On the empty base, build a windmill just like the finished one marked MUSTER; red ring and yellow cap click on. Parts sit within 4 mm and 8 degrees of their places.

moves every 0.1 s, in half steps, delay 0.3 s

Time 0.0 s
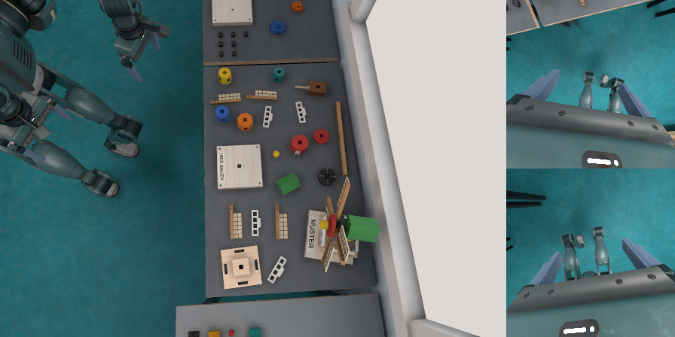C573 R377680326500600500465500406110e336636263 L427688387499600500464500407110e409643459

hold
R499500502
R498500506504502501500
R496502513509502503500
R493504521515504505500
R490504530521508507500e494504494
R487500540527512509500e492504493
R484496547534514513500e492510491
R482492555539516515500e493516489
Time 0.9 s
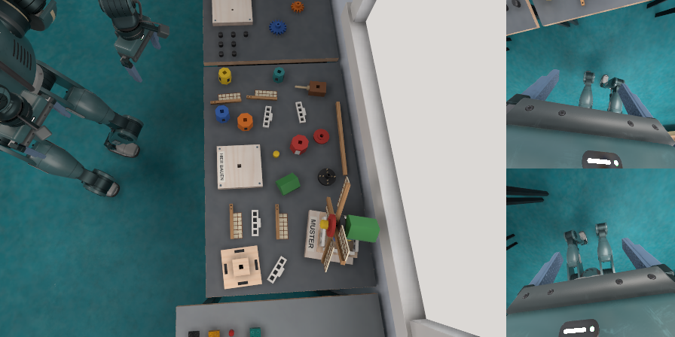C573 R376680328498600506463505407110e336638262 L427688387499600500464500407110e409643459

R484484562542520518500e491514489
R484472566547526522500e489516488
R490460568553530526500e488518485
R497448566557534532500e486518485
R508436559559538537500e486522485
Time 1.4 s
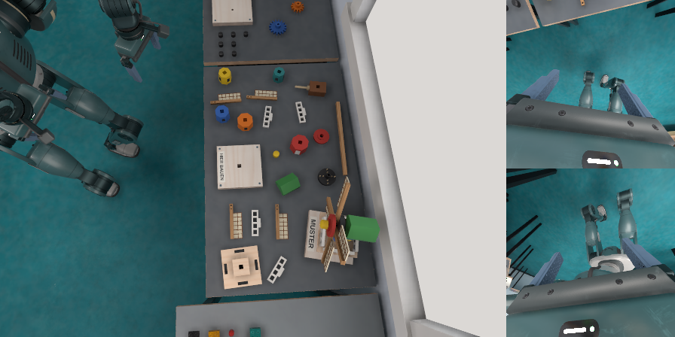C573 R372679342489592539448528419110e334640260 L427688387499600500464500407110e409643459

R521424551560544541500e483526482
R534414539563548546500e482526484
R549410523563552551500e480528483
R569412502565554558500e480526485
R585420480565558564500e476526484
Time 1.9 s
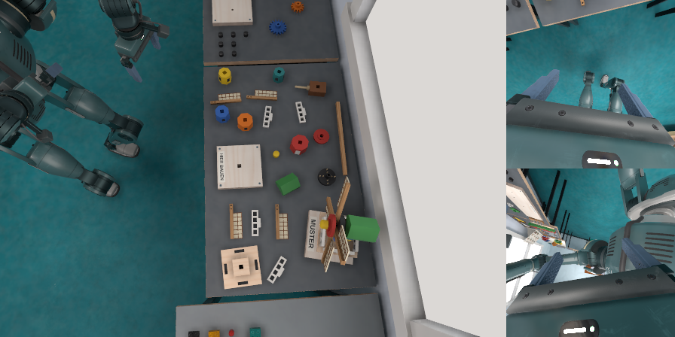C573 R372663359488554584415538463110e331645256 L427688387499600500464500407110e409643459

R601434456564560568500e474526483
R609454431565560572500e475526485
R615484408563562578500e475528487
R612516392561562582500e473530487
R603546380560562585500
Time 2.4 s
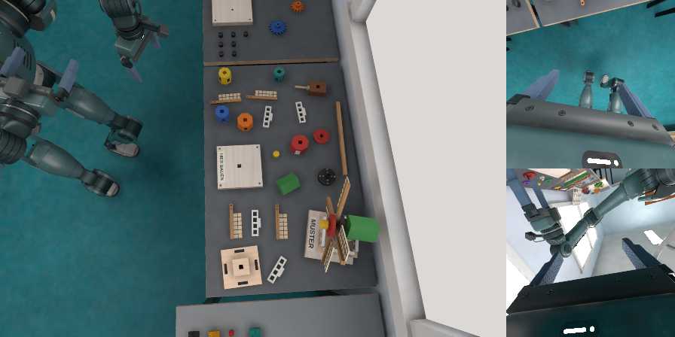C573 R392641358525499597404486525110e325652252 L427688387499600500464500407110e409643459

R588576375559560589500
R569596375561560590500e479516493
R548606381561560590500e485512495
R528608389563560590500e494498500
R509600398565564585500e497490501
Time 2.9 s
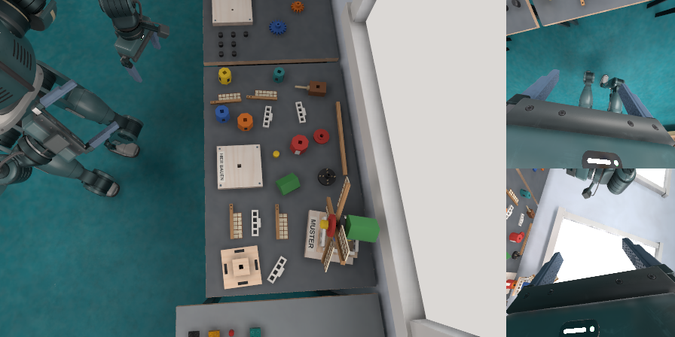C573 R421648328580495560470411533110e318658249 L427688387499600500464500407110e409643459

R490594410564568580500e501484503
R473582422561570575500e503480503
R459572434556572571500e507478504
R449558445550572565500e507478504
R441544455544570557500e503476505
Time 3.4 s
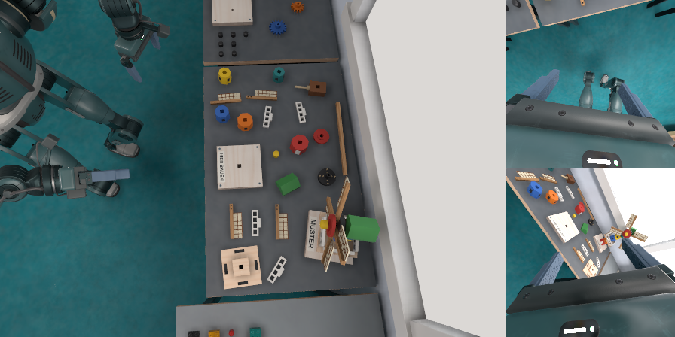C573 R427676298587546518549419467110e315657248 L427688387499600500464500407110e409643459

R438530465537566552500e506472508
R437518473530562548500e504478506
R439508480524558542500e504480506
R442502485519554538500e504476508
R445498488515550537500
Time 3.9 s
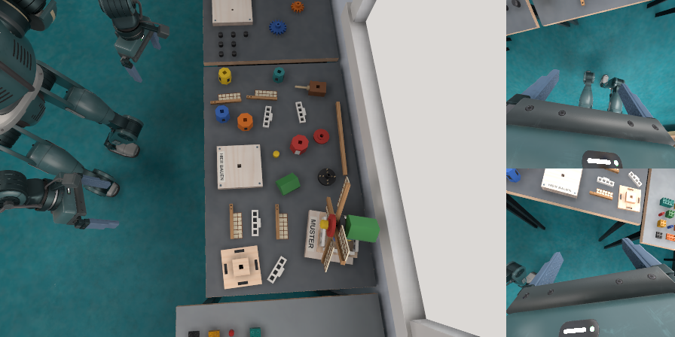C573 R413690284553585501536478409110e316651249 L427688387499600500464500407110e409643459

R448494491513546532500
R454490493510538528500
R460488495506532525500
R467490497504528520500
R473492499503522516500e499486504
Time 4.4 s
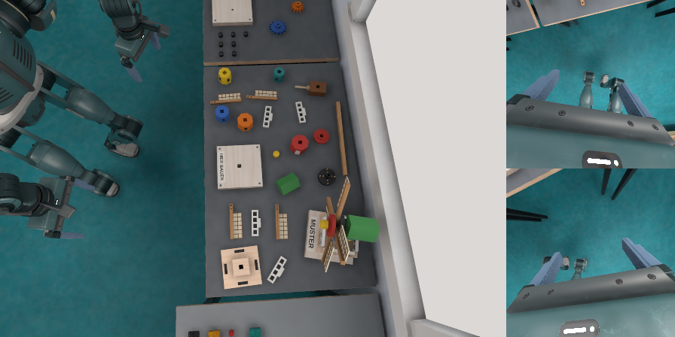C573 R397691279520598498490500401110e317646251 L427688387499600500464500407110e409643459

R479492499503516511500
R487494500501510509500
R494498500
hold
hold
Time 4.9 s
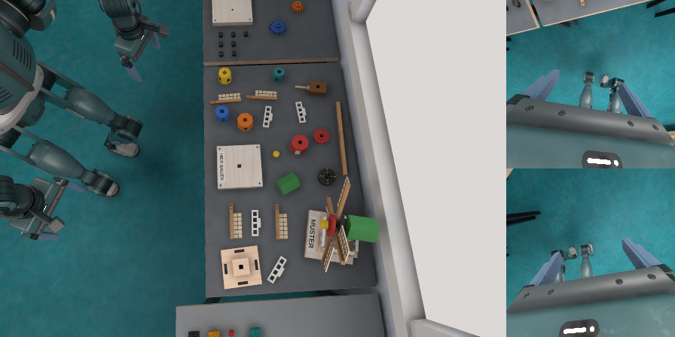C573 R388688279502600500466500406110e317643252 L427688387499600500464500407110e409643459

hold
B501500501
B507499504
B516498509
B526497514
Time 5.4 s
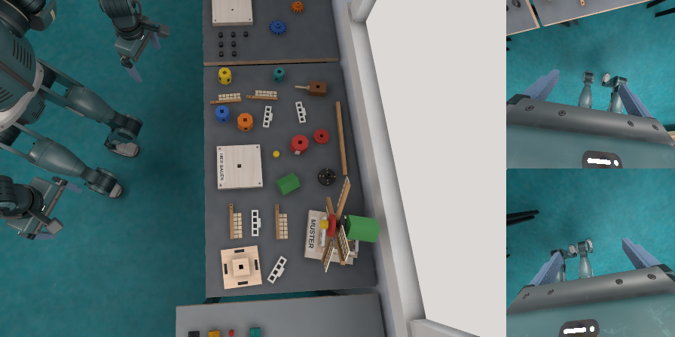C573 R387687279500600500464500407110e317643252 L427688387499600500464500407110e409643459

B535497519
B543496524
B549496528
B555495532
B561495535
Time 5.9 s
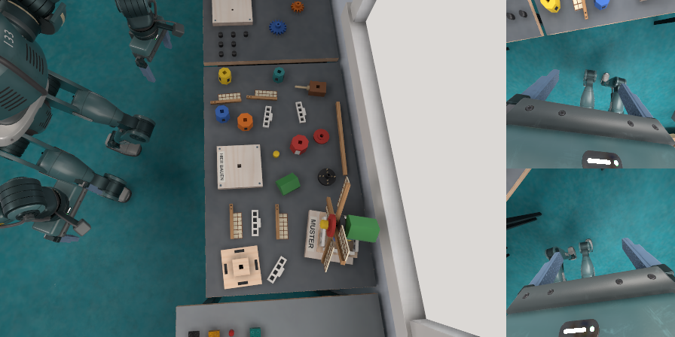C573 R404687277500600500469500405110e332643248 L438688388499600500469500405110e415643458

B565495536
B567495537
B567495539
B567495539
B566495537
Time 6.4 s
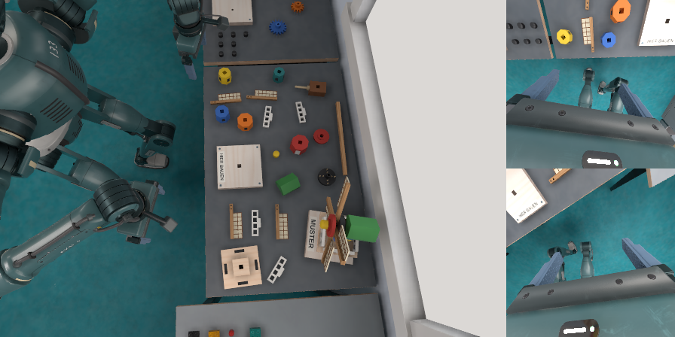C573 R446688277500600500481500402110e377643239 L466688391499600500482500402110e434643458

B564495536
B559495534
B553495531
B547496527
B540497522
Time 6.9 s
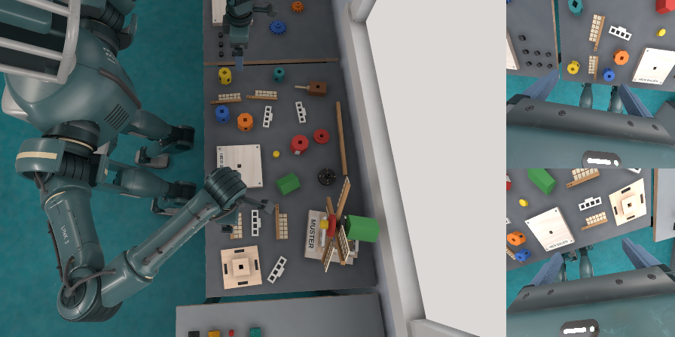C573 R494688283500600500496500400110e431643235 L497688399499600500496500400110e455643461

B532497518
B523497513
R498498499 B514498508
hold
hold
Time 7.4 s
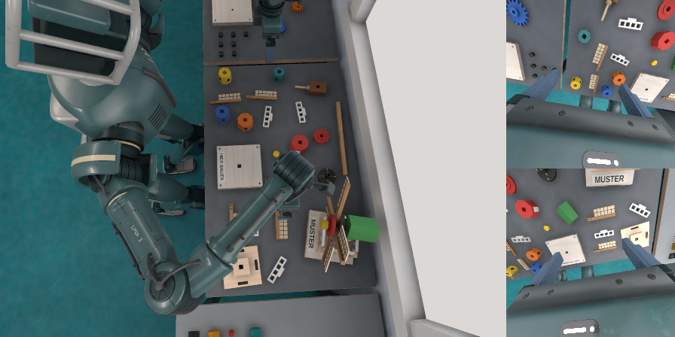C573 R522688291500600500505500400110e467643238 L515688406499600500505500400110e469643464

hold
hold
hold
hold
R503502503500500500470
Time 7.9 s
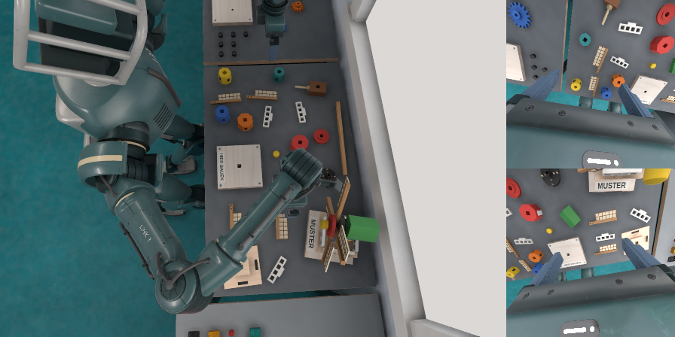C573 R525687291500600500506500400110e472643238 L517688407499600500506500400110e471643465

R517516518500500494500
R534530537500502487500
R551544555499502483500
R563554565500502481500
R568558569501502479500
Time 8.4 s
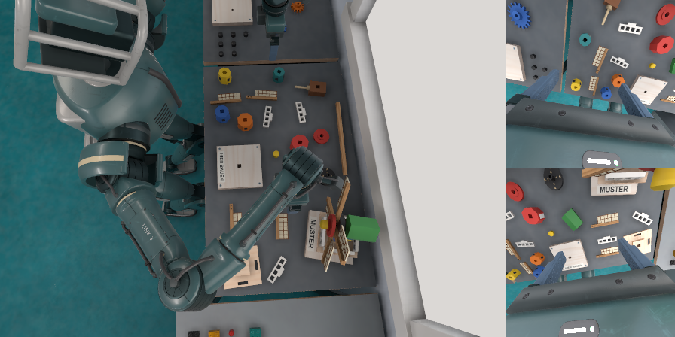C573 R528690294503600500505500400094e473643239 L517688407499600500506500400110e471643465

R568556569501502477500e546506551
R568556569501502477500
R570556570499502477500
R570556570499502477500
R567554571502500475500
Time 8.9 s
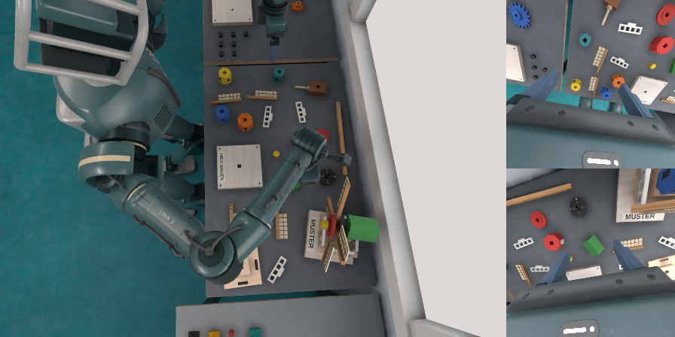C573 R545704312522598500504499400080e485645250 L517688407499600500506500400110e471643465

R567556571502500475500
R568556569501502477500e536530575
R570554570501502477500e532534580
R570554570501502477500e527542583
R568556569501502477500e522546587
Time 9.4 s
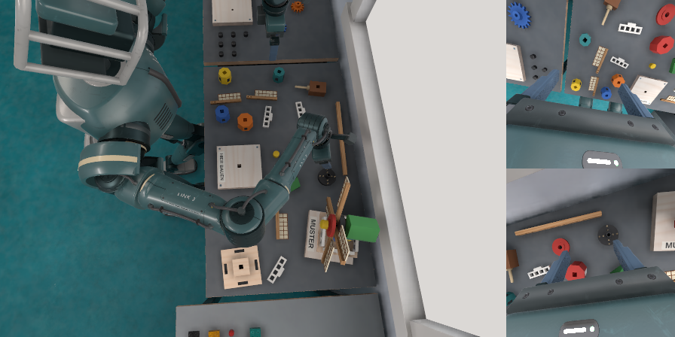C573 R563720332542591500503499400080e498652268 L517688407499600500506500400110e471643465

R567552564501502477500
R559540551500500481500
R549530537501500485500
R544520521
R537514510500500494500
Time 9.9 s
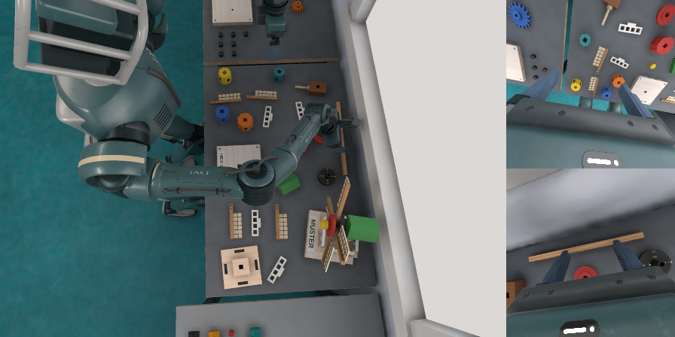C573 R581735350558581500501500400080e505664291 L517688407499600500506500400110e471643465

R522506503
R508502501
hold
hold
hold
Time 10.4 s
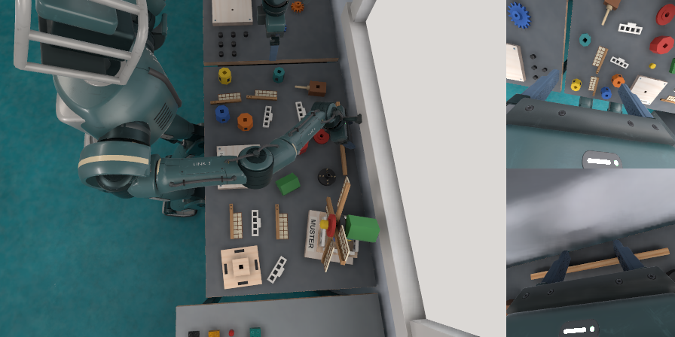C573 R590739354563578500501500400080e504673303 L517688407499600500506500400110e471643465

R502514501
R501526503499500502500
R492528504499498502500
R482520503
R470512501
R463504498e504480474
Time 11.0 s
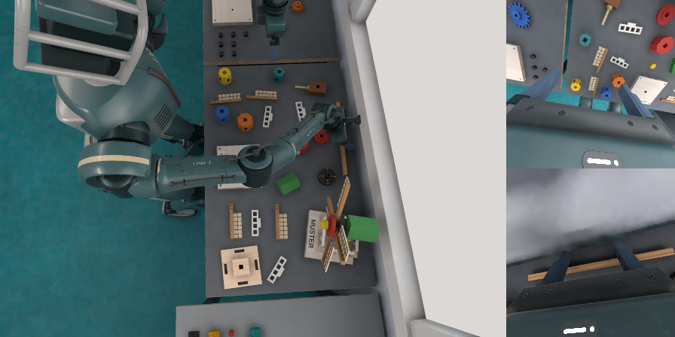C573 R590742355563578500501500400080e504675305 L517688407499600500506500400110e471643465

R460502499e504478476
R465500499e501482477
R478500501
R494500500
hold
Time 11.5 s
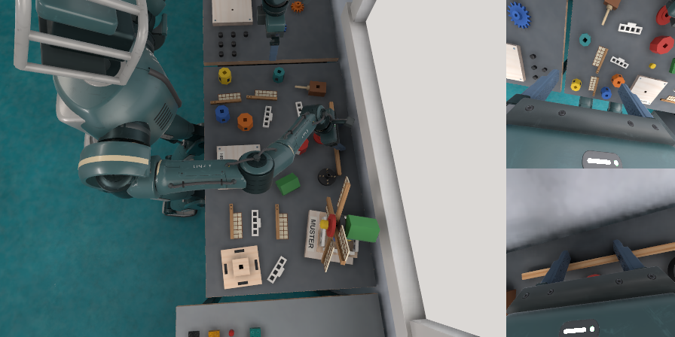C573 R582745355563578501502500400080e505672300 L517688407499600500506500400110e471643465

hold
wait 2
R500496500
R503476503
R503454511
R486446535
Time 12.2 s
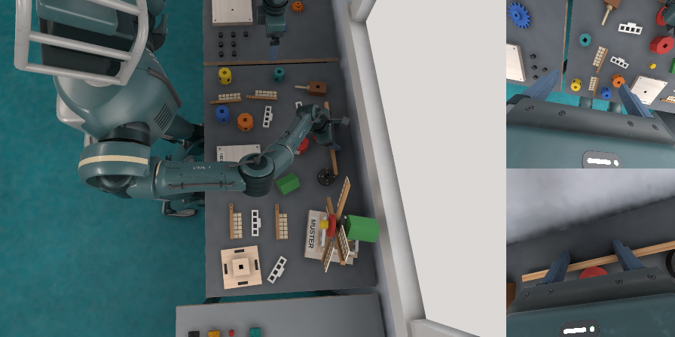C573 R579745355563578501502500400080e505671298 L517688407499600500506500400110e471643465

R467444561e498466531
R457448572e496468539
R455454573e494472544
R460466563e493480540
R472474547e494486532
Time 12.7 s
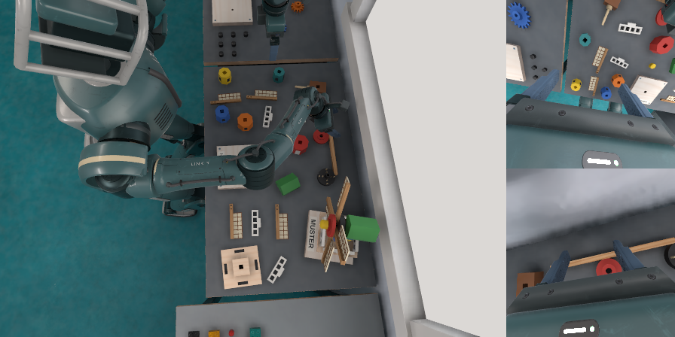C573 R575732365563578501502500400080e505665301 L517688407499600500506500400110e471643465

R485486525
hold
R500500500
hold
B500500499
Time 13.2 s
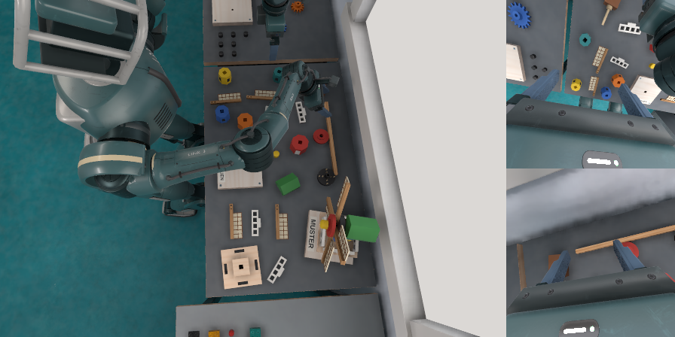C573 R567725377563578501502500400080e503660310 L517688407499600500506500400110e471643465

B500500491
B501500476
B502500459
B503500445
B503500437
B504500434
B504500437
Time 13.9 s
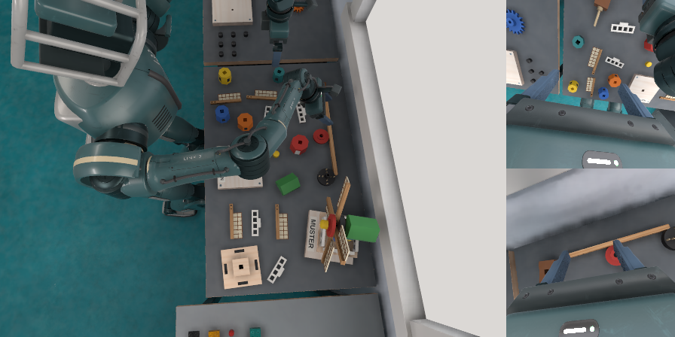C573 R569725366563578496495500400080e500660304 L521688399499600500499500400110e479643460

B503500445
B502500456
B501501471
hold
hold
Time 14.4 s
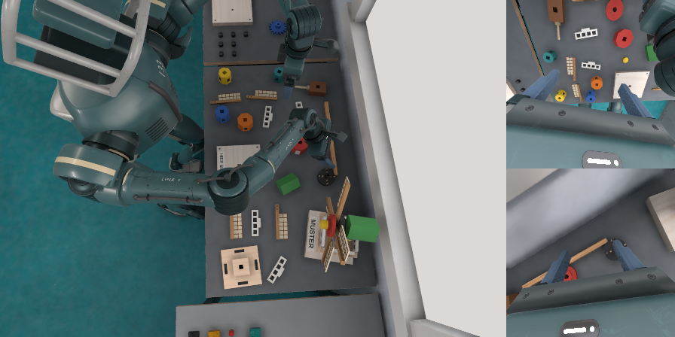C573 R569725329560578482472500404080e488660284 L531688372499600500475500403110e504643441

hold
hold
hold
R481492481501500503500 L511516497507516498460
R459484459501500504500 L527532496513534494460
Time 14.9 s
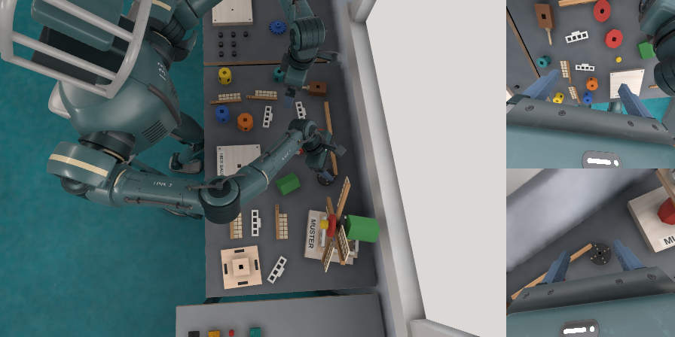C573 R568725321559578479467500406080e485660281 L532688367499600500471500404110e509643437

R442478439503500505500 L537546491520548492460
R433476429504500508500e462460411 L544554489526556492460
R428474424504500508500 L548558489527560494467
R427472423501500509500 L547558490528560497500
R426472425503500509500 L547558490532558500500e519512443
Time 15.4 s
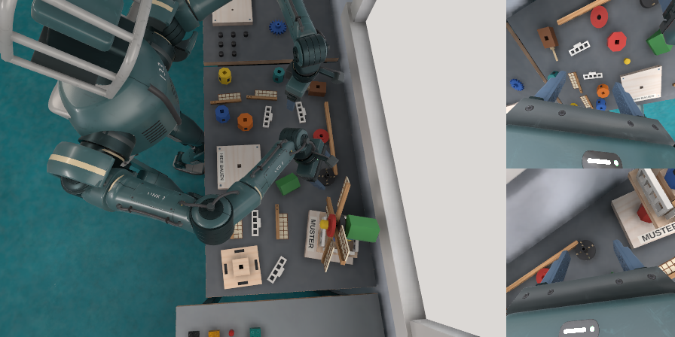C573 R559721312557580480467500406080e482656270 L538696366505599511445512417082e512645432

R424472424503502509500 L547558490533558503500e516510438
R425472422502502507500 L546556488534558505500
R427472423502500507500e420482429 L546556488534558507500
R427472423503500509500e415484434 L546556490535556509500
R427472423503500509500e411492439 L546556490538554513500
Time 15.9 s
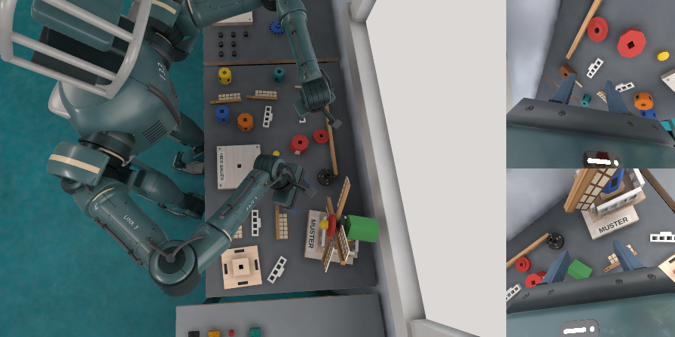C573 R539713291551584482467500406080e466647246 L551712363517593533411529465054e517649416

R427472423503500509500e405500443 L546556488539552515500
R425474422503500509500e403508451 L546556488539550517500
R426474425501500509500e401514456 L543554491537544516500
R428474425502500507500e400520465 L537550496533538515500
R439478436502500507500 L527544501523526512500
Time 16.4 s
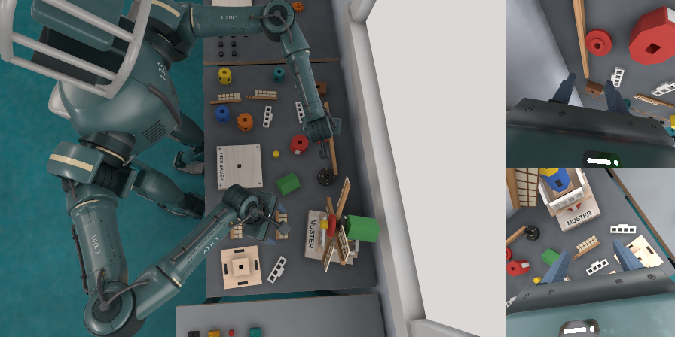C573 R519706269545588485467500406080e442645228 L564727360529580552405519524054e520657398

R453482451502500507500 L520534504515514507500
R473490474 L511520504506506502500
hold
hold
L500500500500500500500
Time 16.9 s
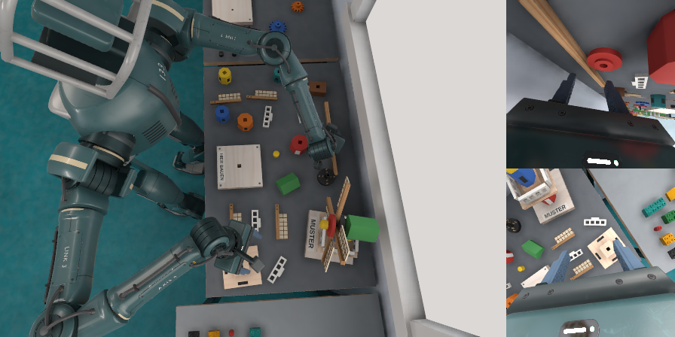C573 R503699253540591486467500405080e418650220 L572739360535571562413500549054e518668384

R501500498
hold
hold
hold
L507512511
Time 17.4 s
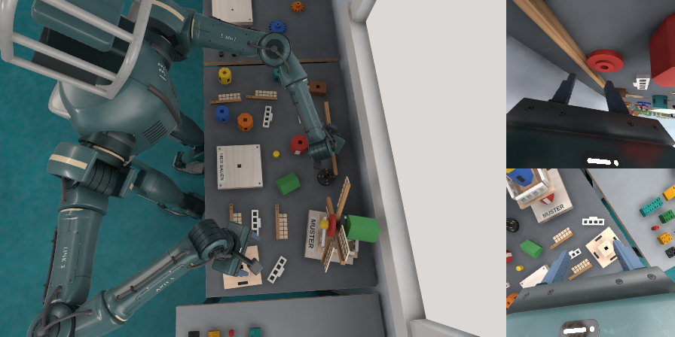C573 R502699252540591486467499406080e417650219 L572739360535571562413500550054e518668384

L512524521502498501500
L512530521
L508526515500500500497
L506514508500500500496
L503506503
L500502500500500500497
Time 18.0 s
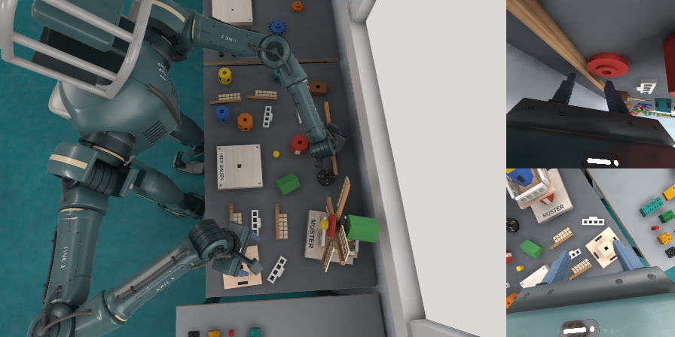C573 R502699252539591486467499406080e417650219 L574743363534570562413499549054e518672384

hold
L499502502500500500497
hold
L499502502499500502497
hold
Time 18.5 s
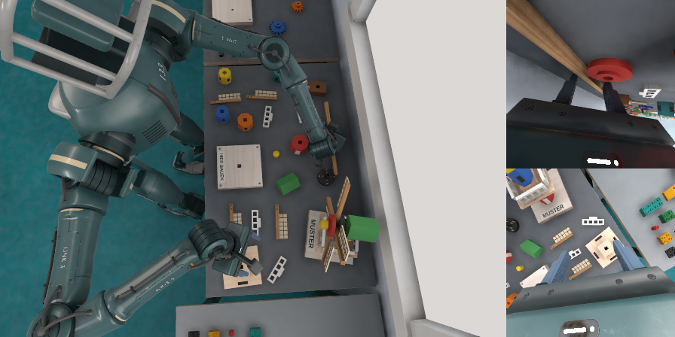C573 R502699252540591486467500406080e417650219 L575745364535570562413499549047e518673385

hold
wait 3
L499502502502500501467
hold
hold
hold
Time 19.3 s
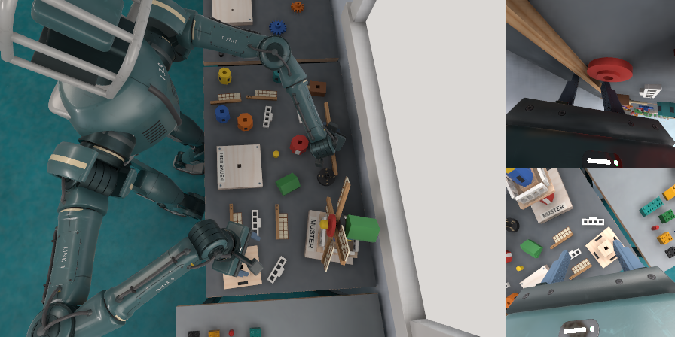C573 R502699252540591486467500406080e417650219 L575745364535570562413499549041e518673385

hold
hold
hold
L501504498498500499496
L501504498498500499504
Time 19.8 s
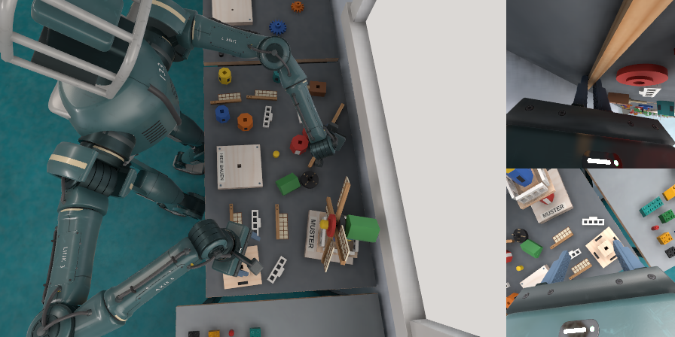C573 R502699252540591486467500406080e417650219 L575745364534570563413499549011e518673385

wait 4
L495480496498500506500
L484456492496502511500
L461438483491508527500
L438438471488514542500e503444530
L425438465485516550500
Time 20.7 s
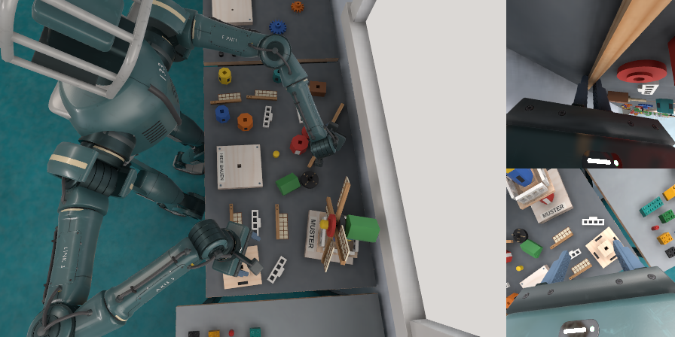C573 R502699252539591486467499406080e417650219 L574742364533571562413497550011e519672385

L420440463482518553500
L415440463478520554500
L413442463476520553500
L412446460474522553500
L409452457472524552500e501496515
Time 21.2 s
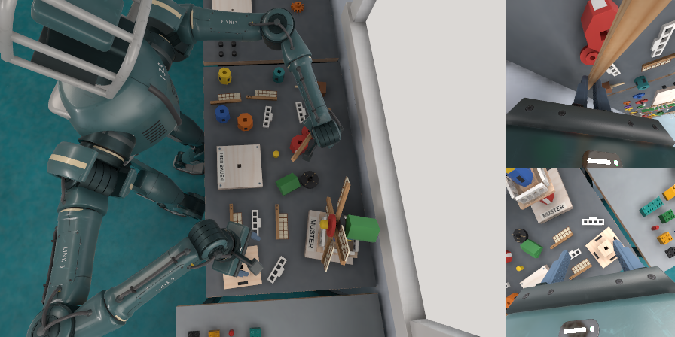C573 R502699252539591486467500406080e417650219 L555726355508588548428472563011e520659393

L405462456470522551500e501504515
L401470455468522551500e503516511
L399480454465522549500e503528516
L398488453461522546500e504536512
L398496451460522544500e503542509
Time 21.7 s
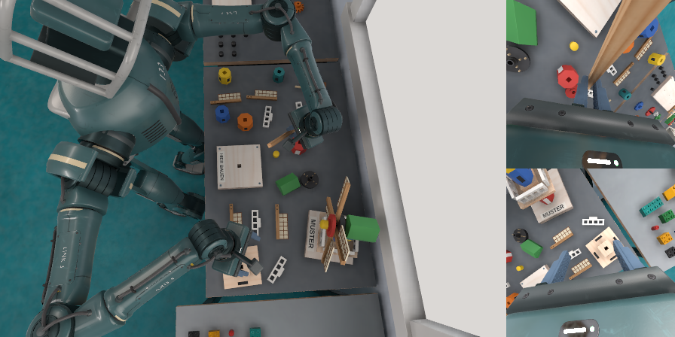C573 R502699252540591486467500406080e417650219 L531713344472592526460464584011e520657399

L400502452461520542500
L413506458465516537500
L429510468472512528500
L451516477479506518500
L471522486488504511500
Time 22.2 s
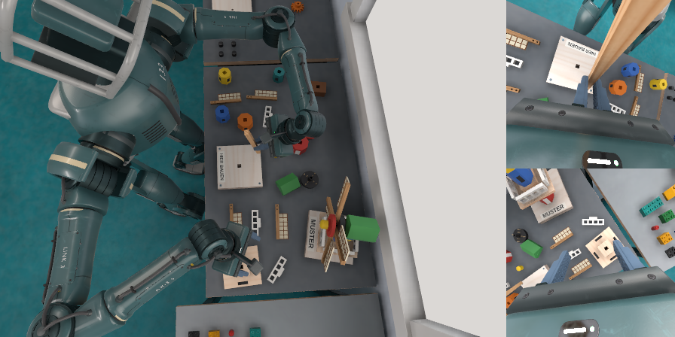C573 R502699252540591486467500406080e417650219 L503711331439579504490487599011e521667402

L487516494494502506500
hold
hold
hold
hold
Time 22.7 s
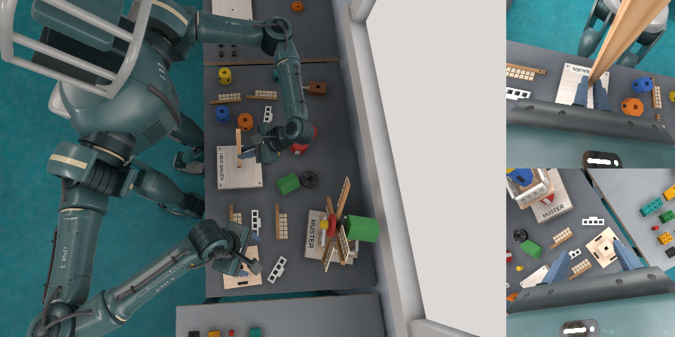C573 R502699252540591486467499406080e417650219 L494715327429571497496500600011e520677402

L499484497
L499472497501500498500e502476501
L497484497e501484496
L499504497501498498500
hold
L500504500
hold
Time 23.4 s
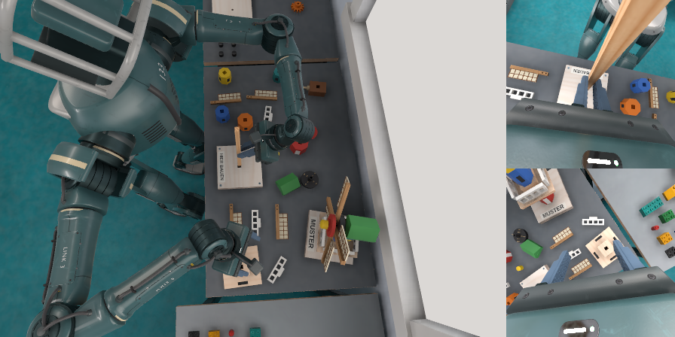C573 R502699252540591486467499406080e417650219 L493711327430571497495499600011e521674402

hold
hold
L500508500
L500514500499502502500
L500516500
L500516500
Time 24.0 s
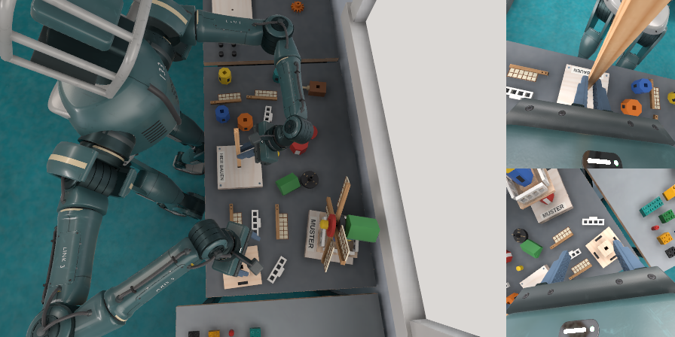C573 R502699252539591486467499406080e417650219 L493712326430572497495499600011e520675402

L500516500
L500514500
L500518500
L500518500
hold
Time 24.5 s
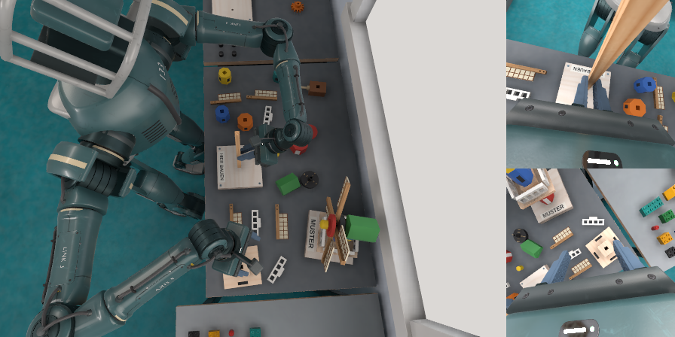C573 R502699252540591486467499406080e417650219 L493717326430571497495499600011e520677402

hold
hold
L500502500500500500513
hold
hold
hold
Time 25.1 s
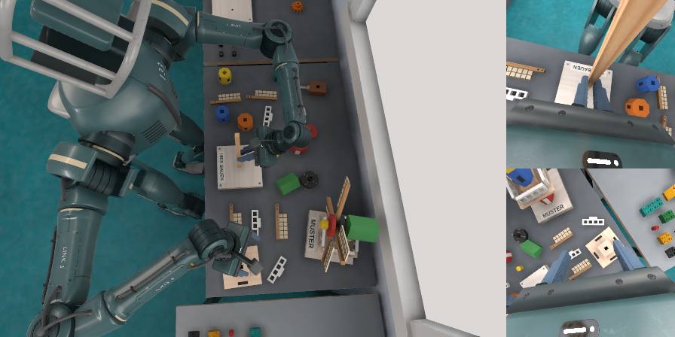C573 R502699252540591486467500406080e417650219 L493719326430571497496500600011e520679402

L514494503501498498500
L540488505501496498500e503486499
L565492513504484493500e503480516
L582506527509462486500e501476553
L587516537509444480540
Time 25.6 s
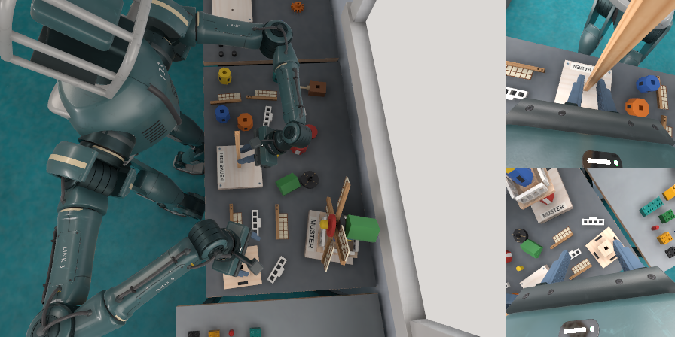C573 R502699252540591486467500406080e417650219 L494719327430571497495499600024e520679402

L583520542508438482540
L578522543505436485540
L577522540501434490540
L577522540497434495535e477500577
L577522540494434498500
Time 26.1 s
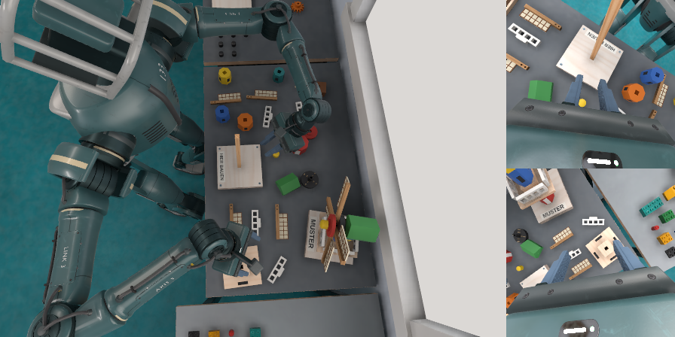C573 R502699252540591486467499406080e417651219 L515721334445580478458496591034e520674416

L577520540489436501500
L573520539486440504500
L559522530487452506500
L535528514492468506500
L518522502495484503500
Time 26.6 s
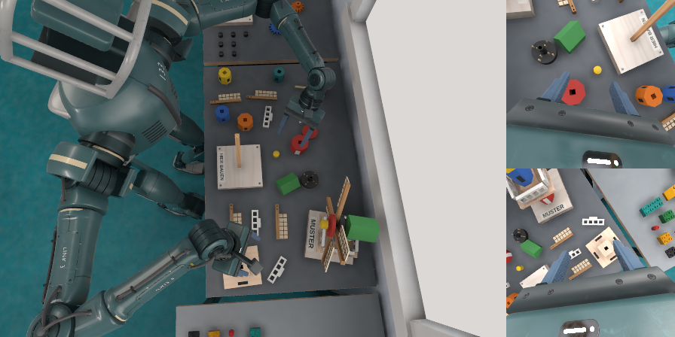C573 R502699252540591486467500406080e417650219 L536727345472581448412500548078e513675437

L507510498498494499500
hold
hold
L500500500
hold
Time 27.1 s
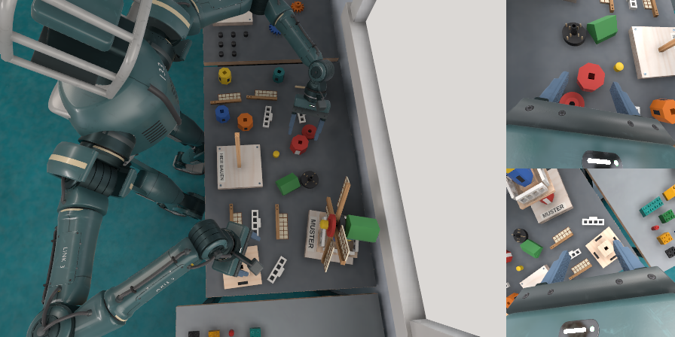C573 R502699252539591486467500406080e417650219 L546732349485576436403500523078e509679443

hold
hold
L497514491
L493530483499500502500e506506487
L492540479
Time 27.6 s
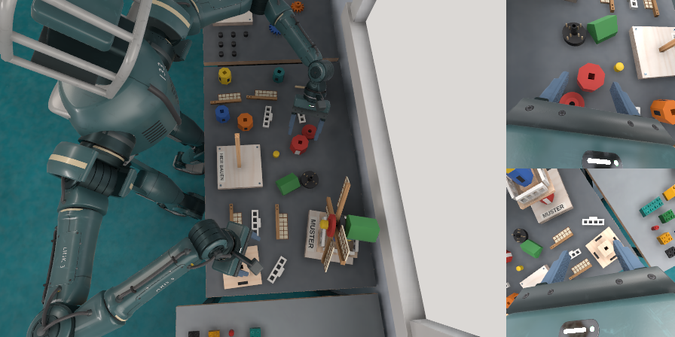C573 R502699252540591486467499406080e417650219 L546732349485576437403500523078e509679443

L494538479
L495534484
L497528489500500500475
L498516493
L499508496
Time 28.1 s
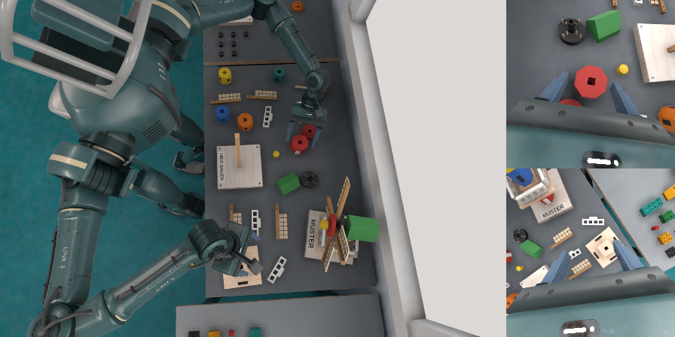C573 R502699252539591486467499406080e417650219 L544740345484576436403499523078e511682439

hold
L500500500
hold
L500500500500500500494
hold
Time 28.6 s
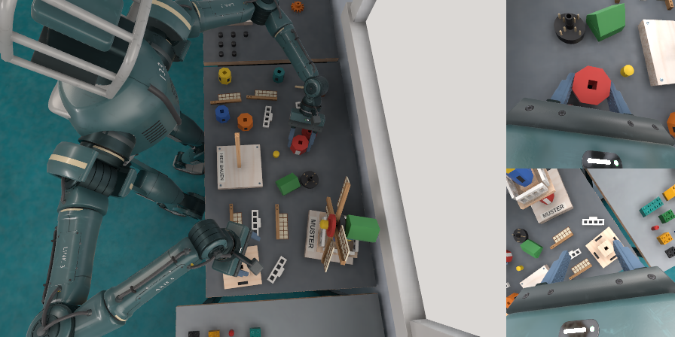C573 R502699252540591486467499406080e417650219 L544744343484575436403499523057e511684437

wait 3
L496474499503502499500
L491448495503508499500
L477426486506520496500
L465414480509530492500e517452480
L458408475511538493500e521446467
L452410473510542495500
L453412472508542496500
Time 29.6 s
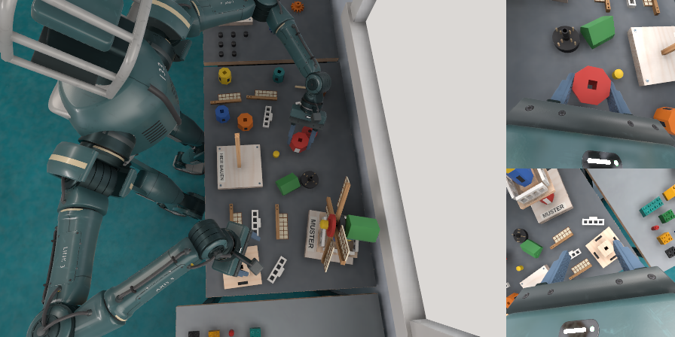C573 R502699252539591486467499406080e417650219 L541734342481577440405500530056e512680437

L454412472507542498500
L454412474506542500500
L452410473504542499500e513454443
L452412473501542503500e509454440
L449412475501544504500e506460439
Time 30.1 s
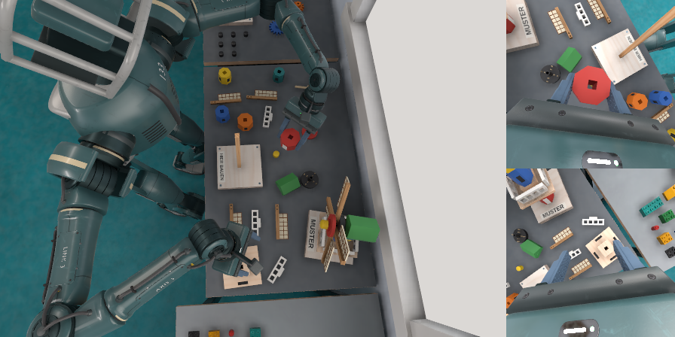C573 R502699252539591486467499406080e417650219 L529709335465583457423501564056e518667426

L444414477500544506500e502462437
L439416480499542508500
L431424485497542509500
L423432491494540511500
L420448499494536511500e497486472
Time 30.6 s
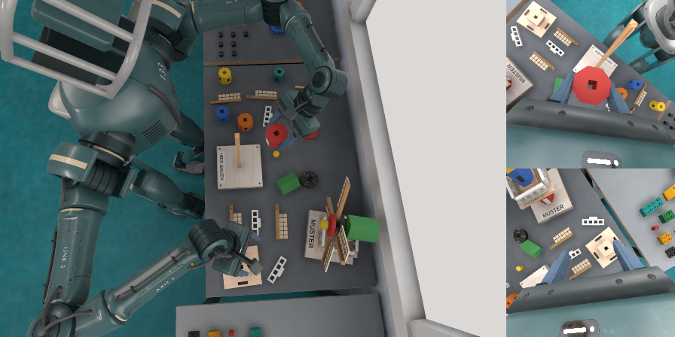C573 R502699252539591486467499406080e417650219 L515685328449583477455498589056e520656410

L425466503496530511500e497492482
L444488504497520509500
L465506503498512506500
L485508501
hold
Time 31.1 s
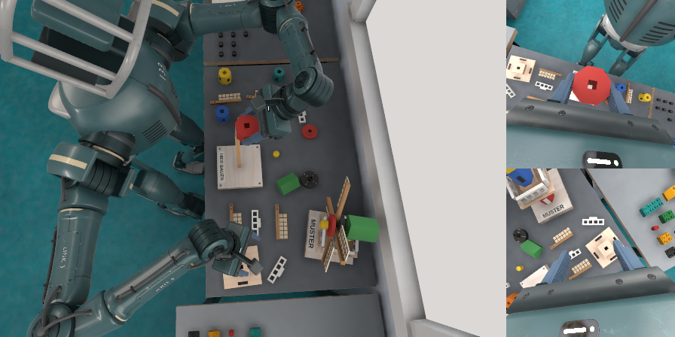C573 R502699252540591486467499406080e417650219 L495669326436577494489499599056e519651399

L500500500500500500500
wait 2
L501508498
L501516496
L501518496
L501514498
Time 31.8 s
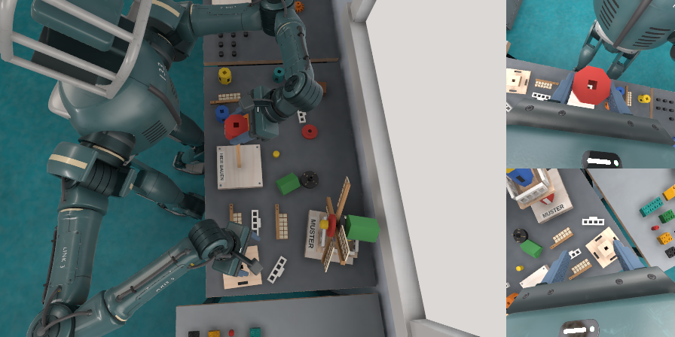C573 R502699252540591486467499406080e417650219 L490669326434575497495500600056e519652398

L500514500
L500514500
hold
hold
hold
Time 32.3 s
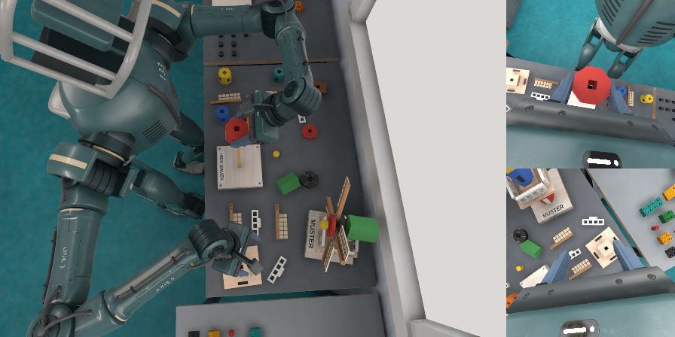C573 R502699252540591486467500406080e417650219 L490674326434575497495500600056e520655398

L500522500
L500548500e503518509
L502572501e504532512
L502584501e504540512
L500590500
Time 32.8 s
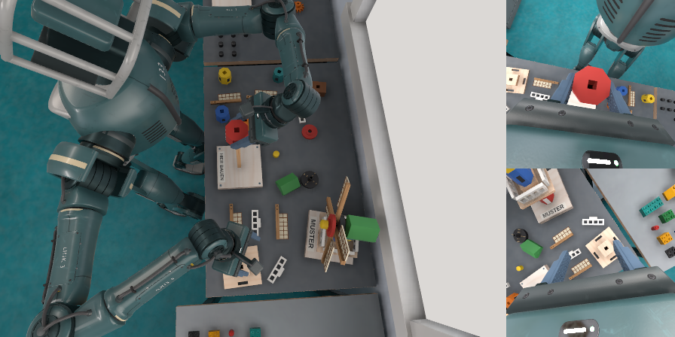C573 R502699252540591486467500406080e417650219 L490676326434575497495500600056e520656399

L500592500
L500592500
L500592500e499542504
L500590500e497540501
L500590500e496542499
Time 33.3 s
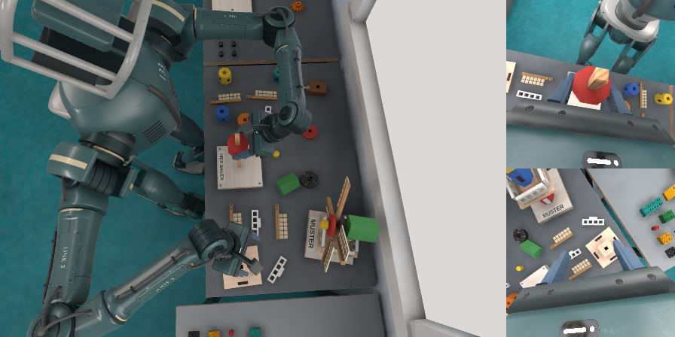C573 R502699252540591486467500406080e417650219 L490699326434575497495500600056e521668401

L502592501500500500500e494544498
L499588502e494540500
L499574502
L500558500
L500540500
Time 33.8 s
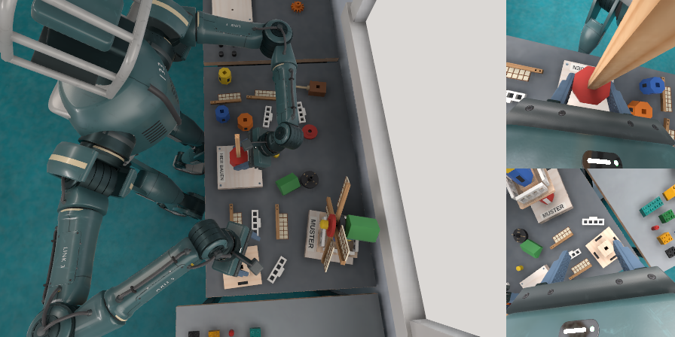C573 R502699252539591486467499406080e417650219 L490725326434575497496499600056e520680402

L500524500
L500512500
hold
hold
hold
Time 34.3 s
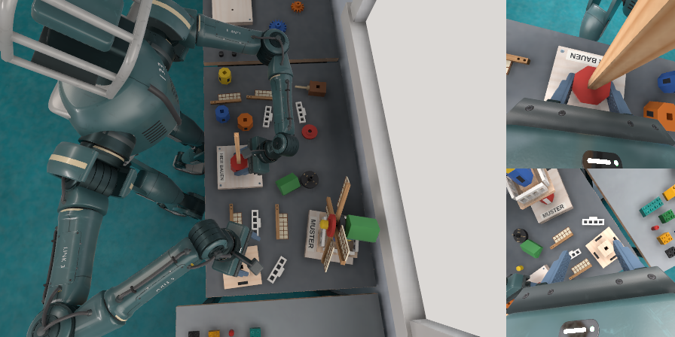C573 R502699252540591486467499406080e417650219 L490739326434575497495500600056e518687401

hold
L500504500500500500514
hold
hold
hold
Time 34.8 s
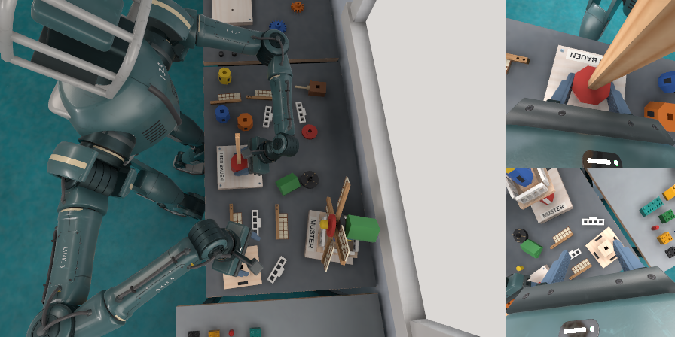C573 R502699252540591486467499406080e417650219 L490739326434575497495499600056e518687401

L506488500
L523470501
L539452504
L547434509500498500500e508460509
L545434530500496500500e508460528
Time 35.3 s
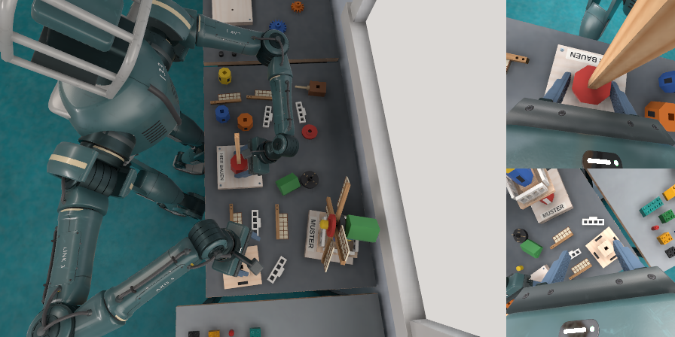C573 R502699252539591486467499406080e417650219 L490739326434575498495499600070e518687401

L533454559500496500500e503470560
L518482584500496500505
L509504594
L502518595500498500500
L498526596e475504589
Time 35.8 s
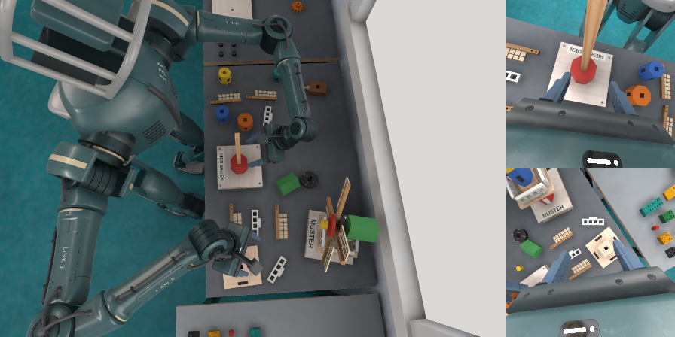C573 R502700252539591486467500406080e417650219 L501724333434575496493500600070e520679408

L496526589501498498500e471500581
L494526574e472504565
L492526554e479504546
L491528533
L492520516
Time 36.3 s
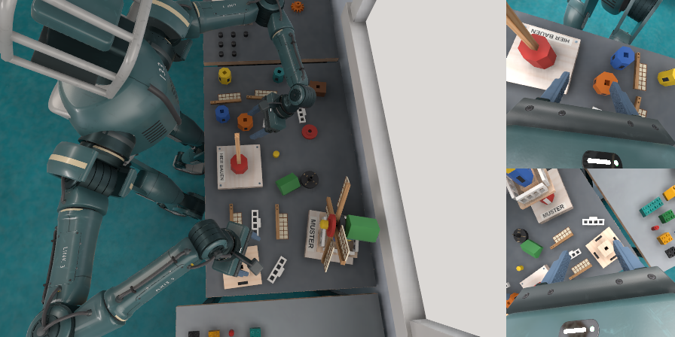C573 R502699252540591486467500406080e417650219 L502729359435576494490500600075e514679433

L496510507
hold
hold
hold
hold
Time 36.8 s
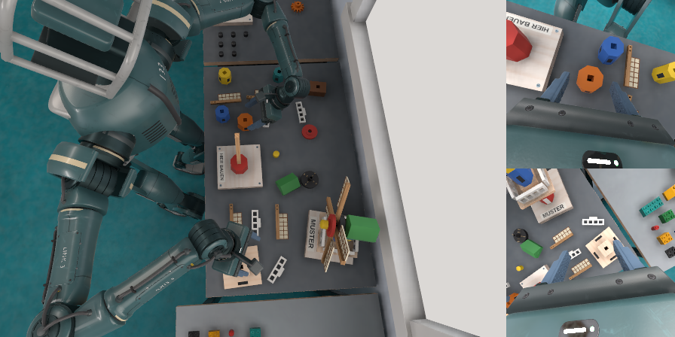C573 R502699252540591486467500406080e417650219 L500734368435576494490500600075e510681440

L494514500
L485528499
L482536498501500503500
L482536496
L485530499
L489522501501500498474
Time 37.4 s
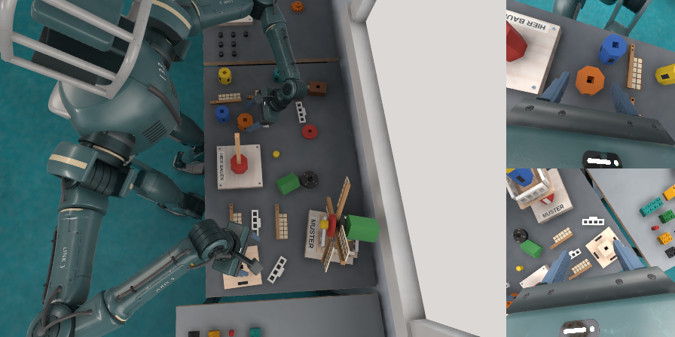C573 R502699252540591486467499406080e417650219 L498738368435575494490500600075e510682440

L494514500
L496506499
hold
L500500500
hold
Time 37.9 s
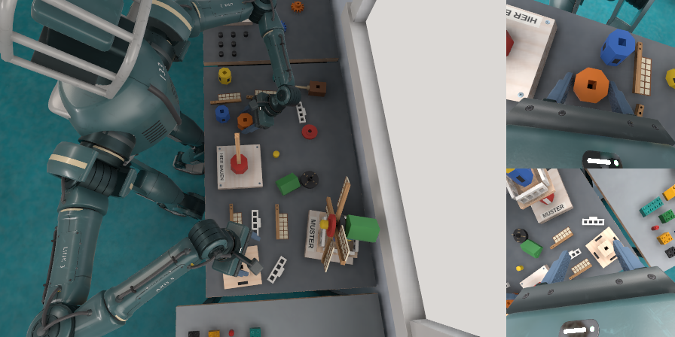C573 R502699252540591486467499406080e417650219 L495744367434575495491499600059e510686440

hold
L502500501500500500494
hold
L500500500
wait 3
L501476496
L503448491e507474498
L506426475e515466486
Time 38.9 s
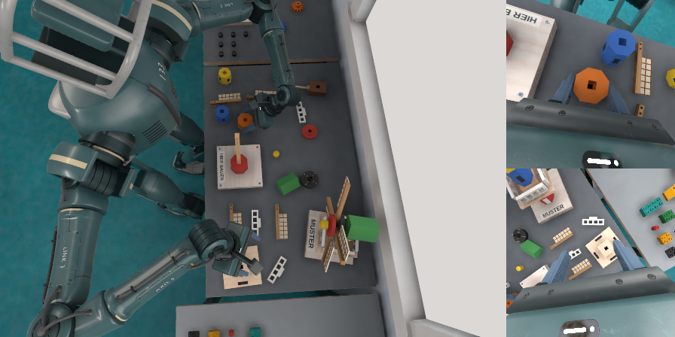C573 R502699252540591486467499406080e417650219 L495744367435575495491499600053e510686440

L509414459e521470469
L513410449499502502500e525470458
L514412446e525468449
L514412446e524466447
L515412448498502499500e521460450
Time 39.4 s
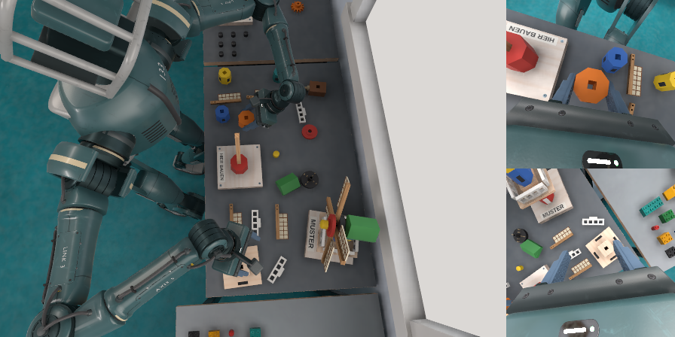C573 R502699252539591486467499406080e417650219 L496730362435576495490499600053e513680436

Re498502499 L513414447
L514412446
L514414446500502500500
L513416447
L511412449
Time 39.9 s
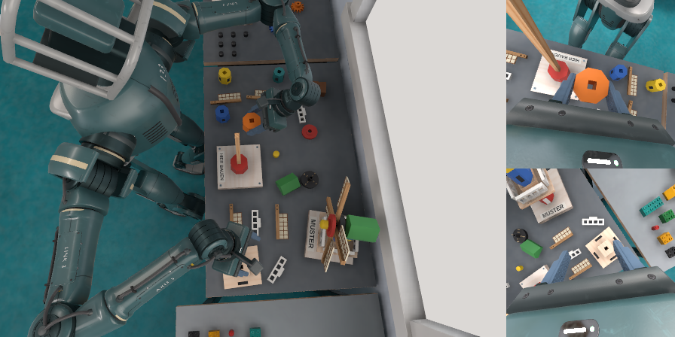C573 R502699252540591486467499406080e417651219 L500706347434575495492499600053e519669422

L506412449500502500500
L494414449e494450437
L480420453500502500500e489448444
L454442472500502500500e491464470
L434470491e497484497
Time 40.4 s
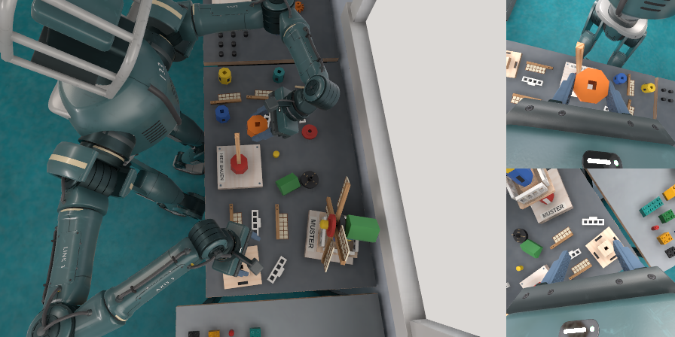C573 R502699252539591486467499406080e417650219 L504681333435576496494499600053e520658404

L445496501e501498509
L468514502499502502500e503506505
L487516500
hold
hold
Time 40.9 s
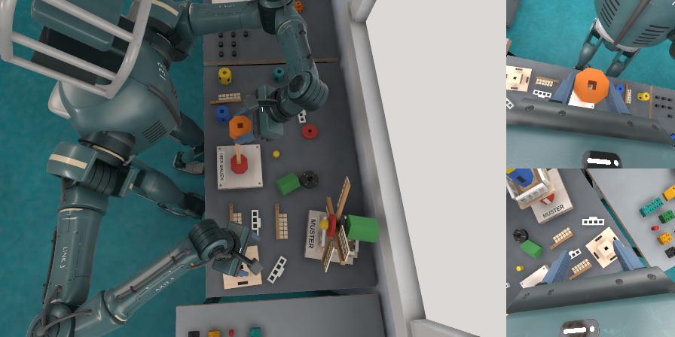C573 R502699252540591486467499406080e417650219 L492669326435576497495499600053e519650398

hold
hold
L500508500
L503514499501498498500
L503516499
L500514500
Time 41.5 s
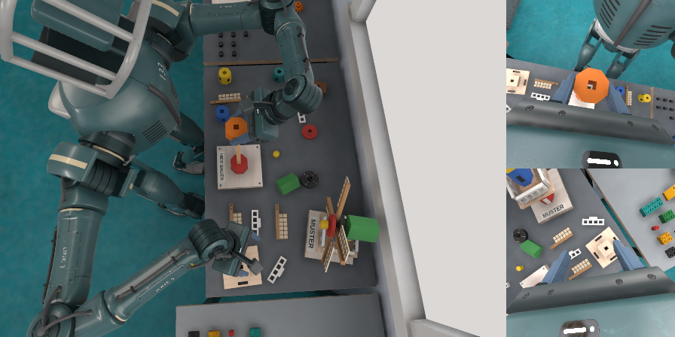C573 R502699252539591486467499406080e417650219 L490671326434575498496499600053e519651398

L500514500
L500512500
L500508500
hold
hold
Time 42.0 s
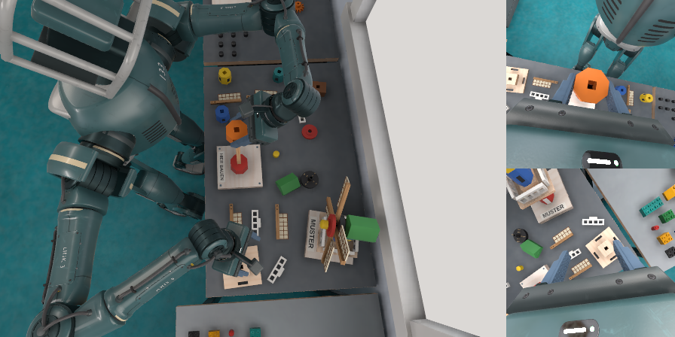C573 R502699252540591486467499406080e417650219 L490675326435576498495499600053e519653399

hold
L500522500
L500546500
L502570501e505532510
L502584501e504536512
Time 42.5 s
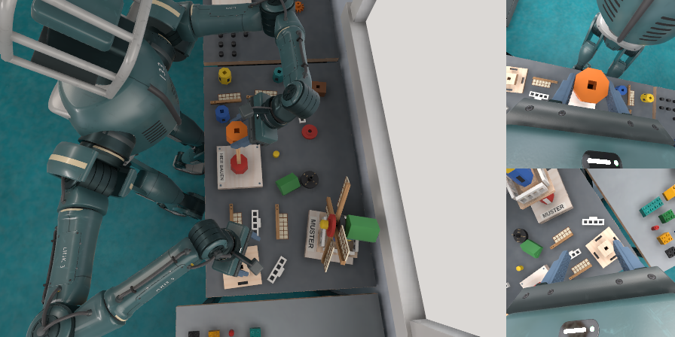C573 R502699252540591486467500406080e417650219 L490676326435576498495499600053e519653399

L499590502e504546512
L500592500e503548509
L500592500e501544504
L502592501e499544502
L502590501e498544506
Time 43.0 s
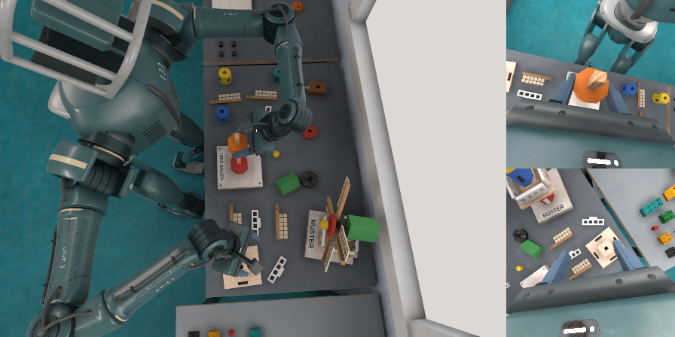C573 R502699252540591486467500406080e417650219 L490697326435576498495499600053e521663401

L500588500e497544503
L500574500e497534503
L500556500
L500540500
L500526500
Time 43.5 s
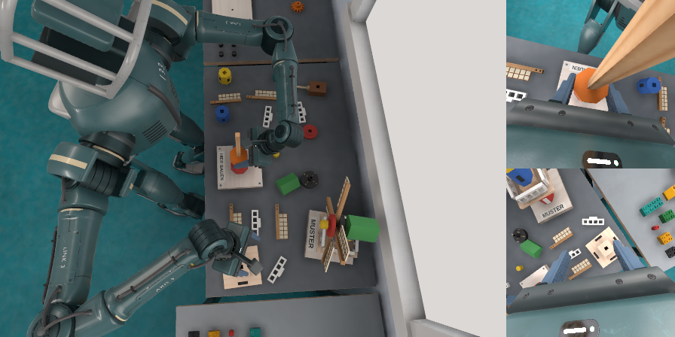C573 R502699252540591486467499406080e417650219 L490722327434575498495499600053e520676402

L500512500
hold
hold
R493524496502490494490 L500502500500500500514
R485550489502480488500 L504498501
R478572482501472484500 L518478502
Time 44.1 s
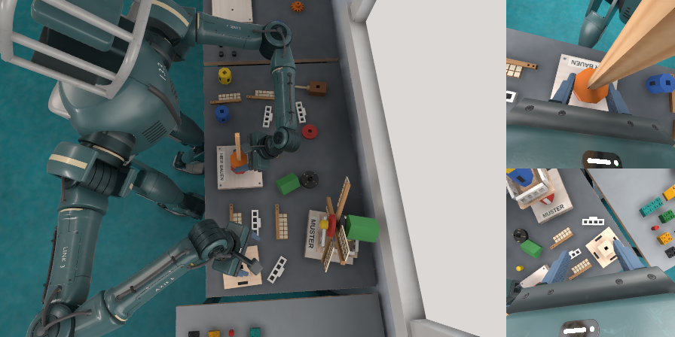C573 R502699252540591486467499406080e417650219 L490730327435576498495499600053e520680402

R475584481499466478500 L537458508501496496500
R471592480497464476500 L556450529511484487500
R471590480497464476500 L565450553522470478500e503436554
R476576484496472480500 L566458573527458471500e499434573
R485562487496480482500 L565468583525452468500e489442583
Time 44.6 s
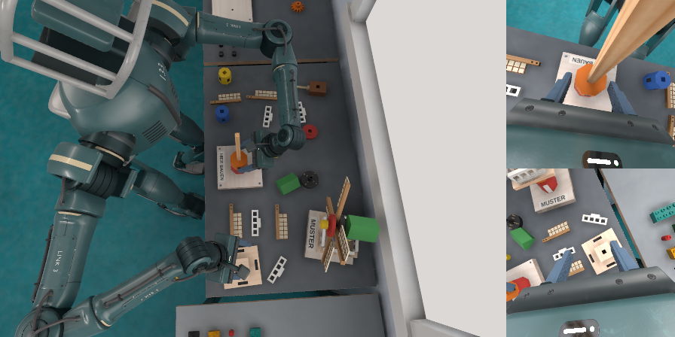C573 R498714249552585496487503401070e402662217 L494725327435576497494499600067e520678403

R496548492497486489500 L565472585524450466500e482448585
R502538494498492493500 L563472584522448465500e475450580
R503520499 L563470584518446466500
L565470585513444466500
R502498501 L565468585509442467500
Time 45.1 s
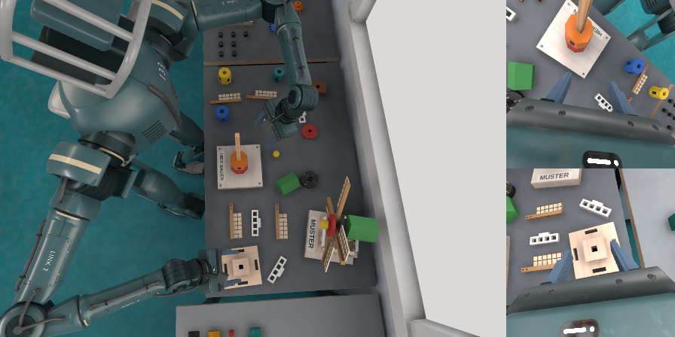C573 R493734245565575508512500401070e388670220 L512715347460592495454485587067e518662422

L565468585506442468500
L563466584503442467500e454484569
R500500500 L561468583498444468500e451490564
L552472572496452473500
L541478554496464480500
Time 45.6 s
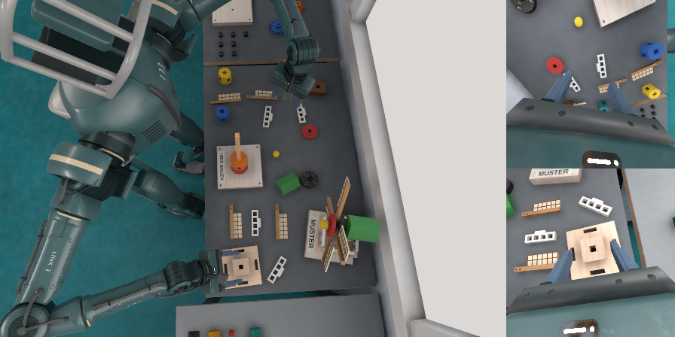C573 R493736245566574509514500401070e388670220 L530706370494600493413498549067e508655444

L522488528497480489500
hold
hold
hold
R511514499 L500500500
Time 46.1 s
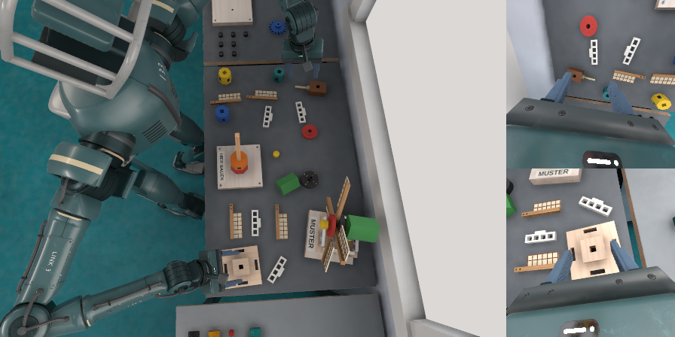C573 R493736245566574509514500401070e388671220 L542700386519598493403519512067e499654456

R520528498499500502500
R520530498
R513524500500500500471
R506516500
hold
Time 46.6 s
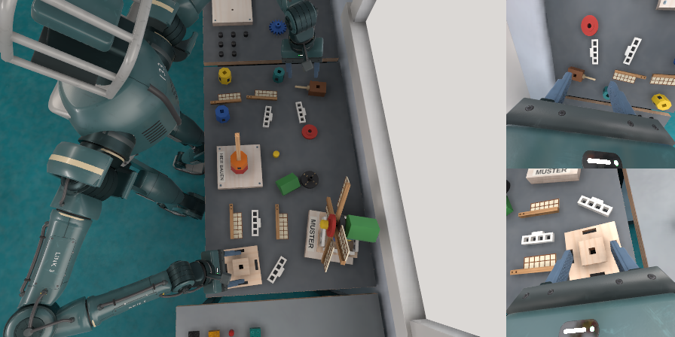C573 R495739245566575509514500401070e393670219 L542700386519598493403520512067e499654456

hold
R501500498
hold
hold
hold
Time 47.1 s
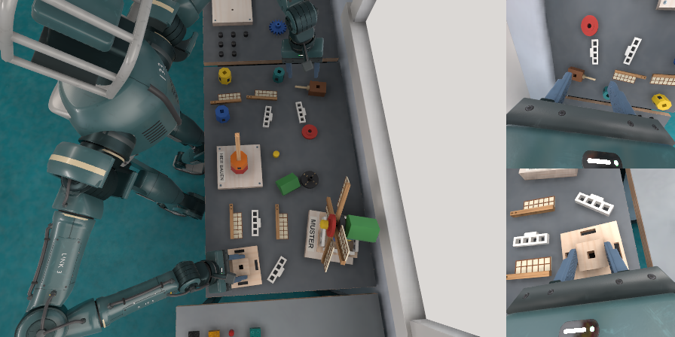C573 R497743245566575509514500401050e397669218 L542700386519598493403519512067e499654456

R500476506499496502500
R499450515497492503500
R497432533495478509500
R493424552491464514500
R491420566491456514500
R489420570493452515500
R492420569496450513500
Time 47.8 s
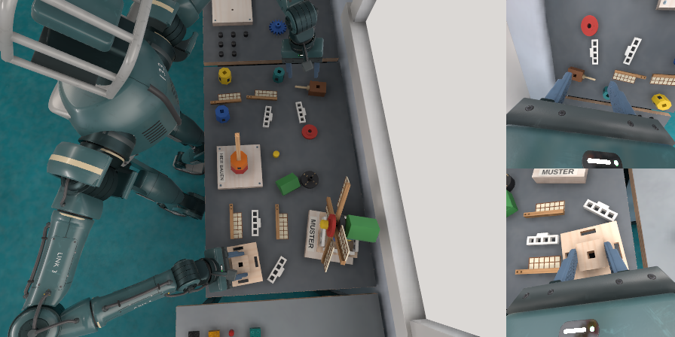C573 R497734248562577512522498402050e395669218 L542700386519598493403519512067e499654456

R492420569497450509500
R489420570499450508500
R489420570502450507500
R490420568505450504500
R490420568508450503500
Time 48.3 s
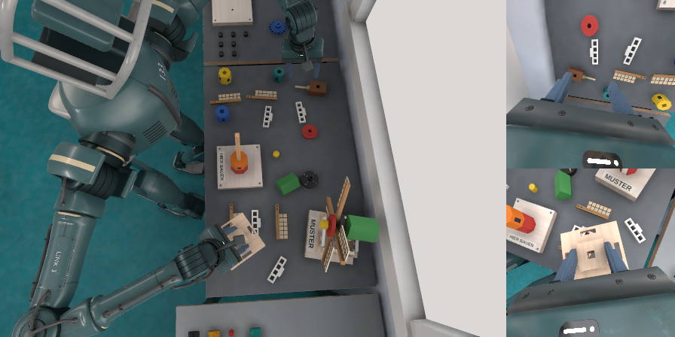C573 R494712267542585530562497422050e403663217 L542700386519598493403519512067e499654456

R490420568510450501500
R492418569511450497500
R492420569514454496500
R492424573514456496500e555466518
R495430578515460494500e558466523
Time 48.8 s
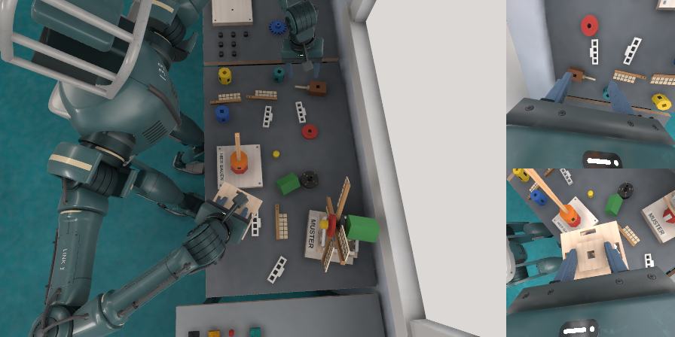C573 R491690285519585549591503459050e417653219 L542700386519598493403519512067e499654456

R499436584515466494500e561470527
R506454589512476496500e563472532
R511470592507486498500e564472536
R514488585504494499500e557476538
R514502572e546484532
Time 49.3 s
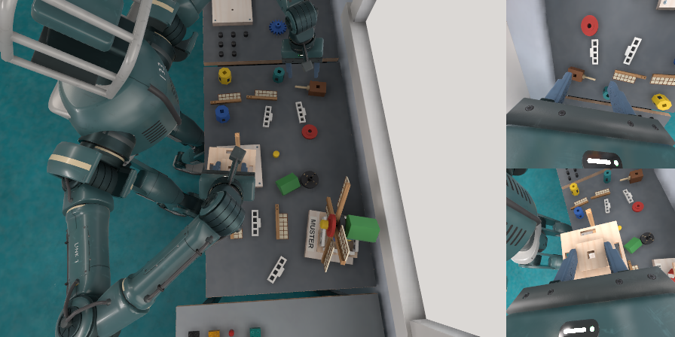C573 R490670306500577563600502499050e433644224 L542700386519598493403519512067e499654456

R511514550e530490523
R508520528
R503514511
hold
hold
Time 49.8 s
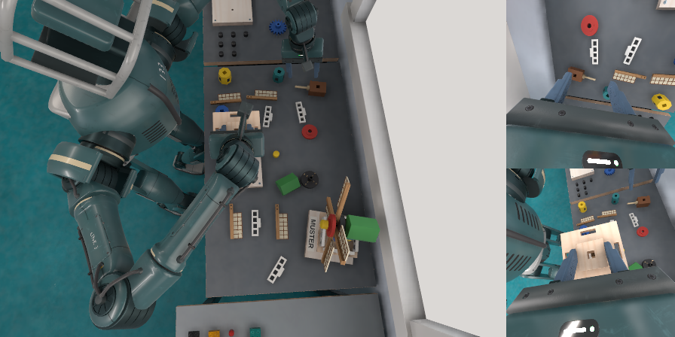C573 R493667327496575566600501506050e447638234 L542700386519598493403519512067e499654456

hold
hold
R498506499
R496514499498500499500
R496516499
R498514499
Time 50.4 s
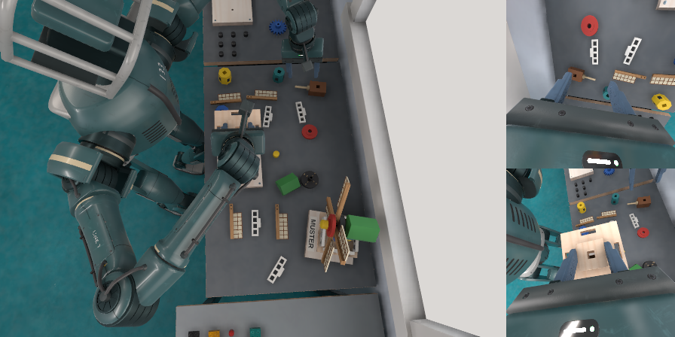C573 R493669329496575566600500506050e448639234 L542700386519598493403519512067e499654456

R500514500
R500514500
hold
hold
R500500500
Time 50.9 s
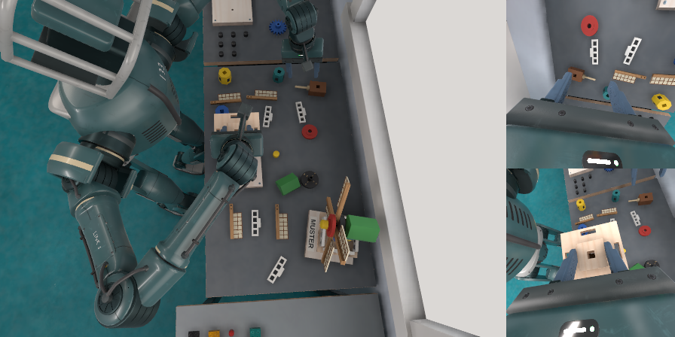C573 R493674329496575566600500506050e448640233 L542700386519598493403519512067e499654456

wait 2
R500524500
R500550500
R501572498e504526493
R501586498e506530494
R501594498e510536495
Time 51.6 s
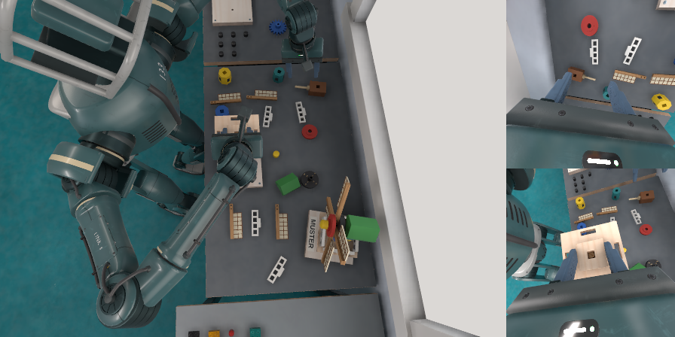C573 R492678329496575566600500506050e448642233 L542700386519598493403519512067e499654456

R501594498e510538495
R501594498e511538497
R501592498e513538500
R501578498e512534502
R501560498e508526501
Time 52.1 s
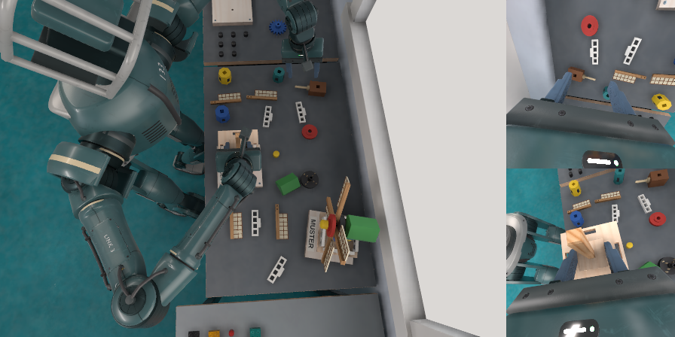C573 R492702329496575566600500506050e451651231 L542700386519598493403519512067e499654456

R500542500e504518499
R500526500e504510501
R500512500500498500500
hold
hold
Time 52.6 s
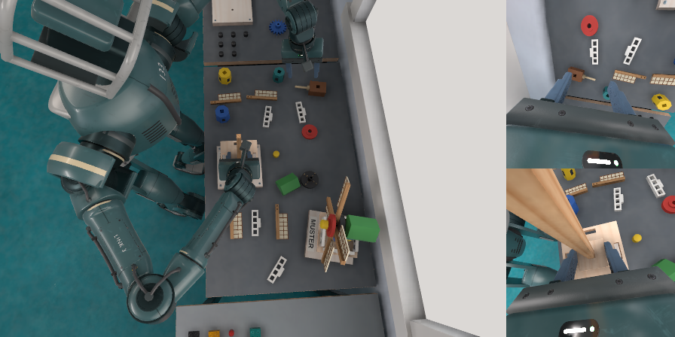C573 R492719329496575566600500506050e453659231 L542700386519598493403519512067e499654456

hold
R500500500500500500513
hold
hold
hold
R501496496
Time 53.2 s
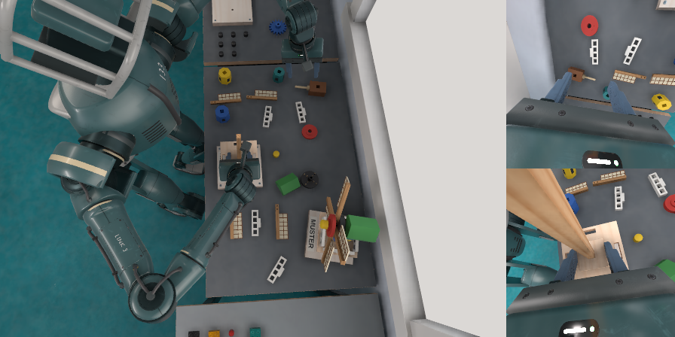C573 R492720329495575566600500507051e454660231 L542700386519598493403519512067e499654456

R502480482
R502466463497504501500
R504474436491518508500
R507492416482534515500e449468477
R510512413477546520500e455464483
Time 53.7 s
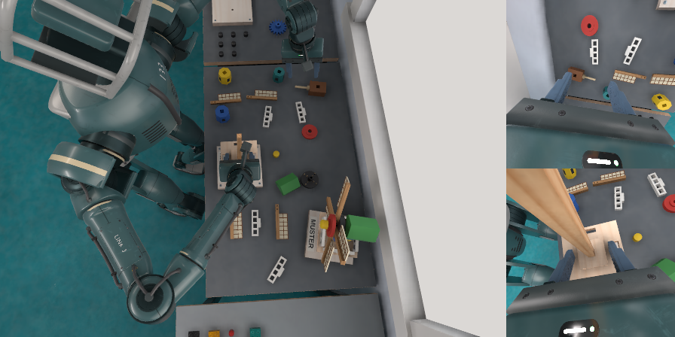C573 R493718327495575566600500507063e452660230 L542700386519598493403519512067e499654456

R512526420476552522536e466472489
R512534426477556518500e475478494
R513534435478556516500e482480496
R513532443479558512500e489480501
R513532447480560510500e494490500
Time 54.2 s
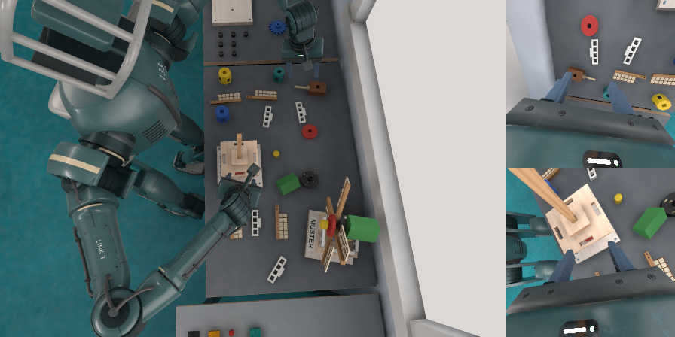C573 R495718306504585553595512472067e440653225 L542700386519598493403519512067e499654456

R515530454483560507500e500498500
R516530459486562504500e503508499
R515530463487562502500e505516497
R514530465488562498500e510512501
R518530466489560494500
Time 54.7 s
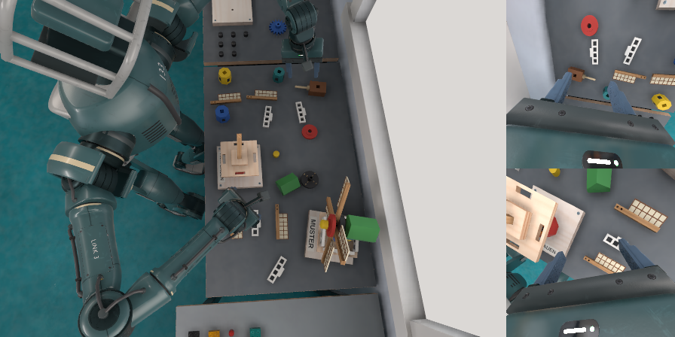C573 R499726290519594529564511424099e437649225 L542700386519598493403519512067e499654456

R516532470492556493500
R514534477496542494500
R509532486497524495500
R504520493499512497500e506518500
Re501512498
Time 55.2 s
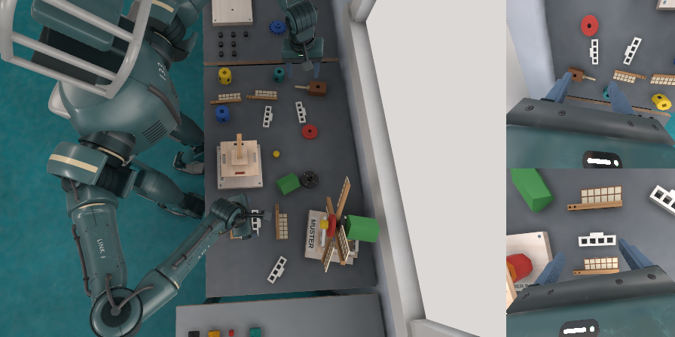C573 R503735281532595505513501401099e441653225 L542700386519598493403519512067e499654456

hold
hold
hold
R504514499
R509528499500498500500
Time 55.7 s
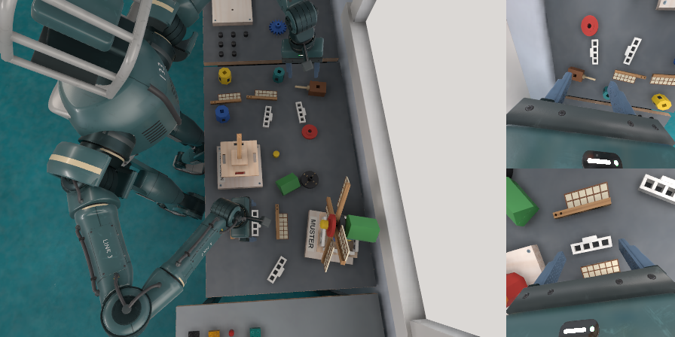C573 R505739279534594500502500400099e442656225 L542700386519598493403520512067e499654456

R509532499
R506526500500500500480
R502516501
R502506501
hold
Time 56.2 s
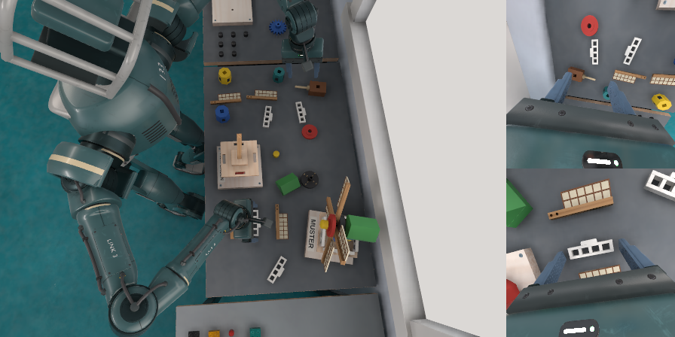C573 R506745279534594500502500400099e444659226 L542700386519598493403519512067e499654456

hold
hold
R500500500500500500493
hold
R500500500500500500504
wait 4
R499476504506504500500
R497454509516510503500
R494448519530520510500
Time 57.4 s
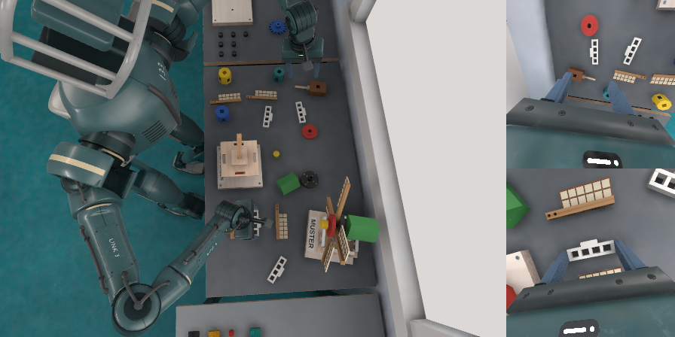C573 R506746279534594500502499400084e445660226 L542700386519598493403519512067e499654456

R491454528543532516500e472490489
R491458535548536520500
R491462535547536522500
R489464532549536525500
R489464534547536528500
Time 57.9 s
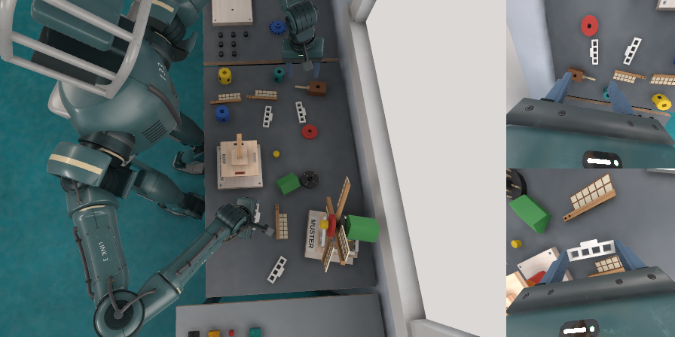C573 R505735284527594519482524405084e439657224 L542700386519598493403519512067e499654456

R489464534544534532500
R488466536544532533500
R489466534543532535500
R488466536542530539500
R487468538541526541500e504510501
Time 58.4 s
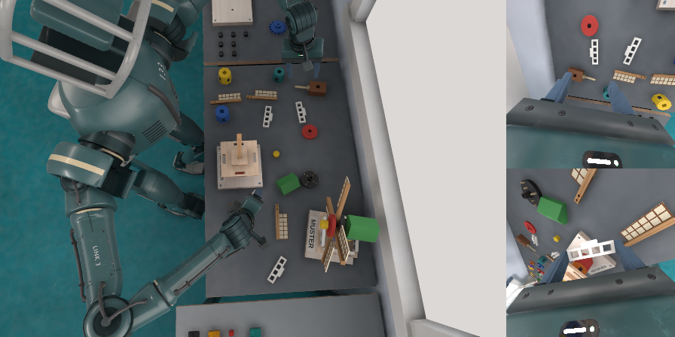C573 R502725293515585551443550434084e434660221 L542700386519598493403519512067e499654456

R487472540541524543500
R487474540539524547500
R484476541539522549500
R484478543539518549500e508538503 Le499500502
R486484542535514547500e507556504
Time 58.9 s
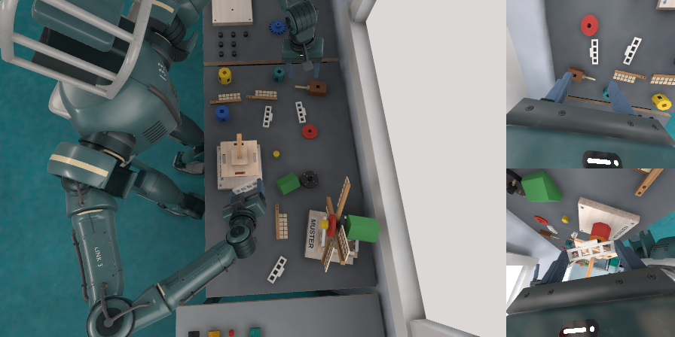C573 R498716304503563578412539473084e434664221 L542700386519598493403519512067e499654456

R490500530525510538500e504556506
R494514519517506525500e501544504
R497512509509504511500
R499504504
R500500500500500500500
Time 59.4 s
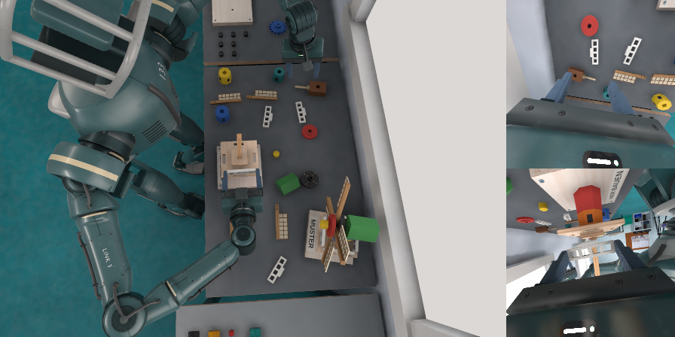C573 R494713313495536593400504493084e435675222 L542700386519598493403520512067e499654456

R500500500
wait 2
R496508501500498500500
R493514502e497514501
R495512503e496516501
R497508501e497514501
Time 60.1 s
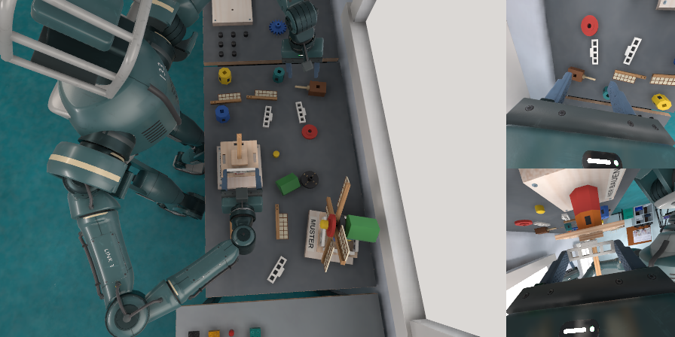C573 R494714314494534594400501494084e435678222 L542700386519598493403519512067e499654456

R500508500e497512501
R500510500e497512501
R500512500e501516504
R500512500e499516504
hold
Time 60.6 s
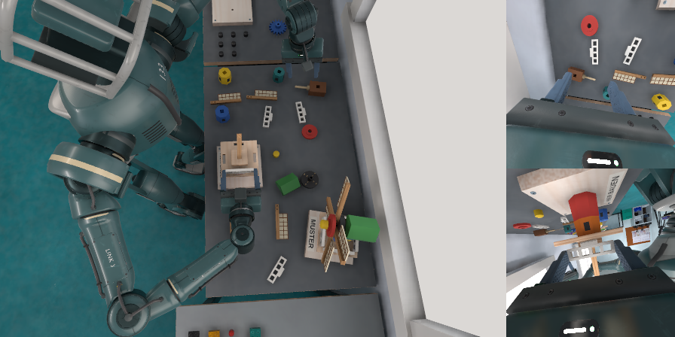C573 R493717315494534594400501493084e435682223 L542700386519598493403519512067e499654456

hold
hold
R500500500500500500513
hold
hold
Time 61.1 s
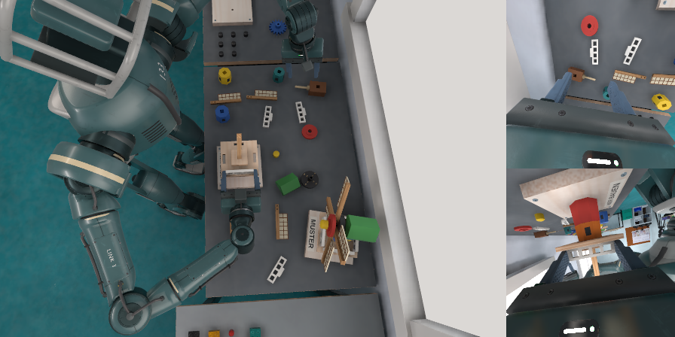C573 R493719315494534594400501493084e434684223 L542700386519598493403519512067e499654456

hold
R501496490
R502490475
R503470467
R501444471
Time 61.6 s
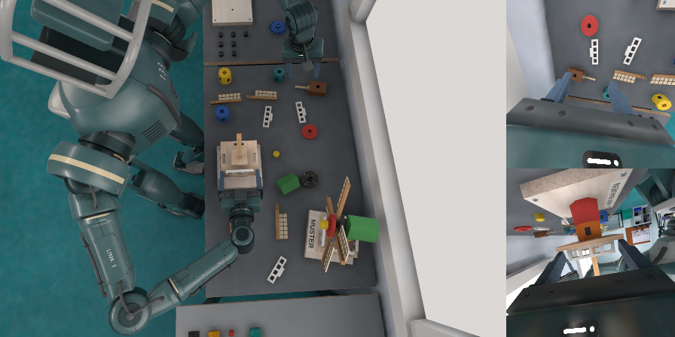C573 R493719315494534594400501493097e434684223 L542700386519598493403519512067e499654456

R500436481
R501444492
R501464498
R500486500
R500496500
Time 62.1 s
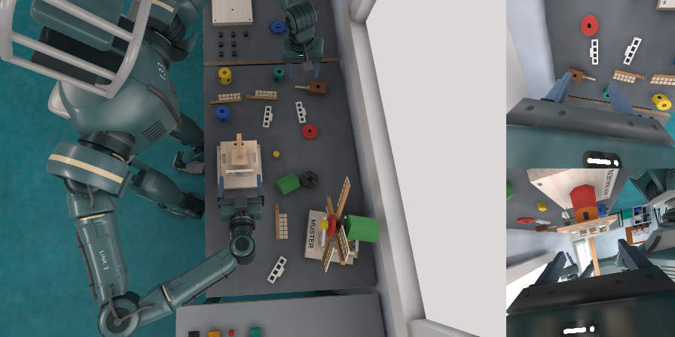C573 R494709308494534594400501493097e431680221 L542700386519598493403519512067e499654456

hold
hold
B496499500
B484494501
B470489501
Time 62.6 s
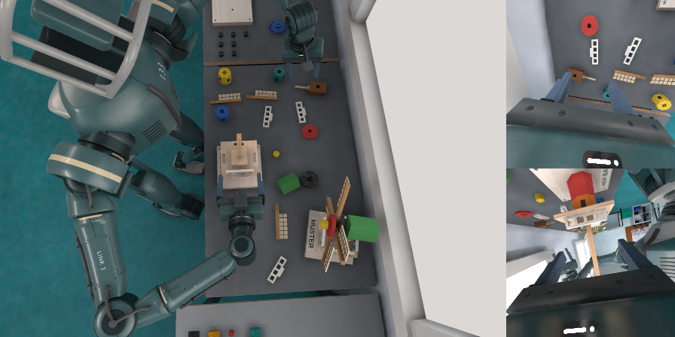C573 R494704308494534594400500493097e430678221 L542700386519598493403519512067e499654456

B460485501
B458484501
B465487501
B480493500
hold
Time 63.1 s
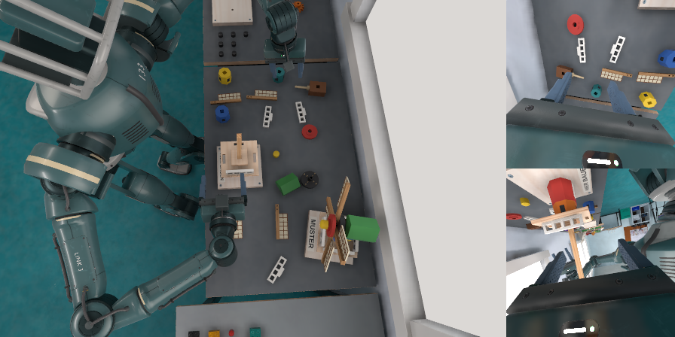C573 R479704307493534594400500493097e419678220 L527700386519598493403519511067e487654456

hold
hold
hold
hold
hold
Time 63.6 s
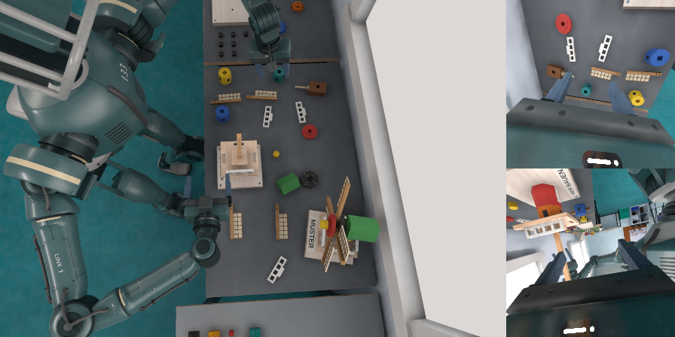C573 R472704307493534594400500493097e408678220 L520700385519598493403519511067e476654456

R504506493494496485500
R511510487488492466500
R516514482482490452500
R518518477478486446500
R521520475477482444500
R521520475475480443500
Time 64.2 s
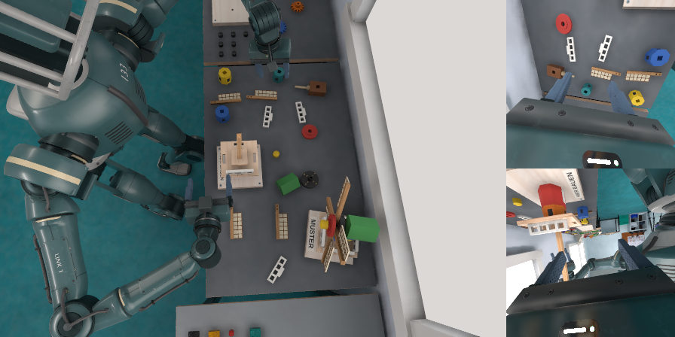C573 R473705305495539592401512490097e409678219 L520700385519598493403519511067e476654456

R521520475472478444500e497488497
R521518473472476444500
R521518473472474446500
R520518473470472450500
R521518473468472451500
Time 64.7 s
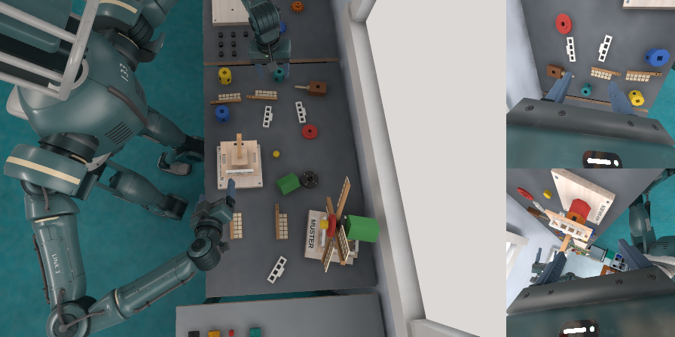C573 R478710299506558581424555466097e408677219 L520700385519598493403519511067e476654456

R521518473468470451500
R521516475465468453500
R520518473464468456500
R521516473463466458500e504492501
R521516473463464460500e501490498
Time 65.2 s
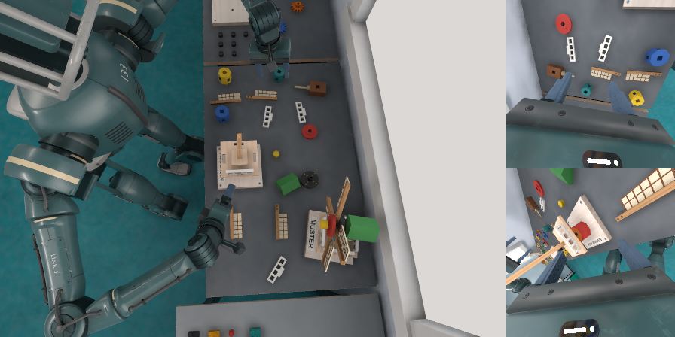C573 R484715291519573565470568433097e408676219 L520700385519598493403519511067e476654455

R521516473460464461500
R520516471460464463500
R520514471459464465500
R520516473458464469500
R521514473455462470500
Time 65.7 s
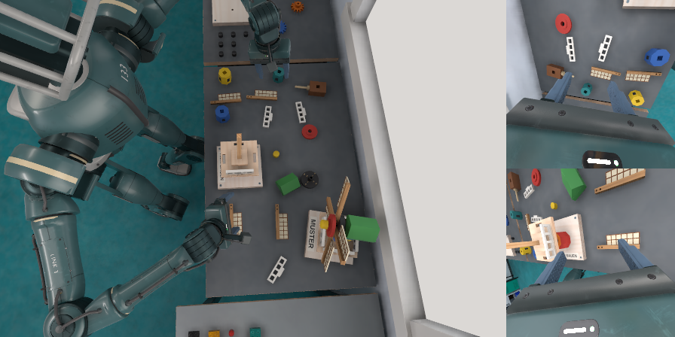C573 R490720284532583546520541411097e408675219 L520700385519598493403519511067e476655456

R522514472454462472500
R522514472453462476500
R520514473451462477500
R520512473450462479500e509494503
R520514473449464481500e511492504
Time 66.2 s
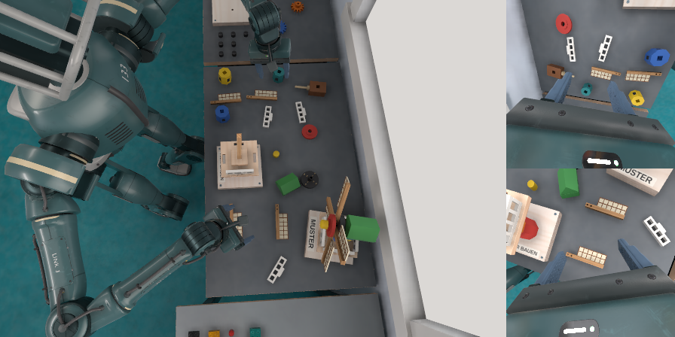C573 R496724276545586524558493419097e409675219 L520700385519598493403519511067e476654455

R522512472449464483500
R522512472448464485500
R520512471447466489500
R520512473444466490500
R520510473444466492500
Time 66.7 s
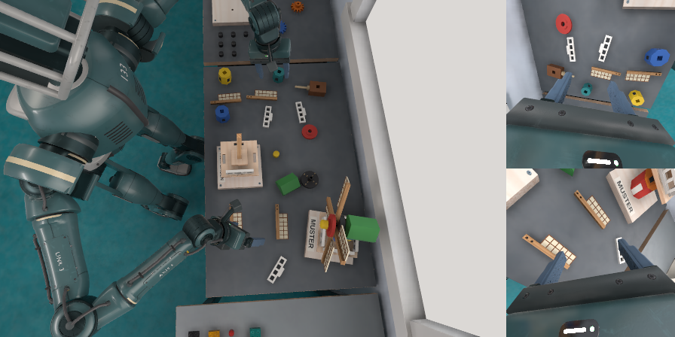C573 R502727269557582502575449458097e412674220 L520700385519598493403519511067e476654456

R520510473443468494500
R520510471442470498500e519494506
R520510473441472499500e524496510
R520510473441474499500e522500509
R520510473441474501500e525500513
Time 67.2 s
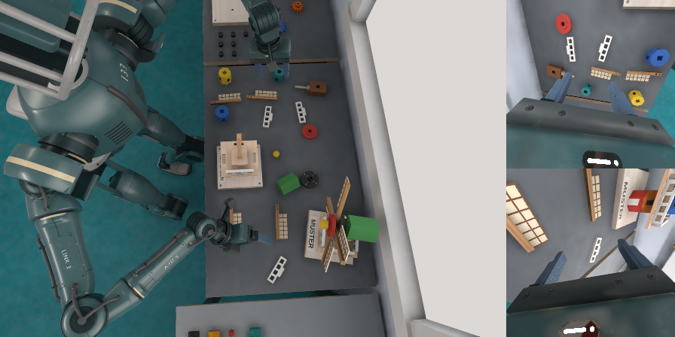C573 R508730261567572481574435516097e416674222 L520700385519598493403519511067e476654456

R520508471439476505500e527494513
R520508473439478507500
R520510473439480507500
R520512473442482508500
R521518475458488507500
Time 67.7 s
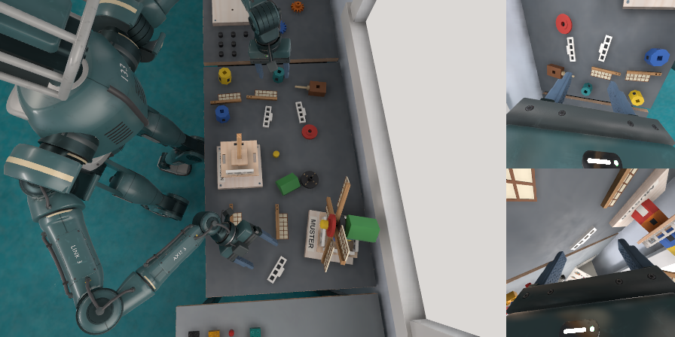C573 R513733253574556462564460566097e423673225 L520700385519598493403520511067e476654456

R521520482473494504500
R512514489487496502500
hold
hold
hold
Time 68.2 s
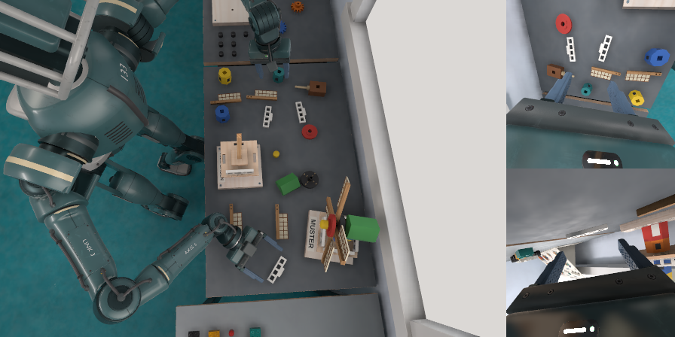C573 R519737247577540450555499584097e430675229 L520700385519598493403519511067e476654456

hold
R511514491
R520528484503502499500
R522532484
R520526485500500500482
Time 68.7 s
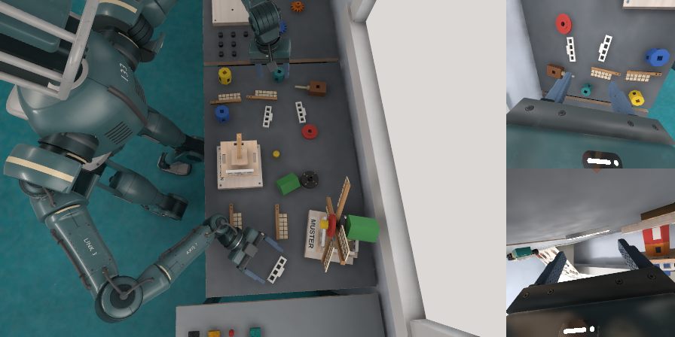C573 R520738246577540450554500584097e430675229 L520700385519598493403519511067e476654456

R513516492
R505506497
hold
hold
R500502500500500500493
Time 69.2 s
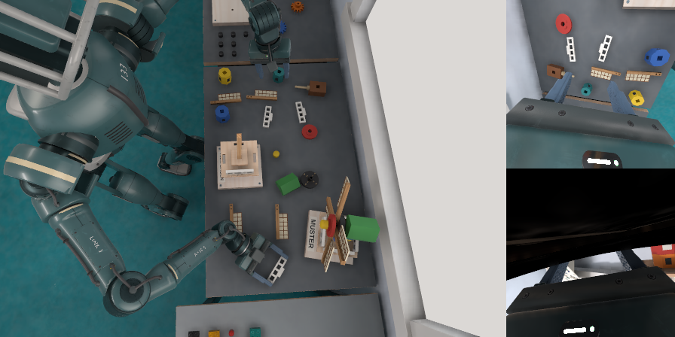C573 R525744243577540450554500584084e433679232 L520700385519598493403519511067e476654456

R500502500500500500504
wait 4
R496478507507502498500
R491454516516506497500e491470489
R482444536534512492500
R470450558551520487500
R468456565557524487500
R468460565557526487500
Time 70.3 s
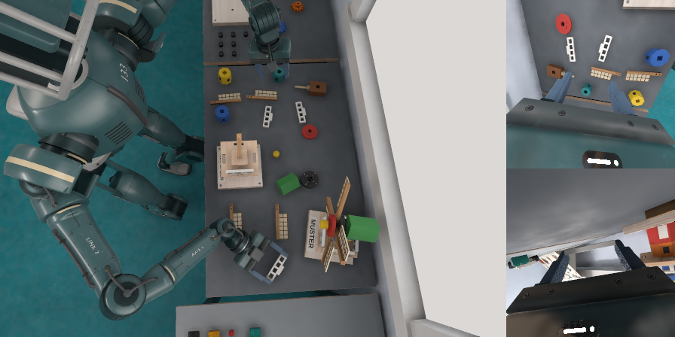C573 R523738245576543451557491582083e432676231 L520700385519598493403519511067e476654456

R465462566557528487500
R465462566556530489500
R465462566555532493500
R467462567553534492500e516494509
R467460567553536492500e519496513
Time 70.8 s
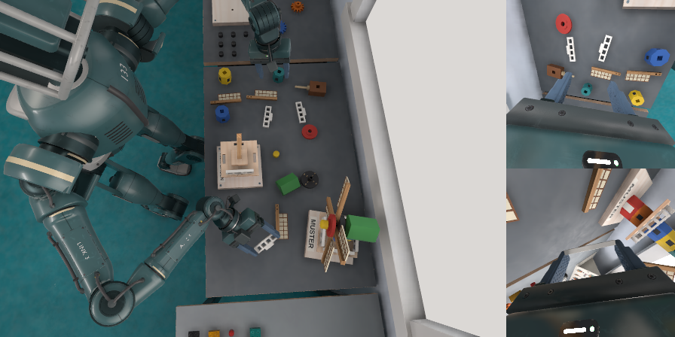C573 R514726263572558461569447548083e428674228 L520700385519598493403519511067e476654456

R465460566552536494500
R465462566552538496500
R465462566551538498500
R465462566551540500500
R465464566548542501500
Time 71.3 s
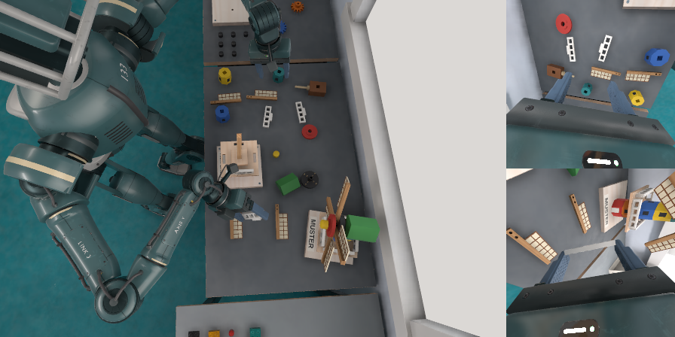C573 R504715281564571471572431491083e431675230 L520700385519598493403519511067e476654456

R465472568548544501500
R465478568547544503500e534498532
R465486568547546505500e532474530
R465496568544546506500e529472527
R465512568544548508500e527480528
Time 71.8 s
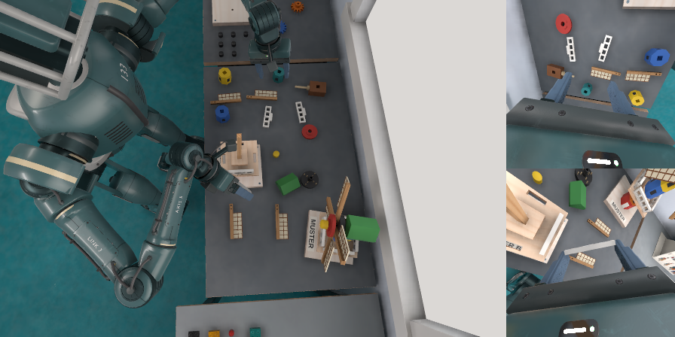C573 R494706300555582484557449435083e440678237 L520700385519598493403519511067e476654456

R463524568543548510500e525506534
R467530563537544510500e523530533
R472534554531538508500
R479536537522526505500
R489532522513514504500
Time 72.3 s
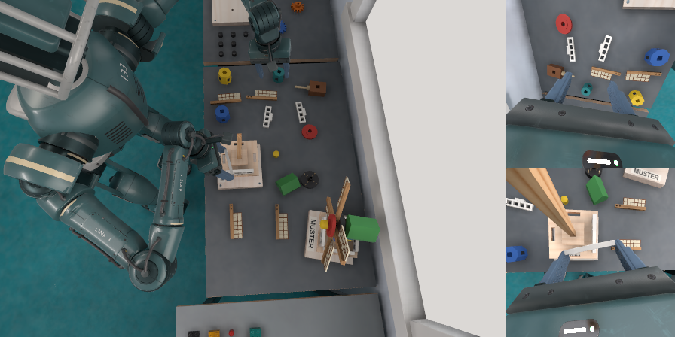C573 R484708319545589497523486404083e448674246 L520700385519598493403520511067e476654455

R495520509
R499506502502502501500
hold
hold
R500500500
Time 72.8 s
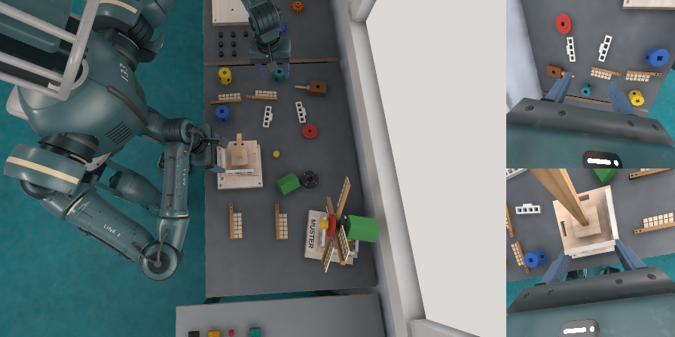C573 R480715326541591503506501400083e450682251 L520700385519598493403519511067e476654456

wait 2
R498506499
R498512499499500497500
R498516499
R500514500
R500512500
R500512500
R500508500
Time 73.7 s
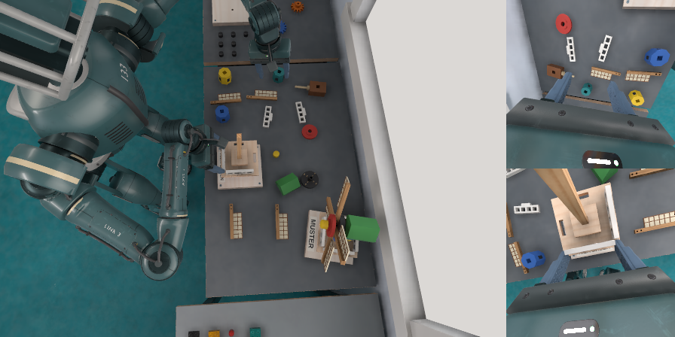C573 R480717326542591503506500400083e450683251 L520700385519598493403519511067e476654456

hold
hold
R500500500500500500513 L499512497503514497531
R499498497 L496526492507532492500
R492480493499502502500 L493538489512546489500
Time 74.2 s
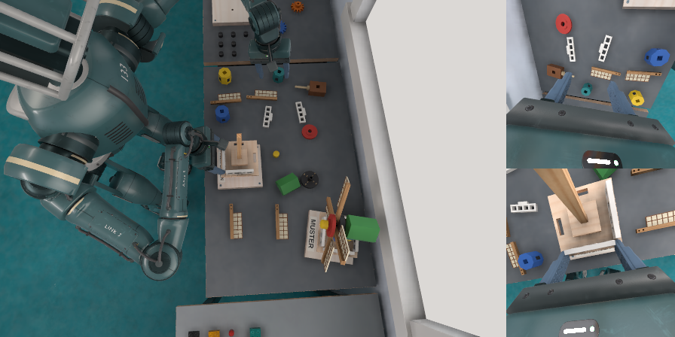C573 R480720326542591503506500400083e449685250 L520700385519598493403519511067e476654456

R485460482e499458485 L492546485515556488500
R486458453499504504500e479444455 L492550485515560488500
R493464420499506508500e454460436 L492550485517560487500
R500472405499506510500e438478427 L492548485519558487500
R504480400499506508500 L492548485519558487500
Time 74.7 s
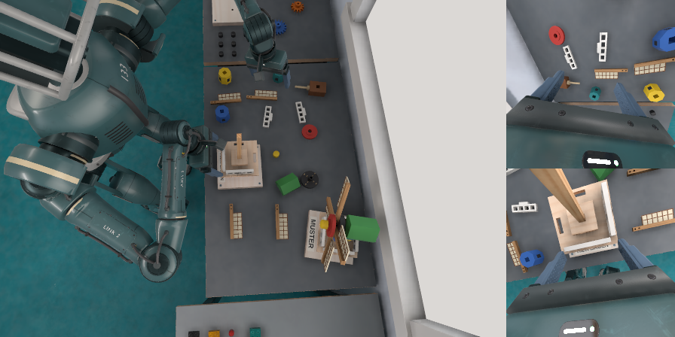C573 R478715324541591502505500400096e449681249 L518708383524597494413524543098e477657455

R504482400499506508500 L492548487520558485500
R504482400499508510500 L492550487521558486500
R504480400497508509500 L492548485523558489500
R504482400497506509500 L493548483523558489500e514506484
R504482400497506508500e439486467 L494548485523554489500e516506484
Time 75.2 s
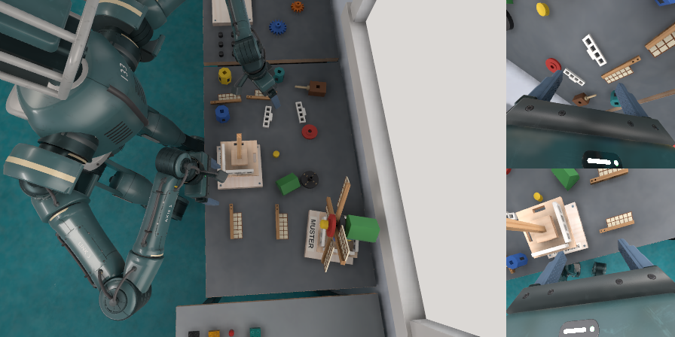C573 R478708299534594499499499400096e432674231 L516721379533594494454521586098e479660454

R504482400497508508500 L496546488521546488500e515510482
R504480400497508508500 L499544491513532492500
R503482402497508509500 L502538494508518496500
R504484417497506508500e468486489 L503520497503508499500
R502490437498504506500
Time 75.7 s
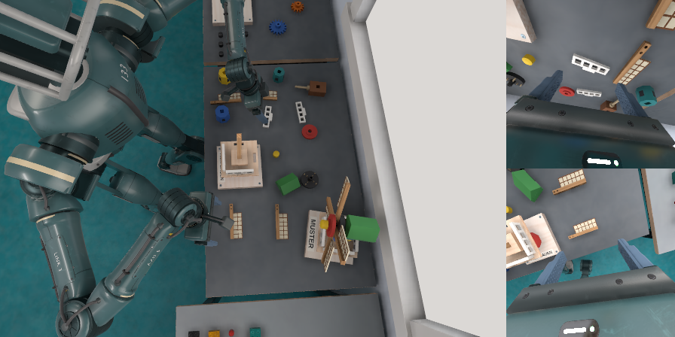C573 R479703271526597495493497400096e415671221 L514734375540591495506503600098e483663449

R501494466 L500500500500500500500
hold
R502500501498502499500
hold
hold
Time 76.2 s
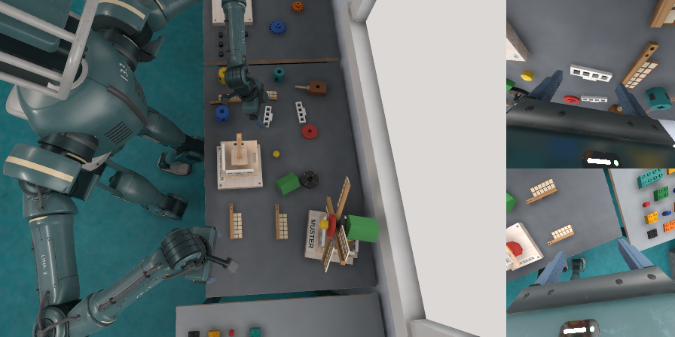C573 R479700252519598493488495401096e407669218 L515740375541591494515500599098e484664448

hold
L506516500
L511530499
R500500500 L511532499
L508524501500500500480
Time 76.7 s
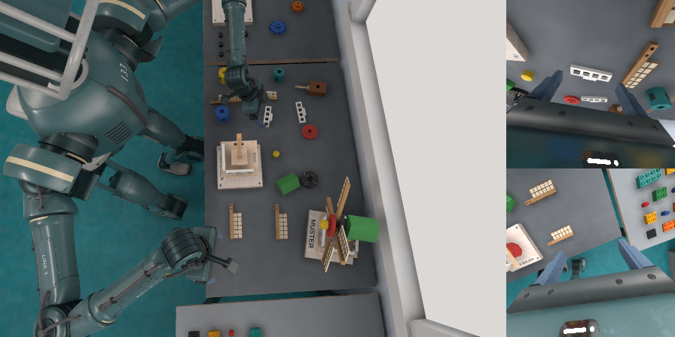C573 R480700252519598492487494401096e407669218 L515740374541591494515500599098e484664448

L503516499
hold
hold
L501502503
L501502503500500500493
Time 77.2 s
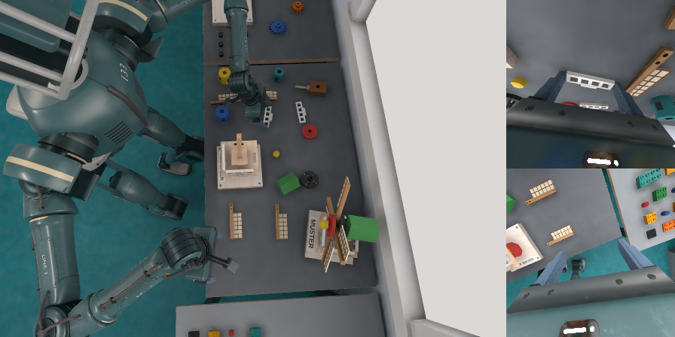C573 R479699252519598492488494401096e407669218 L517746374541591494515500599084e485667446

L501502503500500500504
L500502500
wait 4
L497478495493494502500
L491454489484488505500
L484450478469476511500
L477462467456464517500
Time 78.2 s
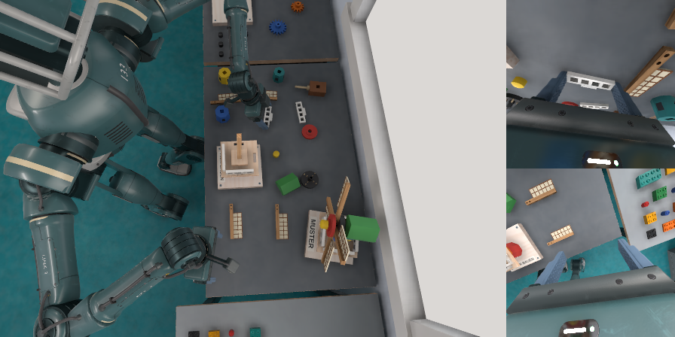C573 R479700252519598492487494401096e407669218 L517746374541591494514501599083e485667446

L477468461451460522500
L475470460450460523500
L475472462451460526500
L475472462453462528500
L475470462453464533500
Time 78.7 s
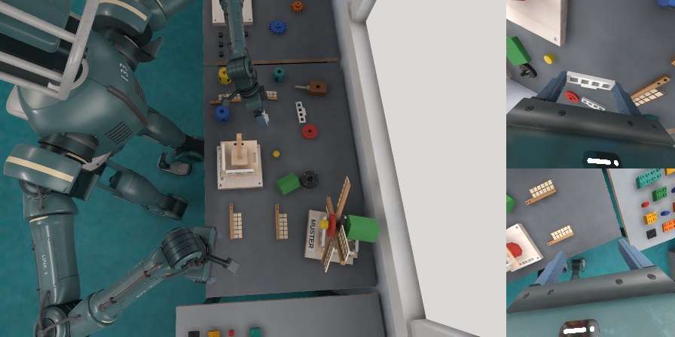C573 R479699252519598492487495401096e407669218 L512734366533590472483535592083e481666452

L475468462454464535500
L475470462456464538500
L475470462457466541500
L475468462458468543500e491504509
L473468461460470544500e495504503
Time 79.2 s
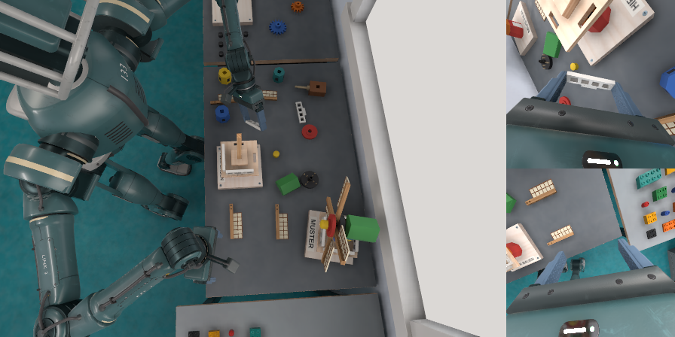C573 R479699252519598492487495401096e407669218 L505726356522580444439556556083e476669458

L474468464461472546500e494506504
L476468465463476549500e497506501
L474468464462478551500
L476472465464480551500
L482490473473484542500
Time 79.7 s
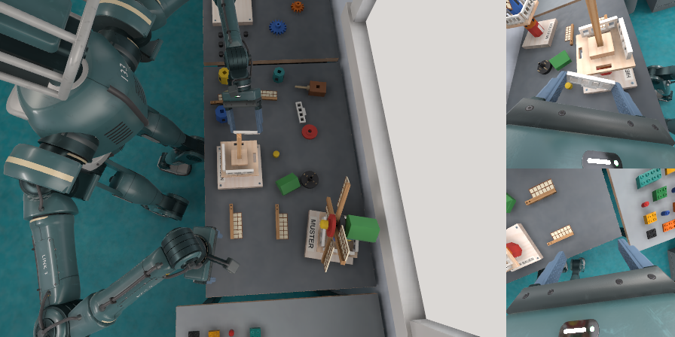C573 R479700252519598492487494401096e407669218 L498717345512562422408535514083e473671460

L487506481482490528500
L492508491491496514500
hold
hold
hold
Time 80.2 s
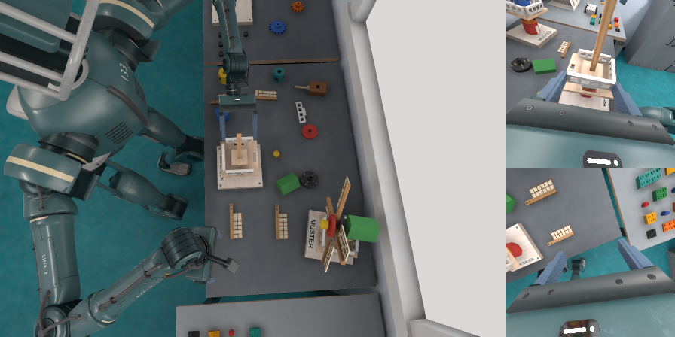C573 R479699252519598492487494401096e407669218 L493714338504544410400500495083e474675459

hold
L498508499498500499500
L496516499
L496518499
L498514499
L500514500
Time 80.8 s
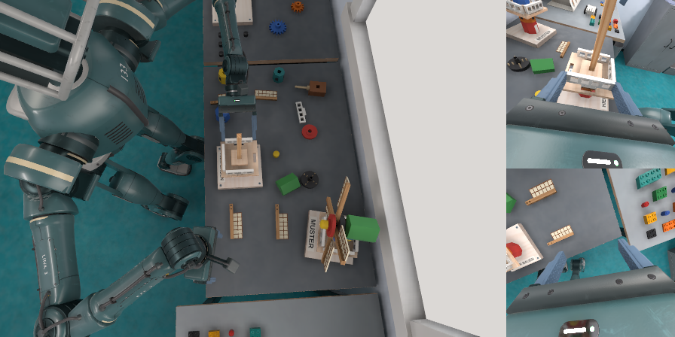C573 R479699252519598492487494401096e407669218 L492715338504543410400499495083e474675459

L500514500
hold
hold
hold
hold
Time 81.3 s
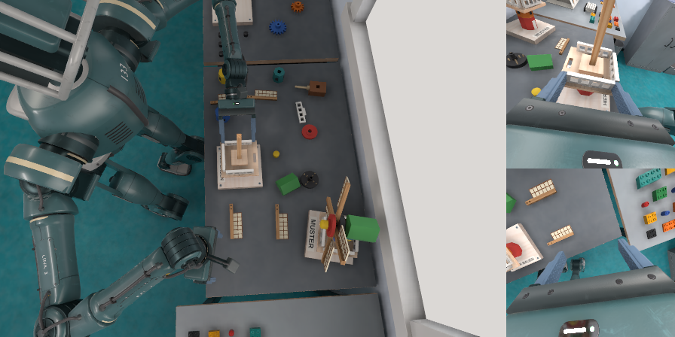C573 R479699252519598492487494401096e407669218 L492719338504543410400500495083e474677458

hold
L502502501
hold
hold
L502500501500500500513
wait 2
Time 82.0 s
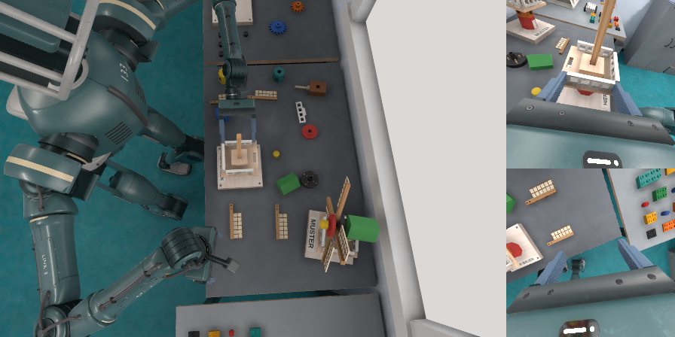C573 R479699252519598492487494401096e407669218 L492719338504543410400499495083e474677458

hold
L501498504501500498500
L502492526504502495500
L510488547509502486500
L523500550521504469500
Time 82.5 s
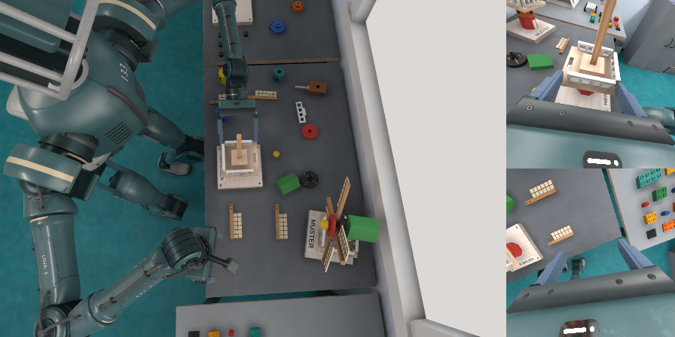C573 R479699252519598492487494401096e407669218 L492719338504543410400499495096e474678459

L539514542534506454500
L549522535540508448500
L553524532543510447500
L551522532544510449500
L551520532546512452500
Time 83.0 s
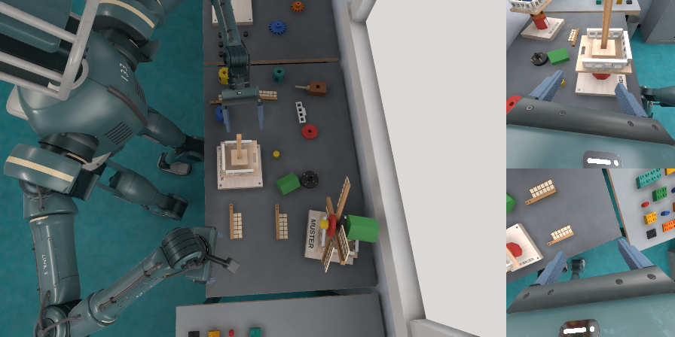C573 R479699252519598492487495401096e407669218 L499719349514557419404527502096e468674464

L551520532547514453500e523488482
L548522533549514455500
L548520533550516458500
L548518533551516460500
L549516531553516461500
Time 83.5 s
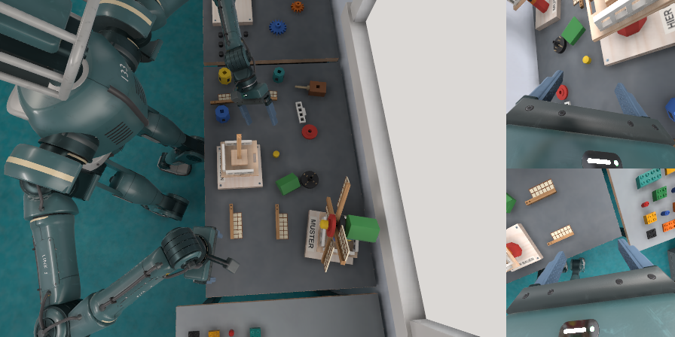C573 R479700252519598492487494401096e407669218 L512726358537574444428561533096e473672460

L547518530554516463500
L546516532556516466500
L546514532557514468500
L546514532558514471500e530492461
L546514532558514473500
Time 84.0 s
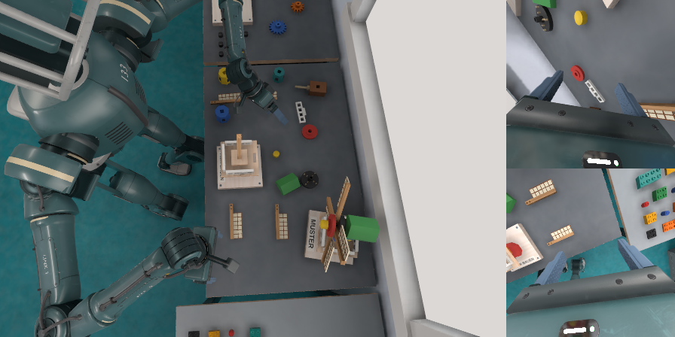C573 R479699252519598492487494401096e407669218 L526731367559576475460555573096e480671453

L546516532559512475500
L543518529556510478500
L537520521540506486500
L527522513524504491500
L515516507
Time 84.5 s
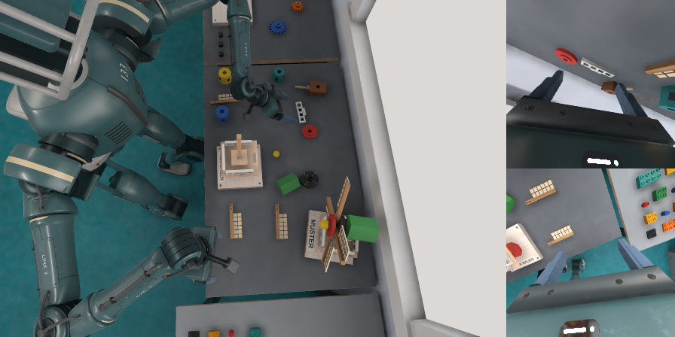C573 R479699252519598492487494401096e407669218 L539735376577563505482514597096e487670442

L504506501503500499500
hold
hold
hold
L512514502
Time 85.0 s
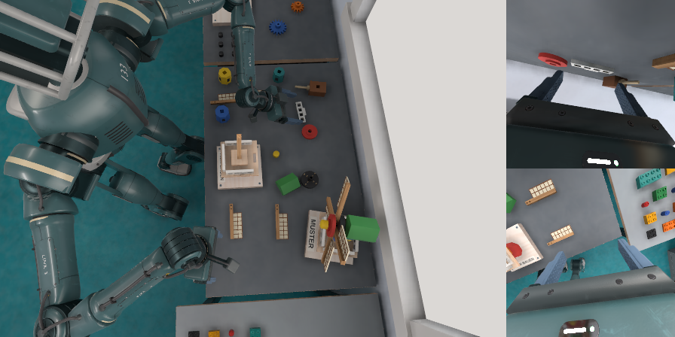C573 R479699252519598492487494401096e407669218 L544739378581557513485499599096e490672437

L524530504499500502500
L524534504
L518526502500500500482
L510514501
L504508501
hold
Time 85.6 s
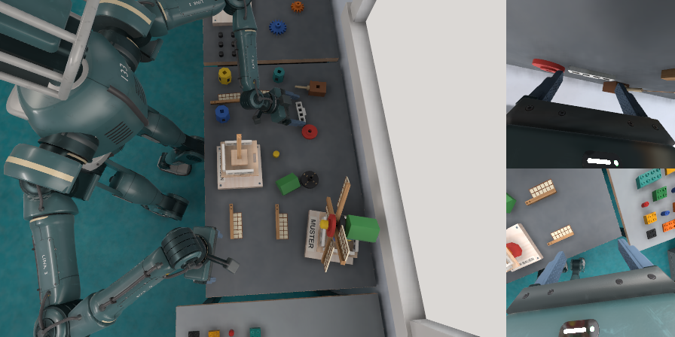C573 R480699252519598492487494401096e407669218 L548744379581558513485499599096e491674435

hold
L500502500499500502500
L499502502499500502493
L499502502500500500504
hold
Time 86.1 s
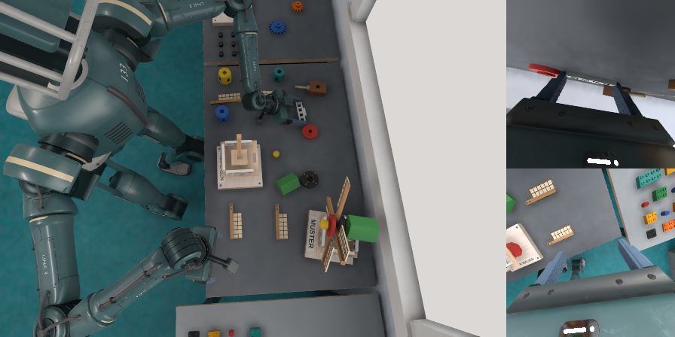C573 R479699252519598492487494401096e407669218 L549745379581558513485500599083e491675435

L500502500
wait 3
L494480494500500506500
L487458483499500516500e502466501
L472450459497500535500e508452488
Re501500498 L453458438495500553500e514450471
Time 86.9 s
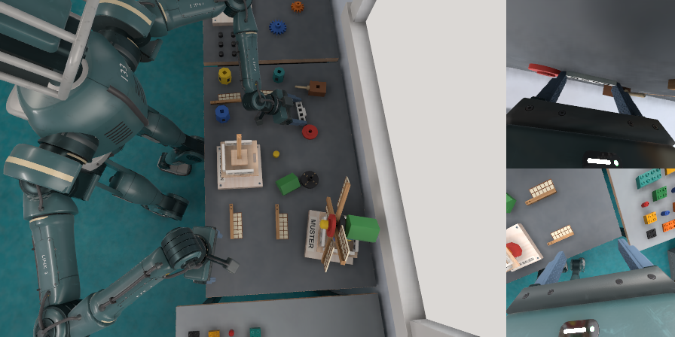C573 R479699252519598492487494401096e407669218 L549745379580558513485499599083e491675435

L442462426496502564500
L439464425495504566500
L437464424493504565500
L435464424493502565500
L435462424493502565500
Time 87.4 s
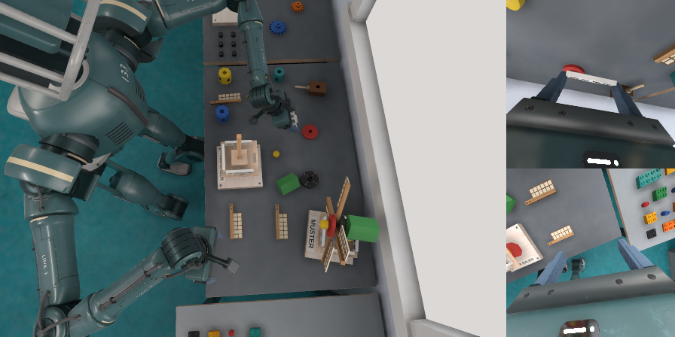C573 R479699252519598492487494401096e407669218 L538733365549586510487496599083e493664430

L435460424491504565500
L434458425491504566500
L436458426491502565500
L439460429492502561500e501512420
L446466436492502556500
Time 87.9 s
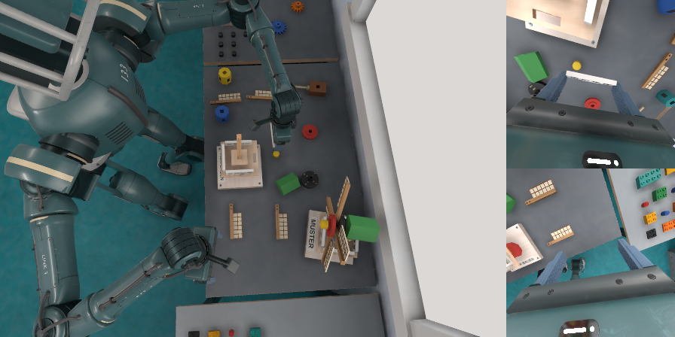C573 R479699252519598492487494401096e407669218 L521722344491600503492496600083e497662413

L461482451494502542500
L476502471496500526500
L487508487498500512500
hold
hold
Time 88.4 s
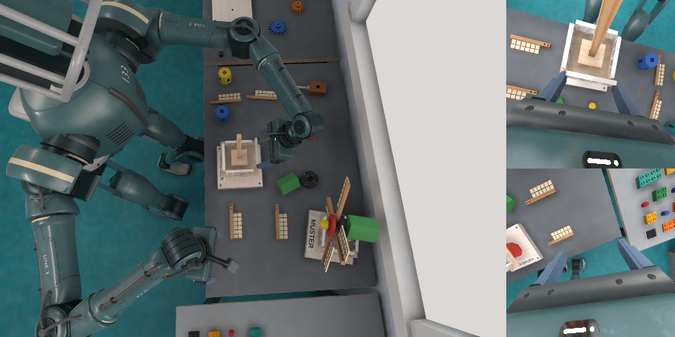C573 R479699252519598492487494401096e408669218 L507714327445584498495499600083e498667393

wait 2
L502508501501498498500
L502514501
L502516501501500498500
L502516501
L500516500
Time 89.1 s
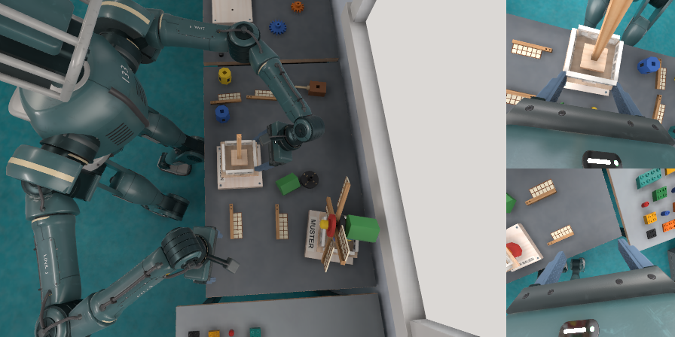C573 R479699252519598492488494401096e408669218 L506715327443582497495500600083e497669391

L500514500
L500508500
hold
hold
L501500498500500500513
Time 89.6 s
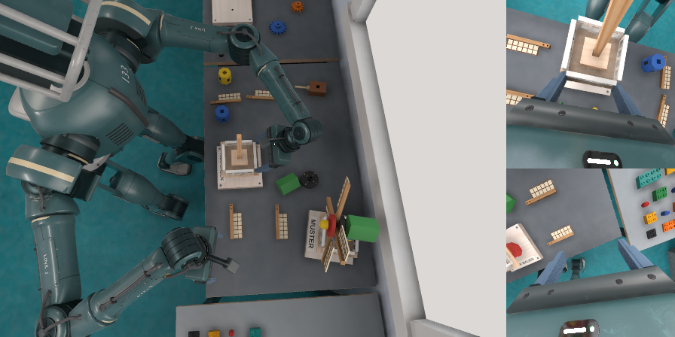C573 R479699252519598492487494401096e408669218 L507720327444583498495499600083e497671391

hold
L500500500
hold
L501496503
L509480505
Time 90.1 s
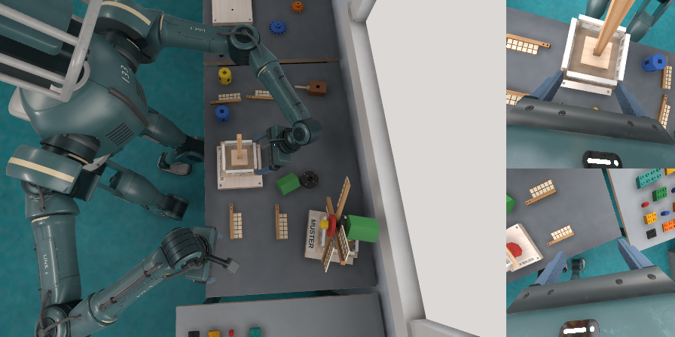C573 R479699252519598492487494401096e408669218 L507720326444583498495499600096e497671391

L514460515
L497452541499498502500
Re499500502 L473456569499496504474e506478590
L458468583501496504500
L453480585500496506500
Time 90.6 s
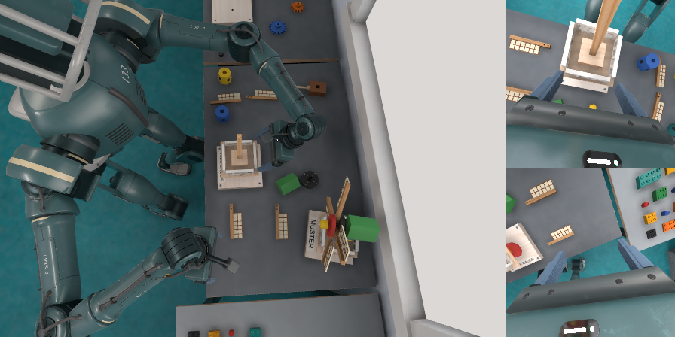C573 R479700252519598492487495401096e408669218 L508714329444583497494500600096e498669392

L451498585500496506500
L449518584500496506500e477510602
L451538578500496506500
L456552574500496506500
L460562569500496506500
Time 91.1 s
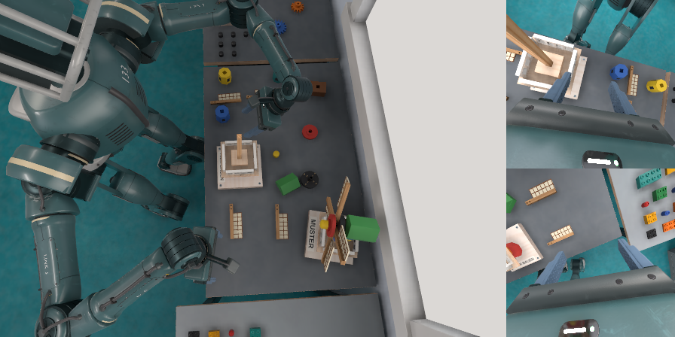C573 R480700252519598492488495401096e407669218 L496709352440580494490500600070e497667419

L462564563500496506500
L467556550
L473546537499498502500
L480538523499498502500
L485532514e492502512
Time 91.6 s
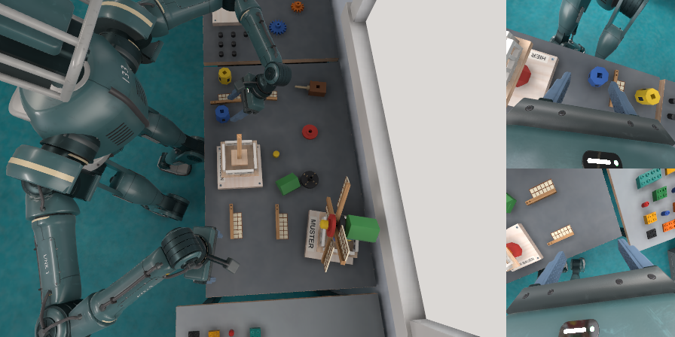C573 R479699252519598492488495401096e408669218 L485724371436577491486500599070e488674441

L492518506e496502505
L497506501
hold
hold
L501498498
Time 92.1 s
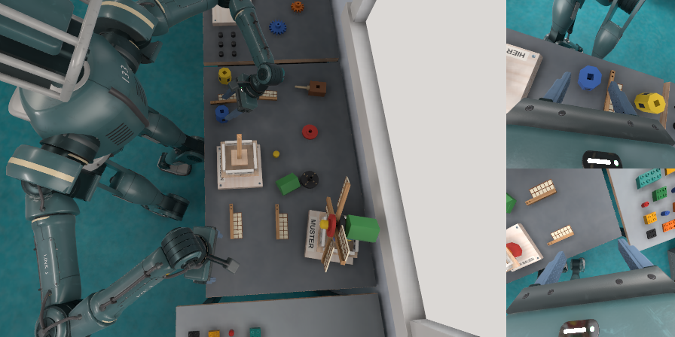C573 R479699252519598492487494401096e408669218 L480732375435576491485500599070e484677447

hold
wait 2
L492514499499498502500
L484530497499496502500
L480538497500496500500
L480540497500496500500
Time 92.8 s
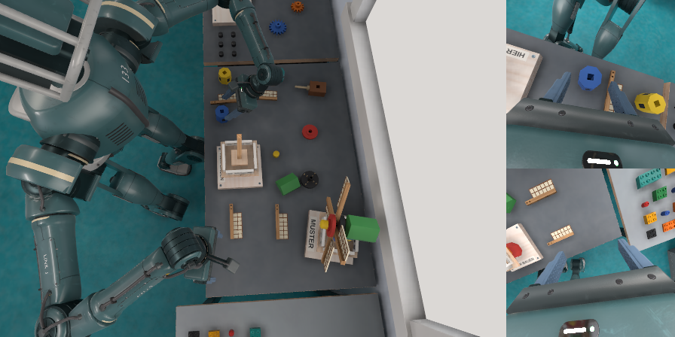C573 R479699252519598492487494401096e408669218 L480732375436576491485500599070e484677447

L484534497
L488526498500500500474e501506496
L492516497e504498495
Le503496497
L500502500
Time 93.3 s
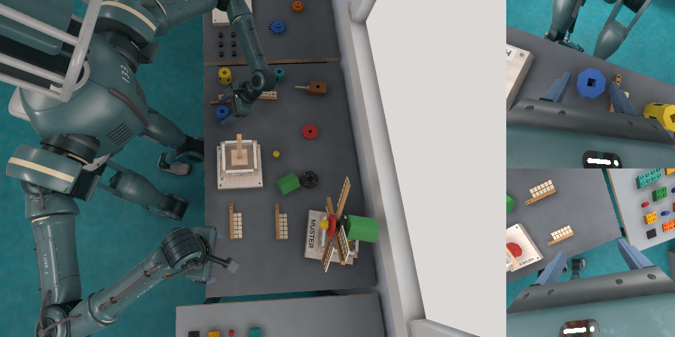C573 R479699252519598492487494401096e408669218 L475741374435575488482500598070e483682447

hold
hold
hold
L500500500502500501495
hold
L500500500500500500500
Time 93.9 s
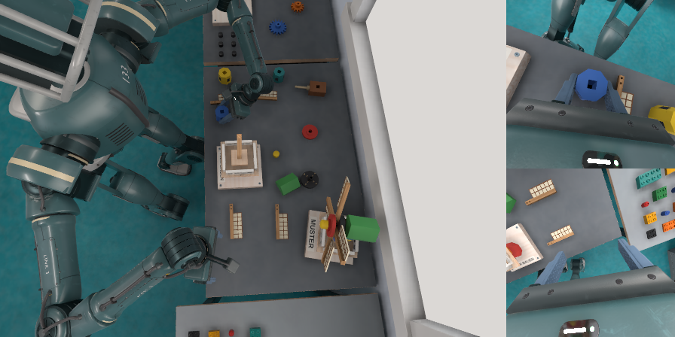C573 R479699252519598492487494401096e408670218 L474743374435575488482500598048e484681447

hold
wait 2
L499474497501496498500
L497444491503492497500
L494422475504480493500
L490410459508468490500
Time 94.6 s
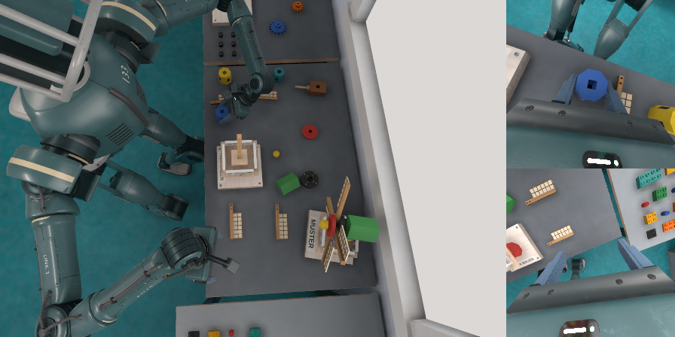C573 R479699252519598492487494401096e408670218 L474743374435575489482499598048e484681447

L489406452508460488500
L487406449508458488500e504454499
L485406449505456491500e504454495
L485406449504456493500e506450489
L487406449502454494500
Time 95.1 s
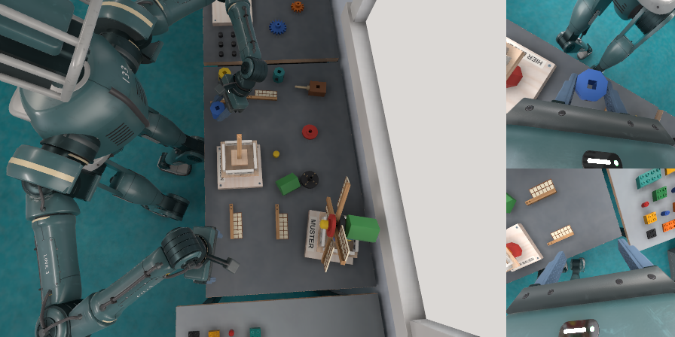C573 R479699252519598492487494401096e408670218 L473722366445581480460496592048e483673449

L490406448499454496500
L495406446497452497500
L506408443496450499500
L523412438494448500500e506444468
L539418435491448501500e504444468
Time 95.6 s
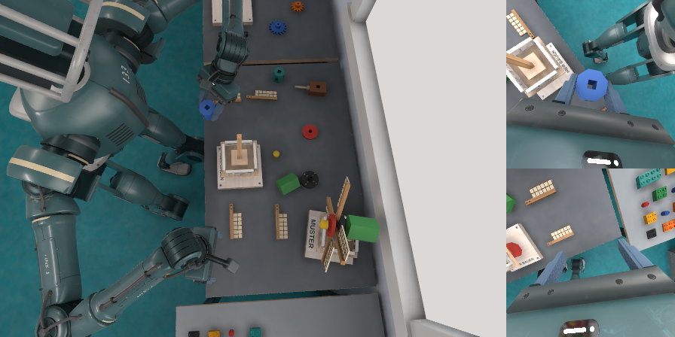C573 R479700252519598492487494401096e408670218 L469697352464586463426498567048e484660446

L559434435489450503500e504456468
L576450437486452504500e506472468
L580462442485458506500e508482469
L573474451488464504500e509488473
L556494466491474503500e508500482
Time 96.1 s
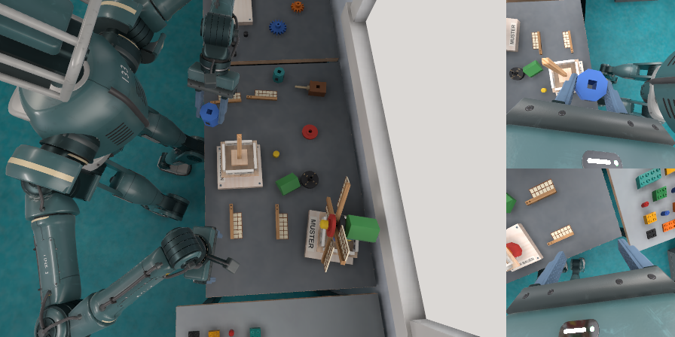C573 R479699252519598492487494401096e408669218 L477674335486583446403500525048e486645437

L534510480493484502500e505506491
L516512491e503504499
hold
hold
hold
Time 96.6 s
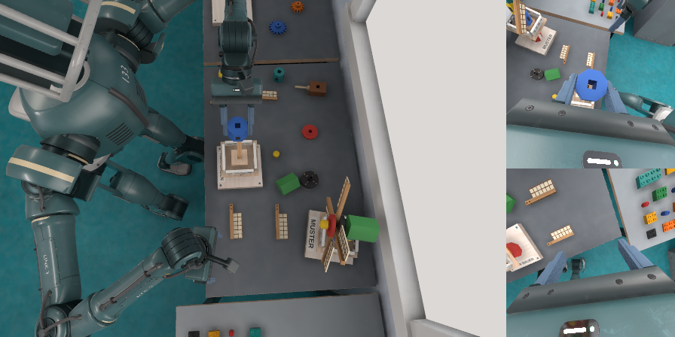C573 R479700252519598492487494401096e408669218 L494669323500577436400497496048e488643431

hold
L499506502
L499512502
L499516502
L498514499500502500500
L500514500
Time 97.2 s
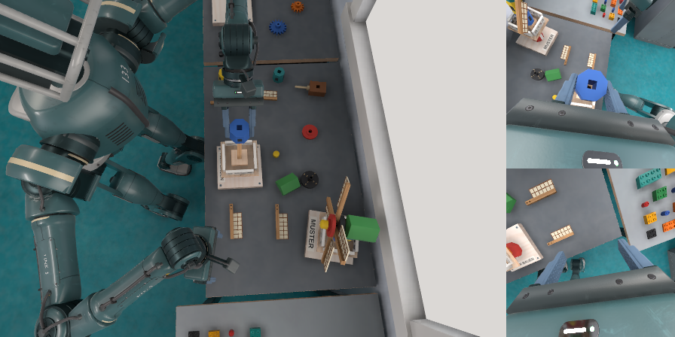C573 R479699252519598492488494401096e408669218 L495671323501577436400498496048e488643431

L500512500
L500506500
hold
hold
L497520501
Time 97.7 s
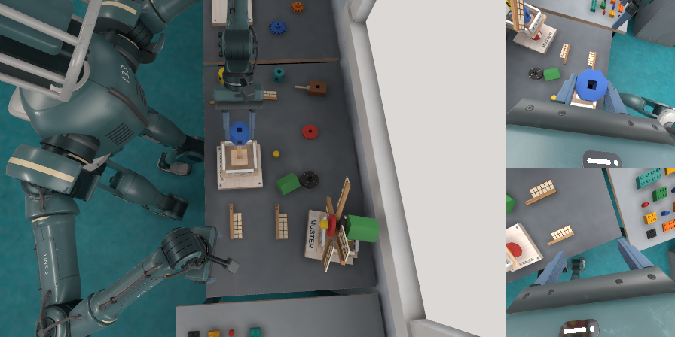C573 R480699252519598492487494401096e408669218 L494674323500577436400498497048e489645432

L497544501
L497566501498498499500
L497578501e503526511
L497584503e503526509
L497586503501500498500e505528504
L497586503
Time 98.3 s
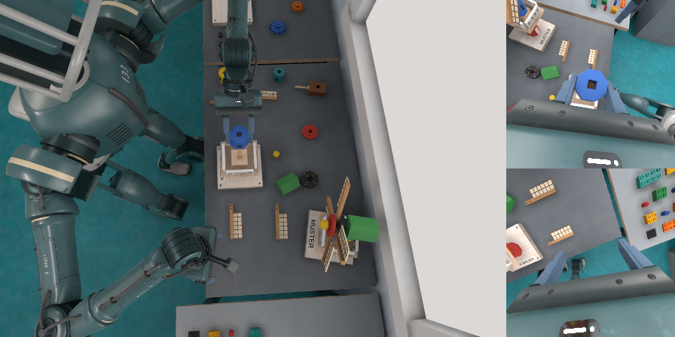C573 R479699252519598492487494401096e408669218 L494683323501577436400498496048e489649433

L497582503
L497568501498500499500
L497550501
L497534501
L500524500
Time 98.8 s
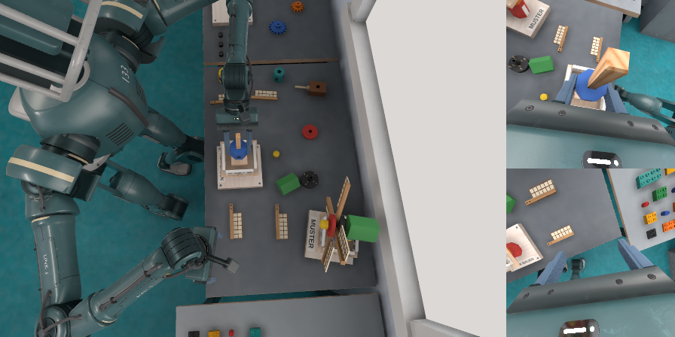C573 R479700252519598492487494401096e408669218 L493706324502576435400498496048e491658434

L500512500
hold
hold
L500502500502500501514
hold
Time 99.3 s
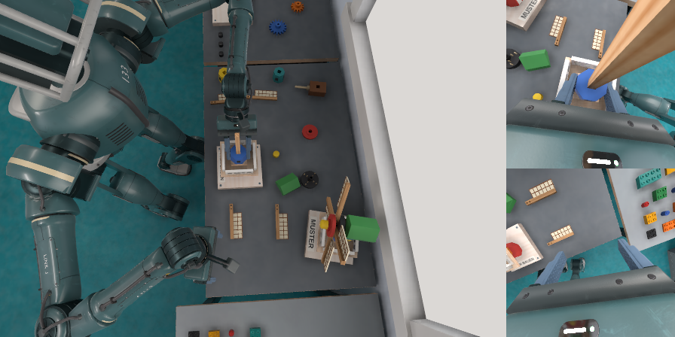C573 R479699252519598492487494401096e408669218 L492715324502576435400499496048e491662434

hold
hold
L501494503
L500478519501500498500
L497464539501504496500e479480539
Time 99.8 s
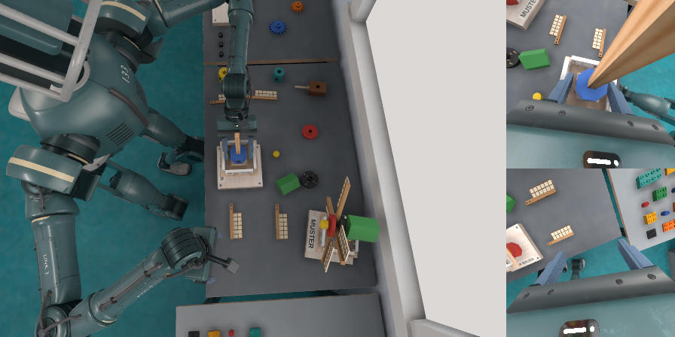C573 R479700252519598492487494401096e408669218 L492716324502576435400499496062e492662434

L493470559512520489500
L490486575523538480500
L490504575528548478500
L490516568530554480504
L491522565529558482500
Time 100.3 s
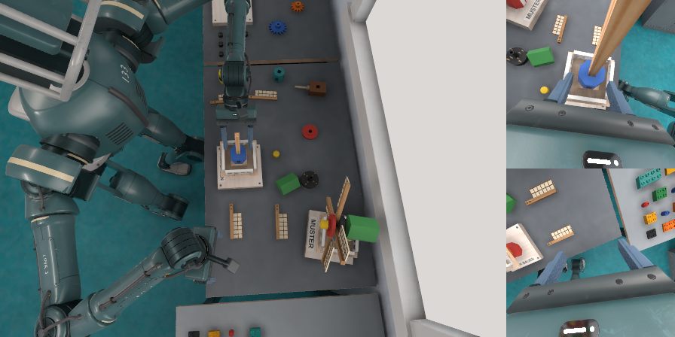C573 R479699252519598492488494401096e407669218 L492710332501578438400503502062e488659440

L491522565528558484500
L489522564525560487500e494492504
L491520565524560491500
L491520565523560495500
L491520566522562499500
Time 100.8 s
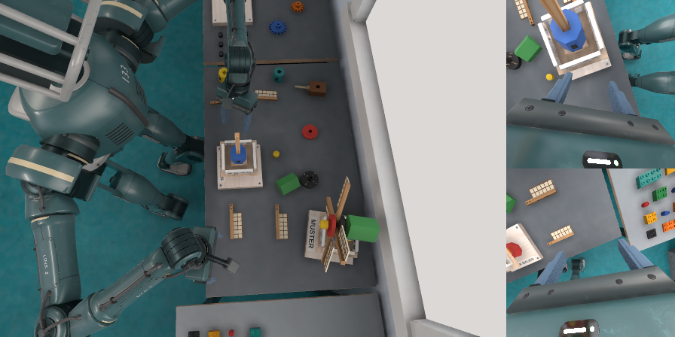C573 R479700252519598492487494401096e407669218 L489713351491592462416514553066e484658446

L491520566520564503500
L491518565520564504500
L491518565518562508500
L491518565517562512500e500500500
L489518564516562516500
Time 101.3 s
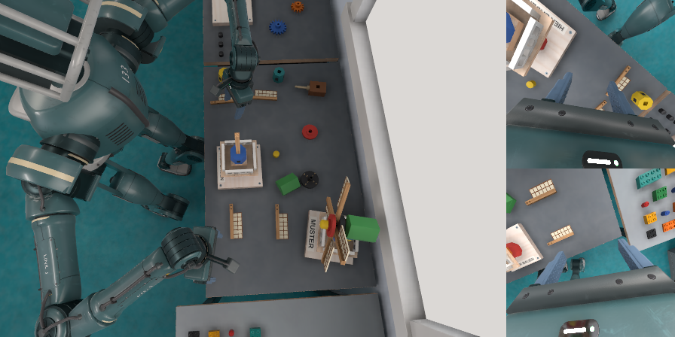C573 R479699252519598492487494401096e408669218 L486719369480597490461502592066e483659448

L489516564515560520500
L491516565513560523500
L493514565511560525500
L491514565510558528500
L489514564510554533500e499508502
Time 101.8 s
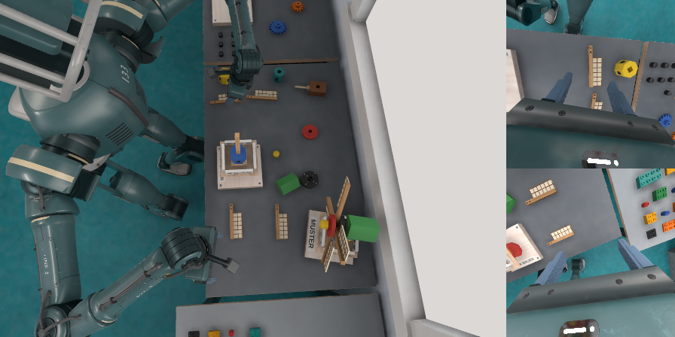C573 R479699252519598492488494401096e408669218 L484723387470594519519487597066e483661449

L491516560508550534500e500508500
L492518556506546532500
L492522544505532523500
L492524529504518514500
L495516515500508506500
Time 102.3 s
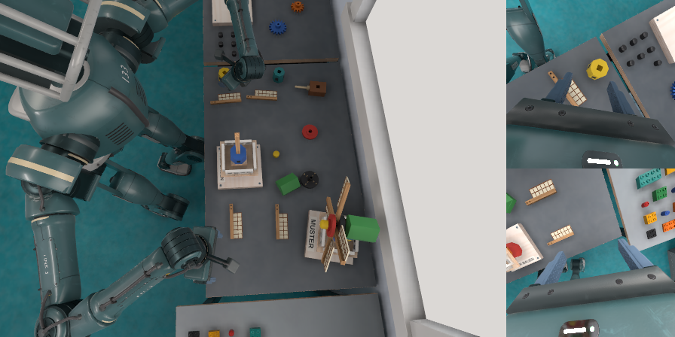C573 R480699252519598492487494401096e407669218 L481727405462581544569493572066e482664450

L498504506499502502500
L500500500
hold
hold
hold
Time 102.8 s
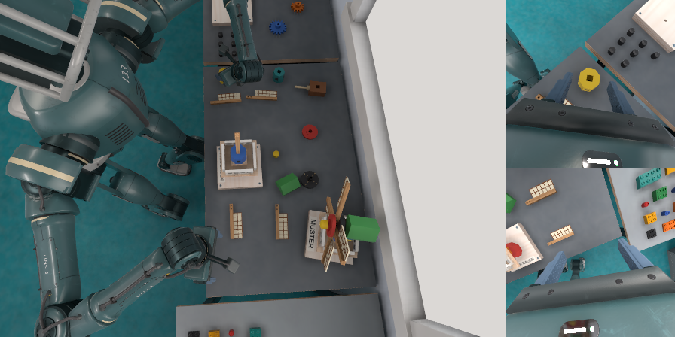C573 R479699252519598492487494401096e407669218 L480732412460575553580501559066e482666451

L495516503
L491532508
L489540513
L489540515501500498500
L489534513
L492526510500500500475
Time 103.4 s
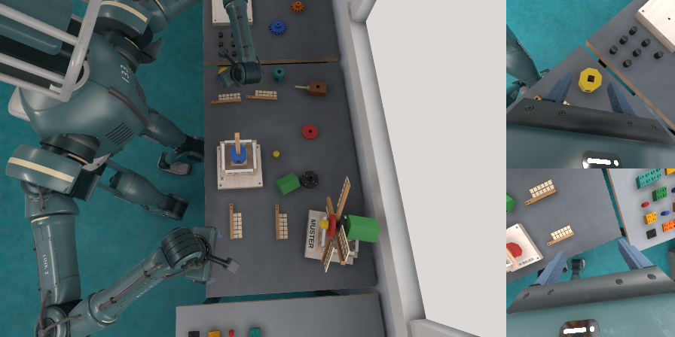C573 R479700252519598492487494401096e407669218 L479735413460575553580501560066e481668451

L496514505
L499506502
hold
hold
hold
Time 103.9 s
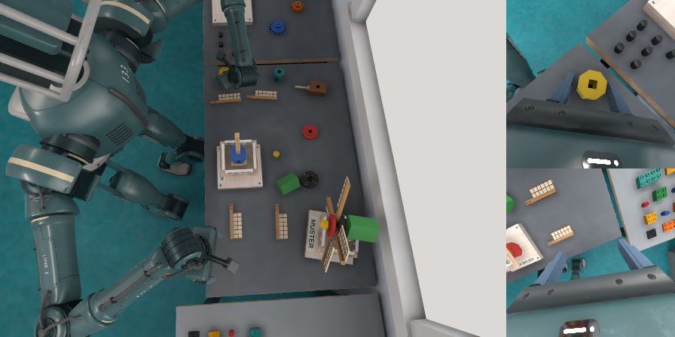C573 R480699252519598492487494401096e407669218 L476743416460575553580500560053e480671452

L500500500500500500494
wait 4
L501476496499498496500
L502450488499490491500
Re501500498 L504434470496474480500e490468511
L510428451493458470500e491464509
L511428442492450466500e492466506
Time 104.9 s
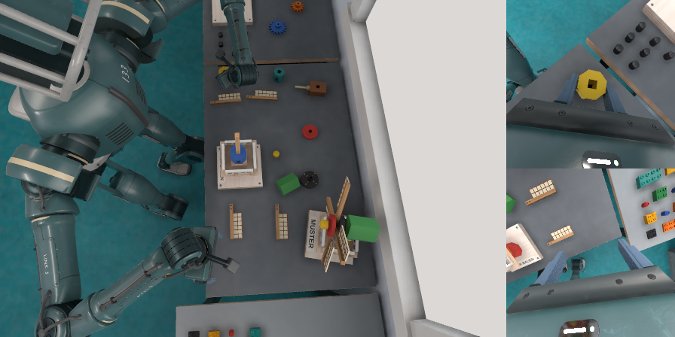C573 R480700252519598492487494401096e407669218 L477740415462576552579499561044e480670453

L509432440492446468500
L511432441490444472500
L512432439489444475500
L510432438489442477500
L512432439486442479500
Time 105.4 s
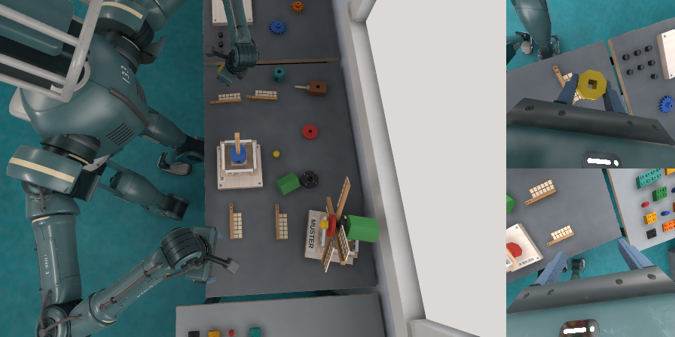C573 R479699252519598492487494401096e408670218 L479721401467589531544486588044e478662455

L511432441485440482500e495466496
L512432439485440487500
L511434436484440491500
L512438432481440494500
L513442430480440497500
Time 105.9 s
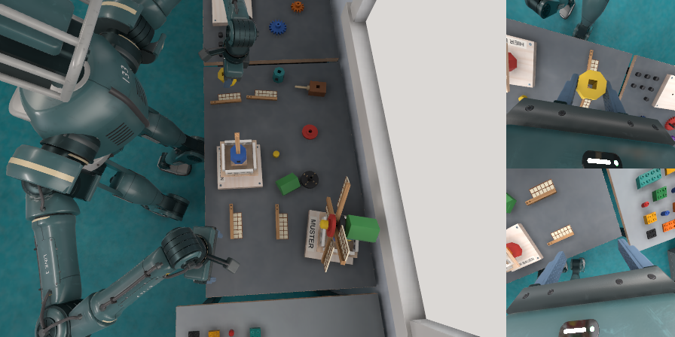C573 R480699252519598492488494401096e408669218 L482702384476597504488493599044e477654454

L513444429479440499500e503472484
L515448425478440503500e504470480
L516452421477440507500e508474477
L514456418476442509500e509476473
L516458415475442513500e509478472
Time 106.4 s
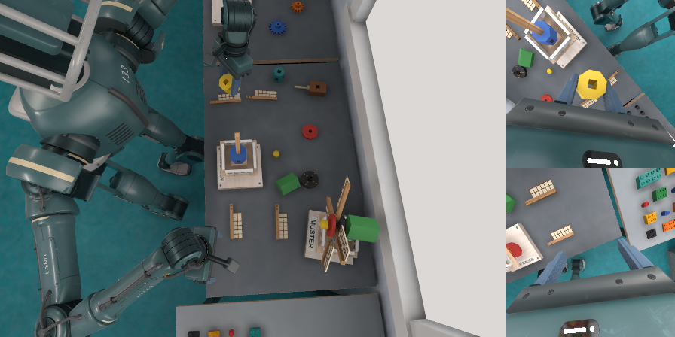C573 R480699252519598492487494401096e408669218 L486685365486596476436510576044e478646450

L516460415473444516500e510478470
L516462415473446518500
L515466417472450520500
L515472425474456521500
L509490446480468516500
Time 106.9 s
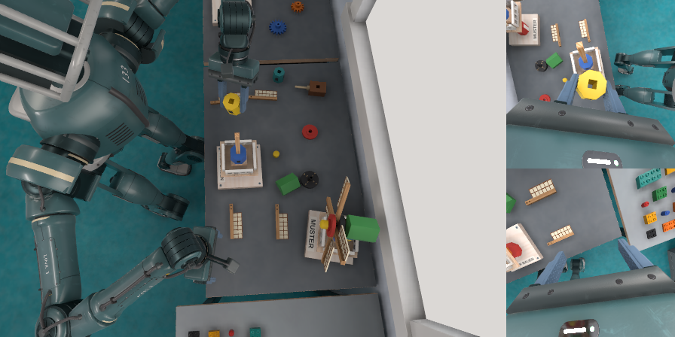C573 R480699252519598492487494401096e408669218 L490673342496586450405512529044e480639443

L506506468486480510500
L503508484494490504500
L501504496
L500502500500500500500
hold
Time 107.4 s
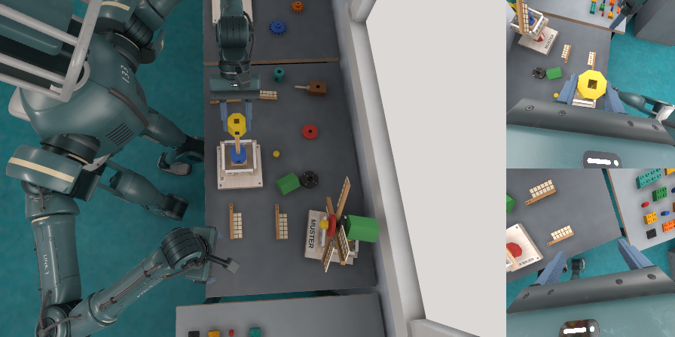C573 R479699252519598492488494401096e408669218 L493670327502576435400500496044e483637436

hold
hold
L497506495500502500500e499496497
L497512491e502498494
L498510493500502500500e503500497
L499508497
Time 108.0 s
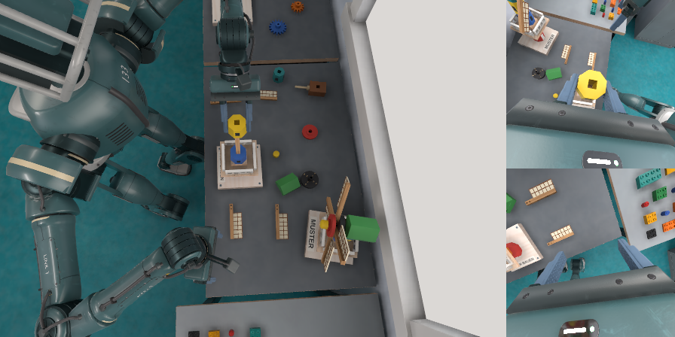C573 R479699252519598492487494401096e408669218 L493670326502576435400499496044e483637436

L500508500
L500510500
L500510500
L499514502500500500500
L499516502
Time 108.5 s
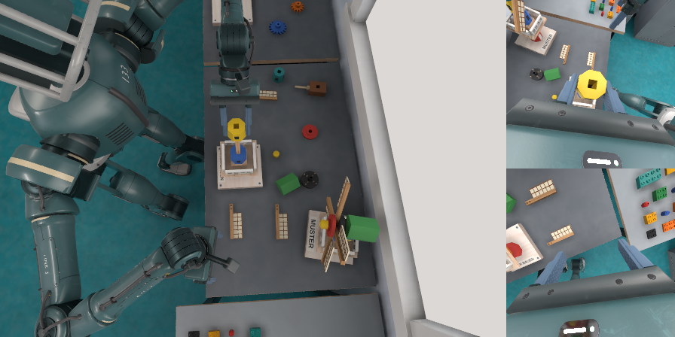C573 R479699252519598492488494401096e408669218 L493673325501576435400499497044e484637435

hold
hold
L500498500
L500484500
L501480498
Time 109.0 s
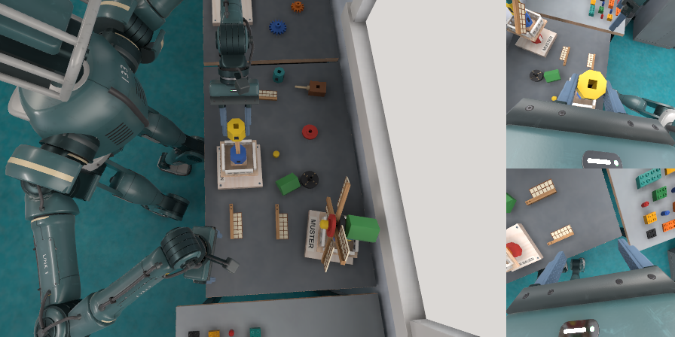C573 R479699252519598492487494401096e407669218 L492673325502574433400500497044e484638436

hold
hold
hold
hold
L500500525
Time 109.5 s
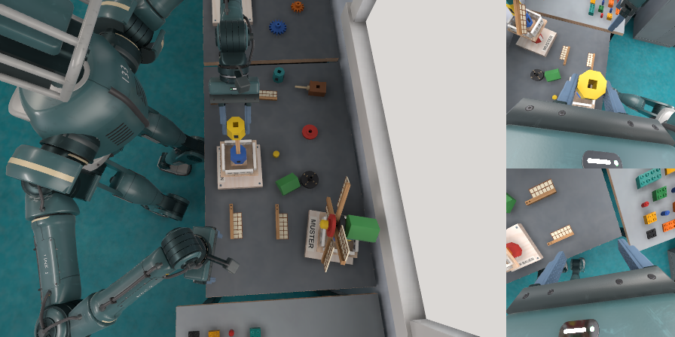C573 R479699252519598492487494401096e408669218 L492670325501576434400499497044e483637435

L499498548500498500500
L498498558499496502500e475512551
L498498552
L498498531
L499500510
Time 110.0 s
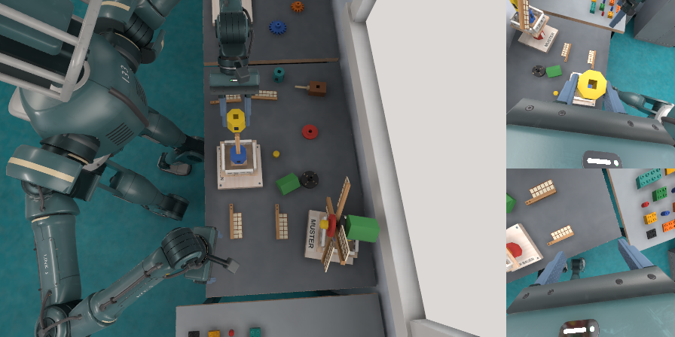C573 R480699252519598492488494401096e408669218 L492670332502575434400499496044e482638440

hold
hold
hold
L502494482
L503488461
L503488446502502501500
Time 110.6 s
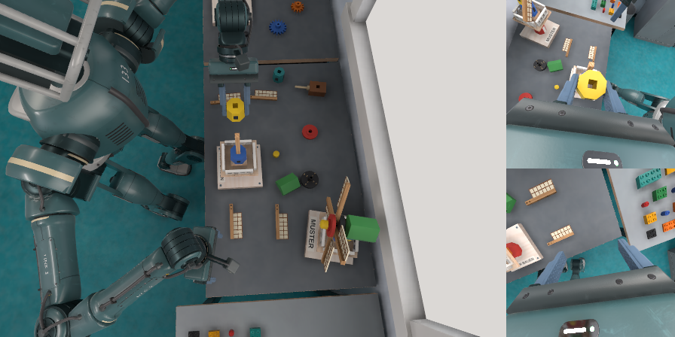C573 R479699252519598492487494401096e407669218 L492670337502575434400499496044e478640446

L504490444
L501502458e511482461
L501514477
L501512492
L501504498500500500500
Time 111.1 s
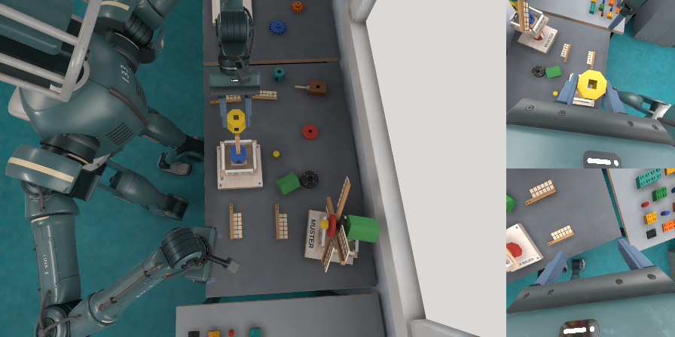C573 R479699252519598492487494401096e407669218 L493668327501576435400498497044e483636436

hold
hold
hold
L500508500
L500514500500502500500
L500516500
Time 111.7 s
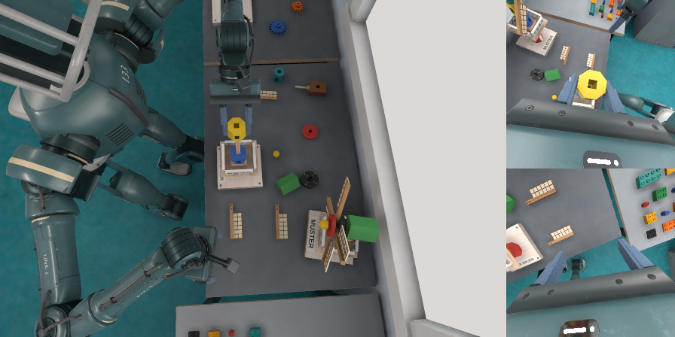C573 R479699252519598492487494401096e408669218 L493670324501576435400499496044e483635434

L500514500
L500514500
L500514500
hold
hold
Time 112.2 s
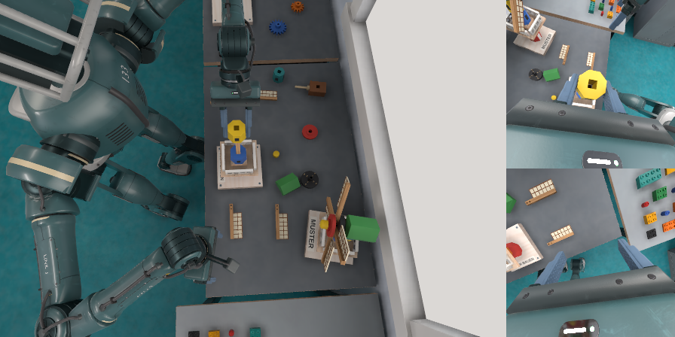C573 R479699252519598492488494401096e408669218 L493673324501576435400499497044e484637434

hold
L500520500
L499542502
L497564501500498500500e505514504
L497576501e506516500
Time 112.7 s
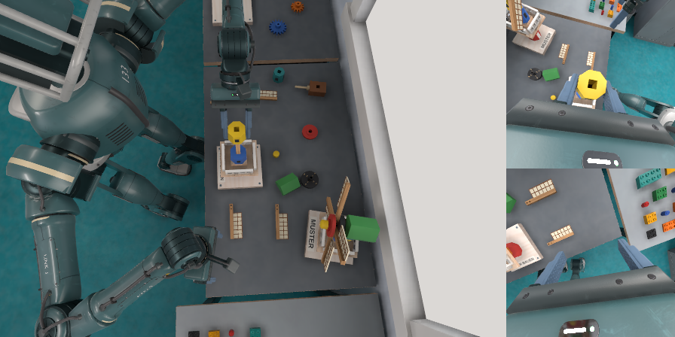C573 R479699252519598492487494401096e408669218 L493675324501576435400499497044e484637434

L497584501e511524499
L497582501500498500500e512524496
L498566499e510518495
L498548499e508512494
L500532500
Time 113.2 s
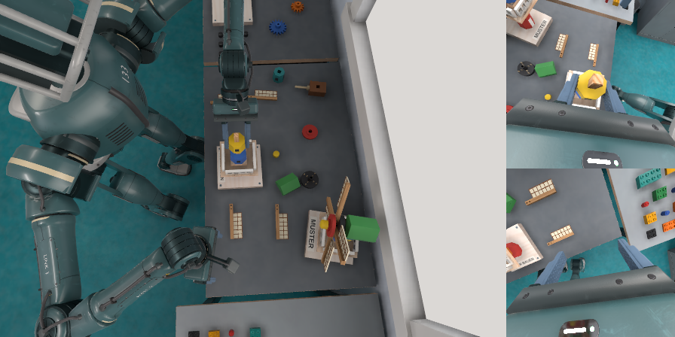C573 R479699252519598492487494401096e408669218 L492695324501576435400498496044e486642434

L500520500
L500510500
L498504499
L497502501500500500500
hold
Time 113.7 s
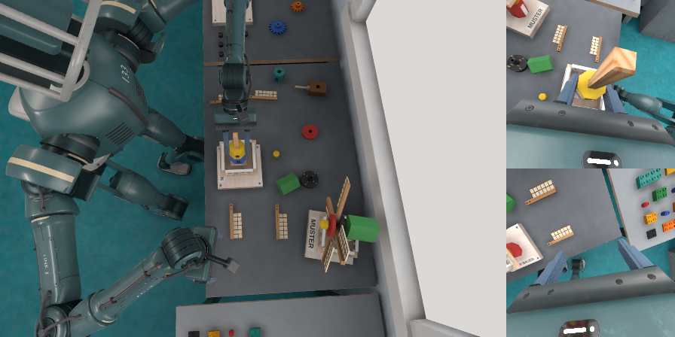C573 R480699252519598492488494401096e408669218 L492705324502576435400499496044e488646433

hold
L500502500502500501514
hold
hold
L500500500
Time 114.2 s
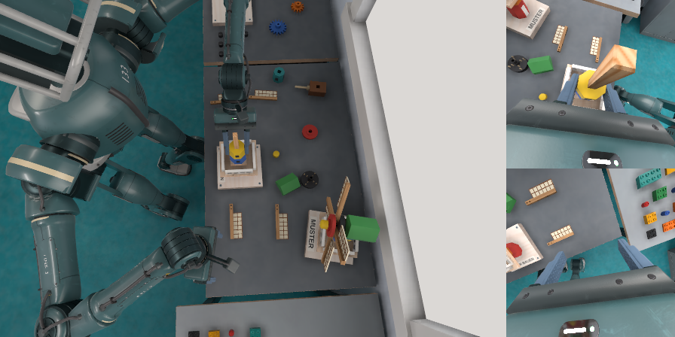C573 R479699252519598492487494401096e407669218 L492705324502576435400499495044e488646433

L499496502
L500478519
L503462543500498500500
L512472571502486501500
L523496594506476500504e451508578
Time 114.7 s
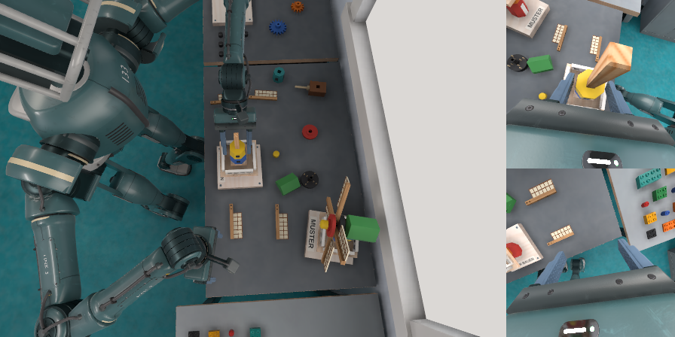C573 R479700252519598492487494401096e407669218 L492704325502576435400499496058e488646433

L532520601508468501500e447514577
L536534601506464500500e446528573
L538538601505462497500e445542570
L538540601503462497500e440546566
L536540601501464496500
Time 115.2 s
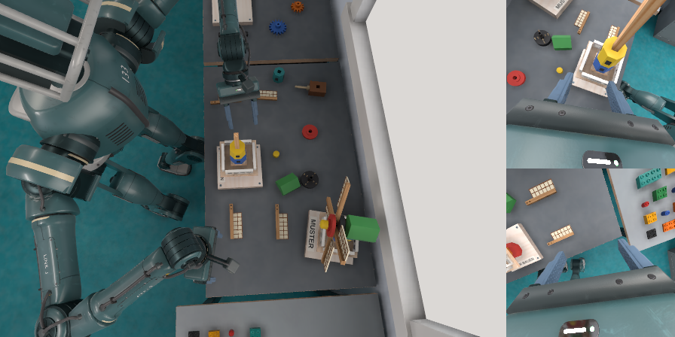C573 R479700252519598492488495401096e408669218 L497702347514579440403499476062e478648451

L536538601501464496500
L536538601499462497500
L536538601497462495500
L536538601496464494500
L536536601494464494500
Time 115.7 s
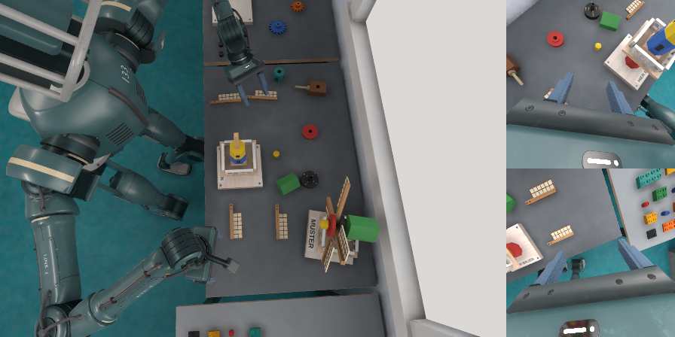C573 R479699252519598492488495401096e408669218 L507713374536578450417502444062e460661469

L535536602492464491500
L534536600491466491500
L532534587490470492500
L530532569492476493500
L525532544496484494500e493492502
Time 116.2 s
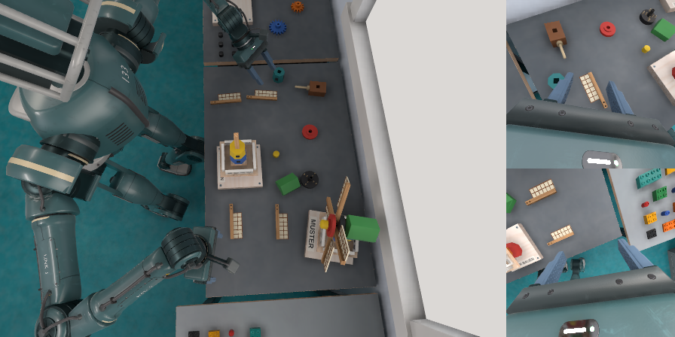C573 R479699252519598492488495401096e407669218 L517723402556573461441502419062e438675478

L520528523497490497500e508482503
L510516508
hold
hold
L500500500
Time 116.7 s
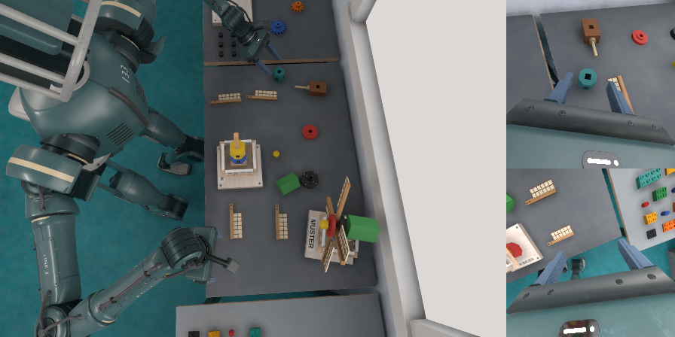C573 R479700252519598492487494401096e408669218 L524732415566568467456499410062e431676479

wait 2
L511514497500498500500
L521530494498496499500
L523540493498496499500e549482493
L523540493
L520536490
L515528492500498500474
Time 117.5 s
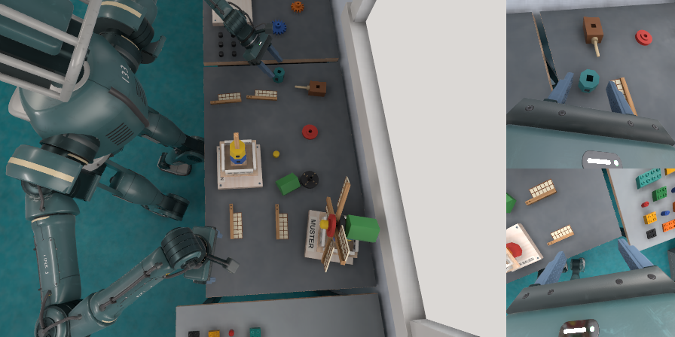C573 R479699252519598492487494401096e408669218 L526735415566567467457499410062e436675479

L508516496
L503506499
hold
hold
hold
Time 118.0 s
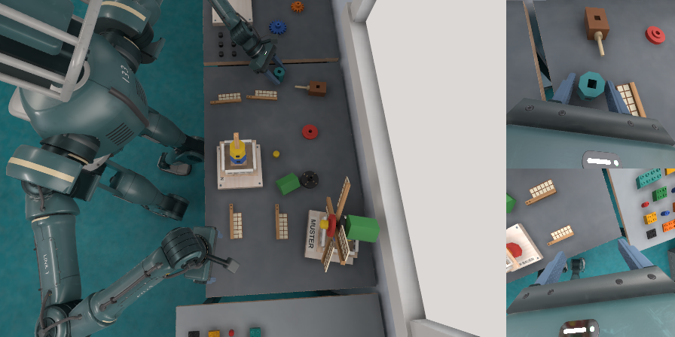C573 R480700252519598492488494401096e408669218 L531743413567567468459498409050e446672476

L500502500500500500494
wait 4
L497476495501504503500
L494448485503506503500
L487428464505514504500
L477422442506524506500
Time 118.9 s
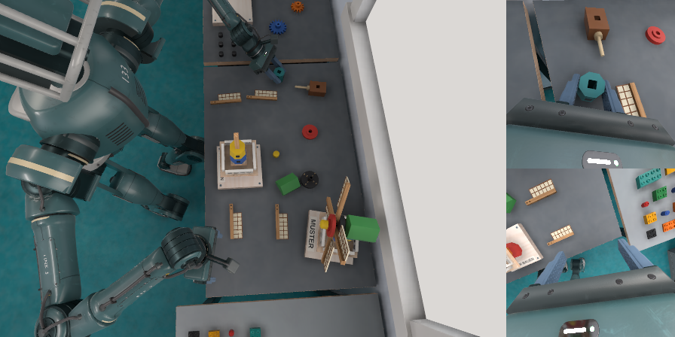C573 R479699252519598492487494401096e408669218 L531744413567567468459498409040e446672476

L471422429506530508500
L470422427506532506500
L470424427504532506500
L470424427503530505500
L470424427503530505500
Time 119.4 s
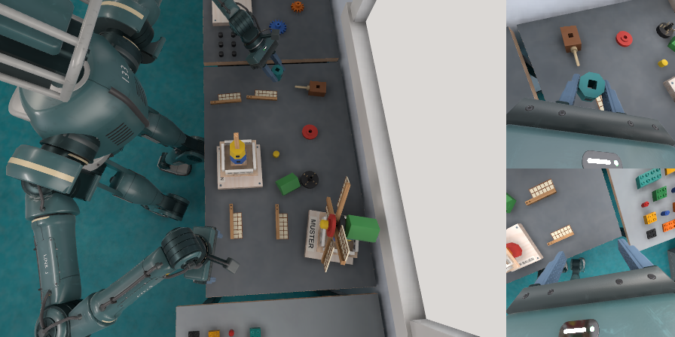C573 R479699252519598492487494401096e408669218 L526725402558572461444500417040e444671477

L468424426501532504500
L470424427499532502500
L470424427499532502500
L470424425497532501500
L468426424496532501500
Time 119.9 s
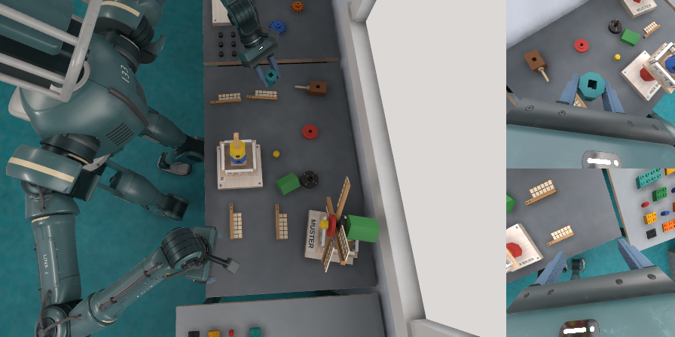C573 R479699252519598492487494401096e408669218 L518704382541576449422500437040e455666473

L465430421494530498500
L464434418494528498500
L463440414494528498500e546458450
L462448411492526497500
L461456407492524497500
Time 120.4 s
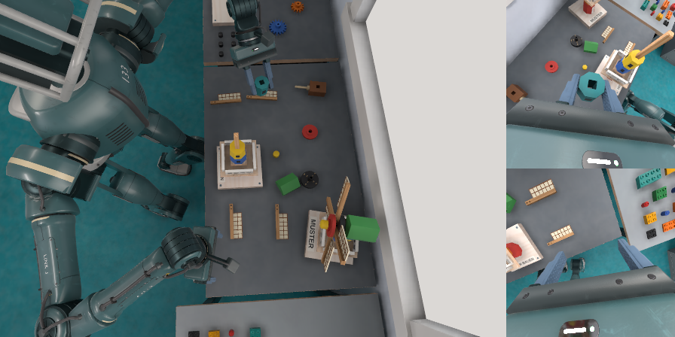C573 R479699252519598492487494401096e408669218 L509684361524574438407499463040e468658463

L459464406492522497500
L460474411492520497500e535470438
L465482423492516497500
L476498446494512498500
L485510468496506499500
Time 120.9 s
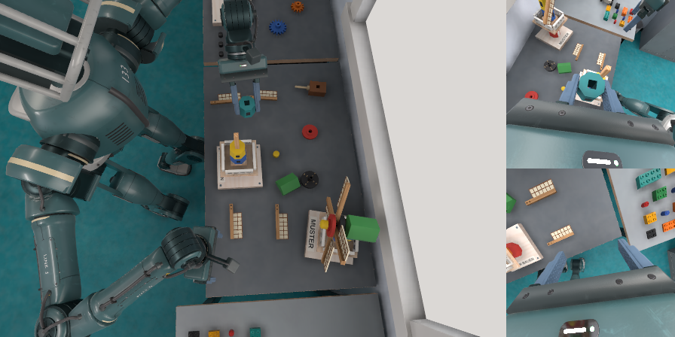C573 R480699252519598492487494401096e408669218 L498670337509570430401500487040e481648447

L494510485
L497504497
L499500502500502500500
hold
hold
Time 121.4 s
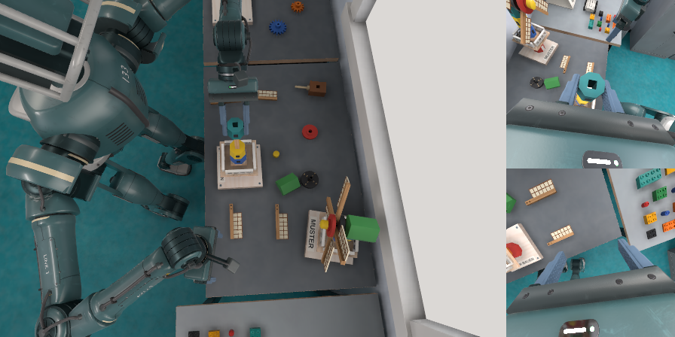C573 R480699252519598492488494401096e408669218 L492670323504567426400501496040e486645438

hold
L501508498
L501514496501498503500
L501516498
L500514500
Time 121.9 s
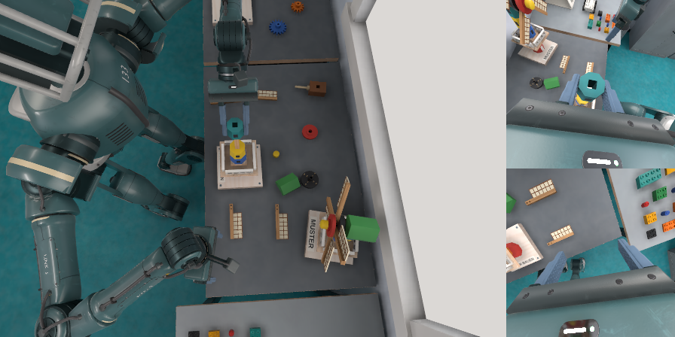C573 R479699252519598492487494401096e408669218 L492670324503567426400501496040e486645438

L500514500
L500512500
hold
hold
L500500500
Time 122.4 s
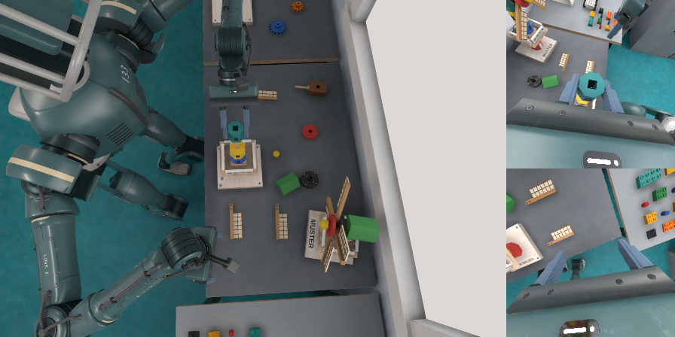C573 R479699252519598492487494401096e408669218 L492674323503568426400499496040e486647437

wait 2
L500518500
L502540501
L502560501e503518505
L502570501499498502500e503518503
L503562499
L500546500
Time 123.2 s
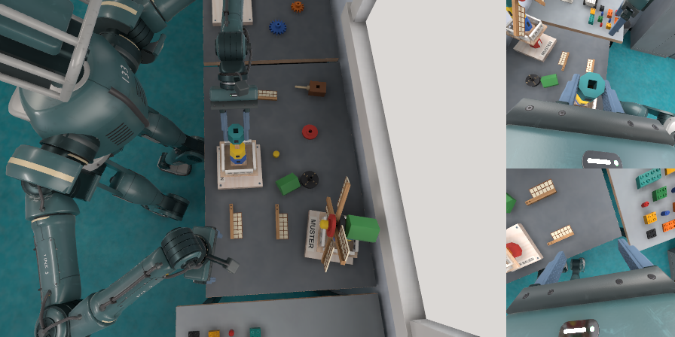C573 R479699252519598492487494401096e408669218 L492679323503568427400500496040e487649438

L500530500
L500520500
hold
hold
hold
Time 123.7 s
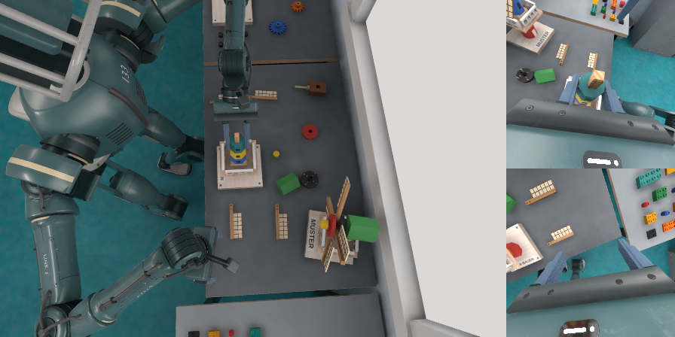C573 R480699252519598492488494401096e408669218 L493693323503567426400499495040e488654438

L500502500502500501514
hold
hold
hold
L501496503
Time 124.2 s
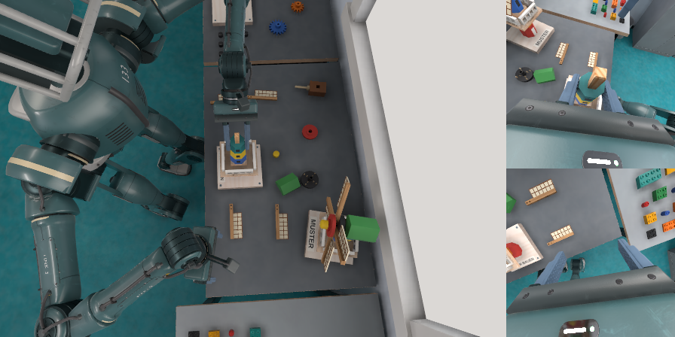C573 R479699252519598492487494401096e407669218 L492694323503568427400499495045e488654438

L501482522
L504470544502496501500
L522484566508486509500
L546510583515474518510
L563534584520466521500e473504537
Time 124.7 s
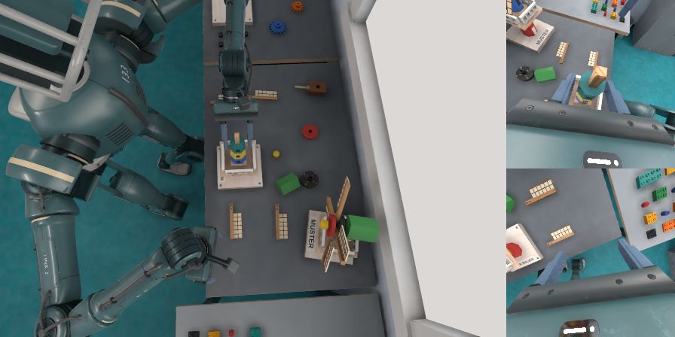C573 R480700252519598492487495401096e407669218 L493693325503568427400498495054e487654440

L566548579523464520500e481502525
L568552575521460520500e489508515
L570554576520458517500e489504513
L570554576520458515500
L568550575519458513500
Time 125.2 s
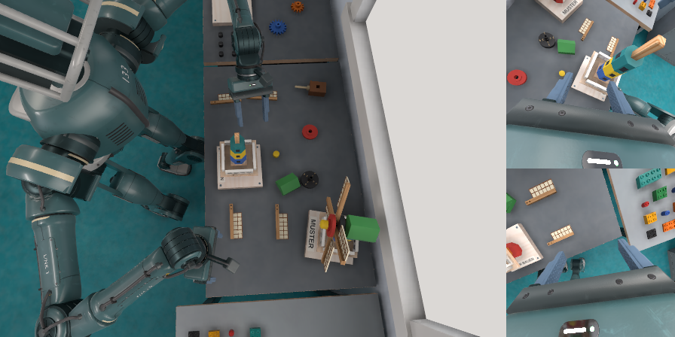C573 R479700252519598492487494401096e408669218 L505697346509579439406487470064e480655451

L568552575519456513500
L570552576518454510500
L568552575516454508500
L568550575515454505500e506502494
L570548576516456503500e510500489
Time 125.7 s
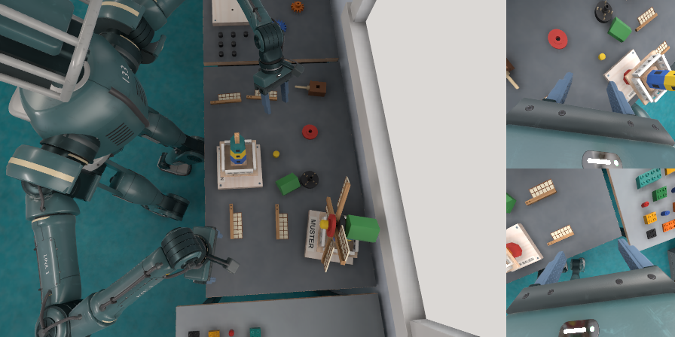C573 R479699252519598492487494401096e408669218 L524711366517590459428483433064e478657454

L570546574515456501500e513506485
L573546571513458498500e517508480
L577540568511462497500
L576532557507470498500
L570528544505478497500
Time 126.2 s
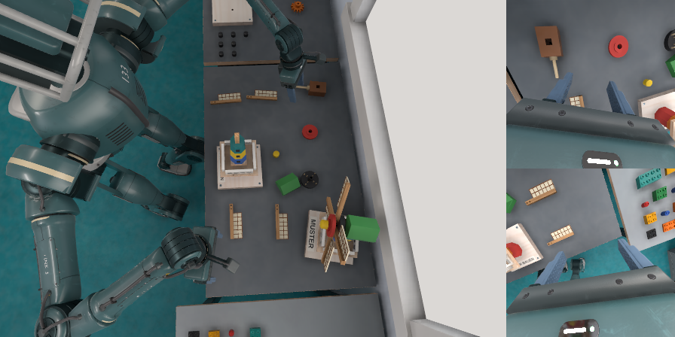C573 R479700252519598492488494401096e408669218 L543725387525595482464492407064e480659451

L552528528503488497500
L530526512
L514516503501498498500
hold
hold
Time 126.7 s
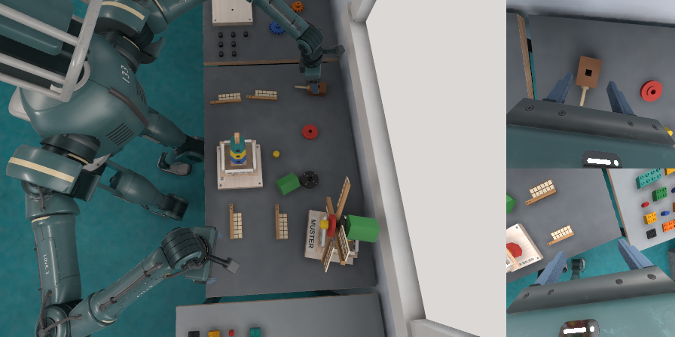C573 R480699252519598492487494401096e408669218 L562734401529596496489499401064e486663444

hold
hold
L504520499500502500500
L507538498
L507544498
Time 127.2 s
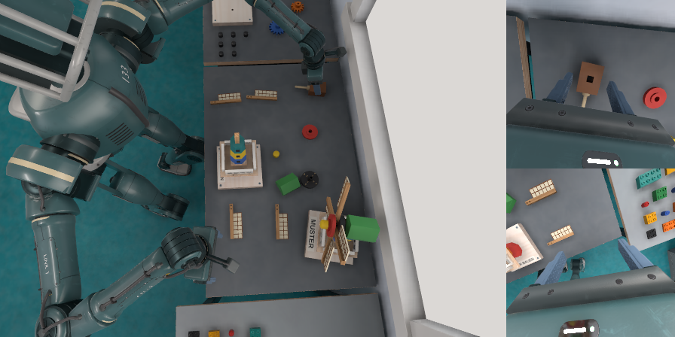C573 R479699252519598492487494401096e408669218 L564737402530595497490500401064e487664443

L507534498498500499474
L504520501
L502508501
hold
hold
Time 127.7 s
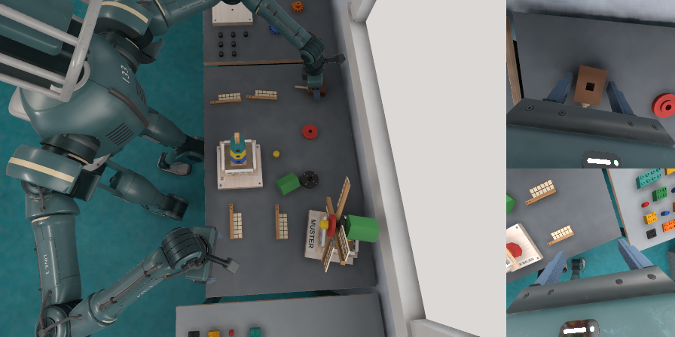C573 R479699252519598492487494401096e408669218 L565745402530595496489499401059e489668441

hold
hold
L500500500500500500493
L500500500500500500504
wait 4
L495476496e497480503
L487448487
L472428472500498500500
L458424456
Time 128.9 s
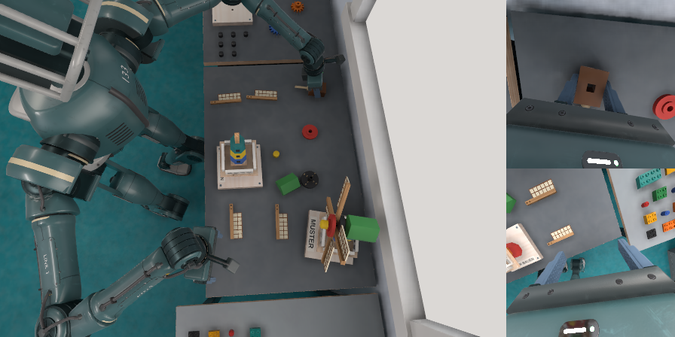C573 R479699252519598492487494401096e408669218 L566746401530595496489499401043e489669440

L451424446500496500500
L447426444
L445428444500496500500e495458496
L446428442
L446428442502496501500
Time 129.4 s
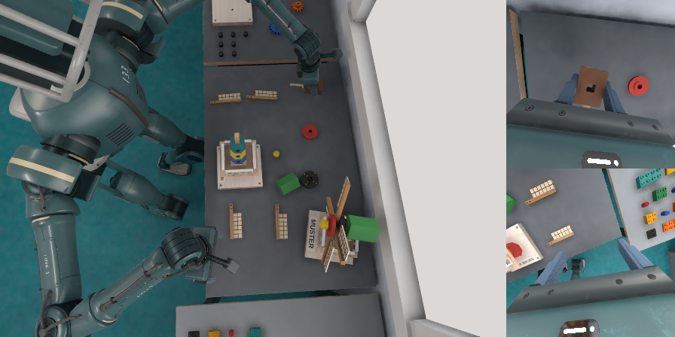C573 R479699252519598492487494401096e408670218 L557728392530595496491499400043e486659443

L445430444
L446428442499496502500
L446428442
L447428444500496500500e499456470
L445430444e497450465
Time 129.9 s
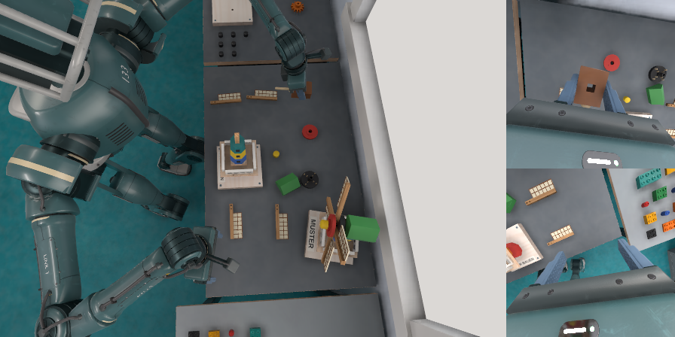C573 R480700252519598492487494401096e408669218 L542708377531595498494500400043e485649441

L446428442500498500500
L446428442499496502500
L444432441
L442436439500496500500
L439442436
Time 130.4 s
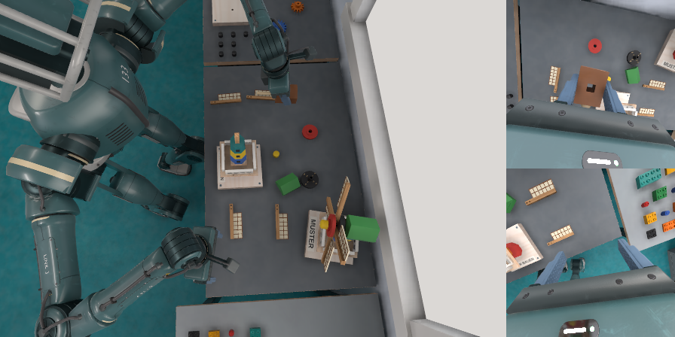C573 R479700252519598492487494401096e408669218 L527688361531595499497500400043e485637432

L435448434500496500500e487456443
L432462431e485458438
L432478427497496501500e488468435
L436494432e489478437
L445506444500498500500
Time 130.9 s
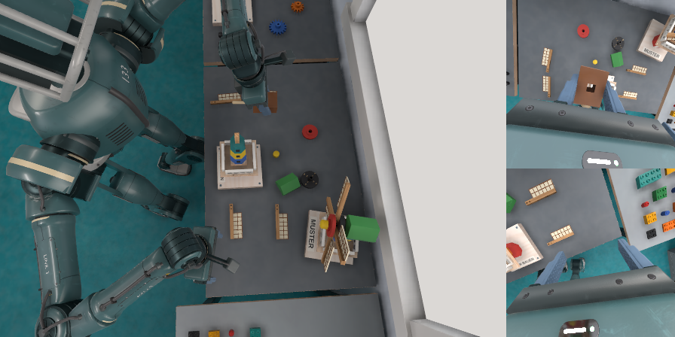C573 R480699252519598492487494401096e408669218 L510671344531595501501500400043e483625418

L463516460
L478520476
L491516491
L497506497
hold
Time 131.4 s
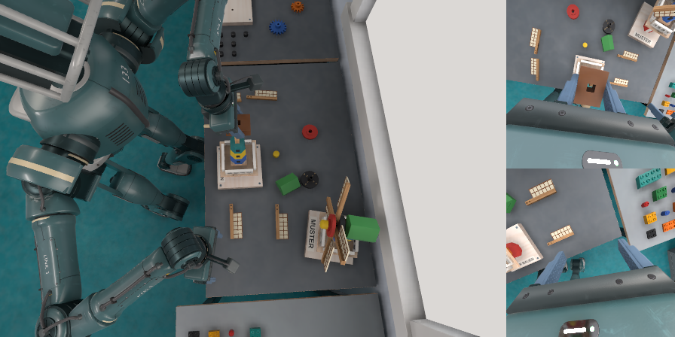C573 R479699252519598492487494401096e408670218 L495669328531595501504500400043e480620402

hold
hold
L504506501500498500500
L506512500499496502500
L504512499
L502508501
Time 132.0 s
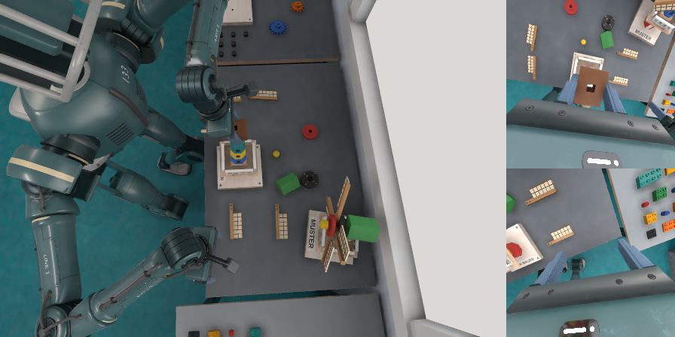C573 R479699252519598492487494401096e408670218 L494672327531595501504500400043e481620401

L500508500
L500508500
L500510500
L500510500
L500506500
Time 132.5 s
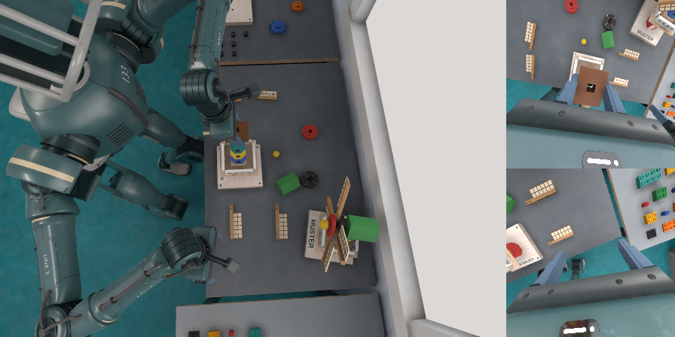C573 R479699252519598492487494401096e408670218 L494675327530595501506500400043e482621401

L500502500
hold
hold
L500516500
L500532500500498500500
L502536501
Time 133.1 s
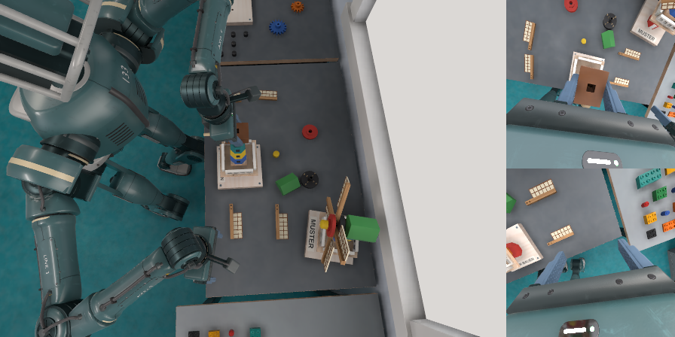C573 R479699252519598492487494401096e408670218 L494676327530595501506500400043e482622400

L501530498
L500524500e503502499
L500518500
L500510500
hold
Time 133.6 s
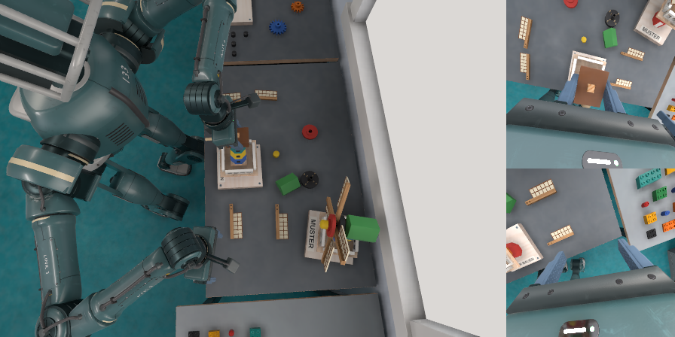C573 R480699252519598492487494401096e408670218 L494684327530596502507500400043e484625400

hold
L500500500500500500513
hold
hold
hold
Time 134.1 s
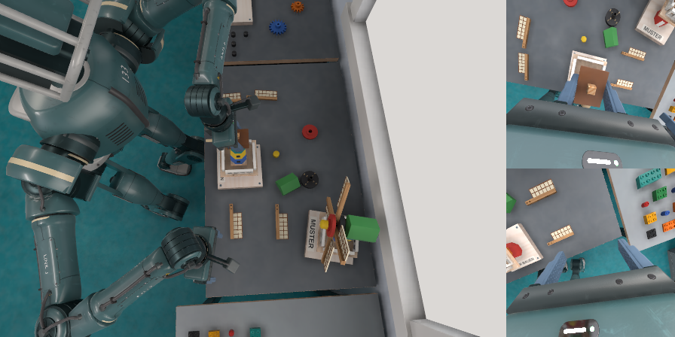C573 R479699252519598492488494401096e408669218 L494686327530595502507500400044e484625400

L498496499
L492476499
L485450499
L485426499
L487412500
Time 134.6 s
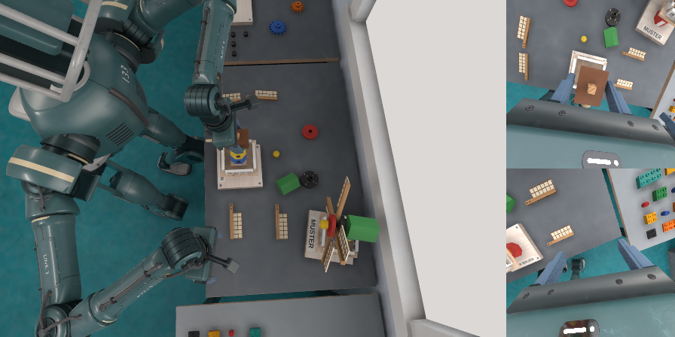C573 R480700252519598492487494401096e408669218 L494685327530595502507500400056e484624400

L492420499
L496440499e480476497
L500468500
L500490500
hold
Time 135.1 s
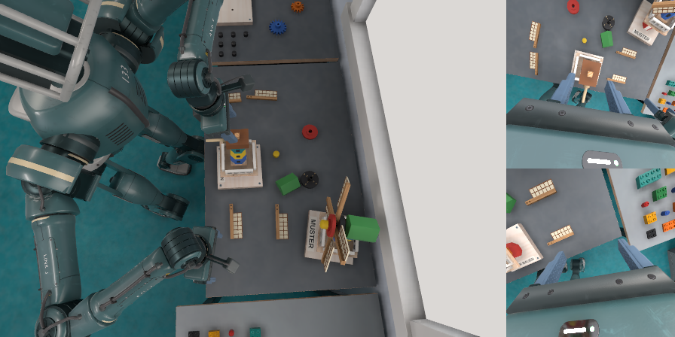C573 R479699252519598492487494401096e408669218 L491665326530595501506499400056e479618400

hold
B501501500
B510503500
B524508500
B537513499
B543515499
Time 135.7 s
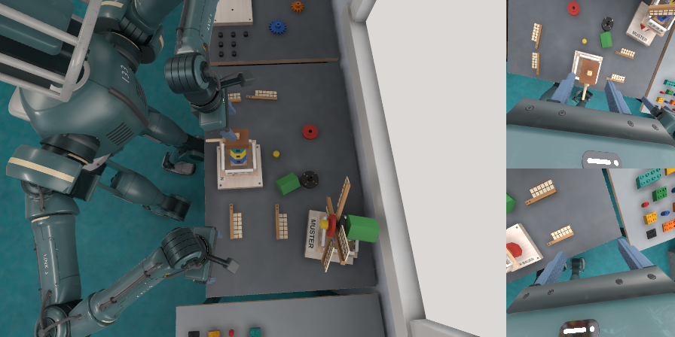C573 R480699252519598492488494401096e408669219 L491662326530595501507499400056e478616400

B540514500
B528510500
B512504500
hold
hold
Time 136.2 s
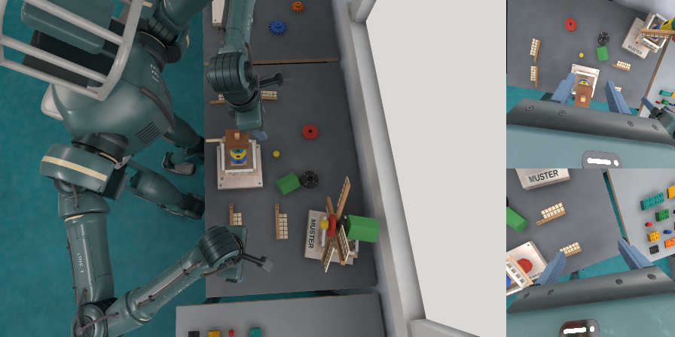C573 R499700252519598492487494401096e427669219 L511662327530595501506500400056e497616400

hold
hold
hold
hold
L508526494499496504518
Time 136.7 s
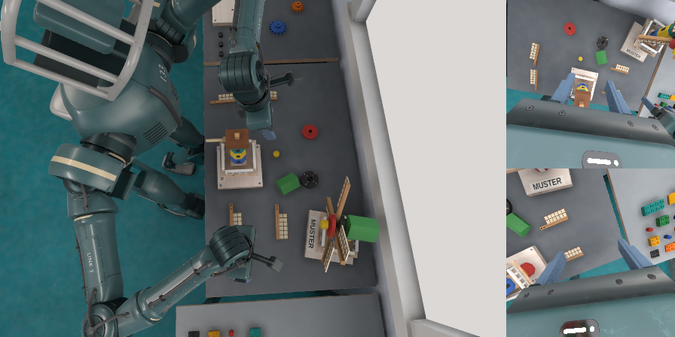C573 R502699252519598492487494401096e430669219 L514662327530595501506499400056e500616400

L517554487497490508500
L525578483497486509500
L528592478494484511500
L529598476494484513500e530544480
L529600476496484513500e527546477
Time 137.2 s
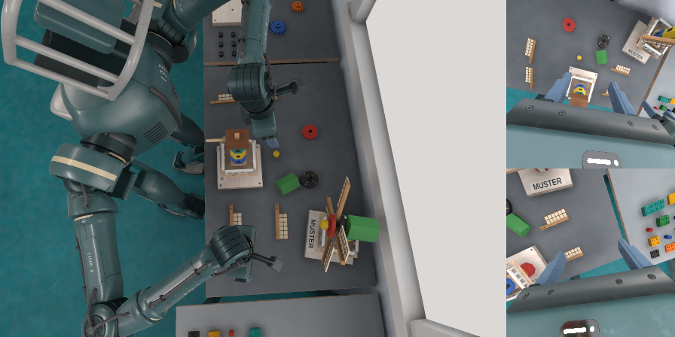C573 R502699252519598492487494401096e430669219 L516670325526596502511499401073e503619399

L528598478496484511500e527550475
L528598478496482511500e527556475
L528598478496482513500e523558474
L529600476496482513500e521564473
L528598478496484511500e518564470
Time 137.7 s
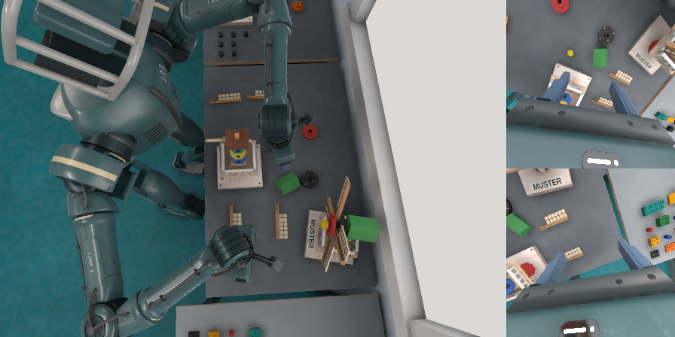C573 R502699252519598492487494401096e430669219 L524697319515599501527497404074e511632393

L528596480498484512500e513562468
L523582482499486510500
L517566487498490506500
L511550491499494504500
L506538496499496502500
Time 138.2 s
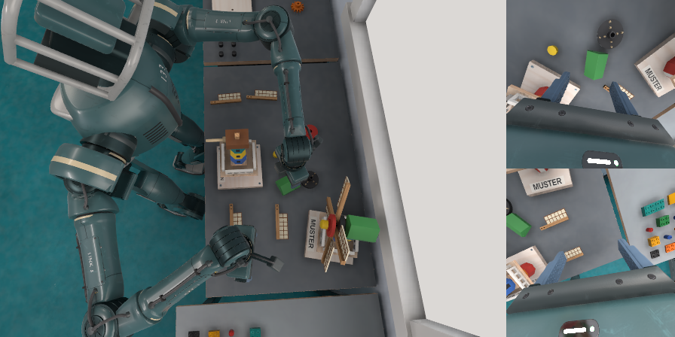C573 R502699252519598492487494401096e430669219 L532724313502600500543499410074e516649385

L503522499
hold
hold
hold
hold
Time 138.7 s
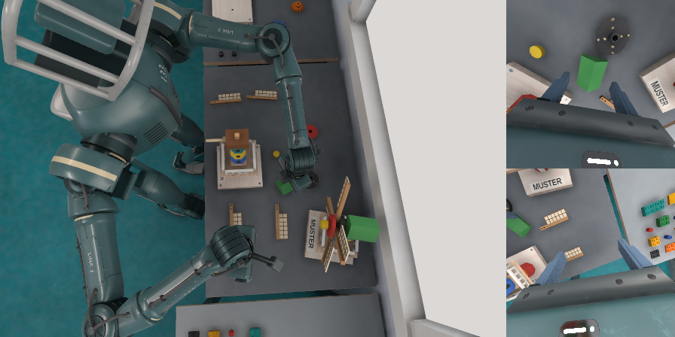C573 R502699252519598492487494401096e430669219 L534735311500600500547500412074e517658381

hold
hold
L498500499
hold
L498500499
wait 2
L503516499
L503532499
L502542501
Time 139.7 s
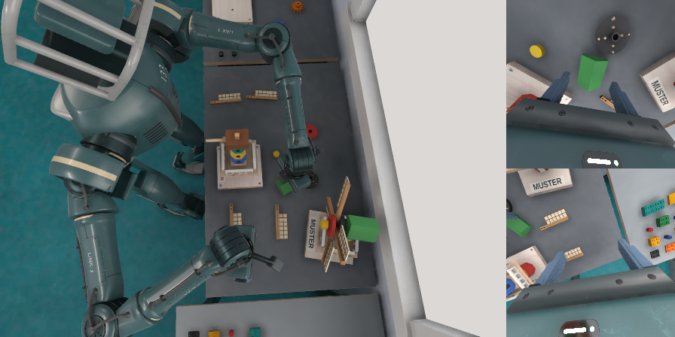C573 R502699252519598492487494401096e430669219 L533735311500600500547500412074e517658381

L502544501
L502538501
L500528500500500500474
L500516500e498500493
L500508500e498496493
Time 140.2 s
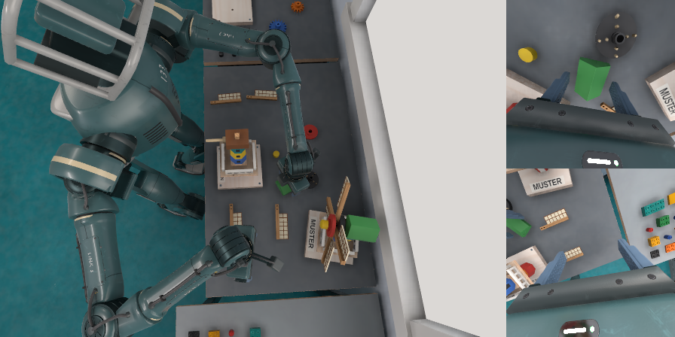C573 R502699252519598492487494401096e430669219 L534743311500600500547500412074e517663380

hold
hold
hold
L500500500500500500493
L500500500500500500504
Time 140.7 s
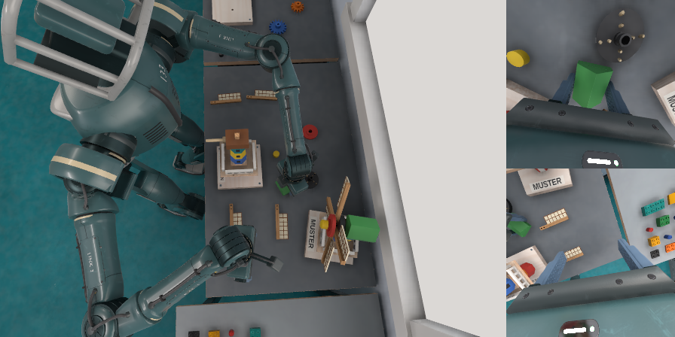C573 R502700252519598492487494401096e430670219 L534747311500600500547500412054e517665379

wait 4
L497474501
L493446502500502500500
L487420502500506500500
L480404504500510500500
L477398507500514500500e495440522
L474398508502514501500e490438518
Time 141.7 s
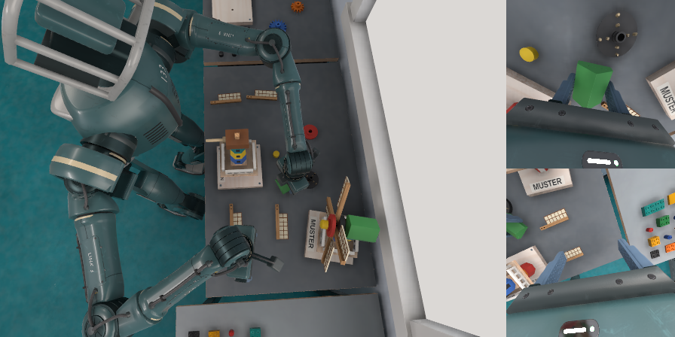C573 R502699252519598492487494401096e430669219 L533739311500600500546500411053e517662380

L472400508502514501500e489446515
L471400505502514501500e487450515
L473400506499514502500e485450512
L472400508499514502500
L470402509502514501500
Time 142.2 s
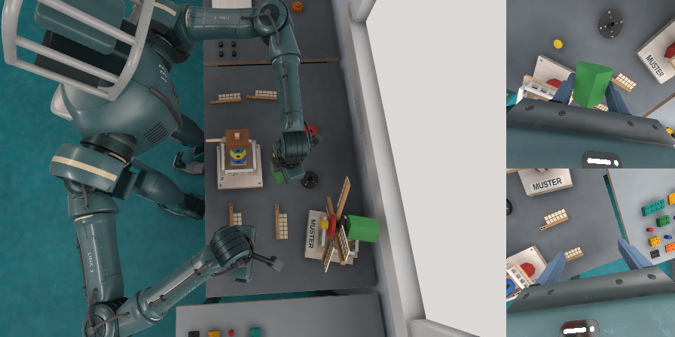C573 R502700252519598492487494401096e430669219 L526711313500600500534500406053e515646386

L465402510502514501500
L458406513500514500500
L449414521500514500500e479456520
L434434528500516500500e479458527
L423454535500514500500e482466534
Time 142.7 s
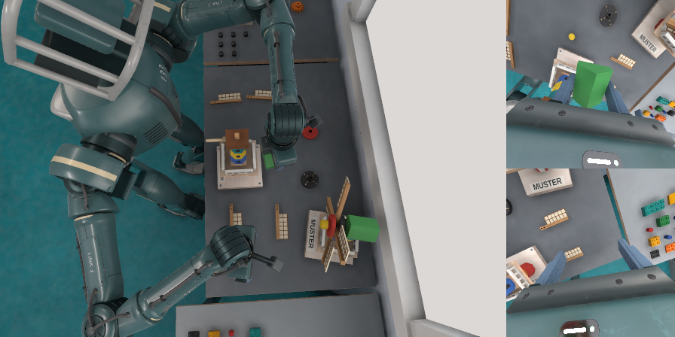C573 R502700252519598492487494401096e430669219 L517684315500600500521500402053e511633389

L422476537501512503500e489478534
L431494536501510503500
L452510524500506500500
L470518513500504500500
L485514506
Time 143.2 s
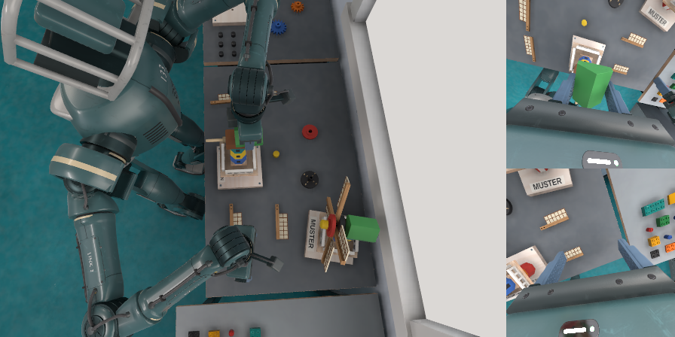C573 R502699252519598492487494401096e430669219 L498670324500600500508500400053e506624397

hold
hold
hold
hold
L503508499
L503514497
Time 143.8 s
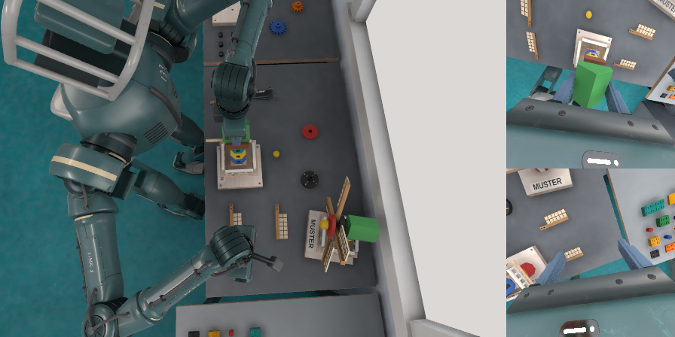C573 R502699252519598492487494401096e430669219 L492673327500600500506500400053e506623400

L501516496
L501514498
L500514500
L499514502
L500516500
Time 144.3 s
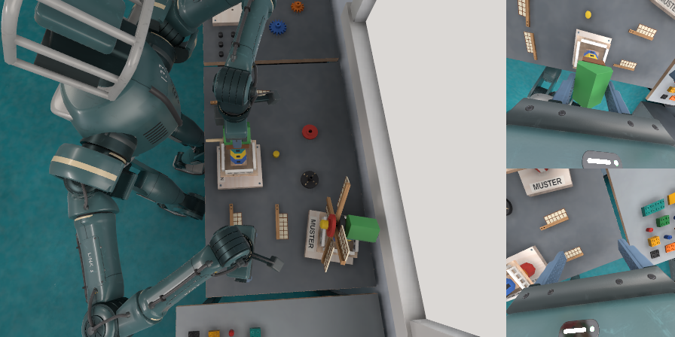C573 R502699252519598492487494401096e430669219 L493676326500600500506500400053e507624400

L500516500
L500510500
hold
hold
L500504500500500500513
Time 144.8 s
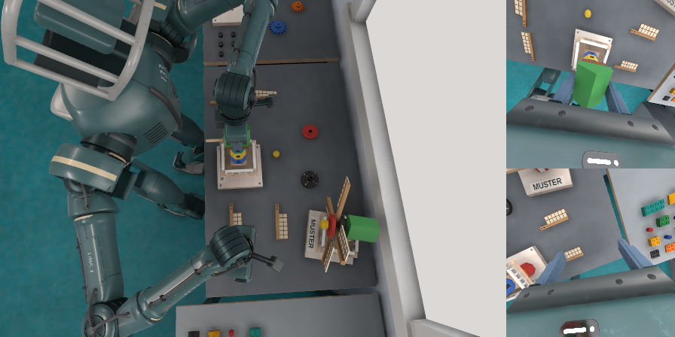C573 R502699252519598492487494401096e430669219 L493680326500600500506500400053e508626399

hold
hold
hold
L499484502
L499460502
L501438515
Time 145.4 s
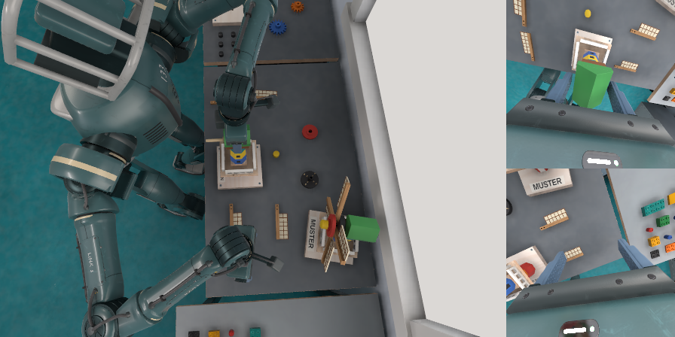C573 R502700252519598492487494401096e430669219 L493680326500600500506500400066e508626399

L504426537500504500500e482474534
L509446562e489486558
L514490578500506500500e500510576
L516532583502506501461e508528583
L515560577e510538577
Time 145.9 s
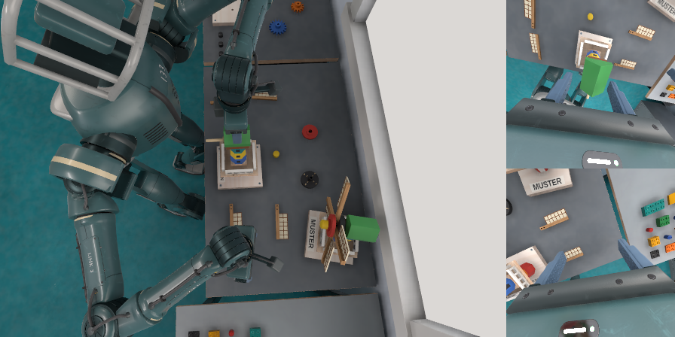C573 R502699252519598492487495401096e430669219 L493668330500600500505500400066e505622404

L511574567500502500500e508544570
L509578562e505546567
L510580560500502500500e503548562
L510582558e499550561
L510582558502502501500e495550559
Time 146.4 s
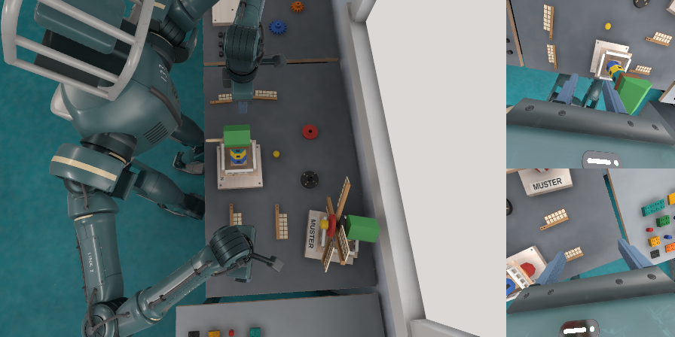C573 R502700252519598492487495401096e430669219 L497677351499600500501500400042e507630425

L510582560502504501500
L510582560
L510582560500502500500
L510580560500502500500
L510580560500502500500
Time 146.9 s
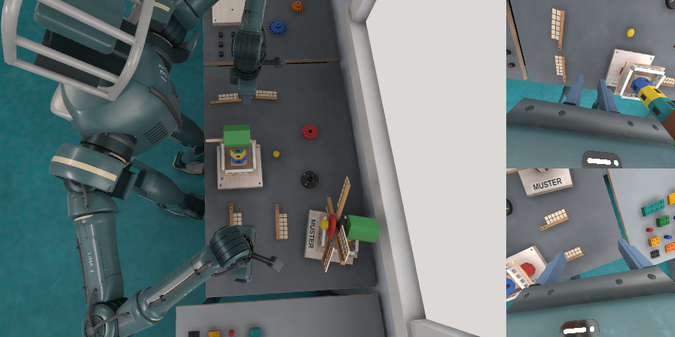C573 R502699252519598492487495401096e430669219 L499700367499600500498500400027e506644442

L510582560500502500500
L508582558500502500500
L508574553e460532537
L505562542
L504548527501502498500
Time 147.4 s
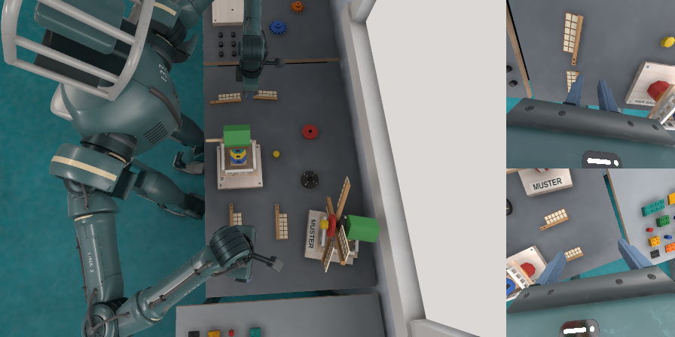C573 R502699252519598492487495401096e430669219 L501722384498600499496499400027e498660458

L503540516
L503528509
hold
L500502500
hold
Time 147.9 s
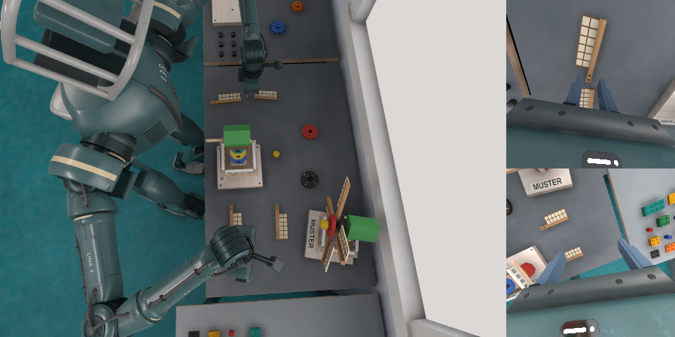C573 R502699252519598492487494401096e430669219 L502738393498600499495499400027e490666465

hold
hold
L499514497
L499530496
L501532498
L500524500500500500481
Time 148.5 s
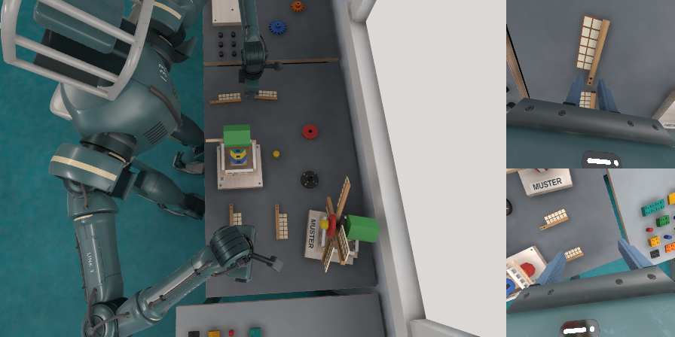C573 R502699252519598492487494401096e430669219 L503740394499600499495499400027e490667466

L498514499
hold
hold
L500500500500500500496
hold
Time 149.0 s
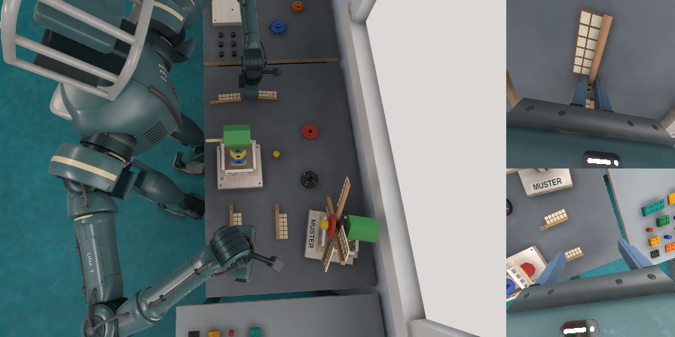C573 R502699252519598492487494401096e430669219 L502747393498600500495499400011e492669464

hold
L500500500500500500504
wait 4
L506480494500498500500
L515460482500494500500
L532464454500484500500e543480459
L551478429500476500500e568476434
L559486418500472500500
L559492416500470500500
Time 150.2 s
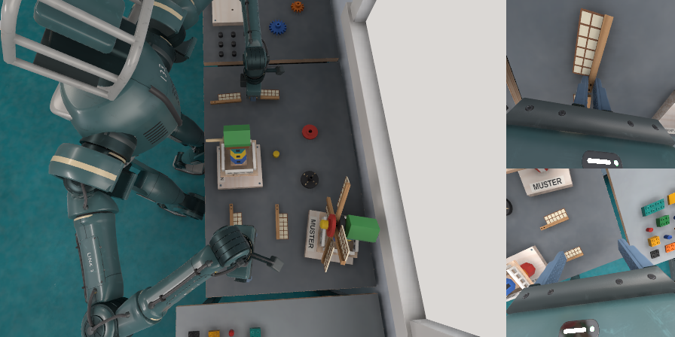C573 R502699252519598492487494401096e430669219 L505741390498600500498499400011e493667463

L559496418498472499500
L559494416498472499500
L559494418498470499500e539494416
L559494418500472500500
L561492419500472500500
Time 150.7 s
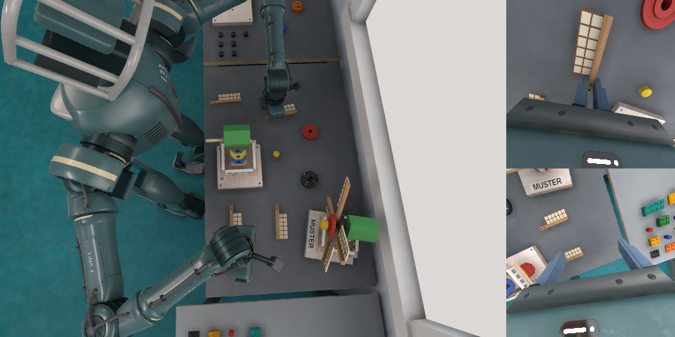C573 R502700252519598492487494401096e430669219 L521739368498600500525500403011e511664442

L559492418498472499500
L559494418499472497500
L561494419501472498500
L560496421500470500500
L558496422498472499500e500506405
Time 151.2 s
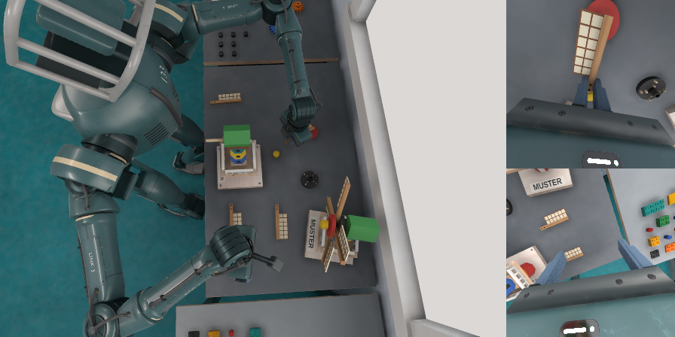C573 R502699252519598492487494401096e430670219 L538737346498600500550501414011e519664418

L551498430499476497500
L544504443501478498500
L532516460501484498500
L520522477501492498500
L509514492
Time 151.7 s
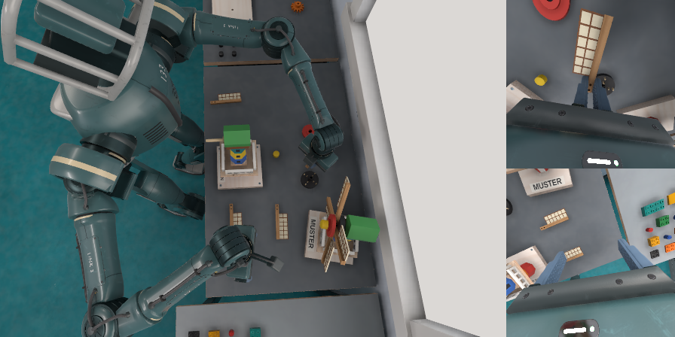C573 R502699252519598492487494401096e430669219 L553736325499600500571501429011e520666392

L503506499
hold
hold
hold
hold
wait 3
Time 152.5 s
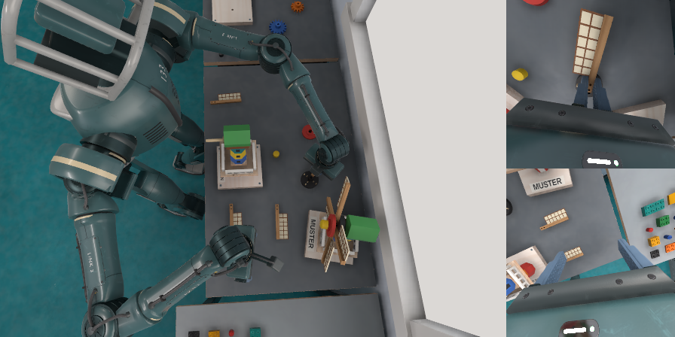C573 R502699252519598492487494401096e430669219 L557739320499600500575500433011e518670383

L504508501
L508514503501498498500
L506514502
hold
hold
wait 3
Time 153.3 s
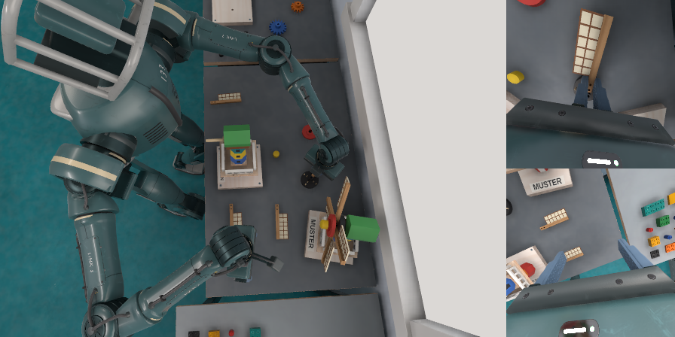C573 R502699252519598492487494401096e430669219 L558741320500600500575500434011e518671382

hold
L500498500
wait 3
L500500500500502500500
hold
L498502499
L498506499
L500508500
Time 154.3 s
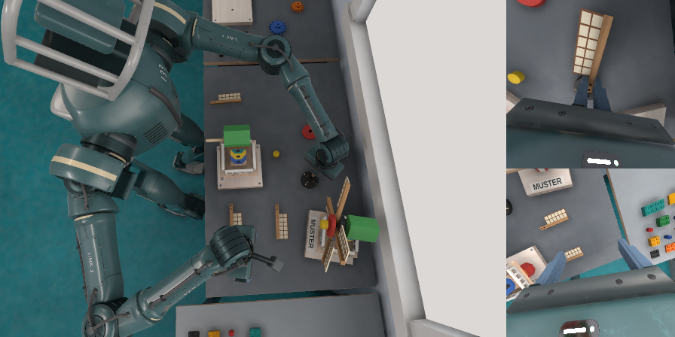C573 R502699252519598492487494401096e430669219 L558740320500600500575500433011e518671382

L500510500
L500512500
L500514500
hold
hold
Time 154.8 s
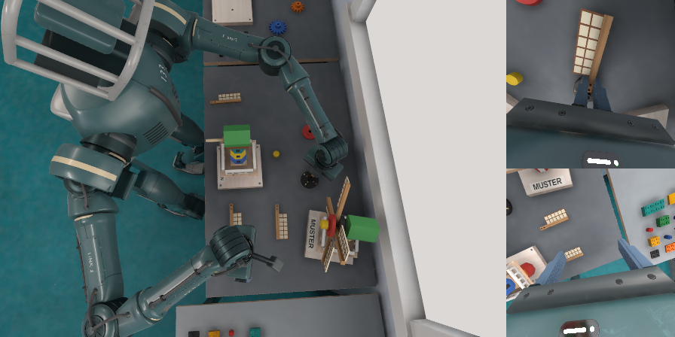C573 R502699252519598492487494401096e430669219 L557742320500600500575500433011e518672382

L500500500
hold
hold
L500500500500500500513
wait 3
L497488503
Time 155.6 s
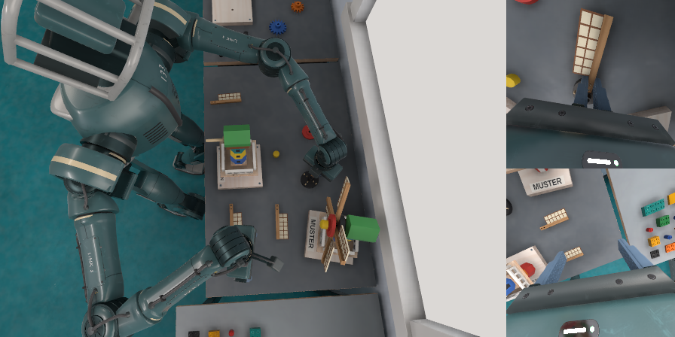C573 R502699252519598492487494401096e430669219 L557744320500600500575500433011e518673382

L491464508499502502500
L471456524498508506500
Re501500498 L441470546498516512500e515470577
L420486562497520516504e511476592
L414496568496522518500
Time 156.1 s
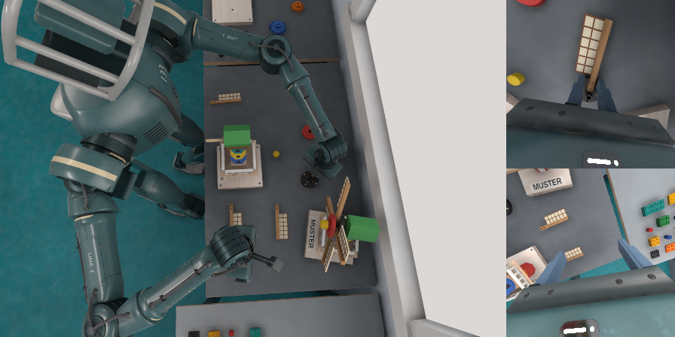C573 R502700252519598492487494401096e430669219 L557740321500600500574500433024e519671384

L411500570496522518500
L411498570496522518500
L411500570496522518500
L413502570494522517500e485500577
Re498496499 L413500570494520519500
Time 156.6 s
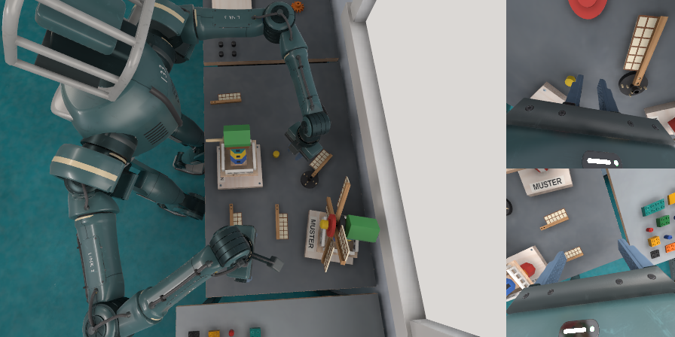C573 R502699252519598492487495401096e430670219 L536736337487599498561507421028e521667408

L411500570494520519500
L411500570492522518500
L411502570492522518500
L414500568490520518500
L413500570490520518500
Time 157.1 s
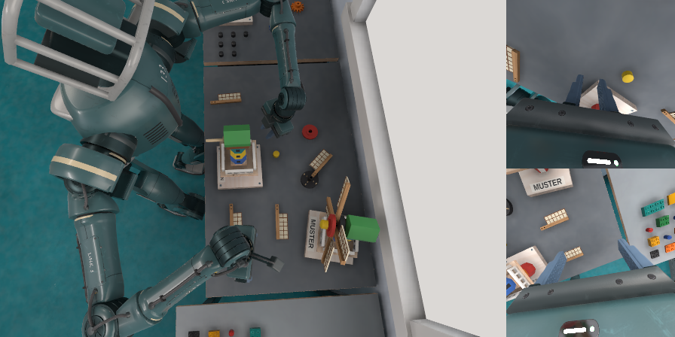C573 R502699252519598492487494401096e430669219 L512735356471596496543510410028e516666430

L413498570491520516500
L411500570491520516500
L418502563491518516500
L429504554491514514500
L446510541494512511500
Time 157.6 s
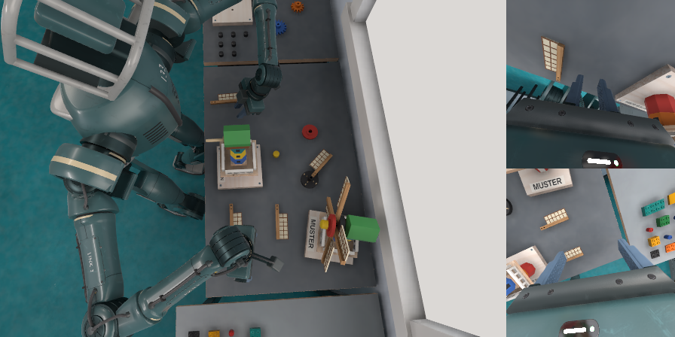C573 R502699252519598492487495401096e430669219 L488735375455589494523506403028e505671451

L462518525496508507500
L477516511
L490508505499500502500
hold
hold
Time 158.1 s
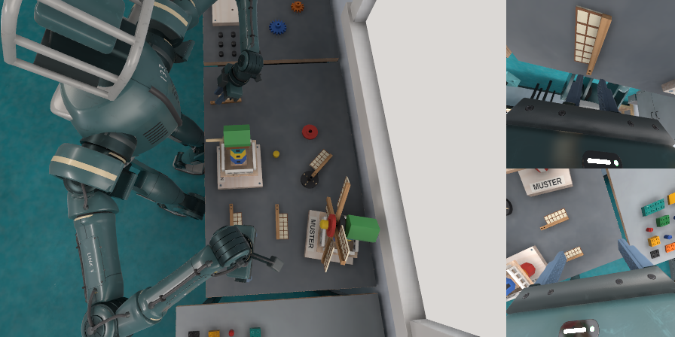C573 R502699252519598492487495401096e430669219 L471737388445583494511499401028e493673463

hold
hold
L497516497
L493530496
L490532499502500501500
L492526499502500501480
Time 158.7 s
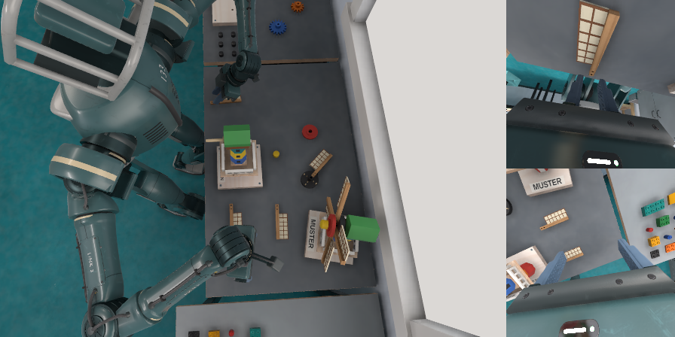C573 R502699252519598492487494401096e430669219 L469738389445583493511499401028e492674464

L496516499
L498506499
Le503494499
hold
hold
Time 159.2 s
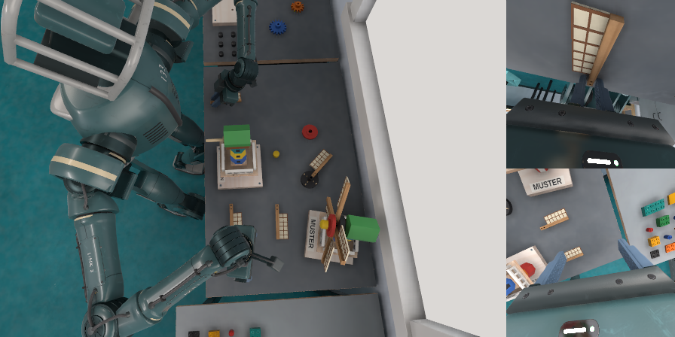C573 R502699252519598492487494401096e430669219 L468745388444583494511500401014e494677462

L499502502501500498496
hold
L499502502500500500500
hold
L499502502500500500504
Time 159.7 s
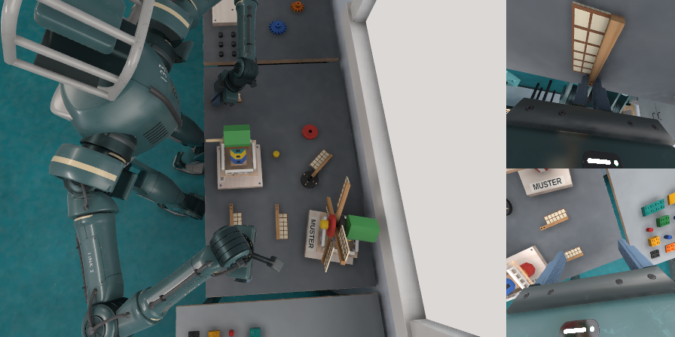C573 R502700252519598492487494401096e430669219 L468745388445583494511500401011e494676462

hold
hold
L506480496497506497500
L516460489490516492500
L535462472478530489500
L550476458470544484500
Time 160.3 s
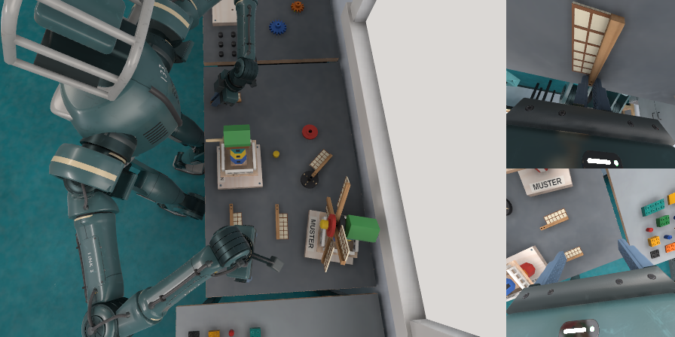C573 R502700252519598492487494401096e430669219 L468745388444583494510500401011e494676462

L558486452465552480500
L558490452465554478500
L558490452468554477500
L558490452472554478500e532492462
L558490454472556476500e528488465
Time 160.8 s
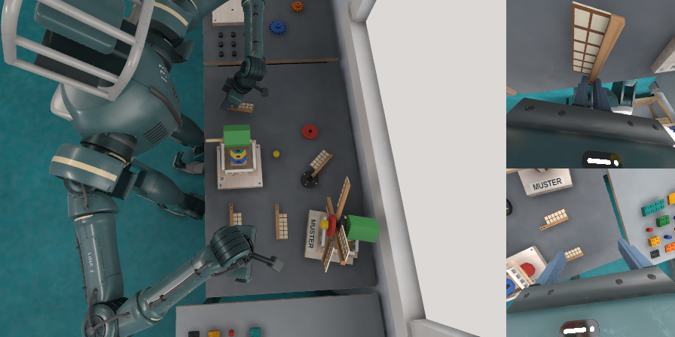C573 R502699252519598492487494401096e430669219 L479737378454588491473476407011e499673457

L558492454472556476500
L558492454477556475500
L558490452477556473500
L558490452479558474500
L558490454481558475500
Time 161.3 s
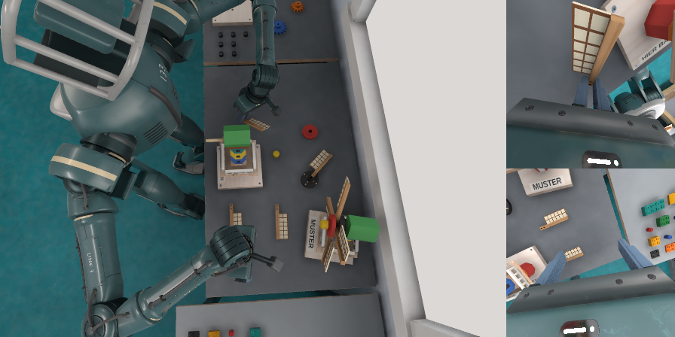C573 R502700252519598492487494401096e430669219 L495735365468594486425466443011e507672448

L558488454482558473500
L558488454484558472500
L558490452487558470500e519488462
L558490454489558471500
L558488454490560472500
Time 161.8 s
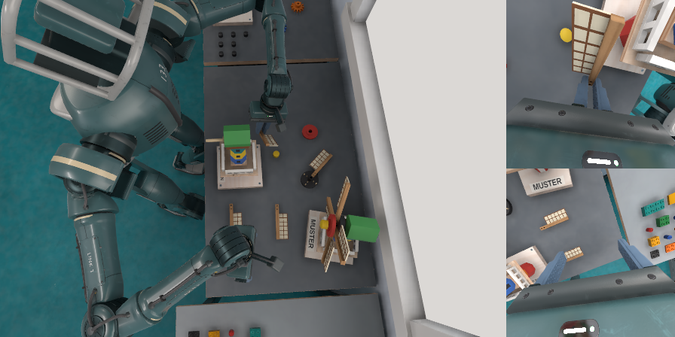C573 R502699252519598492487494401096e430669219 L512732352483597481402483498011e513672438

L558488454491560470500
L558490454494558468500
L558490454496558469500
L556490453498558468500
L552492456498558468500e509488461
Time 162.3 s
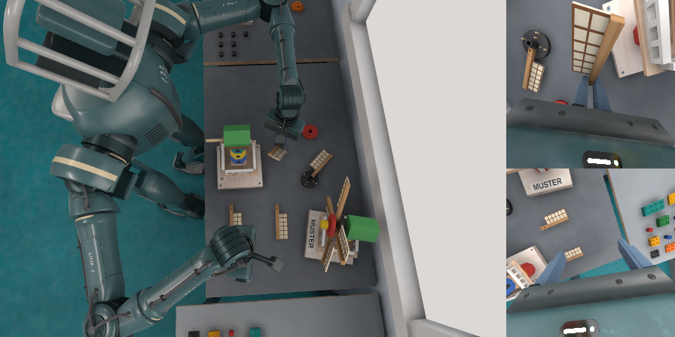C573 R502699252519598492487494401096e430670219 L528729339498597477415511552011e518670427

L547494461501558466500
L541496465503558467500
L534502467505558466500
L528504472506556464500
L520508477508556465500
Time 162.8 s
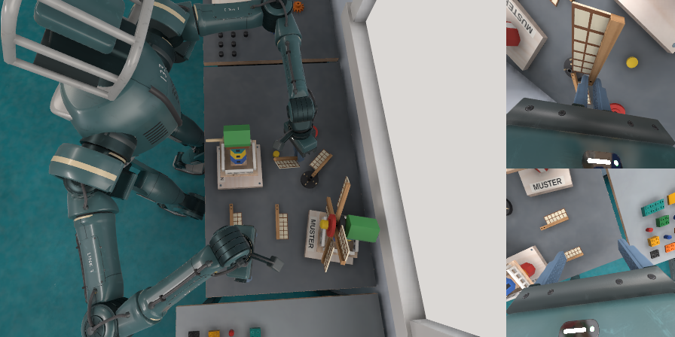C573 R502699252519598492487494401096e430669219 L542727327514595472462531587011e520668416

L514512484511556466500
L509516486512554464500
L504518489512554464500
L499522489516552465500e501494492
L499524491516548465500
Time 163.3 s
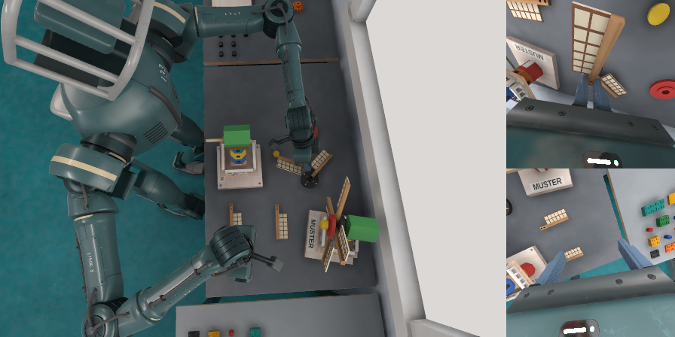C573 R502699252519598492487494401096e430669219 L548729321528590468523526594011e521669411

L500528494513536473500
L501530496508522484500
L499520497503512492500
hold
hold
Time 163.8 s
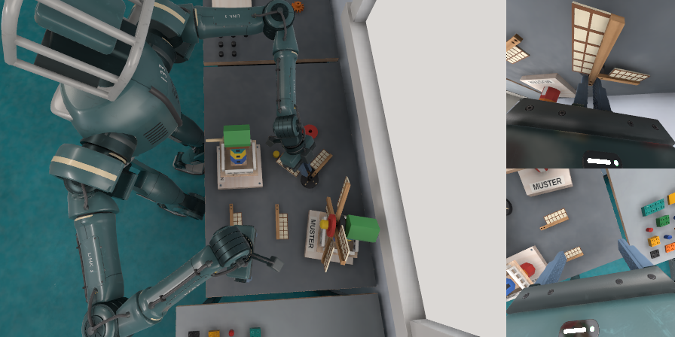C573 R502699252519598492487494401096e430669219 L548736318540585465564502577011e521669410

L500500500
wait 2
L502508501503498499500
L504512501503496499500
L502510501
hold
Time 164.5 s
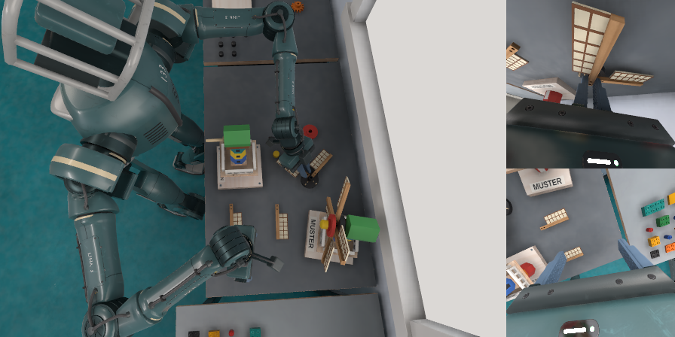C573 R502699252519598492487494401096e430669219 L548738318540584464567500575011e521670410

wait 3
L501498503
L501498503501500498500
L501502503
L500506500
L500508500
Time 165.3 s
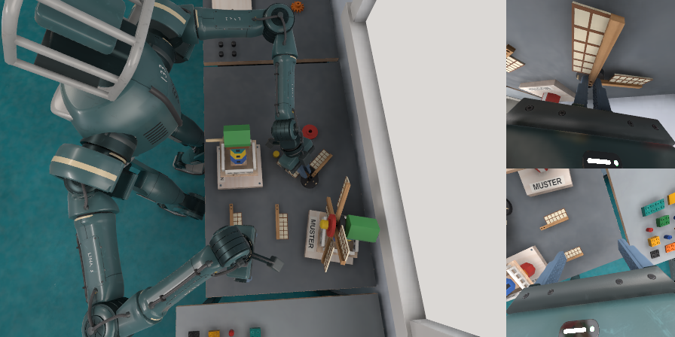C573 R502699252519598492487494401096e430669219 L549740319541584465565499576011e521671409

L500510500
L500512500
L500514500
hold
hold
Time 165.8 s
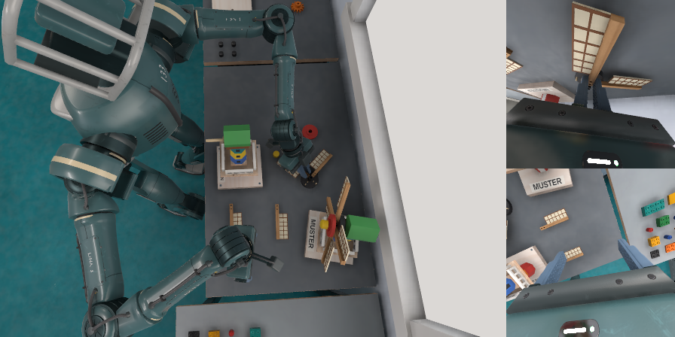C573 R502699252519598492487494401096e430669219 L549741319542584465565498576011e521672409

hold
R494514513512514502460 L500500500500502500512
R489528526524528504460 L497498501
R484540537533538509460 L491480509500500500500
R481546544539546511460 L485460525
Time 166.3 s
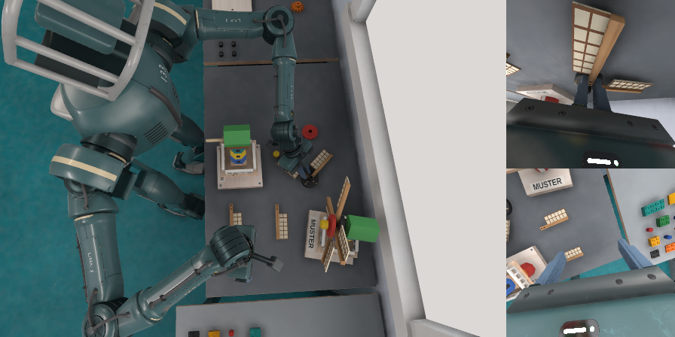C573 R502699252519598492487494401096e430669219 L549743319542584465565498576011e521673408

R478550547541552516460 L486448548501500503500
R478550547542552520463 L489444570503500503500
R480550548539550521500 L494444582503500503500
R480548548538548525500 L495448585503500505500
R478548547539548530500 L497450585504500506500
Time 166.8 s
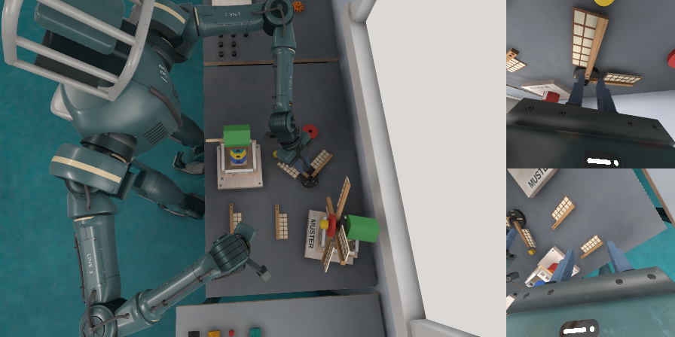C573 R497711263512598517451521415055e426675218 L546735324541584465566499575023e520668415

R479548546538546532500 L499450586504500506500e463470578
R479548546535544535500 L499448586504500506500e458472577
R480546546534542537500 L498450588505500504500e453478573
R481546544532538538500 L496450587505500504500e449488571
R485542539527532534500 L497448585504500506500
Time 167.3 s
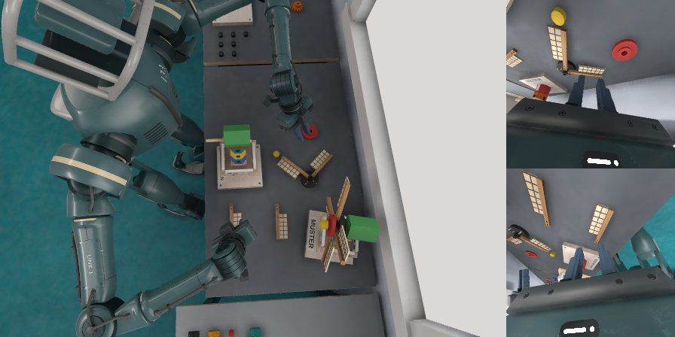C573 R491724276503588548414527457027e421681218 L545721347538587468566499575023e513660438

R489538532518520523500 L497450585504500506500
R492532523510512514500 L498452583504500506500
R496518513 L499458571
L499468554503498503500
L499484529
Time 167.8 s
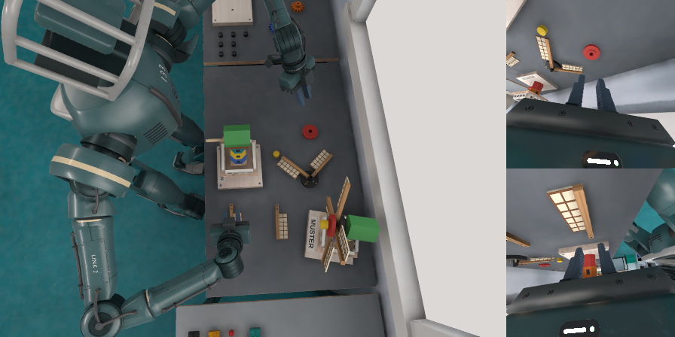C573 R487736287497572569400503492027e420687219 L544707371534589471566500575023e499657457

R501500498500500500500 L501496509502500501500
hold
hold
hold
hold
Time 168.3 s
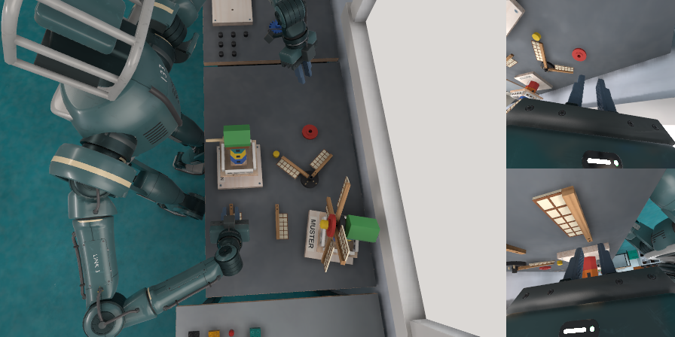C573 R486739289497571571400501494027e420688220 L544700383532591472566500575023e491658464

R501516511
R500530519
R498532518e511506504
R498524512500500500481e509504503
R499514508
R501508504
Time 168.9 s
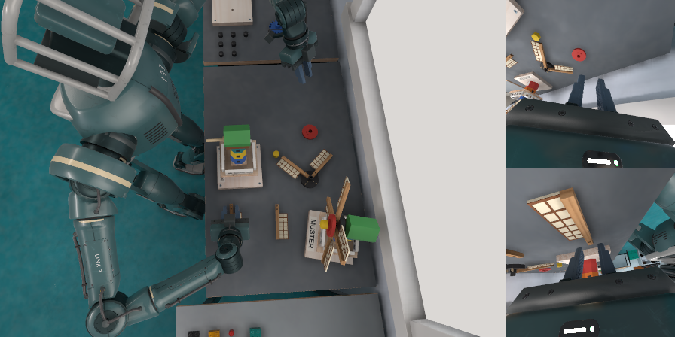C573 R486742291496570571400501494027e421690220 L544700383532591473566499575023e492658463

hold
hold
hold
R500504500500500500496
hold
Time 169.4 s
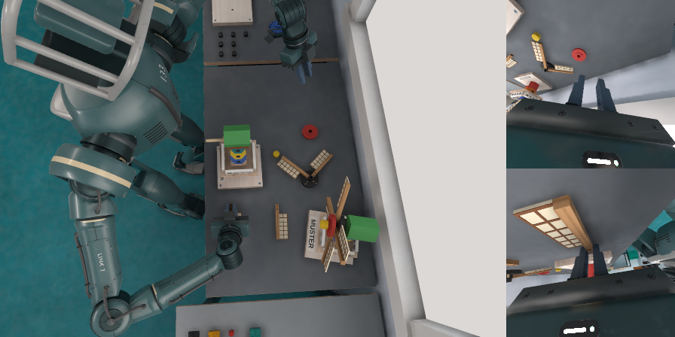C573 R486745293496570571400500494011e422691220 L544700383532591473566499575023e492658463

hold
hold
R500502500500500500504
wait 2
R513482506498504499500
R530462512496510501500
R563462521496522501500
R594476529494532500500
R609486534494538500500
R610488537496540501500
R609490534498540499500
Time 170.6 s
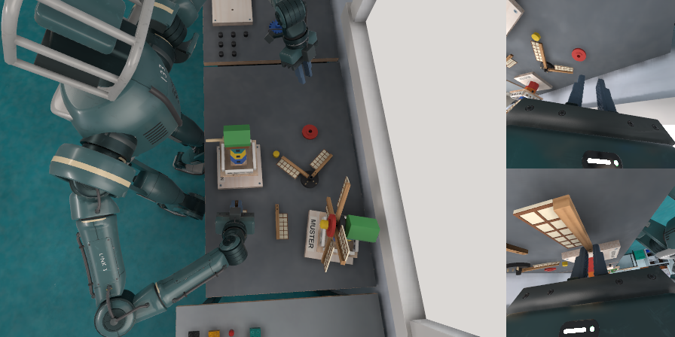C573 R493739296502572569400500503011e426690221 L544700383532591473566499575023e492658463

R611490535499540497500e569496533
R611490535501540496500
R609490534503540497500
R599494531505536497500
R587498525506532496500
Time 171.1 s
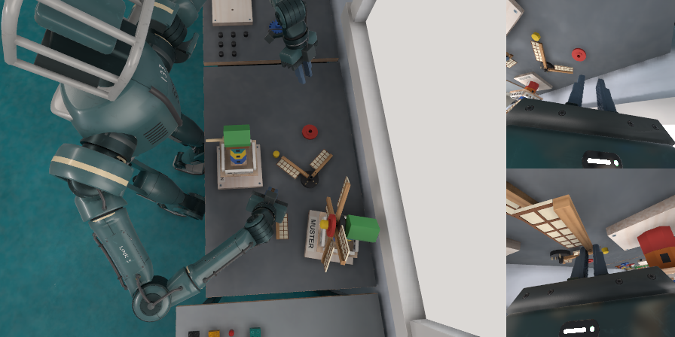C573 R523736305526574562408500538011e446691229 L544700383532591473566499575023e492658463

R562510516504524495500
R537518510501514496500
R516514503
hold
R500502500
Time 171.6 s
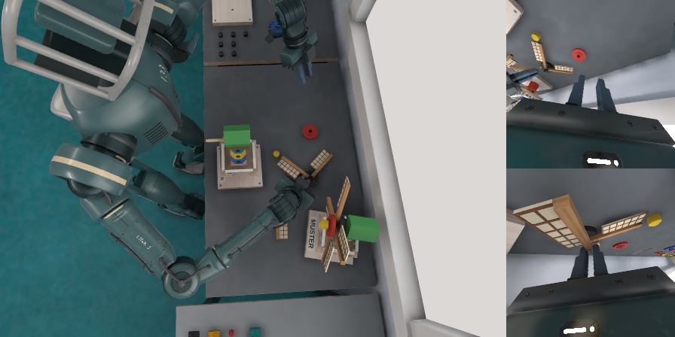C573 R548735313545571554423500564011e460693240 L544700383532591473566499575023e492658463

hold
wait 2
R499508497501500503500
R499514496
hold
hold
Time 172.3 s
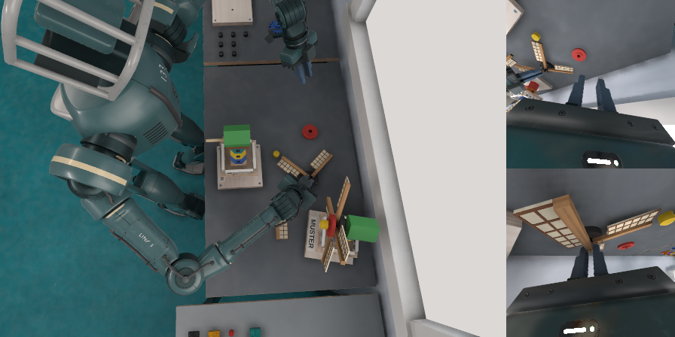C573 R550737314547571553425501566011e461694242 L544700383532591473566499575023e492658463

R500500500
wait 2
R502500501500498500500
R503498499499496502500
R503502499
R500504500
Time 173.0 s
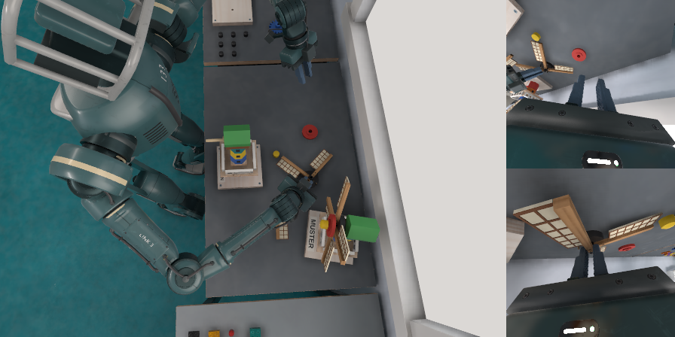C573 R550739313547571553425500566011e461695242 L544700383532591473566499575023e492658463

R500508500
R500510500
R500514500
R500514500
hold
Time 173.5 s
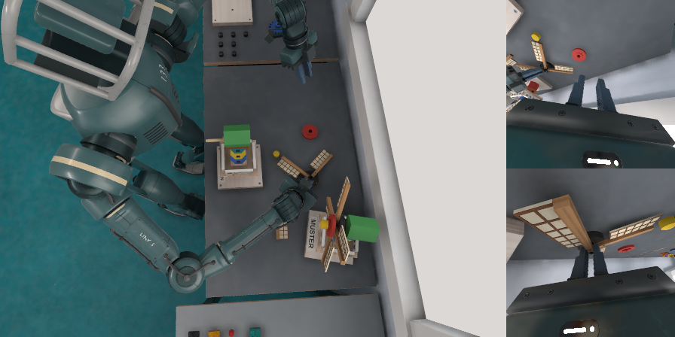C573 R550740313545571554424499565011e462695243 L544700383532591473566499575023e492658463

hold
R500502500
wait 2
R500502500500500500513 L496508475494486506504
R497498497 L491518451489470515500
R486482485e489482482 L486528428485458520500e545482454
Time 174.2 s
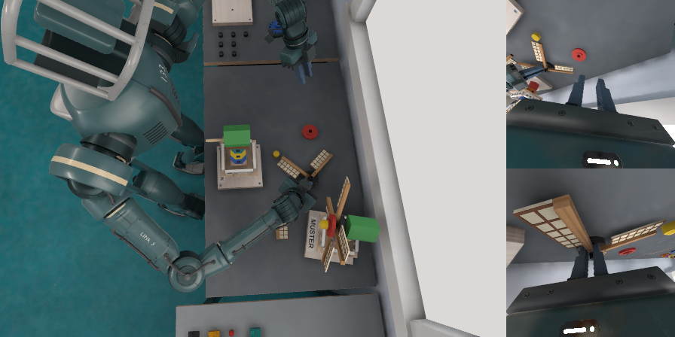C573 R550742313545571554424499565011e462696243 L544700383532591473566499575023e492658463

R473462468497500501500 L484534417482448523500e551480443
R456450449494500504500 L482534410481444525500
R446446436492500506500 L482536410482442528500
R440446427491500508500 L482534410482442528500
R438448427491500509500 L482534410483442526500
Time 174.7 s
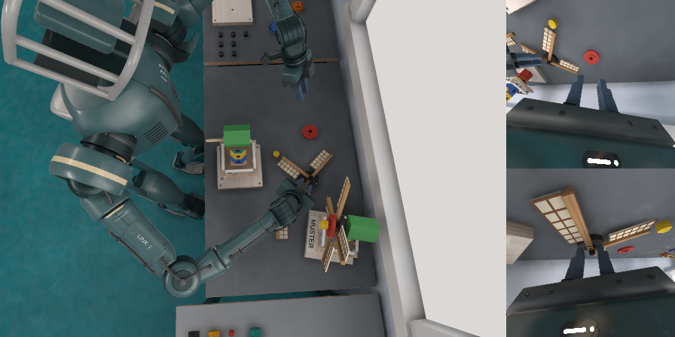C573 R547738310545572553424500565024e459693239 L541705368528592472539516591027e501655454

R438448427491500509500 L482534410485442527500e540500416
R438448427490498511500 L482536410487442527500
R438448427489498509500e443458468 L482534410487440527500
R436448426489500509500 L482534410487440527500
R436448426491500509500 L481534411489442528500
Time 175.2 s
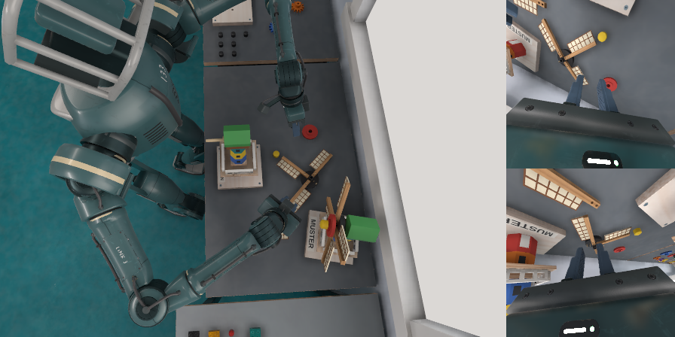C573 R531724290540579546424500566024e444683226 L536715344519594471481532593027e514655433

R438448427490498511500 L481534411491442528500
R438448427490498511500 L481534411493440527500
R438448427489500509500 L482534410493440527500e502520412
R447456438491500508500 L482534410493442527500
R461466453494498506500 L482534414495442528500
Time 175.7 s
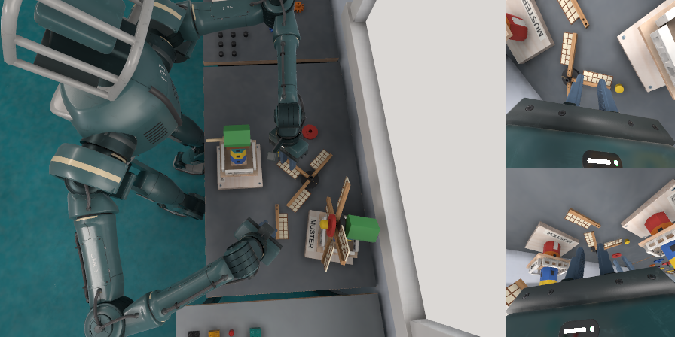C573 R514710270533587538424500565024e427674219 L531725319510595471427527563027e520660409

R479482474 L485534425496450524500
L487532437497458520500
R500500500 L492532455498472512500
L496530473500484506500
L499518489
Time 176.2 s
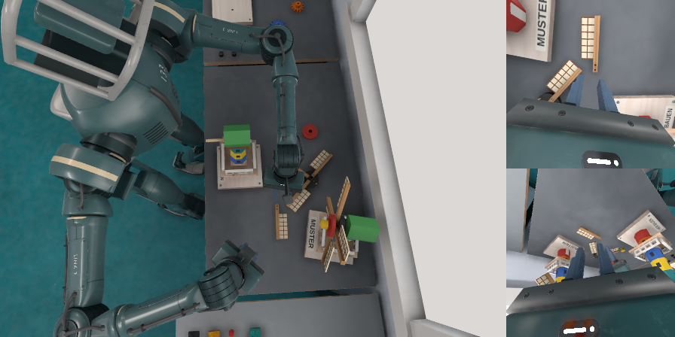C573 R501700255527591532424500565024e417670217 L526734295502595470401507515027e519668385

hold
L500500500498500499500
hold
hold
L499514504e501502498
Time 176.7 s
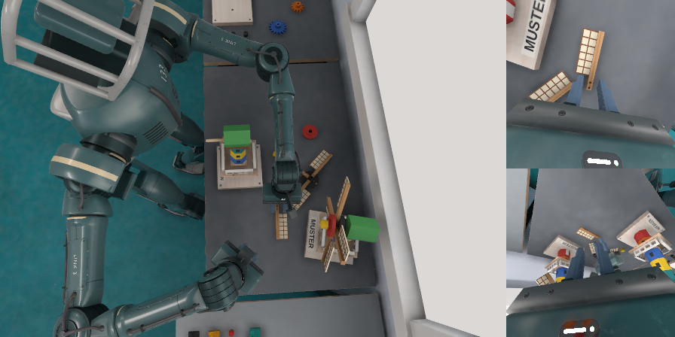C573 R501699255527591532424500565024e417670217 L525740288500595470400500500027e516673377

L498526506e500504500
L499528504
L500524500500500500481
L499516497
L501506498
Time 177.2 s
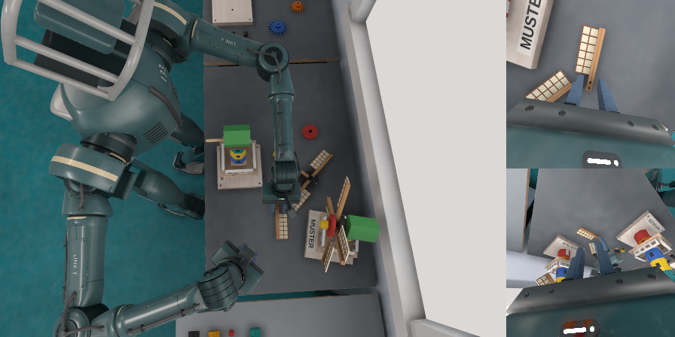C573 R501699255527591532424500565024e417670217 L525743289500595470400500500027e517673378

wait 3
L500500500500500500496
hold
L500500500500500500504
hold
hold
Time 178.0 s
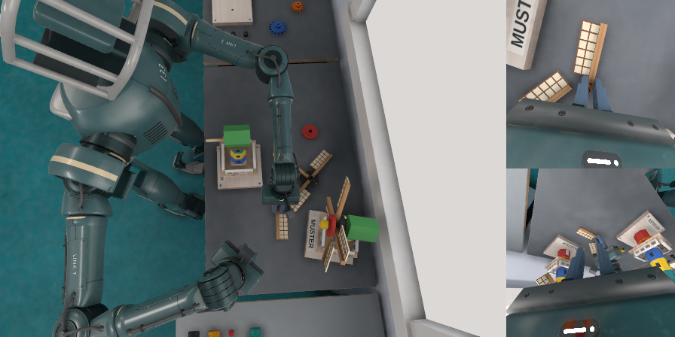C573 R501700255527591532424500565024e416669217 L525746289500595470400500500011e516675377

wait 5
L503476511500496500500
L506454527502488501500
L515452558502474501500
L522460585504460501500e518454580
L540468595504448501500e513456580
L558476585502442501500e507470568
L584488553500440500500e503486530
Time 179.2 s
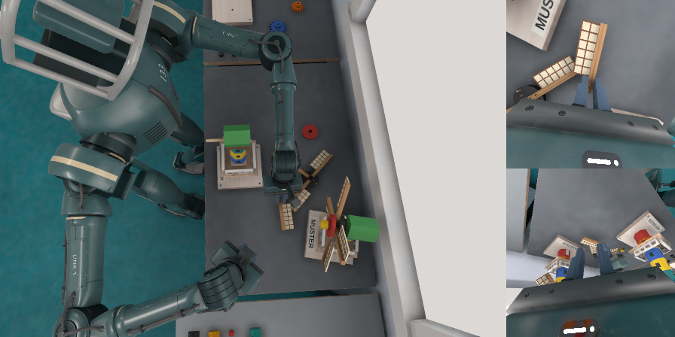C573 R501700255527591532424500565024e416669217 L527738298504596471401500485011e519670384

L599496518500442500500e499500489
R501500498 L595506494498452499500e497508463
Re500496500 L580514487498462499500e496520463
L557520487499474497500e496524469
L534524492499486497500e497518478
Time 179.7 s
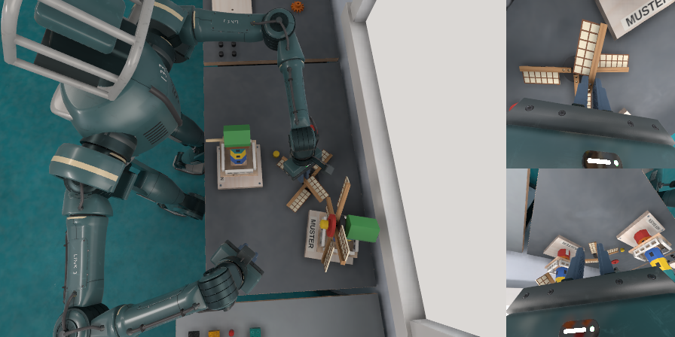C573 R501700255527591532424500565024e417670217 L547734313518596478422500437011e521663396

L515516494e498508487
L505506497
hold
hold
hold
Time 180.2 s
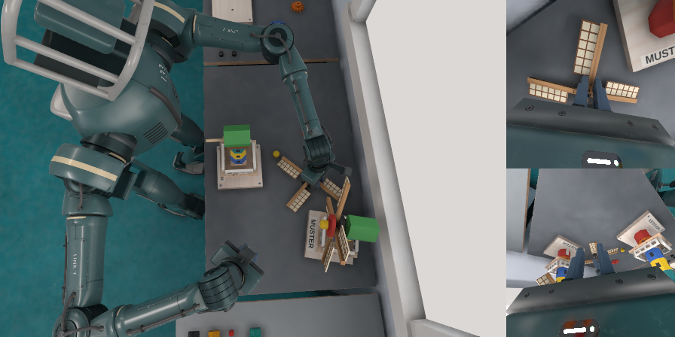C573 R501699255527591532424500565024e416669217 L558738310522595480434500425011e520668389

hold
L499506502
L499514502500498500500
L499514502
L500508500
L500508500
L500510500
L500512500
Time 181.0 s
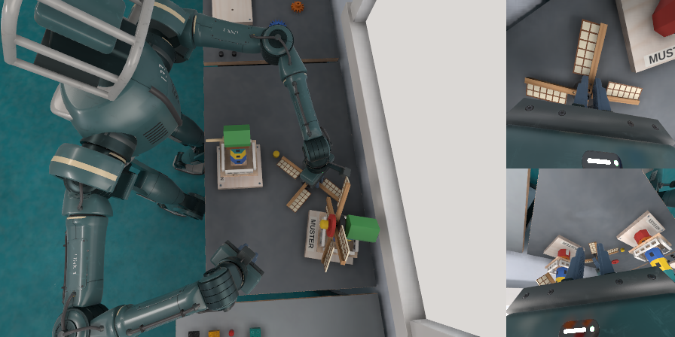C573 R501699255527591532424500565024e416669217 L558740310522595480435500424011e520669389

L500512500
L500508500
hold
hold
L501502498500500500513
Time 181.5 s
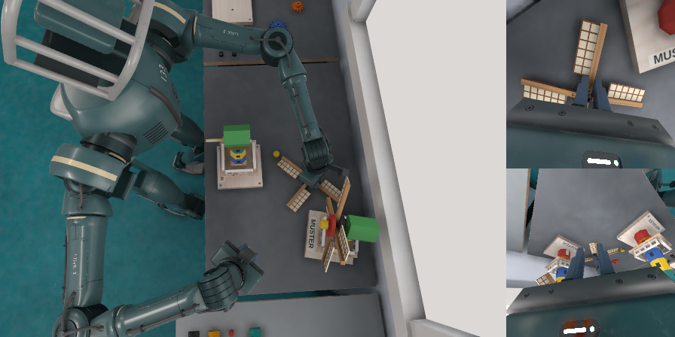C573 R501699255527591532424500565024e416669217 L558743311523595480435500424011e520670388

hold
hold
hold
L496488507
L490464518
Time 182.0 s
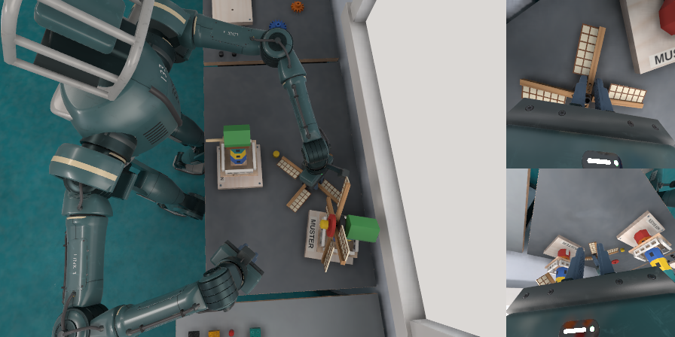C573 R501699255527591532424500565024e416669217 L559743310523595480435500424020e520671388

L486454542498498499500
L484466575500496500500e506466584
L486484599500496500540e502470595
L490494606500494500540e495478597
L494500608499494502540
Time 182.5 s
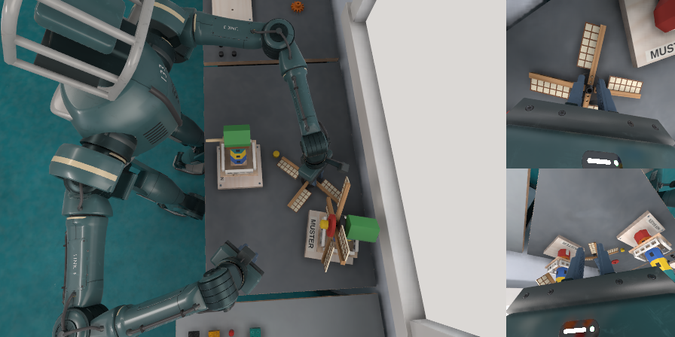C573 R501699255527591532424500565024e416669217 L556737315523595480435500424024e521667395

L498502607501496503540
L501506604502496501533
L501508591502496501500e477500575
L503514568500496500500e479498556
L504522544
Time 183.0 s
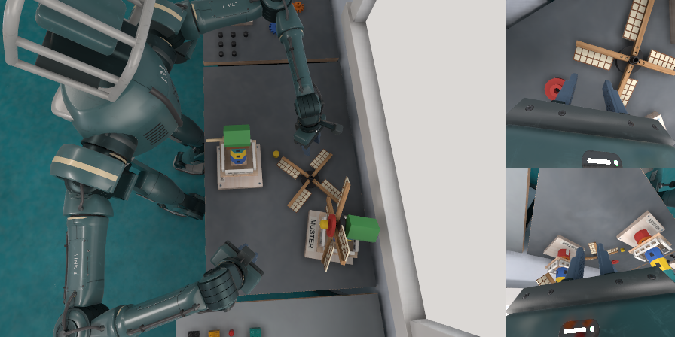C573 R501699255527591532424500565024e417670217 L554735343523595481439499421052e518662422

L503522522
L502508507
hold
L500500500
hold
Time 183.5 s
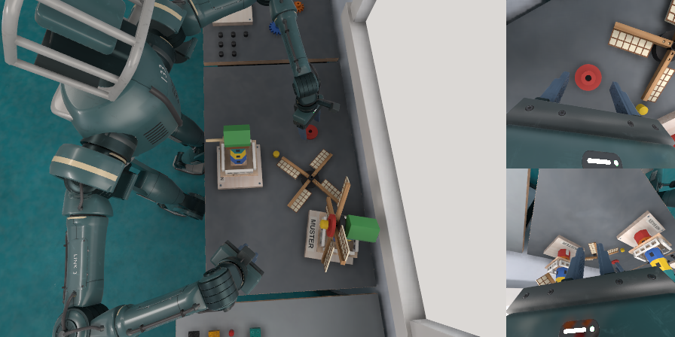C573 R501699255527591532424500565024e416669217 L554739359524595481441499419076e514663435

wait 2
L504516499502500501500
L509530499
L508534496
L506526496500500500466
L503516499
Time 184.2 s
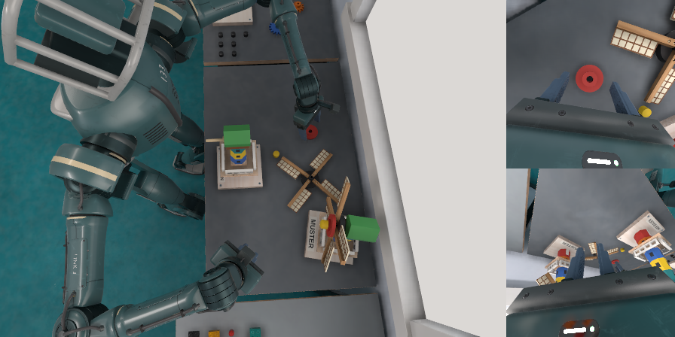C573 R501699255527591532424500565024e417669217 L555742359524596482441499419076e514664434

L502506501
hold
hold
hold
hold
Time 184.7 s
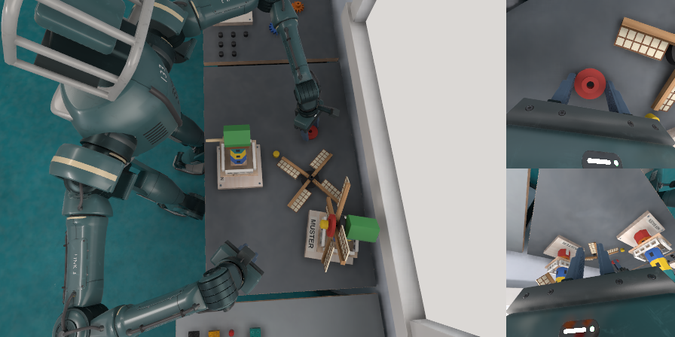C573 R501699255527591532424500565024e417669217 L556746359523596482441499419054e515667432

hold
L500482494502504501500
L498462480501510503500
L497456446501528503500
L494466416501546503500e521490437
L492474403502554501500e521492425
Re500500500 L493478401500556500500
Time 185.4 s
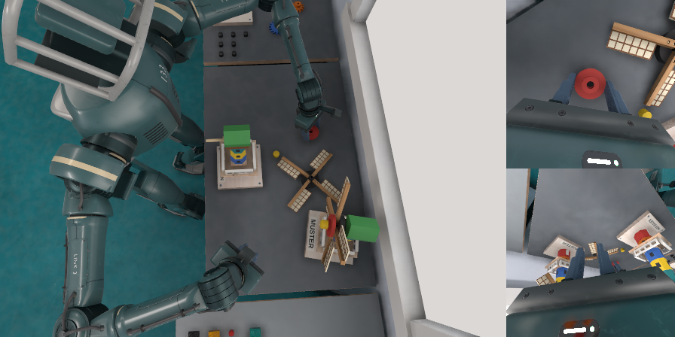C573 R501699255527591532424500565024e417669217 L556741356521596481436499423053e516665432

L493480401500556500500
L493480401498554499500
L493488413496548499500
L494492429496542499500
L496506450496530499500
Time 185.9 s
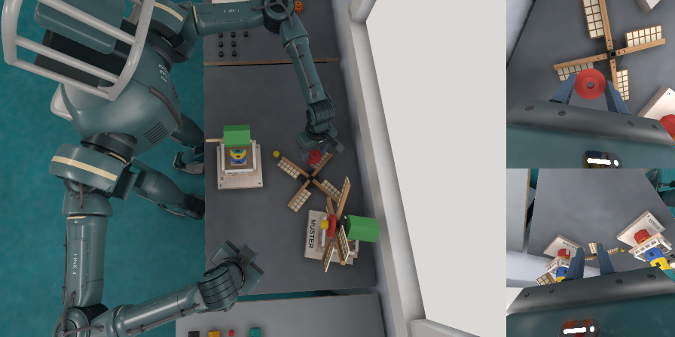C573 R501699255527591532424500565024e417669217 L554735329509596474406499465053e520664412

L498514468498518499500
L501512485
hold
hold
hold
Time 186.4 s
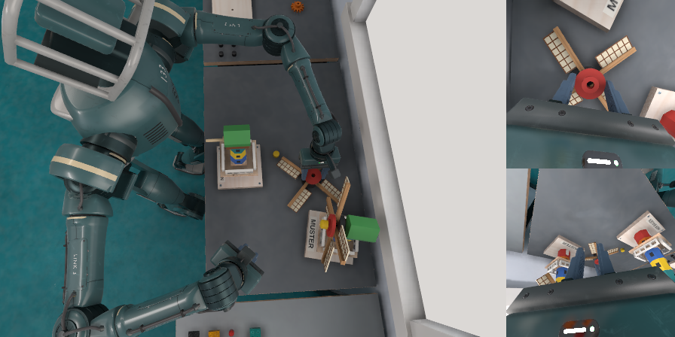C573 R501699255527591532424500565024e416669217 L553735314501596471400499493053e521669397

hold
L501508504498500499500
L500514506
L501516504
L500516500
L500516500
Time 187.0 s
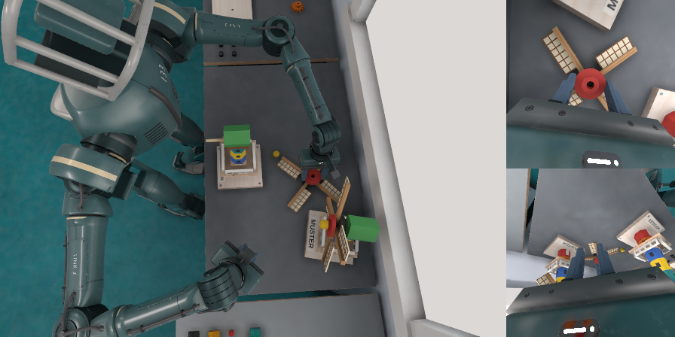C573 R501699255527591532424500565024e416669217 L553736314502595470400499493053e521670397

L499522502
L499530502
L499540502
L499548502
L499556502
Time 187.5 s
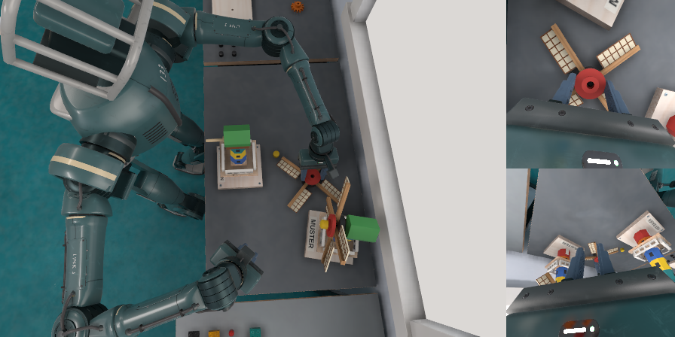C573 R501699255527591532424500565024e416669217 L553738315502595469400500493053e521672398

L499556502
L499554502
hold
hold
hold
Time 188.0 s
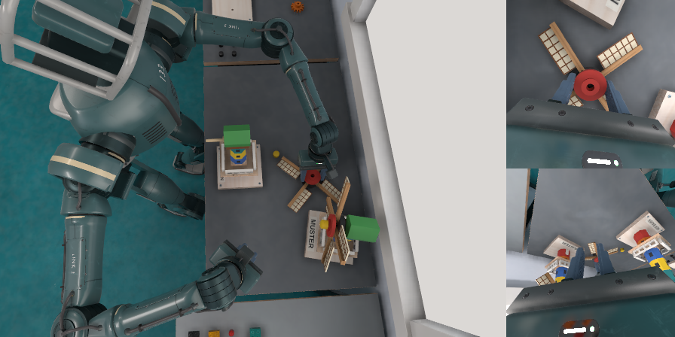C573 R501699255527591532424500565024e416669217 L554741314502595468400500493054e521673398

hold
L497546503e499512489
L499552504e497512489
Le498518487
L499552504
hold
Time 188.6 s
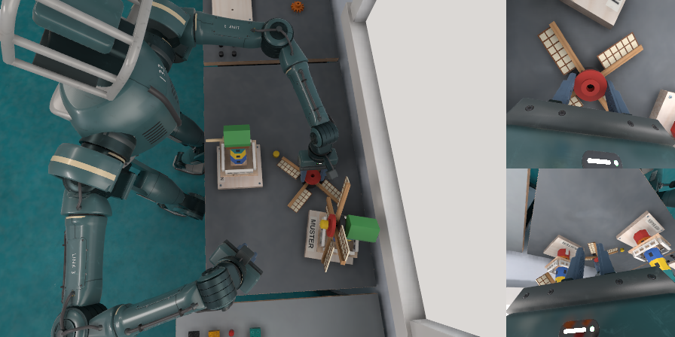C573 R501699256527591532424500565024e417669217 L554741314502594467400500493053e521673398

hold
hold
hold
hold
L497548503
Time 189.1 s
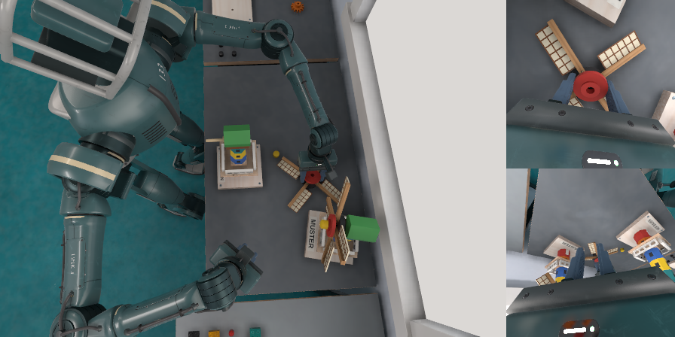C573 R501699255527591532424500565024e416669217 L554742314502595468400500493053e521674397

L497558503
L497566503
L497570503
L496570505
hold
hold
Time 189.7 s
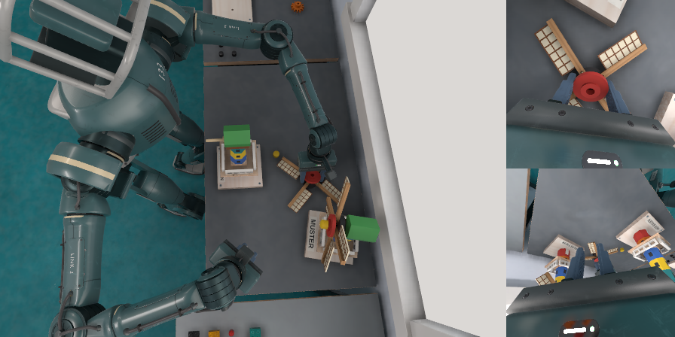C573 R501699256527591532424501565024e416668217 L554743314503594467400500493054e521675397

L505506497499500502500
hold
L505508497500500500500
hold
hold
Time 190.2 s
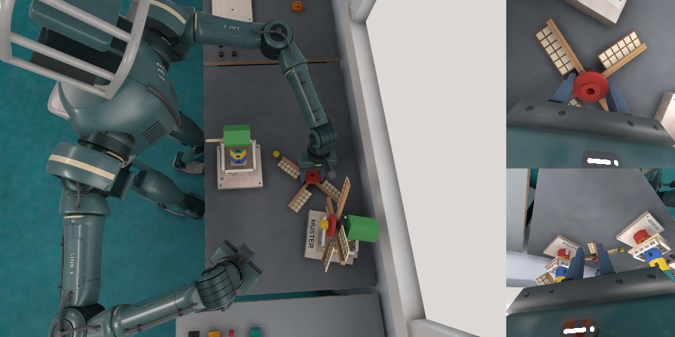C573 R501699255527591532424500565024e416669217 L554743314502594467400500493053e521675398

hold
L498504499
L497500501502500501500
L497498501508500501500
R500502500 L500494500515500501500
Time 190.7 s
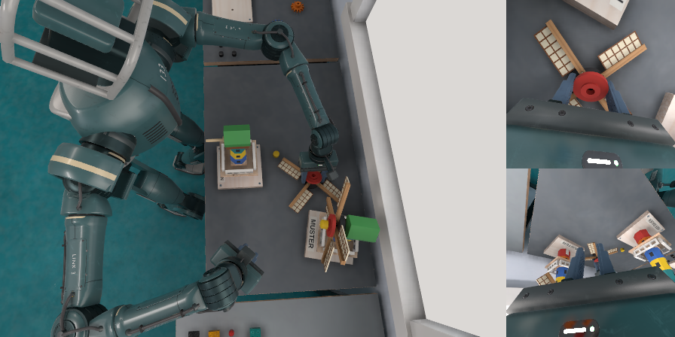C573 R501699255527591532424500565024e416668217 L555743314502594466400500493053e521675397

L502494501523500501500
L501500504531500502500
L499502504535500503500
L499502504535500503500
L499502504533500503500
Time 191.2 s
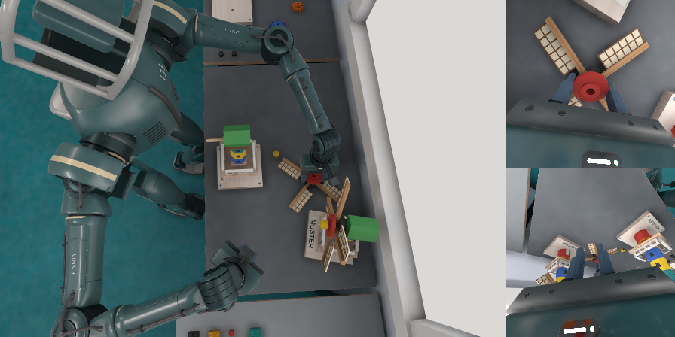C573 R501699255527591532424500565024e416668217 L555742314501598480400500493053e520673392

L499502504529500501500
L499500504521500501500
L499500502512500502500
L501502503506500502500
L500502500
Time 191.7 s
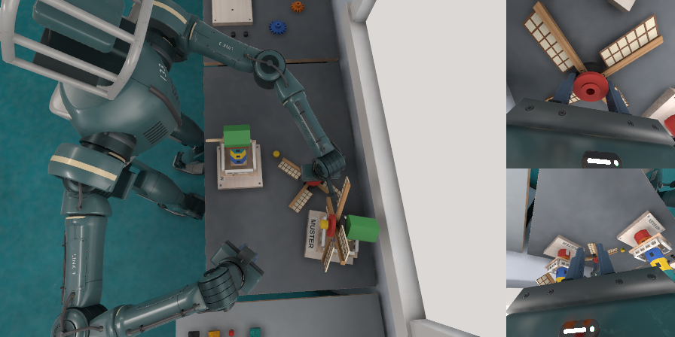C573 R501699255527591532424500565024e416668217 L554743315499600509400500493053e514673372

hold
hold
hold
L500500500501500498500
L502500501499500496500
L502502501
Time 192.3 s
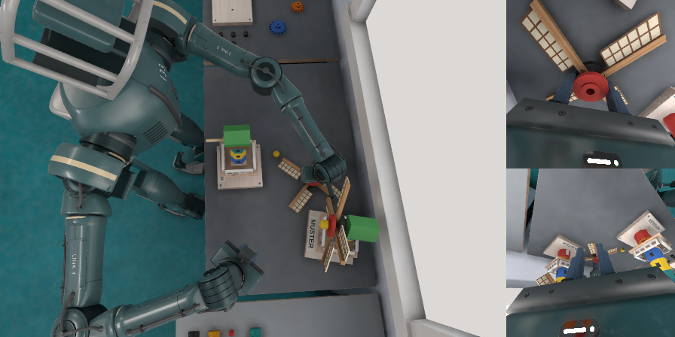C573 R501699255527591532424500565024e416668217 L555743315498599513400499493053e512674367

L501504503
L500506500
L500506500
L500506500
L500506500
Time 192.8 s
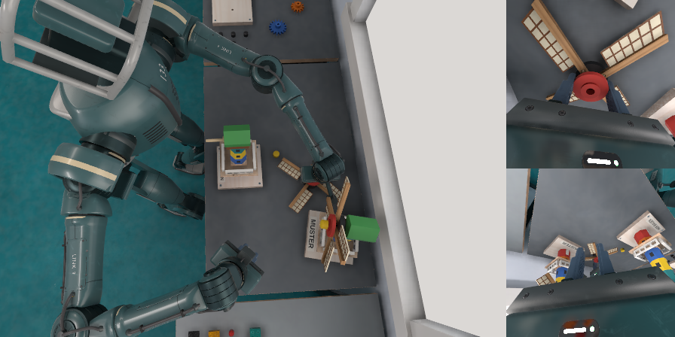C573 R501700255527591532424500565024e416669217 L555743316500599513400501493053e513673369

L500508500
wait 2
L500504500
L500504500500500500510
L500502500500500500508
hold
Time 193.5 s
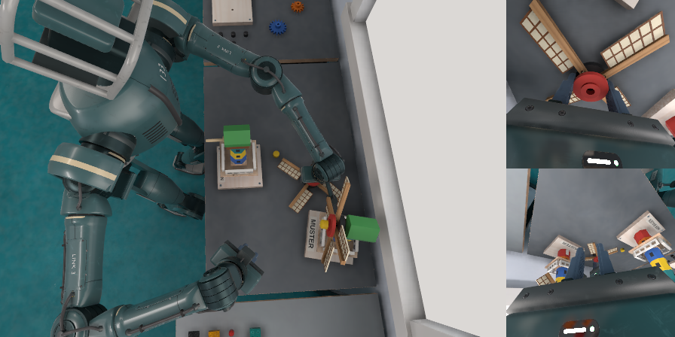C573 R501699255527591532424500565024e416668217 L555744315500599513400501493053e512674368

hold
hold
hold
L500500500500500500505
L498490499
L498480499496500499500e510480514
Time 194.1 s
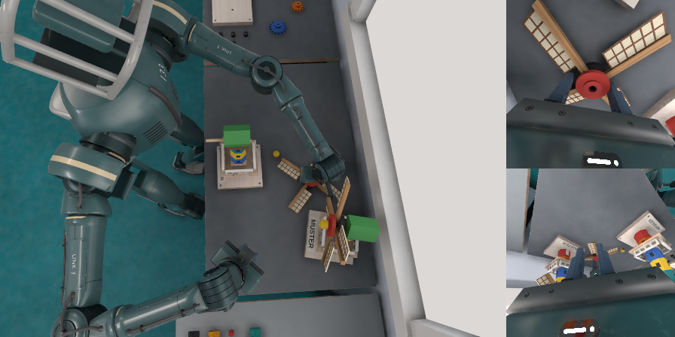C573 R501700255527591532424500565024e416669217 L555744316500599513400501493061e512674368

L501478496488500498500e515472532
L502484494477500499500
L503488492471500499500
L501490492469500498500
L501488492467500497500
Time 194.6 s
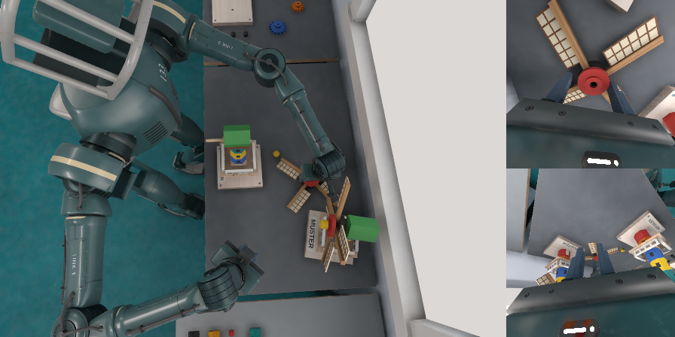C573 R501699255527591532424500565024e416669217 L555740315501600506400501493066e514671372

L501488492469500498500
L500490494473502499500
L499492496479500499500
L501496498
hold
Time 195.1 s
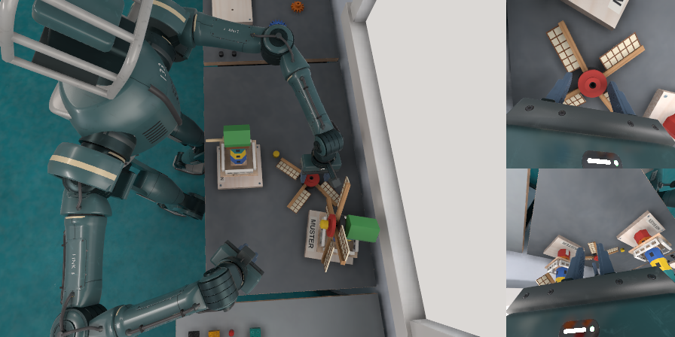C573 R501700255527591532424500565024e416668217 L554737313502597478400501493066e520669389

hold
hold
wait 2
L496504499498500499484
L494506498497500501471
L494506500
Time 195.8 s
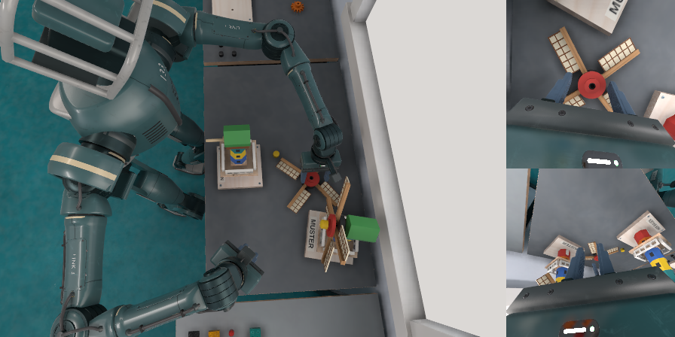C573 R501700255527591532424500565024e416668217 L554736312502596471400500493066e520670394

L494504498
hold
hold
L500504500
L500510500
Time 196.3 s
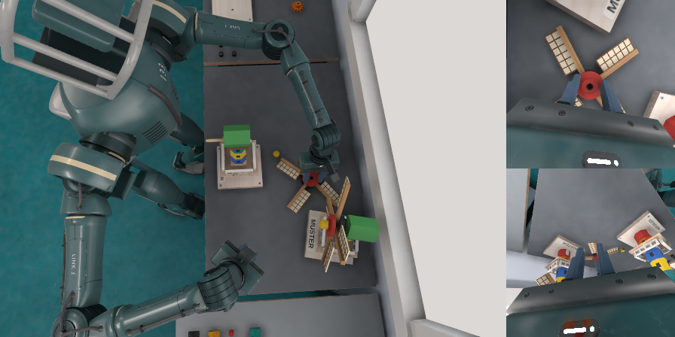C573 R501700255527591532424500565024e416668217 L553737312502595470400499493037e521671395

L497516501
L497518501
L495522503501500503500
L494530504503500505500
L492536506504500506500
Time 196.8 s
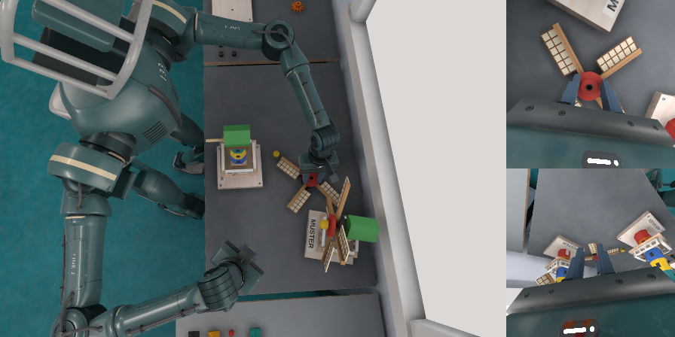C573 R501699255527591532424500565024e416668217 L553739312502595470400500493037e520672395

L491540508
L489546509506502506500
L489550509
hold
hold
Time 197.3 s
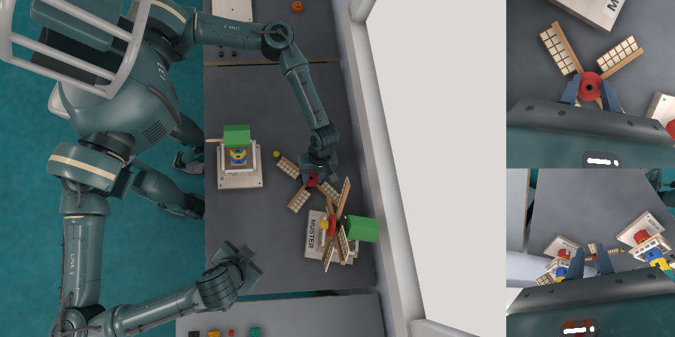C573 R501699255527591532424500565024e416668217 L553739312502595469400500493037e520673395

hold
L491542508504500506500e499510496
L492532506
L494524504503500503500
L497514501
L499506502502500501500
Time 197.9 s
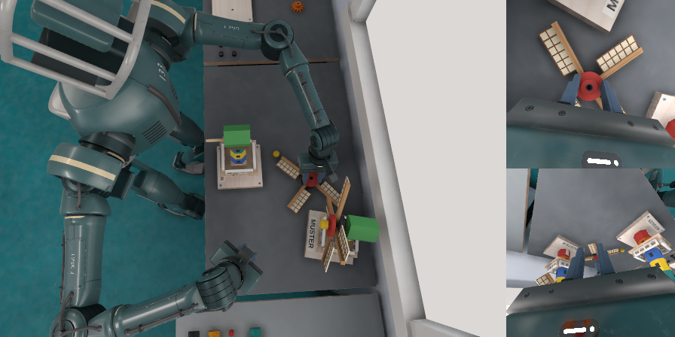C573 R501700255527591532424500565024e416669217 L553739312502595469400500493037e520672395

L500498500500500500533
L500494500
L500494500
L500496500
hold
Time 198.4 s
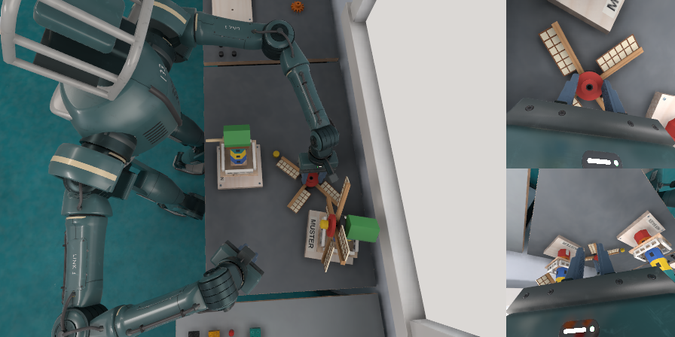C573 R501700255527591532424500565024e416669217 L553739312502595470400500493048e521672395

hold
hold
L501508504
L500514506
L499518508502498501500
L499516508
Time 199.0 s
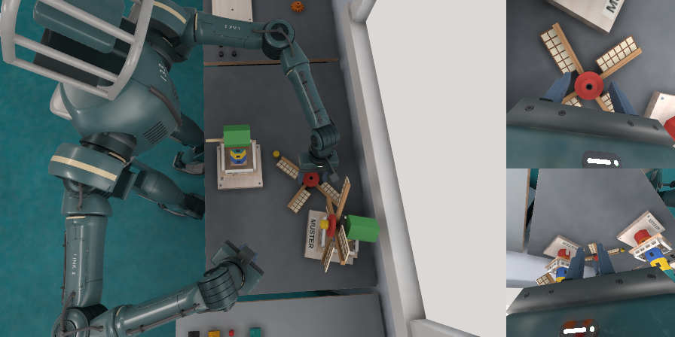C573 R501699255527591532424500565024e416669217 L553738312502595470400500493070e521671395

L501510504
hold
hold
L500500500500500500472
hold
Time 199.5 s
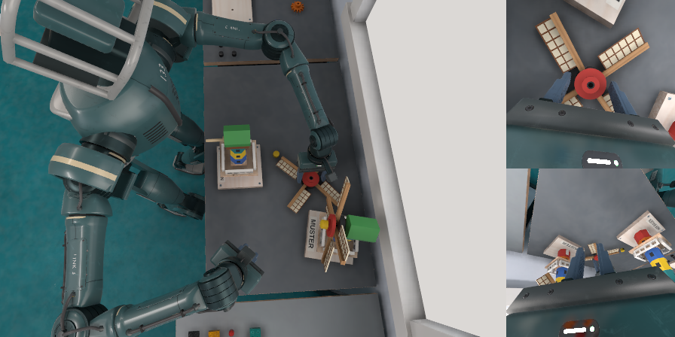C573 R501699255527591532424500565024e416669217 L553742314502596470400499492070e521673396

hold
hold
hold
hold
hold
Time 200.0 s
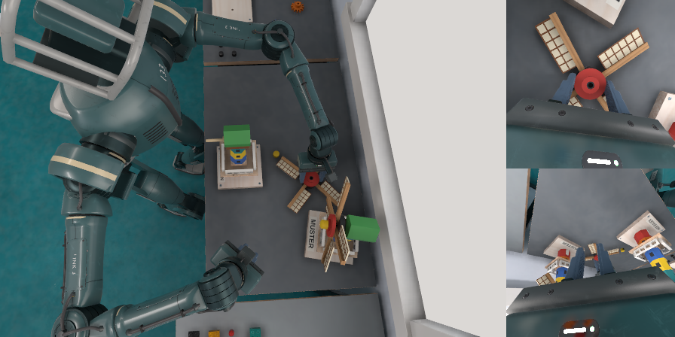C573 R501700255527591532424500565024e416669217 L553742314502596470400499492053e521673396

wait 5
L499474504
L496446511
L492422529e502452539
L485412544e501448555
L484410554e496450564
L484412556e492454563
L483412558e488458561
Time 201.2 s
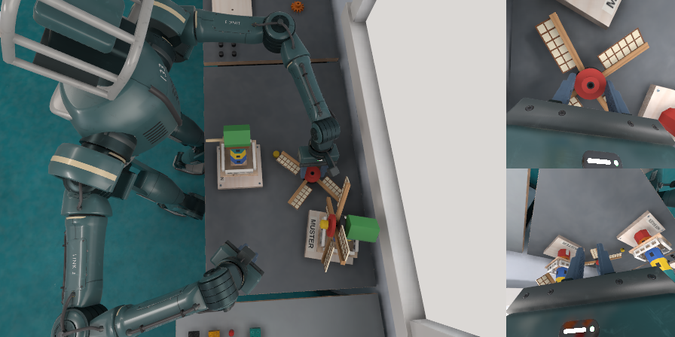C573 R501700255527591532424500565024e416668217 L552731317502595470400500492053e521667401

L483410558e485460558
L483412558e482462553
L484410556e479462552
L484410556e478466547
L483412558e477468545
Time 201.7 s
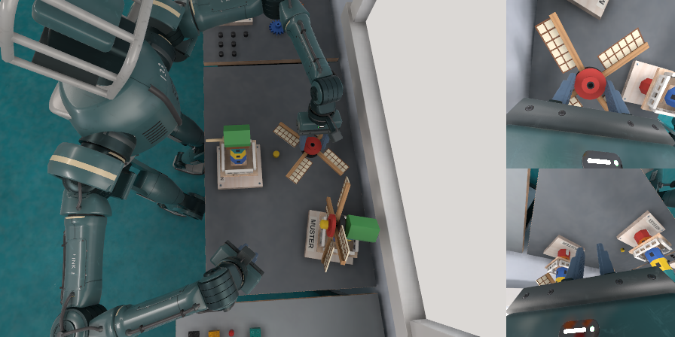C573 R501700255527591532424500565024e416668217 L547707332502595470400499492053e519655418

L483412558e475470542
L483412558e475470538
L482412555e474470534
L482414553e475474530
L487426546500500500500e480480523
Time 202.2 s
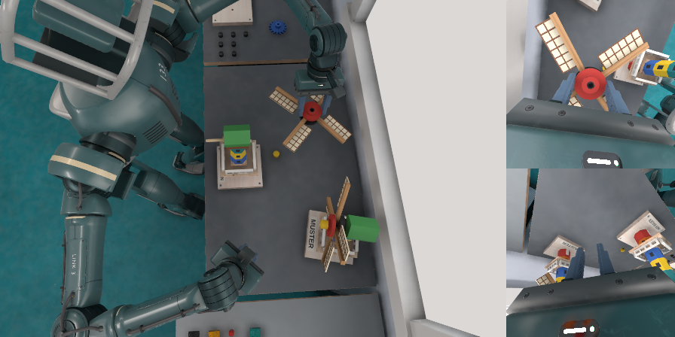C573 R501699255527591532424500565024e416668217 L543682348502595470400499492053e512645431

L490446537e484484516
L494470519
hold
hold
hold
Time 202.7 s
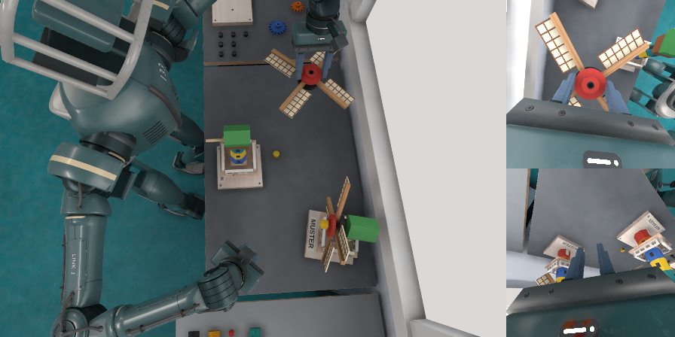C573 R501700255527591532424500565024e416668217 L539662361502595470400499492053e506639438

hold
hold
hold
L502500501
hold
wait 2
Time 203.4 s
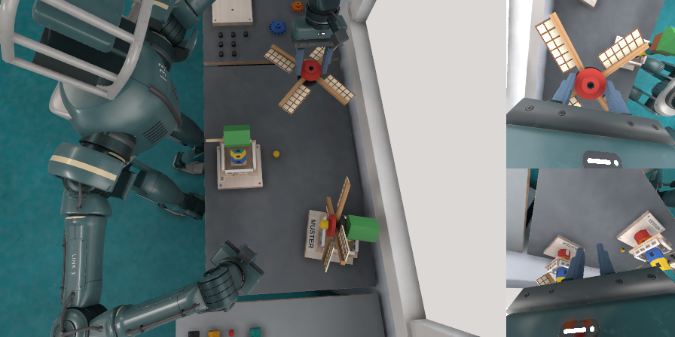C573 R501700255527591532424500565024e416668217 L539660362502595470400499492053e506638439

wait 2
B499500500
hold
L498500499 B499499500
B498498500
hold
B498499500
L502500501 B497499500
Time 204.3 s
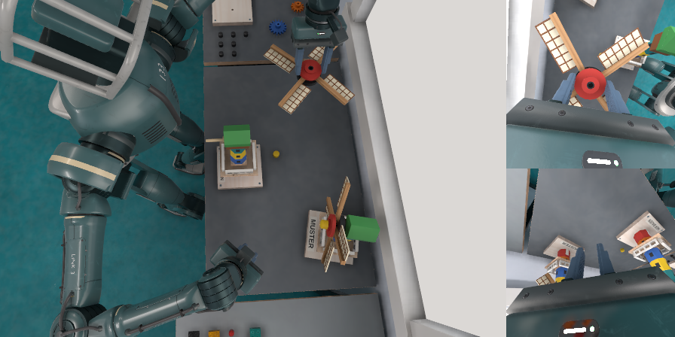C573 R501700255527591532424500565024e416668217 L538661362502595470400499492053e506638438

B497498500
B497498500
B497498500
B496498500
B496497500
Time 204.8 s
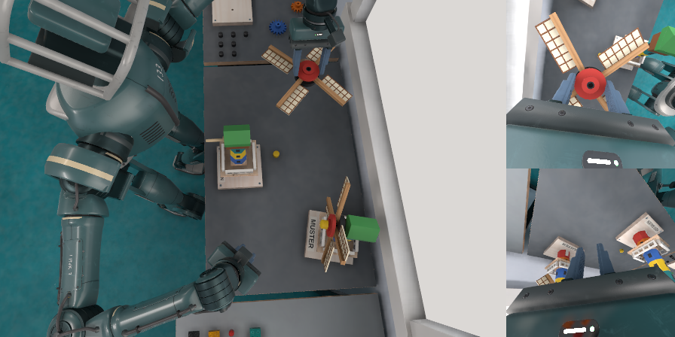C573 R499700255527591532424500565024e414668216 L537661361502595470400499492053e504638438

B496497500
B496497500
B496498500
B496498500
B495497500
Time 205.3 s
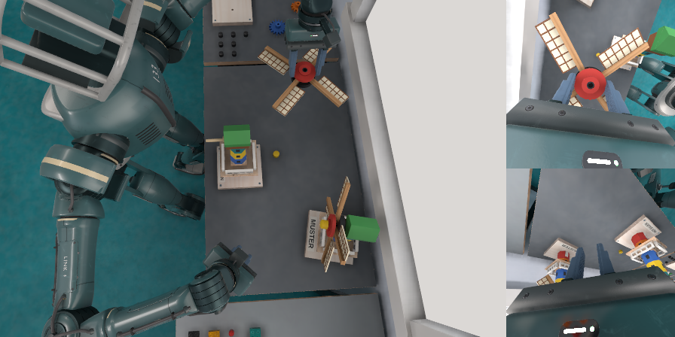C573 R497700254527591532424500565024e412668216 L535661360502595470400499492053e502638437

B495497500
B495497500
B496497500
B496497500
B496497500
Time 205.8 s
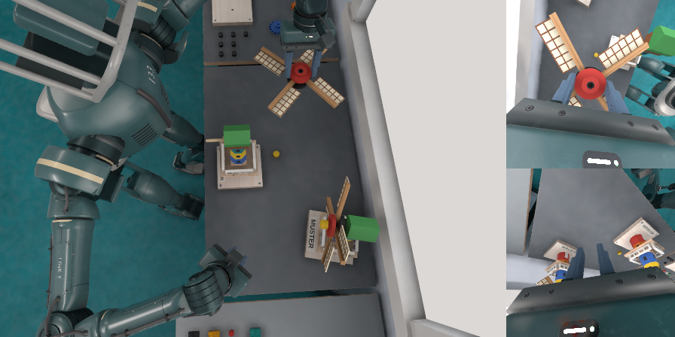C573 R494700253527591532424500565024e409668215 L532661360502595470400499492053e499638437

B495497500
B495498500
B496498500
B496497500
B496497500
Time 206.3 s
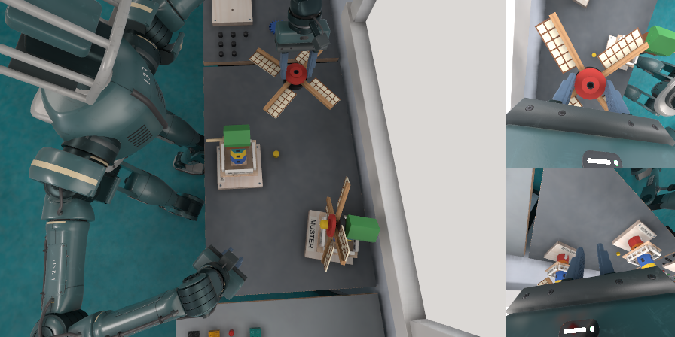C573 R492700253527591532424500565024e406668214 L529661359502595470400499492053e496638436

B496498500
B497498500
B497498500
B497498500
B497498500
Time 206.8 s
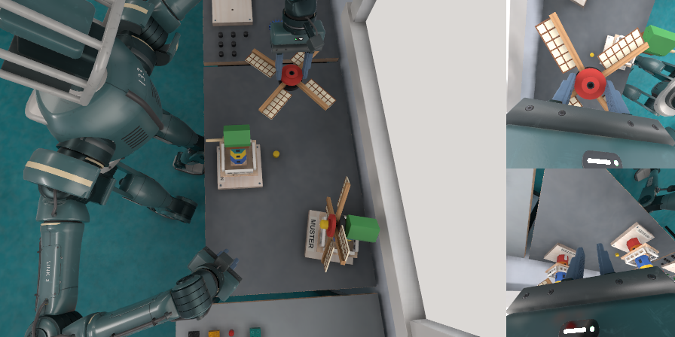C573 R489700252527591532424500565024e404668214 L526661358502595470400499492053e494638435

B498499500
B498499500
B498499500
hold
B499499500
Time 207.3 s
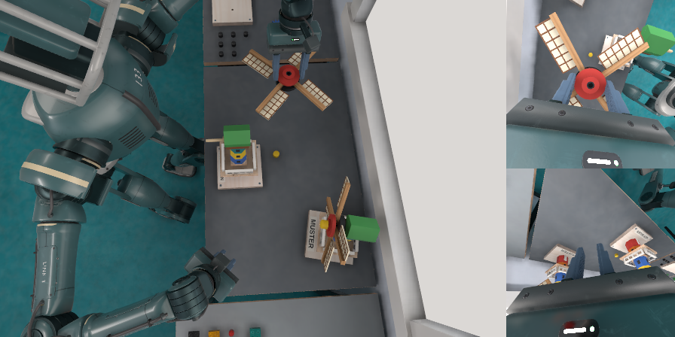C573 R487700252527591532424500565024e402668213 L525661358502595470400499492053e492638435

hold
hold
hold
B499500500
hold
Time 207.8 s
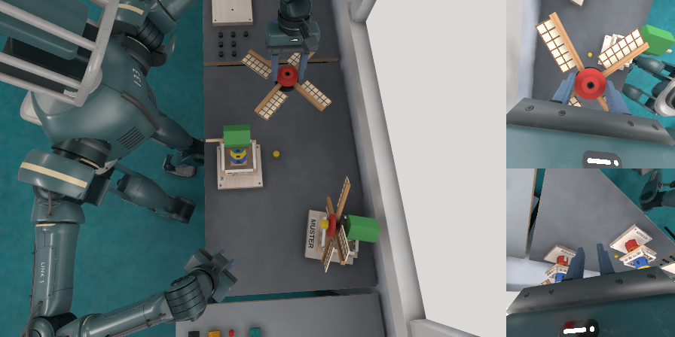C573 R486700251527591532424500565024e401668213 L524661358502595470400499492053e491638434

B499499500
hold
B498499500
hold
B498499500
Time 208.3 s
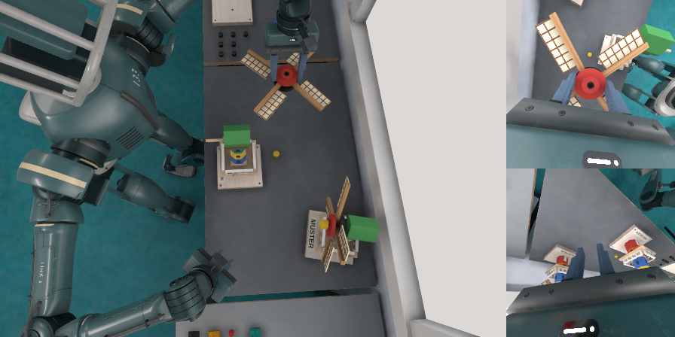C573 R486700251527591532424500565024e401668213 L524661358502595470400499492053e491638434

B497498500
B497498500
B497498500
B497498500
B497498500
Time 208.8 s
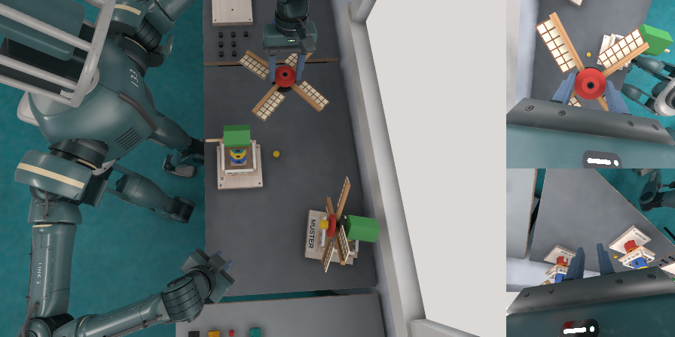C573 R485700251527591532424500565024e400668212 L522661357501595470400499492053e490638434

B496498500
B496497500
B496497500
B496497500
B496498500
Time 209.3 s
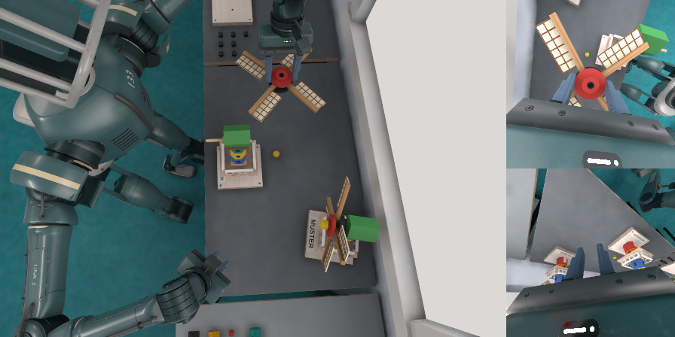C573 R482700250527591532424500565024e398668212 L520661357502595470400499492053e488638434

B495498500
B495497500
B496497500
B496497500
B495497500
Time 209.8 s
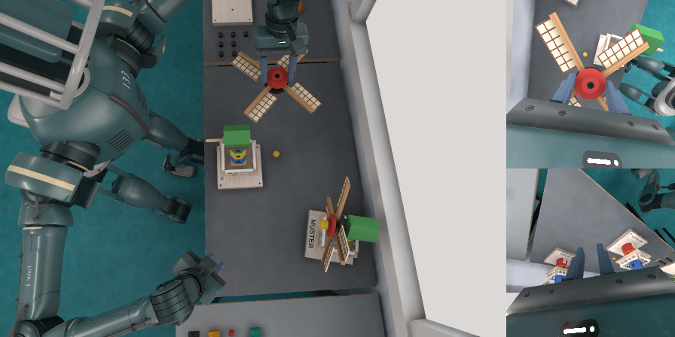C573 R480700250527591532424500565024e395668211 L517661356501595470400499492053e485638433

B495497500
B496497500
B496497500
B496498500
B496498500
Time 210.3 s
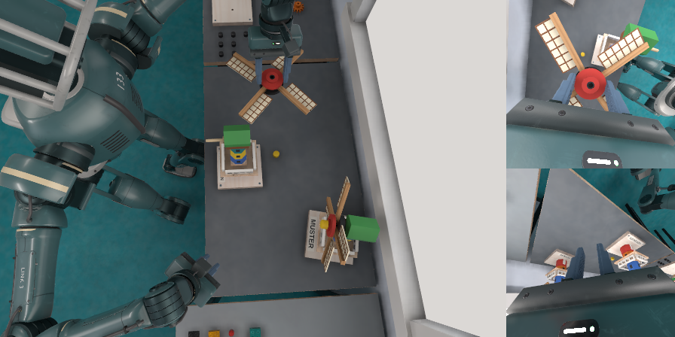C573 R477699249527591532424500565024e392668210 L514660355502595470400499492053e482638432

B496498500
B496497500
B496497500
B496498500
B497498500
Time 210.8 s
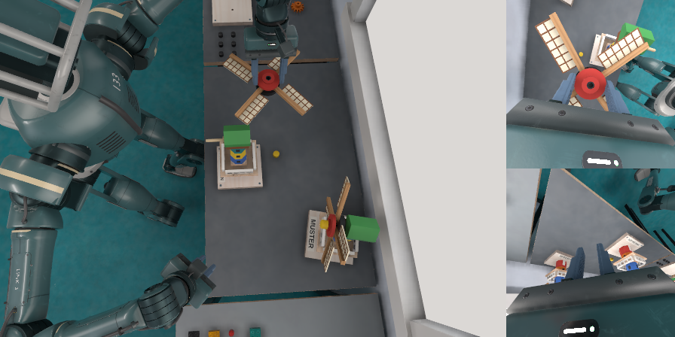C573 R474700248527591532424500565024e389668210 L512661355502595470400499492053e479638431

B497498500
B497498500
hold
B498499500
hold
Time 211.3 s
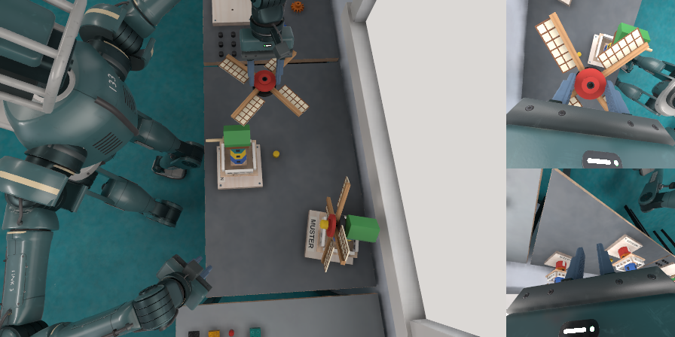C573 R472700248527591532424500565024e387668209 L510661354502595470400499492053e477638431

B499499500
B499499500
hold
hold
hold
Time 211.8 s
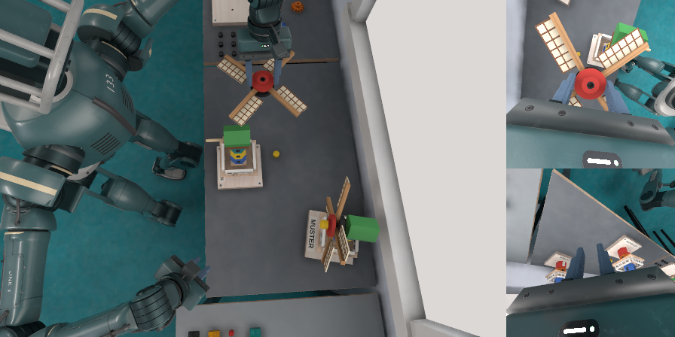C573 R471700247527591532424500565024e386668209 L509661354502595470400499492053e476638431

hold
B499500500
hold
B498499500
hold
B498498500
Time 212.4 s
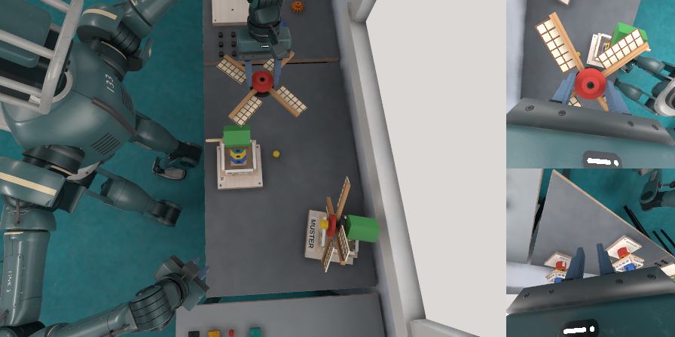C573 R471700247527591532424500565024e386668209 L508661354502595470400499492053e476638430

B498498500
B497498500
B497499500
B497498500
B497498500
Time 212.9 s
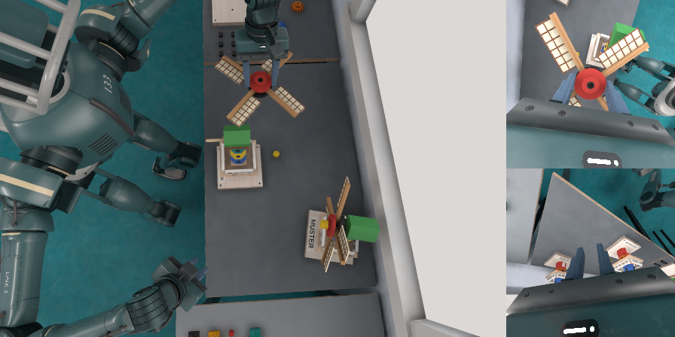C573 R470700247527591532424500565024e385668208 L507661353502595470400499492053e475638430

B497498500
B496498500
B496497500
B496497500
B496497500
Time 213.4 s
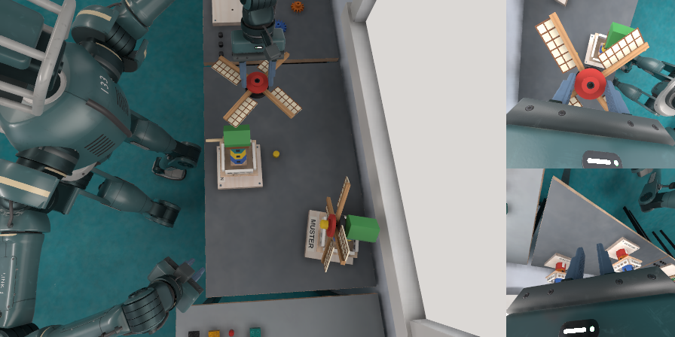C573 R468700246527591532424500565024e383668208 L505661353502595470400499492053e473638430

B495498500
B495498500
B496497500
B496497500
B495497500
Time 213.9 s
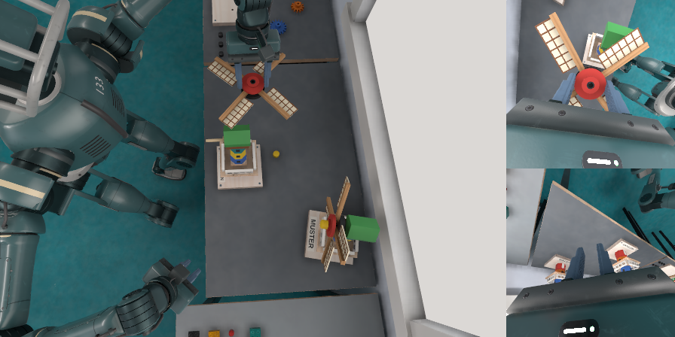C573 R465700246527591532424500565024e380668207 L502661352502595470400499492053e470638429

B495497500
B496497500
B496497500
B496497500
B495498500
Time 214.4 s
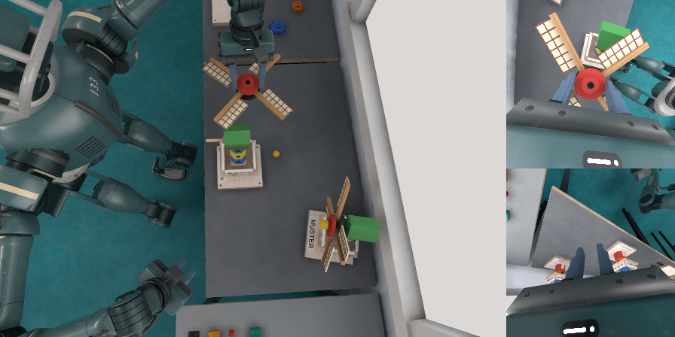C573 R462699245527591532424500565024e377668206 L499661351502595470400499492053e467638428

B496498500
B496498500
B496497500
B496497500
B497498500
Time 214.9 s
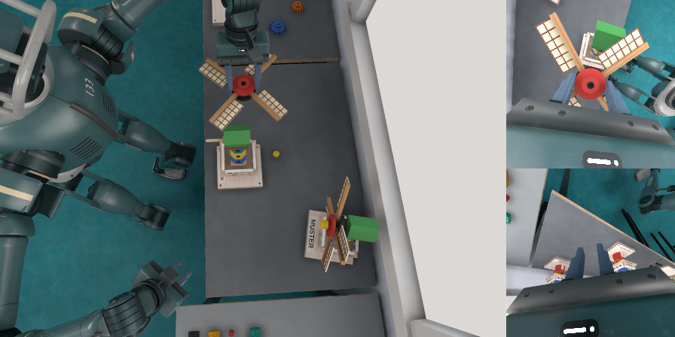C573 R459699244527591532424500565024e374668206 L497661351502595470400499492053e464638428

B497498500
B497498500
B497499500
B498499500
B498499500
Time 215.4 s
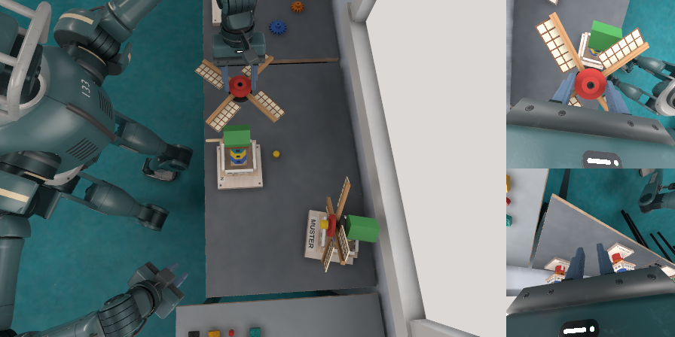C573 R457700244527591532424500565024e372668205 L495661350502595470400499492053e462638427

hold
B499499500
B499499500
hold
B499499500
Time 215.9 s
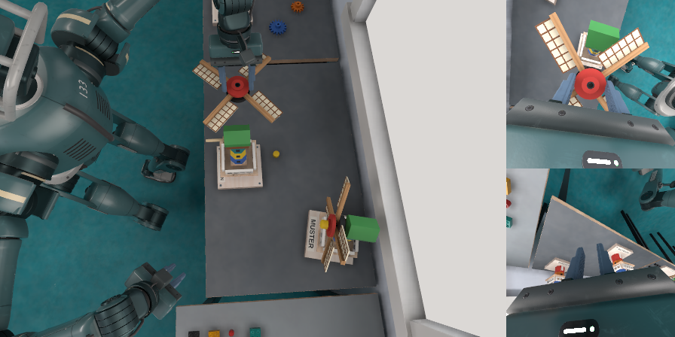C573 R456700243527591532424500565024e371668205 L493661350502595470400499492053e461638427

hold
hold
hold
B499500500
hold
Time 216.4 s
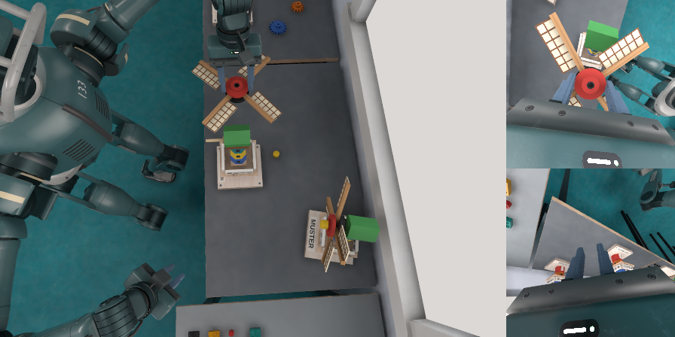C573 R455700243527591532424500565024e370668205 L493661349502595470400499492053e460638426

B498499500
B498498500
B498498500
B498499500
B497499500
B497498500
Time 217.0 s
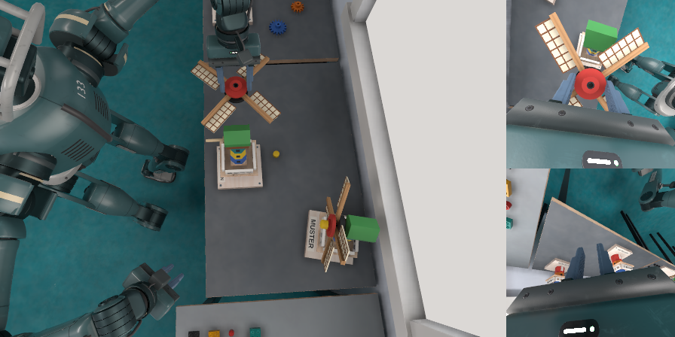C573 R455700243527591532424500565024e369668204 L492661349502595470400499492053e459638426

B496498500
B496498500
B496498500
B497497500
B496497500
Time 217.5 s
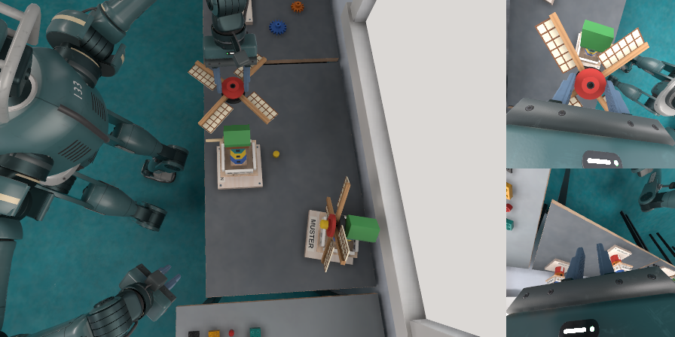C573 R453700242527591532424500565024e368668204 L490661349502595470400499492053e458638426

B496497500
B496498500
B496498500
B495497500
B495497500
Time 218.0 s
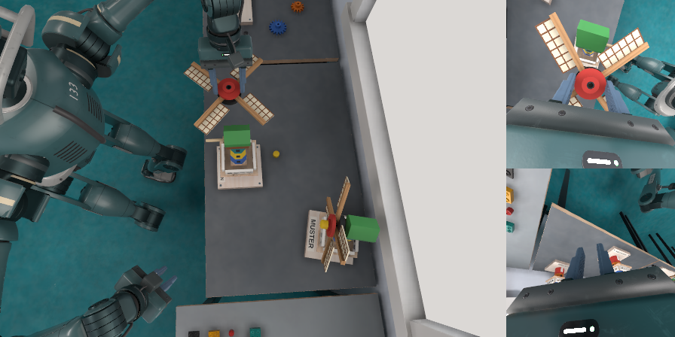C573 R450700242527591532424500565024e365668203 L488661348502595470400499492053e455638425

B495497500
B496497500
B496497500
B496497500
B495497500
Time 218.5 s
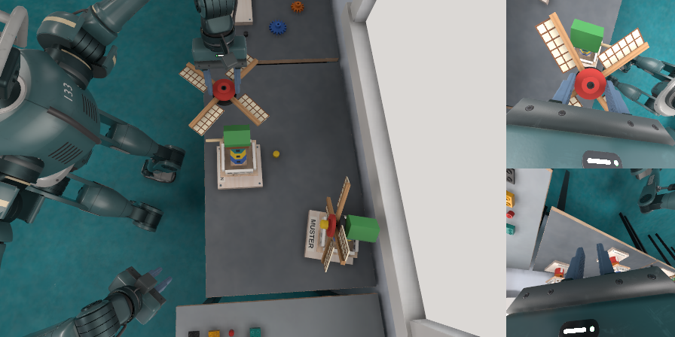C573 R447700241527591532424500565024e362668203 L485661348502595470400499492053e452638424

B495497500
B496498500
B496498500
B496498500
B496497500
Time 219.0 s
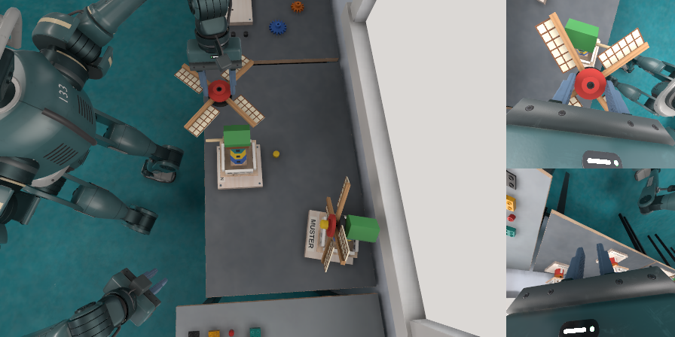C573 R445700240527591532424500565024e359668202 L482661347502595470400499492053e449638423

B497498500
B497498500
B497498500
B497498500
B498499500
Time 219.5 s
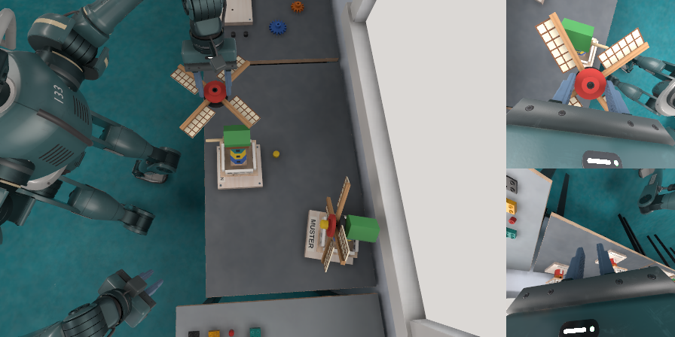C573 R442700240527591532424500565024e357668201 L480661346502595470400499492053e447638423

B498499500
B498499500
B498499500
hold
B499499500
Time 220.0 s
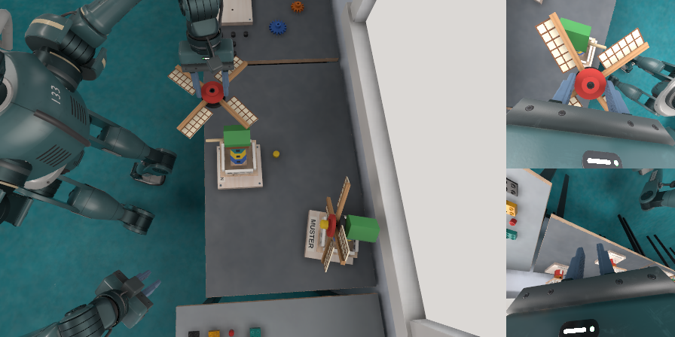C573 R441700239527591532424500565024e356668201 L478661346502595470400499492053e446638423

hold
hold
hold
B499500500
B498499500
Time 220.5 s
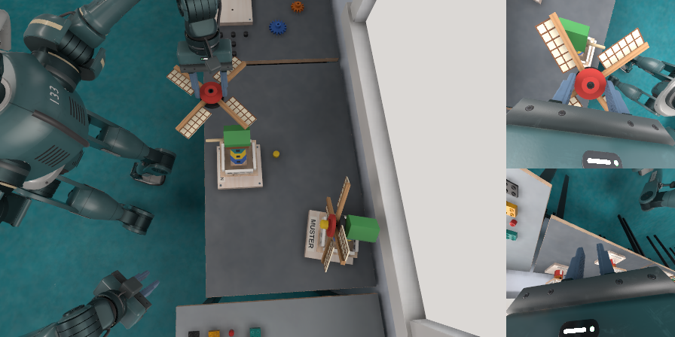C573 R440700239527591532424500565024e355668201 L477661345502595470400499492053e445638422

B498498500
B498498500
B497498500
B496498500
B496498500
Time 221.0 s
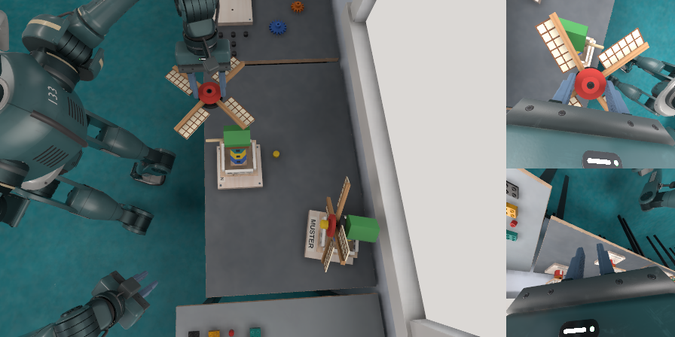C573 R439700239527591532424500565024e354668200 L477661345502595470400499492053e444638422

B496497500
B496497500
B496497500
B496498500
B496498500
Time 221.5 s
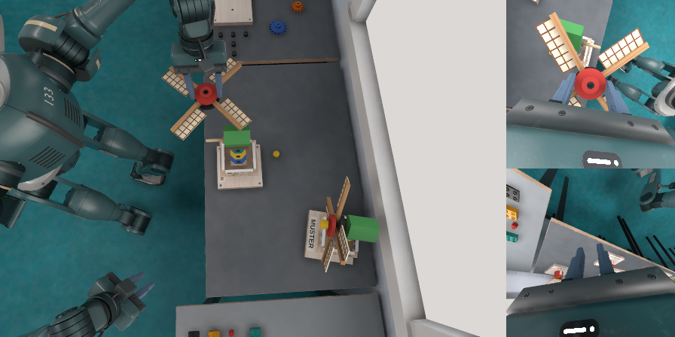C573 R437700238527591532424500565024e352668200 L474661345502595470400499492053e442638421

B496498500
B496498500
B497498500
B497498500
hold
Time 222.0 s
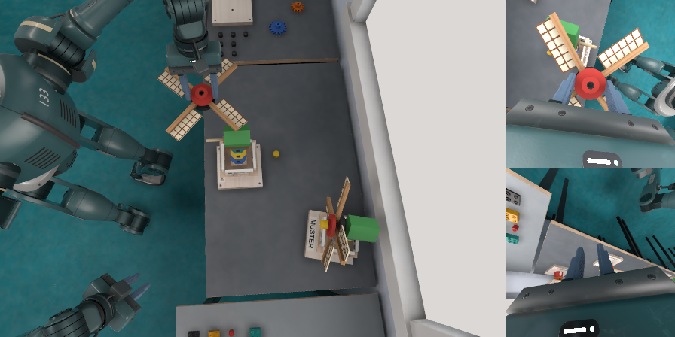C573 R434700238527591532424500565024e349668199 L472661344502595470400499492053e439638421

B499499500
hold
hold
hold
L500500500501502498500
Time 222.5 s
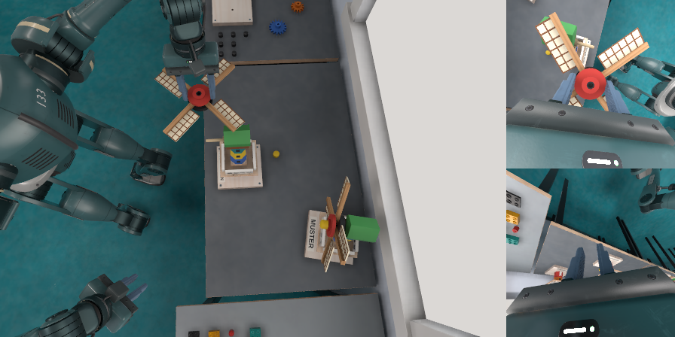C573 R433700237527591532424500565024e348668199 L471661344502595470400499492053e438638420

L496504494504510489500
L492508487508518475500
L488512479512528464500
L487516475516536457500
L487518475521538454500
L487518477523538455500
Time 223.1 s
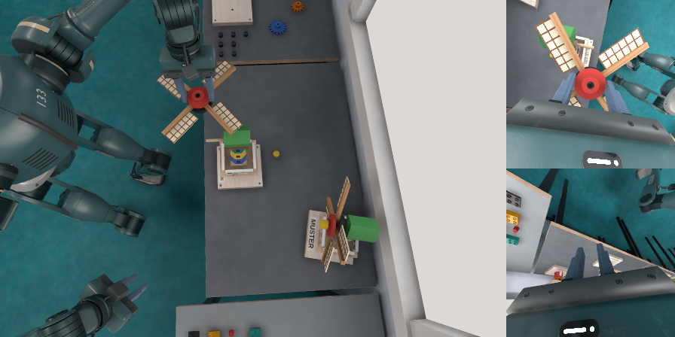C573 R433700237527591532424500565024e348668199 L470662342508596473400509499053e438638420

L486520479525536456500
L488522479529536457500e500480481
L490522480533534458500e501476473
L489524482535532459500
L489526484539530460500
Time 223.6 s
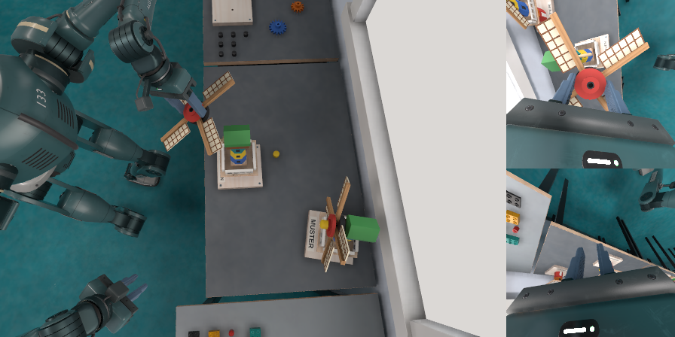C573 R433700237527591532424500565024e348668199 L466667336540590483419544538053e438636417

L491526484540528461500
L491528484542528463500
L491528484544526464500
L491528484546522463500
L491528484548520463500e495472414
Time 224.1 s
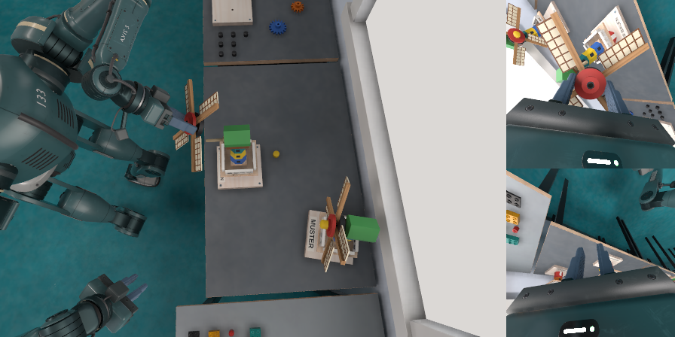C573 R433700237527591532424500565024e348668199 L463674331569572494456549575053e439630407

L491528484549518466500e478458402
L494526485549514468500e476466401
L506520489538510475500e487488426
L516512495524506485500e494500460
L515506499511502493500
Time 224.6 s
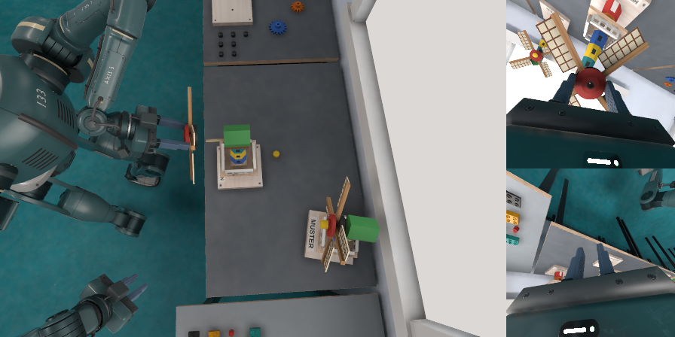C573 R433700237527591532424500565024e348668199 L461682327590544503487518597053e438623386

hold
hold
hold
hold
L506500500498500499500
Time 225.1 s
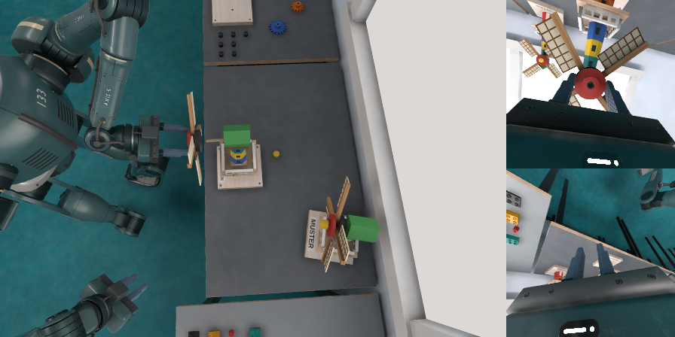C573 R433700237527591532424500565024e348668199 L463685326595530506494499600053e436621375

L515498501496500499500
L519498500496500499500
L517498499496500499500
L515500501
L512500502
L506498500
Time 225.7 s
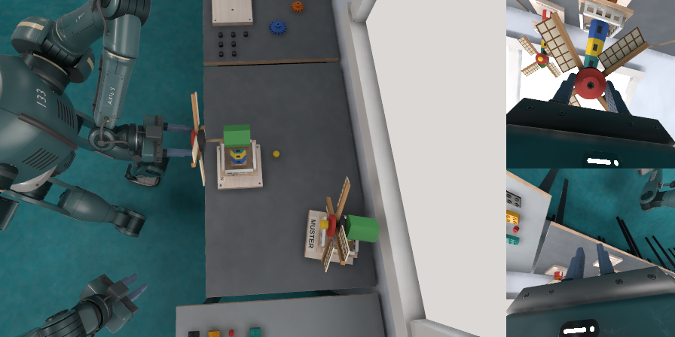C573 R433700237527591532424500565024e348668199 L466685326595530506494502600053e437622376

hold
L500500500
hold
L500500500
hold
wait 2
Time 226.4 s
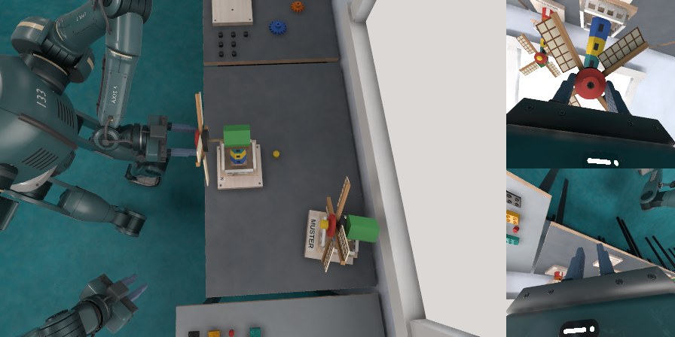C573 R433700237527591532424500565024e348668199 L468685326595530505494502600053e437622378

L515500501
L531500502
L535500503
L531500502
L525502502
L521504501
hold
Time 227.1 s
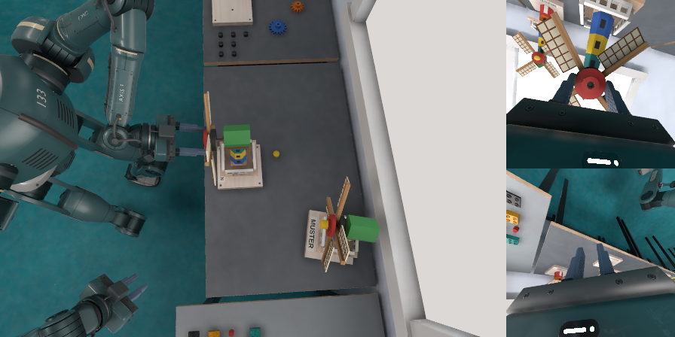C573 R433700237527591532424500565024e348668199 L474685326595530505494503600053e438623380

hold
hold
hold
L500502500499500502515
hold
L502500501
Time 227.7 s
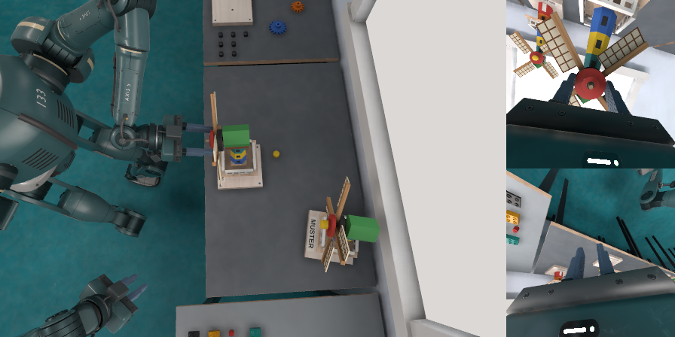C573 R433700237527591532424500565024e348668199 L478685326595530505494503600053e439624381

hold
L488492498
L467480497497500501500
L463454498490500505500
L478424501479498512500
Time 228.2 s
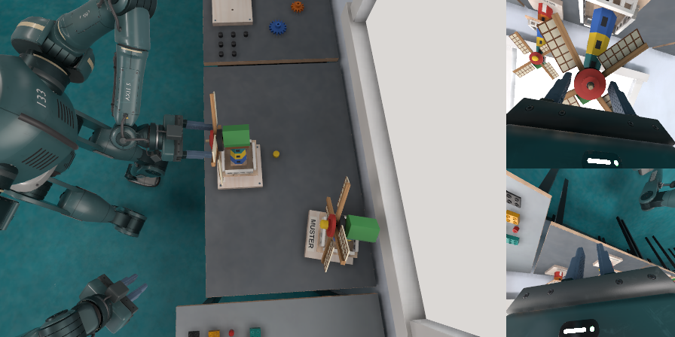C573 R433700237527591532424500565024e348668199 L478685326595531505494503600068e439624382

L497406503472496516474e470468570
L507400504470494515500
L511398504467492516500
L517400506466492518500
L530408510466492520500
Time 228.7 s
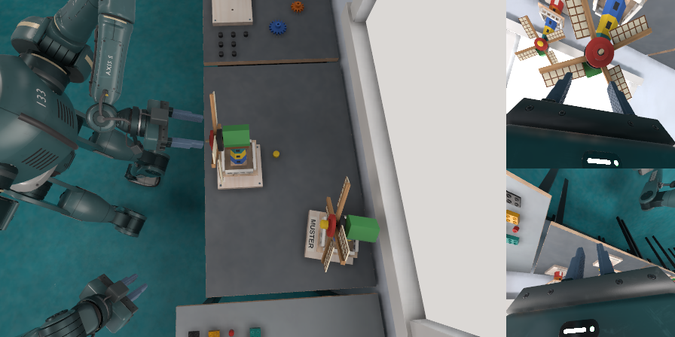C573 R433699237527591532424500565024e348668199 L472667326592540501490519598061e433617391

L546416513463490522500
L561430518463488523500e499510527
L577448523463486523500e506516519
L586468527465486522500e515522511
L594488529470486522500
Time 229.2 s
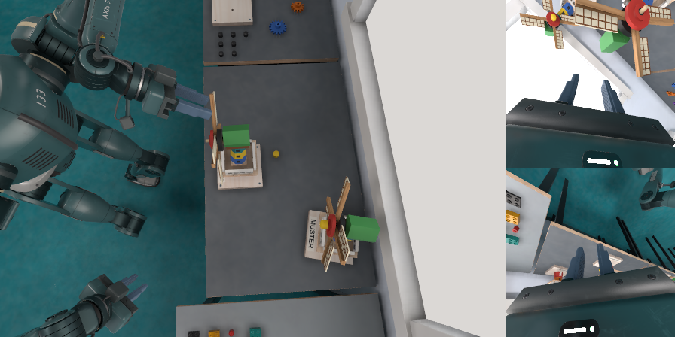C573 R433700237527591532424500565024e348668199 L481642328583556493476547585042e430617406

L596502530470486522500
L594518529470486522500
L588538527469484523500
L577558523468482527500
L559576518467480529500e525540496
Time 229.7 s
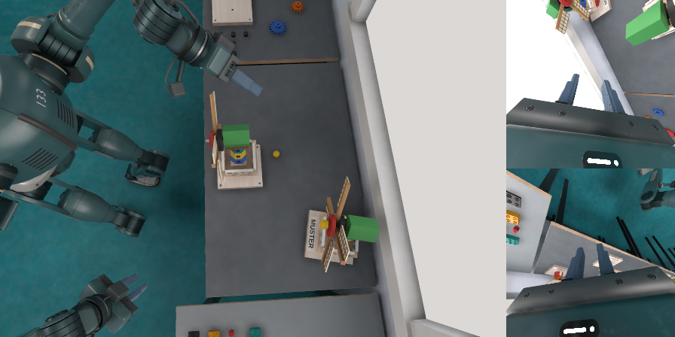C573 R433700237527591532424500565024e348668199 L505637336570570484453562563042e434623407

L540590511470480528500e522542503
L525598506473480525500e520546511
L512604502477482524500e516548516
L504606499479484525500e514546515
L503604499479484525500e512548515
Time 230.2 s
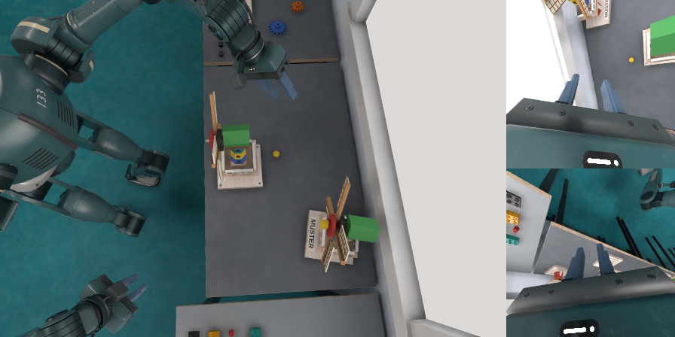C573 R433700237527591532424500565024e348668199 L522656340554579473428561533042e442634406

L503606499479484525500e513548511
L503606499481482525500
L503604499483482526500
L502604501483484526500
L502604501482484528500
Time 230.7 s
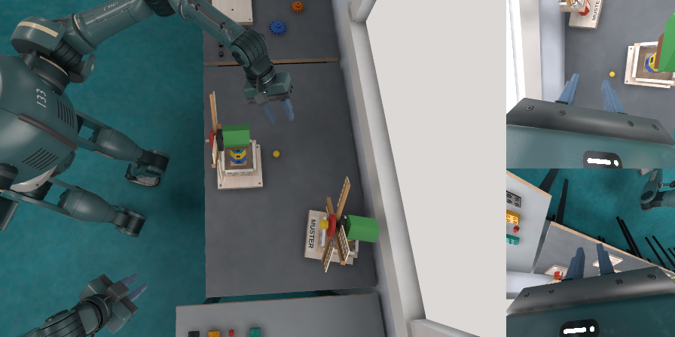C573 R433699237527591532424500565024e348668199 L523685340540584464411546509042e446648410

L502604501482482528500e510552489
L501604496485482527500e508550484
L501604496487482527500e506554477
L503594499487484525500e508552471
L501576498489488520500e507544473
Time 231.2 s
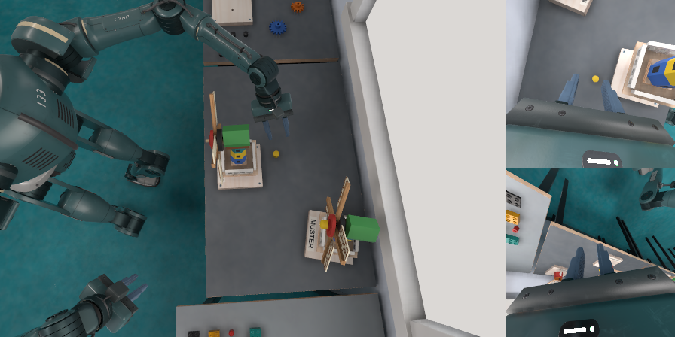C573 R433700237527591532424500565024e348668199 L524714340524586455403521487042e449662408

L501558496494492513500
L502546494497496508500
L502530494499498504500
L501512496
hold
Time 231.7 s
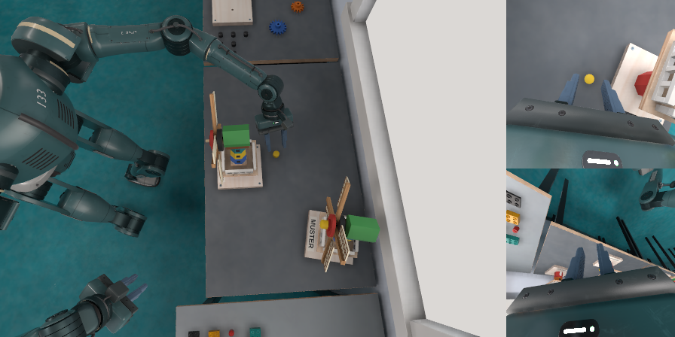C573 R433700237527591532424500565024e348669199 L524736339514585450403501475042e451675401

L500500500
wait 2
L502514494
L504528489500502500500
L502532488
L501526492500500500467
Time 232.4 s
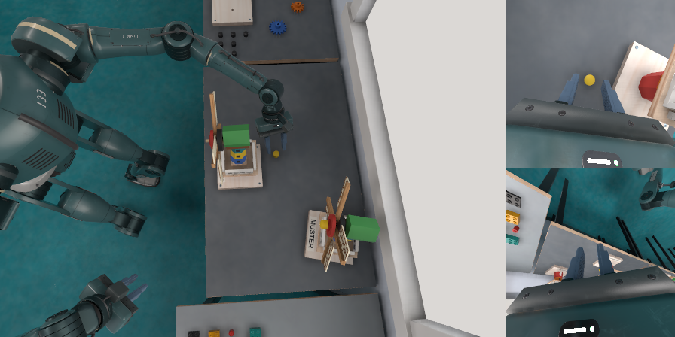C573 R433700237527591532424500565024e348669199 L525739339514585450403500474042e451678399

L501516496
L501508496
hold
hold
hold
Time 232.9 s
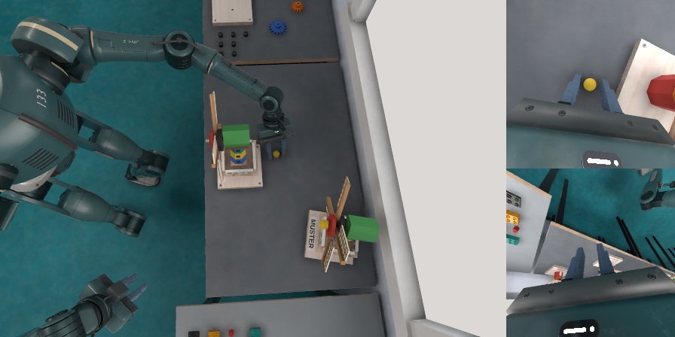C573 R433700237527591532424500565024e348669199 L525745336513585449403500475032e451682394

hold
hold
L500480500
L500458500
L500438500
L500428500e501458517
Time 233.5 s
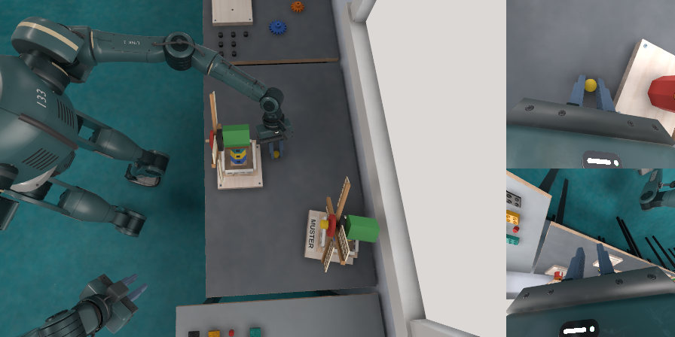C573 R433700237527591532424500565024e348669199 L525745336513585449403500475021e451682393

L499434502e502458513
L498452499
L500476500
hold
hold
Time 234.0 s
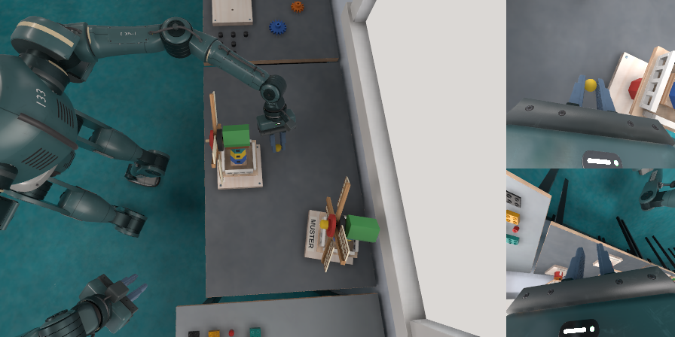C573 R433700237527591532424500565024e348668199 L525728336513585449403500475021e452673397

hold
hold
B501497506
B503492517
B506486530
B508482541
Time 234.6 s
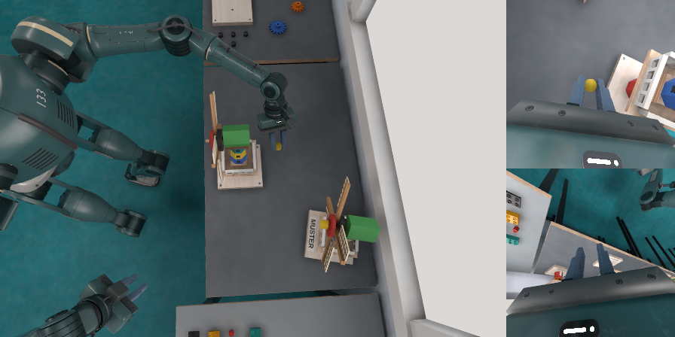C573 R433700237527591532424500565024e348668199 L525727336513585449403500475021e452672398

B510477551
B512473560
B514470567
L501500498 B515469572
B516467575
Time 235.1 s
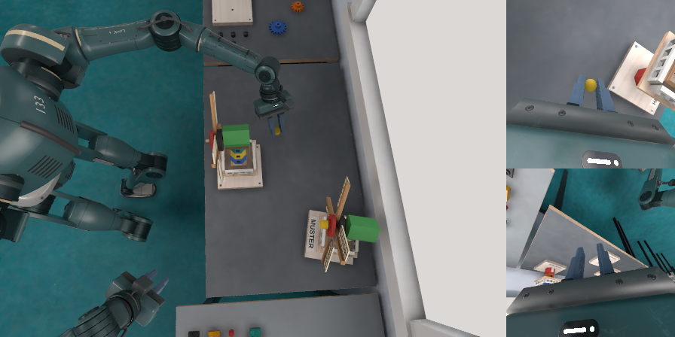C573 R448699241522591535415500553024e366668191 L524727353521585452408500461021e444672402

B516467576
B516467574
B515469571
B514471566
B512474559
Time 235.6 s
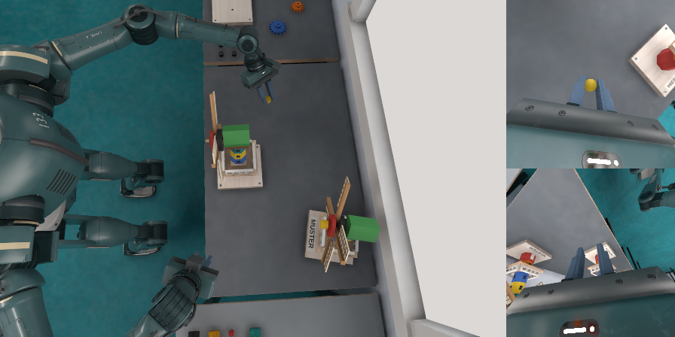C573 R474700254511591540404500527024e408668183 L517727382533585460423500437021e426672407

B510477551
B508482541
B506487529
B503493517
hold
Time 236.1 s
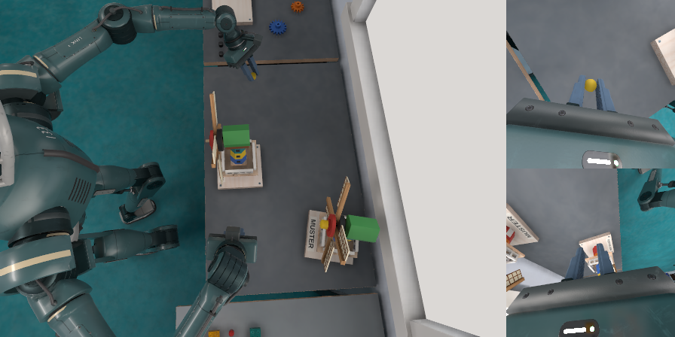C573 R492700269502591542400500504024e446668186 L504727404542585468439500421021e410672408

hold
hold
hold
R520490517501496504477 L494486479500500487500
R539478534501494509500 L485472457500500475500
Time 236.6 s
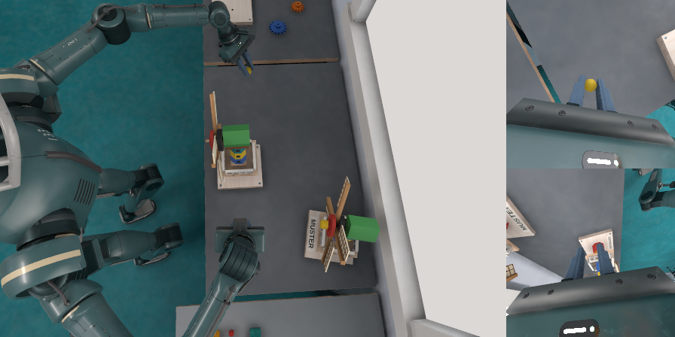C573 R495699273500591542400500500024e455668188 L501727408543585470443500418021e406672407

R552468547501492511500 L477460442499500466500
R560464554502490513500 L473454430498500461500
R561462564501488515500 L470448420497500457500
R558462574503488516500 L469446416498500455500e436482529
R539466574503490516500 L471450423499500460500e453472516
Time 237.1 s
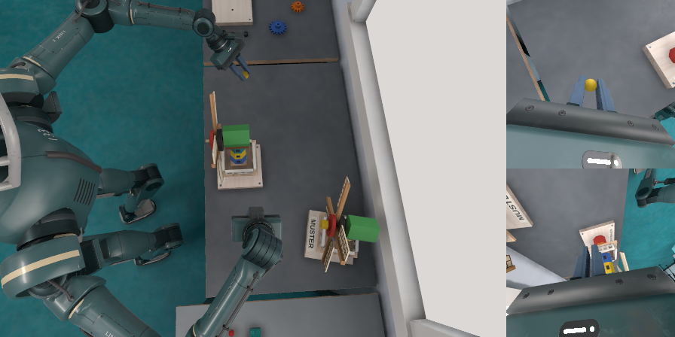C573 R504694280491590542400493495001e463668198 L498720398559575470444511418021e394670416

R516476566503490511500 L474460432498502468500e465484511
R506482563501492509500 L477466442497502472500e473520510
R499480565503492511500 L478464444497500470500
R484484575504492512500 L474460439499498466500e472586501
R473488582504492512500 L473456436499496464500
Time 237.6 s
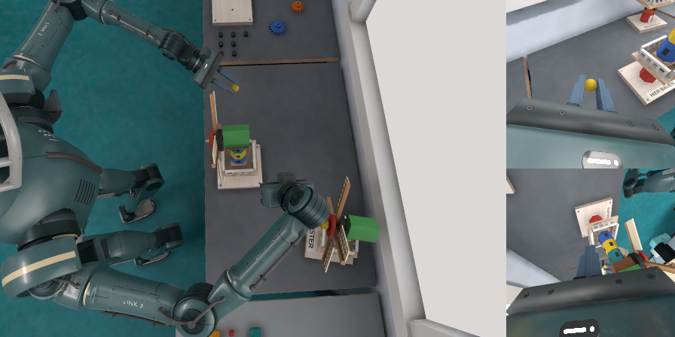C573 R514686299474587542404479484000e476663226 L490708378582549469451529418021e378666422

R469492580503492511500 L468450430499496458500
R466498577503492511500 L465446421499496453500
R468508563504494508500 L461446415497496451500
R475518542503498505500e498508518 L459448413497494451500
R487514521 L456456410499494451500
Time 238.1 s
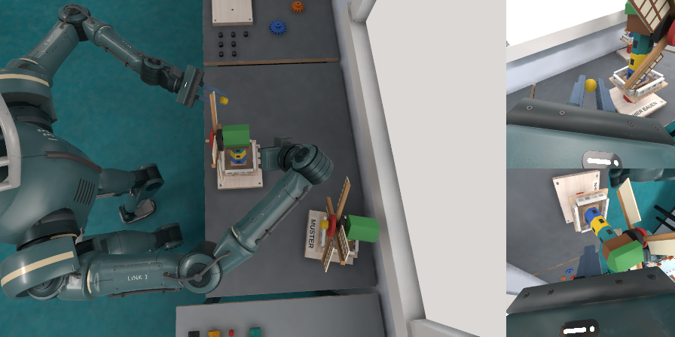C573 R508682320460582542408468476000e477660246 L481696359594518470465543417021e371687422

R496506507 L454464409499494451500
L457474414499492453500
R500500500 L463486420499492460500e482602382
L480494439499496470500e487570405
L499496460501498479500e497542432
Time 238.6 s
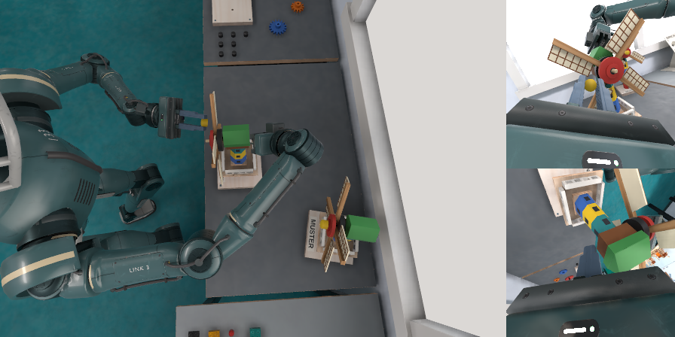C573 R504685328457580542410465474000e477661253 L469683334593474474490551414021e372719404

L507498479e504518463
L504500493501500496500e502504488
hold
hold
hold
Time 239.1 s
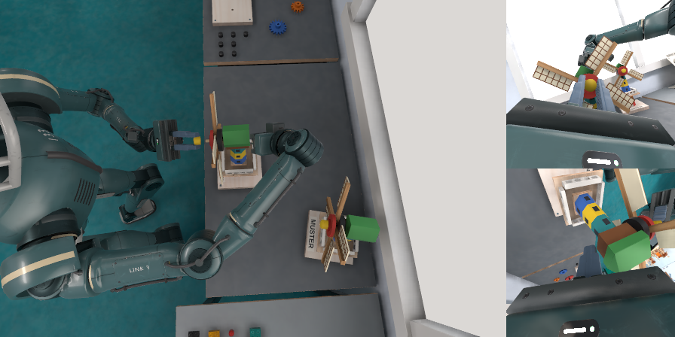C573 R504685328457580542410465474000e477661253 L466681322586455478504551414021e369736382

L504502499499500497500
L508504501497502497500
L508506501497502495500
L508504501499502496500
hold
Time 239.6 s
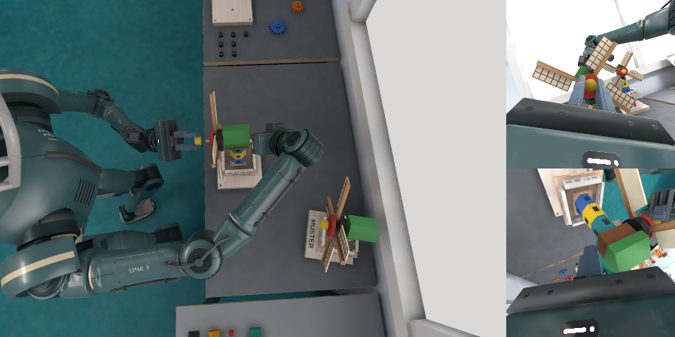C573 R504685328457580542410465474000e477661253 L467682323586454478504550414021e369737381

hold
hold
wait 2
R496500499501500498500 L502500501
R492498497 L506498500
R491498497501500498500 L508498501502498501500
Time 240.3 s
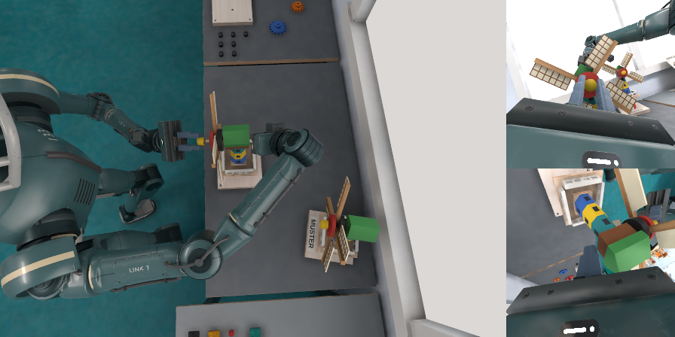C573 R504685328457580542410465474000e477661253 L469682323584452477504549413021e369738379

R490500499499500496500 L510500501
L512500502
R498500499 L512500502
R497500501 L510502501
R495498503501498503500 L509504503499500502500
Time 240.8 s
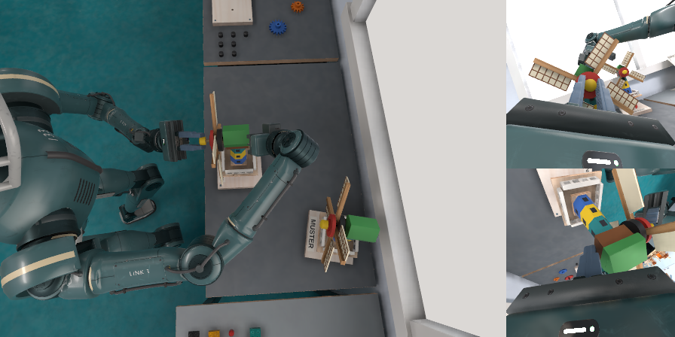C573 R502685328459581543409468474000e477662250 L470682323585452477505550414021e370738379

R493498502 L509506505
R489498503 L511508506
R486498504501496503500 L515510507
R485498506 L516510508501496504500
R485498506 L516510508
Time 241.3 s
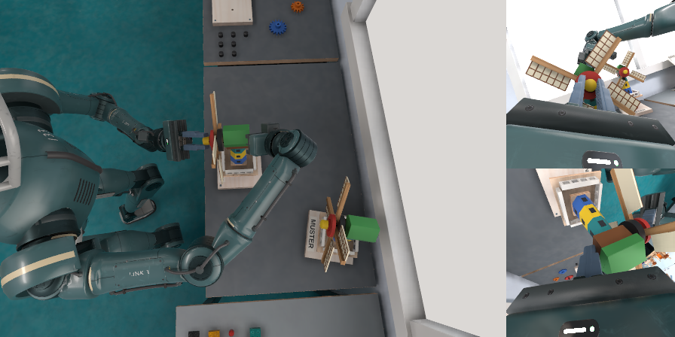C573 R502685328459581543409468474000e477662249 L472682323584452476504550413021e371738378

hold
hold
hold
hold
R491498501499496502500 L513508504499498504500
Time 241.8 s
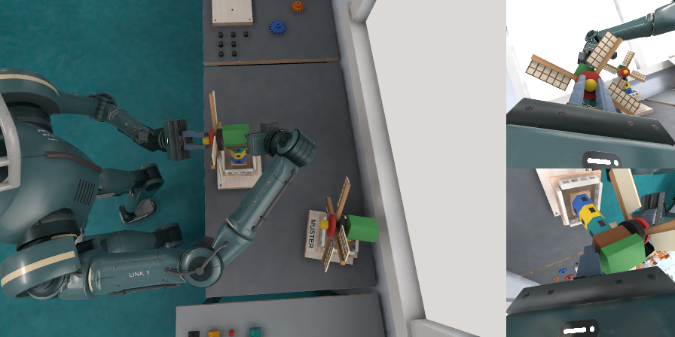C573 R501685328460581543409468474000e477662249 L472682323584452477505550414021e371738378

R498500499 L512506502499498502500
R503500499499498502500 L509504499
R505500497500500500500 L507502498502500501500
R515500501 L504502499
R523498501
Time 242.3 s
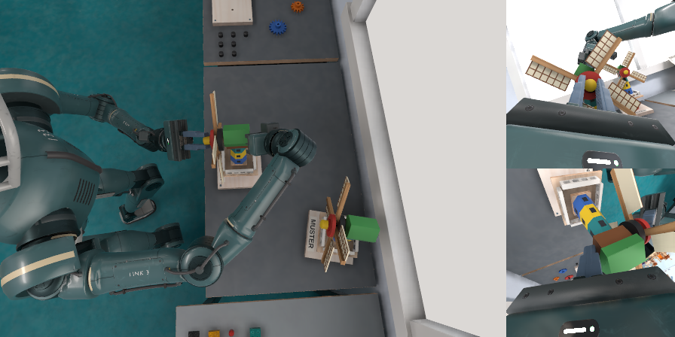C573 R502685328460581543409469473000e477662249 L473682323584451477505550414021e371738378

R516500501 L497502501
L496502501
hold
hold
hold
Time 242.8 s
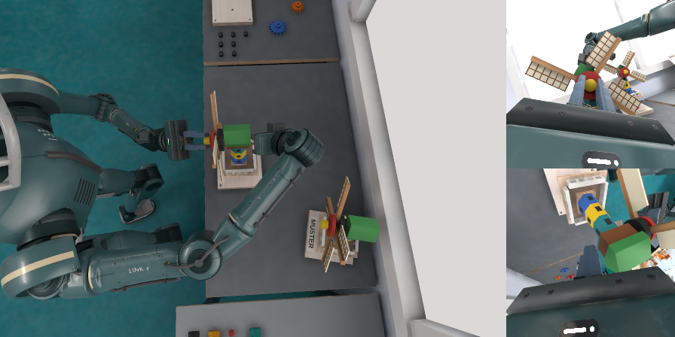C573 R505685328460581543409469473000e477661253 L473682323584452476505551414021e372738378

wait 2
R511476487
R521452473
R523426470
R513416473
R473424497500500500500
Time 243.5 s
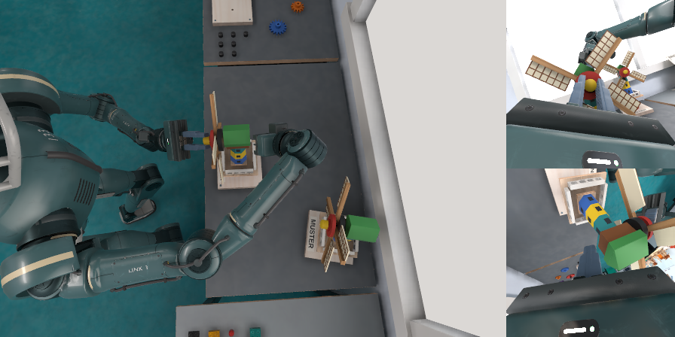C573 R507681326460581543409469473000e477660253 L472682323584451476505551414021e372738378

R433444524
R413466541e504500468
R408480549e503502480
R407488551e502502494
R412492549e501502504
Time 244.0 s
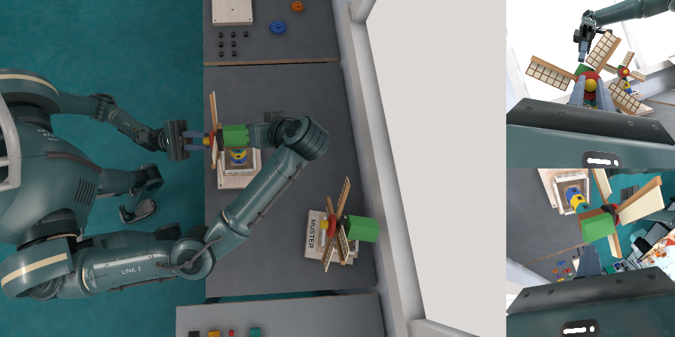C573 R500663326460581543409469474000e475650253 L472682323584451476505551414021e372738378

R434496541e498500506
R458502532
R478512528
R488518523
R496512513
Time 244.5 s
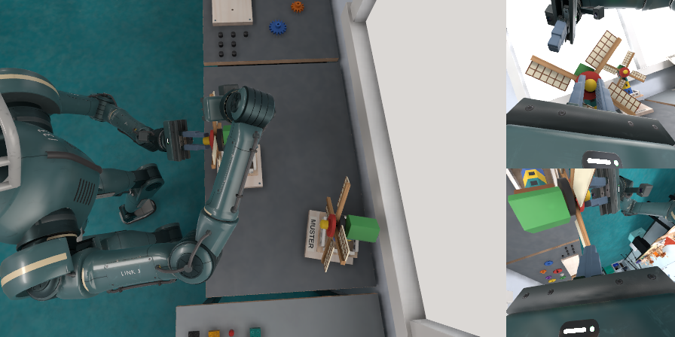C573 R478660338460581543409469474000e475650252 L472682323584452476505551414021e372738378

hold
hold
R501504504
R500506506
R500506506
R502506507
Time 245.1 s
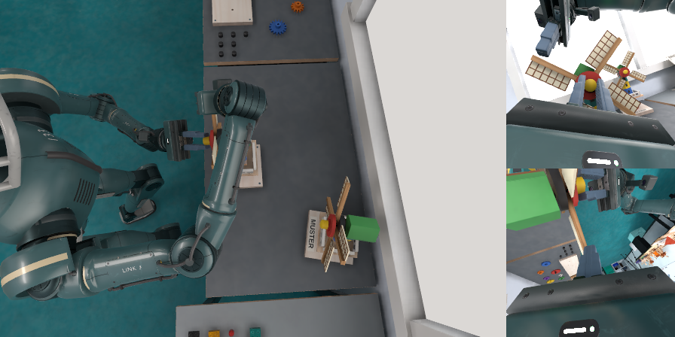C573 R476662342460581543409469474000e475651254 L472682323584452476505551414021e372738378

R502508507
R500508506
R500508506
R500506506
R501504504
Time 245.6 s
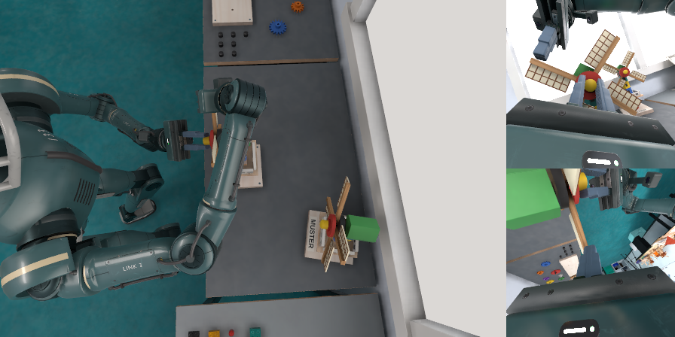C573 R476664344460581543409469474000e475652256 L472682323584452476505551414021e372738378

hold
hold
hold
L500502500500500500514
hold
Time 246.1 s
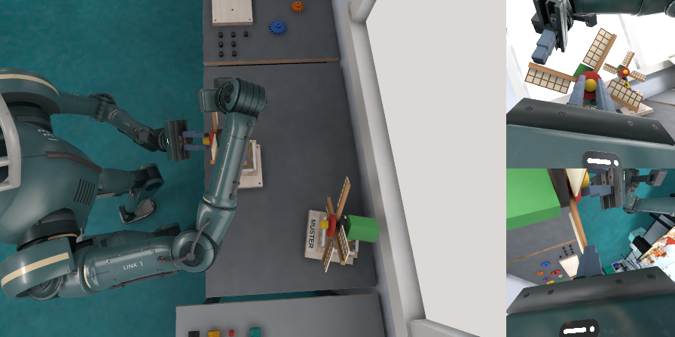C573 R476666345460581543409469474000e475653257 L472682323584452476505551414021e372738378

hold
hold
L489504503
L468512506e467502510
L445508513e446500522
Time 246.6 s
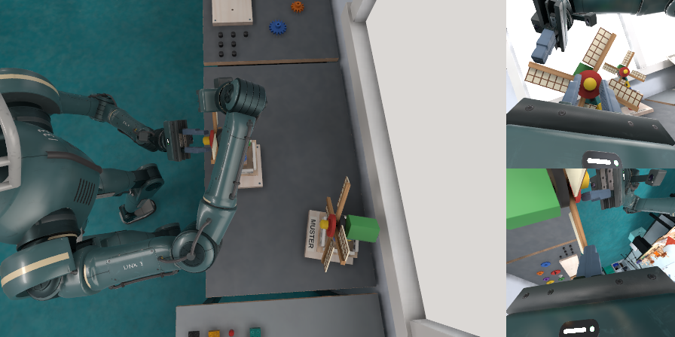C573 R476666345460581543409469474000e475653257 L472682323584452476505551414035e371738378

L424492519e434492533
L422480520500500500535e437486536
L435478516e452486530
L458482511e470490520
L482490504e489496509
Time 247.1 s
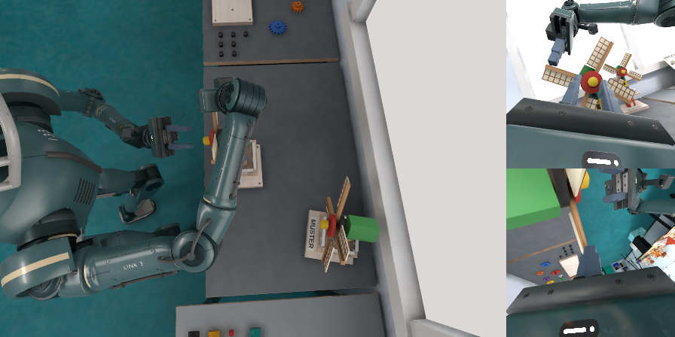C573 R476665345460581543409469474000e475653256 L459682326584452476505550414035e361737382

R503488492
R508468477
R520446465
R535428459
R540426463500500500540
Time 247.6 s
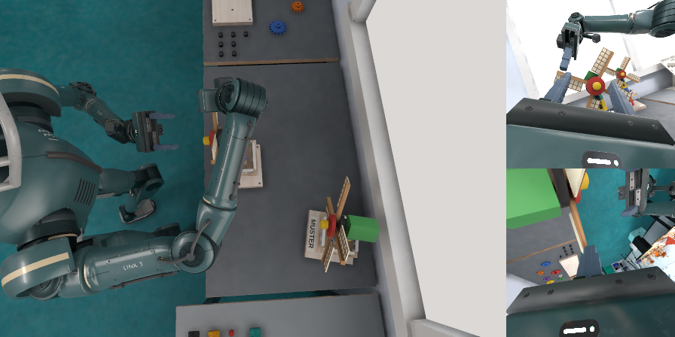C573 R476664344460581543409469474000e475652256 L451680328584452476504550414070e354735387

R535438470500500500540
R523458480500500500540
R511482493500500500540
R502498501498500499540
R500502500498500499540
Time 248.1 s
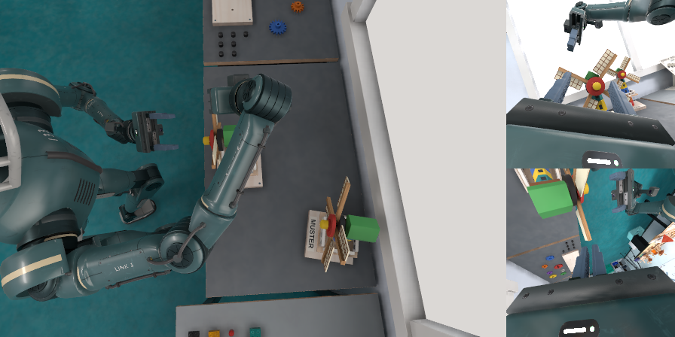C573 R485646334460581543409469474012e472643257 L451679328584452476505550414070e354735387

R500500500500500500535
hold
R500500500
hold
hold
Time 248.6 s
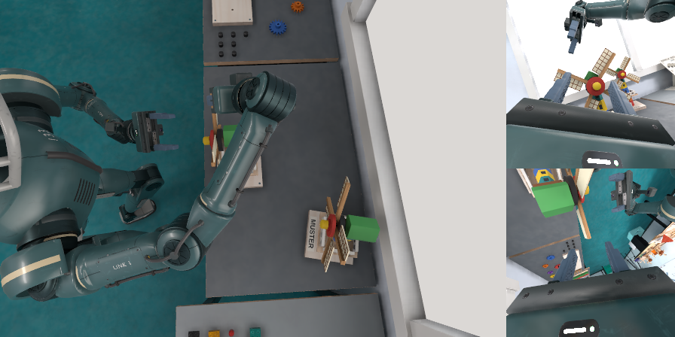C573 R486645334460581543409469474057e471641258 L451679328584452476504550414070e354735387

hold
hold
hold
hold
hold
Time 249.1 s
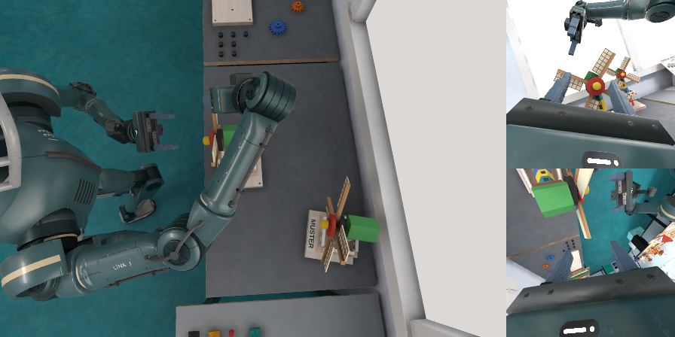C573 R486645334460581543409468474070e471641258 L451679328584452476504550414070e354735387

hold
hold
hold
hold
hold
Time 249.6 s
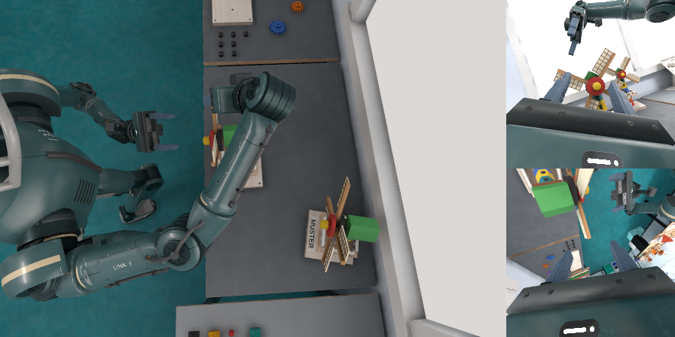C573 R486645334460581543409468474070e471641258 L451679328584452476504550414070e354735387

done
